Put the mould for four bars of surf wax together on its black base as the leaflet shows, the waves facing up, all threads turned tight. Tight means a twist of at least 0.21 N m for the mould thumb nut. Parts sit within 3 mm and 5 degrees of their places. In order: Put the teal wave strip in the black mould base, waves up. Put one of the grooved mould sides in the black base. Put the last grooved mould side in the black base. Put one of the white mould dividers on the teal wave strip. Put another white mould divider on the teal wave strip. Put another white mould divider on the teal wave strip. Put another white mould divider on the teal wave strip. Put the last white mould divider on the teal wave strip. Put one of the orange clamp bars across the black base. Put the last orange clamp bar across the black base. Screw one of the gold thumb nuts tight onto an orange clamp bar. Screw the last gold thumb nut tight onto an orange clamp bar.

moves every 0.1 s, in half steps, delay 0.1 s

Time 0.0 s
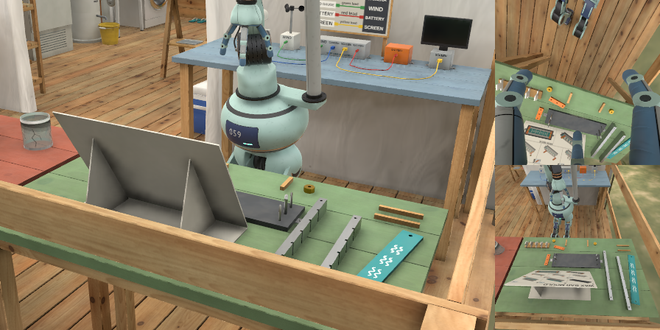C524 R500603681500600499582500442142t500418647i571541647m429541647e499526767

hold
B501501500
B502504501
B504507502
B507511503
B509514504
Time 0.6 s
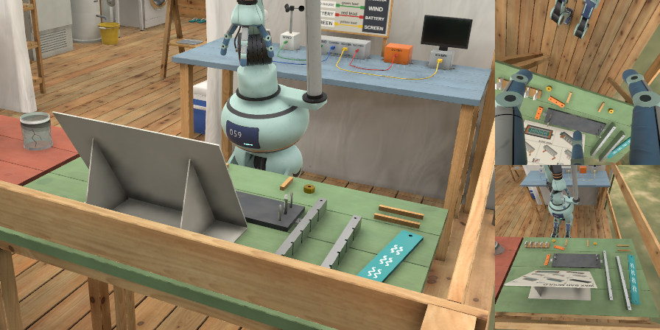C524 R501603679500600499582500443142t500418647i571541647m429541647e500526764

B511518505
B513521506
B515524507
B516527507
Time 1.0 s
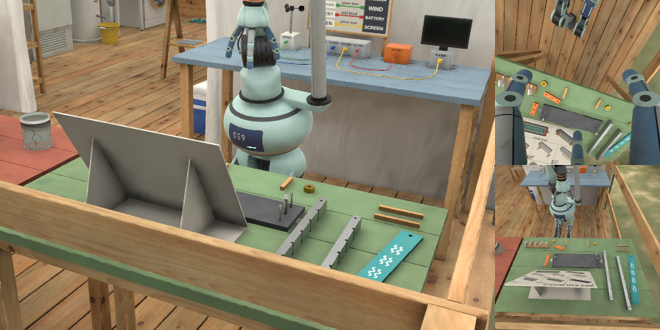C524 R507603670500600499583500444142t500418647i571541647m429541647e504526755

B518530508
B519532509
B520534510
B521535510
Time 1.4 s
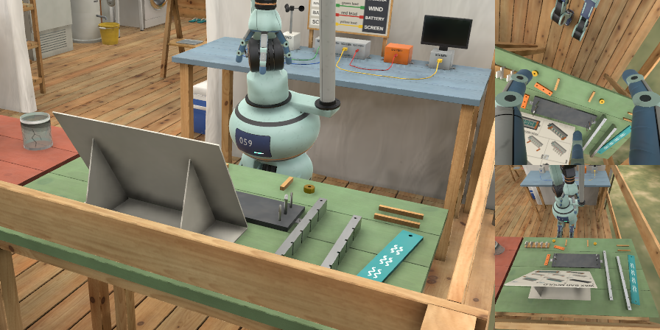C524 R516603656500600499584500446142t500418647i571541647m429541647e512526740

B522537510
B523538510
B524539510
B524539511
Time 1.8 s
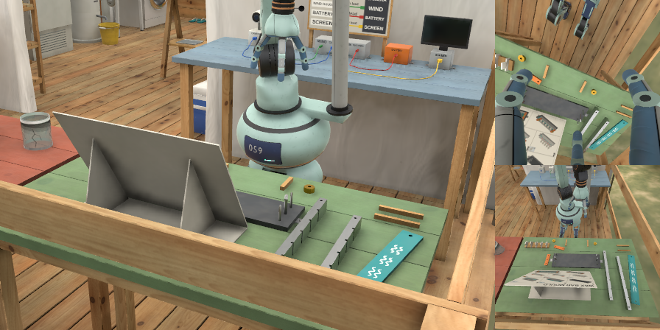C524 R527603639500600499586500449142t500418647i571541647m429541647e520526723

B523539511
B523539511
B523538510
B522537510
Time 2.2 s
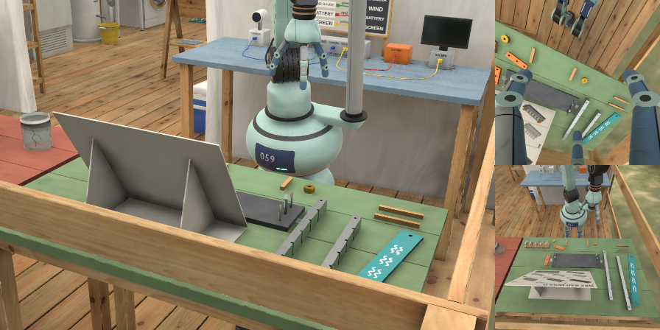C524 R539603622500600499588500452142t500418647i571541647m429541647e530526705

B522536510
B521534510
B519531509
B518530508
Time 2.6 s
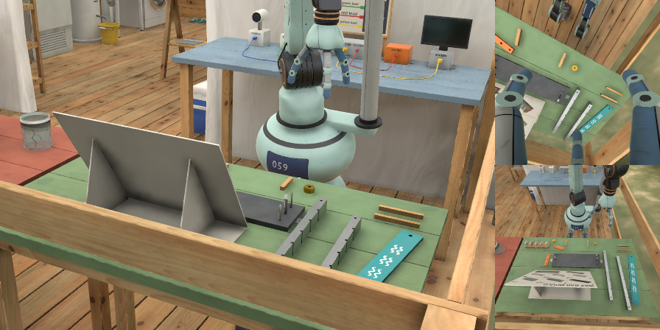C524 R551603607500600499589500454142t500418647i571541647m429541647e539526690

B516527507
B515524507
B513521506
B511518505
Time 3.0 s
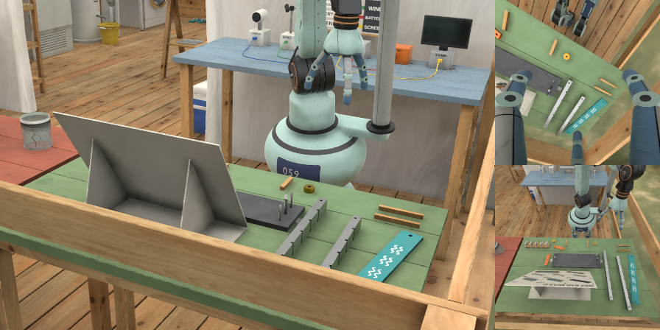C524 R560603596500600499590500456142t500418647i571541647m429541647e546526679

B509515504
B507512503
B505508502
B502504501
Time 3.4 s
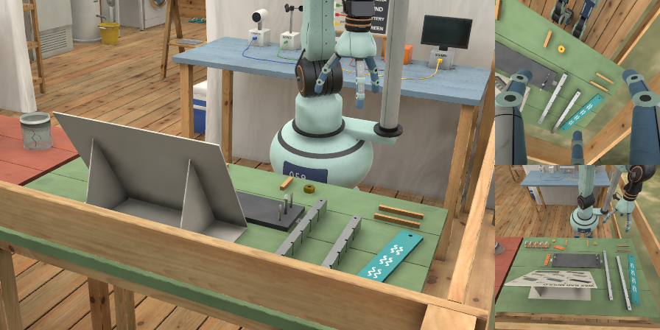C524 R565603590500600499590500457142t500418647i571541647m429541647e549526674

hold
hold
hold
hold
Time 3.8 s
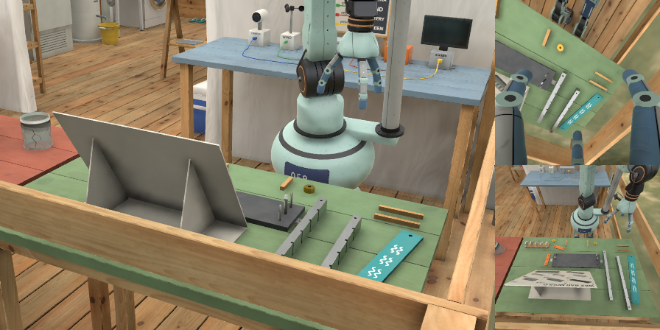C524 R565603590500600499590500457142t500418647i571541647m429541647e549526674

E498500
E481497
E452493
E423489
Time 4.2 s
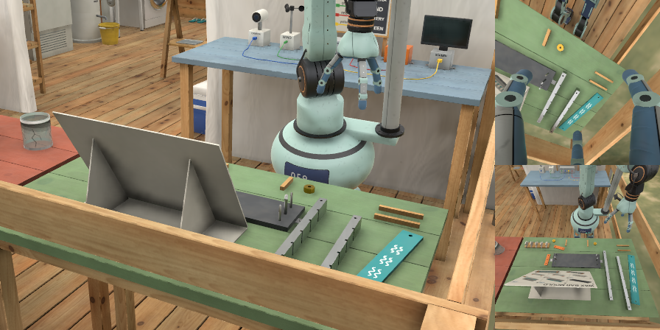C524 R565603589500600499590500457142t500418647i571541647m429541647e549526674

E407487
E412487
E438491
hold
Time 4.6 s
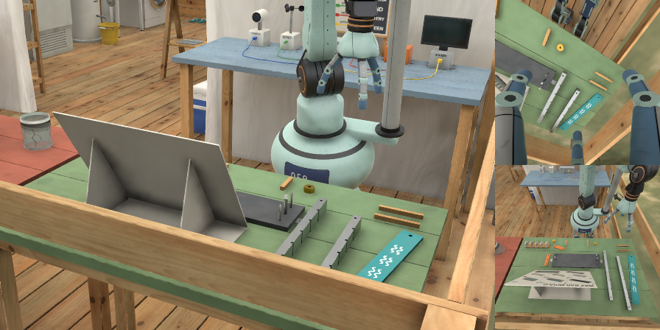C524 R565603589500600499590500457142t500418647i571541647m429541647e549526674

hold
hold
hold
hold
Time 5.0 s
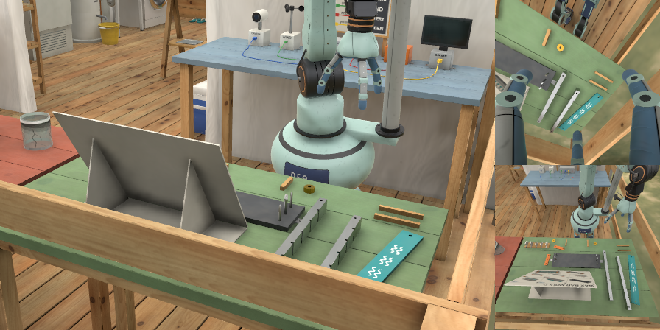C524 R565603589500600499590500457142t500418647i571541647m429541647e549526674

hold
R502496483500502500500t500503500i497498500m503498500
R506494463499504499500t500512500i490494500m510494500
R510496441500504497500i490494500m510494500
R514498424500506497500t500510499i491495499m509495499
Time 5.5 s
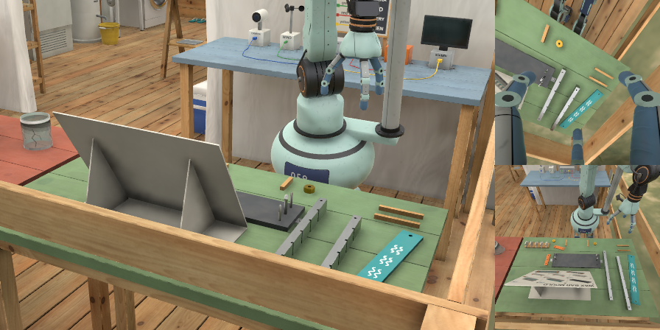C524 R566602582501600499590499455127t500428647i562535647m438535647e551527667

R517502406499506499500t500506500i492496500m508496500
R520506394499506499500t500505500i496498500m504498500
R519512388499508499500i499500500m501500500
R518518387497508497500t500504501i488493500m512493500
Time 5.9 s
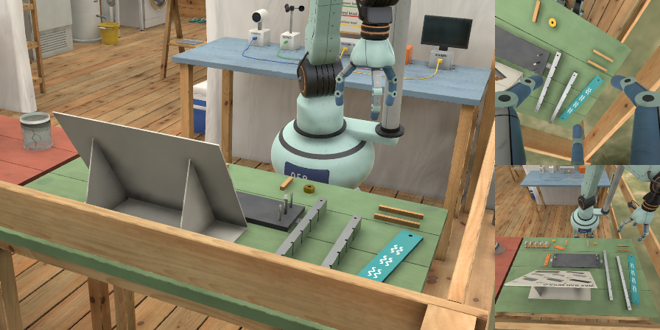C524 R570603560502600499587498451112t500436647i556532647m444532647e555533646

R519524386497506497500t500501500i498499500m502499500
R519532388497506497500t500503500i495497500m505497500
R518544393497506497500t500501499i504502499m496502499
R517554397497506497500i503502500m497502500
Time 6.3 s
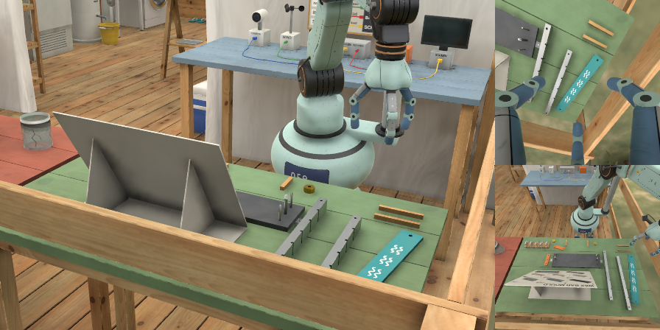C524 R574610536504600499585496447102t500439647i550529647m450529647e559548623

R517566406496506499500
R517580416496506499500i502501500m498501500
R513590428497506497500
R511600440
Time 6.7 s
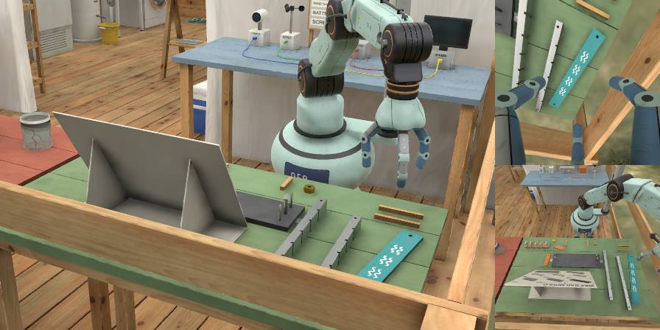C524 R577626518505600498582495443108t500438646i554531647m446531647e563568605

R509606454497504500500
R505608467497504500500
R502600480
R499586489499502499500
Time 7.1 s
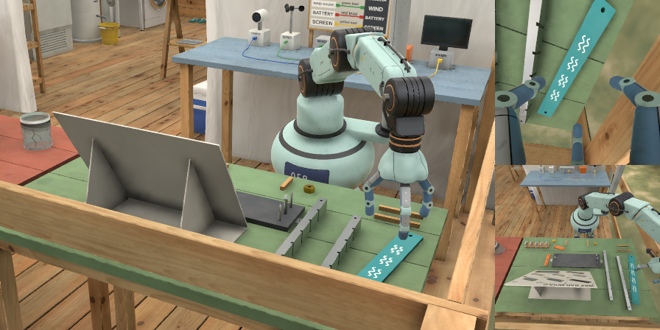C524 R579649510505600497581494441108t500438646i554531647m446531647e565582598

R500568494
R501550499
R501526501
hold
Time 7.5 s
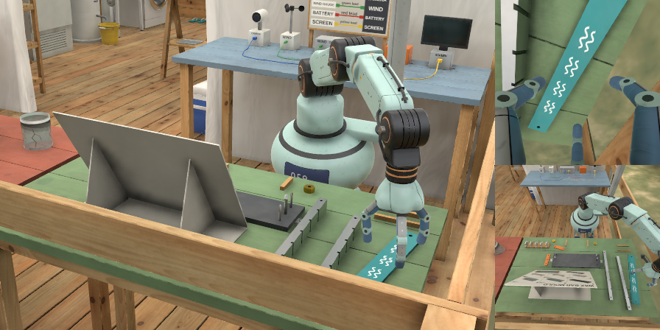C524 R579660510505600497580494441108t500438646i554531647m446531647e565585597

hold
hold
hold
R500512497499500499500
R500526497
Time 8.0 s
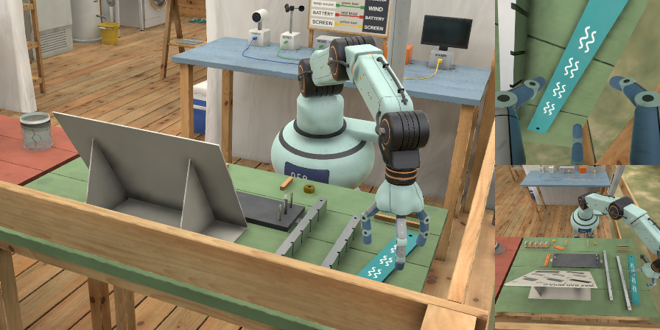C524 R579660510505600496580493441108t500438646i554531647m446531647e565585597

R500538500
R500542500
R500538500
R500532500
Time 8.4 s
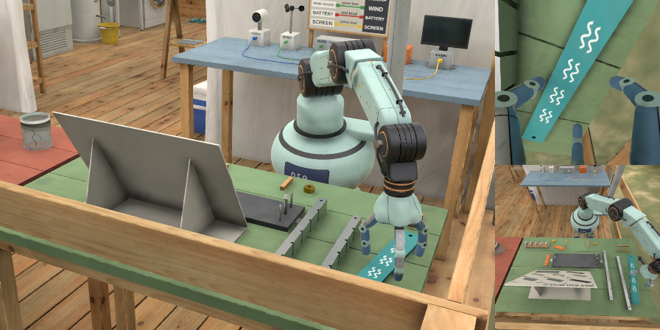C524 R579668509506600496580493441108t500438646i554531647m446531647e565588596

R500518500
hold
hold
R500500500
R500502500
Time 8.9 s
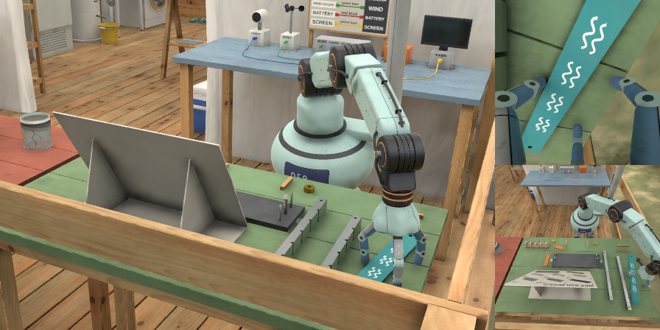C524 R579672509506600496580493441108t500438646i554531647m446531647e564589596

R500504500
R500504500
R500504500
hold
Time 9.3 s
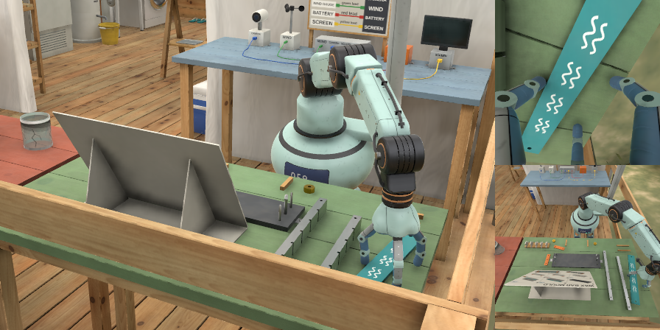C524 R579672509506600496580493441108t500438646i554531647m446531647e565589595

R500504500
hold
Rt500506501i496498500m504498500
Rt500506500
Ri496497500m504497500
Rt500499500i496497500m504497500
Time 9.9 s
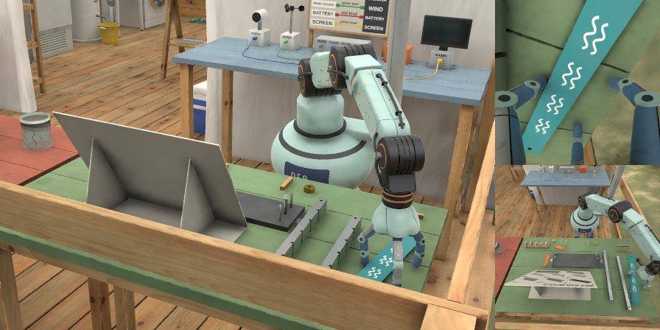C524 R579672509505600496580493441102t500441646i551530647m449530647e565589595

Ri496497500m504497500
Ri496498500m504498500
Ri496498500m504498500
Ri496498500m504498500
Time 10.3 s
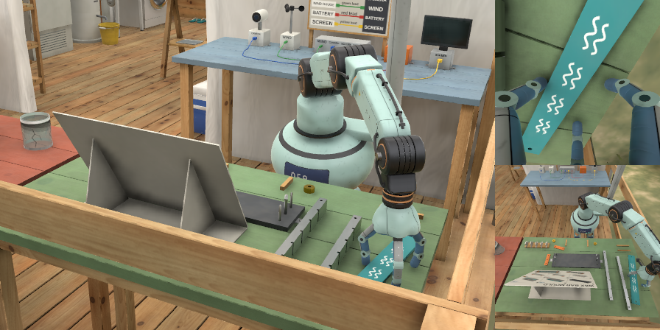C524 R579672509505600496580493441095t500440646i546527647m454527647e565589595

Ri496498500m504498500
Ri496498500m504498500
Ri496498500m504498500
Ri496498500m504497500
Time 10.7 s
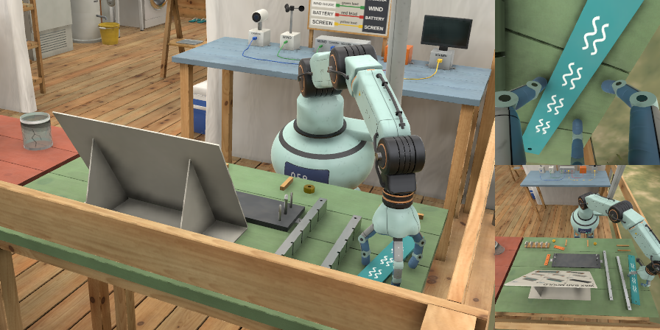C524 R579673509505600496580493441088t500440646i542524647m458524647e565589595

Ri496497500m504497500
Ri496497500m504497500
Ri496497500m505498500
Ri495498500m505498500
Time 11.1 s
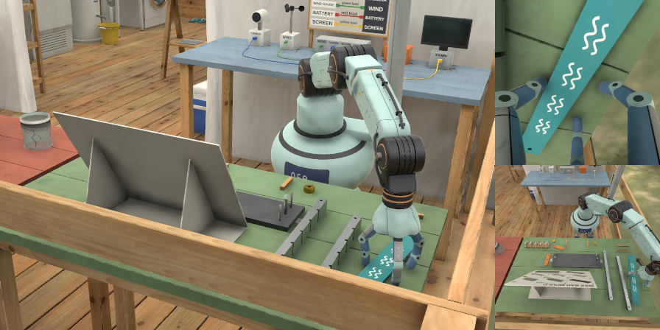C524 R579673509505600496580493441081t500440646i537521647m463521647e565589595

Ri495498500m505498500
Ri495498500m504497500
Ri496497500m504497500
Ri496497500m504497500
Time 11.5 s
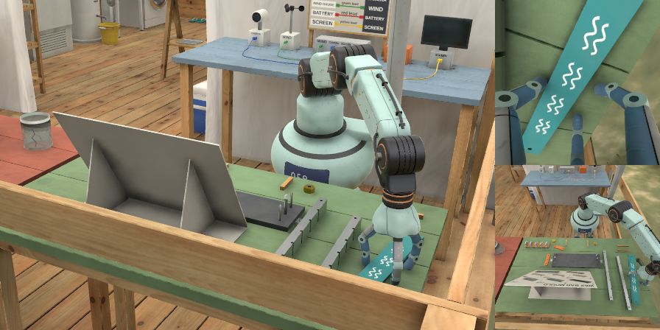C524 R579673509505600496580493441073t500440646i532519647m468518647e565589595

Ri496497500m505498500
Ri495498500m505498500
Ri495498500m505497500
Ri495497500m504497500
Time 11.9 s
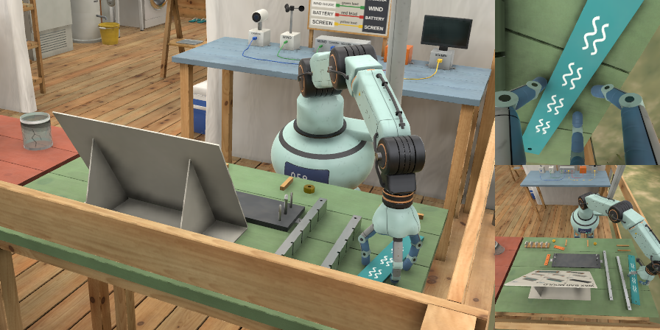C524 R579672509505600496580493441065t500440646i527516647m474516647e565589595

Ri496497500m504497500
Ri496497500m505497500
Ri495497500m505497500
Ri495497500m505497500
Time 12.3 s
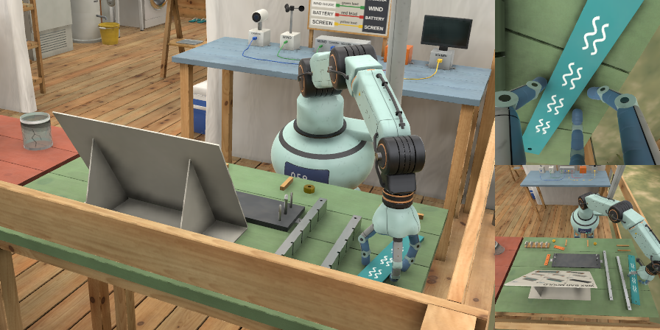C524 R579672509505600496580493441056t500440646i521512647m479512647e565589595

Ri495497500m505497500
Ri495497500m505497500
Ri495497500m505497500
Ri495497500m505497500
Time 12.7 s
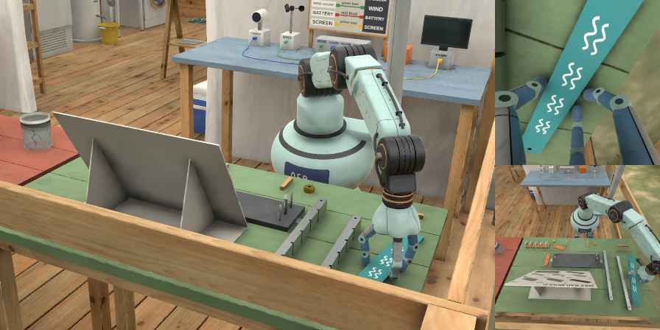C524 R579672509505600496580493441047t500440646i516509647m485509647e565589595

Ri495497500m505497500
Ri495497499m505497499
Ri495497499m505497499
Ri495497500m505497500
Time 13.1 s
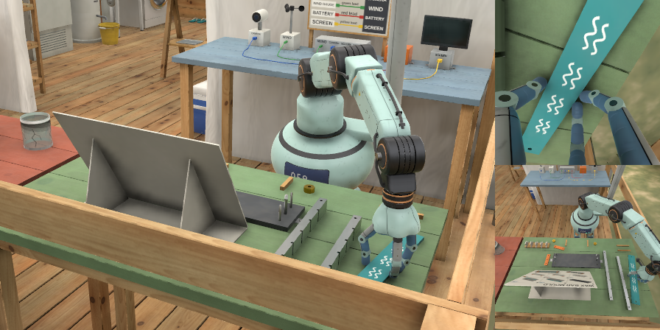C524 R579672509505600496580493441039t500440646i510506647m490506647e565589595

hold
Ri495497500m505497500
Rt500517499i486492490m514492490
Rt500531497i474485477m527485477
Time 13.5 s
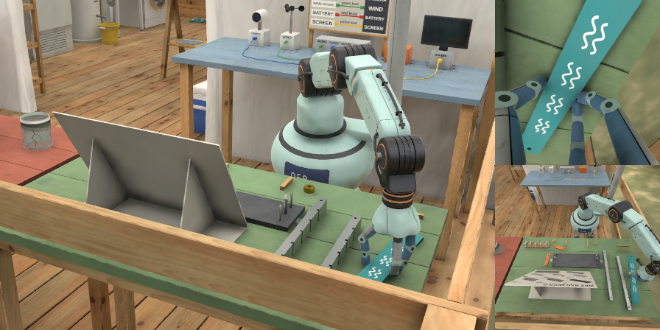C524 R579672509506600496580493441034t500440646i507504648m494504648e565589595

R500504500t500541492i466481464m534480463
Ri467481466m533481466
Rt500540492i466480466m534480466
Rt500539492
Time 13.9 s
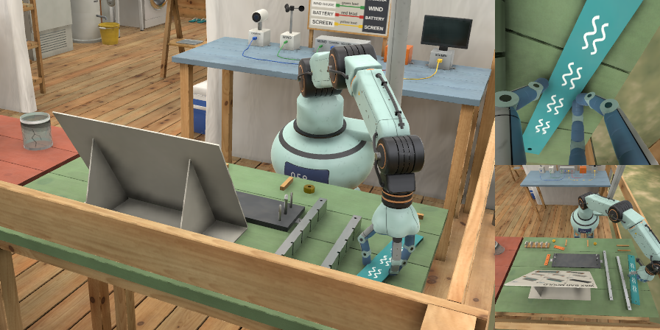C524 R579672509506600496580493441029t500444646i505503646m495503646e565589595

hold
R500498500
R500490500m534480465
R500478500
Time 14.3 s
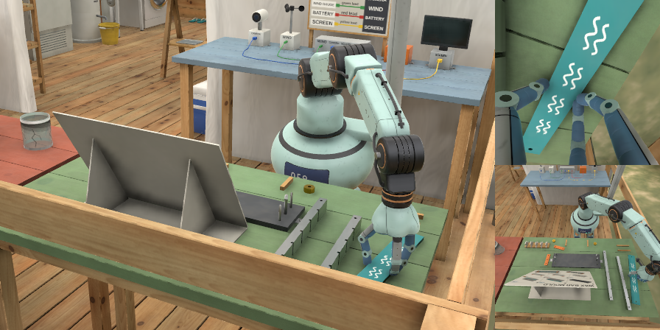C524 R579672509506600496580493441029t500445646i505505646m496505646e564588596

R500460506500502500500i466479465
R498446514500504500500
R492436536500510500500
R486434557501516501500
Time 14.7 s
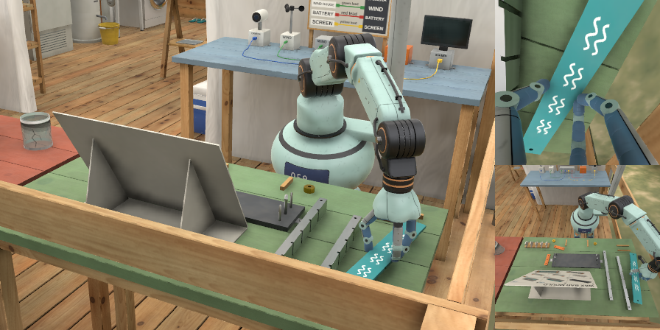C524 R578661513506600495578492438029t500446646i505505646m496505646e563578600

R479440575501522501500
R472450582500526500500
R462458590500528500500
R458468592503530500500
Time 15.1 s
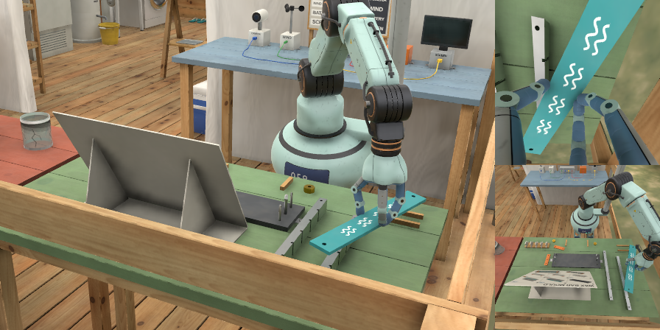C524 R572650530505600493565492425029t500446646i505505646m496505646e559556614

R451474591503532500500
R448478588503534500500
R442482585501534501500
R438486584501534501500
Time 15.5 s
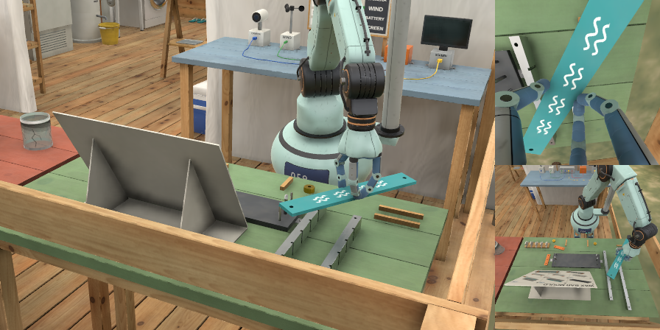C524 R561646550503600492545492411029t500446646i505505646m496505646e553542631

R434488580503534500500
R429492576503534500500
R425494572501534501500
R422496567501534501500
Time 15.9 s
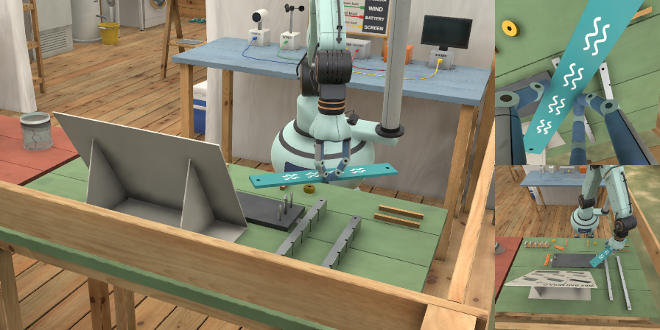C524 R546644566502600492521491403029t500446646i505505646m496505646e549534644

R417498563501534501500
R415502559500534500500
R411504555500534500500
R409504550501534501500
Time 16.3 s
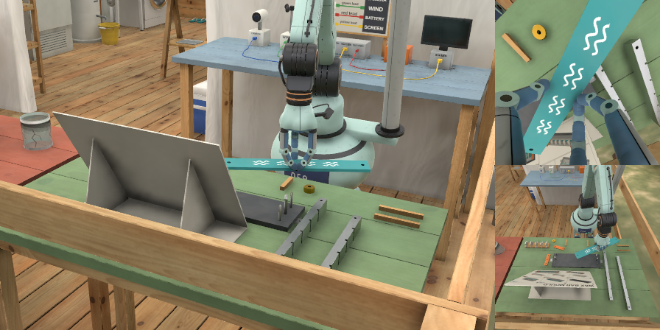C524 R527644580500600491495491401029t500446646i505505646m496505646e546531653

R406508545501534501500
R404512538501532501500
R407516532501530501500
R412518526501528501500
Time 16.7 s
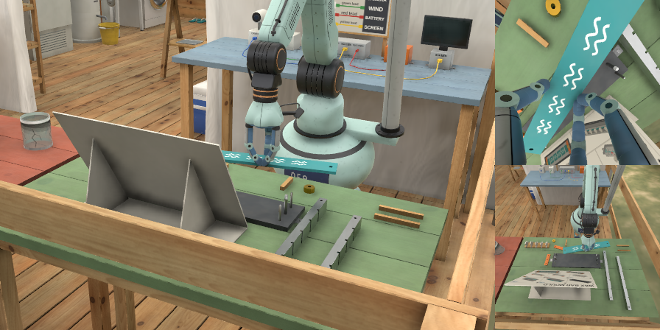C524 R507647589498600491471491405029t500446646i505505646m496505646e542532654

R425522518501522501500
R440524510501516501500
R459526504501512501500
R477524501
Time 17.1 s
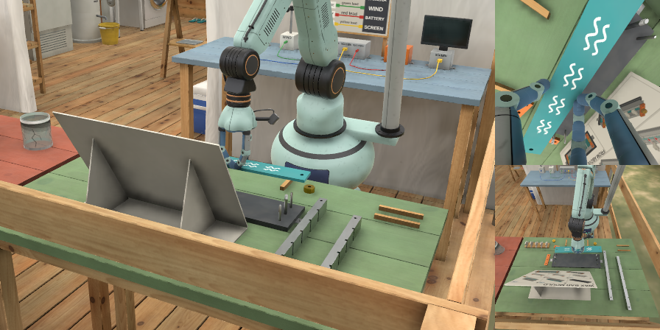C524 R494652592498600492459492409029t500446646i505505646m496505646e536534649

R489514501500502503500
R497504500
hold
hold
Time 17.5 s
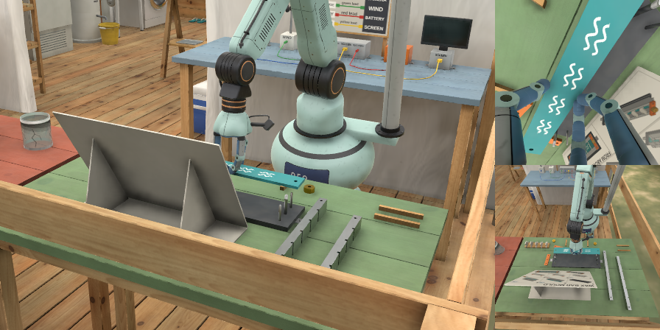C524 R492654592496600492458491410029t500446646i505505646m496505646e535535648

R494500486
R487502472497500500500
R482504463
R479502460496500502500
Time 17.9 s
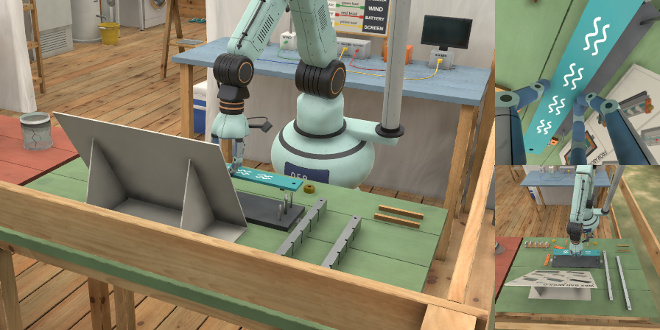C524 R490655587496600491458490410029t500446646i505505646m496505646e533537645

R482502463496500502500
R487502472497500500500
R492500485497500500500
hold
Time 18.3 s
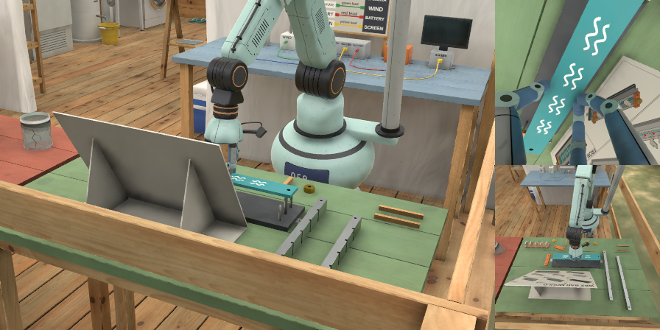C524 R487655580496599489458488410029t500446646i505505646m496505646e531539642

R500498500
hold
R500500500
R499502501
R497504500
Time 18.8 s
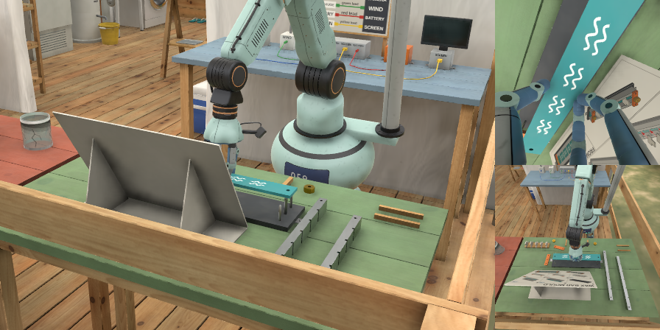C524 R487655580495599488458487410029t500446646i505505646m496505646e531539642

R497506500
hold
R503502500
hold
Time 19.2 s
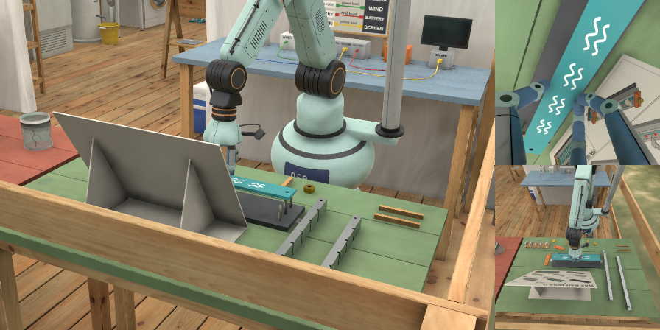C524 R486656580495599488458487410029t500446646i505505646m496505646e531540642

R501502499
R496502499
R494502500
R497504503
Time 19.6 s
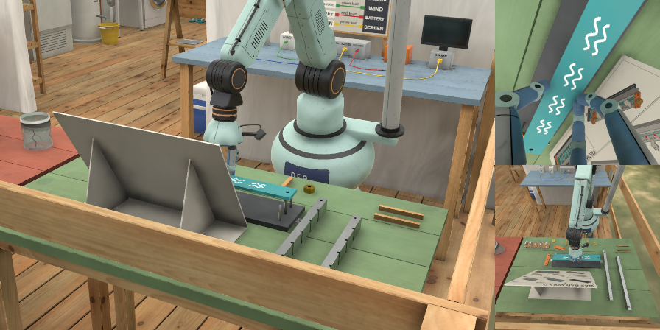C524 R486656580495599488458488410029t500446646i505505646m496505646e530540641

R502504504
R503500503
R504498498
R503500497
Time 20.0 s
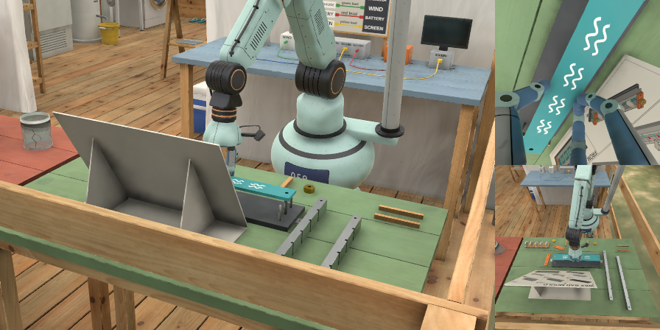C524 R486657581495599488458487410029t500446646i505505646m496505647e530540641

R500502497
R497502500
hold
hold
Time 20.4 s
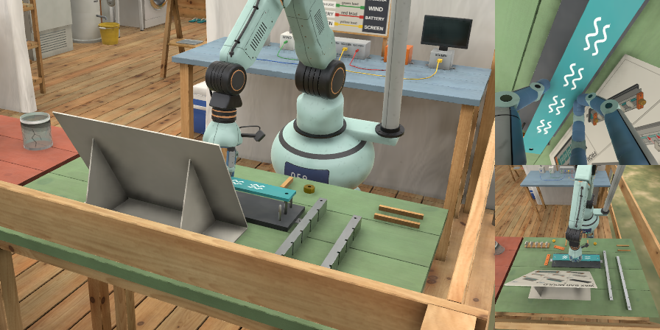C524 R486657581495599488458487410029t500446646i505505647m496505647e530540641

hold
R500500500
R501504499
R501506499
R500504500
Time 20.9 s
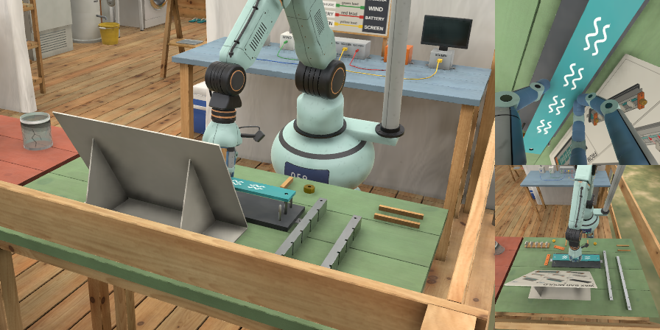C524 R486658581495599488458487410029t500446646i505505647m496505647e530541641

R500502500
R499502499
R499502499
R499502501
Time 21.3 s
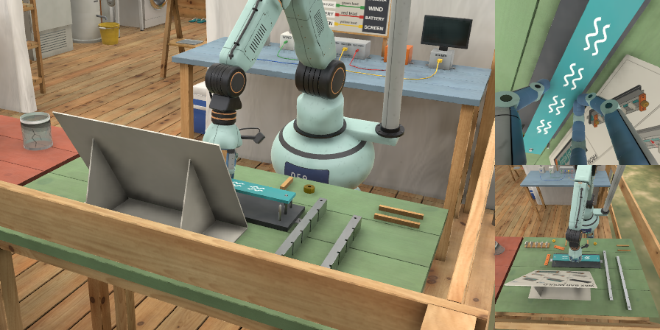C524 R486659580496599488458488410029t500446646i505505646m496505646e529541640

R499504501
R501504501
R503502500
hold
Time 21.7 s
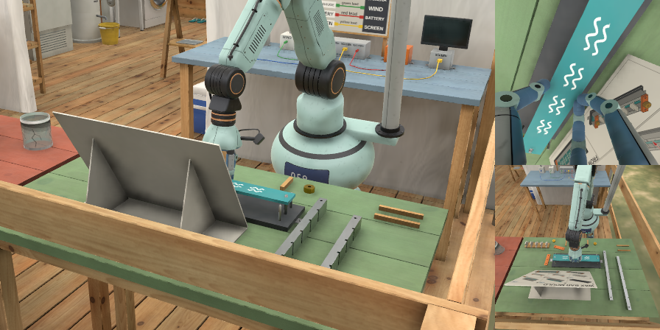C524 R486660581496599488458488410029t500446646i505505647m496505647e529541640

R501500499
R500502500
hold
R500500500
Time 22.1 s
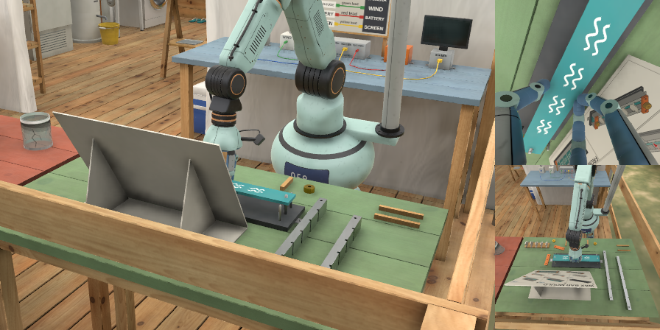C524 R486660581495599488458487410029t500446646i505505647m496505647e529541640

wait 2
R500502500
R500506500
R500510500
R500510500
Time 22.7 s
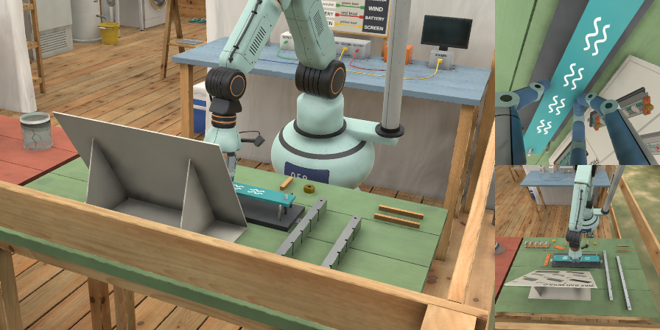C524 R486661581495599488458487410029t500446646i505505647m496505647e529542639

R500510500
R500510500
R500510500
R500510500
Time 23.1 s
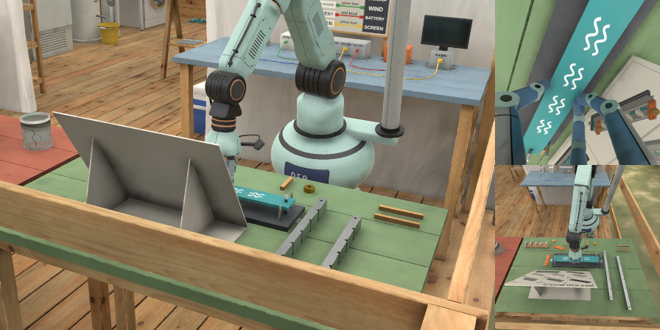C524 R486664581495599488458487410029t500446646i505505647m496505647e528543638

R500510500
R500512500
R500512500
R500510500
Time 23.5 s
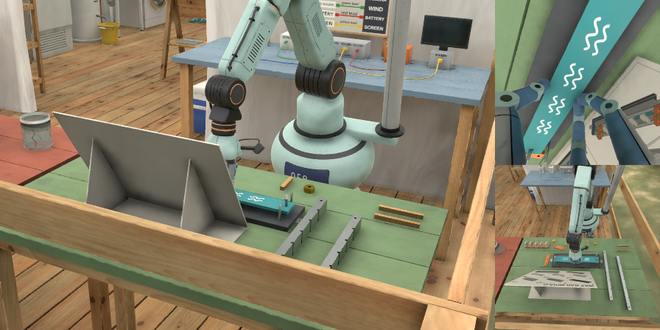C524 R486666581495599488458487410029t500446646i505505647m496505647e527544637

R500510500
R500510500
R500510500
R500510500
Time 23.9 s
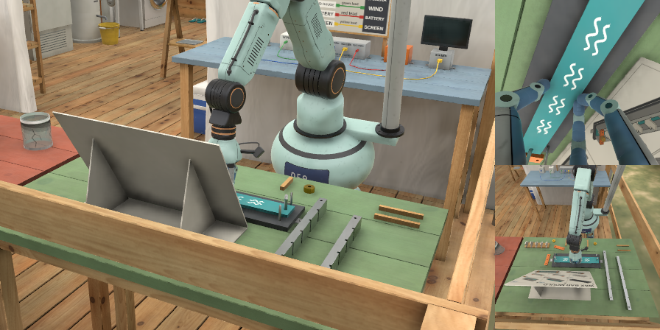C524 R486669581495599488458487410029t500446646i505505647m496505647e526545636

R500506500
hold
hold
R500500500500500500500
hold
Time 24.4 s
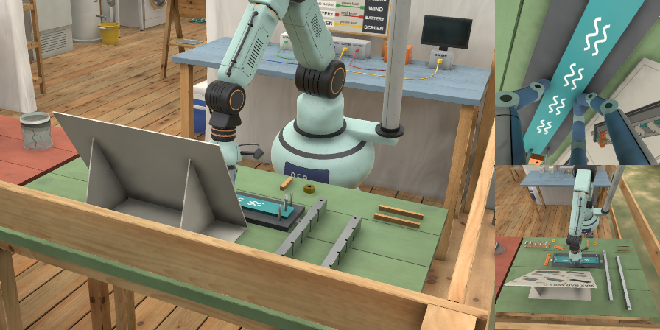C524 R486669581496599489458488410029t500446646i505505647m496505647e526545636

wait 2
Rt500535493i468479467m531479467
Rt500522498i489491488m511491488
Rt500501502i526512503m473512503
Rt500489501i550525501m450525501
Rt500486500i551526501m449525501
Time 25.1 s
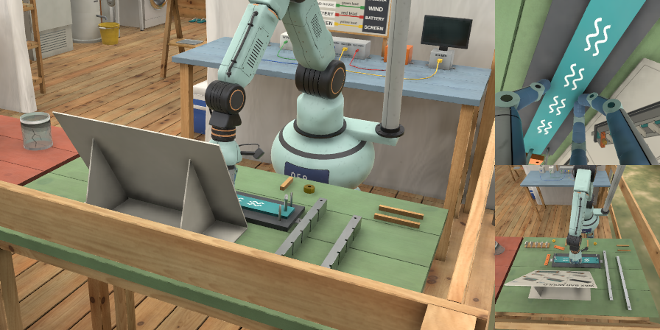C524 R486669581496599489458488410045t500446647i515510647m485510647e526545636

Rt500486499m467518497
Rt500490499m486508497
Rt500494499i504503499m496503499
Ri500501500
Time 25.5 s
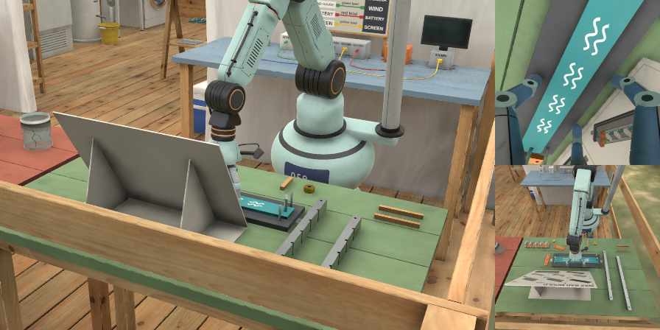C524 R486669581496599489458488410118t500431646i557533647m443532647e526545636

Rt500499499
R500496500
R501480499497498500500t500501500
R508462494500490500500t500511501i494496500m507496500
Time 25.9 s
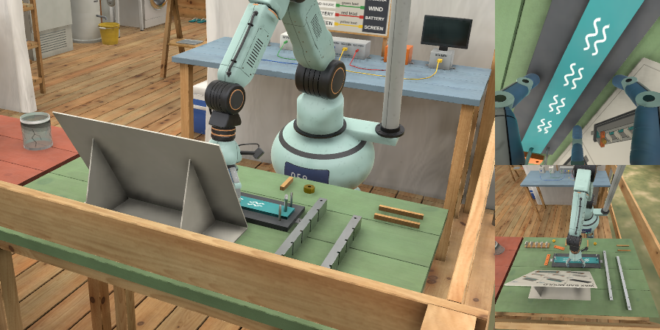C524 R486668581496599489458488410119t500429645i557533647m442533647e527544637

R524450479503472500500t500515501i490494500m510494500
R540448461503452500500i490494500m510494500
R559456443504438498500t500507500i490494500m510494500
R574466432504432498500t500504500i490494500m510494500
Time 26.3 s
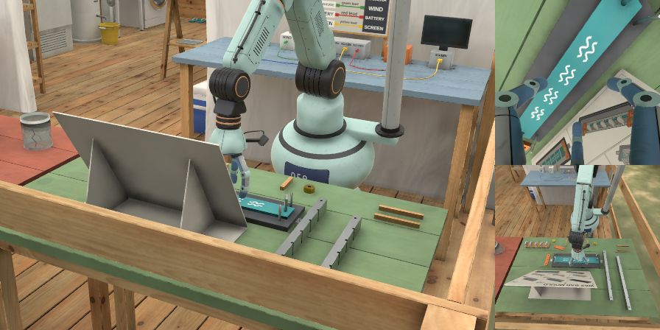C524 R493658575498599490483489402095t500444646i547528647m452527647e532542637

R582478426506430500500t500505500i490494500m511494500
R586486422504428501500t500507500i490494500m511494500
R586494422504430501500t500508500i489494500m511494500
R586498422504428501500t500512500i489494500m511494500
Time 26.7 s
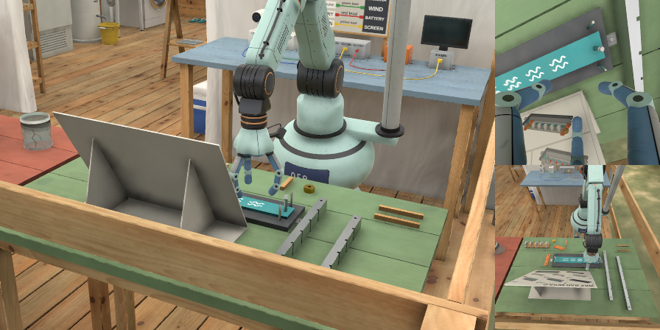C524 R511653558502600494535494407071t500451646i535520647m465520647e537546629

R585504423504428501500t500512501i495497500m505497500
R577510429503432503500t500512500i496497500m504498500
R562514443501442501500t500501500i496498499m503498499
R547518459501450501500t500509497i485491495m515492495
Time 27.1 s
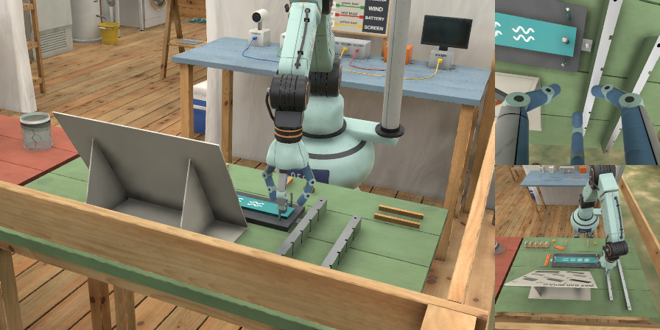C524 R528654543501600499577499436049t500465647i527516647m473516647e542554618

R528518477499462501500t500503500i499499500m501500500
R512516489499476501500t500510498i492495497m508495497
Rt500501501i506504502m493504502
R501502499500498500500
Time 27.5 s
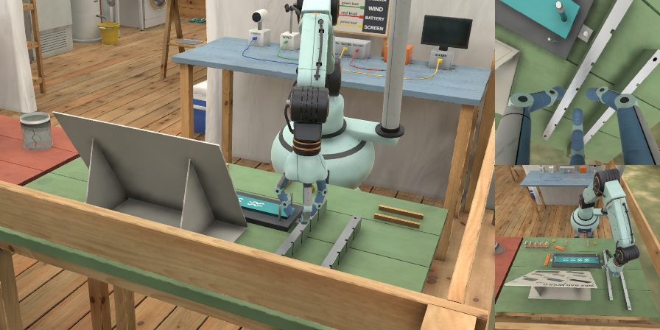C524 R534658538500600500590500457032t500472645i519511645m481511644e544557615

Rm494504502
Ri503502501
R497504500
R497516500
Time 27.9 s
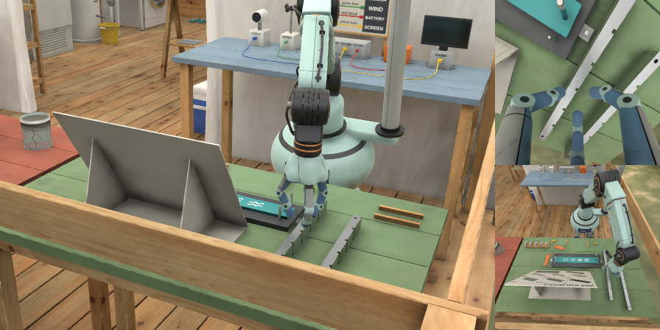C524 R534658538500600500591500458043t500470646i525515647m475515646e544557615

R497528500
R500538500
R500542500t500508500i493495500m507496500
R500538500t500511500i489494500m510494500
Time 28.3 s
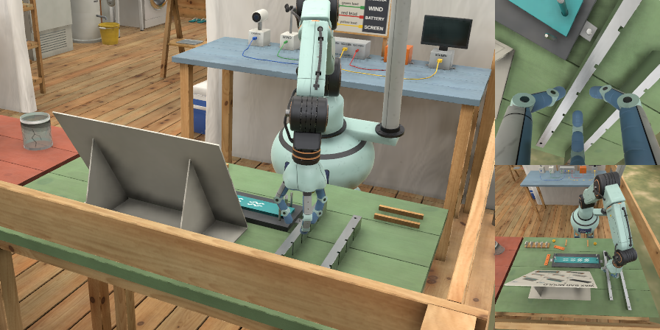C524 R533665538500600500590500457043t500471646i525515647m475515646e543560612

R500528500t500512500i489494500m510494500
R501516501t500503498i495497497m504497498
R501508501t500513492i485490489m514491490
Rt500524485i475484479m525484480
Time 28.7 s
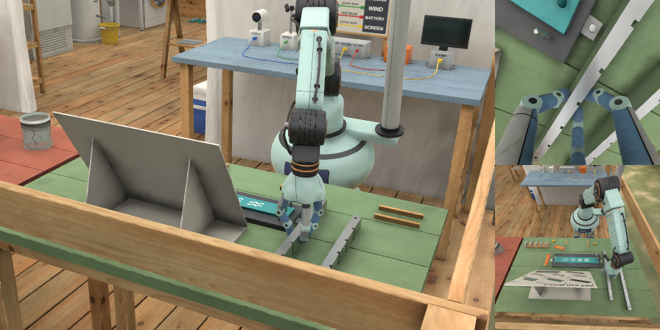C524 R533670538500600500590500457024t500478647i515510646m484510646e543562611

Rt500528483i474482478m527482478
R501500499t500531482i481481484m519482484
Ri484481486m516481486
Rt500530483i484480486
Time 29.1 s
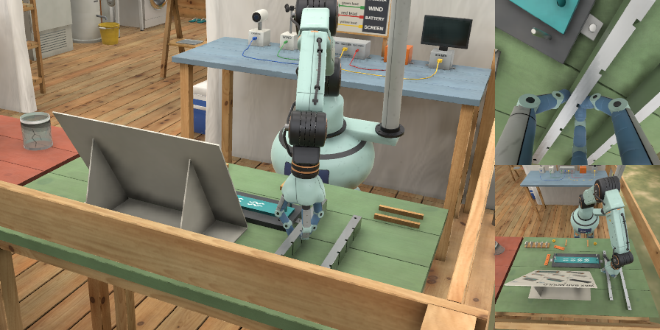C524 R533670538500600500591500457012t500479645i505509641m494509641e543562611

Ri485480485m515480485
hold
Rt500530482i486479485m514480485
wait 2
R500488500t500531481i488479486m513479486
R501474501
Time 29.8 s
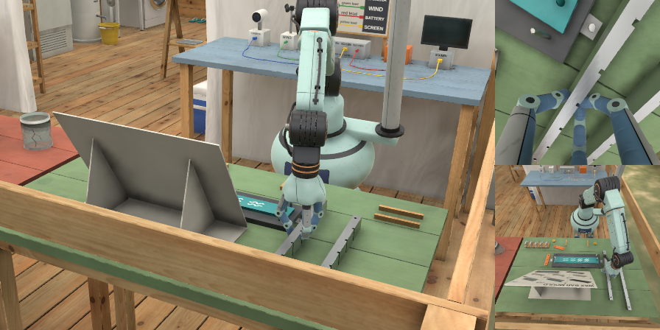C524 R533669538500600500591500457012t500478645i505508641m494508641e543562611

R503456508499502499500i489478486m512479486
R510446519500506500500
R519440541500514500500i489478486m511478486
R528444562500522500500t500532480i490477487m510478487
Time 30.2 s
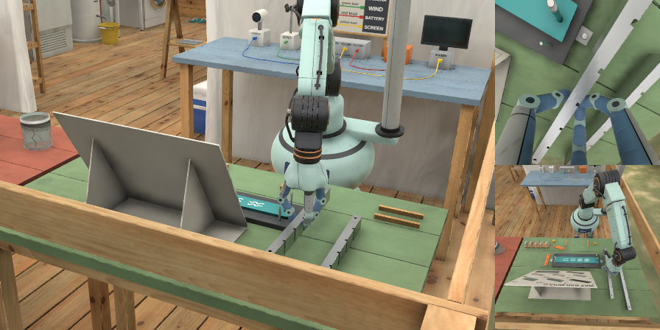C524 R536660542500600500588499453011t500478645i506508641m494508641e544554618

R530452580500528500500
R529460588501532501500i491477487m509478487
R523468585501536501500
R514474580503538500500i492476488m508478488
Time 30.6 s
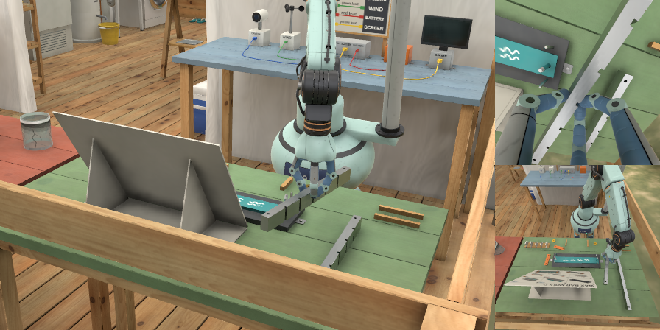C524 R542651560500600499575499433011t500478645i506508642m494508641e547541633

R506480575503536500500
R498482571503536500500t500532479i494476488m507477488
R491486564503536500500
R485488559500538500500t500533479i495476489m506477489
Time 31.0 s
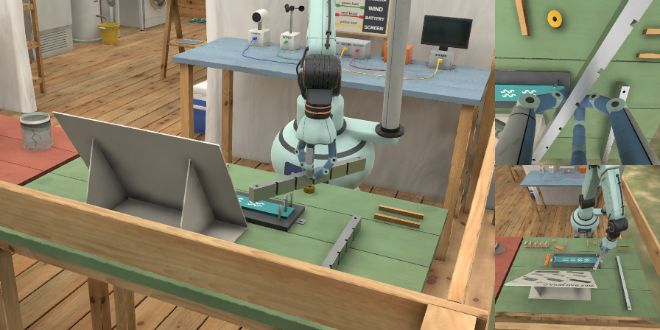C524 R542648576500600500554500416011t500477646i506507642m494507642e548534645

R480490552500538500500
R474490550503536500500
R466492544503536500500
R458494538501536501500
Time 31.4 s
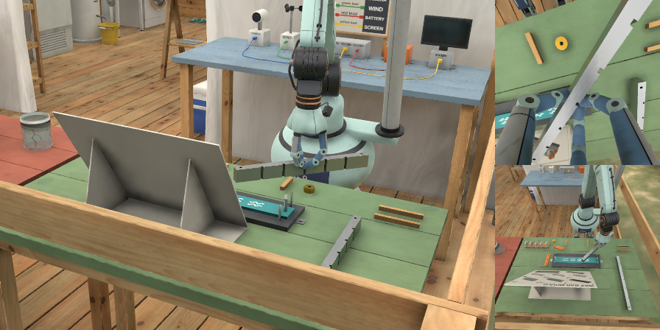C524 R536647586501600499528499404011t500477646i506507642m494507642e547531654

R452496532501536501500
R448496528500536500500
R440498522501538499500
R433498518501538501500
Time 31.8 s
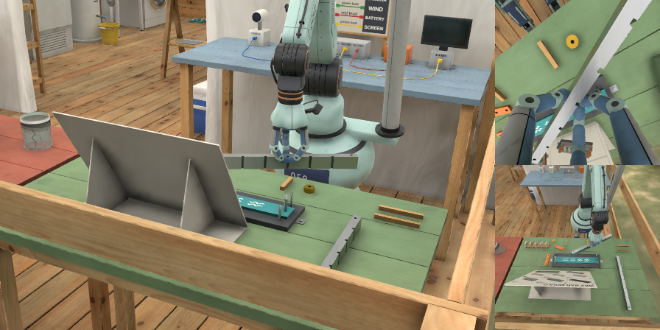C524 R524647593501600499500499400011t500477646i506507642m494507642e546530657

R426500511501536501500
R420502506501534501500t500534478i495477489m505477489
R415504499501534501500
R415506493500532500500
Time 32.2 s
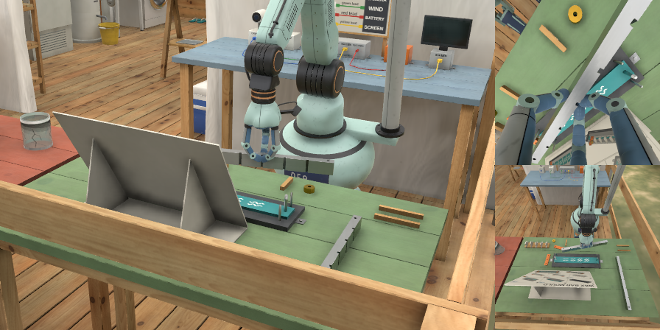C524 R507648594501600500474500404011t500477646i506507642m494507642e541532653

R424508491500526500500
R439510491501520501500t500531482i478484478m522484479
R459514492500514503500
R476514494500508503500
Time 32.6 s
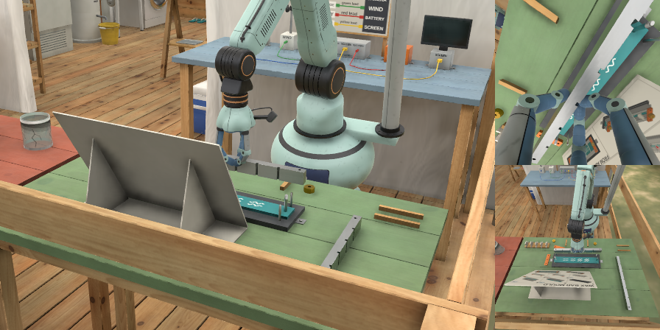C524 R493651593501600500459500409011t500478645i505508641m494508641e535536647

R489506498t500530483i480482480
R499500499500500500500
hold
hold
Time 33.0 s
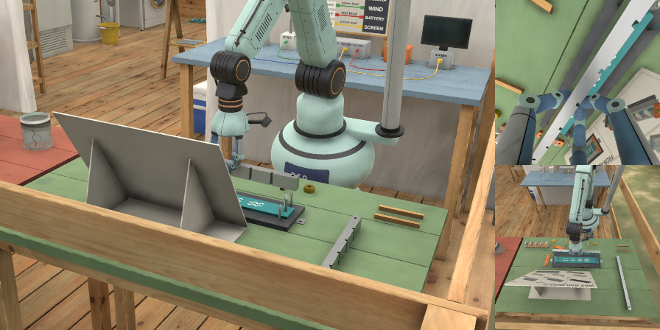C524 R492653592501600500457500410011t500478645i505508641m494508641e534537646

R500506500500498500500
R500516500500496500500
R500512500
Ri479483480m521483480
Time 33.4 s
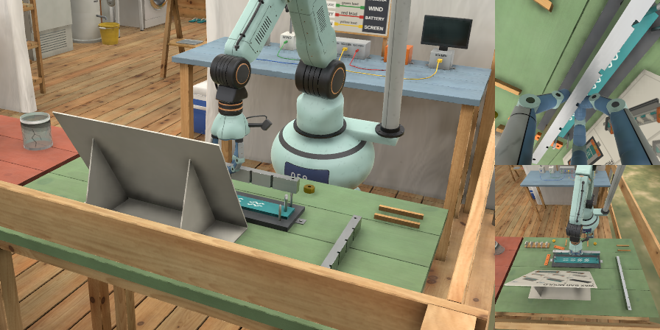C524 R492656592501600500459500409011t500478645i505508641m494508641e533537645

hold
hold
R500498500
R500500500501502499500
R500500500
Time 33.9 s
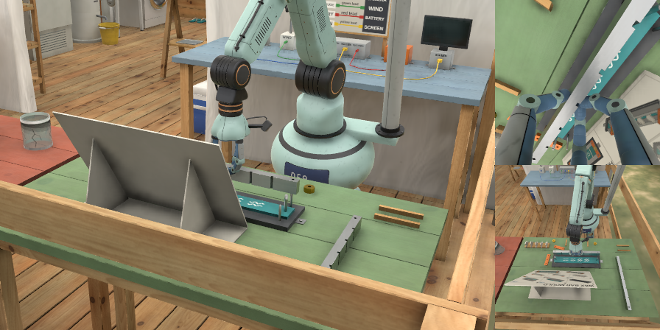C524 R492656592501600500459500409011t500479645i505508641m494508642e533538645

R500500500
R500500500
R499500499
R499500499
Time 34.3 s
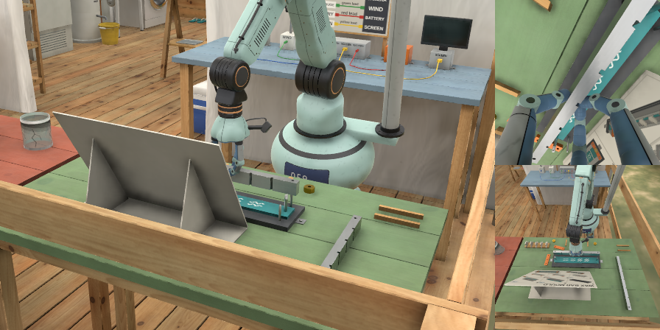C524 R492656592501600500458501409011t500479645i505508641m494508642e532538644

R500500500
R503500503
R502502504
hold
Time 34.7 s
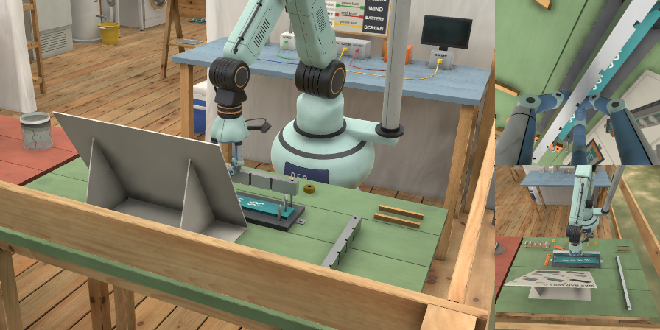C524 R492657592501600500458501409012t500479645i505509641m494509642e532538644

R501502499
hold
hold
R501498499
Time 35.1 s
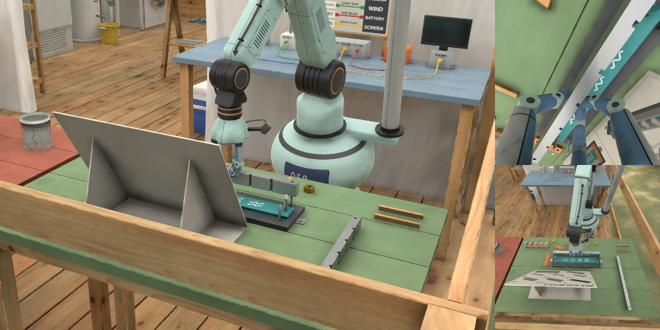C524 R492658592501600500458501409012t500479645i505509641m494509642e532538644

R500502500
R500506500
R499506501
R500506503
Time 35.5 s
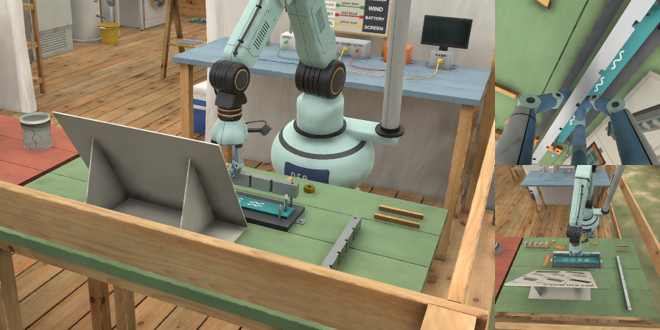C524 R492659592501600500458501409012t500479645i505509641m494509642e531539643

R500508503
R500508500
R500508500
R501508501
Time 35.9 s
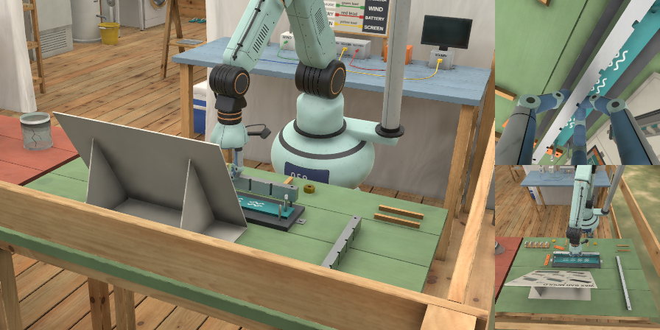C524 R492661592501600500458501409012t500479645i505509641m494509642e530540642

R501506501
R500506500
R499508501
R499508501
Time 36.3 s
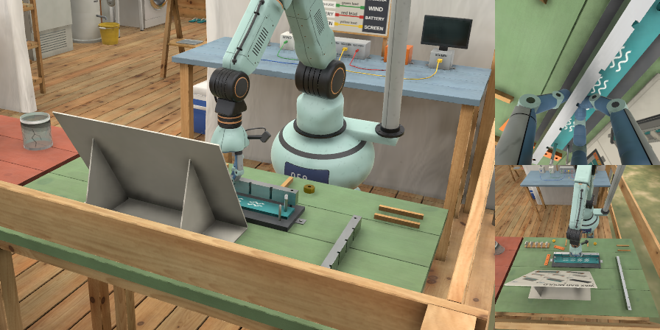C524 R492664592501600500458501409012t500479645i505509641m494509642e530541641

R500508500
R500508500
R501508501
R501506501
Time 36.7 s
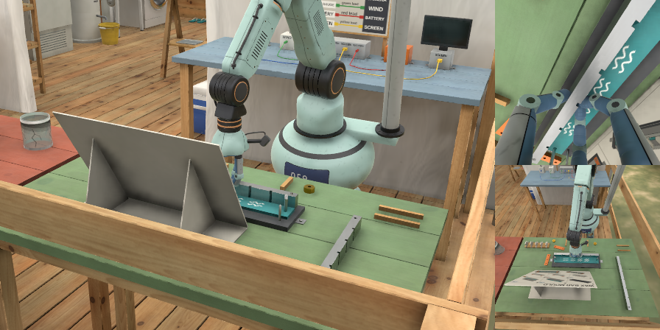C524 R492666593501600500458501409012t500479645i505509641m494509642e529542640

R500502500
hold
hold
R500496500
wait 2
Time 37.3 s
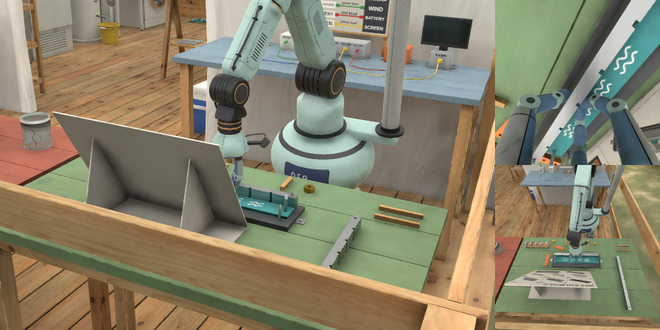C524 R492667593501600500458501409012t500479645i505509641m494509642e529542640

hold
R500500500t500520490i485488488m514488488
Rt500505498i496497498m504497498
Rt500499500i501501500m499501500
Rt500497500i504502500m496502500
Rt500497500
hold
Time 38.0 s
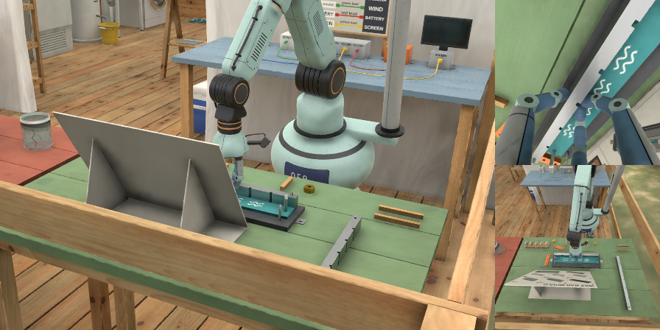C524 R492667593501600500458501409019t500475646i508511642m491511642e529542640

R500496500t500500499
R500480500t500503499i499500500m501500500
R504464496500504500500t500503500i503501501m497501501
R517454478500520500500t500501500i506501502m494501502
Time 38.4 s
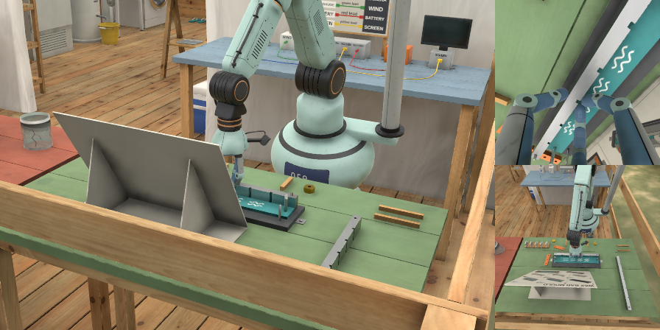C524 R492663592501600500457500410019t500476645i509511642m490511642e530540641

R536456454500536500500t500495501i512504503m488504503
R553464429501548501500t500494501i512503503m489503503
R563474414501554501500t500495501i510503503m491503503
R570484407500554500500i506501502m494501502
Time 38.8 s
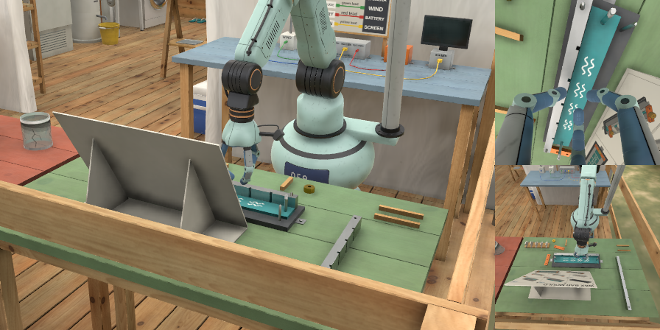C524 R503655578500600500430500429038t500471646i522514645m478514646e535540639

R571490408500550500500i504501501
R573492407500550500500
R573496404499550499500
R571500405499550499500
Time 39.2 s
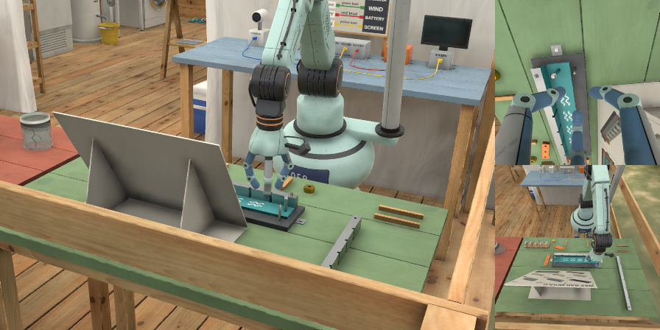C524 R518653558500600500408500460043t500470647i525515646m475515647e539545629

R571500405500550500500
R573502404499550501500
R571506405497550500500
R570508407497552500500
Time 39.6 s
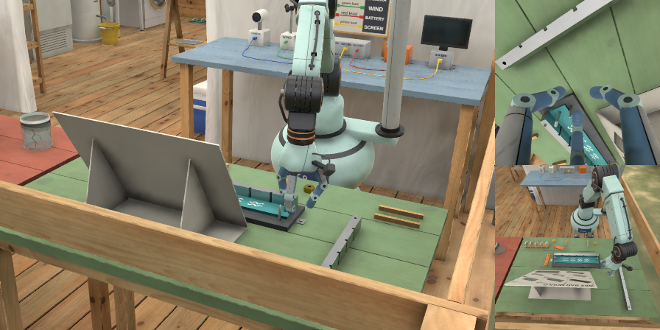C524 R534653537500600500400500497043t500470647i526515646m475515647e544556616

R566510411500552500500
R558516423500548500500
R545518441497542500500
R528518463497534500500
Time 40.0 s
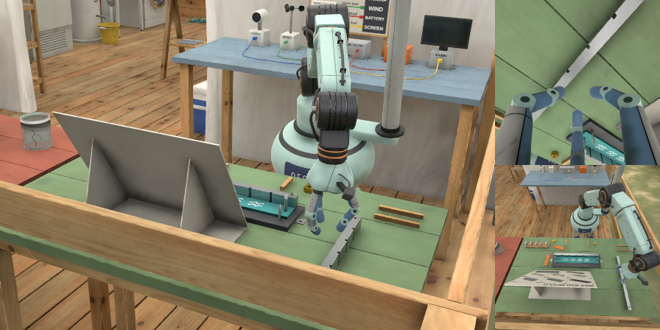C524 R547656520500600500405500532043t500470647i526515646m475515647e550571604

R510514482500522500500
R504508493500510500500
hold
hold
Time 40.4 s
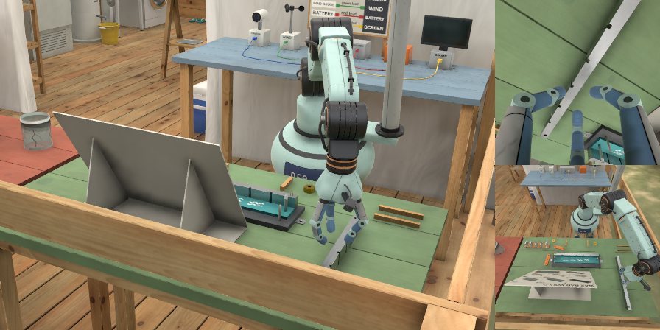C524 R548658518500600500409500542043t500470647i526515646m475515647e551574602

R499514501499500499500
R496528502499502499500
R496540502
R497544500t500506500i495497500m505497500
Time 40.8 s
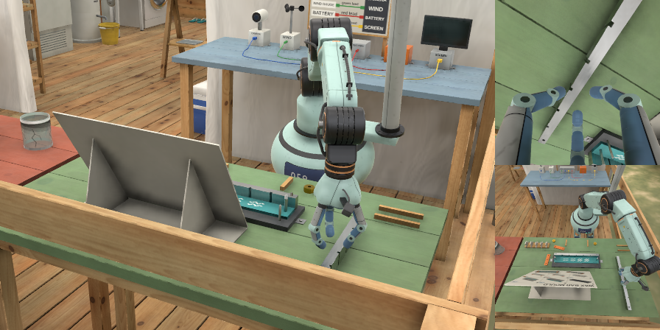C524 R548663518500600500410500543043t500470647i526515646m475515647e550575601

R499540499t500512500i490494500m510494500
R500532500t500512500i490494500m510494500
R500520500t500502499i497498499m503498499
R499510501t500511494i488492492m513492492
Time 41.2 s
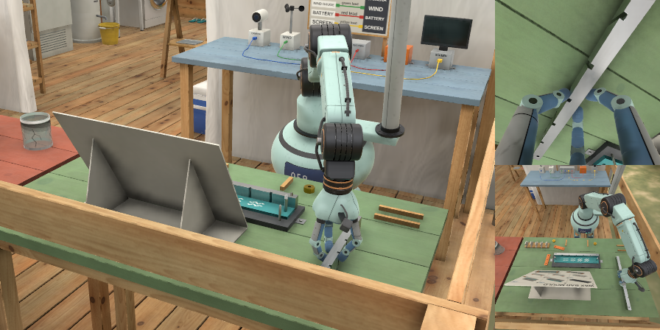C524 R548670518500600500410501543025t500478648i517511647m483511647e550578600

Rt500522487i477485483m524485482
Rt500528482i472482477m528482476
Rt500529482i480483483m519482483
Rt500532481i483481485m516481485
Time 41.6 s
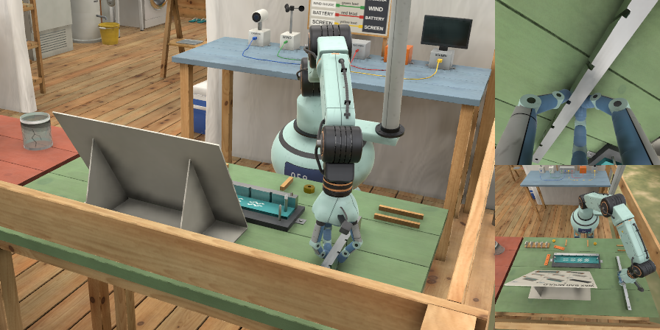C524 R548670518501600500410501543012t500480645i506509640m495509640e550578600

Rt500525487i489483491m510483491
Ri490483491m509482491
Rt500523488i494485493m505484493
Rt500526486i494485493m505483493
Rt500527485i495484493
Rm504483493
R500498500
R500488500t500526486i496484494m503482494
R500472500
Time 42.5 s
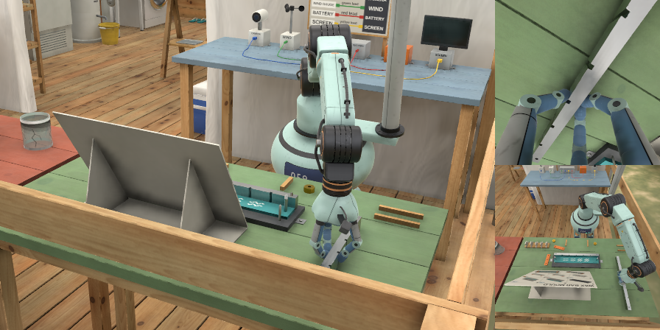C524 R548670518500600500410500543012t500479646i507508642m494508642e550578600

R496452507500496500500t500530482i493482491m506480491
R491440519500490500500t500534478i490480488m509479488
R482434535500480500500i488478485m512477485
R473440554500472500500t500533479i488478486m511477485
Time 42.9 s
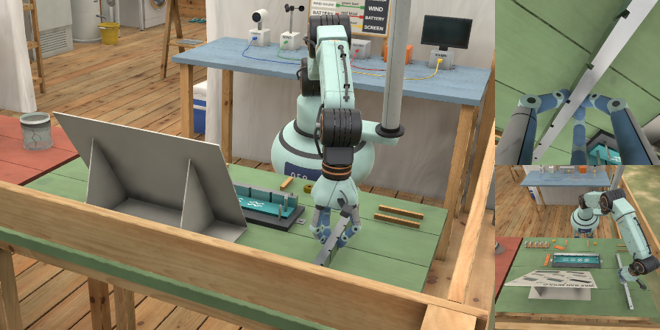C524 R546659522500600500406500535011t500479646i506508642m494508642e549570605

R465452563500466500500i489478486
R461464564501462499500m510477486
R457474560501462499500i490478487
R455478559501462499500i491478487m509476486
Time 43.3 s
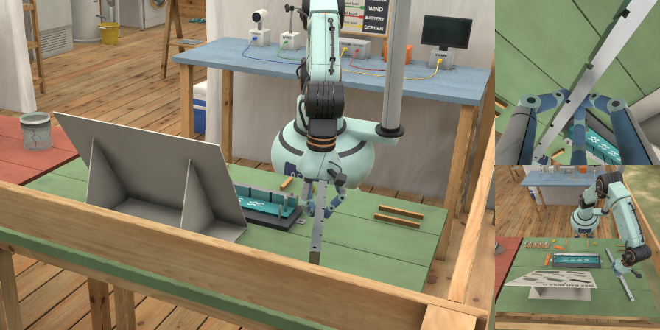C524 R537651535500600500400500509011t500478646i506507642m494507642e546556616

R454482558500462500500
R452484556500462500500t500534478i492477488m508476487
R452486554503462500500
R449488554503462500500i493477488m507475488
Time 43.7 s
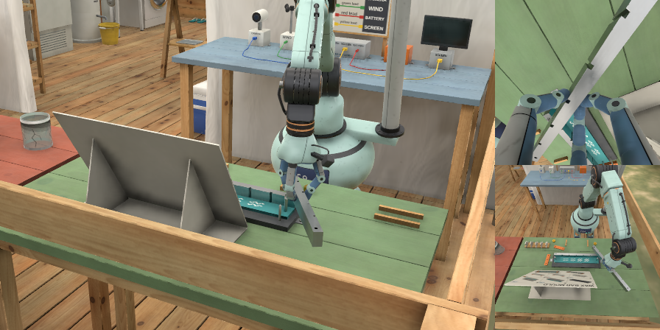C524 R527649548500600500402500480011t500478646i506507642m494507642e542548624

R448492550500462500500
R447492547500462500500
R445494547501462499500
R443494546501462499500i494477488m506476488
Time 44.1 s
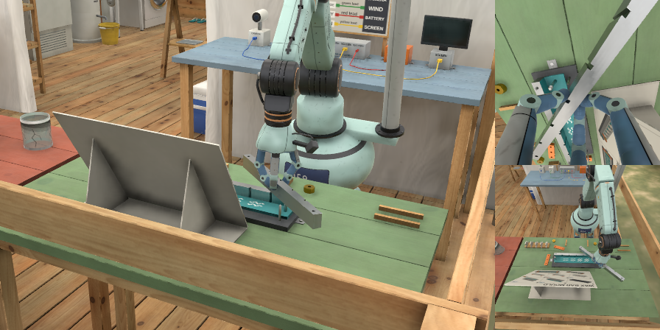C524 R515648558500600500412500453011t500478646i507507642m494507642e539544631

R442496544501462501500
R440498540501462501500
R438500539500462500500
R437502537500462500500i495477489m505477489
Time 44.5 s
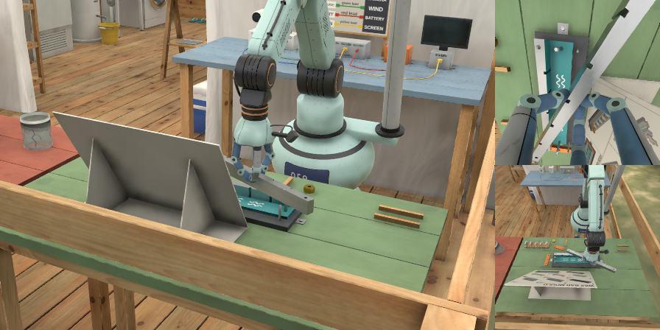C524 R502648567500600500429500429011t500478646i507507642m494507642e535542635

R438502533501464501500
R441504530501466501500
R446508524500470500500
R453510520500476500500
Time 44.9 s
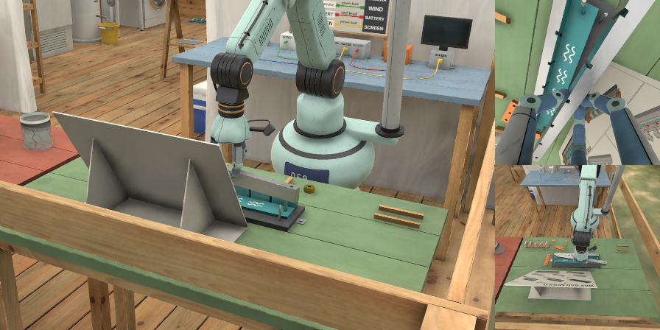C524 R489650574499600501449500414011t500478646i507507642m494507642e530543636

R468514512500484500500
R481516507501490501500
hold
R499500501500498500500
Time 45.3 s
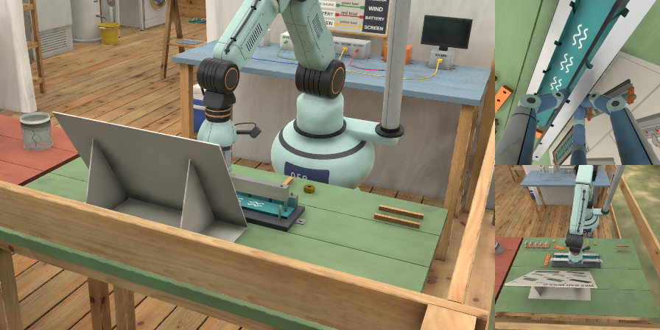C524 R484654576499600501457501410011t500478646i507507642m494507642e527545635

hold
Rt500534477i495477490m504477490
hold
R501502499
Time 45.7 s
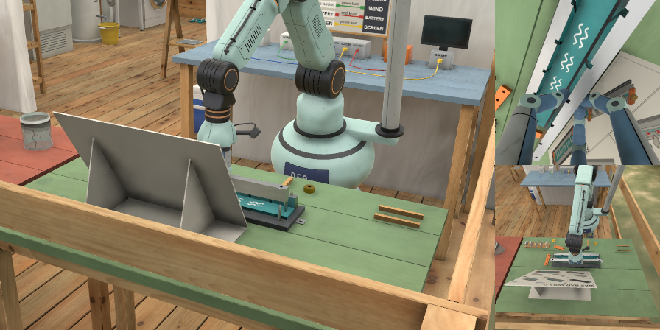C524 R484654576499600501457500410011t500478646i507507642m494507642e527545635

R501508499499500501500
hold
R501498501
hold
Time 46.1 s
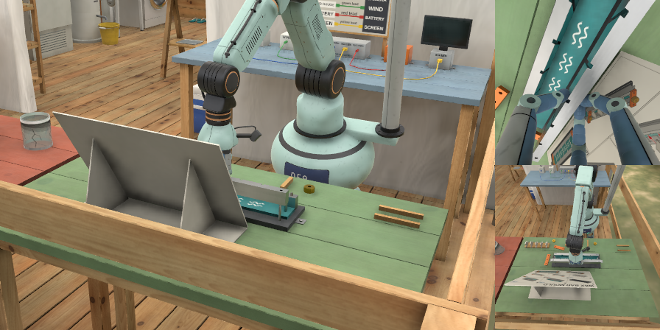C524 R484655576498600500457499410011t500478646i507507642m494507642e527545635

hold
hold
R500498500499500501500
R500500500
R500502500
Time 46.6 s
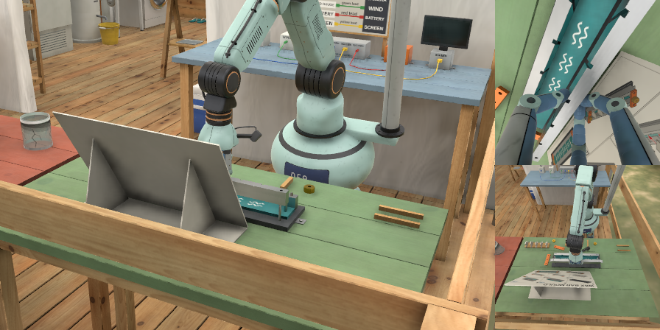C524 R484656576498600499457498410011t500478646i507507642m494507642e527545635

R499502501499500499500
R500500500
R500498500
hold
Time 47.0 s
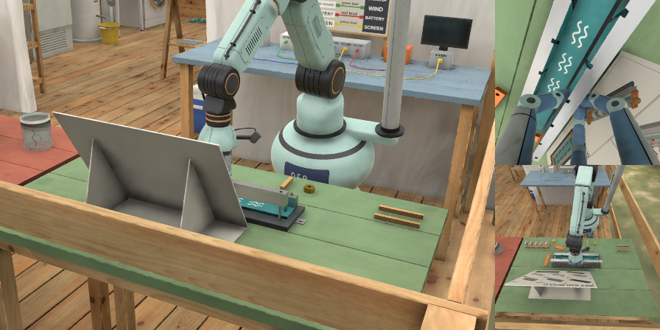C524 R484657576498600499457498410011t500478646i507507642m494507642e527545635

R501498501
R502498504
R502498504
R501498501
R501500499
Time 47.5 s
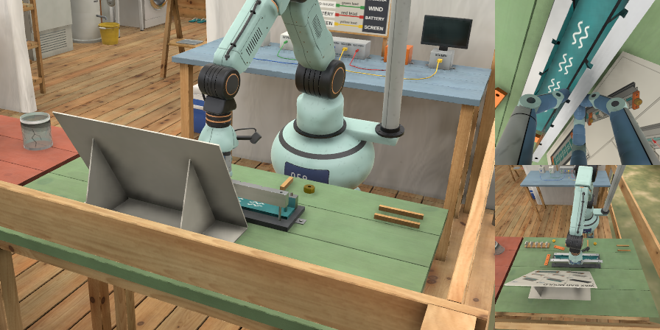C524 R484657576498600499457498410011t500478646i507507642m494507642e527545635

hold
R500498500
hold
hold
R500498500
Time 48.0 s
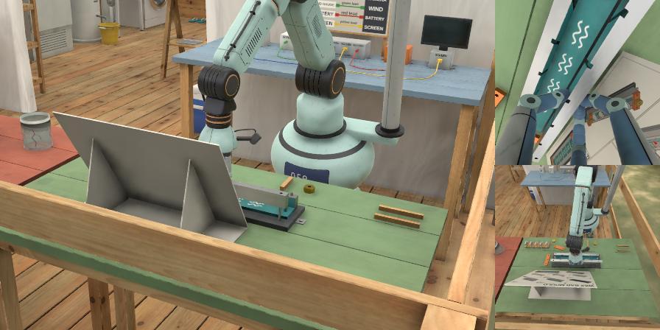C524 R484657576498600499457498410011t500478646i507507642m494507642e527545635

R500504500
R500506500
R501508499
R500508500
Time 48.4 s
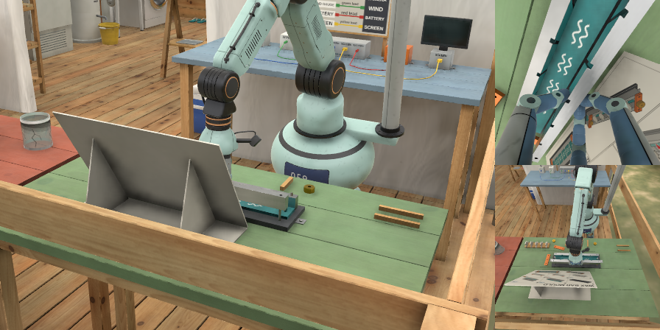C524 R484659576498600499457498410011t500478646i507507642m494507642e526546634

R500508500
R501508501
R501506501
R500506500
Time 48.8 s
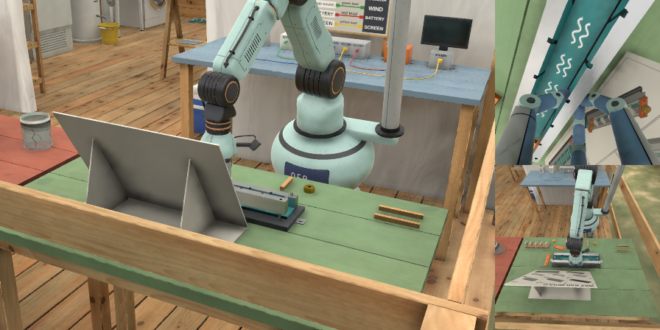C524 R484662576498600499457498410011t500478646i507507642m494507642e526547633

R500508500
R500508500
R500508500
R500506500
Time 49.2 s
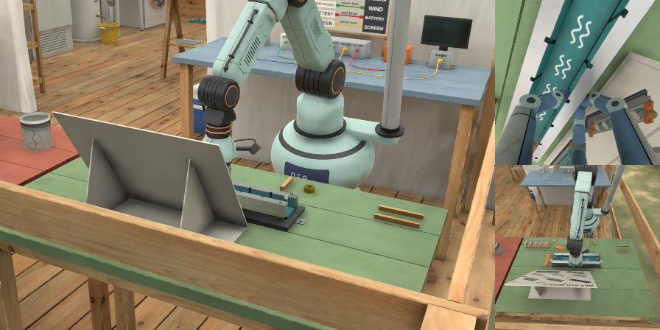C524 R484664576498600499457498410011t500478646i507507642m494507642e525548632

R501506501
R501508501
R500508500
R500504500
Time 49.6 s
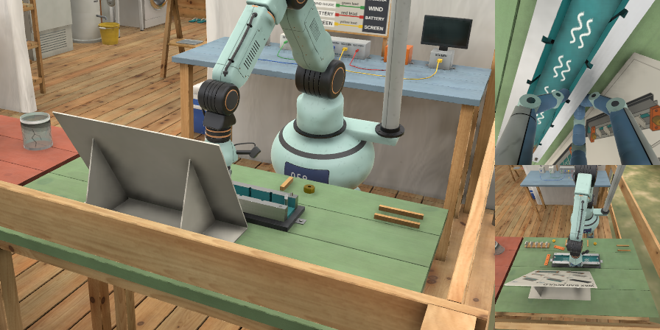C524 R484667576498600499457498410011t500478646i507507643m494507642e524549631

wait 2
R500500500t500528484i494485492m505484493
Rt500510496i498495498m502495498
Rt500499500i501500500m499500500
Rt500497500i503501500m497501500
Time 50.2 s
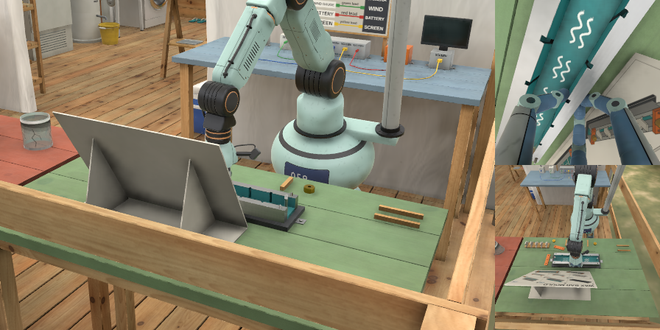C524 R484667576498600499457498410013t500477646i507508643m494508643e524549631

Rt500496500i504502500m496502500
hold
hold
Rt500502499i505502501m494502501
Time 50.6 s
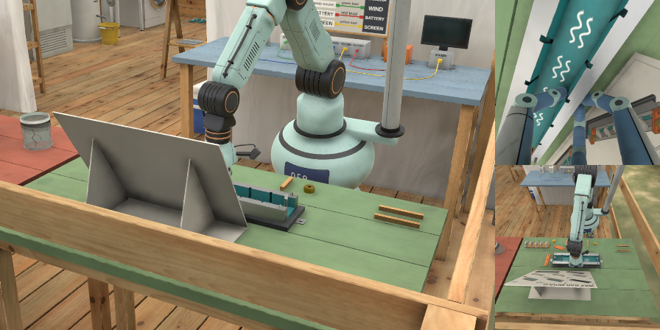C524 R484667576498600499457498410021t500473647i511510643m490510643e524549631

R500498500t500502500i508502503m491502503
R500482500i508502503m491502503
R497464503500504500500i506502502m493502502
R487454521500520500500i504501501m496501501
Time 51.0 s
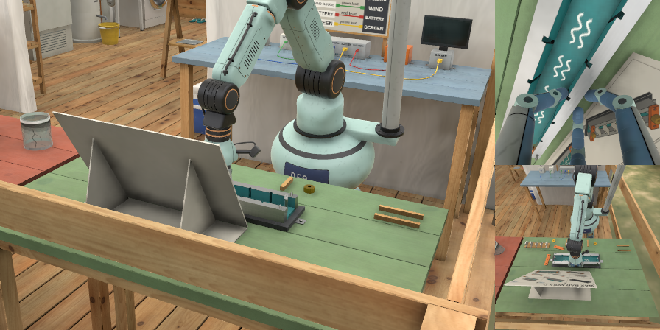C524 R484663576498600499456498410031t500475646i519512646m481512646e525547633

R474456544500538500500t500504500i499499501m501499501
R459464570500550500500t500507497i493495497m507495497
R444474592501558499500t500503500i498498500m502498500
R438482603501562499500t500507497i491494496m509495496
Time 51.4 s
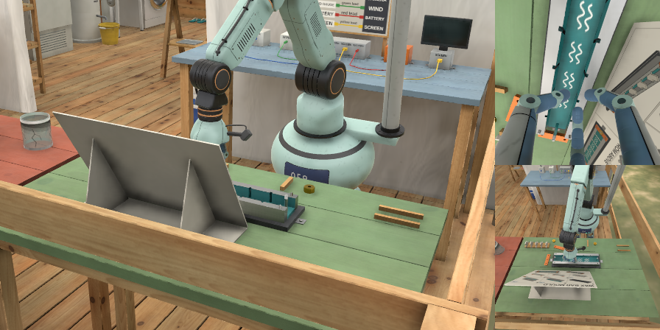C524 R476655590498600499428498431022t500480645i516509645m484509645e525542642

R438488603503560500500t500499502i502501502m498501502
R438492603503558500500t500504499i494496498m506496498
R436496604501558499500t500497502i505503503m496502503
R436498604500556500500m496502502
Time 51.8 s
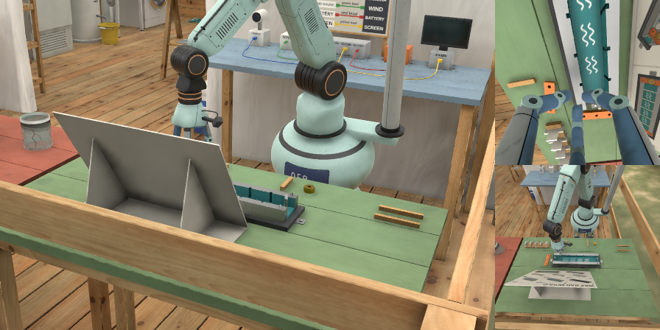C524 R462653613499600500405499469016t500482645i513507645m487507645e522539650

R438500603501556501500i505503502
R438502603503558500500
R442502598501558499500
R448504585500556500500
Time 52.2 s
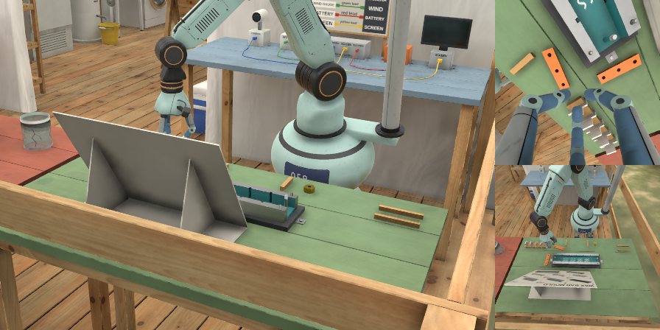C524 R449653636500600499401500512025t500479647i518510647m482510647e516540656

R460506566501550501500
R475506542503538500500
R487506521503524500500
R493502507501512501500
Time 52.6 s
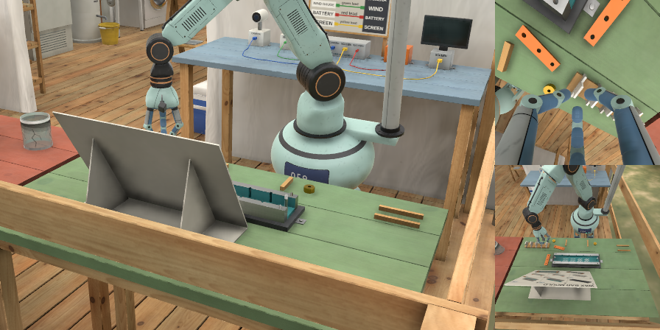C524 R442655646500600500409501540025t500479647i518510647m482510647e511541659

R499500501
hold
R501500499500500500500
R500502500
R497512503
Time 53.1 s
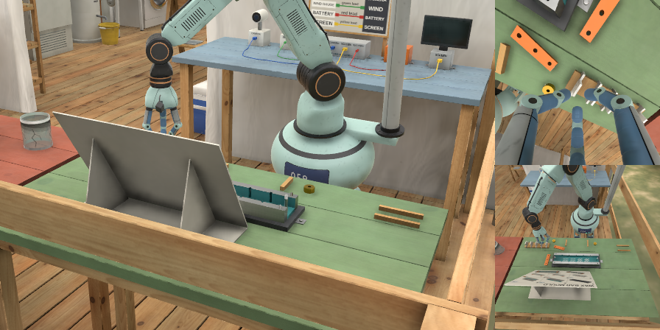C524 R442655646500600500409500542025t500479647i518510647m482510647e511541659

R496526504
R496536504
R497542503t500505500i495497500m505498500
R499540501
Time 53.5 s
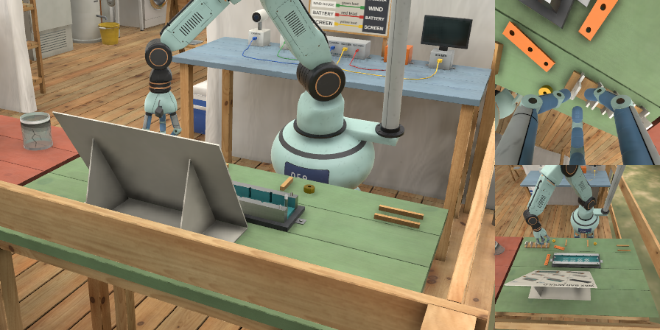C524 R441661647500600500409500542025t500480647i518510647m482510647e507544658

R501532501t500505500i495497500m505497500
R501518501t500505500i495497500m505497500
R500508500t500505500i495497500m505497500
Rt500505500i495497500m505497500
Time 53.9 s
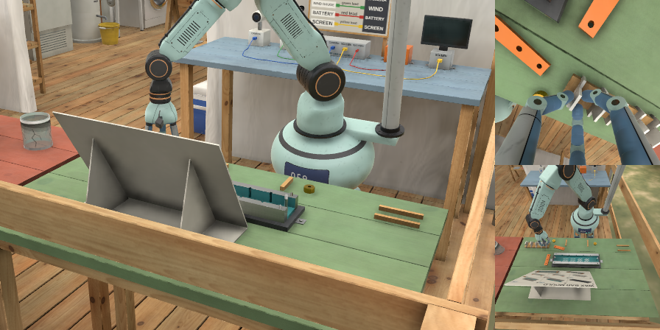C524 R442666647500600500409500542011t500487647i512507647m488507647e505546658

Rt500500499i499499499m505497499
Rt500500499m506496499
R500502500t500503499i497498499m502498499
Rt500515493i483490490m514491490
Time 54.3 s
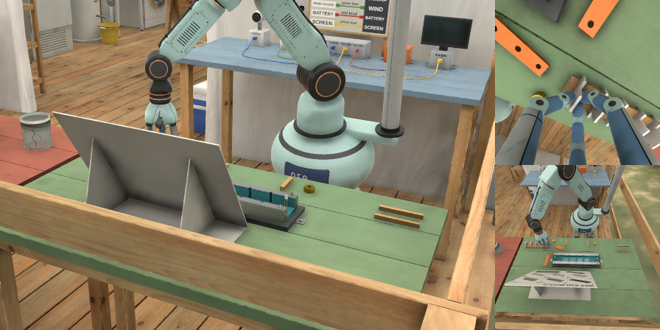C524 R441667647500600500409500542007t500486647i510506647m493505647e505546658

Rt500526484i471483477m526484477
Rt500532477i467479467m533479466
Ri469480469m532479468
R500496500t500530479i468480468
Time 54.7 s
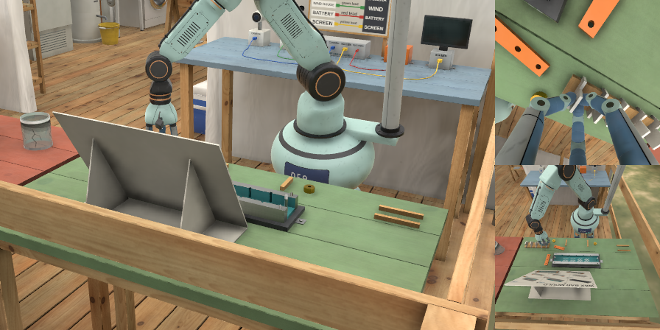C524 R442667647500600500409500542000t500490646i505504645m495504645e505546658

R500480500m531479469
R501464499m532480467
R512448487
R527440473t500529480
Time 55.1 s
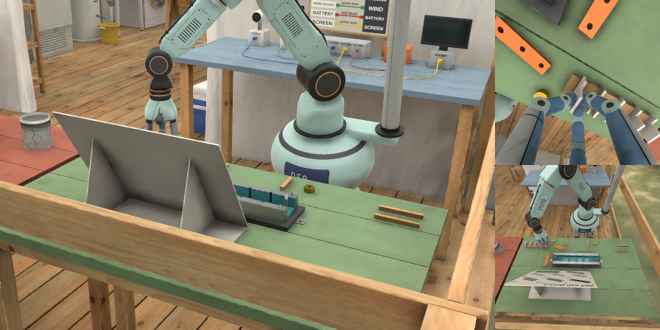C524 R442661647500600500409500542000t500490646i505505645m495505645e509543658

R550448451
R568462432
R578474422
R582482418
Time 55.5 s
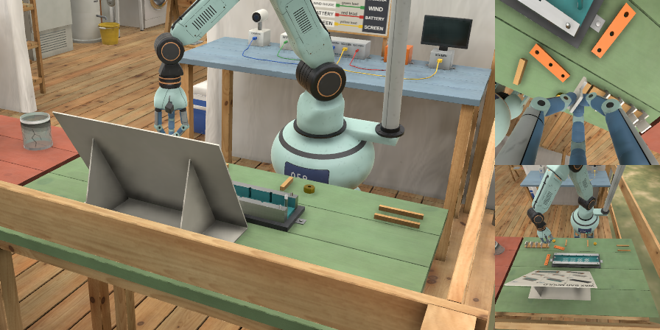C524 R454651635499600500409499542000t500490646i505505645m495505645e522537656

R582488418
R582490418
R581494419
R583496416500500497500
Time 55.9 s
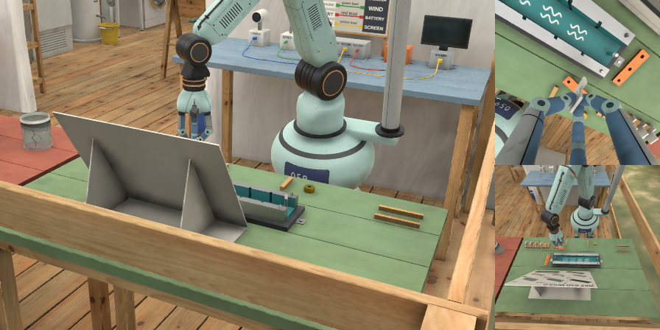C524 R472648617499600500409499542000t500490646i505505645m495505645e531534654

R582498418
R583500416
R583502416
R580504416
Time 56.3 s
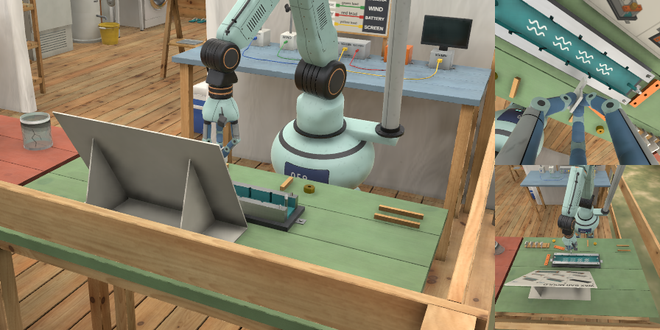C524 R490648599500600501409500542000t500490646i505505645m495505645e536534650

R580508416
R578510419
R568514432
R555516445
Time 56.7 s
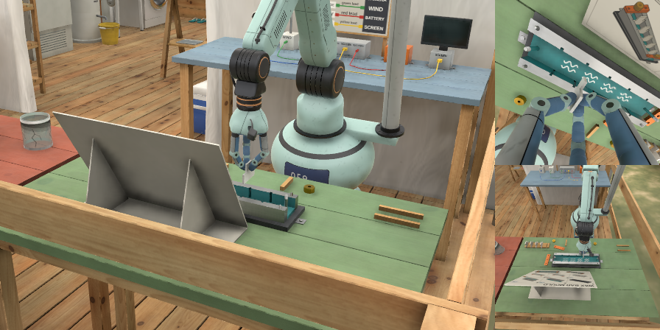C524 R507650581500600500409500542000t500490646i505505645m495505645e538537643

R536520463
R521522479
R508514491
hold
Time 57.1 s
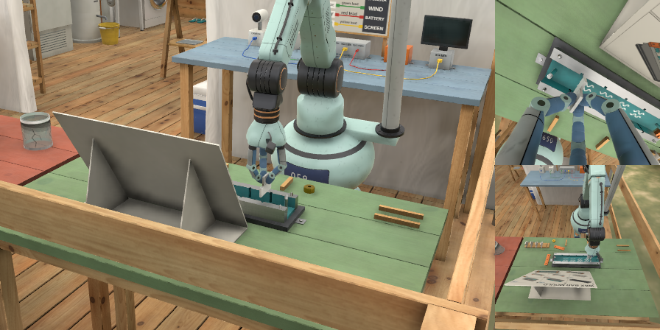C524 R514654574501600500409500542000t500490646i505505645m495505645e539539638

hold
R500500500
hold
R501502501
R502504504500498500500
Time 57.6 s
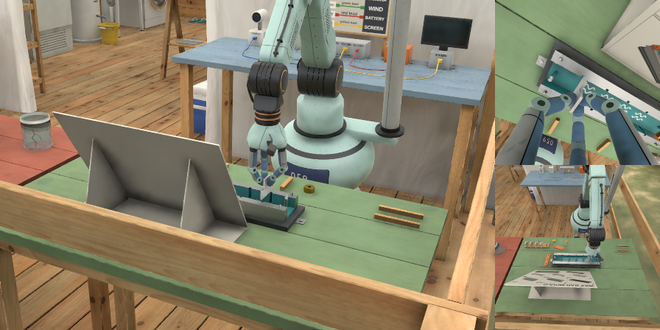C524 R514654574501600500409501542000t500490646i505505645m495505645e539539639

R502506504
R501508501
R500510500
R500510500
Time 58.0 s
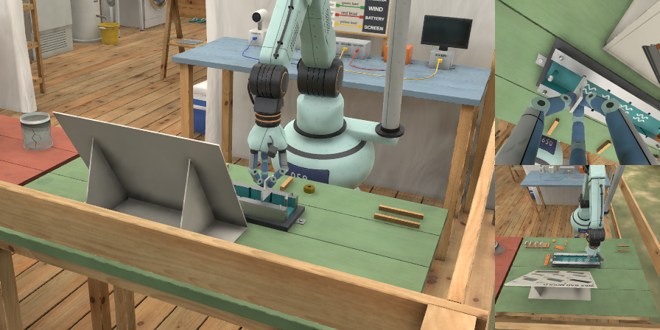C524 R514656574501600500409501541000t500490646i505505645m495505645e538540638

R500510500
R500510500
R500512500
R500512500
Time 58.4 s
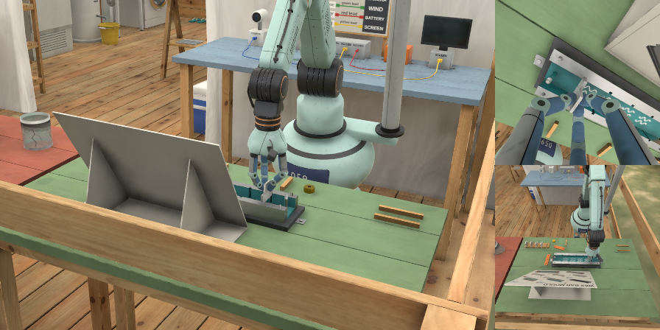C524 R514658574501600500409501541000t500490646i505505645m495505645e538540637

R500512500
R500510500
R500510500
R500512500
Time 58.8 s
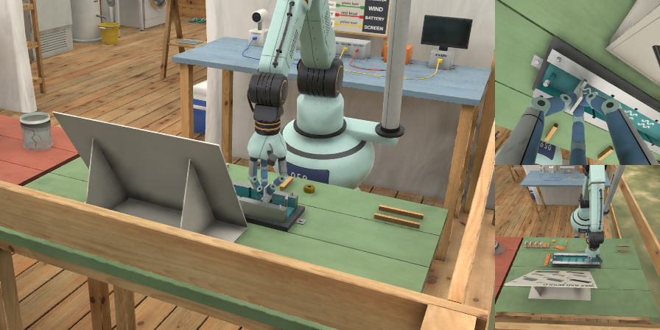C524 R514661574501600500409501541000t500490646i505505645m495505645e538541636

R500512500
R500510500
R500508500
R500508500
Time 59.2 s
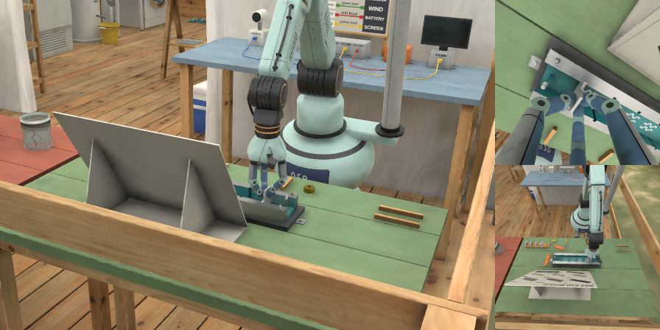C524 R514662574501600499409501541000t500490646i505505645m495505645e537542635

hold
hold
R500500500
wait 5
Rt500516491i482488486m518488486
Rt500500499i499500500m501500500
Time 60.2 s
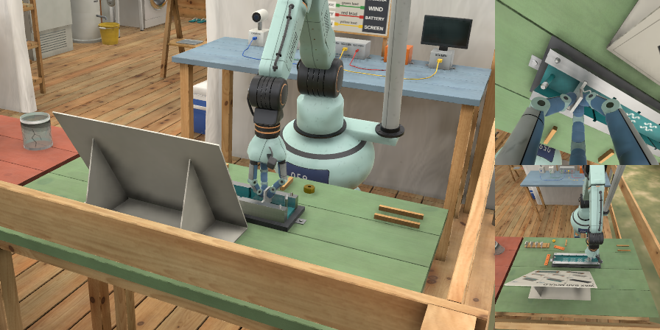C524 R514662574501600500409501541000t500490646i505505645m495505645e537542635

Rt500498500i502501500m498501500
Rt500497500i503502500m497502500
Rt500493500i507503500m493504500
Rt500492500i507503500m493503500
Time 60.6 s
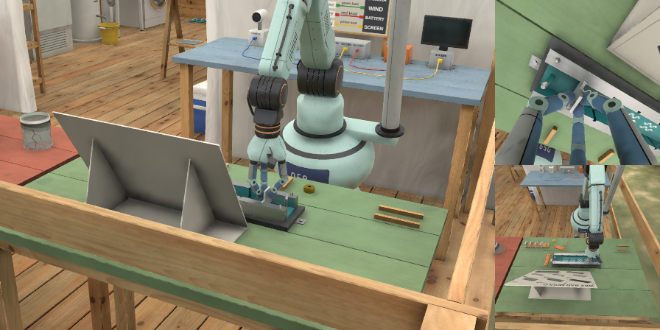C524 R514662574501600500409501541007t500486646i508507645m492507646e537542635

Rt500496500i507502501m494502500
Rm496501500
R500490500
R500472500
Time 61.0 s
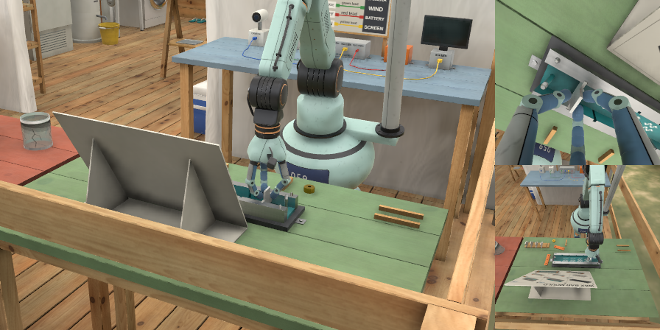C524 R514662574501600500409501541020t500481646i515509646m485509646e537542635

R488458511t500501500
R466456532
R442462553t500498500i503502500m497501500
R423474571
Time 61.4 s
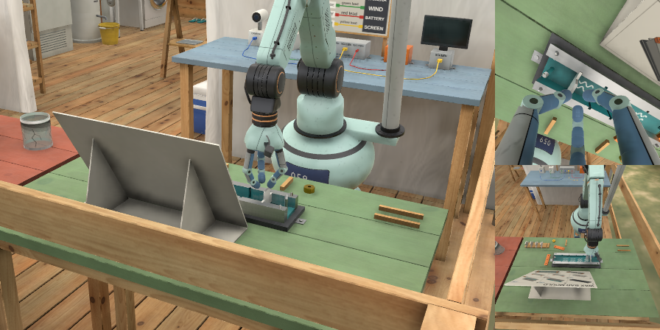C524 R509654579501600499409501541021t500481646i516509646m484510646e538537643

R415484580i502501500
R413490583
R411492584
R410494583
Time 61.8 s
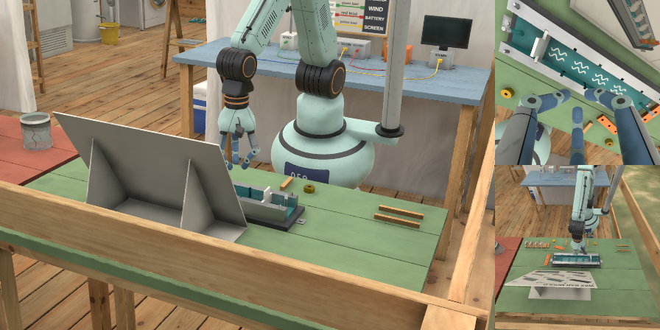C524 R491650596501600499409501541026t500479646i518510646m482511646e534535650

R410498583
R410500583
R408500584
R411502581
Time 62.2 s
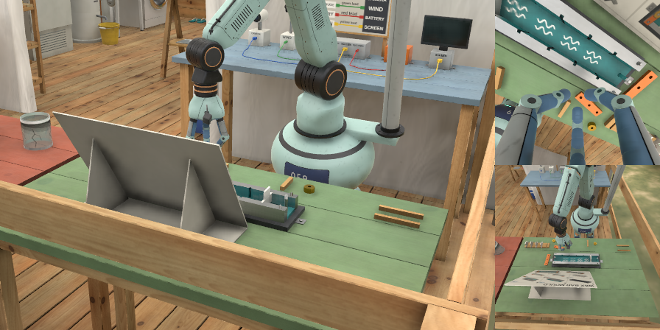C524 R471649614501600499409501541026t500479646i518510646m482511646e528535654

R410504583
R408504584501502501500
R410506583
R411510581
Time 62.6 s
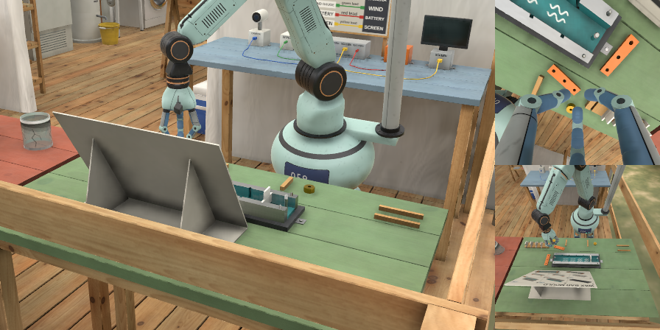C524 R452650633501600499409501542026t500479646i518510646m482511646e517539657

R418512577
R427514566
R445516550
R462518533
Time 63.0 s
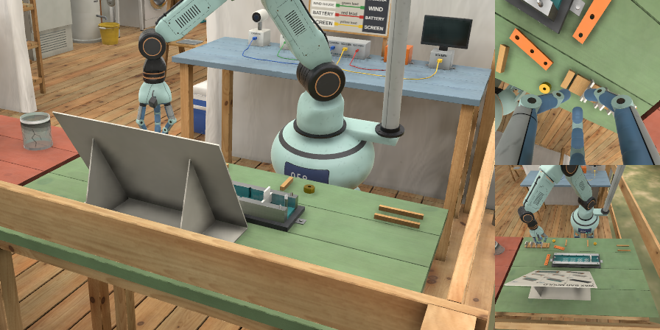C524 R435652649501600500409501542026t500479646i518510646m482511646e506544660

R480516520500500503500
hold
R499502501
hold
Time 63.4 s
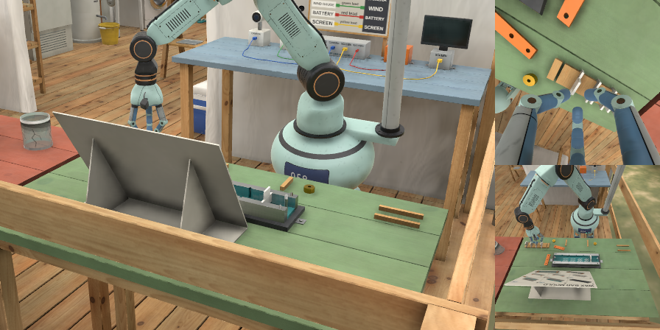C524 R431655652500600500409500542026t500479646i518510646m482511646e504546661

hold
R500512500
R499526499
R499538499
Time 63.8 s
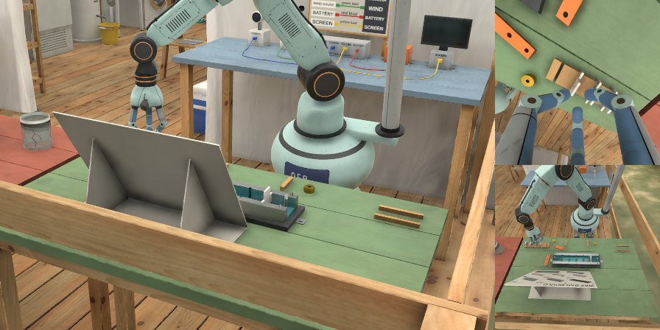C524 R431657652500600500409500542026t500479646i518510646m482511646e503547661

R500542500t500504500i496498500m503498500
R500538500
R501530499t500504500i496498500
R500518500t500504500i496498500m503498500
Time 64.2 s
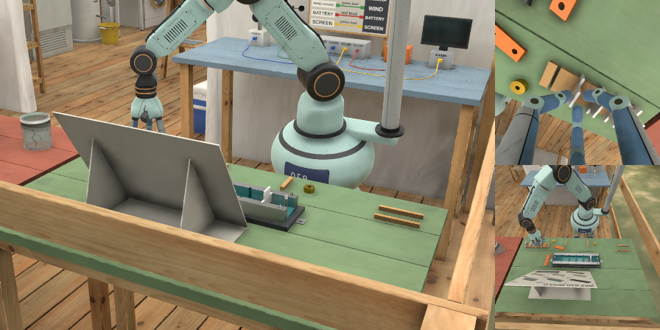C524 R431665652500600500409500542019t500483646i515509646m484509646e499550660

R500508500t500504500i496498500m503498500
Rt500504500i496497500m503498500
R500502500t500504500i496497500m504498500
Rt500504500i496497500
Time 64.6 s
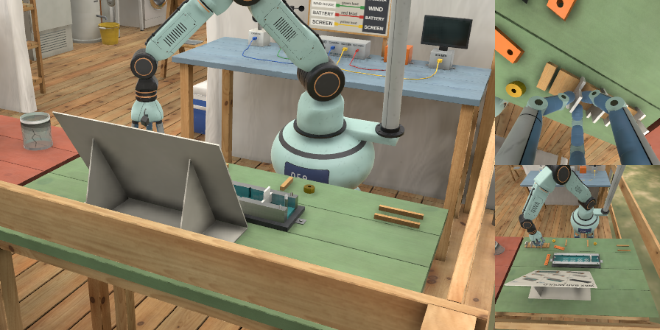C524 R431667652500600500409500542010t500487647i511506647m488507646e499550660

Rt500499500i495497500m504498500
Ri495496499m504498500
Ri494496499m504497500
Ri499499499m504497500
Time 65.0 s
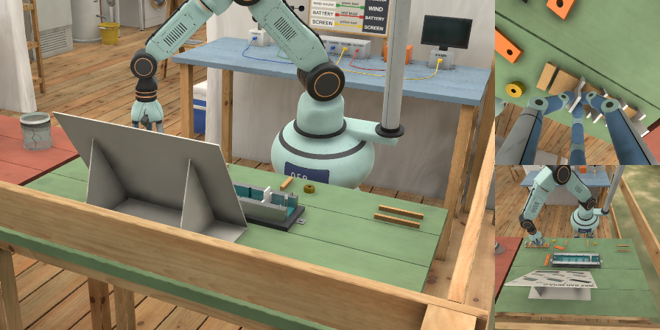C524 R431667652500600500409500542005t500486647i506504647m491505647e499550660

Rm505497500
Rt500507497i490494494m508495495
Rt500519490i476486482m521488483
Rt500528482i466480468m532482469
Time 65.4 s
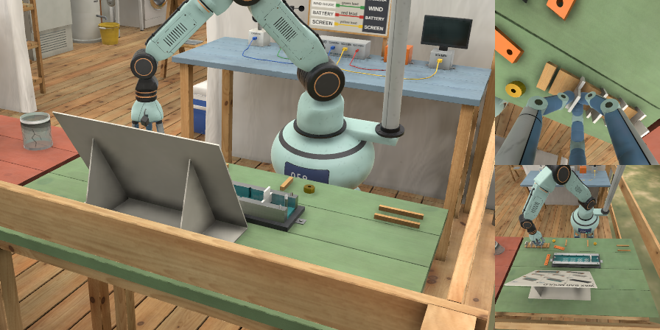C524 R431667652500600500409500542001t500487646i505503646m494503646e499550660

Rt500529479i465479464m534481465
Rt500529480m533481467
hold
Rt500528481
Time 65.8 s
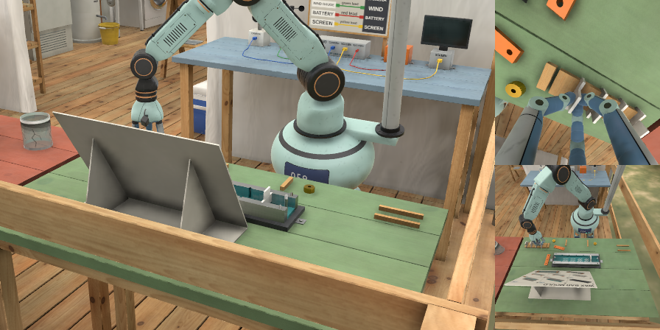C524 R431667652500600500409500542000t500488645i504503646m494503646e499550660

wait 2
R500482500
R501462499
R512448489
R525440475
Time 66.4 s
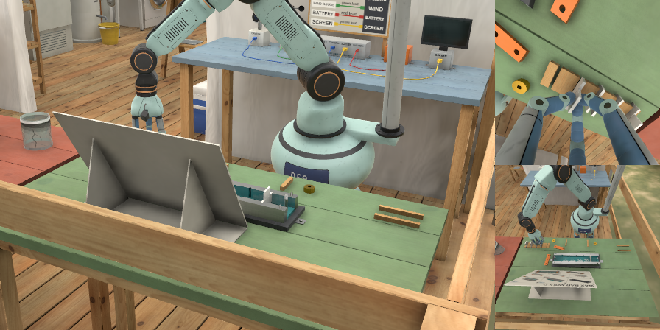C524 R432660651500600500409500542000t500489645i504503646m494503646e502547660

R547448451
R566462433
R575474422
R578482419
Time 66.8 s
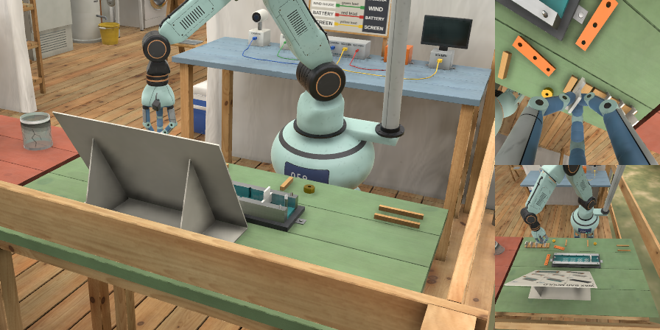C524 R445651637499600500409499542000t500489645i504503646m494503646e515540657

R579488421
R581490419500500497500
R580494416
R579496418
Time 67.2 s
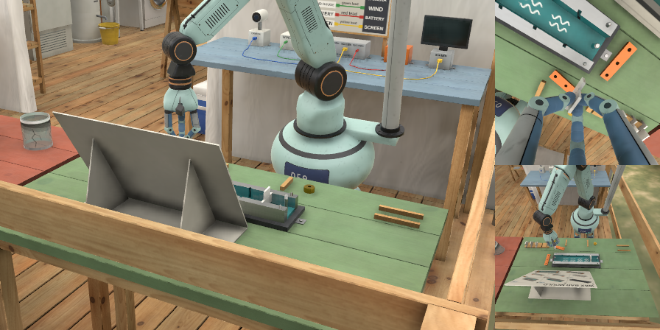C524 R462649620500600500409500542000t500489645i504503646m494503646e525537653

R579498418
R581500419
R579502418
R579504418
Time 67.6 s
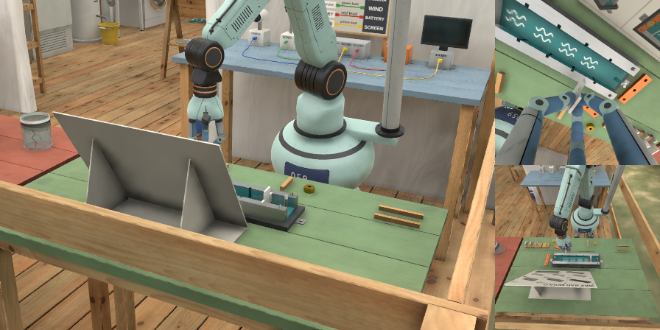C524 R480648602500600500409500542000t500489645i504503646m494503646e531536650

R578506419
R575510422
R566514433
R554516443
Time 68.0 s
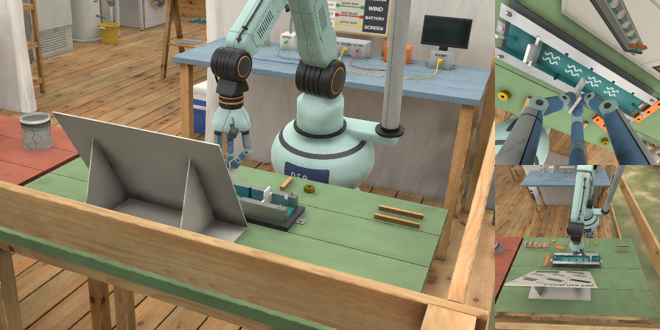C524 R496650585500600500409500542000t500489645i504503646m494503646e535537644

R536520463
R520522480
R507514493500500500500
R501504499
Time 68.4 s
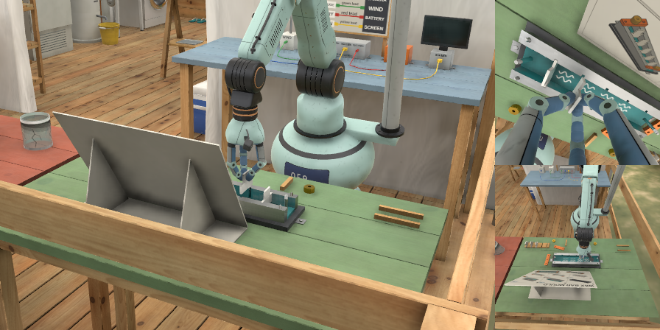C524 R501654580500600500409500542000t500489645i504503646m494503646e535539640

hold
hold
hold
R497504500499498499500
R497508500500496500500
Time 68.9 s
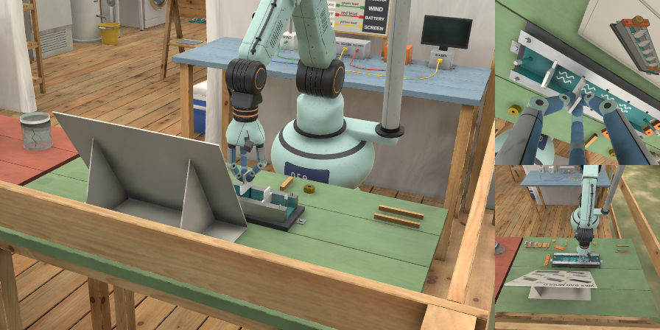C524 R501655580501600500409501542000t500489645i504503646m494503646e535539640

R497510500
R500510500
R500510500
R500512500
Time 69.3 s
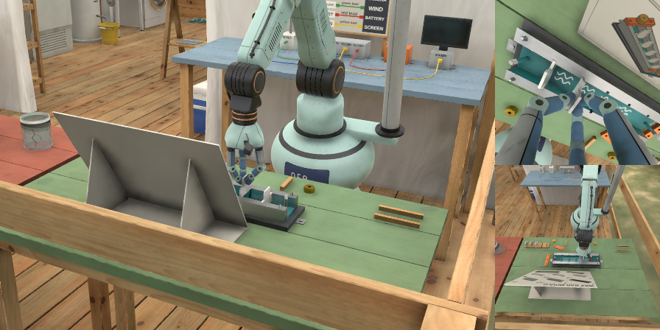C524 R501657580500600500409500541000t500489645i504503646m494503646e534540639

R500512500
R500512500
R500512500
R500512500
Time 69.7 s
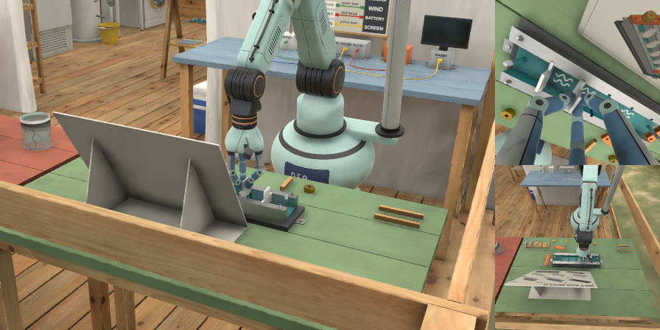C524 R500659580500600500409500541000t500489645i504503646m494503646e533541638

R500510500
R500510500
R500512500
R501512501
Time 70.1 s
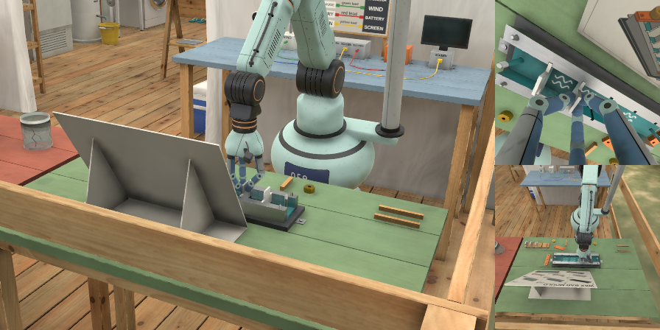C524 R500662580500600500409500541000t500489645i504503646m494503646e533542636

R501510501
hold
hold
R500500500
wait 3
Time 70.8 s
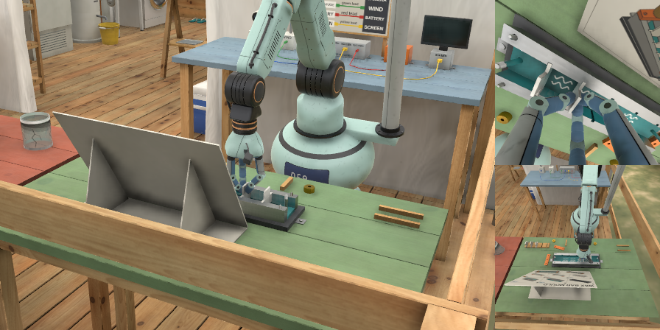C524 R501662580500600500409500541000t500489645i504503646m494503646e533542636

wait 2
Rt500515492i480488485m519489486
Rt500501500i499500500m501500500
Rt500498500i502501500m498501500
Rt500496500i503502500m497502500
Rt500493499i509505499m492504499
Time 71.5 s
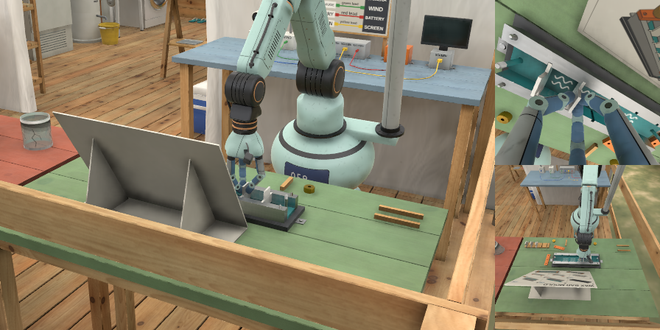C524 R501662580500600500409500541005t500486646i506505647m492505647e533542636

Rt500492500i509504500m493504500
Rt500496500
Rt500502501m497502501
R500490500i502501500
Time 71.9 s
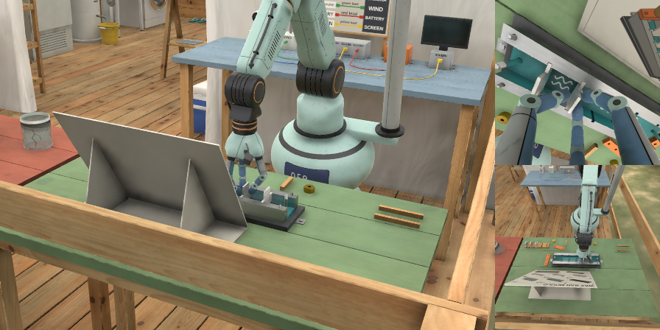C524 R501662580500600500409500541021t500479646i515509646m485508646e533542636

R500472500
R488458511i501500500
R468456530
R446464551t500497500i502501500m497501500
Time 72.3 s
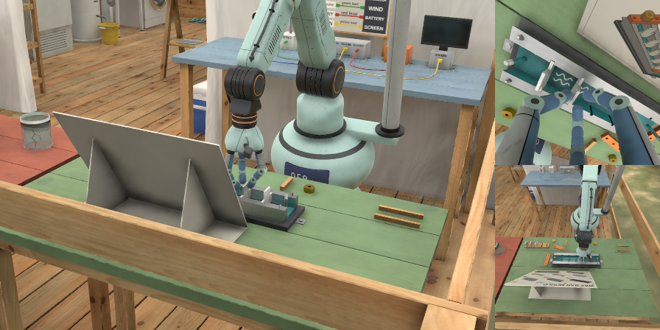C524 R499656582500600500409500541020t500482647i516509646m485509647e534539641

R429474568
R417482578m498501500
R413490583500500500500
R413494583
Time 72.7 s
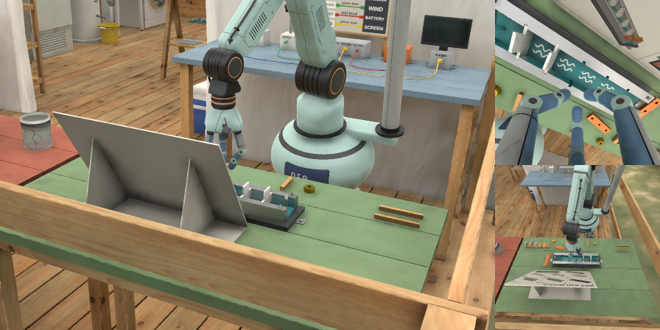C524 R483650597501600500409501541025t500479647i518510646m482510647e530537648

R414494581
R414496581
R413500583
R413502583501502501500
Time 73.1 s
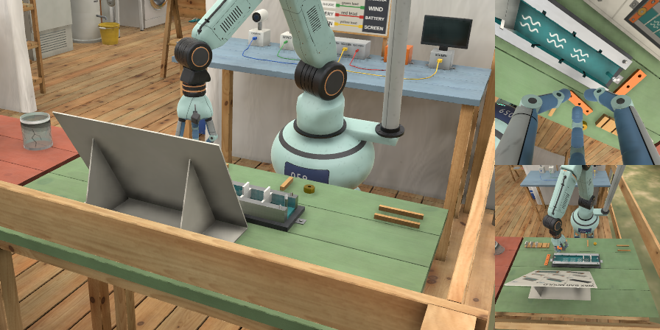C524 R464649615501600499409501541025t500479647i518510646m482510647e523538652

R414502581
R414502581
R411504584
R413506583
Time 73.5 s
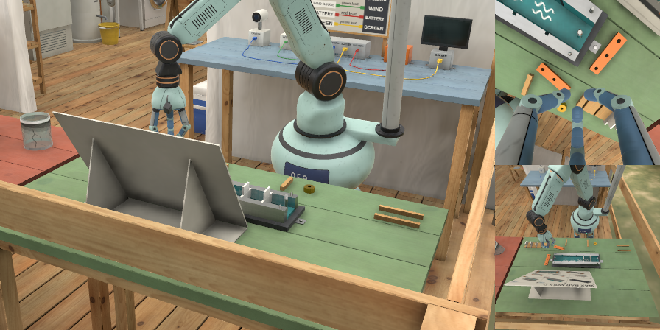C524 R445650633501600500409501541025t500479647i518510646m482510647e513541656

R415508580
R422510572
R431514565
R448516550
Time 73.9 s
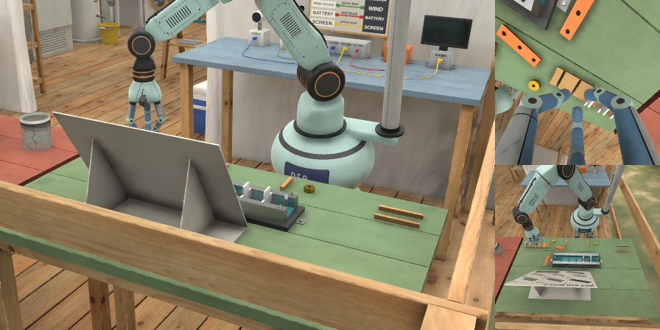C524 R427651650501600500409501541025t500479647i518510646m482510647e501548661

R465518533
R481516518
R492508506
hold
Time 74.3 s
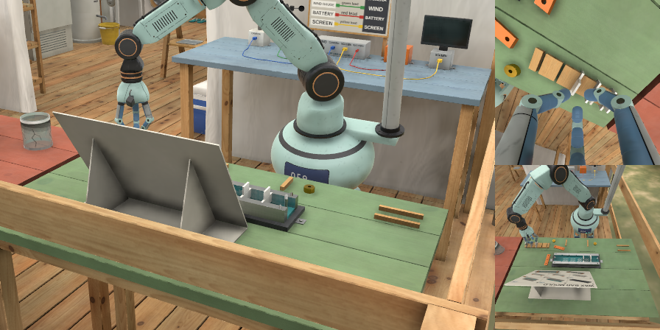C524 R421655657501600500409501541025t500479647i518510646m482510647e496551663

hold
R503512500499502501500
R503526500
R501536501
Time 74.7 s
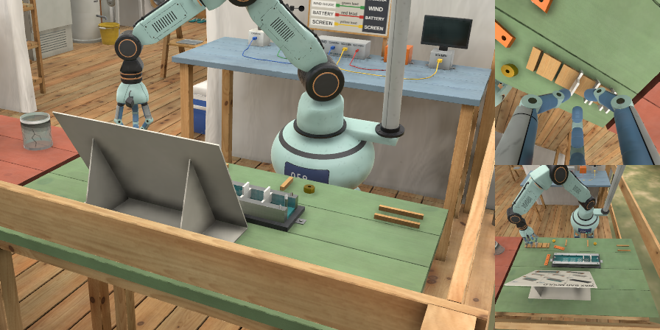C524 R421657657500600500409500542025t500479647i518510646m482510647e496552663

R501540501t500505500i496498500m505498500
R501538501
R500532500t500505500i496498500m505497500
R500520500t500505500i496498500m505497500
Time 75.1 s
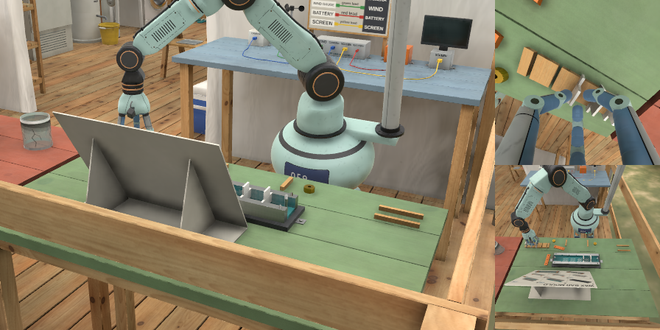C524 R421665657500600500409500542018t500483647i515509646m486509647e493555662

R500508500t500505500i496498500m505497500
R500502500t500505500i496497500m505497500
Rt500501500i496497500
Ri496497500m500499499
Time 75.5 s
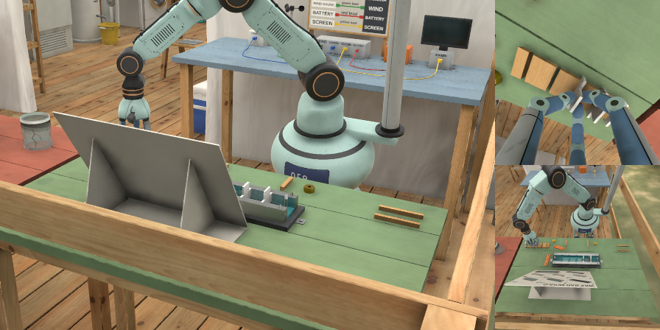C524 R421667657500600500409500542008t500488647i511507647m490506648e493555662

Ri495497500
Ri495497499
Rt500507497i493495496m507495497
Rt500519489i480487484m522487485
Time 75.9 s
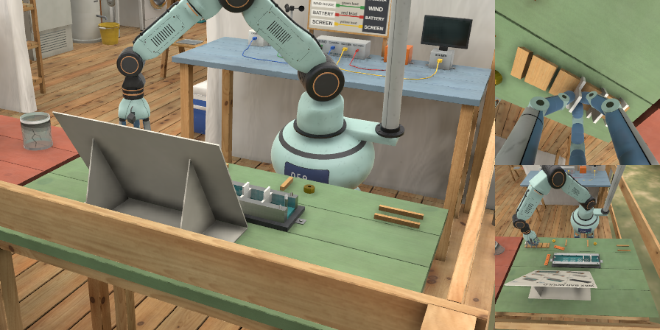C524 R421667657500600500409500542006t500487647i507505648m490506647e493555662

Rt500528481i470481471m531481472
R500496500t500531478i467480466m532480468
R500480500t500530479i468480468
R501460499i468480467
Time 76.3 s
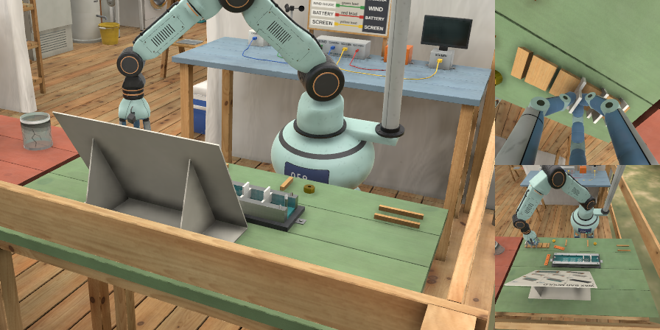C524 R421666657500600500409500542000t500490646i505504645m495504645e493554662

R515444484t500529480
R532438467
R555448442
R575464422
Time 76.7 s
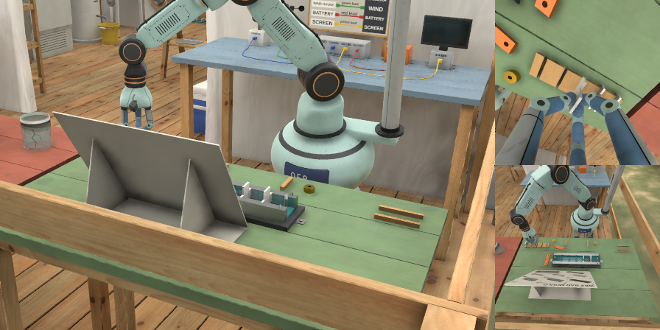C524 R426654652499600500409500542000t500490646i505504645m495504645e503547660

R583476413
R584484412500500497500
R584490412
R584492412
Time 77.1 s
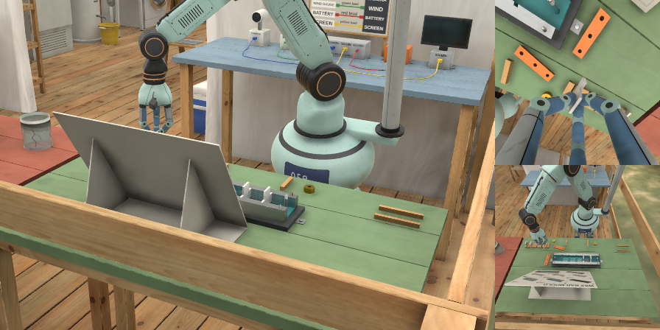C524 R444649633500600500409500542000t500490646i505504645m495504645e516540655

R586494410
R584498412
R584500412
R586502410
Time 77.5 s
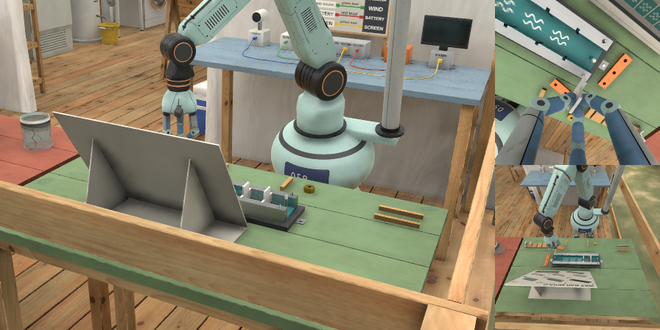C524 R462648613500600500409500542000t500490646i505504645m495504645e525538651

R584506412
R582510415
R572512425
R559514437
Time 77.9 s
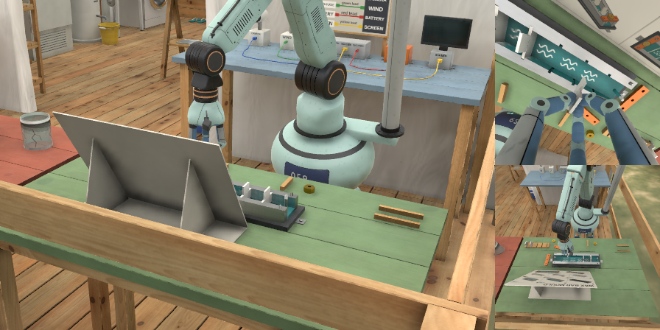C524 R481650594500600500409500542000t500490646i505504645m495504645e530538645

R539520457
R521524476
R509516490
hold
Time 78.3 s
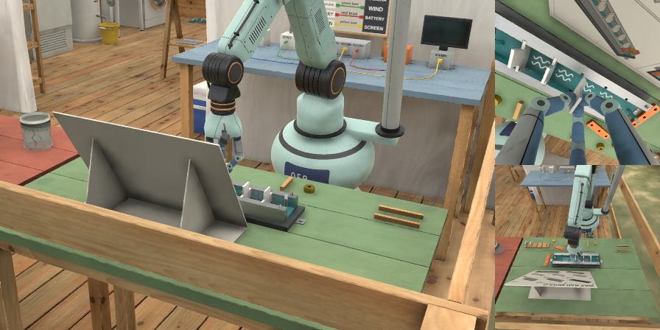C524 R488654586501600500409501542000t500490646i505504645m495504645e530540642

R500500500
hold
hold
R500504500503500500500
R500508500
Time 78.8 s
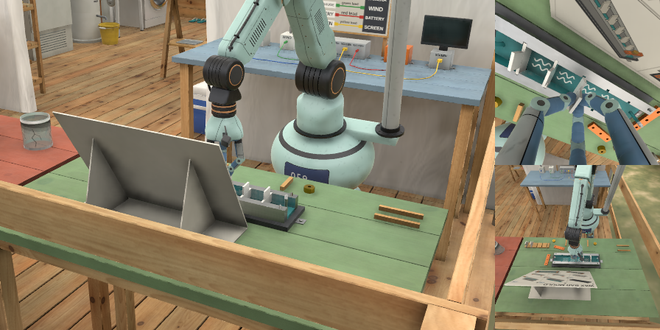C524 R488654586501600499409501542000t500490646i505504645m495504645e530540641

R500510500503500500500
R500512500
R500512500
R500512500
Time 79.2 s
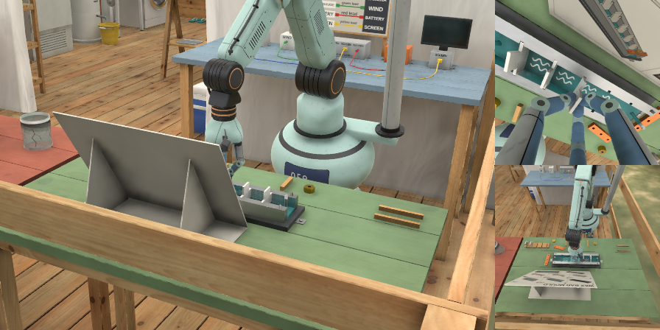C524 R488657586501600501409500542000t500490646i505504645m495505645e529541640

R501512501
R501510501
R500510500
R500512500
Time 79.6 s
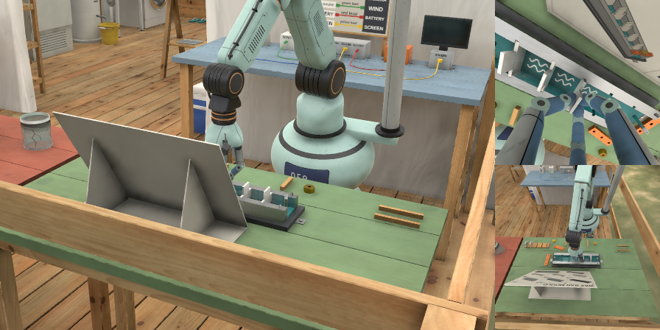C524 R488659586501600501409500542000t500490646i505504645m495505645e529542639

R500512500
R500512500
R500512500
R500510500
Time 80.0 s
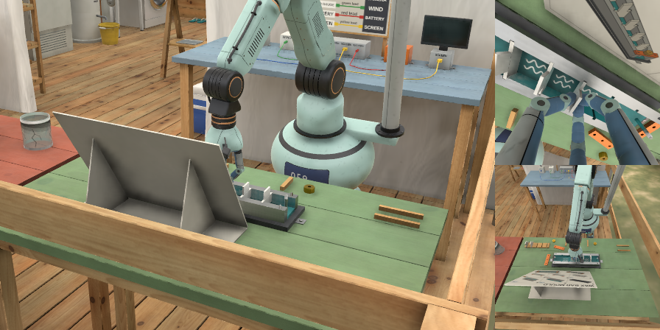C524 R488662586501600501409500542000t500490646i505504645m495505645e528543638

R500508500
R500508500
hold
R500500500
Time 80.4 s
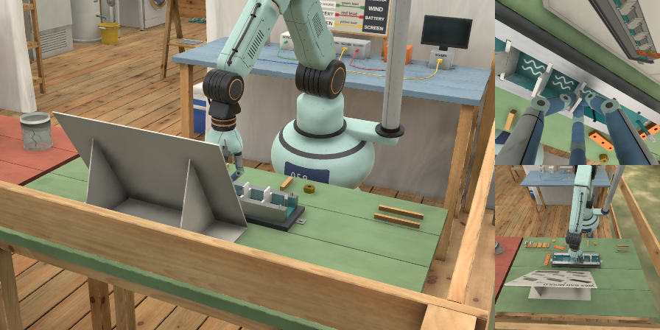C524 R488662586501600501409500542000t500490646i505504645m495504645e528543638

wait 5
Rt500526482i470481471m529482473
Rt500513493i485491489m515491490
Rt500499500i501500500m499500500
Rt500497500i502501500m498501500
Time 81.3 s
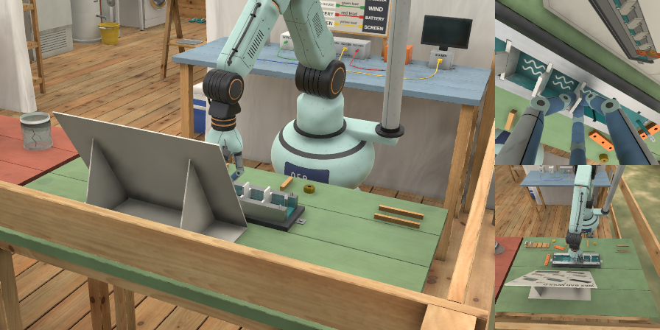C524 R488662586501600501409500542002t500489646i506505646m494505645e528543638

Rt500496500i503502500m497502500
Rt500493500i508504500m493503500
Rt500493500m493503501
Rt500497500i506502500m494502501
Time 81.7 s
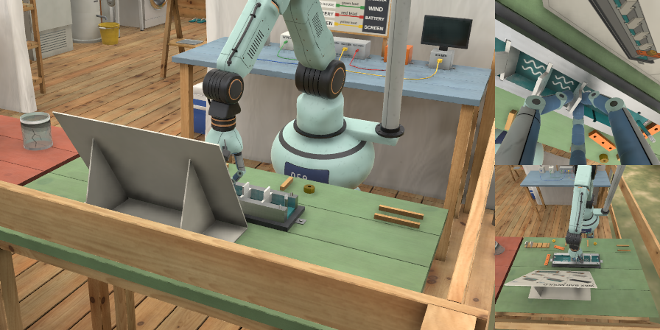C524 R488662586501600501409500542016t500481646i512509646m488508645e528543638

Ri504501501m496501501
R500488500
R500470500
R487458512
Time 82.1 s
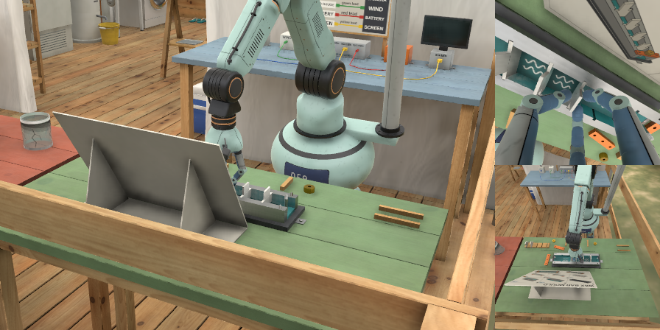C524 R488659586501600501409500542021t500481646i516509647m485509646e529542639

R466456532t500498500i503501500m497502500
R444462554
R429474571i502501500
R418484580
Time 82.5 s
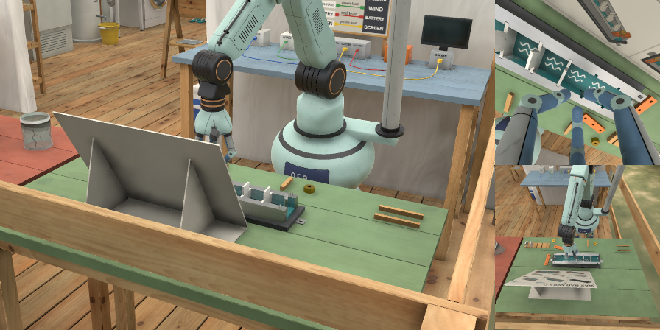C524 R477651597501600501409501542026t500479646i518510647m482511646e528539646

R417492581
R417494581
R415496580
R415498580499500501500
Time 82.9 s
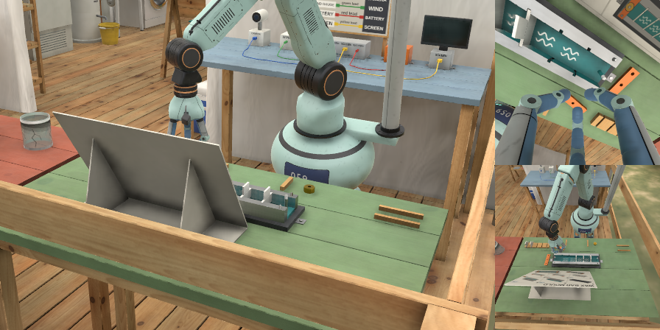C524 R459650615501600501409501542026t500479646i518510647m482511646e521539650

R415500583
R414500584
R414500581
R415502580
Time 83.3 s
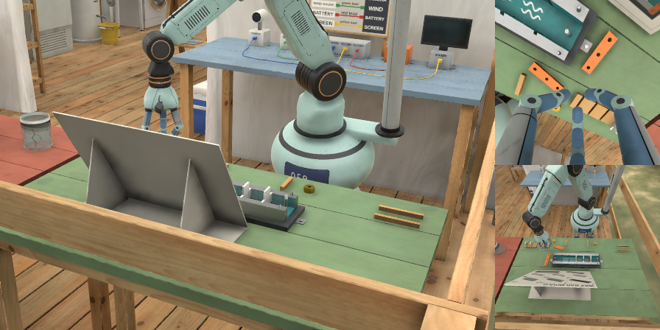C524 R440649633501600500409501542026t500479646i518510647m482511646e511543655

R415506580
R417508581
R418508580500500503500
R425510572
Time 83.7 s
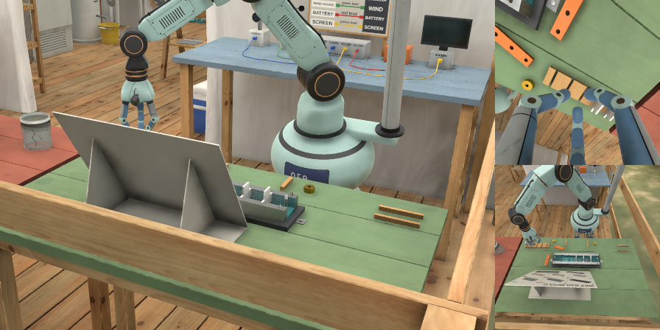C524 R422651651501600500409501542026t500479646i518510647m482511646e499550661

R437514562
R453516544
R469518529
R484514515
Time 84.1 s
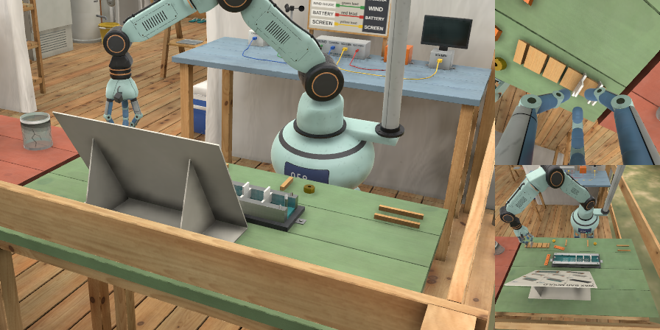C524 R411654661501600500409500542026t500479646i518510647m482511646e490556665

hold
hold
hold
hold
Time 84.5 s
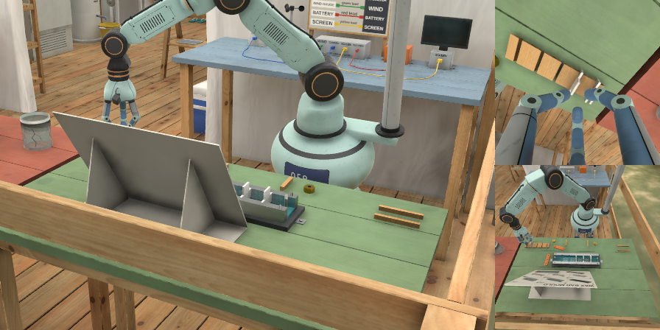C524 R411655662500600500409500542026t500479646i518510647m482511646e490557665

R501512499
R503526500
R501538501
R500542500t500504500i495497500m503498500
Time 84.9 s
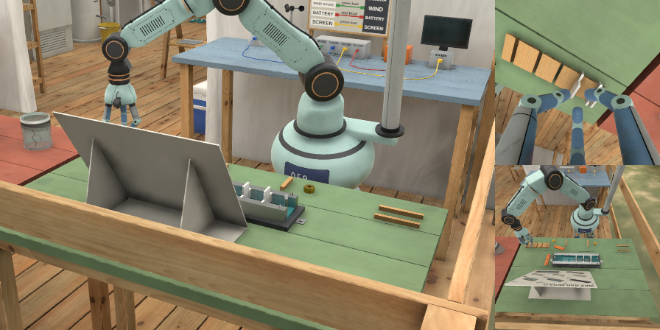C524 R411660662500600500409500542026t500479646i518510647m482511646e488558665

R500538500
R500532500t500504500i495497500m504498500
R501520501t500504500i495497499m504498500
R500508500t500504500i495497499m504498500
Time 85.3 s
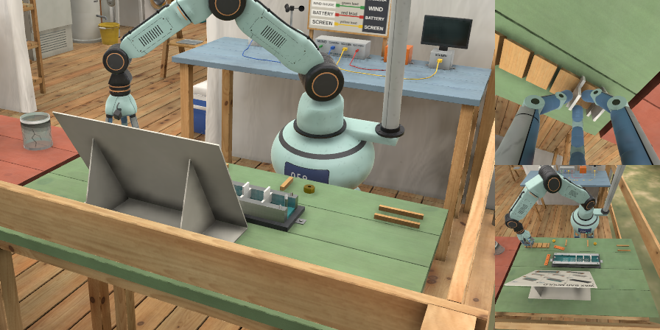C524 R411666662500600500409500542015t500484646i513507647m486509646e486561665

R500502500t500504500i496498500m504498500
Rt500504500i496498500m504498500
Rt500499500i501500500m504497500
Ri501500500m504497500
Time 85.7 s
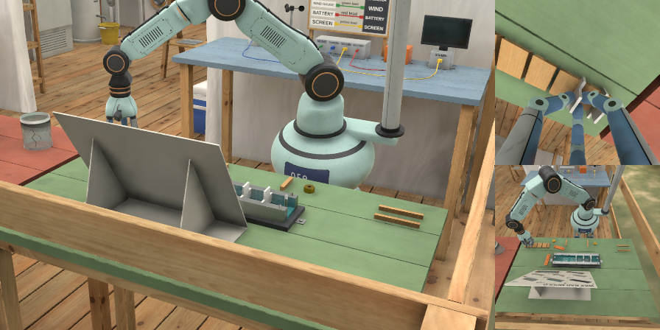C524 R411667662500600500409500542008t500487647i509506647m490506647e486561665

Rm504497500
Rm505497500
Rt500501500i499499500m501499500
Rt500512494i485491491m514492490
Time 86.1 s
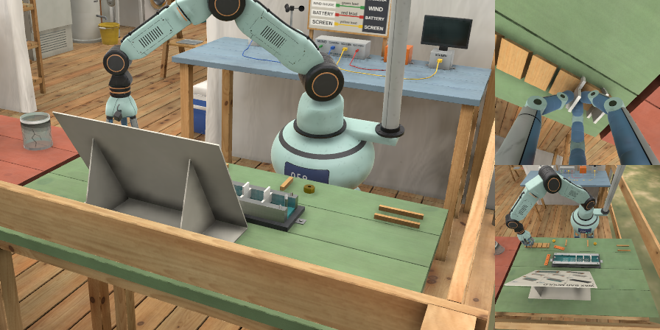C524 R411667662500600500409500542007t500485647i510506647m493504647e486561665

R500496500t500523486i473484478m526484477
R500480500t500529480i467481468m532480466
R503462497m532481467
R513446485i469482470
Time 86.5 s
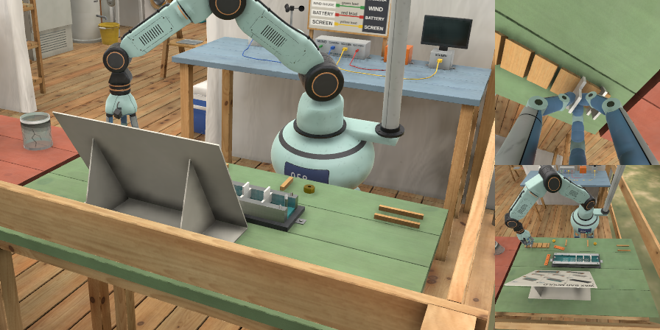C524 R411662661500600500409500542000t500489645i506503644m496503645e488559665

R528440469
R552448445
R571462424
R579474415
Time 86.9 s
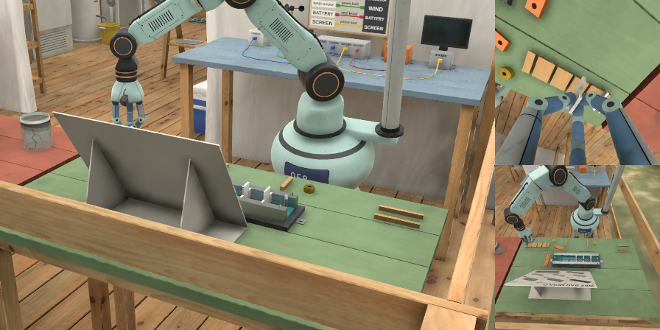C524 R421652650499600500409499542000t500489645i506503644m496503645e499550661

R580482413
R582488415
R584492412
R583496410
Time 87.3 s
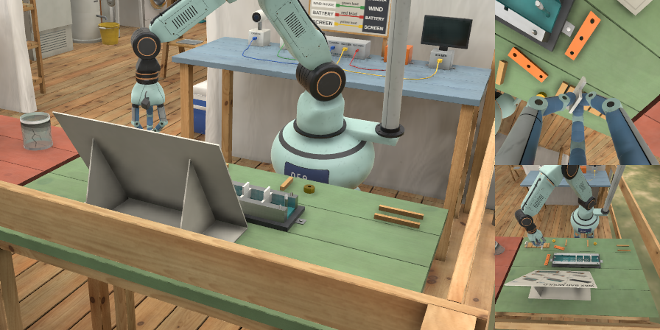C524 R439649631499600500409499542000t500489645i506503644m496503645e511543654

R583498410500500497500
R583500410
R582502412
R582506415
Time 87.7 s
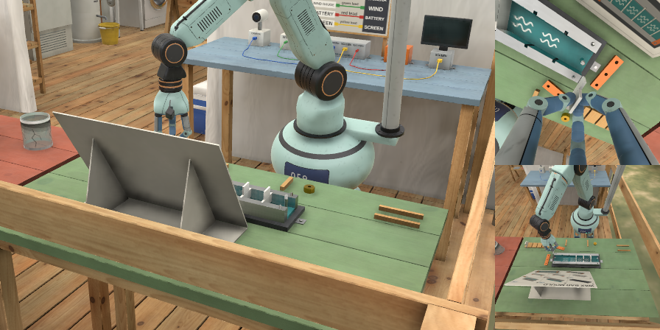C524 R457649611500600501409500542000t500489645i506503644m496503645e520540649

R578508416
R568512427
R558516439
R539520460
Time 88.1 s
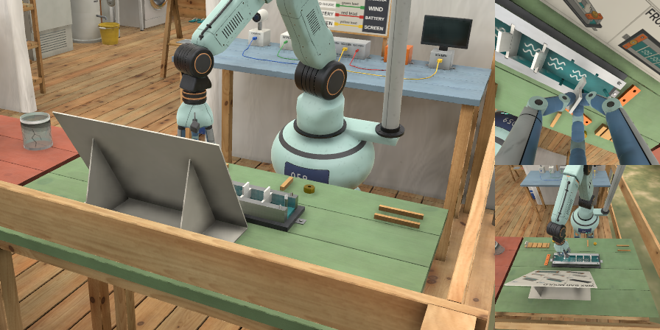C524 R472651595500600501409500542000t500489645i506503644m496503645e525541644

R520522478
R509514490
hold
hold
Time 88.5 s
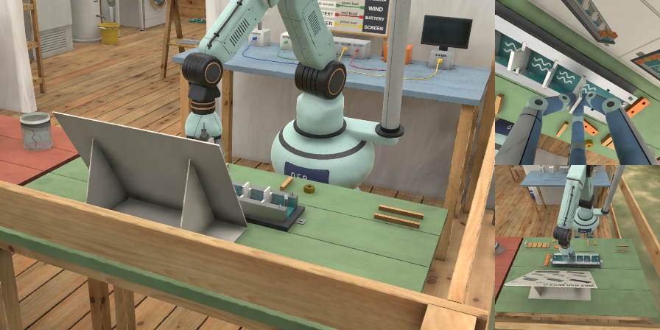C524 R476654592501600500409500542000t500489645i506503644m496503645e525542642

hold
R499502501
R499504501501500501500
R499506501503500503500
R499506501
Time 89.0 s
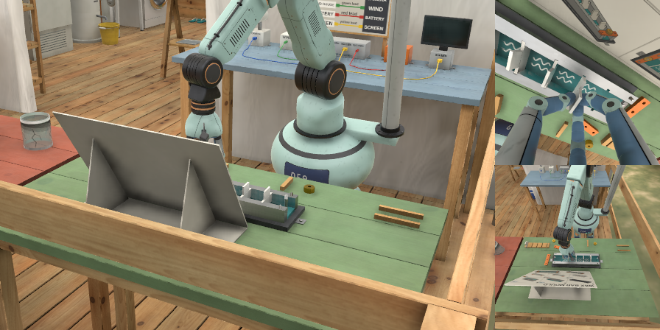C524 R475655592500600501409499542000t500489645i506503644m496503645e525542642

R500506500
R500508500
R500512500
R500512500
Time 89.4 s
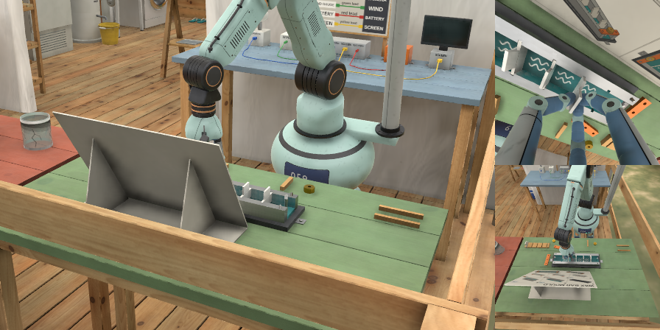C524 R475657592499600501409499542000t500489645i506504644m496503645e524542641

R500510500
R500510500
R500512500
R500512500
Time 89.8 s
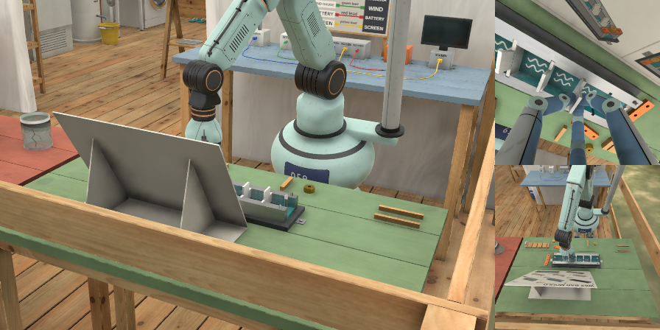C524 R475659592499600501409499542000t500489645i506504644m496503645e524543640

R500512500
R500512500
R500512500
R500510500
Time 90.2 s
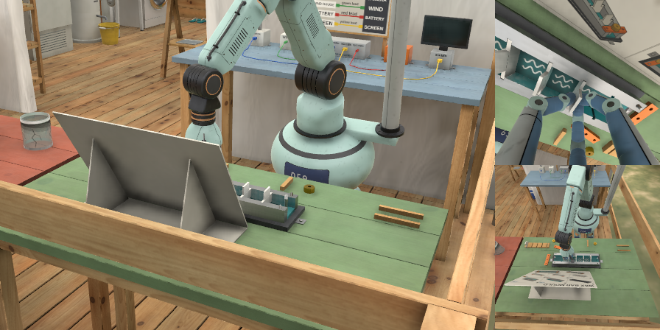C524 R475662592499600501409499542000t500489645i506504644m496503645e523544639

R500510500
R500508500
Rt500526482m531481468
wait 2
R500500500
hold
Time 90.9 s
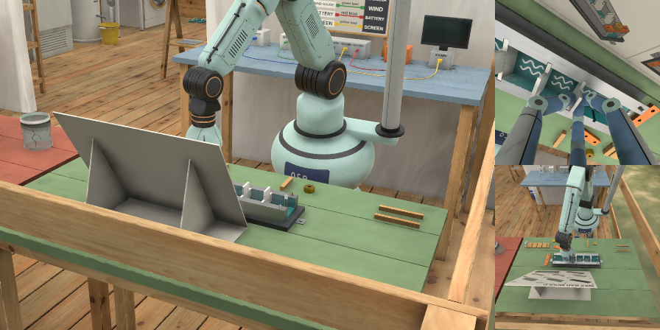C524 R475663592499600501409499542000t500489644i506504644m496504645e523545639

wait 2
Rt500520487i475486479m525485477
Rt500507496i491495494m510494494
Rt500499500i501500500m499500500
Rt500497500i504501500m496501500
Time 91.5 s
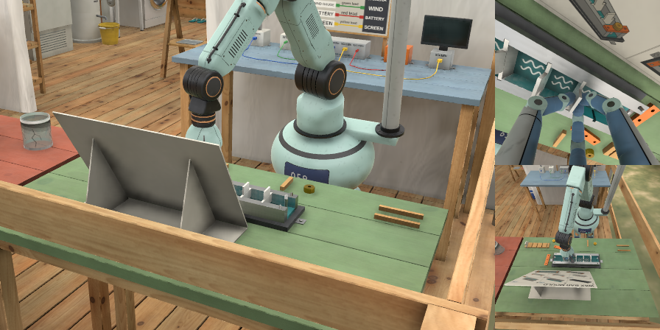C524 R475662592499600501409499542002t500487645i507504645m495504646e523545639

Rt500496500i505502500m495502500
hold
Ri502501500
Rt500501500i503502500m495503500
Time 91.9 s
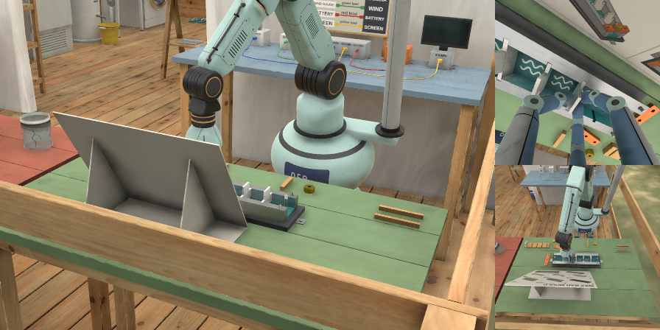C524 R475663592499600501409499542011t500483645i511506645m490506646e522545639

R500498500t500500501i504502501m494503501
R500486500t500499501i503502502
R497470503t500498501i503502502
R483458517
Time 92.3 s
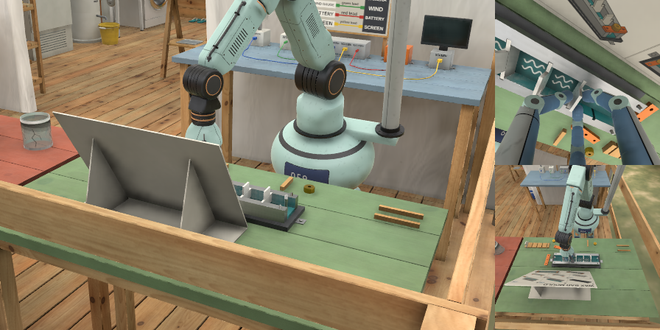C524 R475659593499600501409499542018t500483646i515508646m485509646e524543640

R465454533t500496500i503502500m497502500
R444462554t500497500
R427476569
R419484578500500500500
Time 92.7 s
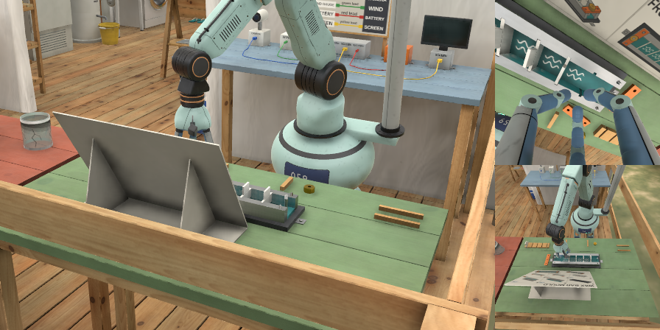C524 R464651604499600501409499542025t500480646i518510646m483510646e522541646

R418490582
R418492580
R418496580500500500500
R417498581
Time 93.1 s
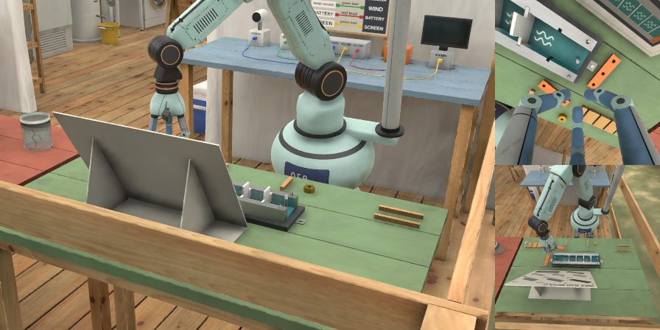C524 R446649621500600500409500542025t500479646i518510646m482511646e514543651

R417500581
R418500580
R417500581
R417502581
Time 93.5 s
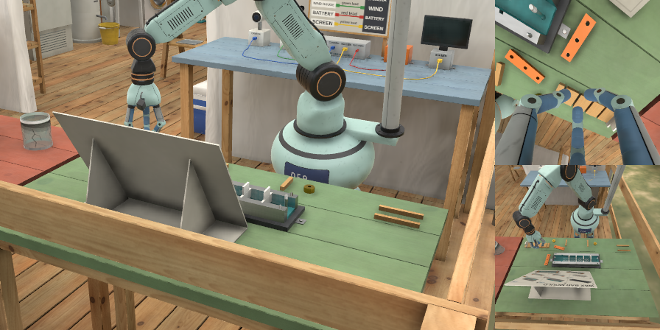C524 R428649639500600500409500542025t500479646i518510646m482511646e503548657

R418506580
R418508580499500501500
R422510578
R433512566
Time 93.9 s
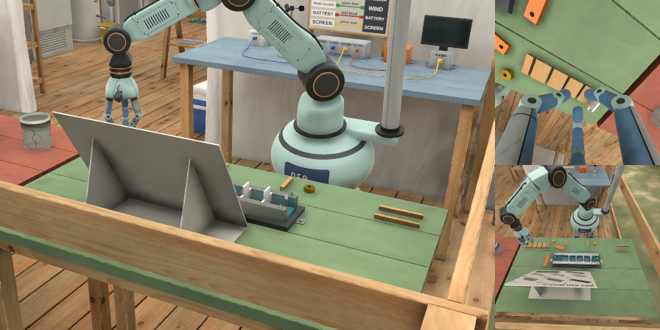C524 R410651657500600500409500542025t500479646i518510646m482511646e490557664

R445514553
R461516538
R476518524
R488512511
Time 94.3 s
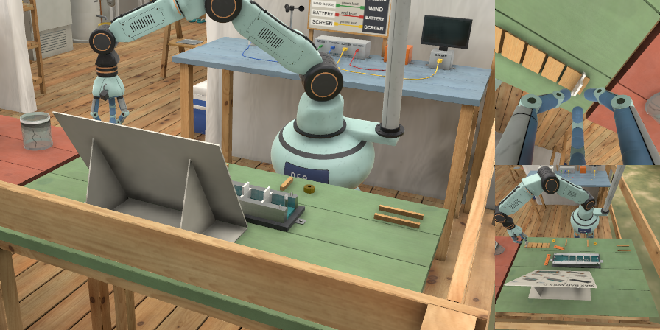C524 R401654666500600500409500542025t500479646i518510646m482511646e483564668

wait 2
R500500500500500500500
R500500500
R500502500
R501512501
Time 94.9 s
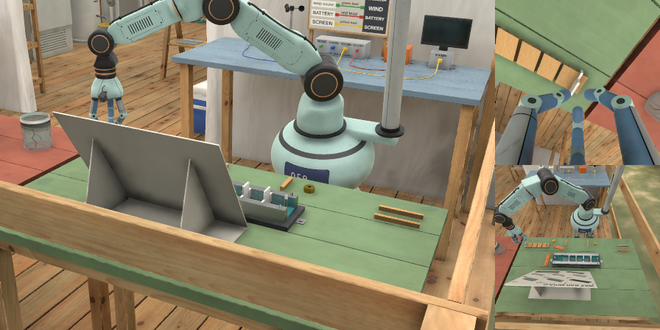C524 R400655666500600500409500542025t500479646i518510646m482511646e483565669

R503526503
R501536501
R501542499t500504500i496498500m504498500
R501540499
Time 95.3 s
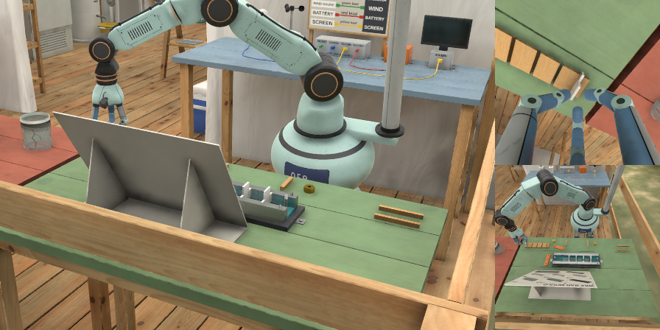C524 R401662667500600500409500542024t500480646i517510646m483510646e481567668

R501532501t500504500i496498500m504497500
R500518500t500504500i496498500m504497500
R500508500i496498500m504497500
Rt500504500i496498500m504498500
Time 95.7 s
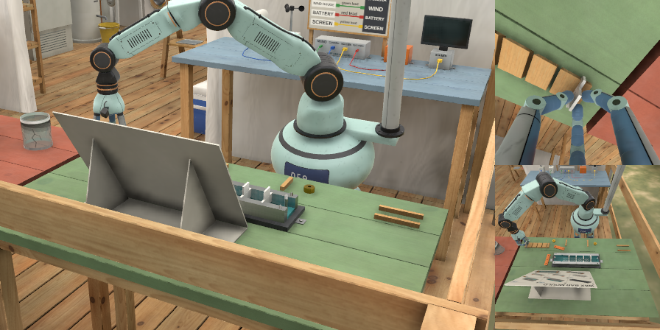C524 R401666667500600500409500542012t500486646i512507647m488507647e480568668

R500502500t500504500i496497500m504498500
Rt500504500i496497500m504497500
Rt500499500i495497500m500499500
Rt500498500i495497500
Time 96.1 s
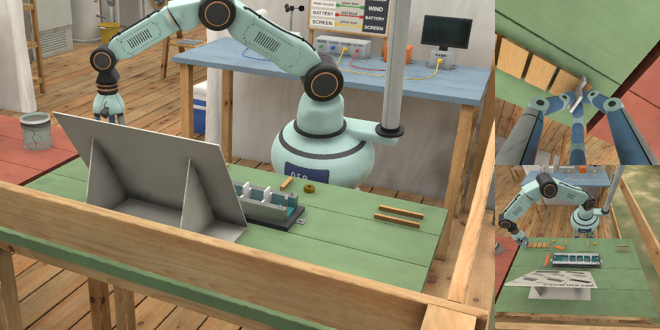C524 R401667667500600500409500542007t500487647i509506648m491506647e480569668

Rt500502499i498498499m502498499
Rt500514494i485491489m516490490
Rt500525485i474484476m529483477
R500496500t500531479i467479466m534480467
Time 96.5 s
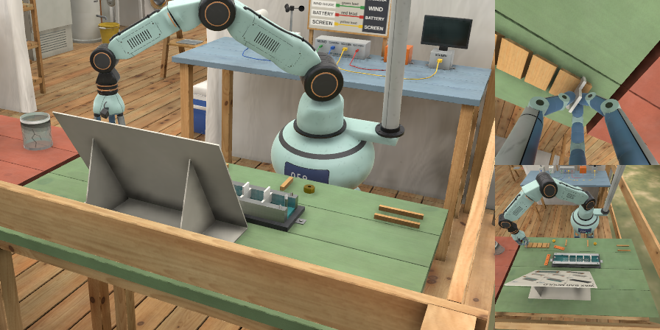C524 R401667667500600500409500542001t500489646i505504646m494504646e480569668

R500480500i468480467
R501458499
R509438490
R521426476t500528480
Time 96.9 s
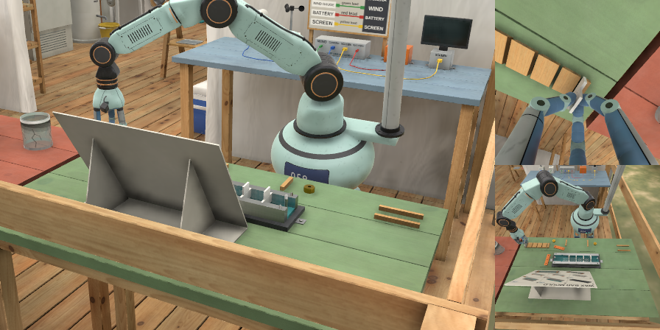C524 R402659666500600500409500542000t500490646i504504645m494504645e483565668

R544432451
R564442428
R578458416
R582472412
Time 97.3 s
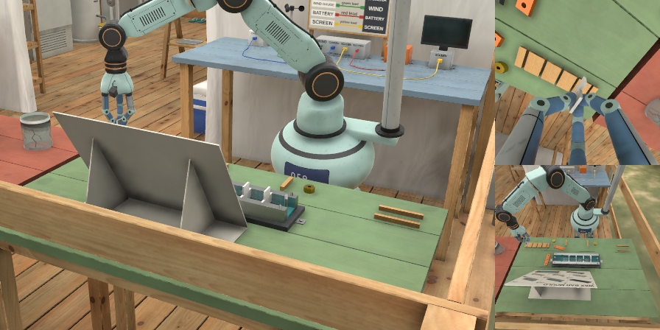C524 R414646652499600500409499542000t500490646i504504645m494504645e495553662

R581482409
R581488409
R584494409500500497500
R584498409
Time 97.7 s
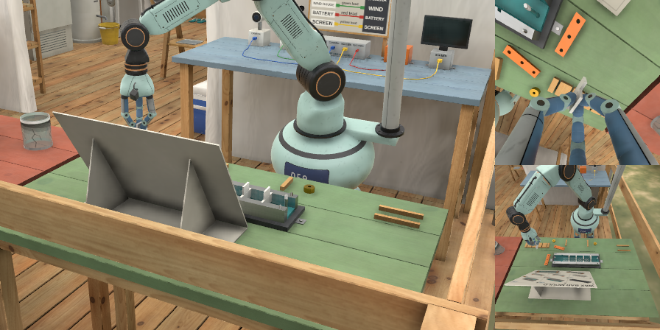C524 R432643632499600500409499542000t500490646i504504645m494504645e508545655

R583502408
R580506411
R582512412
R579520415500498497500
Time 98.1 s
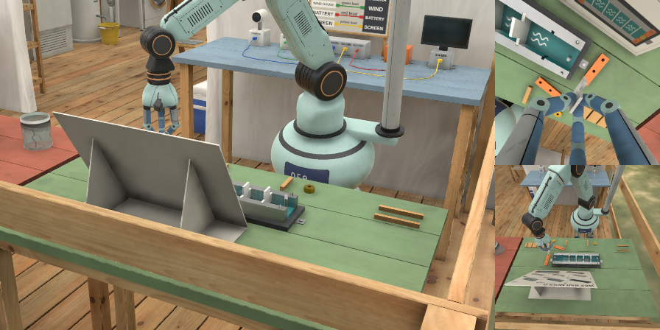C524 R450645612500600500409500542000t500490646i504504645m494504645e517542649

R567528425
R553534440
R534536466
R516534485
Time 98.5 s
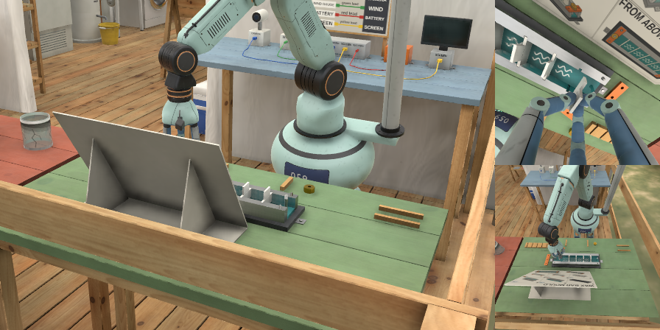C524 R462652599501600501409500541000t500490646i504504645m494504645e520543644

R504520496
R501508499500500500500
hold
hold
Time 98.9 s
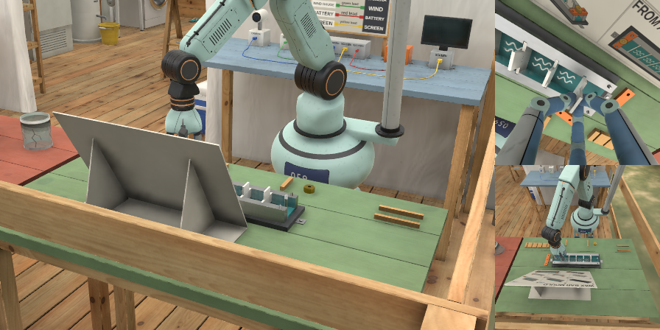C524 R463654598501600500409501541000t500490646i504504645m494504645e519544643

hold
R499502501
R499508504500498500500
R500510503
R500510500
R500512500
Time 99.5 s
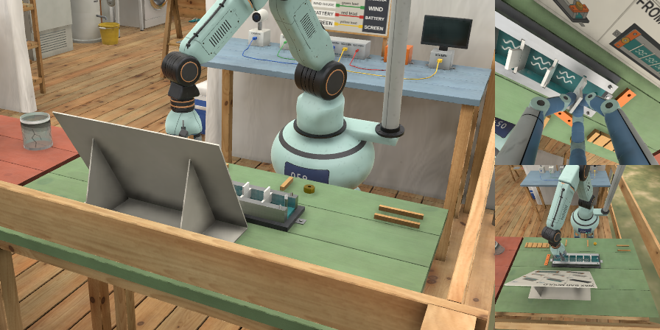C524 R462656599501600500409501541000t500490646i504504645m494504645e518545642

R500512500
R500512500
R500512500
R500510500
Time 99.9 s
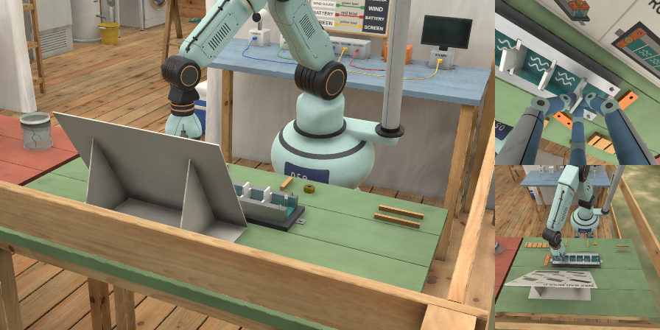C524 R462659599501600500409501541000t500490646i504504645m494504645e517546642

R500510500
R500512500
R500512500
R500510500
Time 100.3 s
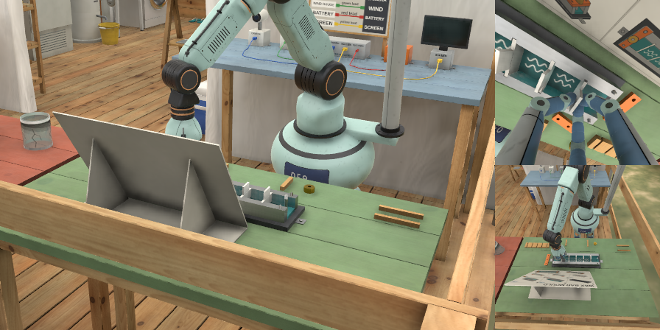C524 R462661599501600500409501541000t500490646i504504645m494504645e517547641

R500510500
R500510500
hold
hold
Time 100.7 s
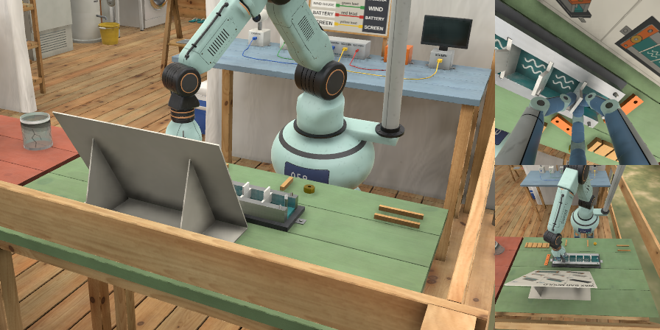C524 R462662599501600500409501541000t500490645i504504645m494504645e516547641

R499500499
hold
R500502500
hold
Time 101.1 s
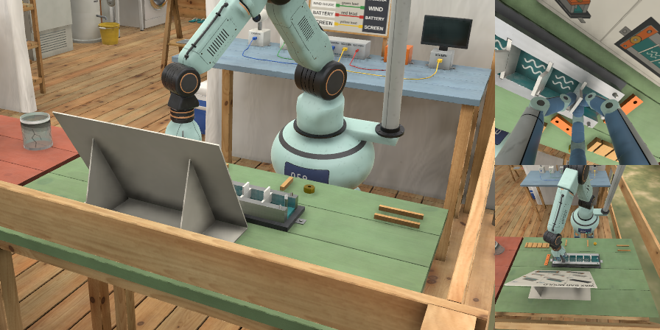C524 R462662599501600500409501541000t500490645i504504645m494504645e516547640

hold
R500500500
hold
Ri470480467m531480467
hold
Rt500519488i480485481m521486481
Rt500505498i497496497m503496497
Rt500499500i505501500m495501500
Rt500497500i507502500m493501500
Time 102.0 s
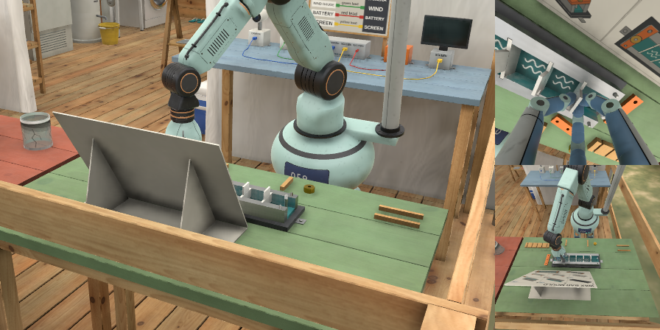C524 R462662599501600500409501541002t500489646i505505645m493505645e516547641

Rt500494500i511504501m490503501
Rt500492500i512504501m490504501
Rt500494500i507503501m493503501
Rt500499500i503501501m498502501
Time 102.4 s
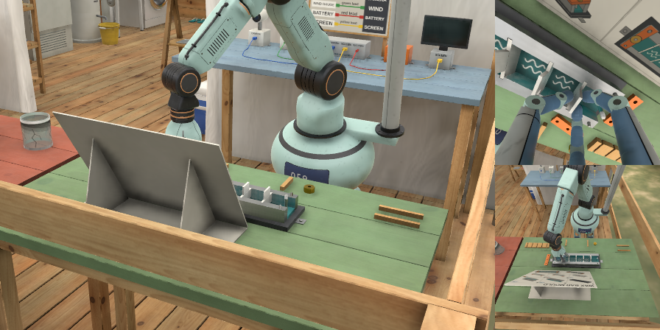C524 R462662599501600500409501541022t500481646i517509646m483509646e516547641

R500496500i500500501m500500501
R500482500
R500470503500494500500m501500500
R500468508500478500500i499500500
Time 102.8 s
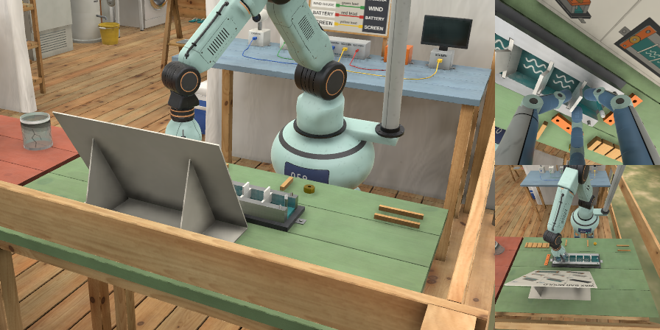C524 R462660599501600500408501540023t500481646i518510647m482509647e518546642

R497474516500460500500t500490501i507504500m493505500
R493480520500446500500t500486501i512507500m488507500
R490486523499436499500t500488500i510506500m490506500
R490490526499432499500
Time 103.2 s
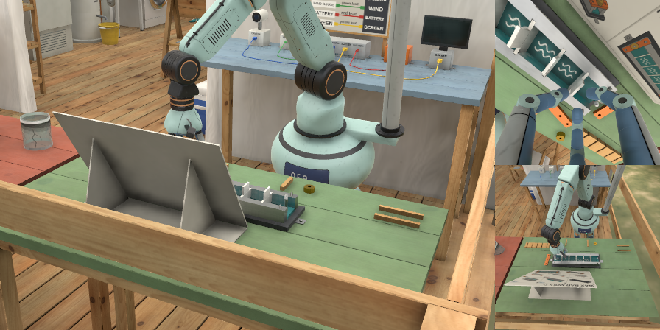C524 R461654602500600500400500508042t500471647i525514647m475514647e519543645

R487494526500432500500
R484494524500432500500
R483496522500432500500
R481496521499430501500
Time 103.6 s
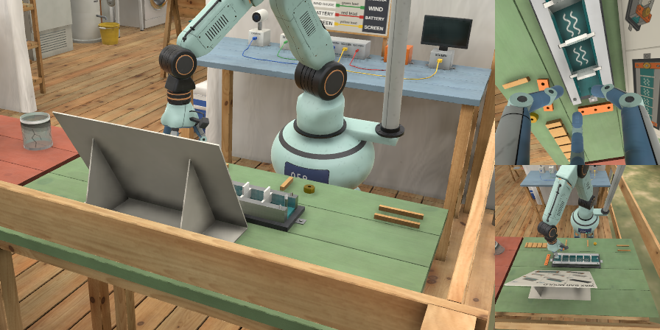C524 R458653608500600500409501458050t500467646i529516647m471516647e519542647

R481498518500430500500
R480498514500432500500
R477500511499432499500
R477502511499432499500
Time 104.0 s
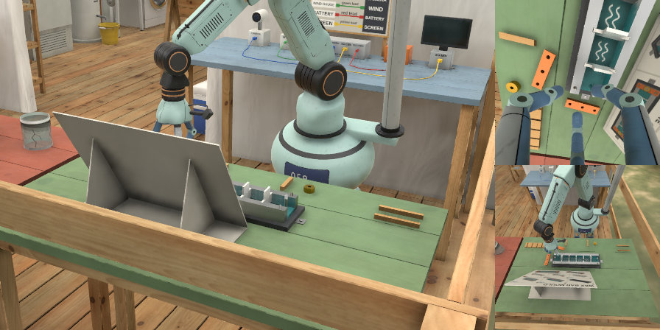C524 R454652611500600500443500418050t500467646i529516647m471516647e517543648

R476504508500432500500
R475504504499430501500
R473504503499430501500
R473506500500432500500
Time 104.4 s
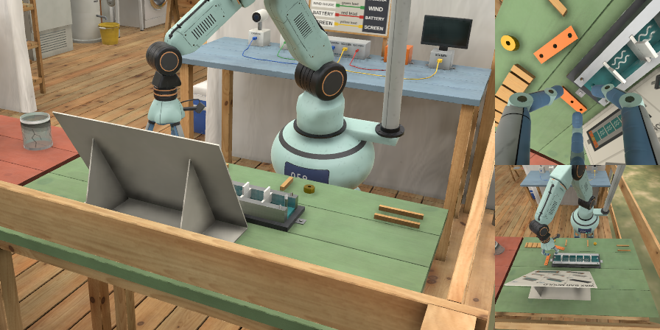C524 R448653613500600500491500400050t500467646i529516647m471516647e513545648

R473508497500432500500
R470508495499430501500
R471512493499432501500
R474514490500434500500
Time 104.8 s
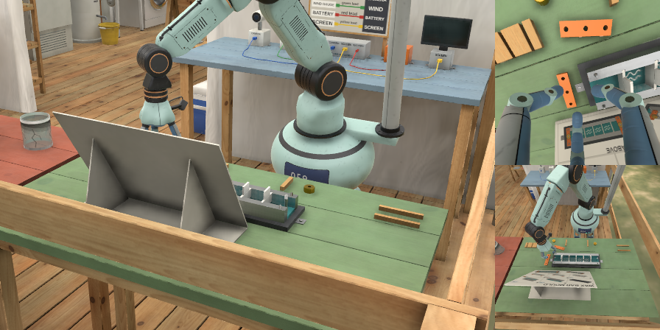C524 R442655612500600500542500409050t500467646i529516647m471516647e508549646

R477518490500434500500
R481520491500442500500
R485520492499454501500
R491518495499464501500
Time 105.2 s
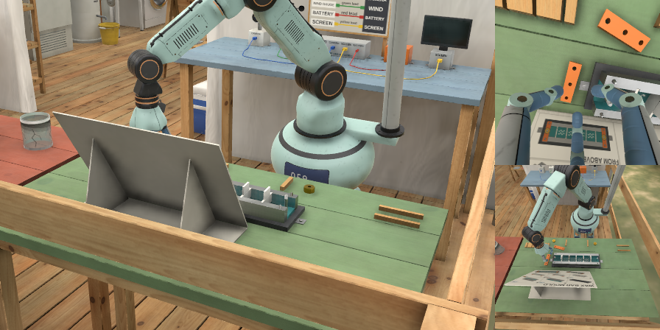C524 R438659610500600500578500437050t500467646i529516647m471516647e504553644

R497514497500476500500
R500508500500488500500
R500502500
hold
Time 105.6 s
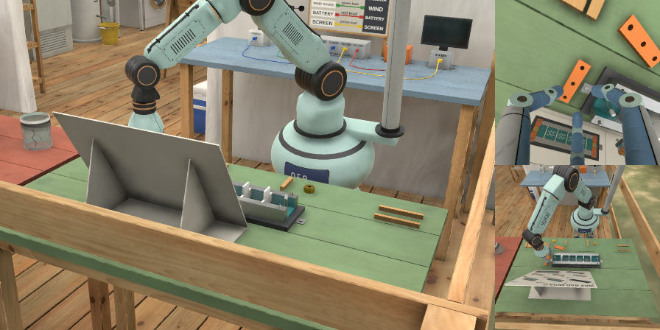C524 R437661610500600500586500450050t500467646i529516647m471516647e503554644

hold
R499512501
R496526504
R497538506
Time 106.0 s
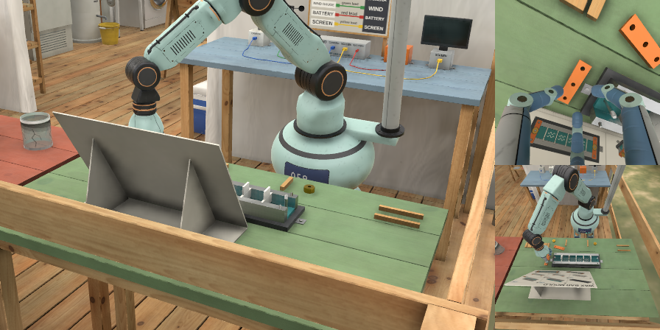C524 R436664610500600500586500449050t500467646i529516647m471516647e502555643

R499542504500498500500
R499540501
R500534500t500506500i494497500m506497500
R500520500t500512500i489494500m511494500
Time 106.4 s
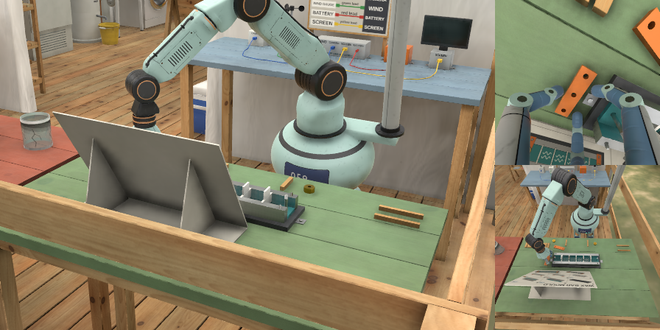C524 R436672611500600500587500450047t500469646i528516647m472516647e499559642

Rt500512500i489494500m511494500
Rt500506500i495497500m505497500
Rt500510494i487491492m513491492
Rt500522487i474483481m527483481
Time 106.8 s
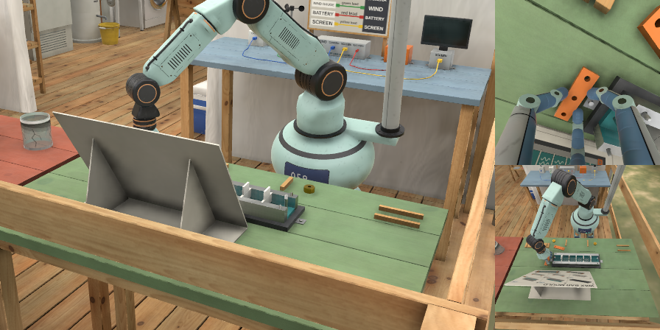C524 R436673611500600500587500450031t500475647i519513647m481513646e499559642

R500502500t500530481i468478473m532479473
Rt500531481i479481482m521481482
Rt500534480i486479487m513479487
Rt500531483i487478487
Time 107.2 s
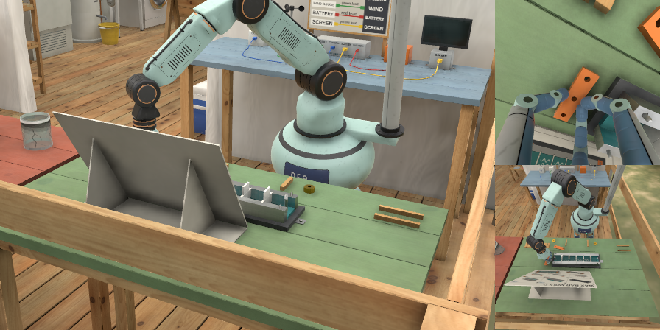C524 R436673611500600500587500450017t500477645i506512641m494512640e499559642

Ri487476486m512477487
Rt500530484i480480480m520480481
hold
hold
R500488500
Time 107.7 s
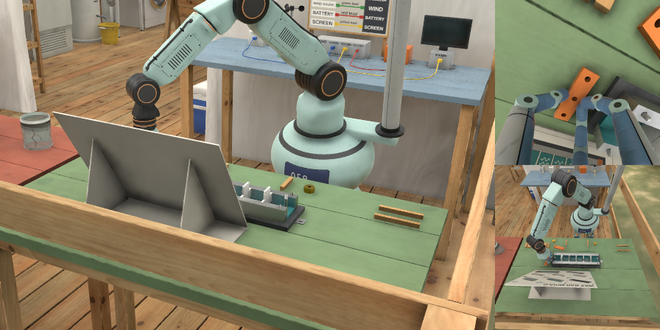C524 R436673611500600500587500450017t500477645i506512641m495512641e499559642

R501468499
R505448497499500499500
R514434494497498497500
R532430485497494495500
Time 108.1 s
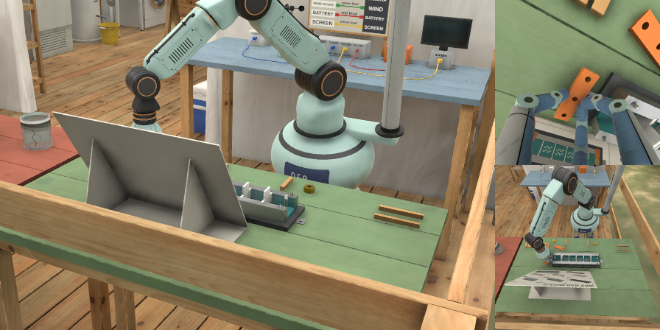C524 R437665610500600499587499450017t500477645i505512641m495512641e503554644

R548436476497492492500
R557460473497492489500
R555484474497492489500
R541502481497492492500
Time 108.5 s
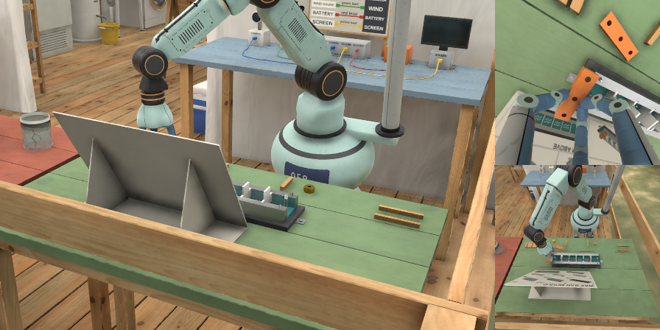C524 R448654605506600497589493455017t500477645i505512641m495512641e510549644

R523512489497494495500
R511510494498498496500
R504504498
hold
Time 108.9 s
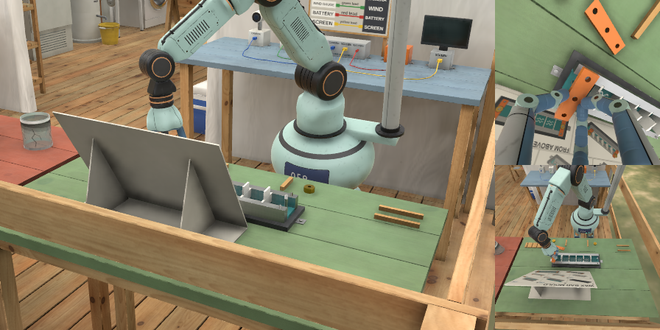C524 R452655603510599496590489458017t500477645i505512641m495512641e510549644

hold
hold
R500504500500500497500
R500506500498500496500
R499506501498500496500
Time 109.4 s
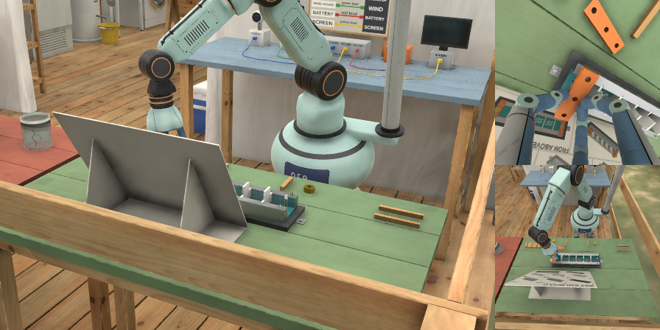C524 R453656603511599495590488458017t500477645i505512641m495512641e509549644

R499506501
R499508499
R500510500
R500512500
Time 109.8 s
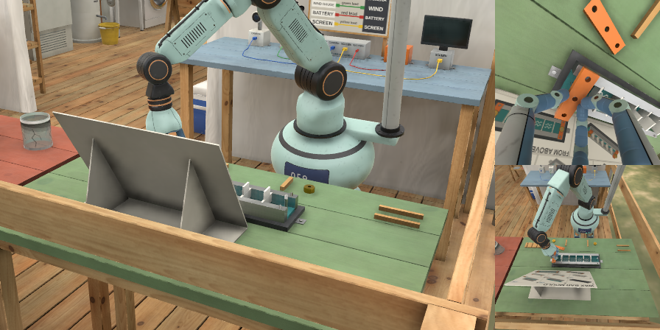C524 R452657603513599495590486459017t500477645i505512641m495512641e508550643

R500512500
R500512500
R500512500
R500512500
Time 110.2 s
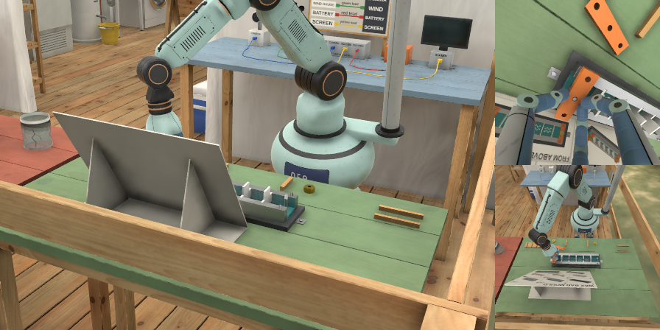C524 R452660603513599495590486458017t500477645i505512641m495512641e508551643

R500510500
R500510500
R500508500
R500510500
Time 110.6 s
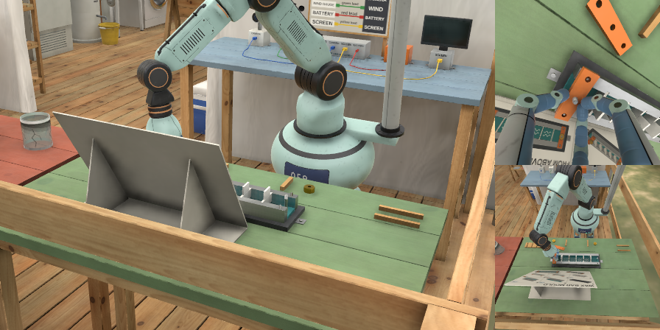C524 R452662603513599495590486458017t500477645i505512641m495512641e507552642

R500500500
hold
hold
hold
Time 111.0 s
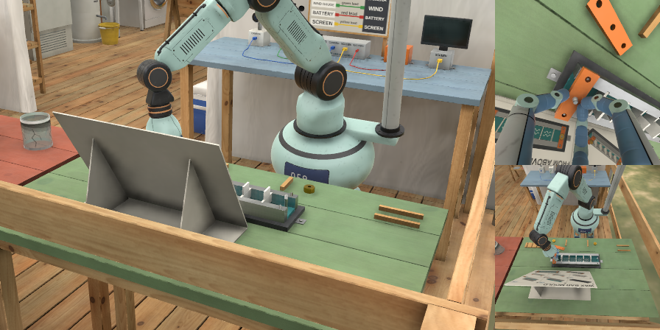C524 R452662603513599495590486458017t500477645i505512641m495512641e507552642

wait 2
Rt500527486i481482482m519482483
Rt500516493i492489493m508489493
Rt500501500i509499503m491499503
Rt500495502i517503505m483503505
Rt500494502i517504505m482504505
Rt500495501i516504504m483502504
R500502500t500498500i510500502
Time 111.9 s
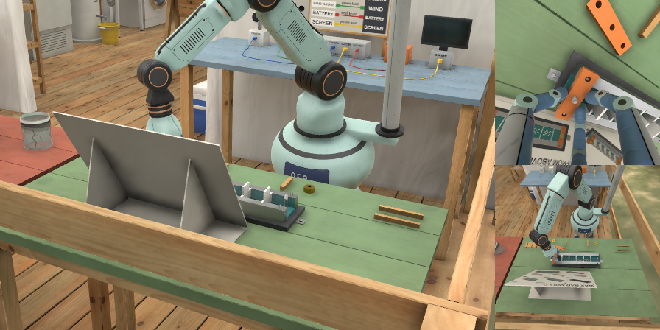C524 R452662603513599495590486458036t500472647i520515646m479515646e507552642

Rt500500499i503498500m498499500
R500492500500502500500t500501500i499498500
R501476501500504500500m502499500
R503468505500516500500t500496500i503502500m497502500
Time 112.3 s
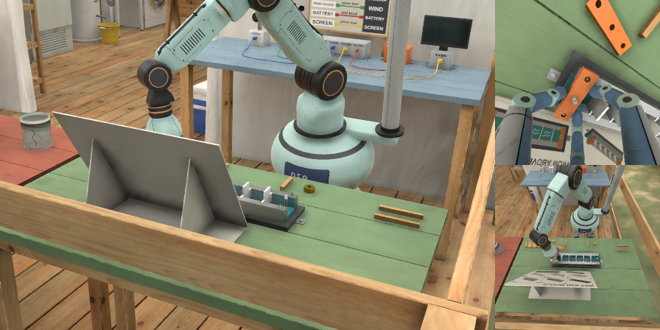C524 R452660603513599495590486458042t500472647i525514647m474514647e508551643

R506472514501534501500
R511480521503552503500t500496500
R514484526504562504500
R517488532504568504500
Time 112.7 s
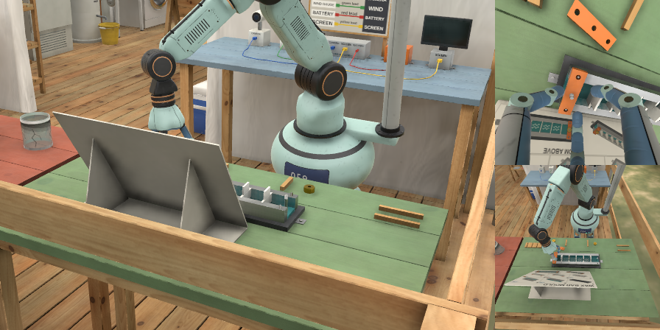C524 R454655606509599492573488433049t500467647i528516647m472516647e513545647

R520492537504570504500
R519496539506572503500
R519500539507572501500
R520502537507572501500
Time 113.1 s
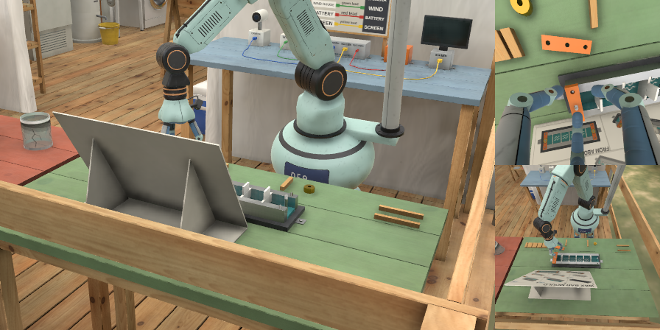C524 R458654614503600492529492405050t500467647i529516647m471516647e520540651

R520504537507572501500
R520508537506570500500
R519514536507572498500
R516516530507568498500
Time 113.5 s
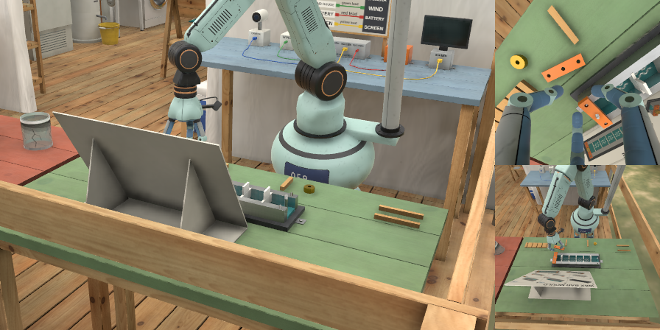C524 R462655622499600496476496403050t500467647i529516647m471516647e523537654

R511520523504558498500
R508524518504548498500
R505524510504536498500
R503518503501522499500
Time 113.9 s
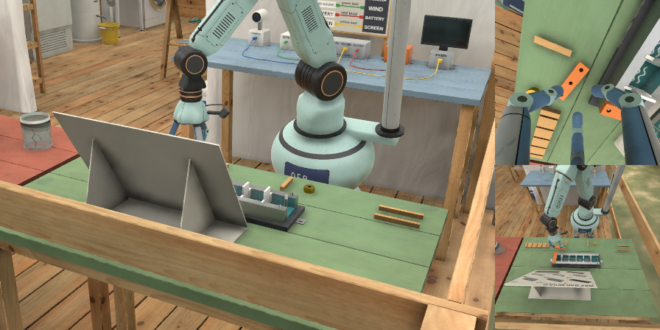C524 R465660627500600499439499421050t500467647i529516647m471516647e522538653

hold
hold
hold
R497514503
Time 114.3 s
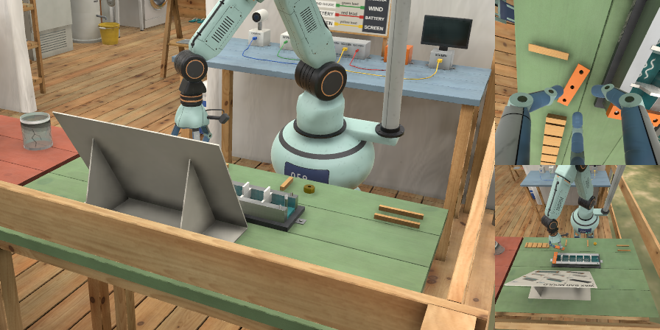C524 R465661627500600500434500425050t500467647i529516647m471516647e522538653

R496528507
R496538507
R497542503
R499542501
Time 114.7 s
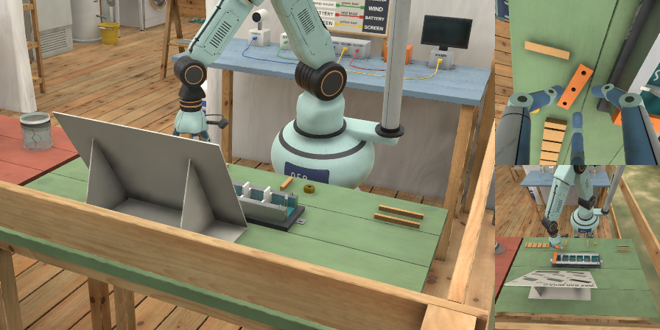C524 R464668629500600500434500425050t500467647i529516647m471516647e517541651

R500534500t500506500i494497500m505497500
R500518500t500512500i488494500m511494500
R500506500t500512500i489494500m511494500
Rt500508500m510494500
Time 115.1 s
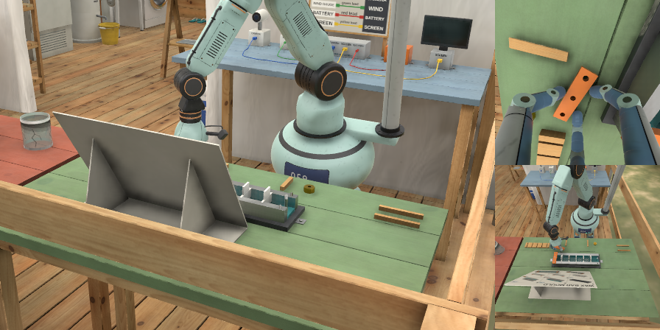C524 R464673629500600499434500425036t500474647i522513647m477513647e515543650

Rt500511494i486491492m513492493
Rt500523487i473483481m526484482
Rt500531481i467478472m533479473
Ri475480478m525481479
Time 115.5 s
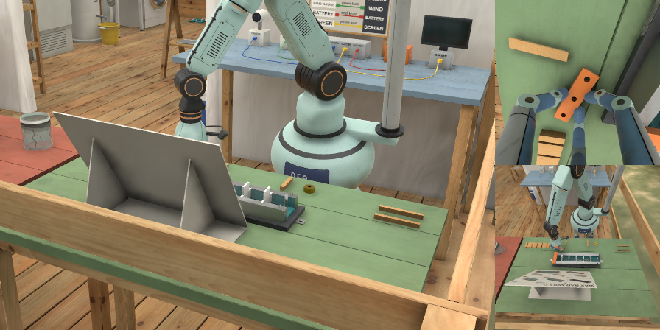C524 R464674629500600500434500425018t500476646i507511641m492511641e514543650

R500502500t500533481i481480483m518480484
Ri482479483
Rt500532482
Ri482478482m517479483
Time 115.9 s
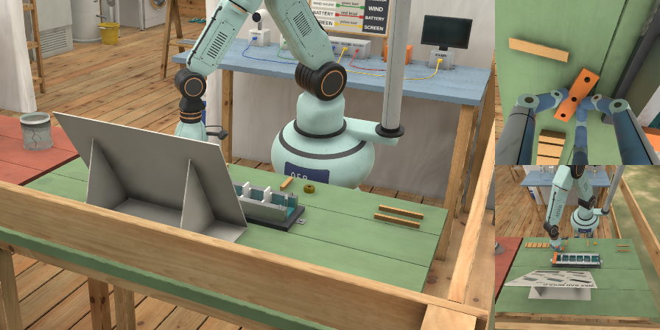C524 R464673629500600499434500425017t500476646i505512641m494512641e514543650

hold
hold
R501486499
R503468497500502500500i483477482m517478483
R512448489500512500500
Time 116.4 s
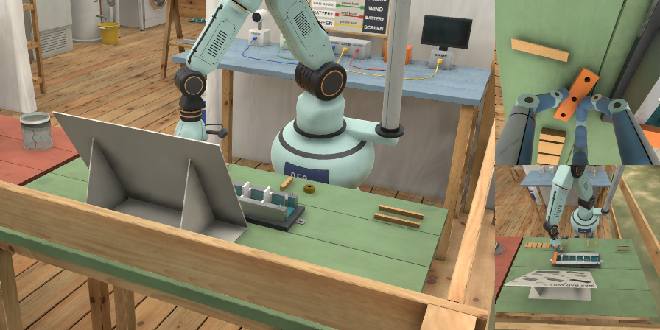C524 R464670628500600499434499425017t500476646i505511641m494511641e517542651

R526436477500522500500
R544436456500532503500
R560442441500538503500i484476481m516477482
R573456431497542503500
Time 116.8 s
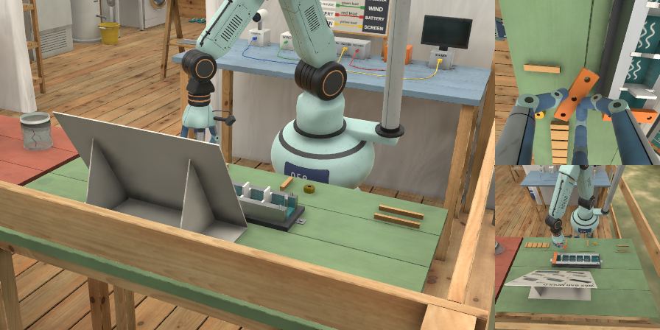C524 R473657620498600499419498442016t500476646i505511642m494511641e529535654

R578468425497544503500
R579476423499542501500t500532481i484476482m515477483
R581482422499542501500
R582488420497542503500
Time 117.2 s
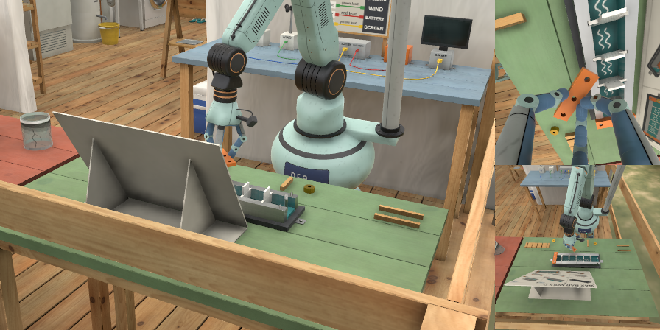C524 R491651603495600499405495470016t500476646i505511642m494511642e538533653

R582494420497544503500
R582498420499544501500i485476482m514476483
R582502420499542501500
R581506422500544503500i486475482
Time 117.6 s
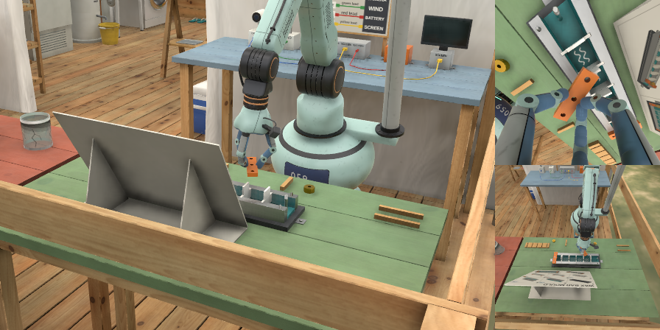C524 R508650586492600500400492502016t500476646i505511642m494511642e541534648

R578510425500544503500
R567514437499542504500
R554518449500538503500i487475483m513476484
R532520467499528501500
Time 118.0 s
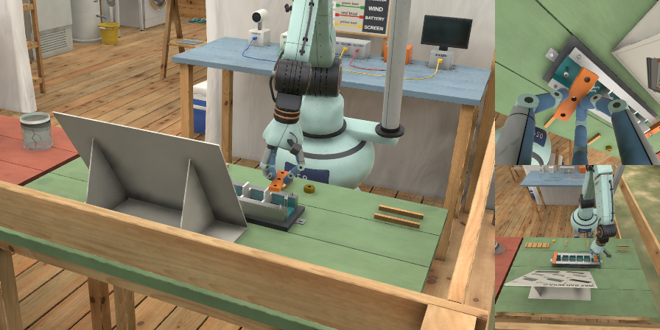C524 R523653572490599504406489533016t500476646i505511642m494511642e544539638

R516520485499520501500
R505512494
R501504499499502499500
Rt500533481i488474484m512475485
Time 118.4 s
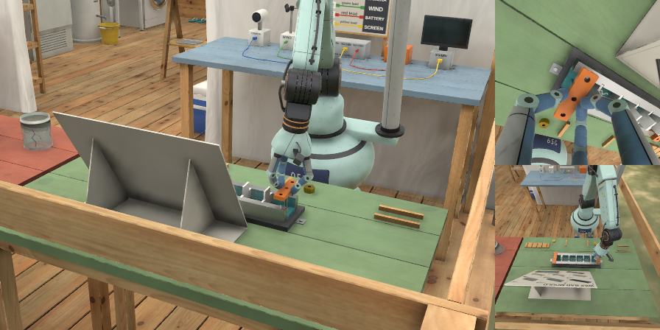C524 R525656570490599504409489541016t500476646i505511642m494511642e544540635

hold
hold
R500502497
R498504496500500497500
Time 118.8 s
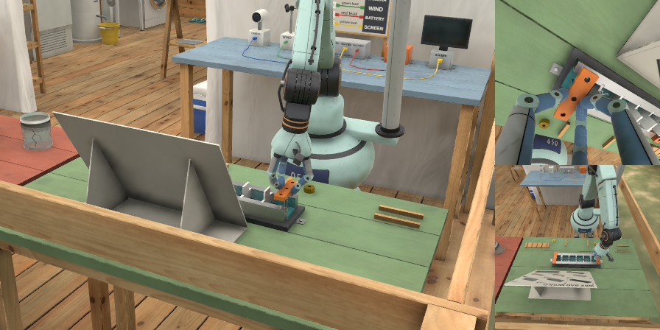C524 R525656569490599504409489541016t500476646i505511642m494511642e544540635

R498506496i489474484m510475485
R500506497
R501508499
R500510500
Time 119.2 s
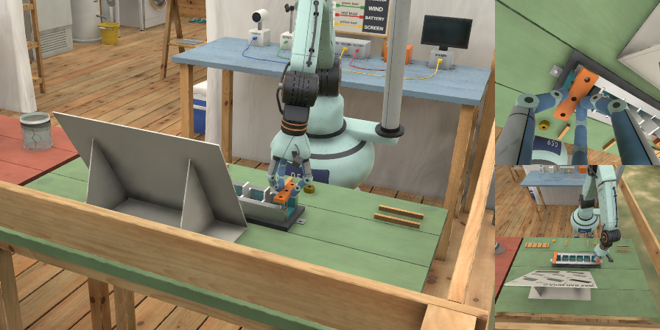C524 R525657569491600504409490541016t500476646i505511642m494511642e543541633

R499512501i490473484
R499510501
R500510500m509474485
R500512500
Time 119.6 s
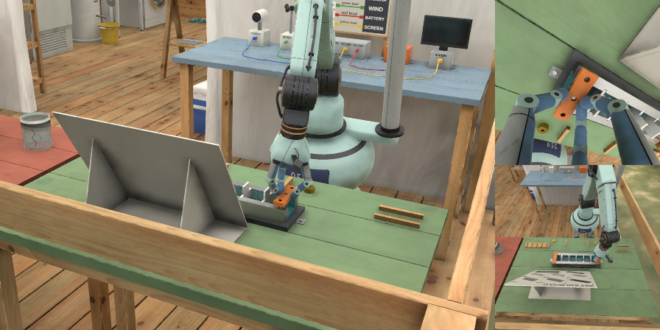C524 R525660569491600504409490541016t500476646i505511642m494511642e543542632

R500512500i491473485m509474486
R500510500
R501510501
R501510501
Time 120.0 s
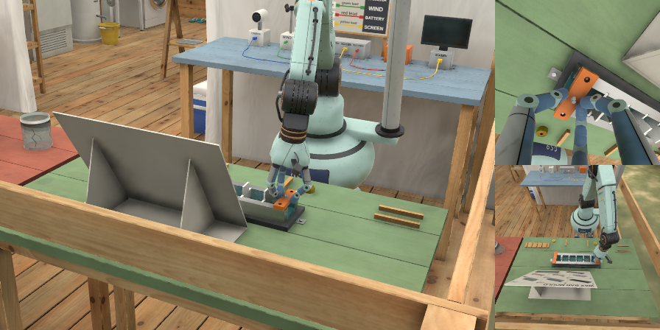C524 R525662569491600504409490541016t500476646i505511642m494511642e543543631

R500500500t500533480i492472485m508474486
hold
hold
Rm507474486
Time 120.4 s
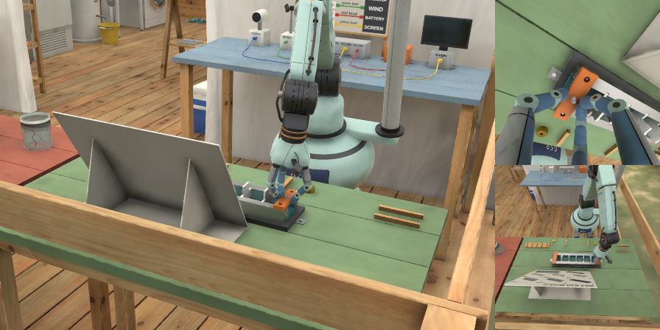C524 R525662569491600504409490541016t500475646i505510642m494510642e543543631

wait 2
Rt500532481i492475486m508476487
Rt500517493i496487495m504488495
Rt500499500i501500500m499500500
Rt500498500i502501500m498501500
Rt500496500i504502500m497502500
Rt500497500m497502500
hold
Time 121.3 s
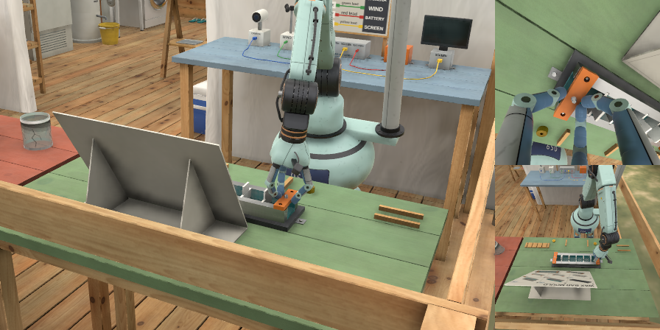C524 R525662569491600504409490541023t500471646i508512642m491512642e543543631

Rt500501500i508503502m493502502
Rt500502500i511502503m490502503
R501490501i511501503m490501503
R501474501499496499500t500500501i509501502m491501502
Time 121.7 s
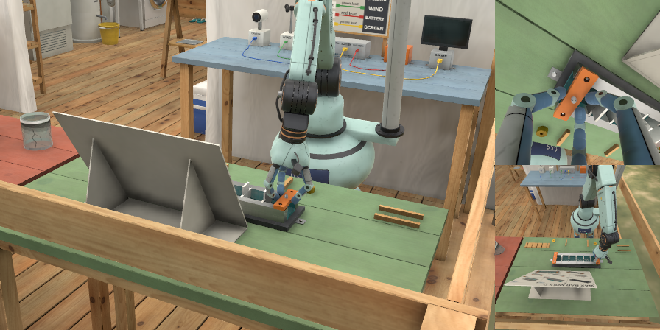C524 R525661569491600504409490541033t500472646i518514645m482514645e543542632

R503470505499480499500t500498501i507501502m493501502
R505478510499462499500t500498500
R509486516501448499500
R511488523501438499500
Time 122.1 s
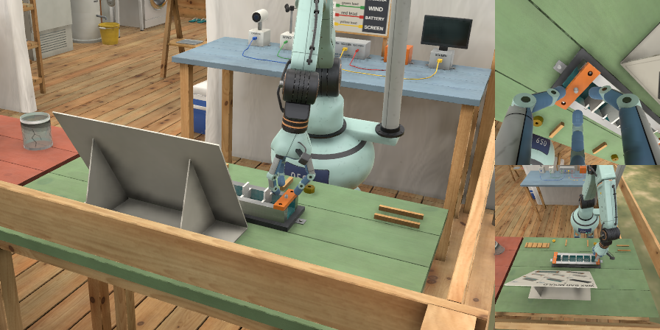C524 R526656571491600501402491517042t500470647i525515647m475515647e544539637

R513490528500432497500
R514492529500430497500
R516494530500430497500
R517494532501430496500
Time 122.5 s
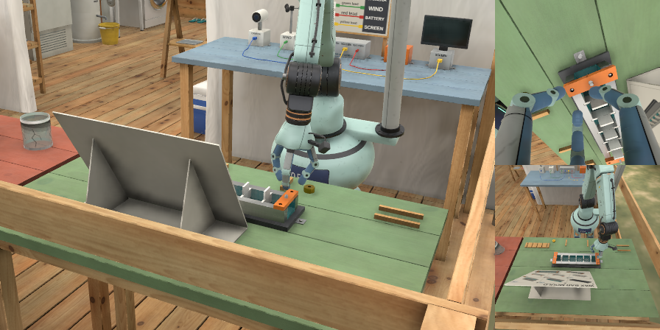C524 R530654577493600497407492465042t500470646i525515647m475515647e546535644

R516496533503430497500
R516498533501430499500
R516498533501432499500
R517498534503430497500
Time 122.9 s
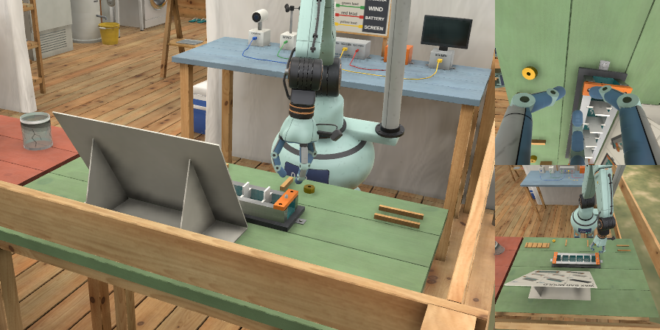C524 R533653584496600495437494423042t500470646i525515647m475515647e547532651

R517500534503430497500
R517502534503432497500
R517502534503430500500
R517502532503430500500
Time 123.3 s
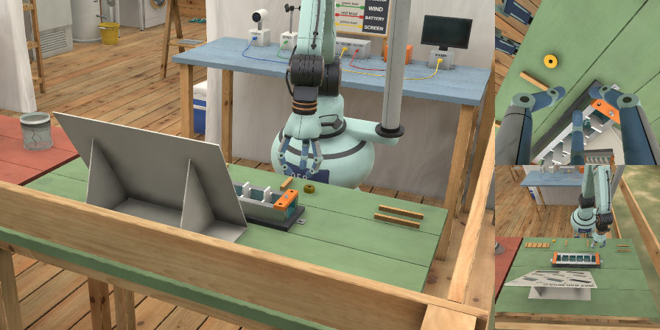C524 R537653592499600496484496401042t500470646i525515647m475515647e548530656

R517504532503430500500
R517506532501430499500
R517508532503430500500
R516508530503430500500
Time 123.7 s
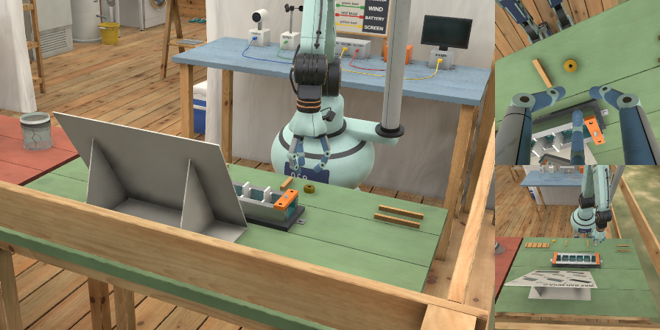C524 R541655599501600498537497407042t500470646i525515647m475515647e549529659

R514510529503430500500
R513512528501432501500
R513516522501436501500
R509518516501444501500
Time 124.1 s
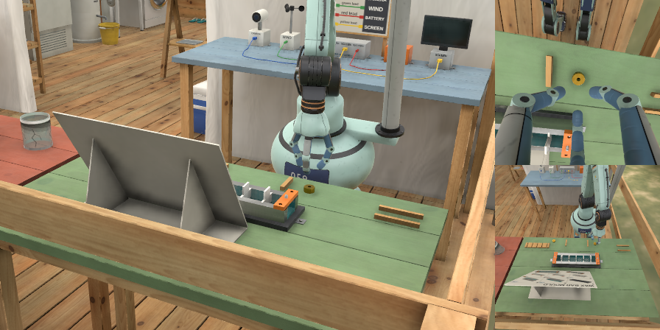C524 R544657605500600499577499437042t500470646i525515647m475515647e549529661

R506518511501456501500
R503514505500468500500
R500510503500482500500
R500504500500494500500
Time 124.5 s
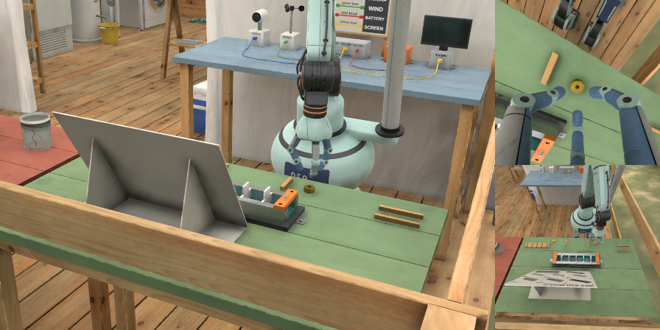C524 R545661606500600500591500458042t500470646i525515647m475515647e549529659

hold
R500500500
hold
R500508500
R500522500
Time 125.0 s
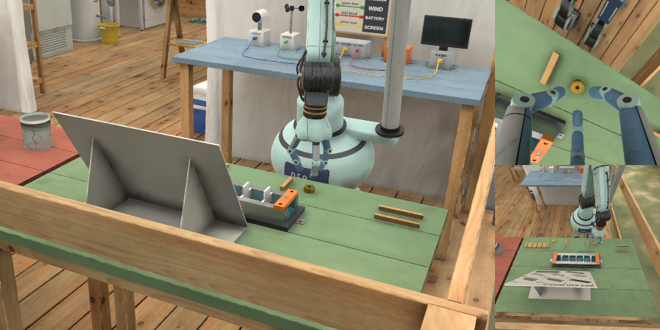C524 R545661606500600500591500458042t500470646i525515647m475515647e549529658

R500534500
R500542500
R500542500
R500536500
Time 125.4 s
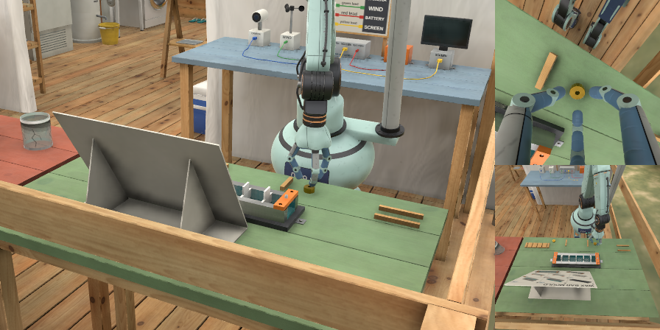C524 R545669606500600500591500458042t500470646i525515647m475515647e548532650

R500524500
hold
hold
Rt500501500i499499500m501499500
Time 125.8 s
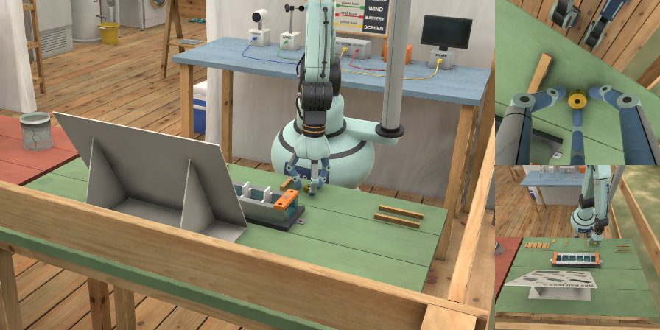C524 R545673606500600500591500458042t500470646i525515647m475515647e547534647

Rt500512500i490494500m510494500
hold
Rt500512500i489494500m511494500
Rt500503498i495497497m505497497
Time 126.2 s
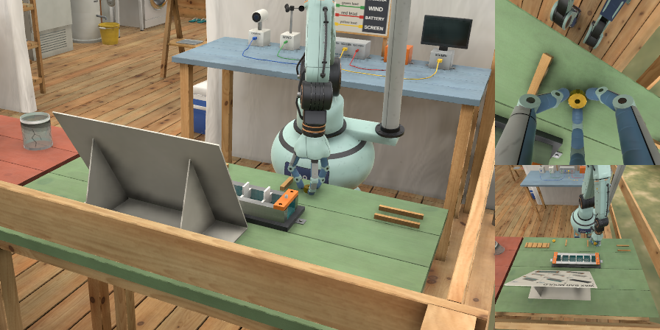C524 R545673606500600500591500458026t500480647i518511647m482510647e547534647

Rt500514491i481489487m519489487
Rt500524484i469482475m531482475
Rt500527483i467481473m533481473
Ri467482474m534481473
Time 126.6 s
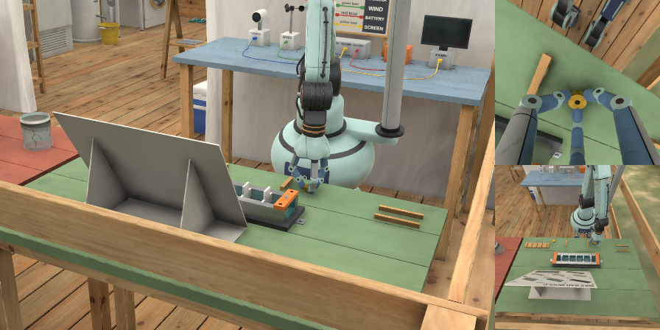C524 R545673606500600500591500458022t500481645i516509645m483509646e547534647

Rt500526484m534480472
hold
hold
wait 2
R500482500500498500500
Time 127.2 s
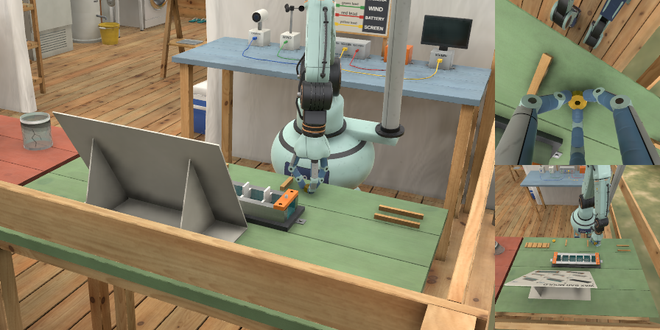C524 R545673606500600500591500458021t500482645i516509645m483510646e547534647

R498464496500494500500
R494448486500482500500
R489438474501468499500
R479440454501452499500i466483474
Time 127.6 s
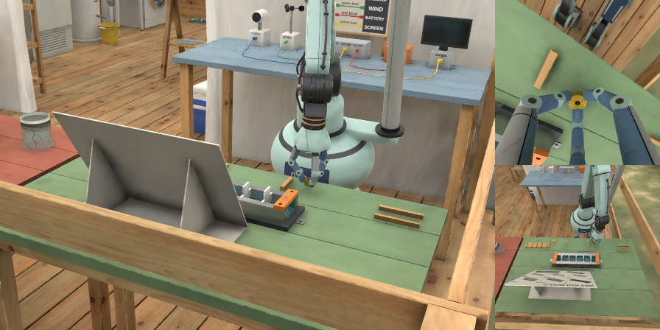C524 R544664604500600500595500467021t500482645i516509645m483510646e548530655

R471452439500440500500
R466468430500436500500
R465478428499434499500
R465486425499434499500
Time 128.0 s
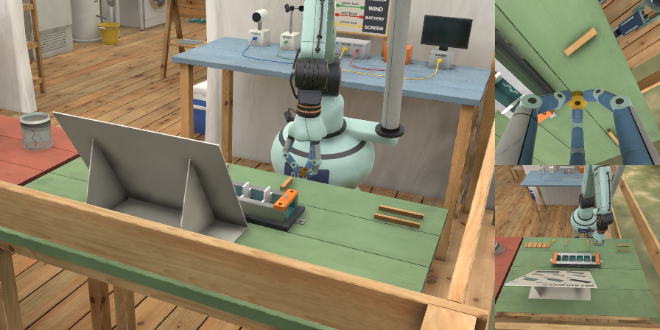C524 R538655591500600500599500511021t500482645i516509645m483510646e547532651

R463492424500434500500
R465498428499436501500
R469500435497440500500
R476502449497446500500
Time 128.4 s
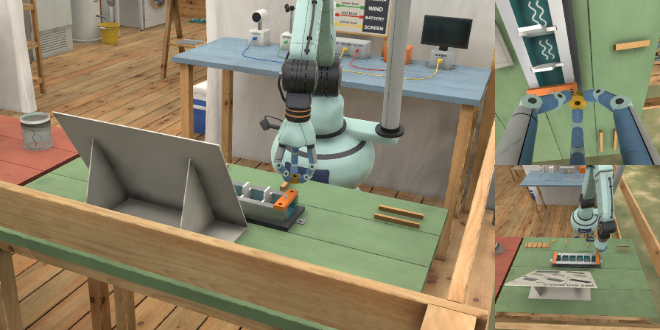C524 R530653575500600501583500556021t500482645i516509645m483510646e544537640

R481506464499456499500
R489508479500468500500
R495510490499480501500
R500506497
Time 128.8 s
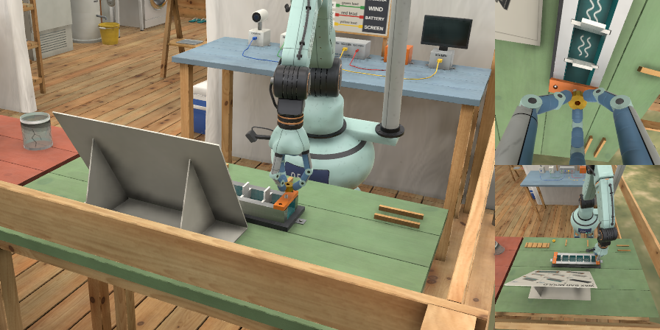C524 R527655568500600501562499578021t500482645i516509645m483510646e542540636

hold
R500500500500500500500
Rt500525485i466484474m534479471
hold
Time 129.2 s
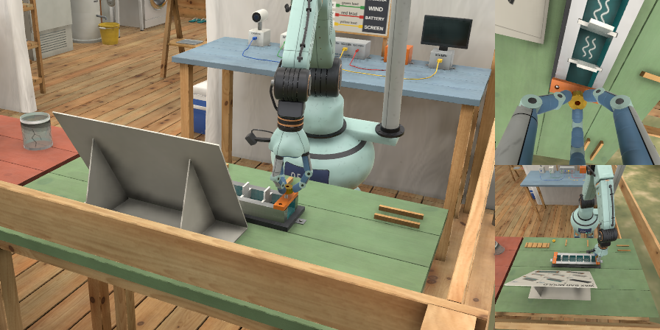C524 R526655568500600500561500579021t500482645i516509645m483510646e542540635

R499502499
R497504500
R497504500
R499506501
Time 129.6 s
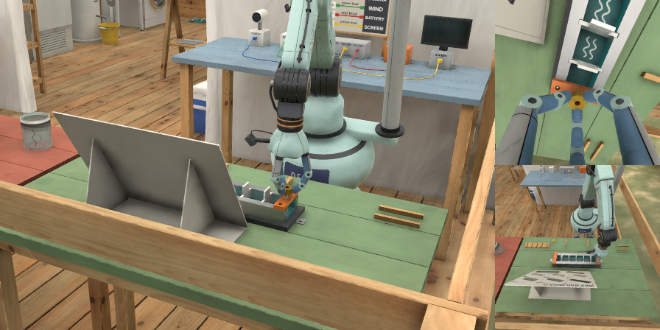C524 R526656568500600500561500579021t500482645i516509645m483509646e542541635

R500508500
R500510500
R500512500
R500500500
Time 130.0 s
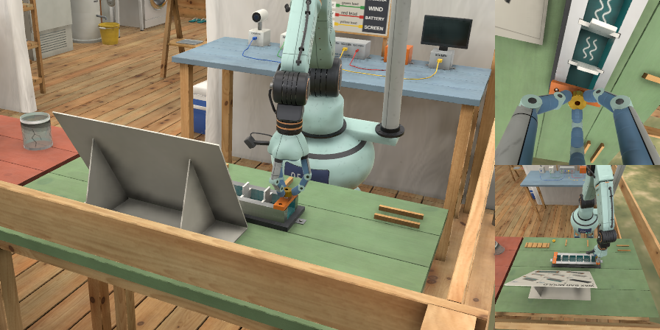C524 R526658568500600500561500579021t500482645i515510645m482509646e542541634

hold
hold
hold
Ri467483475m535481471
hold
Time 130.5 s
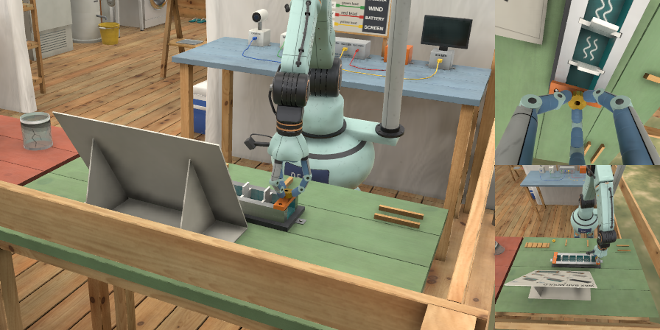C524 R526658568500600500561500579021t500482645i515510645m482509646e542541634

hold
R500500500500528500500t500524486i469484477m534482473
R500500500500570500500t499522488i470485479m532482475
R500502503500598500500t499521488i471486480m531483476
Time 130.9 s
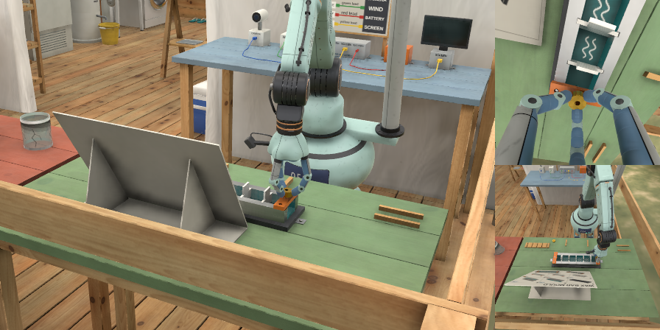C524 R526658568500600500573500569021t500482645i516509645m483509646e542541634

R500502503501604501500t499521489i472486481m531483477
R501502501501606501500i473486482m530484478
R503502503501606501500t499520490i473487482
R503502503501606501500
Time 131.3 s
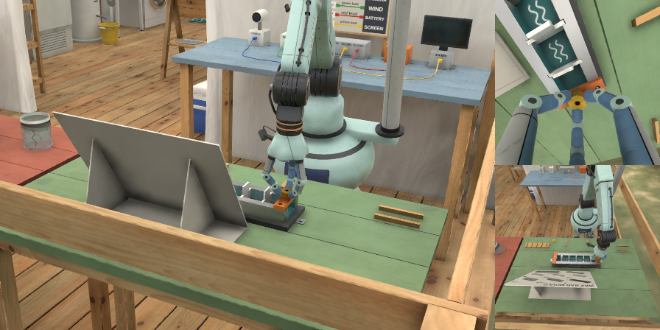C524 R526658568500600500600500497022t500482645i516509645m483510646e542541634

R503502503501606501500t499520490i473487483m529484479
R503504503500608500500
R503502503500606500500
R503502503503606500500
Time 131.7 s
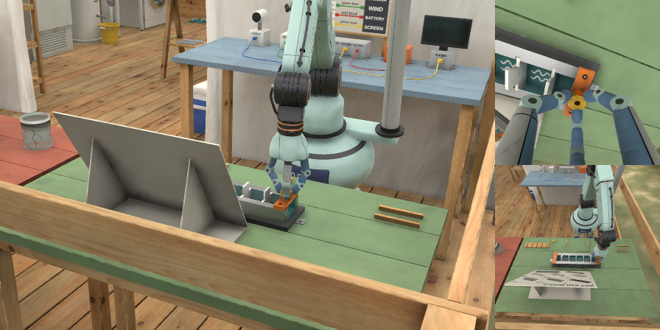C524 R527658568500600499568500427022t500481645i516509645m483509646e542541635

R504502501503608500500
R503502500501606501500
R503502500500606500500
R503502500500608500500
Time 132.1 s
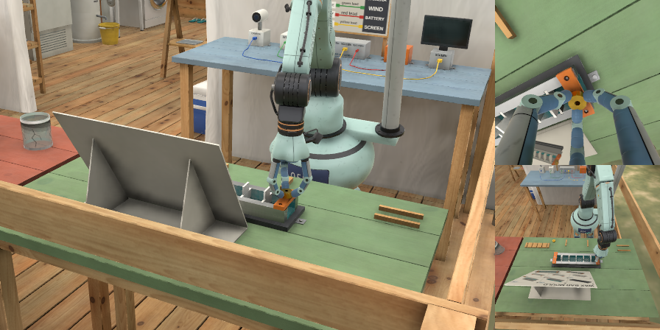C524 R527658568499600500495500400022t500482645i515510645m482510646e542541634

R503502500500608500500
R503502497500606500500
R503502497501606499500
R501502499501606499500
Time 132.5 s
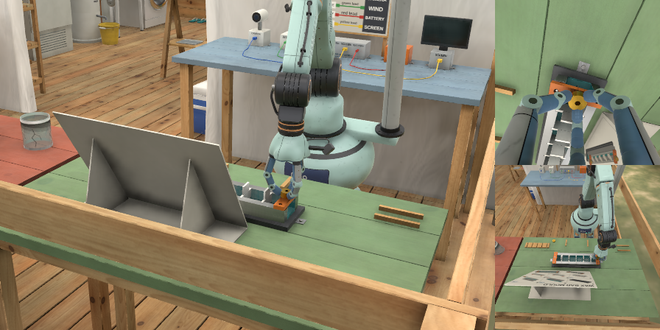C524 R527658568500600500424500434022t500482645i515510645m482510646e542541634

R501502499501606501500t499518490i474487483
R500500497501606501500
R500500497500606500500
R500502497500606500500
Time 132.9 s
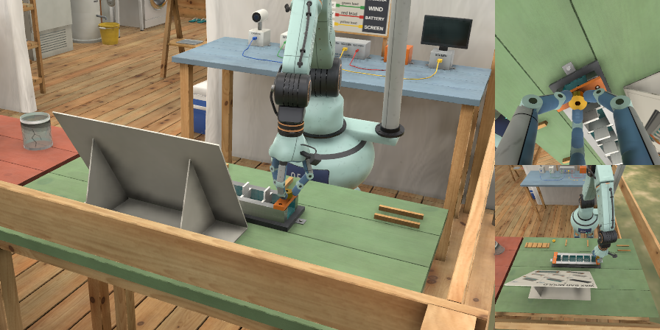C524 R527658568500600500400500509022t500482645i515510645m482510646e542541634

R499502499501606501500
R499502499501606501500
R499500499500608503500
R500500500499606501500
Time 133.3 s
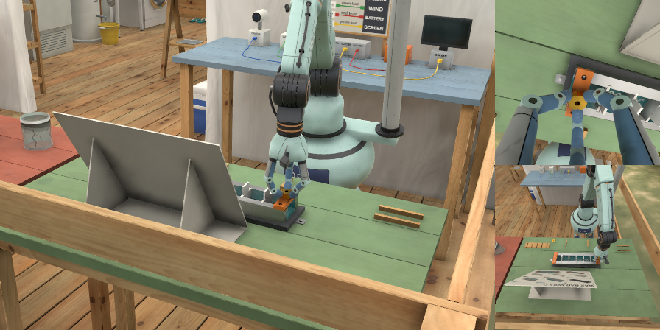C524 R526658568500600501437500578022t500482645i515510645m482510646e542542633

R499502501500604500500
R499502501500578500500t499518490i474487483m530483478
R500502500501536501500
hold
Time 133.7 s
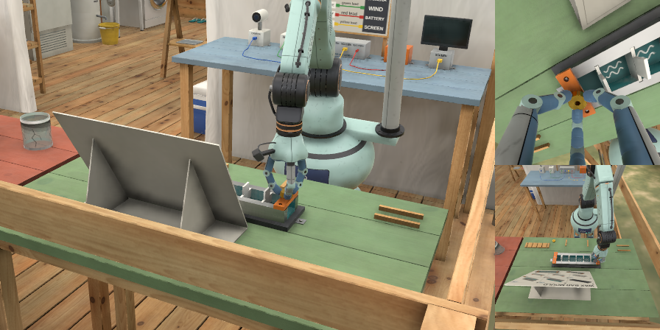C524 R526658568500600500496500600022t500482645i516510645m483510645e542541634

R499502499500500500500
R500500500500500500500t499518491i475488485m528485480
Rt500509496i487494494m515492492
R500498500t500499500i499500500m500500501
R500498500500468500500t500498500i502501500m498501500
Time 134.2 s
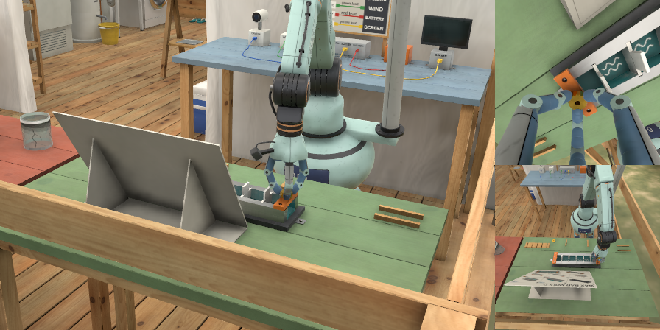C524 R526658568500600500498500600023t500481645i516510646m482510646e542541634

R500500500499420499500t500496500i503502500m497502500
R501500501499390499500i503501499m497502499
R501500501499382499500t500498500
R501500501499382499500i503501500
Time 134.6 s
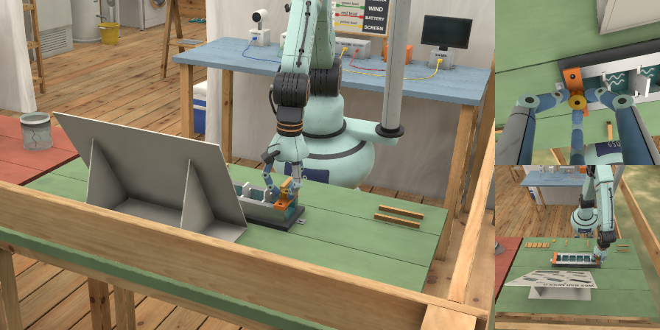C524 R526658568500600500441500581031t500477645i519512645m479512646e542541634

R501500501500382500500t500498501i503502501m499501501
R501500501500382500500t500497501i503502501m499501501
R500500500500382497500t500497501m499501501
R500500500500382497500
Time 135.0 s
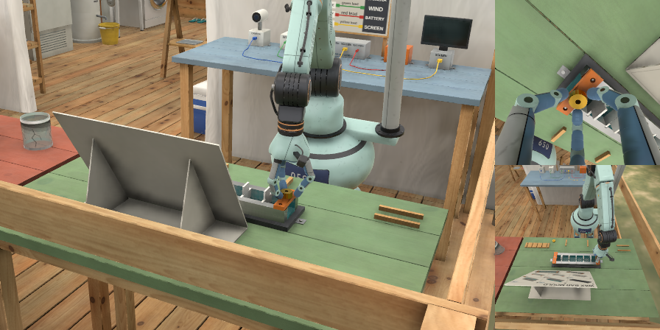C524 R527658568500600500400500505036t500474646i522513646m477513646e542541634

R500500500499380499500
R500500500499380499500t500499500m499500500
R500500500500384500500
R500500500500384500500
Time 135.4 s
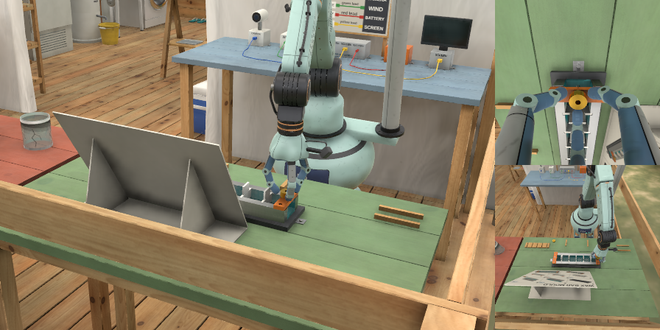C524 R527658568500600500433500425038t500473647i523514646m476513647e542541634

R500500500499382499500
R500500500499382499500
R500500500500380500500
R500500500500382500500
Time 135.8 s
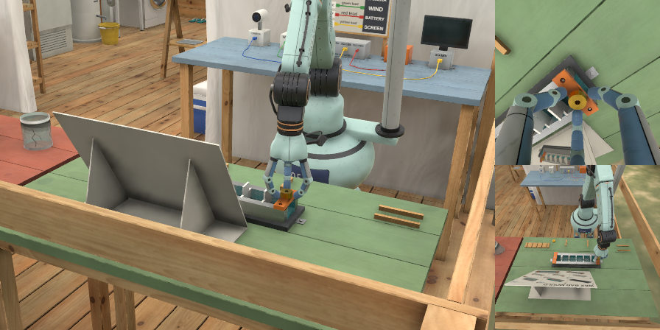C524 R527658568500600500516500401038t500473647i523514646m476513647e542541634

R500500500500384500500
R500500500500382500500
R500500500500382497500
R500500500500382497500
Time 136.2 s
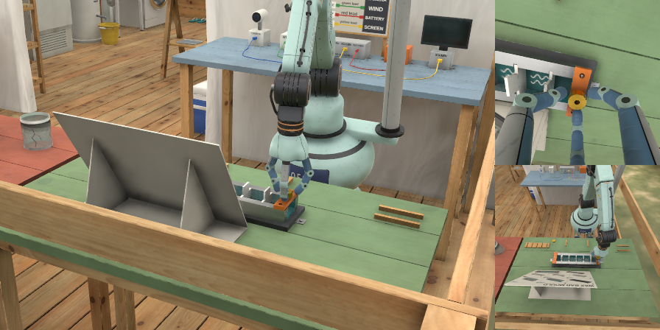C524 R527658568500600500587500451038t500473647i523514646m476513647e542541634

R500500500499382499500
R500500500497380500500
R500500500500382500500t500501500m501500500
R500500500500382500500t500512500i491494500m511494500
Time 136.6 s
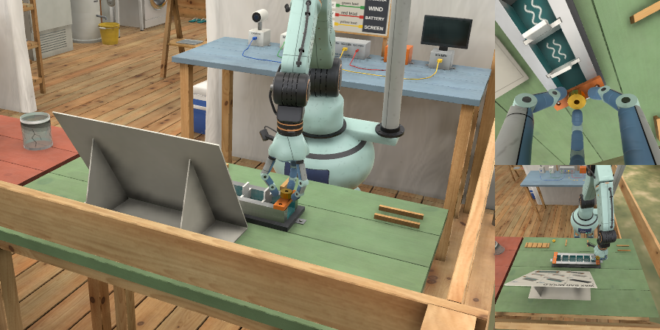C524 R527658568500600500593500536038t500473647i523514646m476513647e542541634

R500500500499382499500
R500500500499412499500t500508500i491494500m507496500
R500500500500460500500t500506496i493496496m507496495
Rt500515491i483490488m518490487
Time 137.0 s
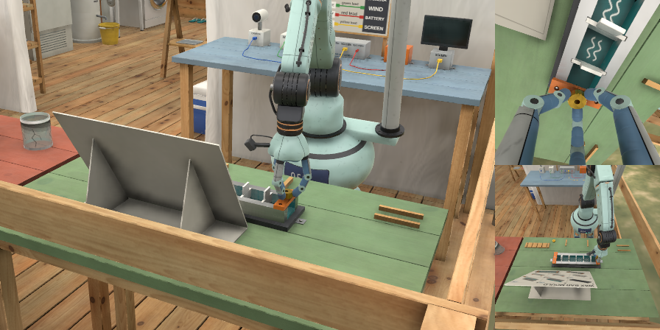C524 R526658568500600500546500589025t500479648i518510648m482510648e542541634

Rt500523486i474485480m527485479
Rt500517491i481489487m520489487
R503498500500530500500t500518490i479488486m522487485
R503498500500578500500t500520489i476487484m525485483
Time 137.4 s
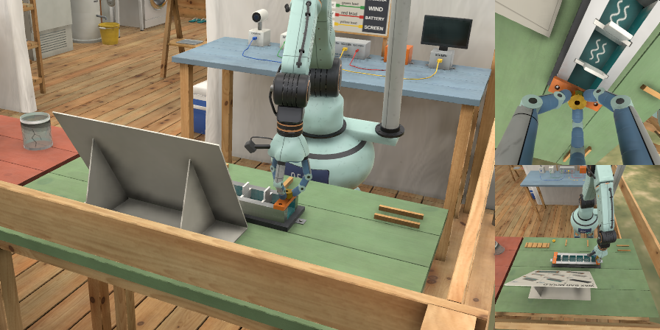C524 R526658568500600500548500588022t500481646i517509645m484510646e542541634

R501498501500610500500t500521488i474487482m525484482
R501496501501618501500
R500496500501620501500
R500496500501620501500i474488483
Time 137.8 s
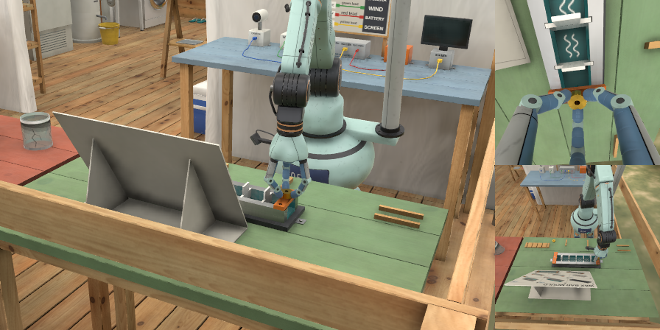C524 R526658568500600500596500527022t500481646i517508645m484510645e542541634

R501496501500618500500
R501496501500618500500
R500496500501620501500
R500496500501618501500m524483483
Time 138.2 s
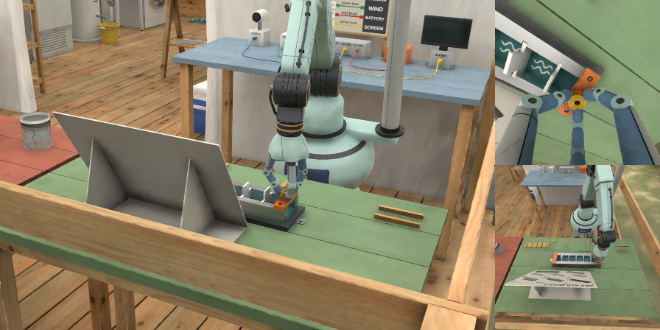C524 R526658568500600500582500442022t500481645i517509645m484510645e542541634

R500496500501618501500
R500496500500618500500
R500496500500618500500
R501496501501618501500
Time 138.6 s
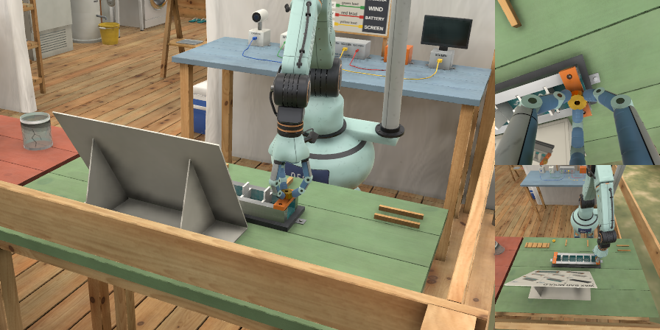C524 R527658568500600500507500400022t500481645i517509645m484510645e542541634

R501496501501620501500
R500496500500618500500
R500496500500618500500
R501496501501620501500
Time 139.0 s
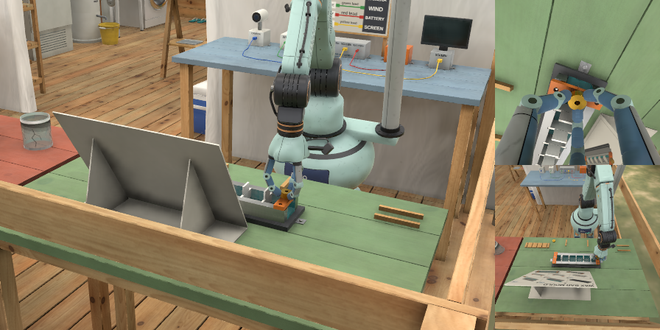C524 R527659568500600500427500432022t500481645i517509645m484510645e542541634

R501496501501618501500
R501496501501618501500
R501496501500618500500m524482482
R501496501500618500500
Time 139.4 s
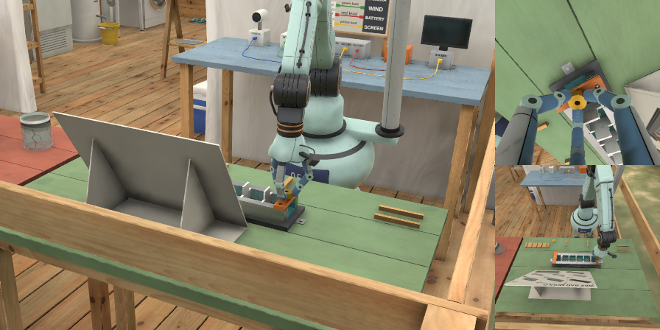C524 R526659568500600500401500513022t500481645i517509645m484510645e542541634

R501496501501620501500
R501496501501620501500t500520489i475488483m523483483
R501494501501618501500t500510496i487494494m512491494
R501494501501618501500t500499500i500500501m500500501
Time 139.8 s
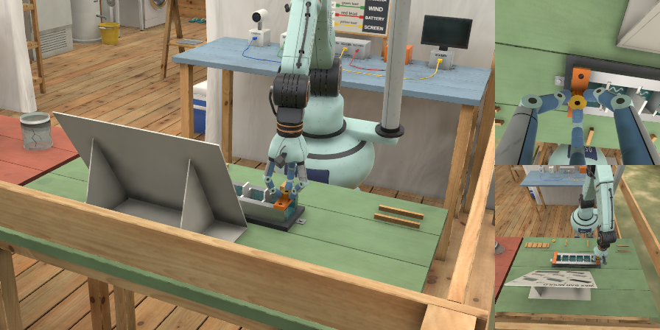C524 R526659568500600500448500586022t500481645i517509645m484510645e542541634

R501496501499558501500t500498500i502501500m498501500
R501498501497460500500t500496499i503502499m497502499
R501500501499400499500i502502499m497501499
R500502500501384499500t500498500
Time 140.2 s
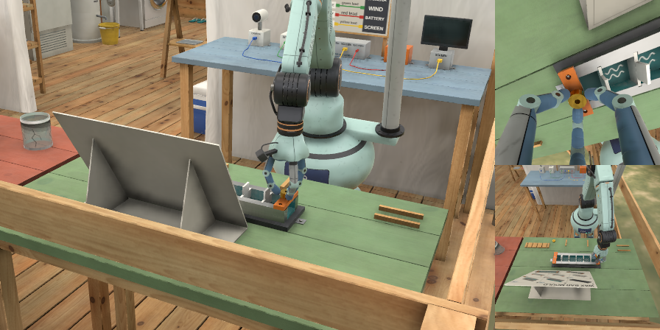C524 R527658568500600499459501591029t500477645i520511645m481511646e542541634

R500502500500382500500t500498501i502501501m497502501
R500500500499382499500t500498501i502502501m497502501
R500500500499384499500t500498501i502502501
R500500500500382500500m498501500
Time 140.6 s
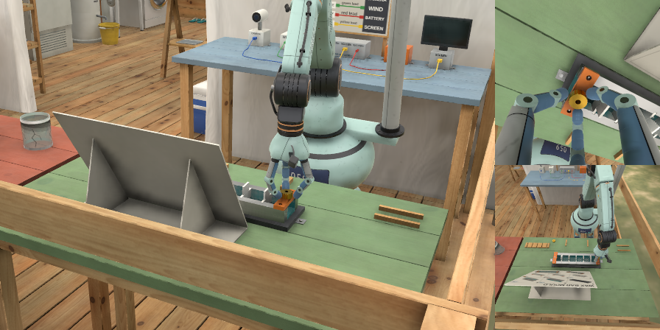C524 R527658568500600500404500527035t500474646i522513646m478513646e542541634

R500500500500380500500t500498500i501501500
R500500500500380497500t500499500m499500500
R500500500500382497500i501500500
R500500500499384499500
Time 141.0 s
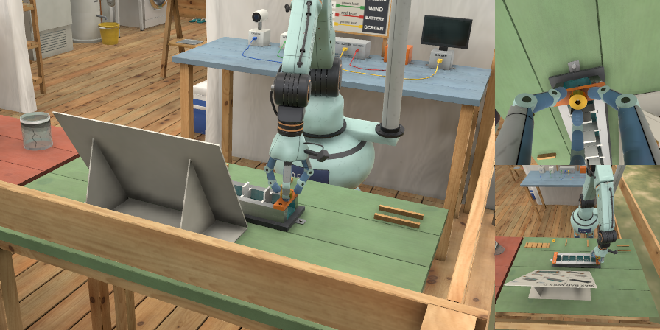C524 R527658568500600500418500442038t500473646i523514646m476514646e542541634

R500500500499380499500
R500500500500382500500
R500500500500382500500
R500500500499382499500
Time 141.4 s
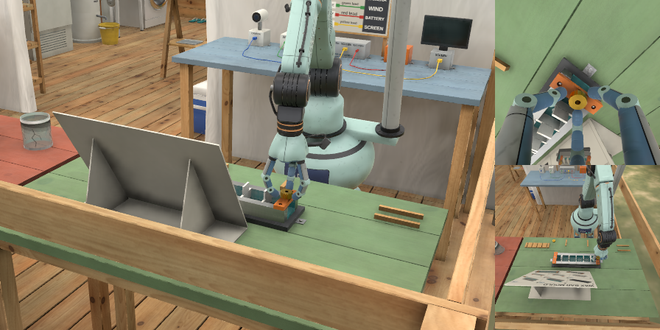C524 R527658568500600500493500400038t500473646i524513646m476514646e542541634

R500500500499382499500
R500500500500382500500
R500500500500382500500
R500500500499382499500
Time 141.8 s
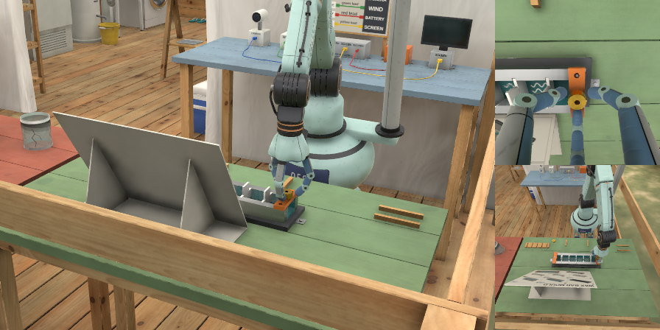C524 R527658568500600500573500432038t500473646i524513646m476514646e542541634

R500500500499382499500
R500500500500380500500
R500500500500382500500
R500500500499382499500t500501500i499500500m501500500
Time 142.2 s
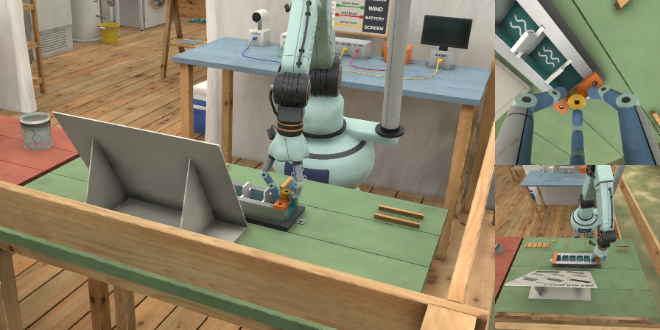C524 R527658568500600500599500514038t500473646i524513646m476514646e542541634

R500500500499382499500t500512500i490495500m510494500
R500500500500382500500
R500500500500412500500t500508500i493496500m507496500
R500500500500460500500t500506496i492495495m507496495
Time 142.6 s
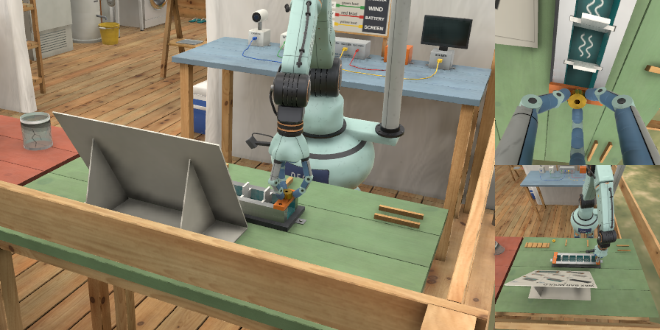C524 R526658568500600500554500584025t500480648i518511647m482510647e542541634

Rt500515490i481488487m518489487
Rt500520488i477485483m524486483
Rt500516492i483488489m518490489
hold
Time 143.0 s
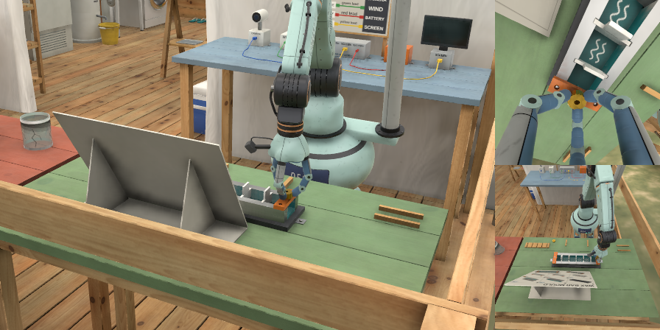C524 R526659568500600500546500589022t500480646i516510645m484510645e542541634

hold
R501496499m517489490
hold
Rt500516492i482487488m518488489
Rt500519490i479485485m521487486
Rt500521489i476483483m524485484
R501496499499510499500t500522488i475483482m525484483
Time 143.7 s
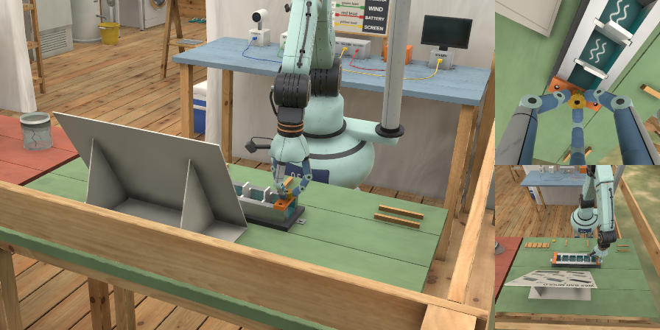C524 R527659568500600500546500589022t500480646i516510645m484510645e542541634

R501496499500554500500
R501496499500598500500m523484483
R500496500501616501500
R500496500501618501500
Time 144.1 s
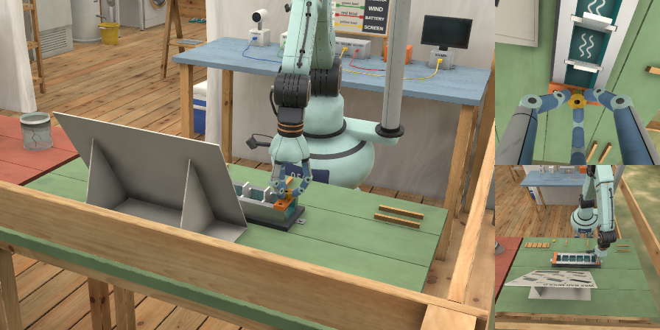C524 R527659568500600500582500557022t500480646i517509645m485510645e542541634

R500496500501618501500
R500494500500620500500
R500496500500618500500m522482483
R500496500501618501500
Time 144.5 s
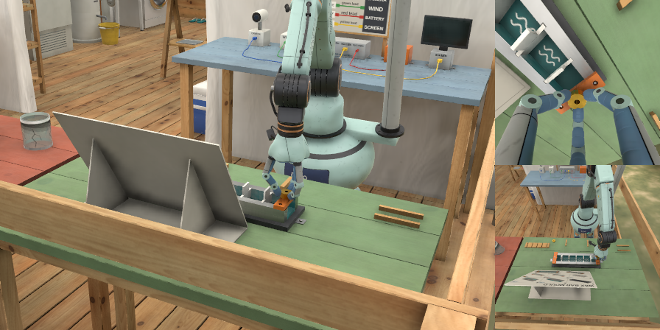C524 R527659568500600500596500472022t500480646i517509645m485510645e542541634

R501494501501618501500
R501494501501618501500
R500494503500618500500
R500494503500618500500
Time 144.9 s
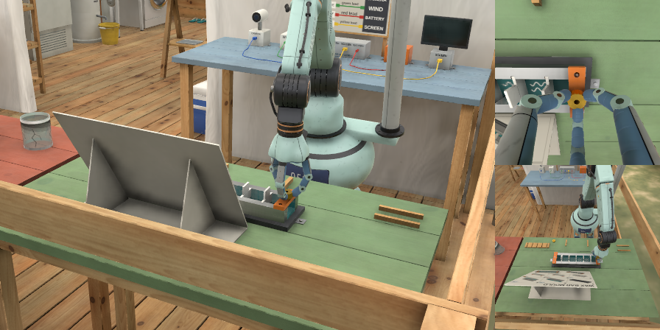C524 R527659568500600500539500408022t500480646i516509645m485510645e542541634

R501494501501618501500
R501494501501618501500
R503494503501618501500
R503494503501620501500
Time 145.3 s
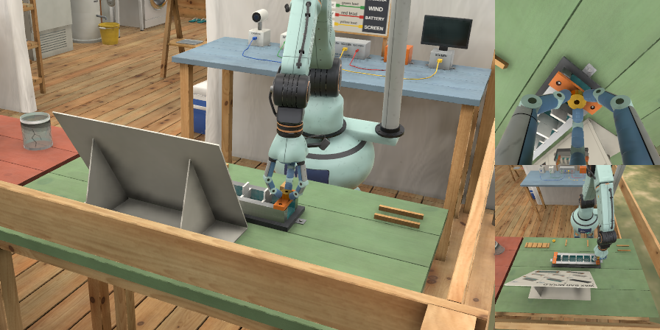C524 R526659568500600500454500411022t500480646i516509645m485510645e542541634

R503494503500620500500m522481483
R503494503500618500500
R503494500501618501500
R503494500501618501500
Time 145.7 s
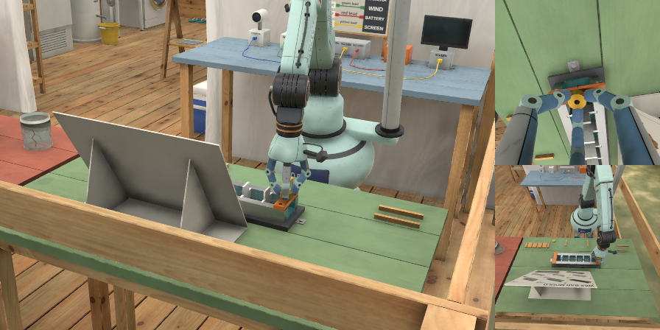C524 R526659568500600500402500480022t500480646i516510645m484510645e542542634

R504494501501618501500
R503494500500618500500
R503494500499618501500
R504494498500620503500t500516492i482487488m517487489
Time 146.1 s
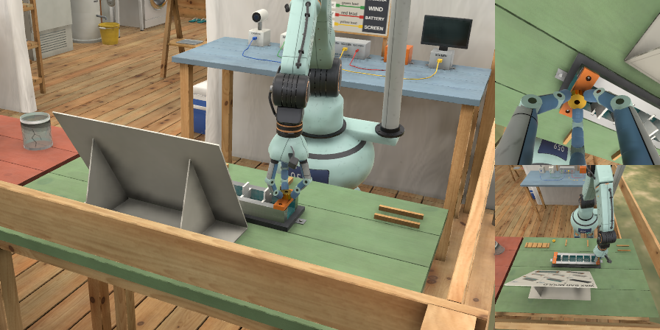C524 R526659568500600500423500563022t500480646i516510645m484509645e542541634

R504494498501618501500t500505498i494496497m505496497
R501494499500596500500t500499500i501501500m499500500
R501494499500512500500t500497500i502502500m497501500
R501496499500426500500t500495500i504503500m495502500
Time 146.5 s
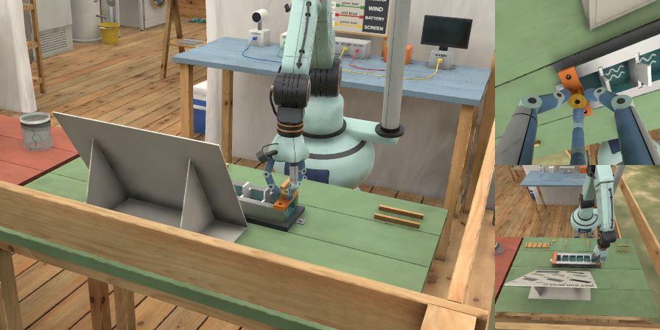C524 R526658568500600500484500599026t500479646i518511646m483511646e542541634

R501500499499388499500t500494500i505502500m494502500
R500502500499380499500
R499500501499380499500m497501501
R500500500500382500500
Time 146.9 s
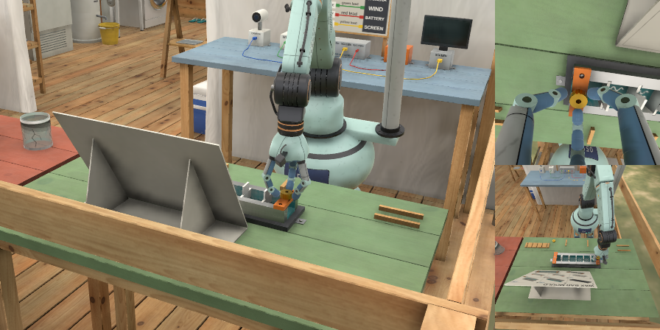C524 R527658568500600500417500556037t500473646i523513646m477513646e542541634

R500500500500382500500
R500500500501384499500
R499500501500382497500t500500501
R500500500499382499500
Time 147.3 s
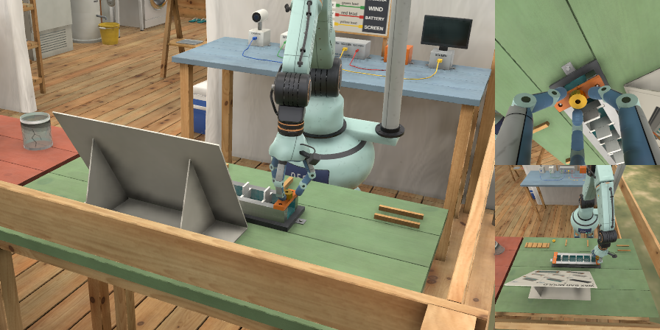C524 R527658568500600500404500472039t500473646i524514646m476514647e542541634

R500500500499380499500
R500500500500380500500
R500500500500382500500
R500500500499382499500
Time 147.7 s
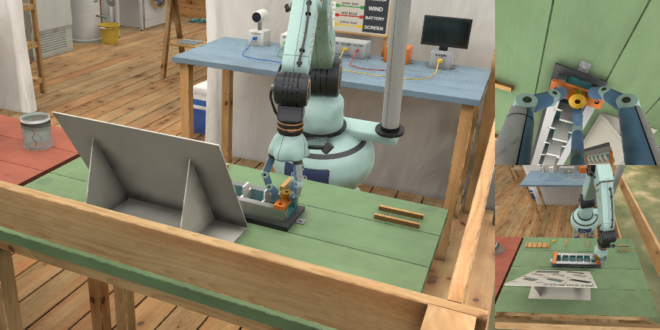C524 R527658568500600500462500407039t500473647i524514646m476514647e542541634

R500500500500382497500
R500500500501382499500
R500500500500382500500
R500500500499382499500
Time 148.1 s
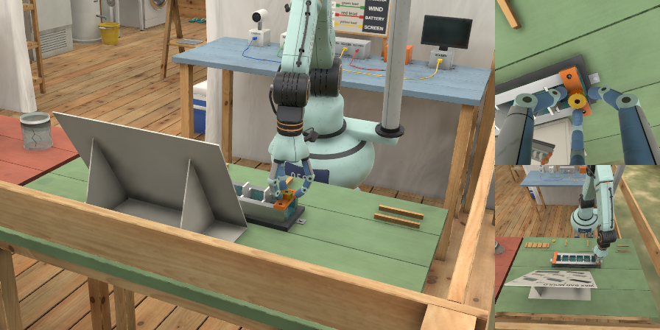C524 R527658568500600500548500412039t500473647i524514646m476514647e542541634

R500500500499382499500
R500500500499382499500
R501500499500382500500
R500500500500382500500
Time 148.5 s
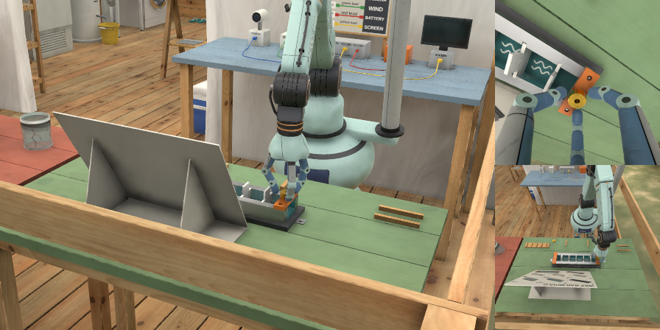C524 R527658568500600500598500482039t500473647i524514646m476514647e542541634

R500500500499382499500
R500500500499382499500t500508500i495497501m506496500
R500500500499382499500t500513500i490494501m511494500
R500500500499392499500i490494500m510494500
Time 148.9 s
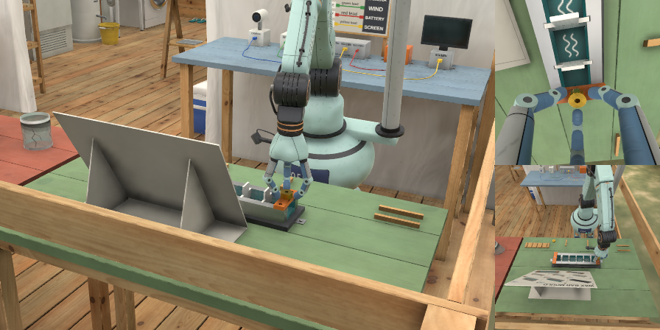C524 R527658568500600500576500565032t500477647i522512647m479512647e542541634

R500500500500436500500t500500499i494497499m505497499
R501500501500478500500t500508496i491494495m509495495
Rt500517491i482488488m519490488
Rt500525487i473483481m527486481
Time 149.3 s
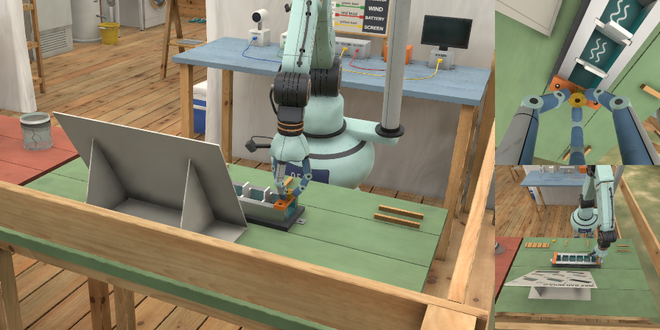C524 R527658568500600500545500589024t500480647i517510648m483509647e542541634

R500500500t500527485i471482478m530484479
hold
Ri471481479
R499500501
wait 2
R500500500500548500500
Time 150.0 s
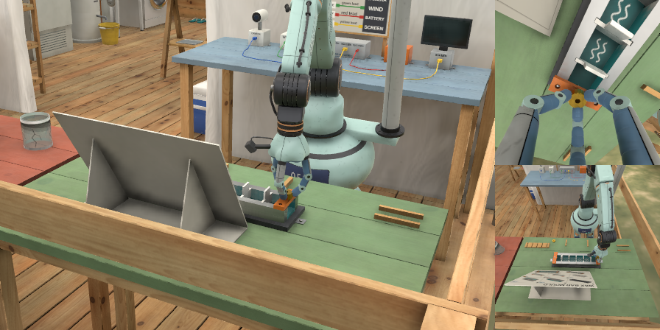C524 R527658568500600500545500589022t500481647i516511647m484510646e542541634

R500500500501598501500
R499500501501618501500
R500500503501618501500i472480479m528482479
R500500503501620501500
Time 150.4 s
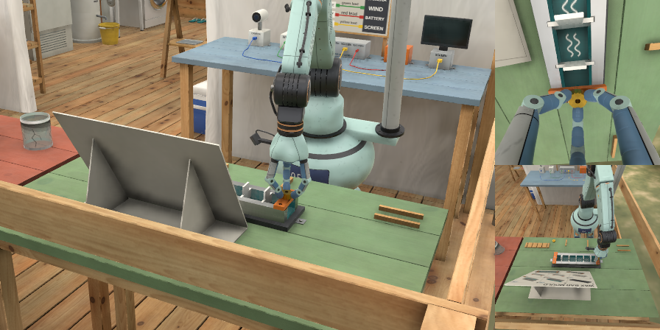C524 R527658568500600500595500530022t500481647i516510647m484510646e542541634

R500500503501620501500
R500500503500618500500
R500500503500616500500
R501500501503620500500
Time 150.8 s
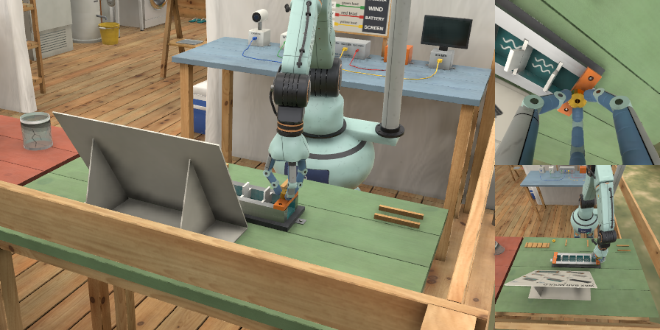C524 R526658568500600499583500445022t500481647i516510647m484510646e542541634

R501500501503620500500
R501500501501618501500
R503500503500616500500
R503500503500618500500
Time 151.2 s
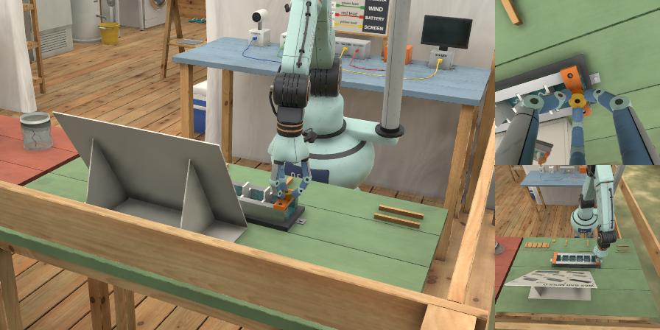C524 R526658568500600500509500400022t500481647i516510647m484509646e542541634

R503500503501618501500
R504500501501620501500i473479479m528481479
R503498500500618500500
R503498500500620500500
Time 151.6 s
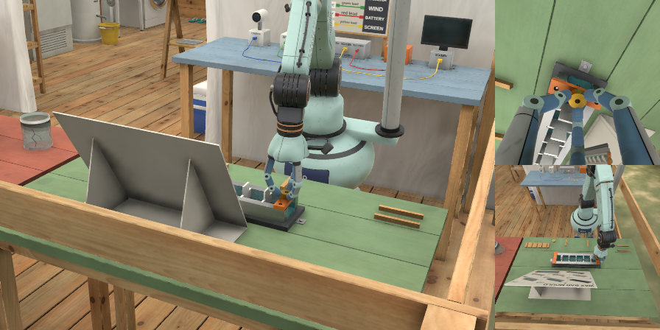C524 R526658568500600500428500430022t500481647i516510647m484509646e542541634

R503500500501618501500
R503498500501618501500
R503498500500620500500
R503498500500620500500
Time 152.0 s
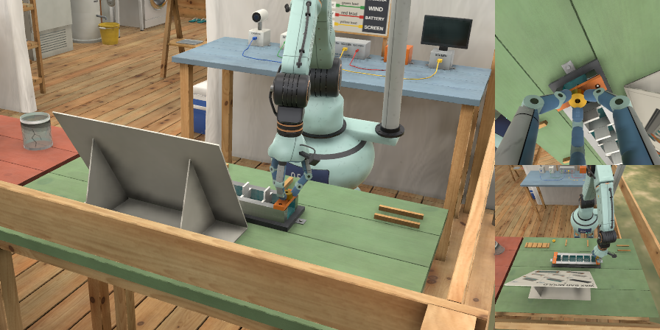C524 R526658568500600500401500512022t500481647i517510647m484510646e542541634

R501498499501618501500
R501498499501618501500
R501498499500618503500t500520490i478484486m521485486
R501498499500618503500t500507497i492494496m508494496
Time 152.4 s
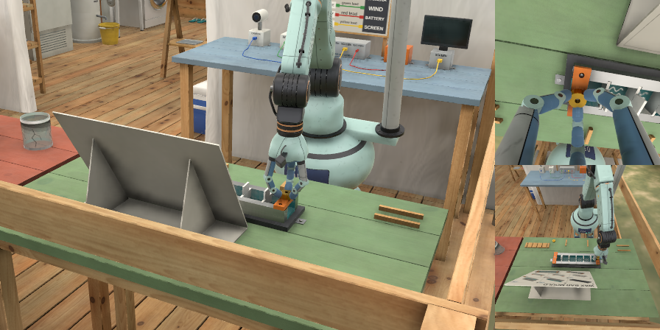C524 R527658568500600500447500585022t500481647i517510647m484509646e542541634

R501498499500604500500t500499500i501500500m499500500
R500500500500520500500t500497500i502501500m498501500
R500500500500430500500t500495500i503502500m496502500
R500502500500390500500t500492499i506503499m493504499
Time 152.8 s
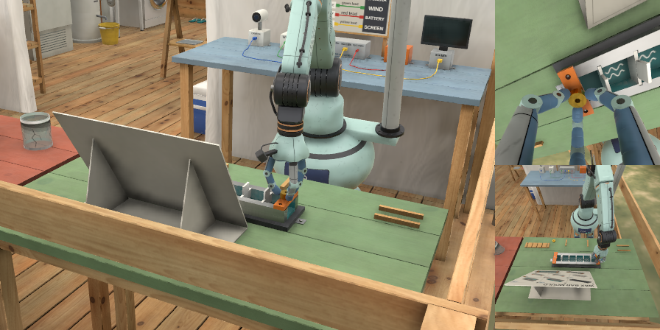C524 R527658568500600500462500593029t500477647i520512647m482511647e542541634

R500502500499382499500t500494500i506503499m494503500
R500502500499382499500t500498500i503502500
R500500500499382499500i501500500
R500500500501382499500
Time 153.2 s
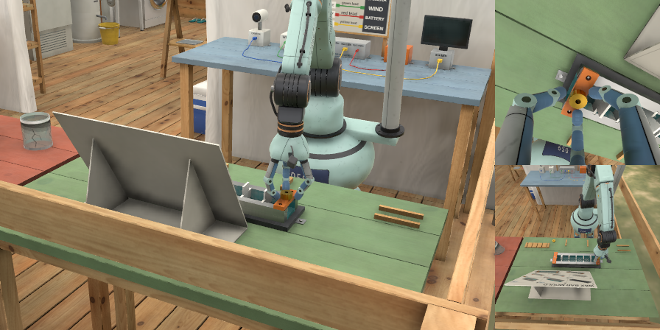C524 R527659568500600500404500529040t500472647i524514647m476514647e542541634

R500500500500382500500
R500502500499382499500
R499500501499384499500
R499500501500384500500
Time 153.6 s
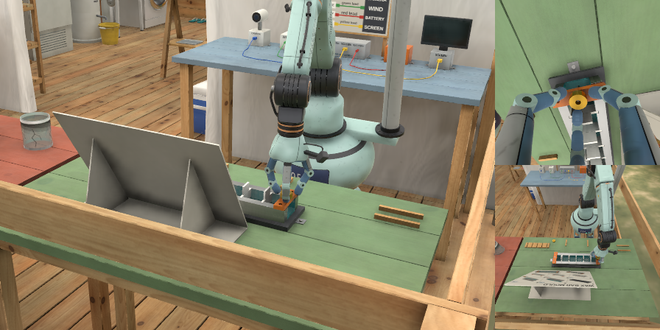C524 R527659568500600500417500444039t500473647i525514647m476514647e542541634

R500500500500382500500
R501500499501382499500
R500500500500382497500
R500500500499382499500
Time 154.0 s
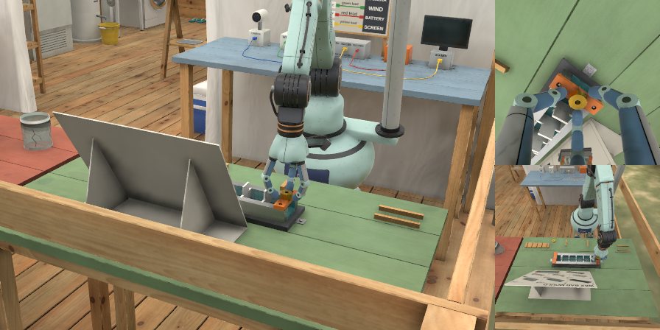C524 R527659568500600500491500400039t500473647i525514647m476514647e542541634

R500500500499382499500
R500500500500380500500
R500500500500380500500
R500500500500382500500
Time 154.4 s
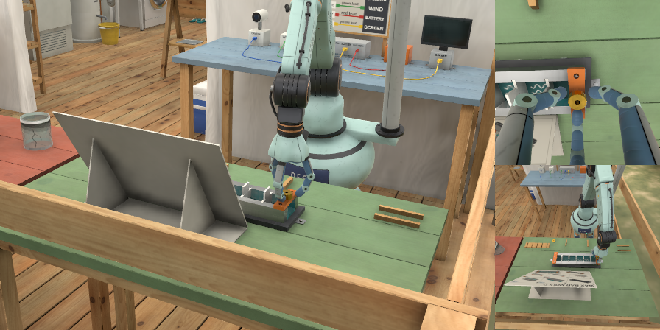C524 R527659568500600500572500431039t500473647i525514647m476514647e542541634

R500500500499384499500
R500500500499382499500
R500500500500380500500
R500500500500382500500
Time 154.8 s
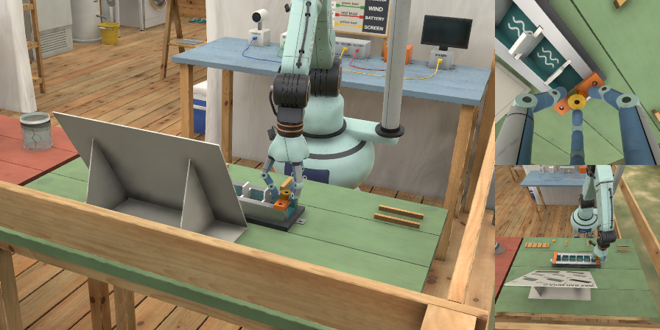C524 R527659568500600500599500512039t500473647i525514647m476514647e542541634

R500500500499382499500t500506500i495497500m505497500
R500500500499382499500t500512500i490494500m510494500
R500500500500390500500t500512500i490494500m511494500
R500500500500430500500t500502498i497499498m503499498
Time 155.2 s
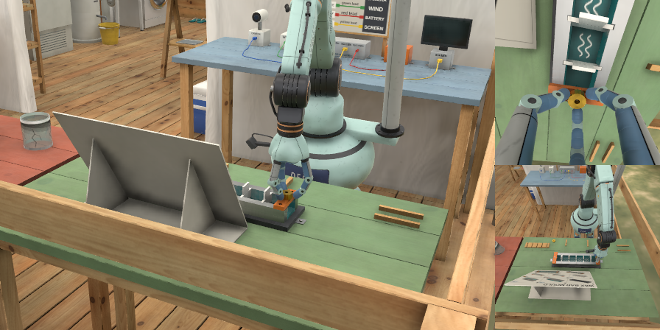C524 R527659568500600500555500583025t500480648i518510647m482510648e542541634

Rt500510494i489493493m513493492
Rt500518489i478487485m523487484
R500498500500500500500t500516491i482489488m520489487
R500498500t500515492i483490490m518490489
R500498500500508500500
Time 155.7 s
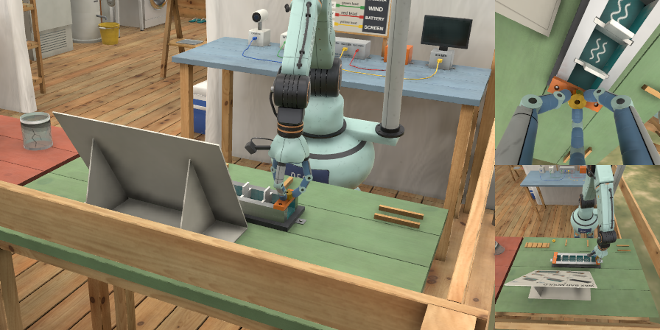C524 R527659568500600500546500589023t500480646i516510645m483509645e542542634

R500496500500548500500i484489490
R500496500500592500500
R500498500501614501500t500516492i482489489m518489488
R500498500501616501500t500518491i479488487m521487487
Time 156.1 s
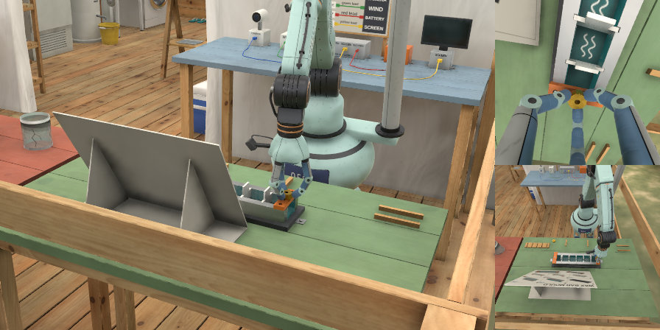C524 R527659568500600500581500559023t500480646i517509645m484510645e542542633

R499496501501616501500t500520489i476486484m523485484
R500496503500616500500t500521488i475485483m524485483
R500496503500618500500
R500496503501618501500i476485483
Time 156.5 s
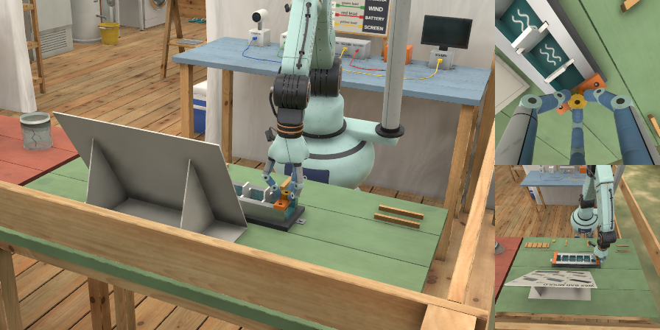C524 R527659568500600500597500476022t500481645i516509645m484510645e542541634

R501496501501616501500
R501496501501616501500
R501496501501616501500
R501496501501616501500
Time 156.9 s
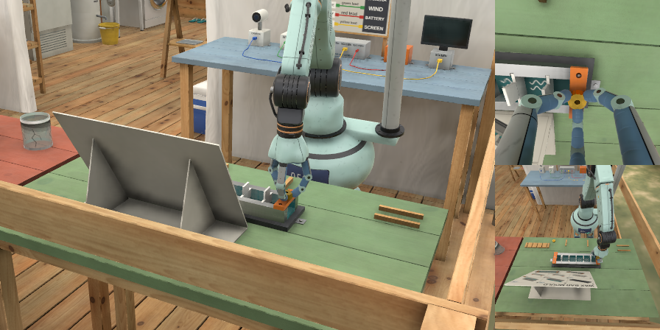C524 R526659568500600500544500410022t500481645i516510645m484510645e542542633

R501496501500616500500
R501496501500614500500
R501496501500590500500m524484483
R501496501501566501500
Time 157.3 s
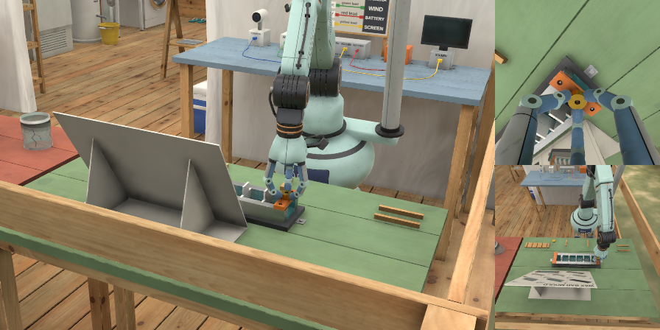C524 R526659568500600500463500407022t500481645i516510645m484510645e542542634

R501496501500554500500
R501496501500550500500
R501496501500552500500
R503496500500552500500
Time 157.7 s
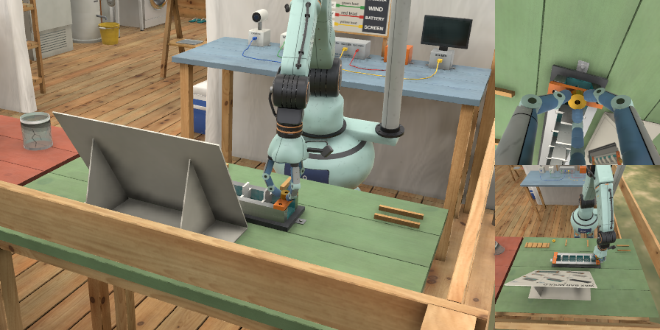C524 R526659568500600500429500430022t500481645i516510645m484510645e542542634

R503496500500550500500
R503496500500550500500
R503496500500552500500
R503496500500552500500t500521489i477484483m524483483
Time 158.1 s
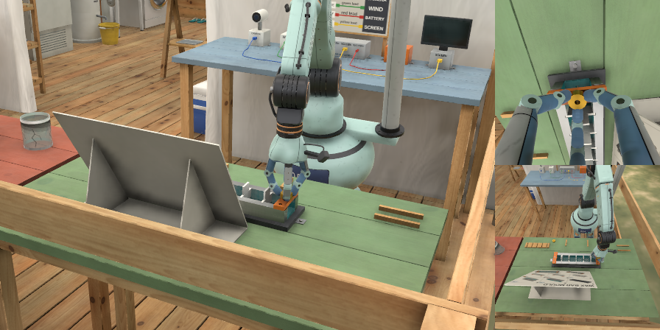C524 R526659568500600500408500462022t500481645i516510645m483510645e542542634

R503496500500552500500
R503496500500550500500
R503496500500550500500
R503496500500550500500
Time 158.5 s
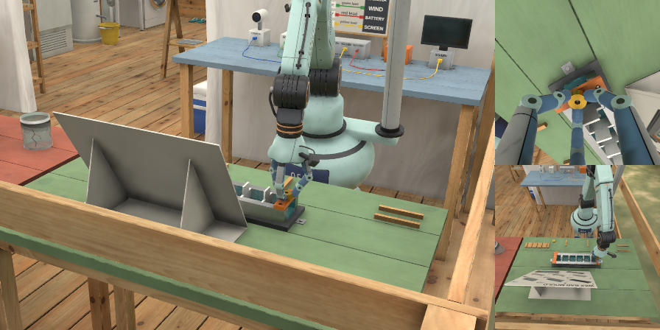C524 R526659568500600500400500500022t500481645i516509645m483509645e542541634

R503496500500552500500
R503496500500552500500
R503496500500552500500
R501496499500552500500
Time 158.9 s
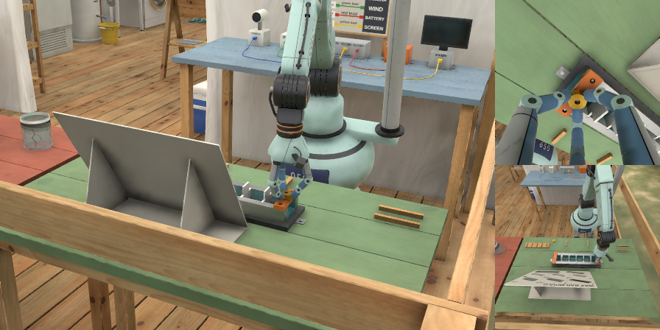C524 R526659568500600500407500538022t500481645i517509645m484509645e542541634

R501496499501550501500
R501494499501550501500
R501496499500552500500
R501496499500552500500
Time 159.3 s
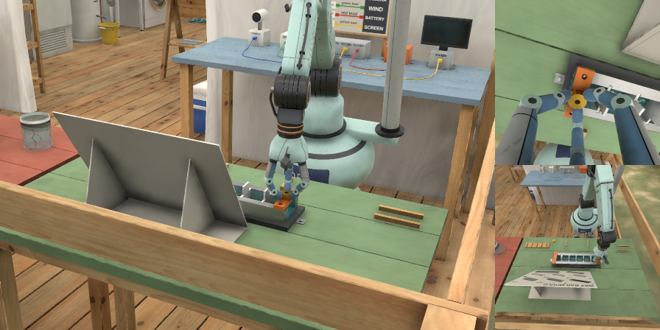C524 R527659568500600500428500570022t500481645i517509645m484510645e542542633

R501494499500552500500
R501496499500550500500
R500496500500550500500i475485483m522482483
R500494500500552500500
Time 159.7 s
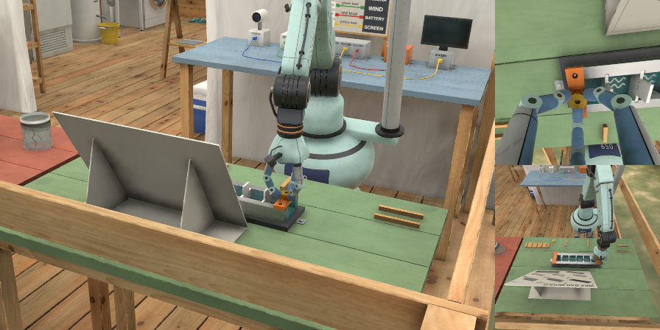C524 R527659568500600500460500592022t500481645i518508645m484510645e542542633

R499496499500552500500
R499496499500548500500
R499496499500532500500i473487483
hold
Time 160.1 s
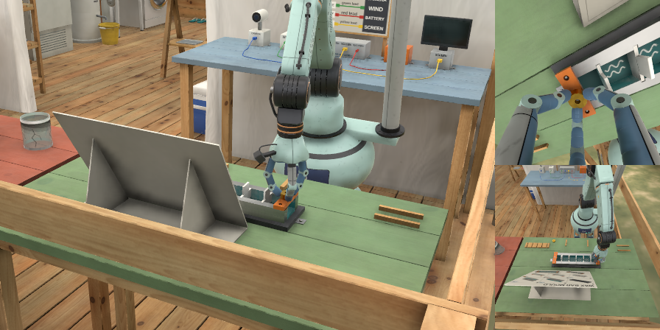C524 R527659568501600500494500600022t500481646i519507645m485508645e542542634

R500500500500498500500
hold
Ri472488482m520484485
hold
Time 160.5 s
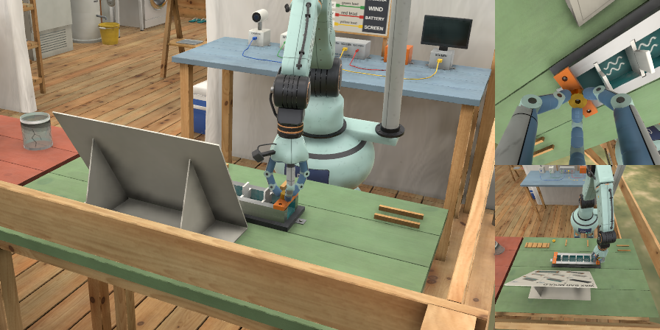C524 R527659568501600500495500600022t500481645i519507645m485508644e542542633

hold
R499496501t500517491i477490486m517487488
R499494501500494500500t500507497i490496496m507495496
R499496499500460500500t500499500i501500500m499500500
R499496499500422500500t500497500i502501500m498501500
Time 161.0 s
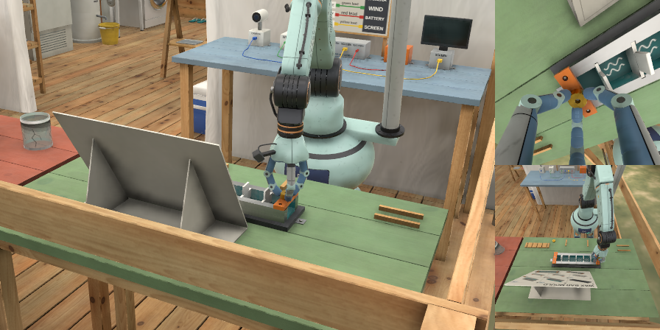C524 R527659568500600500482500598024t500480646i519509646m483508645e542542634

R500496500499406499500t500496500i504501500m497503500
R500498500499400499500
R499500501499400499500t500498500
R499500501499400499500t500498500i501502500m498502500
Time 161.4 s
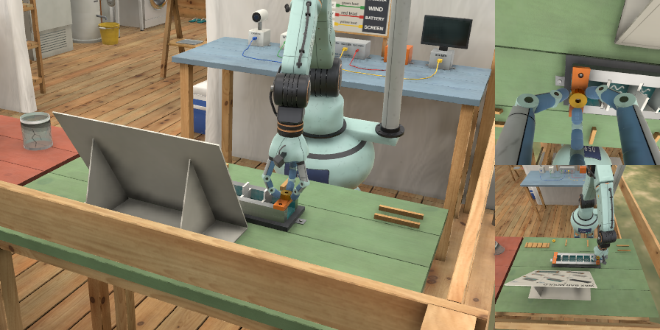C524 R527659568500600500421500561032t500476646i523510646m480511645e542541634

R500500500500402500500t500498500i501503500m497502501
R500502500500402500500t500504501i495500501m503499502
R500502500499402499500t500510501i490497501m508496502
R500500500499406499500t500511500i490495500m509495500
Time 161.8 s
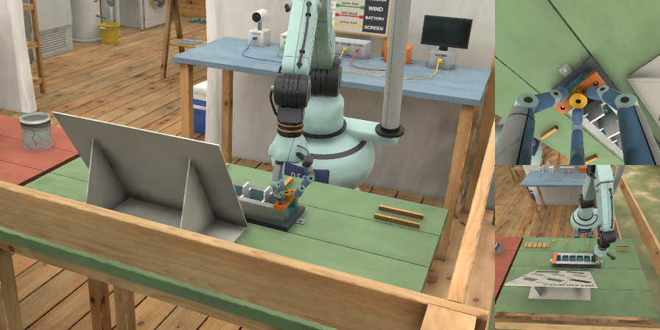C524 R527659568500600500400500492027t500479647i519511647m481511647e542541634

R500498500500442500500t500503499i496498498m504498498
R500500500t500510494i486490491m516493491
Rt500518489i477482483m527489483
R500498500500500500500t500522487i473480479m531487479
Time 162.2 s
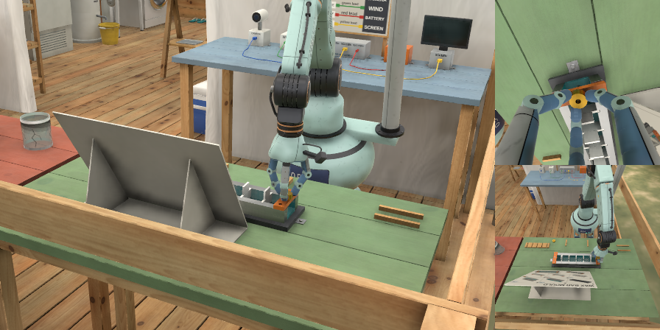C524 R527659568500600500406500467022t500482646i516512646m482507646e542541634

Ri474480480
Rm530489480
Rt500520488i475479480
Rm531490480
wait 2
R500496500500526500500t500525485i470475474m536488474
R500496500500550500500t500526484i469475472m537488472
R501496499500536500500i467476471
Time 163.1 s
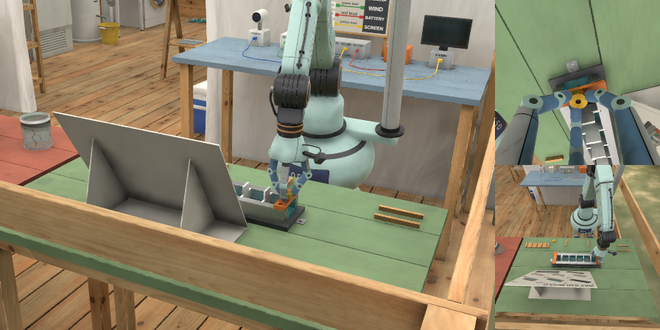C524 R526659569500600500402500480021t500482645i518510646m484508646e542541634

R500496497500514500500t500527483m534485473
Ri465479471m533484474
hold
hold
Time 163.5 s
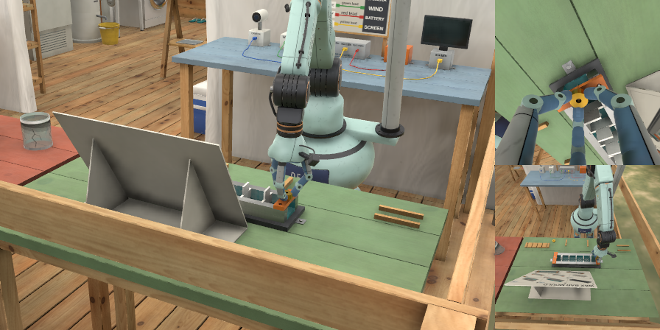C524 R526659569500600500400500491021t500482645i520508646m486510645e542541634

R501496496500524500500
R501496496500544500500i464480471
R500496494500534500500i463481471m531483475
Rt500526484i461483471m528481476
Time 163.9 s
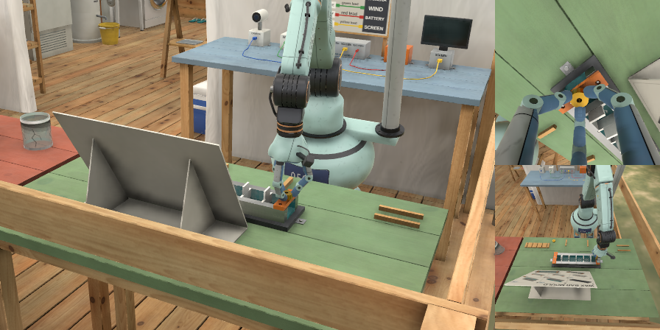C524 R527659569501600500401501511021t500483645i522506646m490512645e542541634

Ri460485471m527480476
hold
Ri459486471m527479477
hold
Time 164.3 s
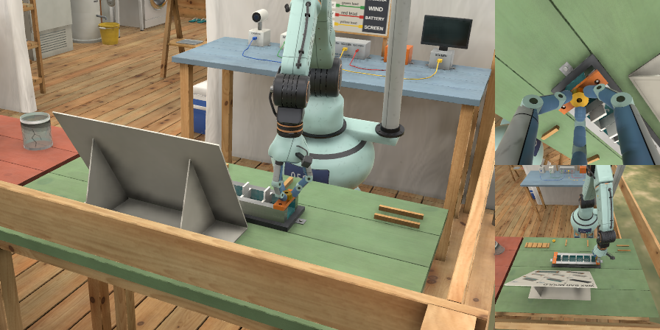C524 R527659569501600500401501512021t500483645i522506646m489511645e542541634

R498496493500504500500
R498496493500512500500t501526484i459486471m527478476
R498496493500518500500
R498496493500514500500
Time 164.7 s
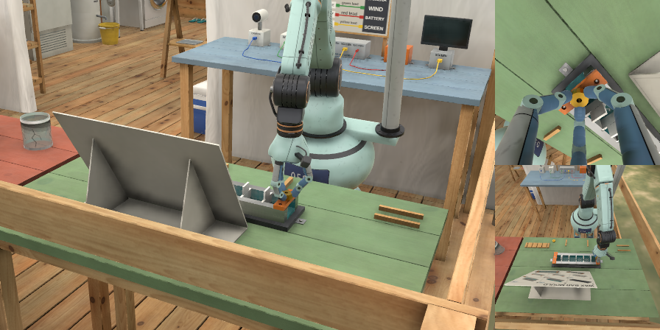C524 R527659569501600500402501519021t500483645i521507646m488511645e542541634

Rt501526484i459487470
hold
Rt501526484i458487470m527477476
Rt501526484
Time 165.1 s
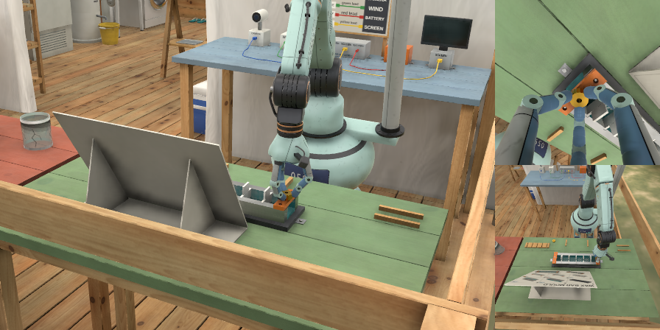C524 R527659569501600500402501521021t500483645i521507646m488511645e542541634

Rt502526484i458488470
R500500500500500500500t502526484m527477475
Rt502526484
Rt502526484
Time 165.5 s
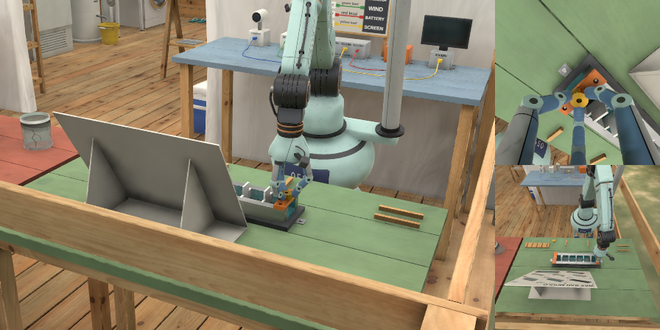C524 R527659569501600500402500520021t500483645i520508646m487510645e542541634

Rt502526484
R500500500500500500500t502526484
Rt502526484i458488469
Rt502526484m527477475
Rt502526484
Rt502524485i459487470m527479476
Rt501512494i479492490m514488491
Rt500499500i500500501m500500501
Rt500498500i501501500m498501500
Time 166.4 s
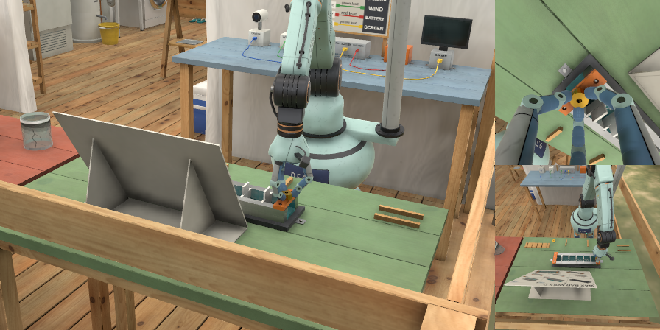C524 R527659569500600500402500519022t500482645i521508646m487510646e542541634

Rt500496500i502503500m496502500
Rt500493500i504505499m491504499
Rt500491501i504506500m490504500
Rt500495501i501503500m493502501
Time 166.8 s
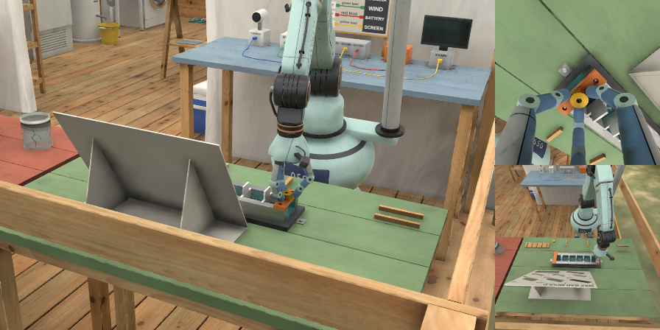C524 R527659569500600500402500520034t500476645i525512646m481513646e542541634

Rt500498501
R497488500
R494472500t500499500i500501500m499500500
R485466514500486500500m499500500
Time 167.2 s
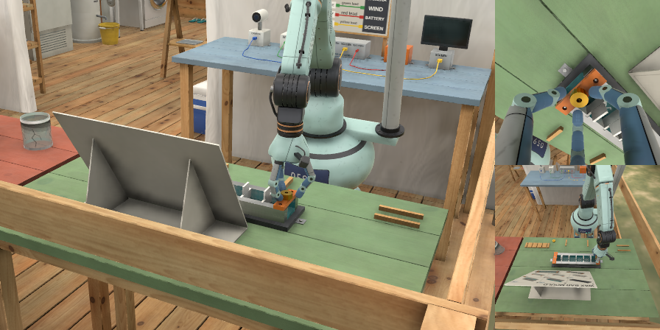C524 R526657569500600500402500520041t500472647i525514646m476515647e542540635

R472474534500464500500t500499500
R454482558500448500500
R439486577500440500500
R428488589500436500500
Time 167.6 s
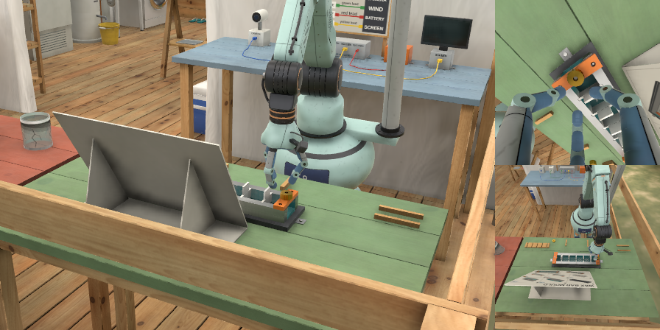C524 R519652578500600500400500491042t500471646i525515646m475515647e541536645

R426492592500438500500
R426496595500440500500
R426498595500440500500
R424500593501440501500
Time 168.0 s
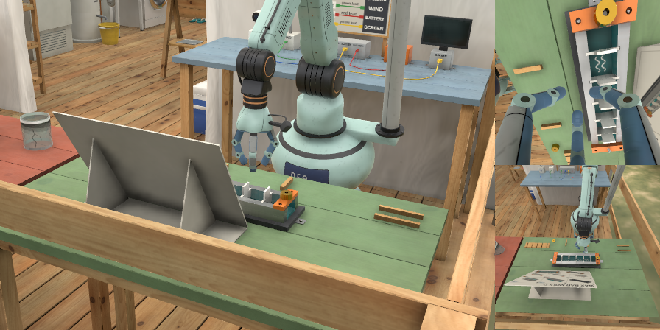C524 R503651598501600499415500447042t500471646i525515646m475515647e540532654

R424502593501442501500
R427504593501442501500
R424504593501442501500
R426506592501442501500
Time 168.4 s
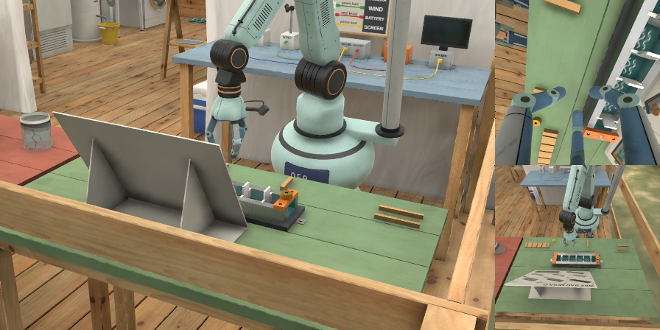C524 R487651619501600499446500416042t500471646i525515646m475515647e538531659

R423510595501440501500
R424516593501438501500
R427520590501438501500
R436524580501440501500
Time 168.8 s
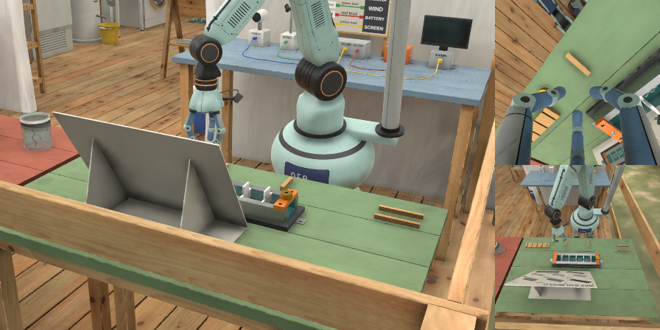C524 R471653639501600499489499401042t500471646i525515646m475515647e530533660

R448528564501446501500
R465528542501458501500
R481528524501468501500
R492518509500482503500
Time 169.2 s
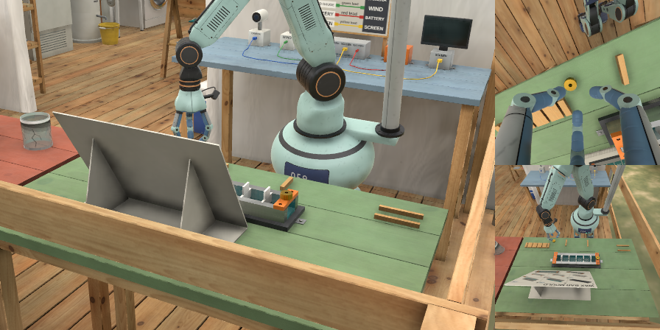C524 R461659651501600500525500403042t500471646i525515646m475515647e521536661

R497508503
R500502500500498500500
hold
hold
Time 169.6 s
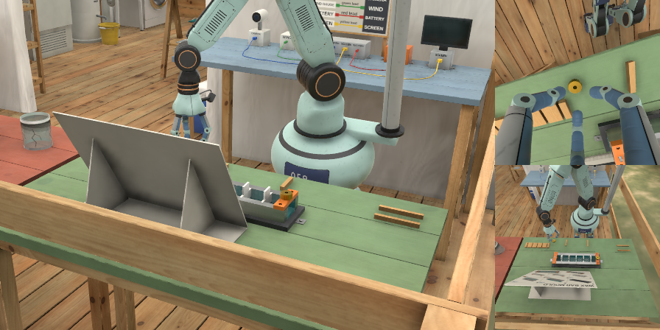C524 R461661652501600500531500405042t500471646i525515646m475515647e520536661

R499508501
R496520504
R495534506
R497542503
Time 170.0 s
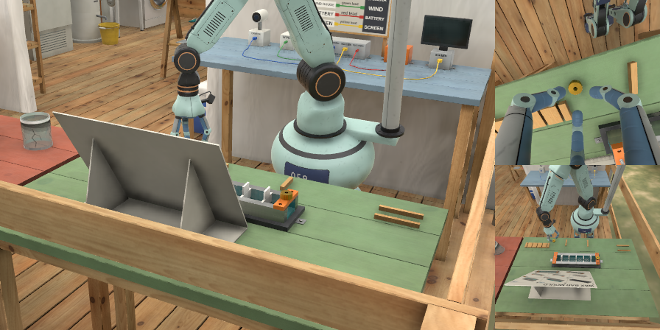C524 R460664653500600500531500405042t500471646i525515646m475515647e517538660

R499542501
R500538500
R500524500
R500510500
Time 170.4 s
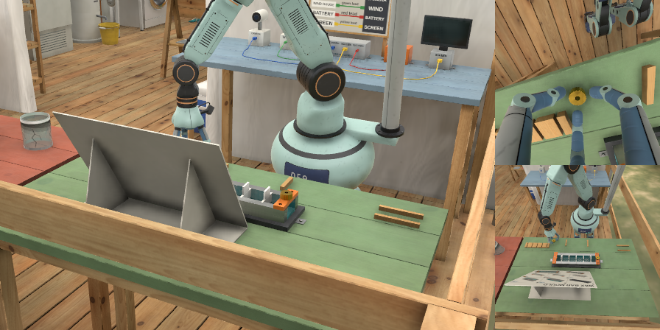C524 R460673653501600500531500405042t500471646i525515646m475515647e512541659

hold
Rt500501500i500499500m501499500
Rt500512500i490494500m510494500
hold
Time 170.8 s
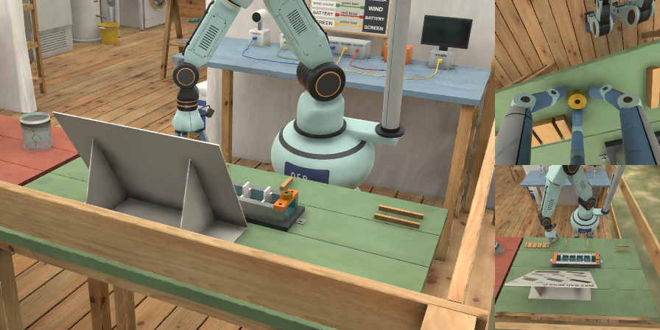C524 R460673653500600500531500405037t500474647i524513647m477513647e512541659

Rt500512500i490494500m511494500
Rt500502499i496498498m505497498
Rt500514492i482490489m519489488
Rt500524484i470483477m531482476
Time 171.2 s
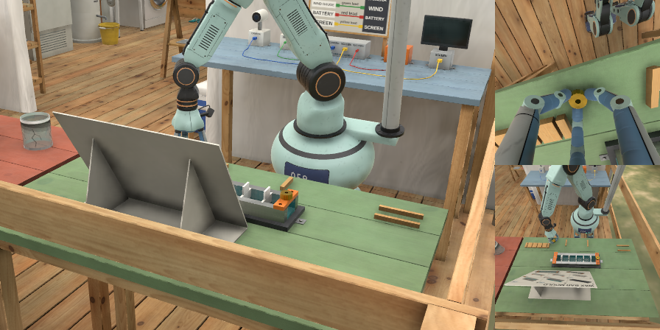C524 R460673653500600500531500405023t500481647i518510646m483510647e512541659

Rt500527482i467481474m533481473
Rt500527482i467481473m533481472
hold
Rt500526484i466480472
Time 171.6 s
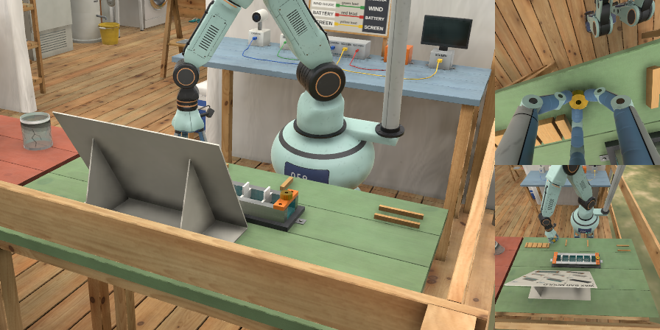C524 R460673653500600500531500405021t500483645i518510646m484509645e512541659

hold
hold
hold
R500480500
R500458494501494501500
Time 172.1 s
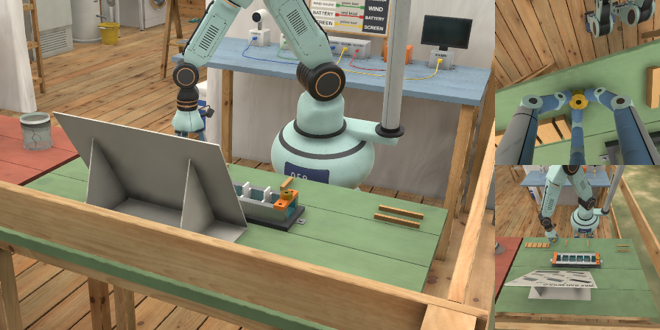C524 R460672653500600500531500405021t500483645i518510646m484509645e513541659

R497442479500476500500
R493436459500456500500
R488442438500442500500
R487456421499434499500
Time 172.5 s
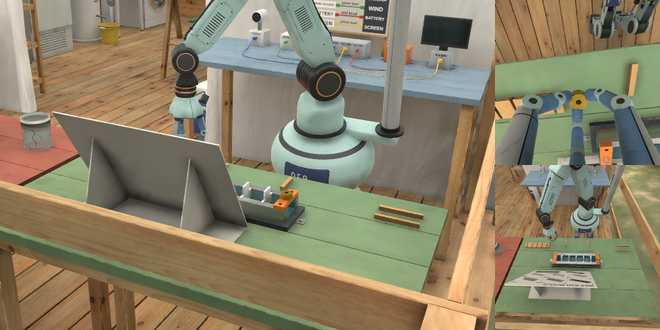C524 R458659645500600500557500418021t500483645i518510646m484509645e520537659

R485468412499430499500
R484478407499428499500
R485488406499428499500
R483494405497428500500m533482474
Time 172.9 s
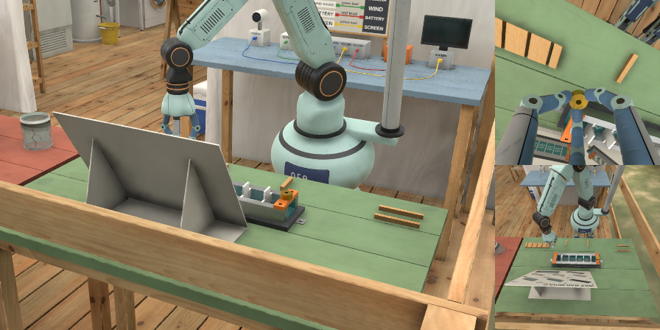C524 R455653625501600501591500459021t500483645i518510646m484509645e519540653

R485498409497430500500
R485500414499430501500
R489502431499438501500
R492506449499448499500
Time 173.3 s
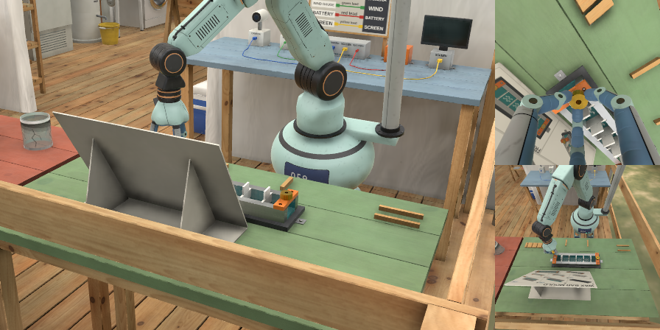C524 R452653607500600501600500509021t500483645i518510646m485509645e515545645

R496508472499464499500
R496510486497478500500
R498506496499490501500
R500502500
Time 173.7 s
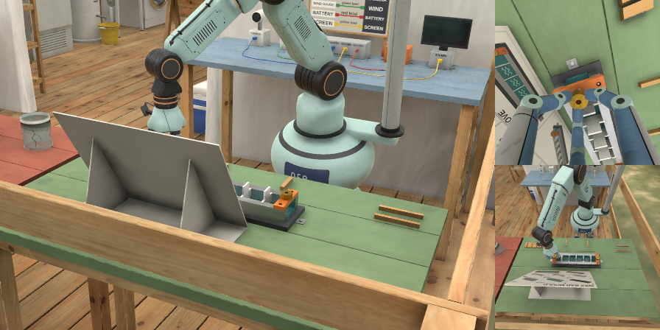C524 R451655602500600500596500528021t500483645i518510646m485509645e513547643

hold
hold
Rt500525485i465480471
R500504503500498500500
R500506506
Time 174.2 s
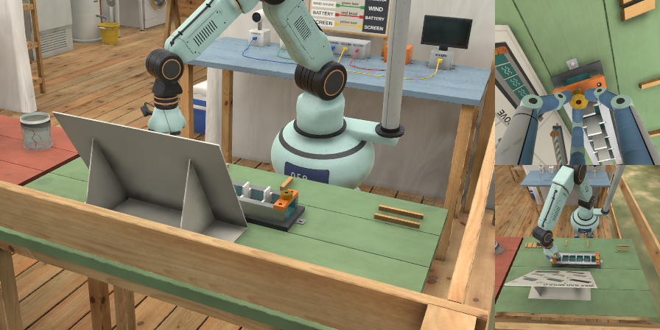C524 R451655603500600500596500528021t500483645i518510646m485509645e513547643

R499508504
R500510503
R500512500
R501510499
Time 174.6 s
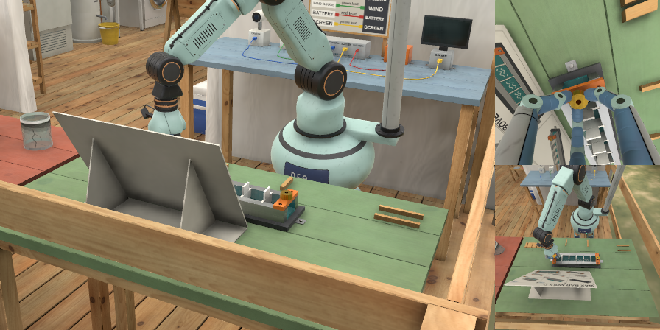C524 R451658603500600500596500529021t500482645i518510646m484509645e513548643

R500510500
R500510500
R500498500
hold
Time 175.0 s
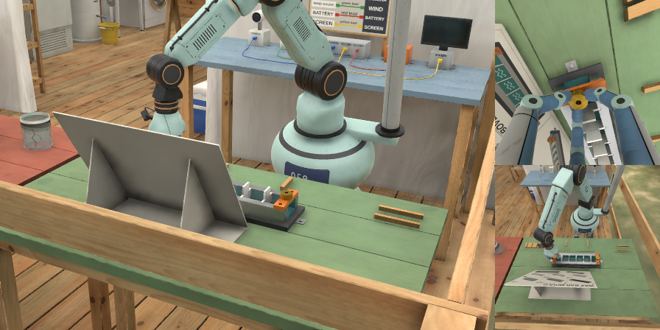C524 R451658603500600500596500529021t500482645i518509645m484509645e512548643

R500500500
hold
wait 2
R500500500500524500500t501523486i467482474m531484476
R499500501500568500500t501522487i468482476m530485478
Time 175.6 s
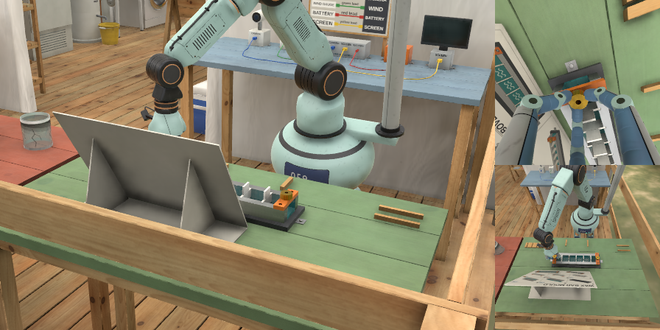C524 R451658603500600500596500526021t500482645i518509645m484509645e512548643

R499502501500598500500t501521488i469483477m528485479
R499502501500608500500t501521489i470484478m528486481
R500502503500608500500t501520489m527486481
R500502503501610501500
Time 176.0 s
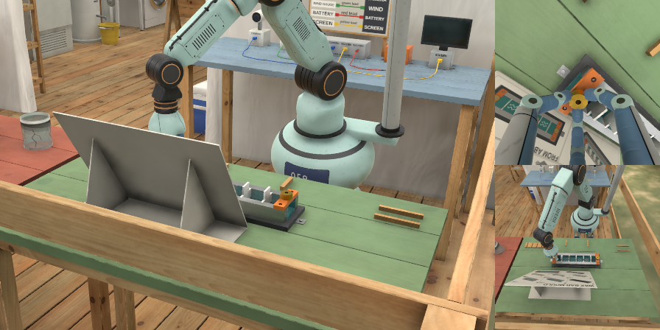C524 R451658603500600500590500456021t500482645i518509645m485509645e512548643

R501502501503610500500t501520490i471485480m526486482
R501500501501608499500t501520490
R501500501500608500500t501520490
R503502503501610501500t501520489
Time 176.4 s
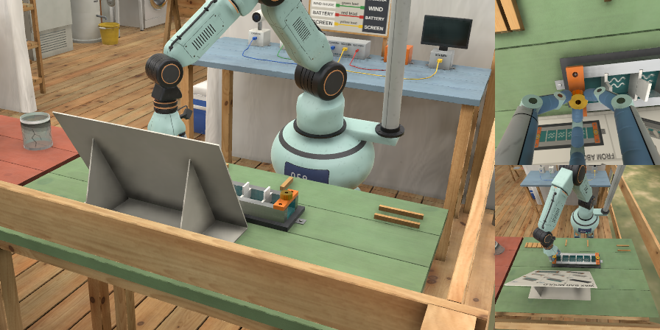C524 R451658604500600500530500404022t500482645i518509645m484509645e512548643

R503502503501610501500
R503502500501608499500
R503500500501608499500
R503502500500610500500
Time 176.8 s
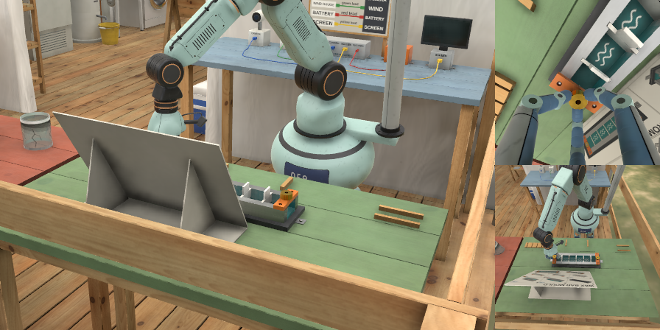C524 R451658604500600500450500413022t500482645i518509645m484509645e512548643

R503502500501610501500
R504500498501610501500t501520490m526487483
R504502498501608499500
R504502498500610500500
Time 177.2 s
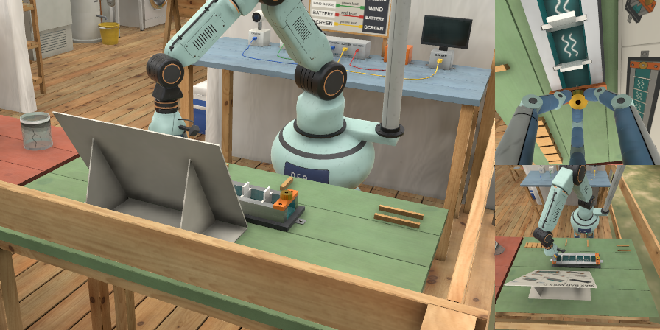C524 R451658604500600500403500477022t500482645i518510645m484509645e512548643

R503500497501610501500
R503500497503610500500
R500502497501610499500t501519489
R500502497500610500500t501519489m525486482
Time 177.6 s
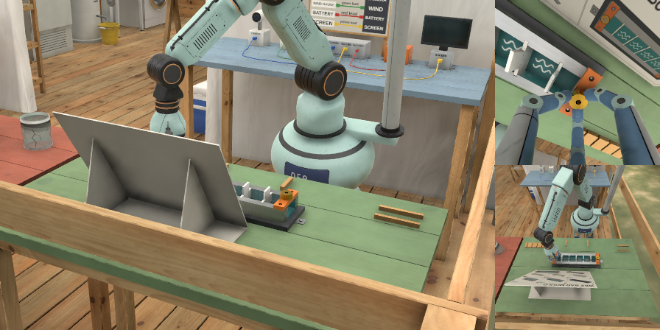C524 R452658604500600500417500556022t500482645i518510645m484510645e512548643

R500502497501610501500t501519490
R500500497501608501500
R500500497501608501500
R500502497500610500500
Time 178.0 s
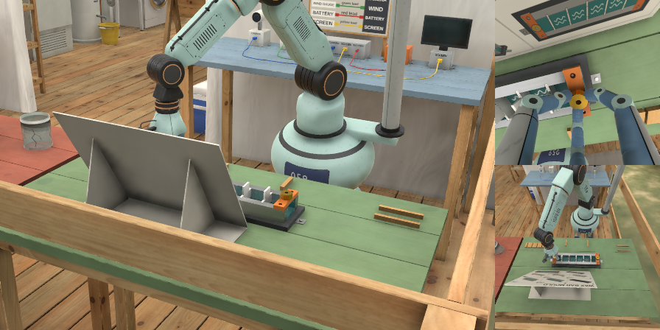C524 R452658603500600500484500599022t500482645i518510645m484509645e513548643

R499502499500610500500
R499500499501608499500t501519490i471485480m525486483
R499500499501584499500t501519490
R500500500500542500500t501519490
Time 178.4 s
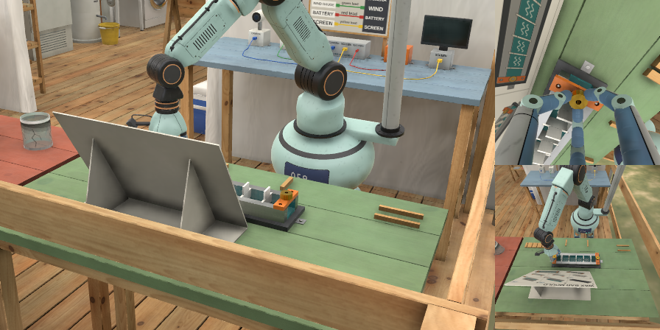C524 R452658603500600500560500580022t500482645i518510645m484509645e512548643

R500500500t501519490
Rt501519490m525486483
Rt501519490
Rt501510496i484492492m513492493
R500498500t500501500i499500500m501500500
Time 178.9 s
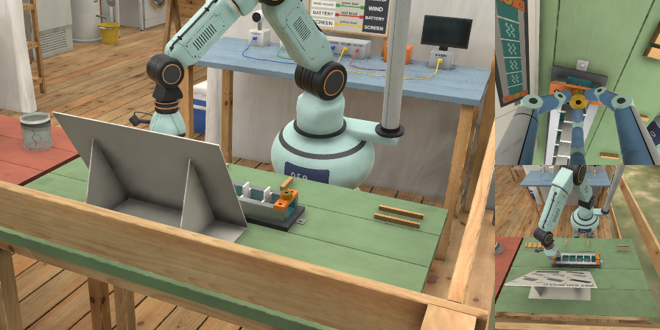C524 R452658603500600500568500573022t500482645i518510645m484509645e512548643

R500498500500474500500t500498500i502501500m498501500
R500498500500426500500t500496500i503502500m497502500
R500500500500394500500t500494500i504502500m495503500
R499500501499382499500t500494500i505502500m495503500
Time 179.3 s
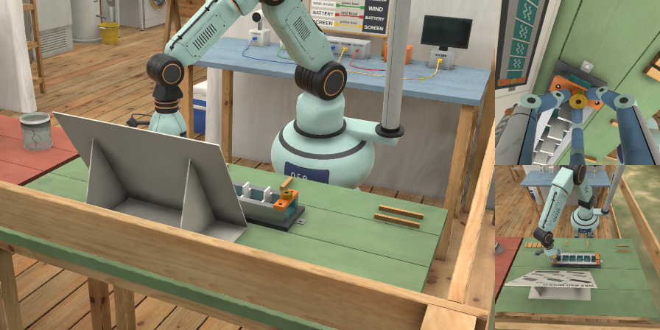C524 R452658603500600500528500596031t500477646i522512646m480511646e513548643

R499500501499380499500i502501500
R500500503499382499500t500498501i501501501
R501500501497384500500
R500500500497382500500
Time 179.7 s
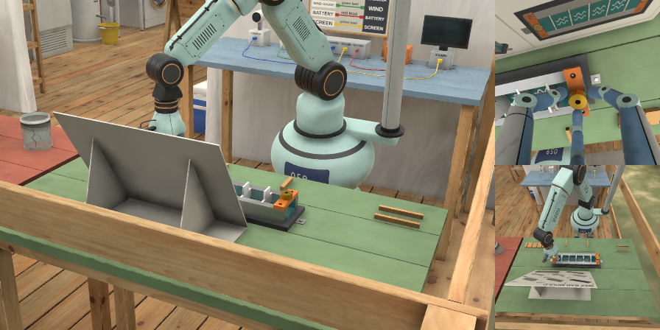C524 R452658604500600500443500582039t500473647i524514647m477513646e513548643

R500500500499380499500
R500500500500380500500
R500500500500382500500
R500500500499382499500
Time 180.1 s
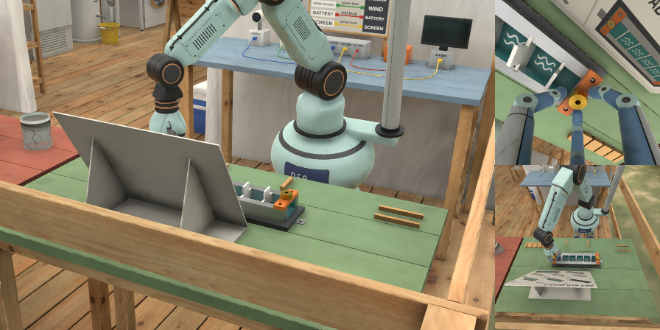C524 R452658604500600500400500507039t500473647i524514647m477513646e513548643

R500500500499382499500
R500500500497382500500
R500500500499382499500
R500500500499382499500
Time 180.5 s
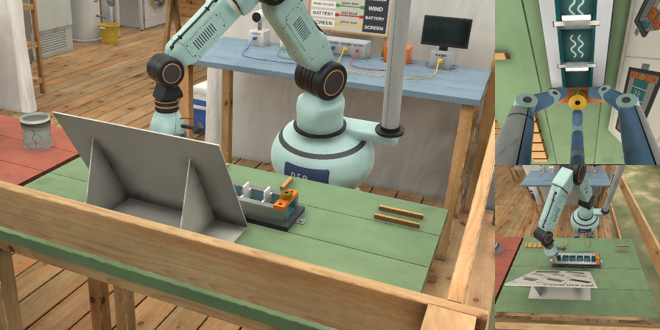C524 R452658604500600500431500427039t500473647i524514647m477513646e513548643

R500500500499382499500
R500500500499382501500
R500500500499382501500
R500500500499382499500
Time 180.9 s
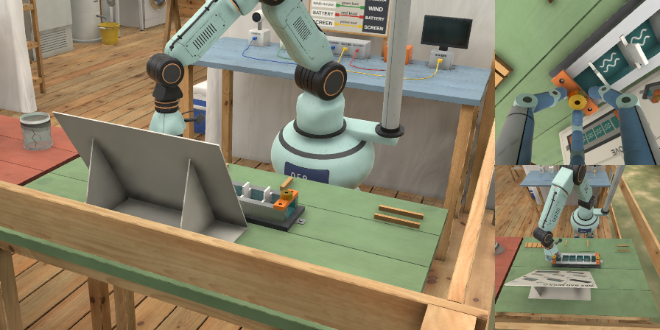C524 R452658604500600500513500401039t500473647i524514647m477513646e513548643

R500500500499384499500
R500500500500382500500
R500500500499380501500
R500500500497382500500
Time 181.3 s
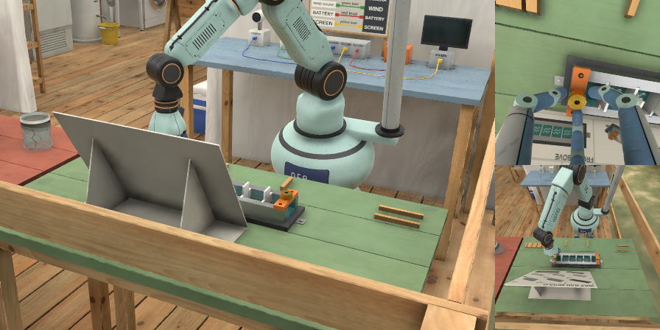C524 R452658604500600500585500447039t500473647i524514647m477513646e513548643

R500500500499382499500t500513500i489494500m509495501
R500500500500382500500
R500500500500408500500t500506499i490494499m510494500
R501500499500456500500t500506496i494496496m507496496
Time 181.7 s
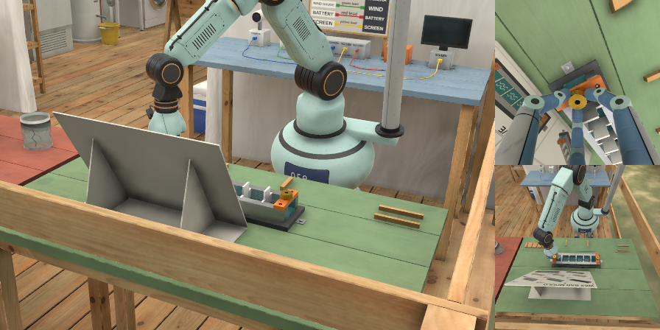C524 R451658604500600500597500526025t500480648i517510648m481510648e512548643

Rt500515491i484490488m518491488
R500500500t500517491i482489487m519491487
Ri481489488
R501498501500526500500i481488489m518490489
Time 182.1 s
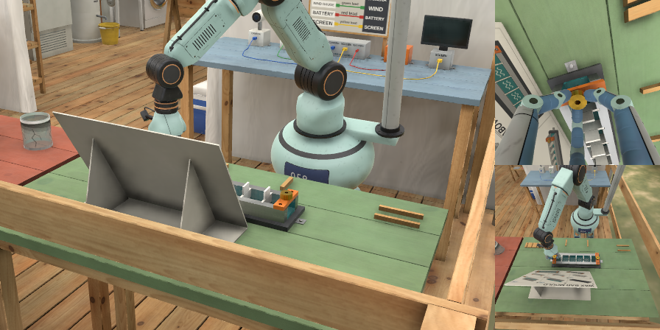C524 R451658603500600500595500530023t500481646i517510646m483510646e512548643

R501498501500572500500
R501498501500606500500t500517491i480488487m519489488
R501496501501618501500t500519490i477486485m522488486
R501496501503618500500t500522488i475485482m525486483
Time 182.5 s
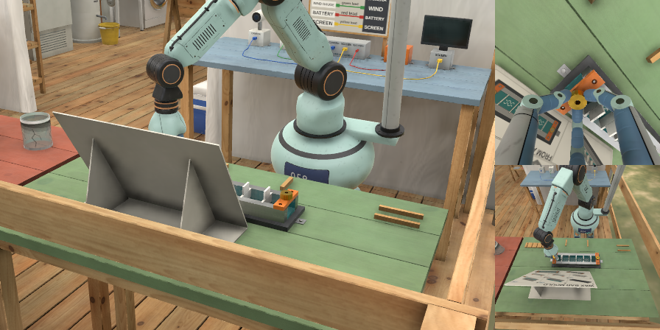C524 R451658603500600500593500463022t500481646i517510646m483510646e513548643

R501496501501620499500t500523487i474484481m526485482
R501496501500620500500
R503496500501618501500
R503496500503618500500
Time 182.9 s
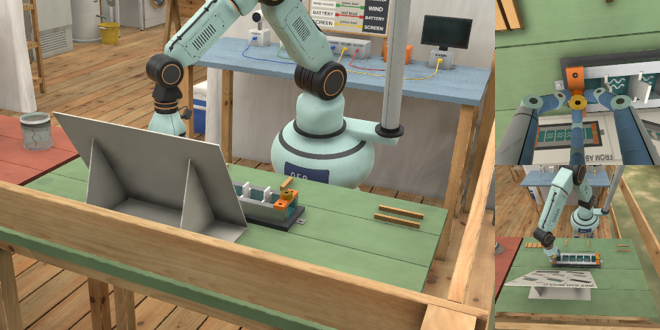C524 R451659604500600500529500404022t500481646i516510645m483509645e512548643

R503496500501618499500
R503496500500618500500
R503496500501618501500
R501496499501618501500
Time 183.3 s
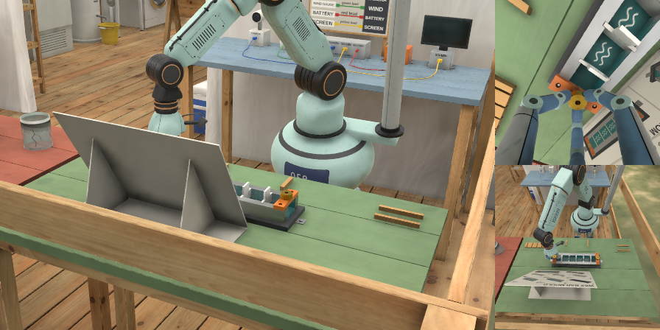C524 R451659604500600500445500417022t500482646i516510645m483509645e512548643

R501496499500620500500
R501496499500618500500
R501496499500618500500
R501496499501620501500
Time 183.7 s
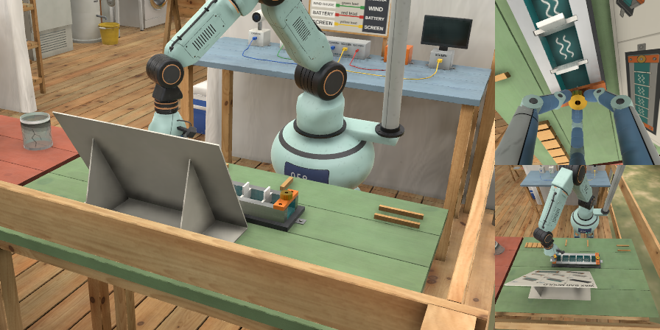C524 R451659604500600500400500491022t500482646i516510645m483509645e512548643

R501496499501618501500
R501496499500618500500
R500496500500618500500
R500496500501618499500
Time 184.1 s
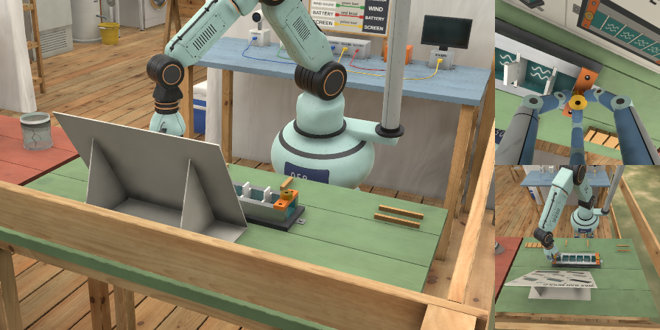C524 R452659604500600500430500571022t500482646i517510645m483509645e512548643

R500496500503618500500
R500496500501620501500
R500494500501618501500
R500494500501620501500t500511495i486491492m514493492
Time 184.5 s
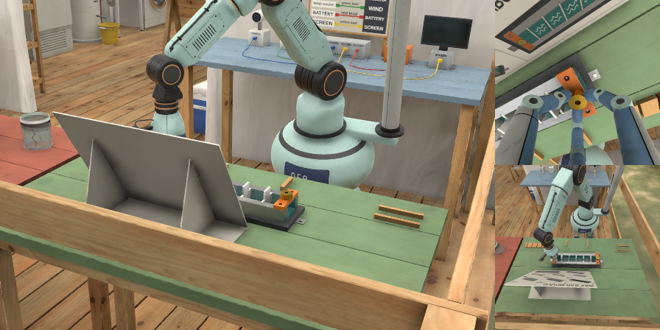C524 R452659604500600500511500599022t500481646i517510645m483509645e512548643

R500496500501620501500t500501500i499500500m501500500
R500496500500566500500t500498500i502501500m498501500
R500496500500470500500t500496500i503502500m496501500
R501498501500406500500t500494500i504503500m495502500
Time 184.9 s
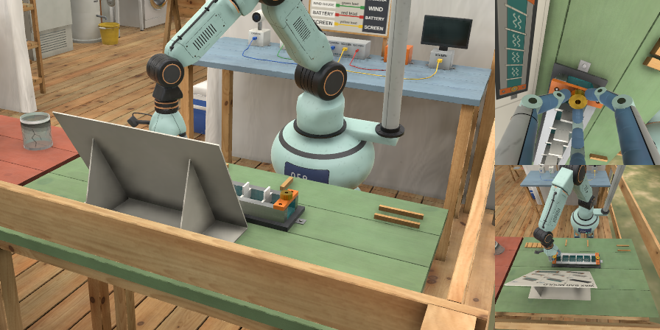C524 R451658603500600500548500588028t500479646i519511646m480511646e513548643

R501502501499384499500t500494500i505503500m495503500
R500502500499380499500i503502500m497502500
R500502500499382499500
R500502500499382499500
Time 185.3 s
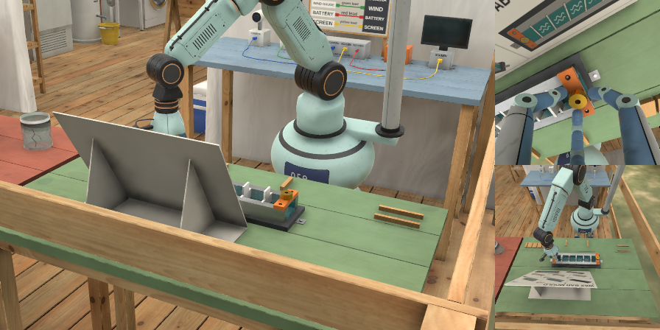C524 R452658604500600500463500593038t500473646i523514646m476513646e512548643

R500500500499382499500
R500500500497382500500
R500500500497380500500
R500500500500380500500
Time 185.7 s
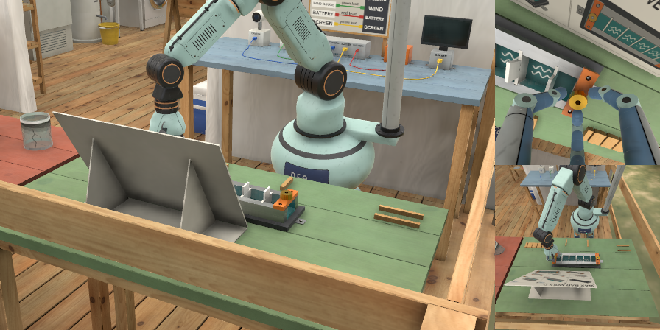C524 R452658604500600500405500530039t500473646i524514646m476513646e512548643

R500500500500380500500
R500500500499382499500
R499500501499382499500
R500500500499382499500
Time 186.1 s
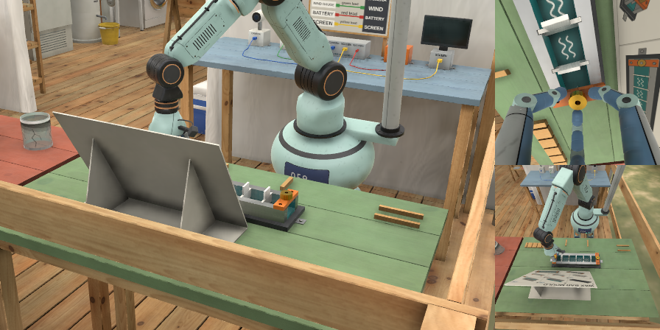C524 R452658604500600500417500445039t500473646i524514646m476513646e512548643

R500500500497380500500
R500500500497382500500
R500500500500382500500
R500500500500382500500
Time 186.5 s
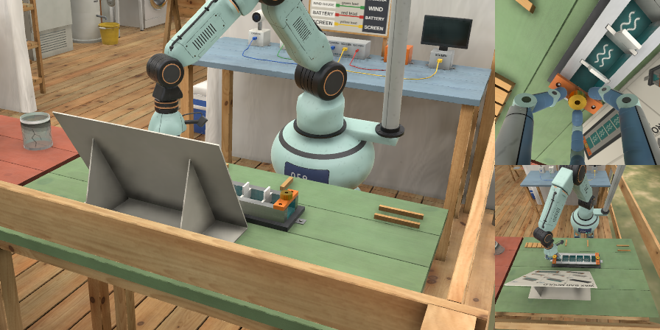C524 R452658604500600500491500400039t500473646i524514646m476513646e512548643

R500500500499382499500
R500500500499382499500
R500500500499382501500
R500500500499382501500
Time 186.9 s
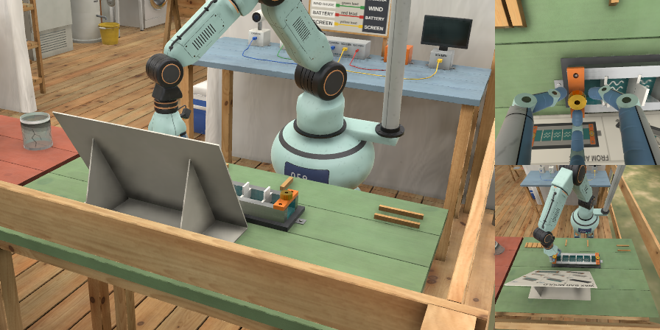C524 R451658604500600500572500430039t500473646i524514646m476513646e512548643

R500500500499382499500
R500500500499382499500t500511500i491494500m509495500
R500500500499382499500
R500500500499408501500t500511500i490494500m510495500
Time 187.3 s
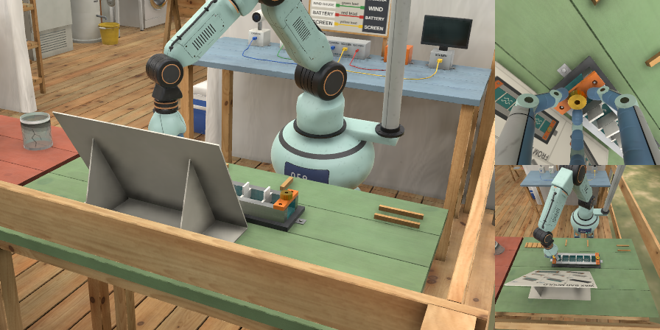C524 R451658604501600500599499511026t500479647i518510647m481510647e512548643

R501500499499454501500t500503498i496498498m504498498
R503500500500488500500t500512493i486491490m516492490
Rt500520487i475485481m526486481
R500500500t500517491i481489488m520491488
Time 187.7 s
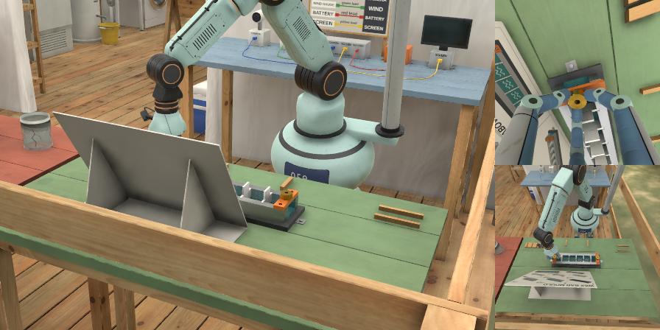C524 R452659603500600500595500531022t500481646i517510645m483508645e512548643

R500498500500528500500t500514493i483490490m518492490
R501498501500574500500t500514493i483489489
R501498501501606501500
R501498501503616500500t500516492i480489488m518491489
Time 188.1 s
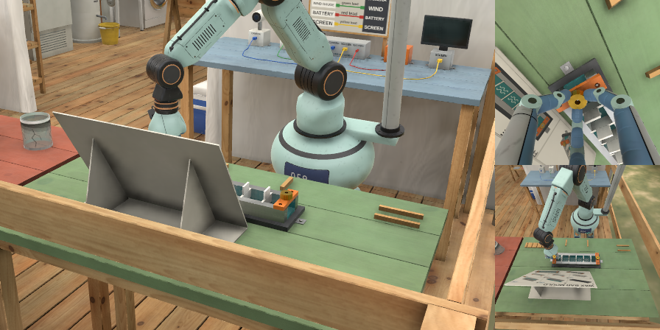C524 R451659603500600500599500485022t500480646i517509645m484509645e512548643

R501498501501620499500t500518491i478488486m521489487
R501498501500620500500t500521489i475487484m524488485
R501498501501620501500t500521488i474486482m525487483
R501498501503618500500
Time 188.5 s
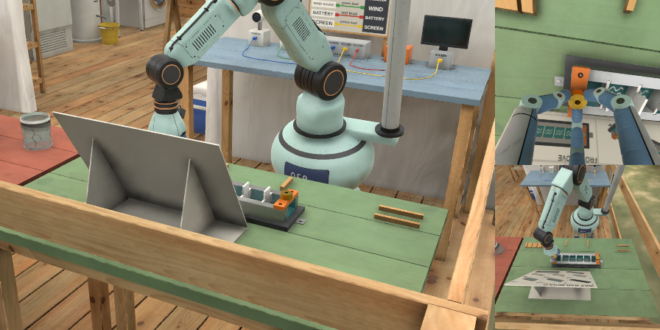C524 R451659604500600500550500413022t500481645i517509645m484509645e512548643

R503498500501618499500
R503496500500620500500
R503496500501620501500
R503496500503620500500
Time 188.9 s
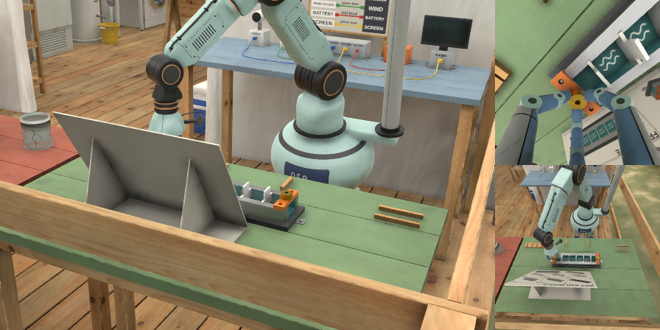C524 R451659604500600500465500407022t500481645i517510645m483509645e512548643

R503496500501620499500
R501496499500620500500
R501496499501620501500
R501496499501620501500
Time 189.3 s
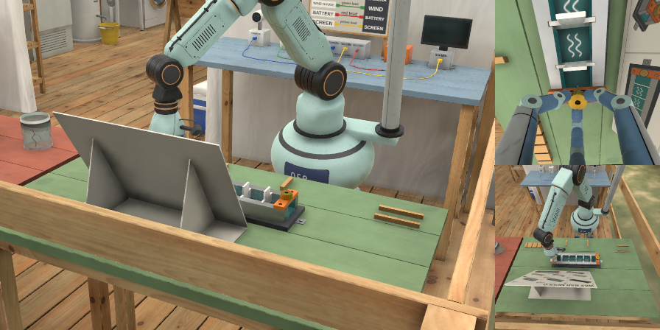C524 R451659604500600500405500469022t500481645i517510645m484509645e512548643

R501496499500618500500
R501496499500618500500
R501496499501618499500
R501496499503620500500t500520489i475484482m525488483
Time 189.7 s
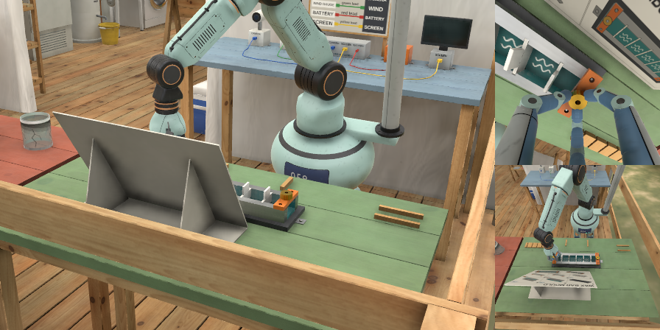C524 R452659604500600500416500555022t500481645i517510645m484509645e512548643

R500496500501618501500
R500496500501620501500
R500496500500620500500
R499496499500618500500
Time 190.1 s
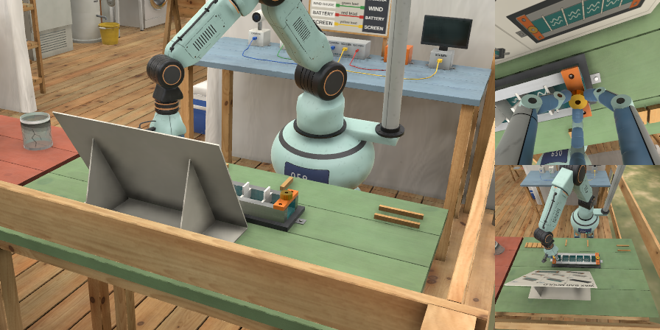C524 R452659604500600500490500599022t500481645i517509645m484509645e512548643

R500496500501620501500t500511495i486492493m513493493
R500496500503620500500t500499500i499500500m501500500
R500496500501566499500t500498500i502501500m498501500
R499498501500470500500t500496500i503502500m497502500
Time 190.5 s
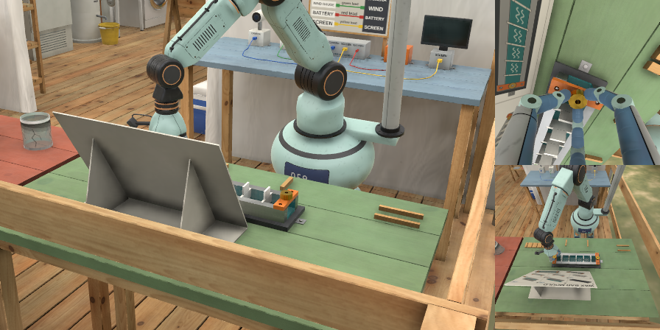C524 R452659603501600500560500580026t500479646i519510646m483510646e512548643

R500500500499404501500m497501499
R500500500499384499500
R501500501499382499500m499501500
R500502500499382499500t500499500i501501500m498501501
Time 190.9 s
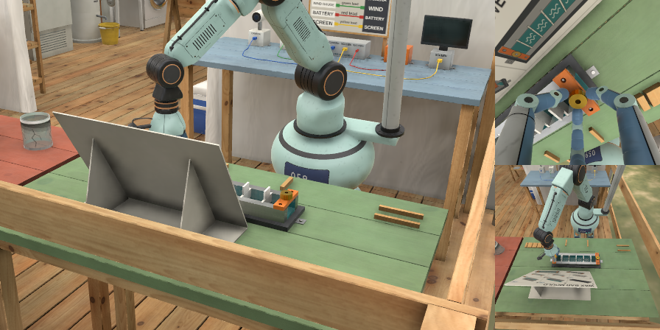C524 R452658604500600500485500599031t500476646i521511646m480512645e512548643

R500502500499382499500t500498500i502502500m497502501
R500500500499382499500t500497501i502502501
R500500500497382500500m498501501
R500500500497380500500
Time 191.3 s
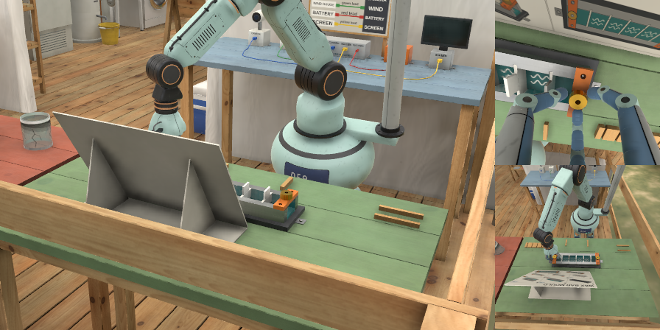C524 R452659603500600500414500551037t500473646i523513646m477513646e512548643

R500500500499382499500
R500500500500382500500
R500500500499382501500
R500500500499382499500
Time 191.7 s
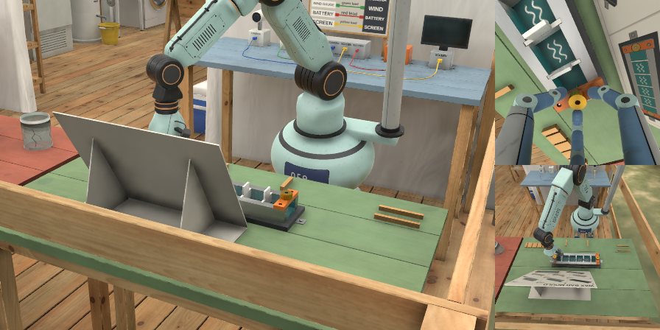C524 R452659603500600500406500465038t500473647i524513647m477513647e512548643

R500500500499382499500
R500500500499382499500
R500500500500382500500
R500500500500382500500
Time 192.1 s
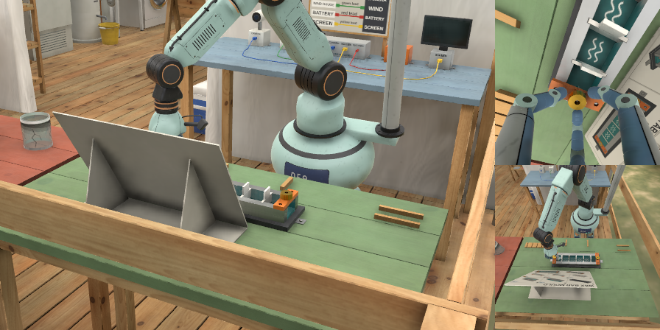C524 R452659604500600500469500405038t500473647i524513647m477513647e512548643

R500500500499384499500
R500500500499382499500
R500500500497382500500
R500500500497382500500
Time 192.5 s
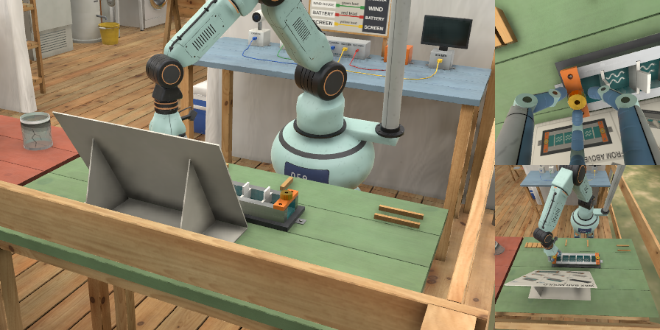C524 R452659604500600500553500415038t500473647i524513647m477513647e512548643

R500500500500382500500
R500500500500382500500
R500500500499382499500t500512500i489494500m510494500
R500500500497382500500
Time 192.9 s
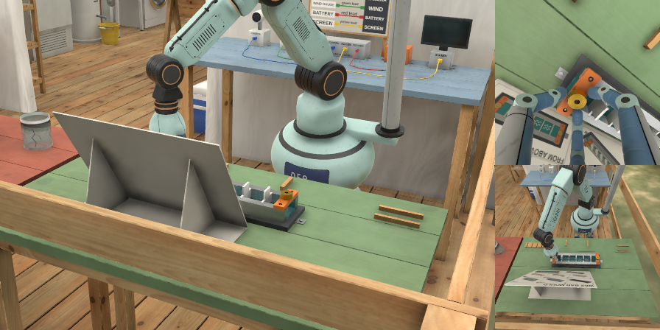C524 R452659604501600500599499488033t500476647i522512647m478512647e512548643

R500500500497408500500t500506500i495497500m505497500
R503500500500456500500t500506496i493495495m507496495
R501502499500488500500t500515491i482489487m519490488
Rt500523486i473484480m528485480
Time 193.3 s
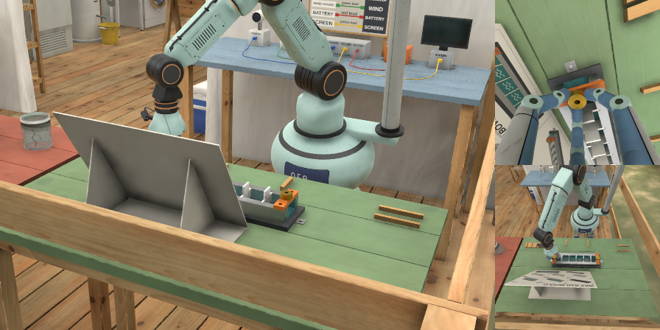C524 R451659604500600500595500530023t500480647i517509646m483509646e512548643

Rm526485482
R503498500500528500500
R503498500501574501500
R501496499503608500500i473487482
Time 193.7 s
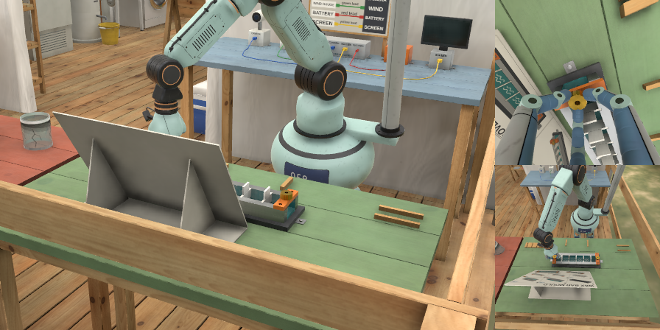C524 R451659604500600500600500506022t500481646i517507645m485510645e512548643

R500496500501620499500
R501496501500620500500
R503496500501620501500i472488481m524483482
R501496499503620500500
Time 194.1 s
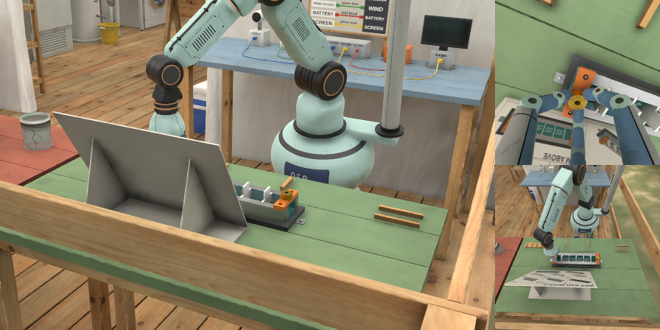C524 R451659604500600500567500426022t500481646i517508645m484510645e512548643

R501496499503618500500
R500496500501618501500i472489482m524483482
R501496501501618501500
R500496500500618500500
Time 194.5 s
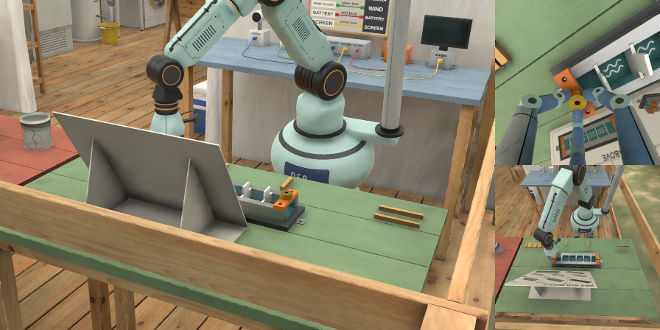C524 R452659604500600500485500401022t500481645i517508645m484510645e512548643

R500496500500618500500
R500496500501618501500
R500496500503618500500
R500496500501618499500
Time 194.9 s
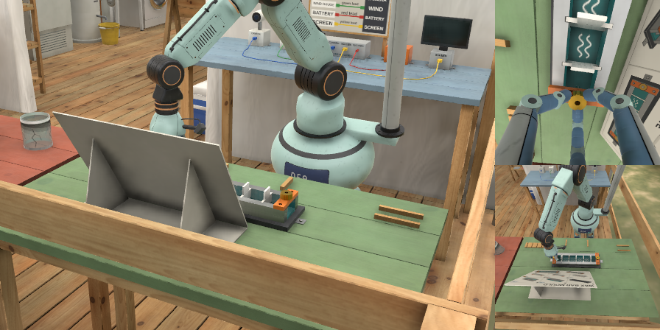C524 R451659604500600500414500449022t500481645i517508645m484510645e512548643

R500496500500618500500m524482482
R501496501501620501500
R501496501501618501500
R501496501500618500500
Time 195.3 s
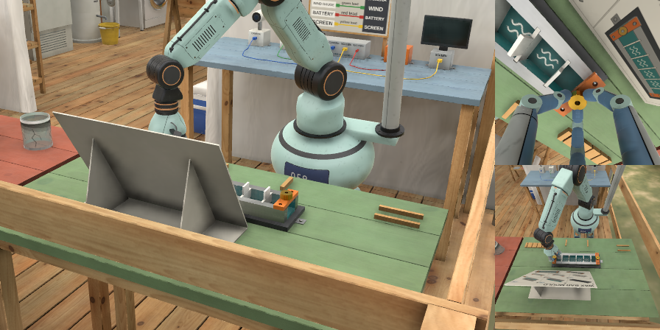C524 R451659604500600500406500535022t500481645i517508645m484510645e512548643

R501496501500618500500
R501496501503618500500
R501496501503620500500
R501496501500618500500
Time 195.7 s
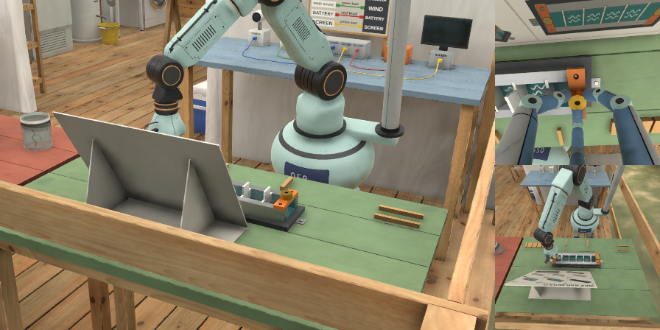C524 R451659604500600500469500595022t500481645i517508645m484510645e512548642

R503496500500618500500
R503496500503618500500t500511495i485494492m513490492
R503496500503618500500t500501500i499500500m501500500
R503496500500564500500t500498500i502501500m498501500
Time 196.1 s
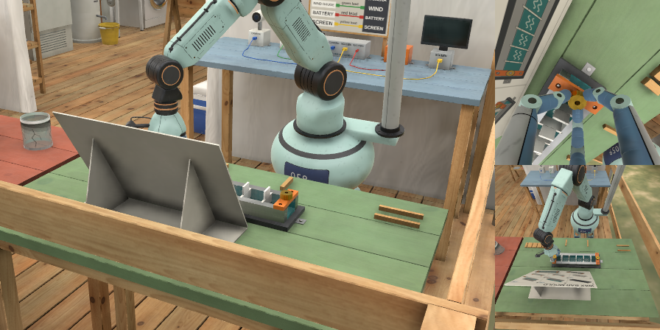C524 R451659604500600500553500585024t500480646i518509646m483510646e512548643

R501496501500472500500t500496500i503502500m496502500
R500498500500406500500t500495500i504504500m495502500
R500500500499384499500t500495500i504504500m495502500
R500502500499380499500t500497500
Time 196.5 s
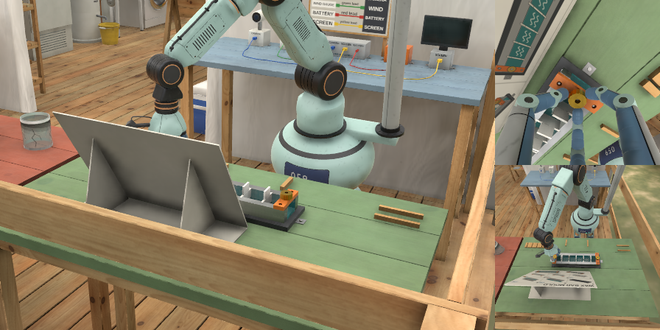C524 R452659604500600500507500600035t500474646i522512646m479513646e512548643

R500502500497382500500m498501500
R500500500497380500500m499501501
R500500500499382499500
R500500500499382499500i500500501
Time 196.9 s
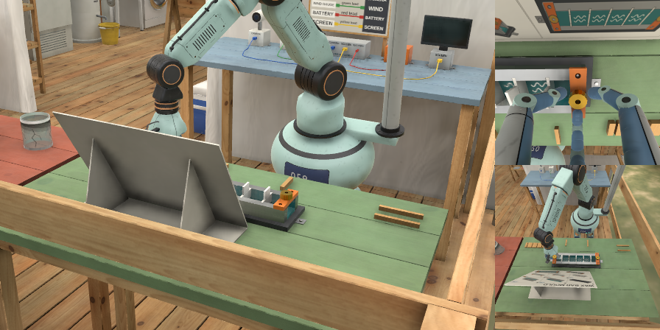C524 R452659604500600500427500568038t500473646i524513646m476514647e512548643

R500500500499382499500
R500500500499382501500
R500500500499384501500
R500500500499382499500
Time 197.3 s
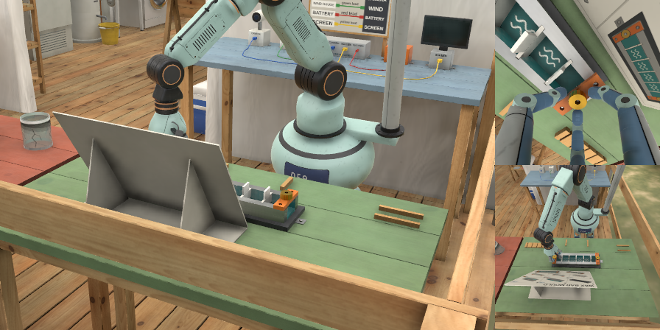C524 R452659604500600500401500486039t500473646i524513647m476514647e512548643

R500500500499382499500
R500500500499382499500
R500500500500382500500
R500500500500382500500
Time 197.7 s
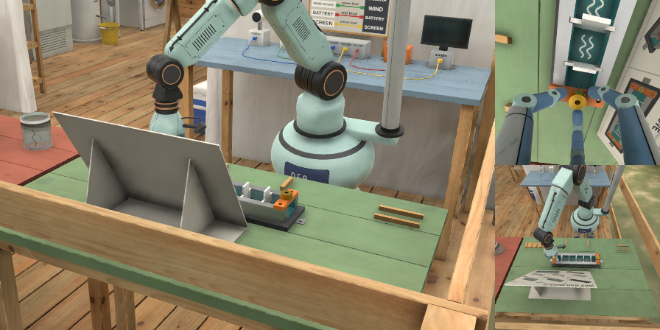C524 R452659604500600500448500415039t500473646i524513647m476514647e512548643

R500500500499382499500
R500500500499382499500
R500500500497382500500
R500500500497380500500
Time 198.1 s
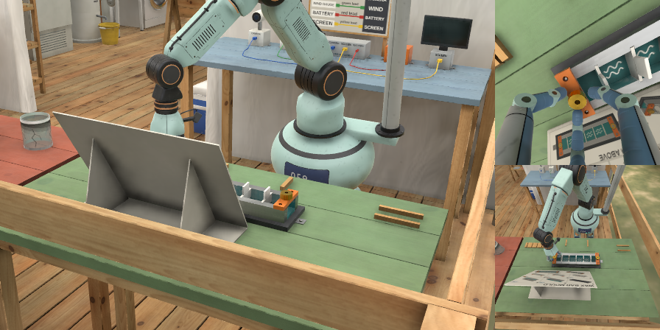C524 R452659604500600500533500406039t500473646i524513647m476514647e512548643

R500500500500382500500
R500500500500382500500
R500500500497380500500
R500500500497382500500t500511501i489494500m510494500
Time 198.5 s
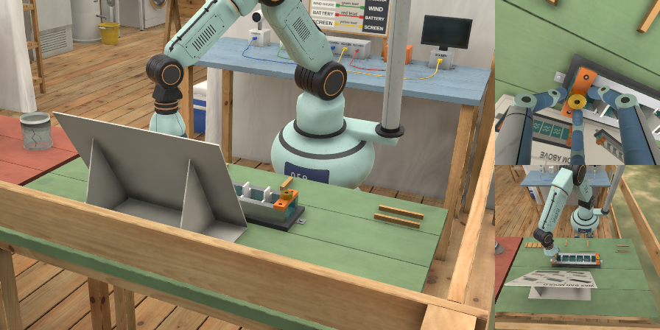C524 R452659604500600500594500467039t500473646i524513647m476514647e512548643

R500500500500382500500
R500500500500408500500t500509500i495497499
R501500499500456500500t500507496i490493494m509495495
Rt500515490i479487486m520489487
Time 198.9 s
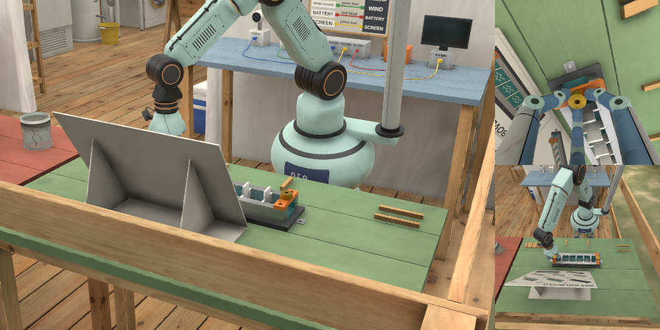C524 R451659604500600500596500530024t500480648i518511647m483510648e512548643

Rt500517490i478486485m521488486
Rt500519490i476486485m522487486
R500498500500526500500t500522488i472483481m525485482
R500498500500568500500t500523487i471483479m527484481
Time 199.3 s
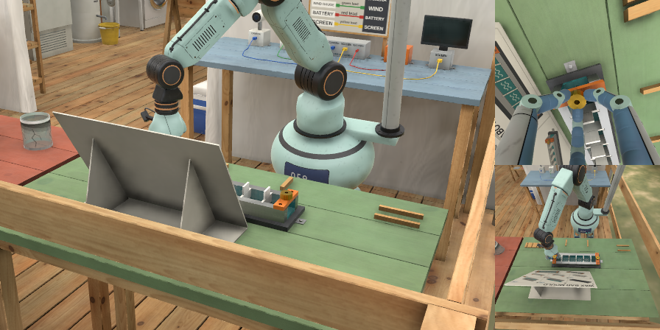C524 R452659604500600500597500523022t500480646i517509646m485510646e512548643

R500498500500600500500t500521489i474485482m523485484
R500498500501610501500t500517491i478487486m519487487
R500498500501612501500t500520490i475485484m521485485
R500498500501610501500t500522488i472484481m524483482
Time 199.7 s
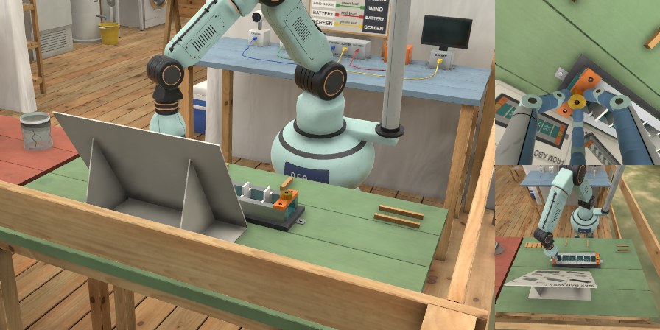C524 R452659603500600500585500447022t500480646i517509646m485510646e512548643

R500498500500608500500t500523487i471483479m525483481
R500498500500608500500
R500496503501610499500
R501496501503612500500i471483480m525482482
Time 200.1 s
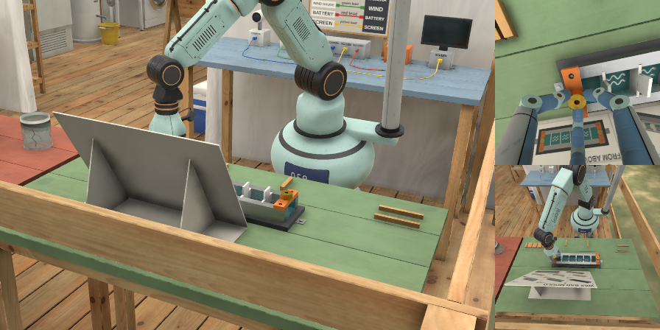C524 R451659603500600500519500402022t500480646i517509646m485510646e512548643

R501496501503610500500
R501496501501610501500
R501496501501612501500
R501496501500612500500
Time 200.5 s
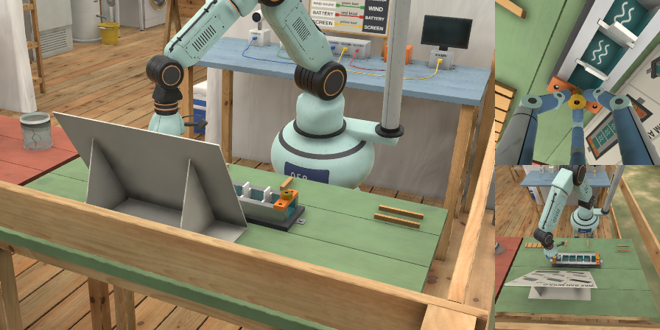C524 R451659603500600500441500420022t500480646i516509646m485510646e512548643

R501496501500598500500
R501496501501572499500
R503496500501556499500
R503496500500550500500
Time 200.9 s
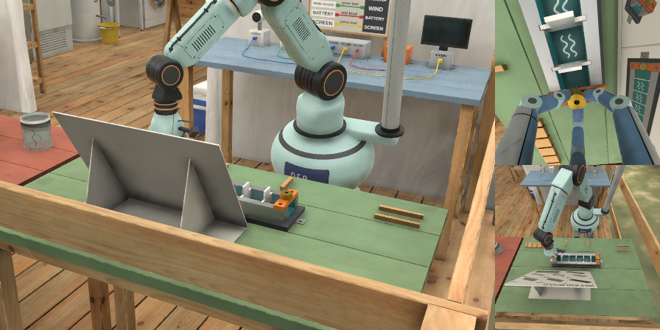C524 R451659603500600500406500467022t500480646i516509646m485510646e512548643

R503496500500550500500
R503496500501550499500i472482480m525481481
R503496500501552499500
R503496500501550501500
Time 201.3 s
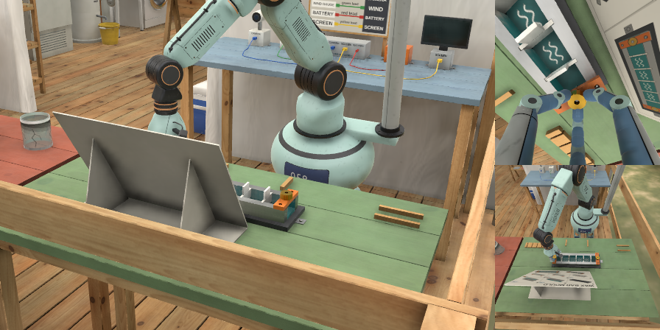C524 R451659604500600500400500505022t500480646i517509646m485510646e512548643

R503496500501550501500
R503496500500550500500
R503496500500550500500
R503496500500550500500
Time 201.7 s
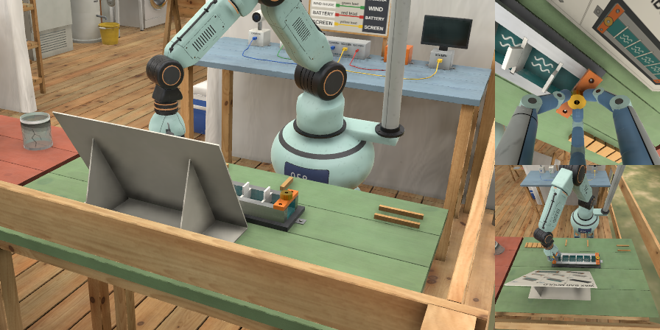C524 R451659604500600500409500541022t500480646i517509646m485510646e512548643

R503496500501552499500
R503496500501550499500
R504496498500550500500
R504496498500550500500m524480481
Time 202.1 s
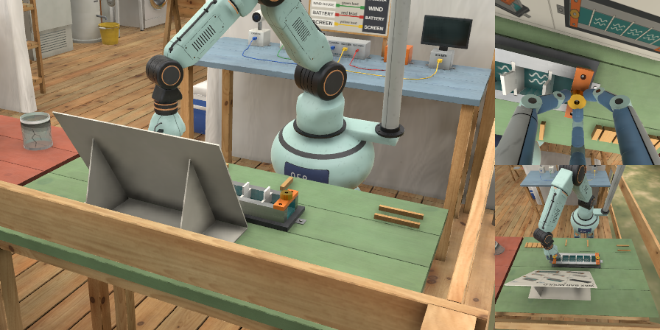C524 R451659604500600500431500572022t500480646i517509646m485510646e512548643

R501496499500550500500
R501496499500550500500
R503496497500550500500
R503496497500550500500
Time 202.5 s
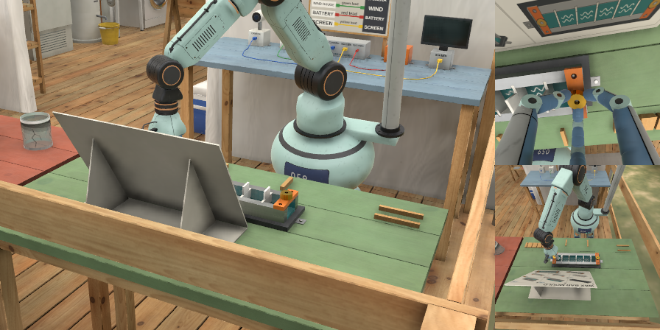C524 R451659604500600500463500593022t500480646i517509646m485510646e512548643

R501496499500544500500
R501496499500530500500t501523487m522478481
R500496497500520500500t501523488i470485480m521478482
R500500500500500500500
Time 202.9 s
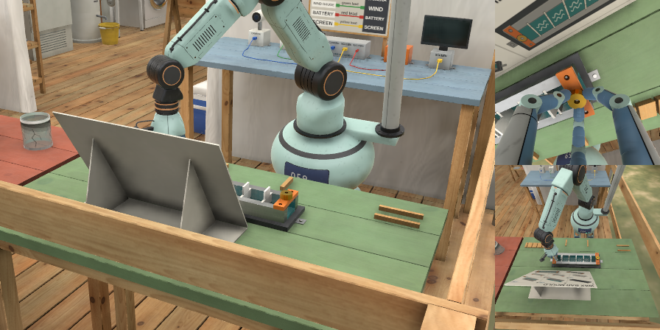C524 R452659604500600500487500599022t500480646i518507646m486511646e512548643

hold
Ri470486480m520477482
hold
hold
R501500499500512500500
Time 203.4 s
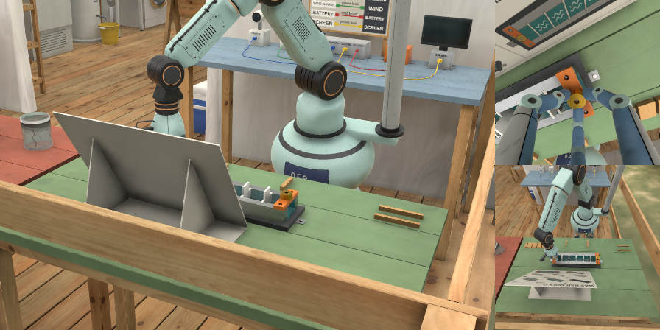C524 R452659604500600500483500599022t500480646i518507646m486510646e512548643

R500500500500522500500t501529482i465483473m526474475
R500500500500516500500t501530482i463483472m527473474
Rt501530481i463483471
Rt501530482
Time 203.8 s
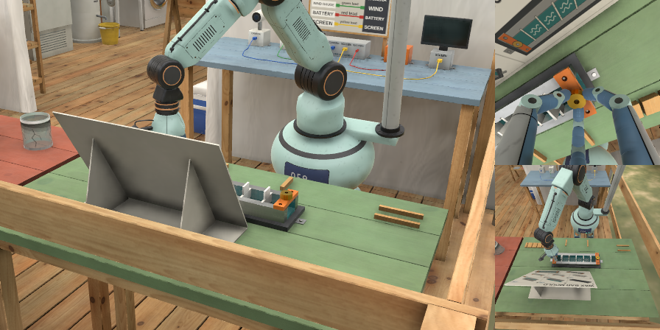C524 R452659604500600500493500600021t500480646i518507646m486510645e512548643

Rt501530482
hold
Rt501530482m526472474
R500500500500504500500t501530482
R500500500500510500500t501530482i463483472
R500500500500516500500t501530482i463484472
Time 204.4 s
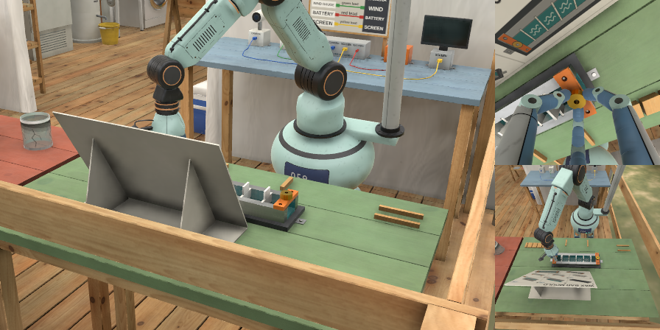C524 R452659604500600500495500600021t500480646i517507646m486510645e512548643

Rt501530482
R500500500501506499500t501530482m525471474
Rt501530482
Rt502530482i462485472
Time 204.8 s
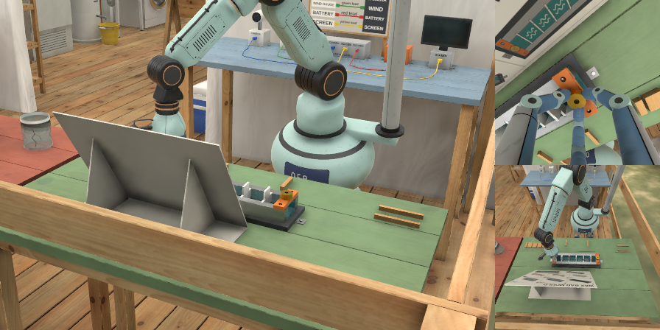C524 R452659604500600500500500600021t500480646i518507646m487510645e512548643

Rt502530482m524470474
Rt502530482i462486472
Rt501523487i469488481m522477480
Rt500508496i489496495m508492495
Rt500499500i501500500m499500500
Rt500497500i502502500m497501500
R499500499t500496500i503503500m495502500
Rt500493500i506506500m490503500
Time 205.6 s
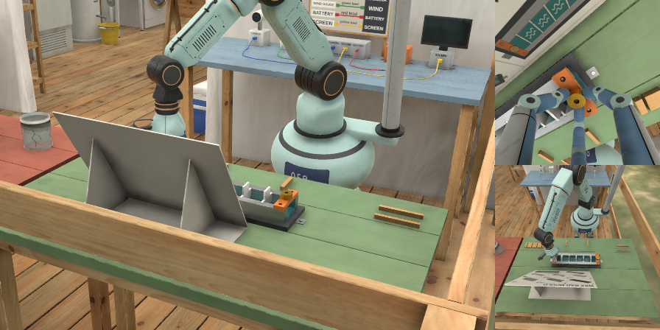C524 R452659604500600500501500600027t500477646i520508646m485512646e512548643

Ri505506500m490503500
Rt500498500i503504500m494502500
R500496500i500502500m498500501
R500482500
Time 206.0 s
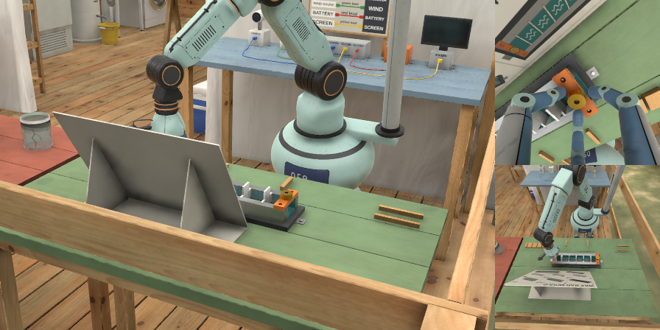C524 R452659604500600500501500600041t500471646i525514646m475515646e512548643

R500462500t500493500i506504500m494503500
R500440500t500481500i516510500m484509500
R502424504t500482500i516509500m484509500
R506412514
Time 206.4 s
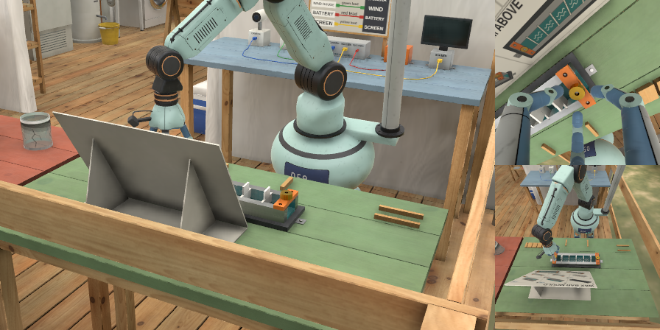C524 R452649604500600500501500600064t500459647i534520647m466520647e516544646

R513408528500500500500
R521430546
R526462555
R521490548
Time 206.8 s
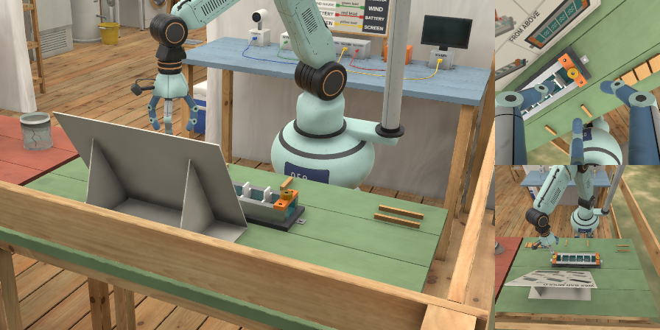C524 R455633612500600500501500600079t500452646i541524646m459524647e525536654

R515506532
R506508514
R502502504
hold
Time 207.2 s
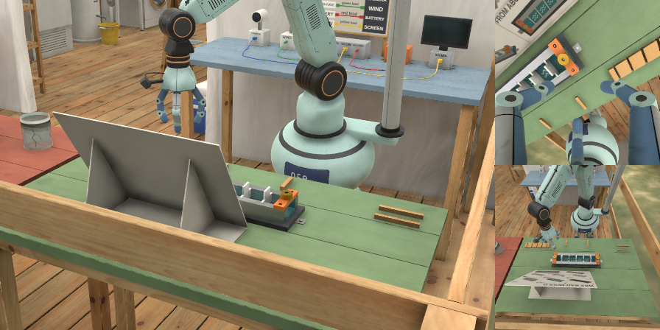C524 R458633617500600500501500600080t500452646i541524646m459524647e527535655

hold
hold
hold
hold
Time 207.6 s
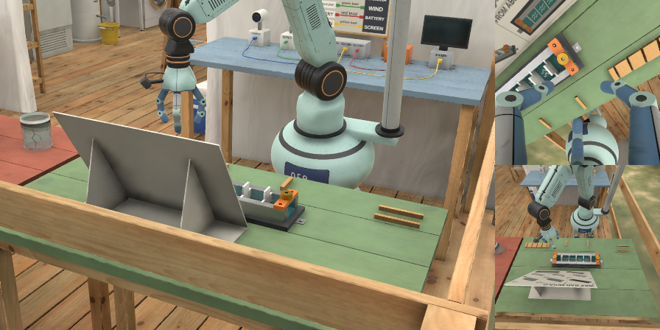C524 R458633618500600500501500600080t500452646i541524646m459524647e527535655

hold
hold
hold
hold
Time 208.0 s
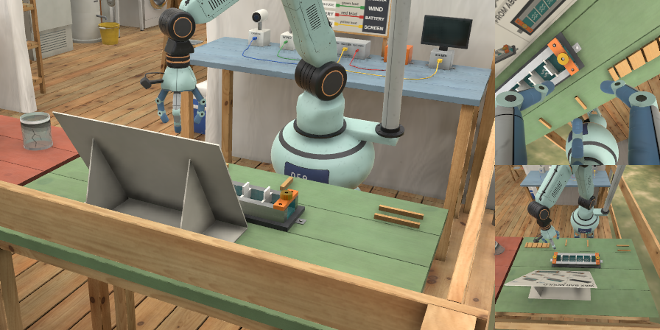C524 R458633618500600500501500600080t500452646i541524646m459524647e527535655

done
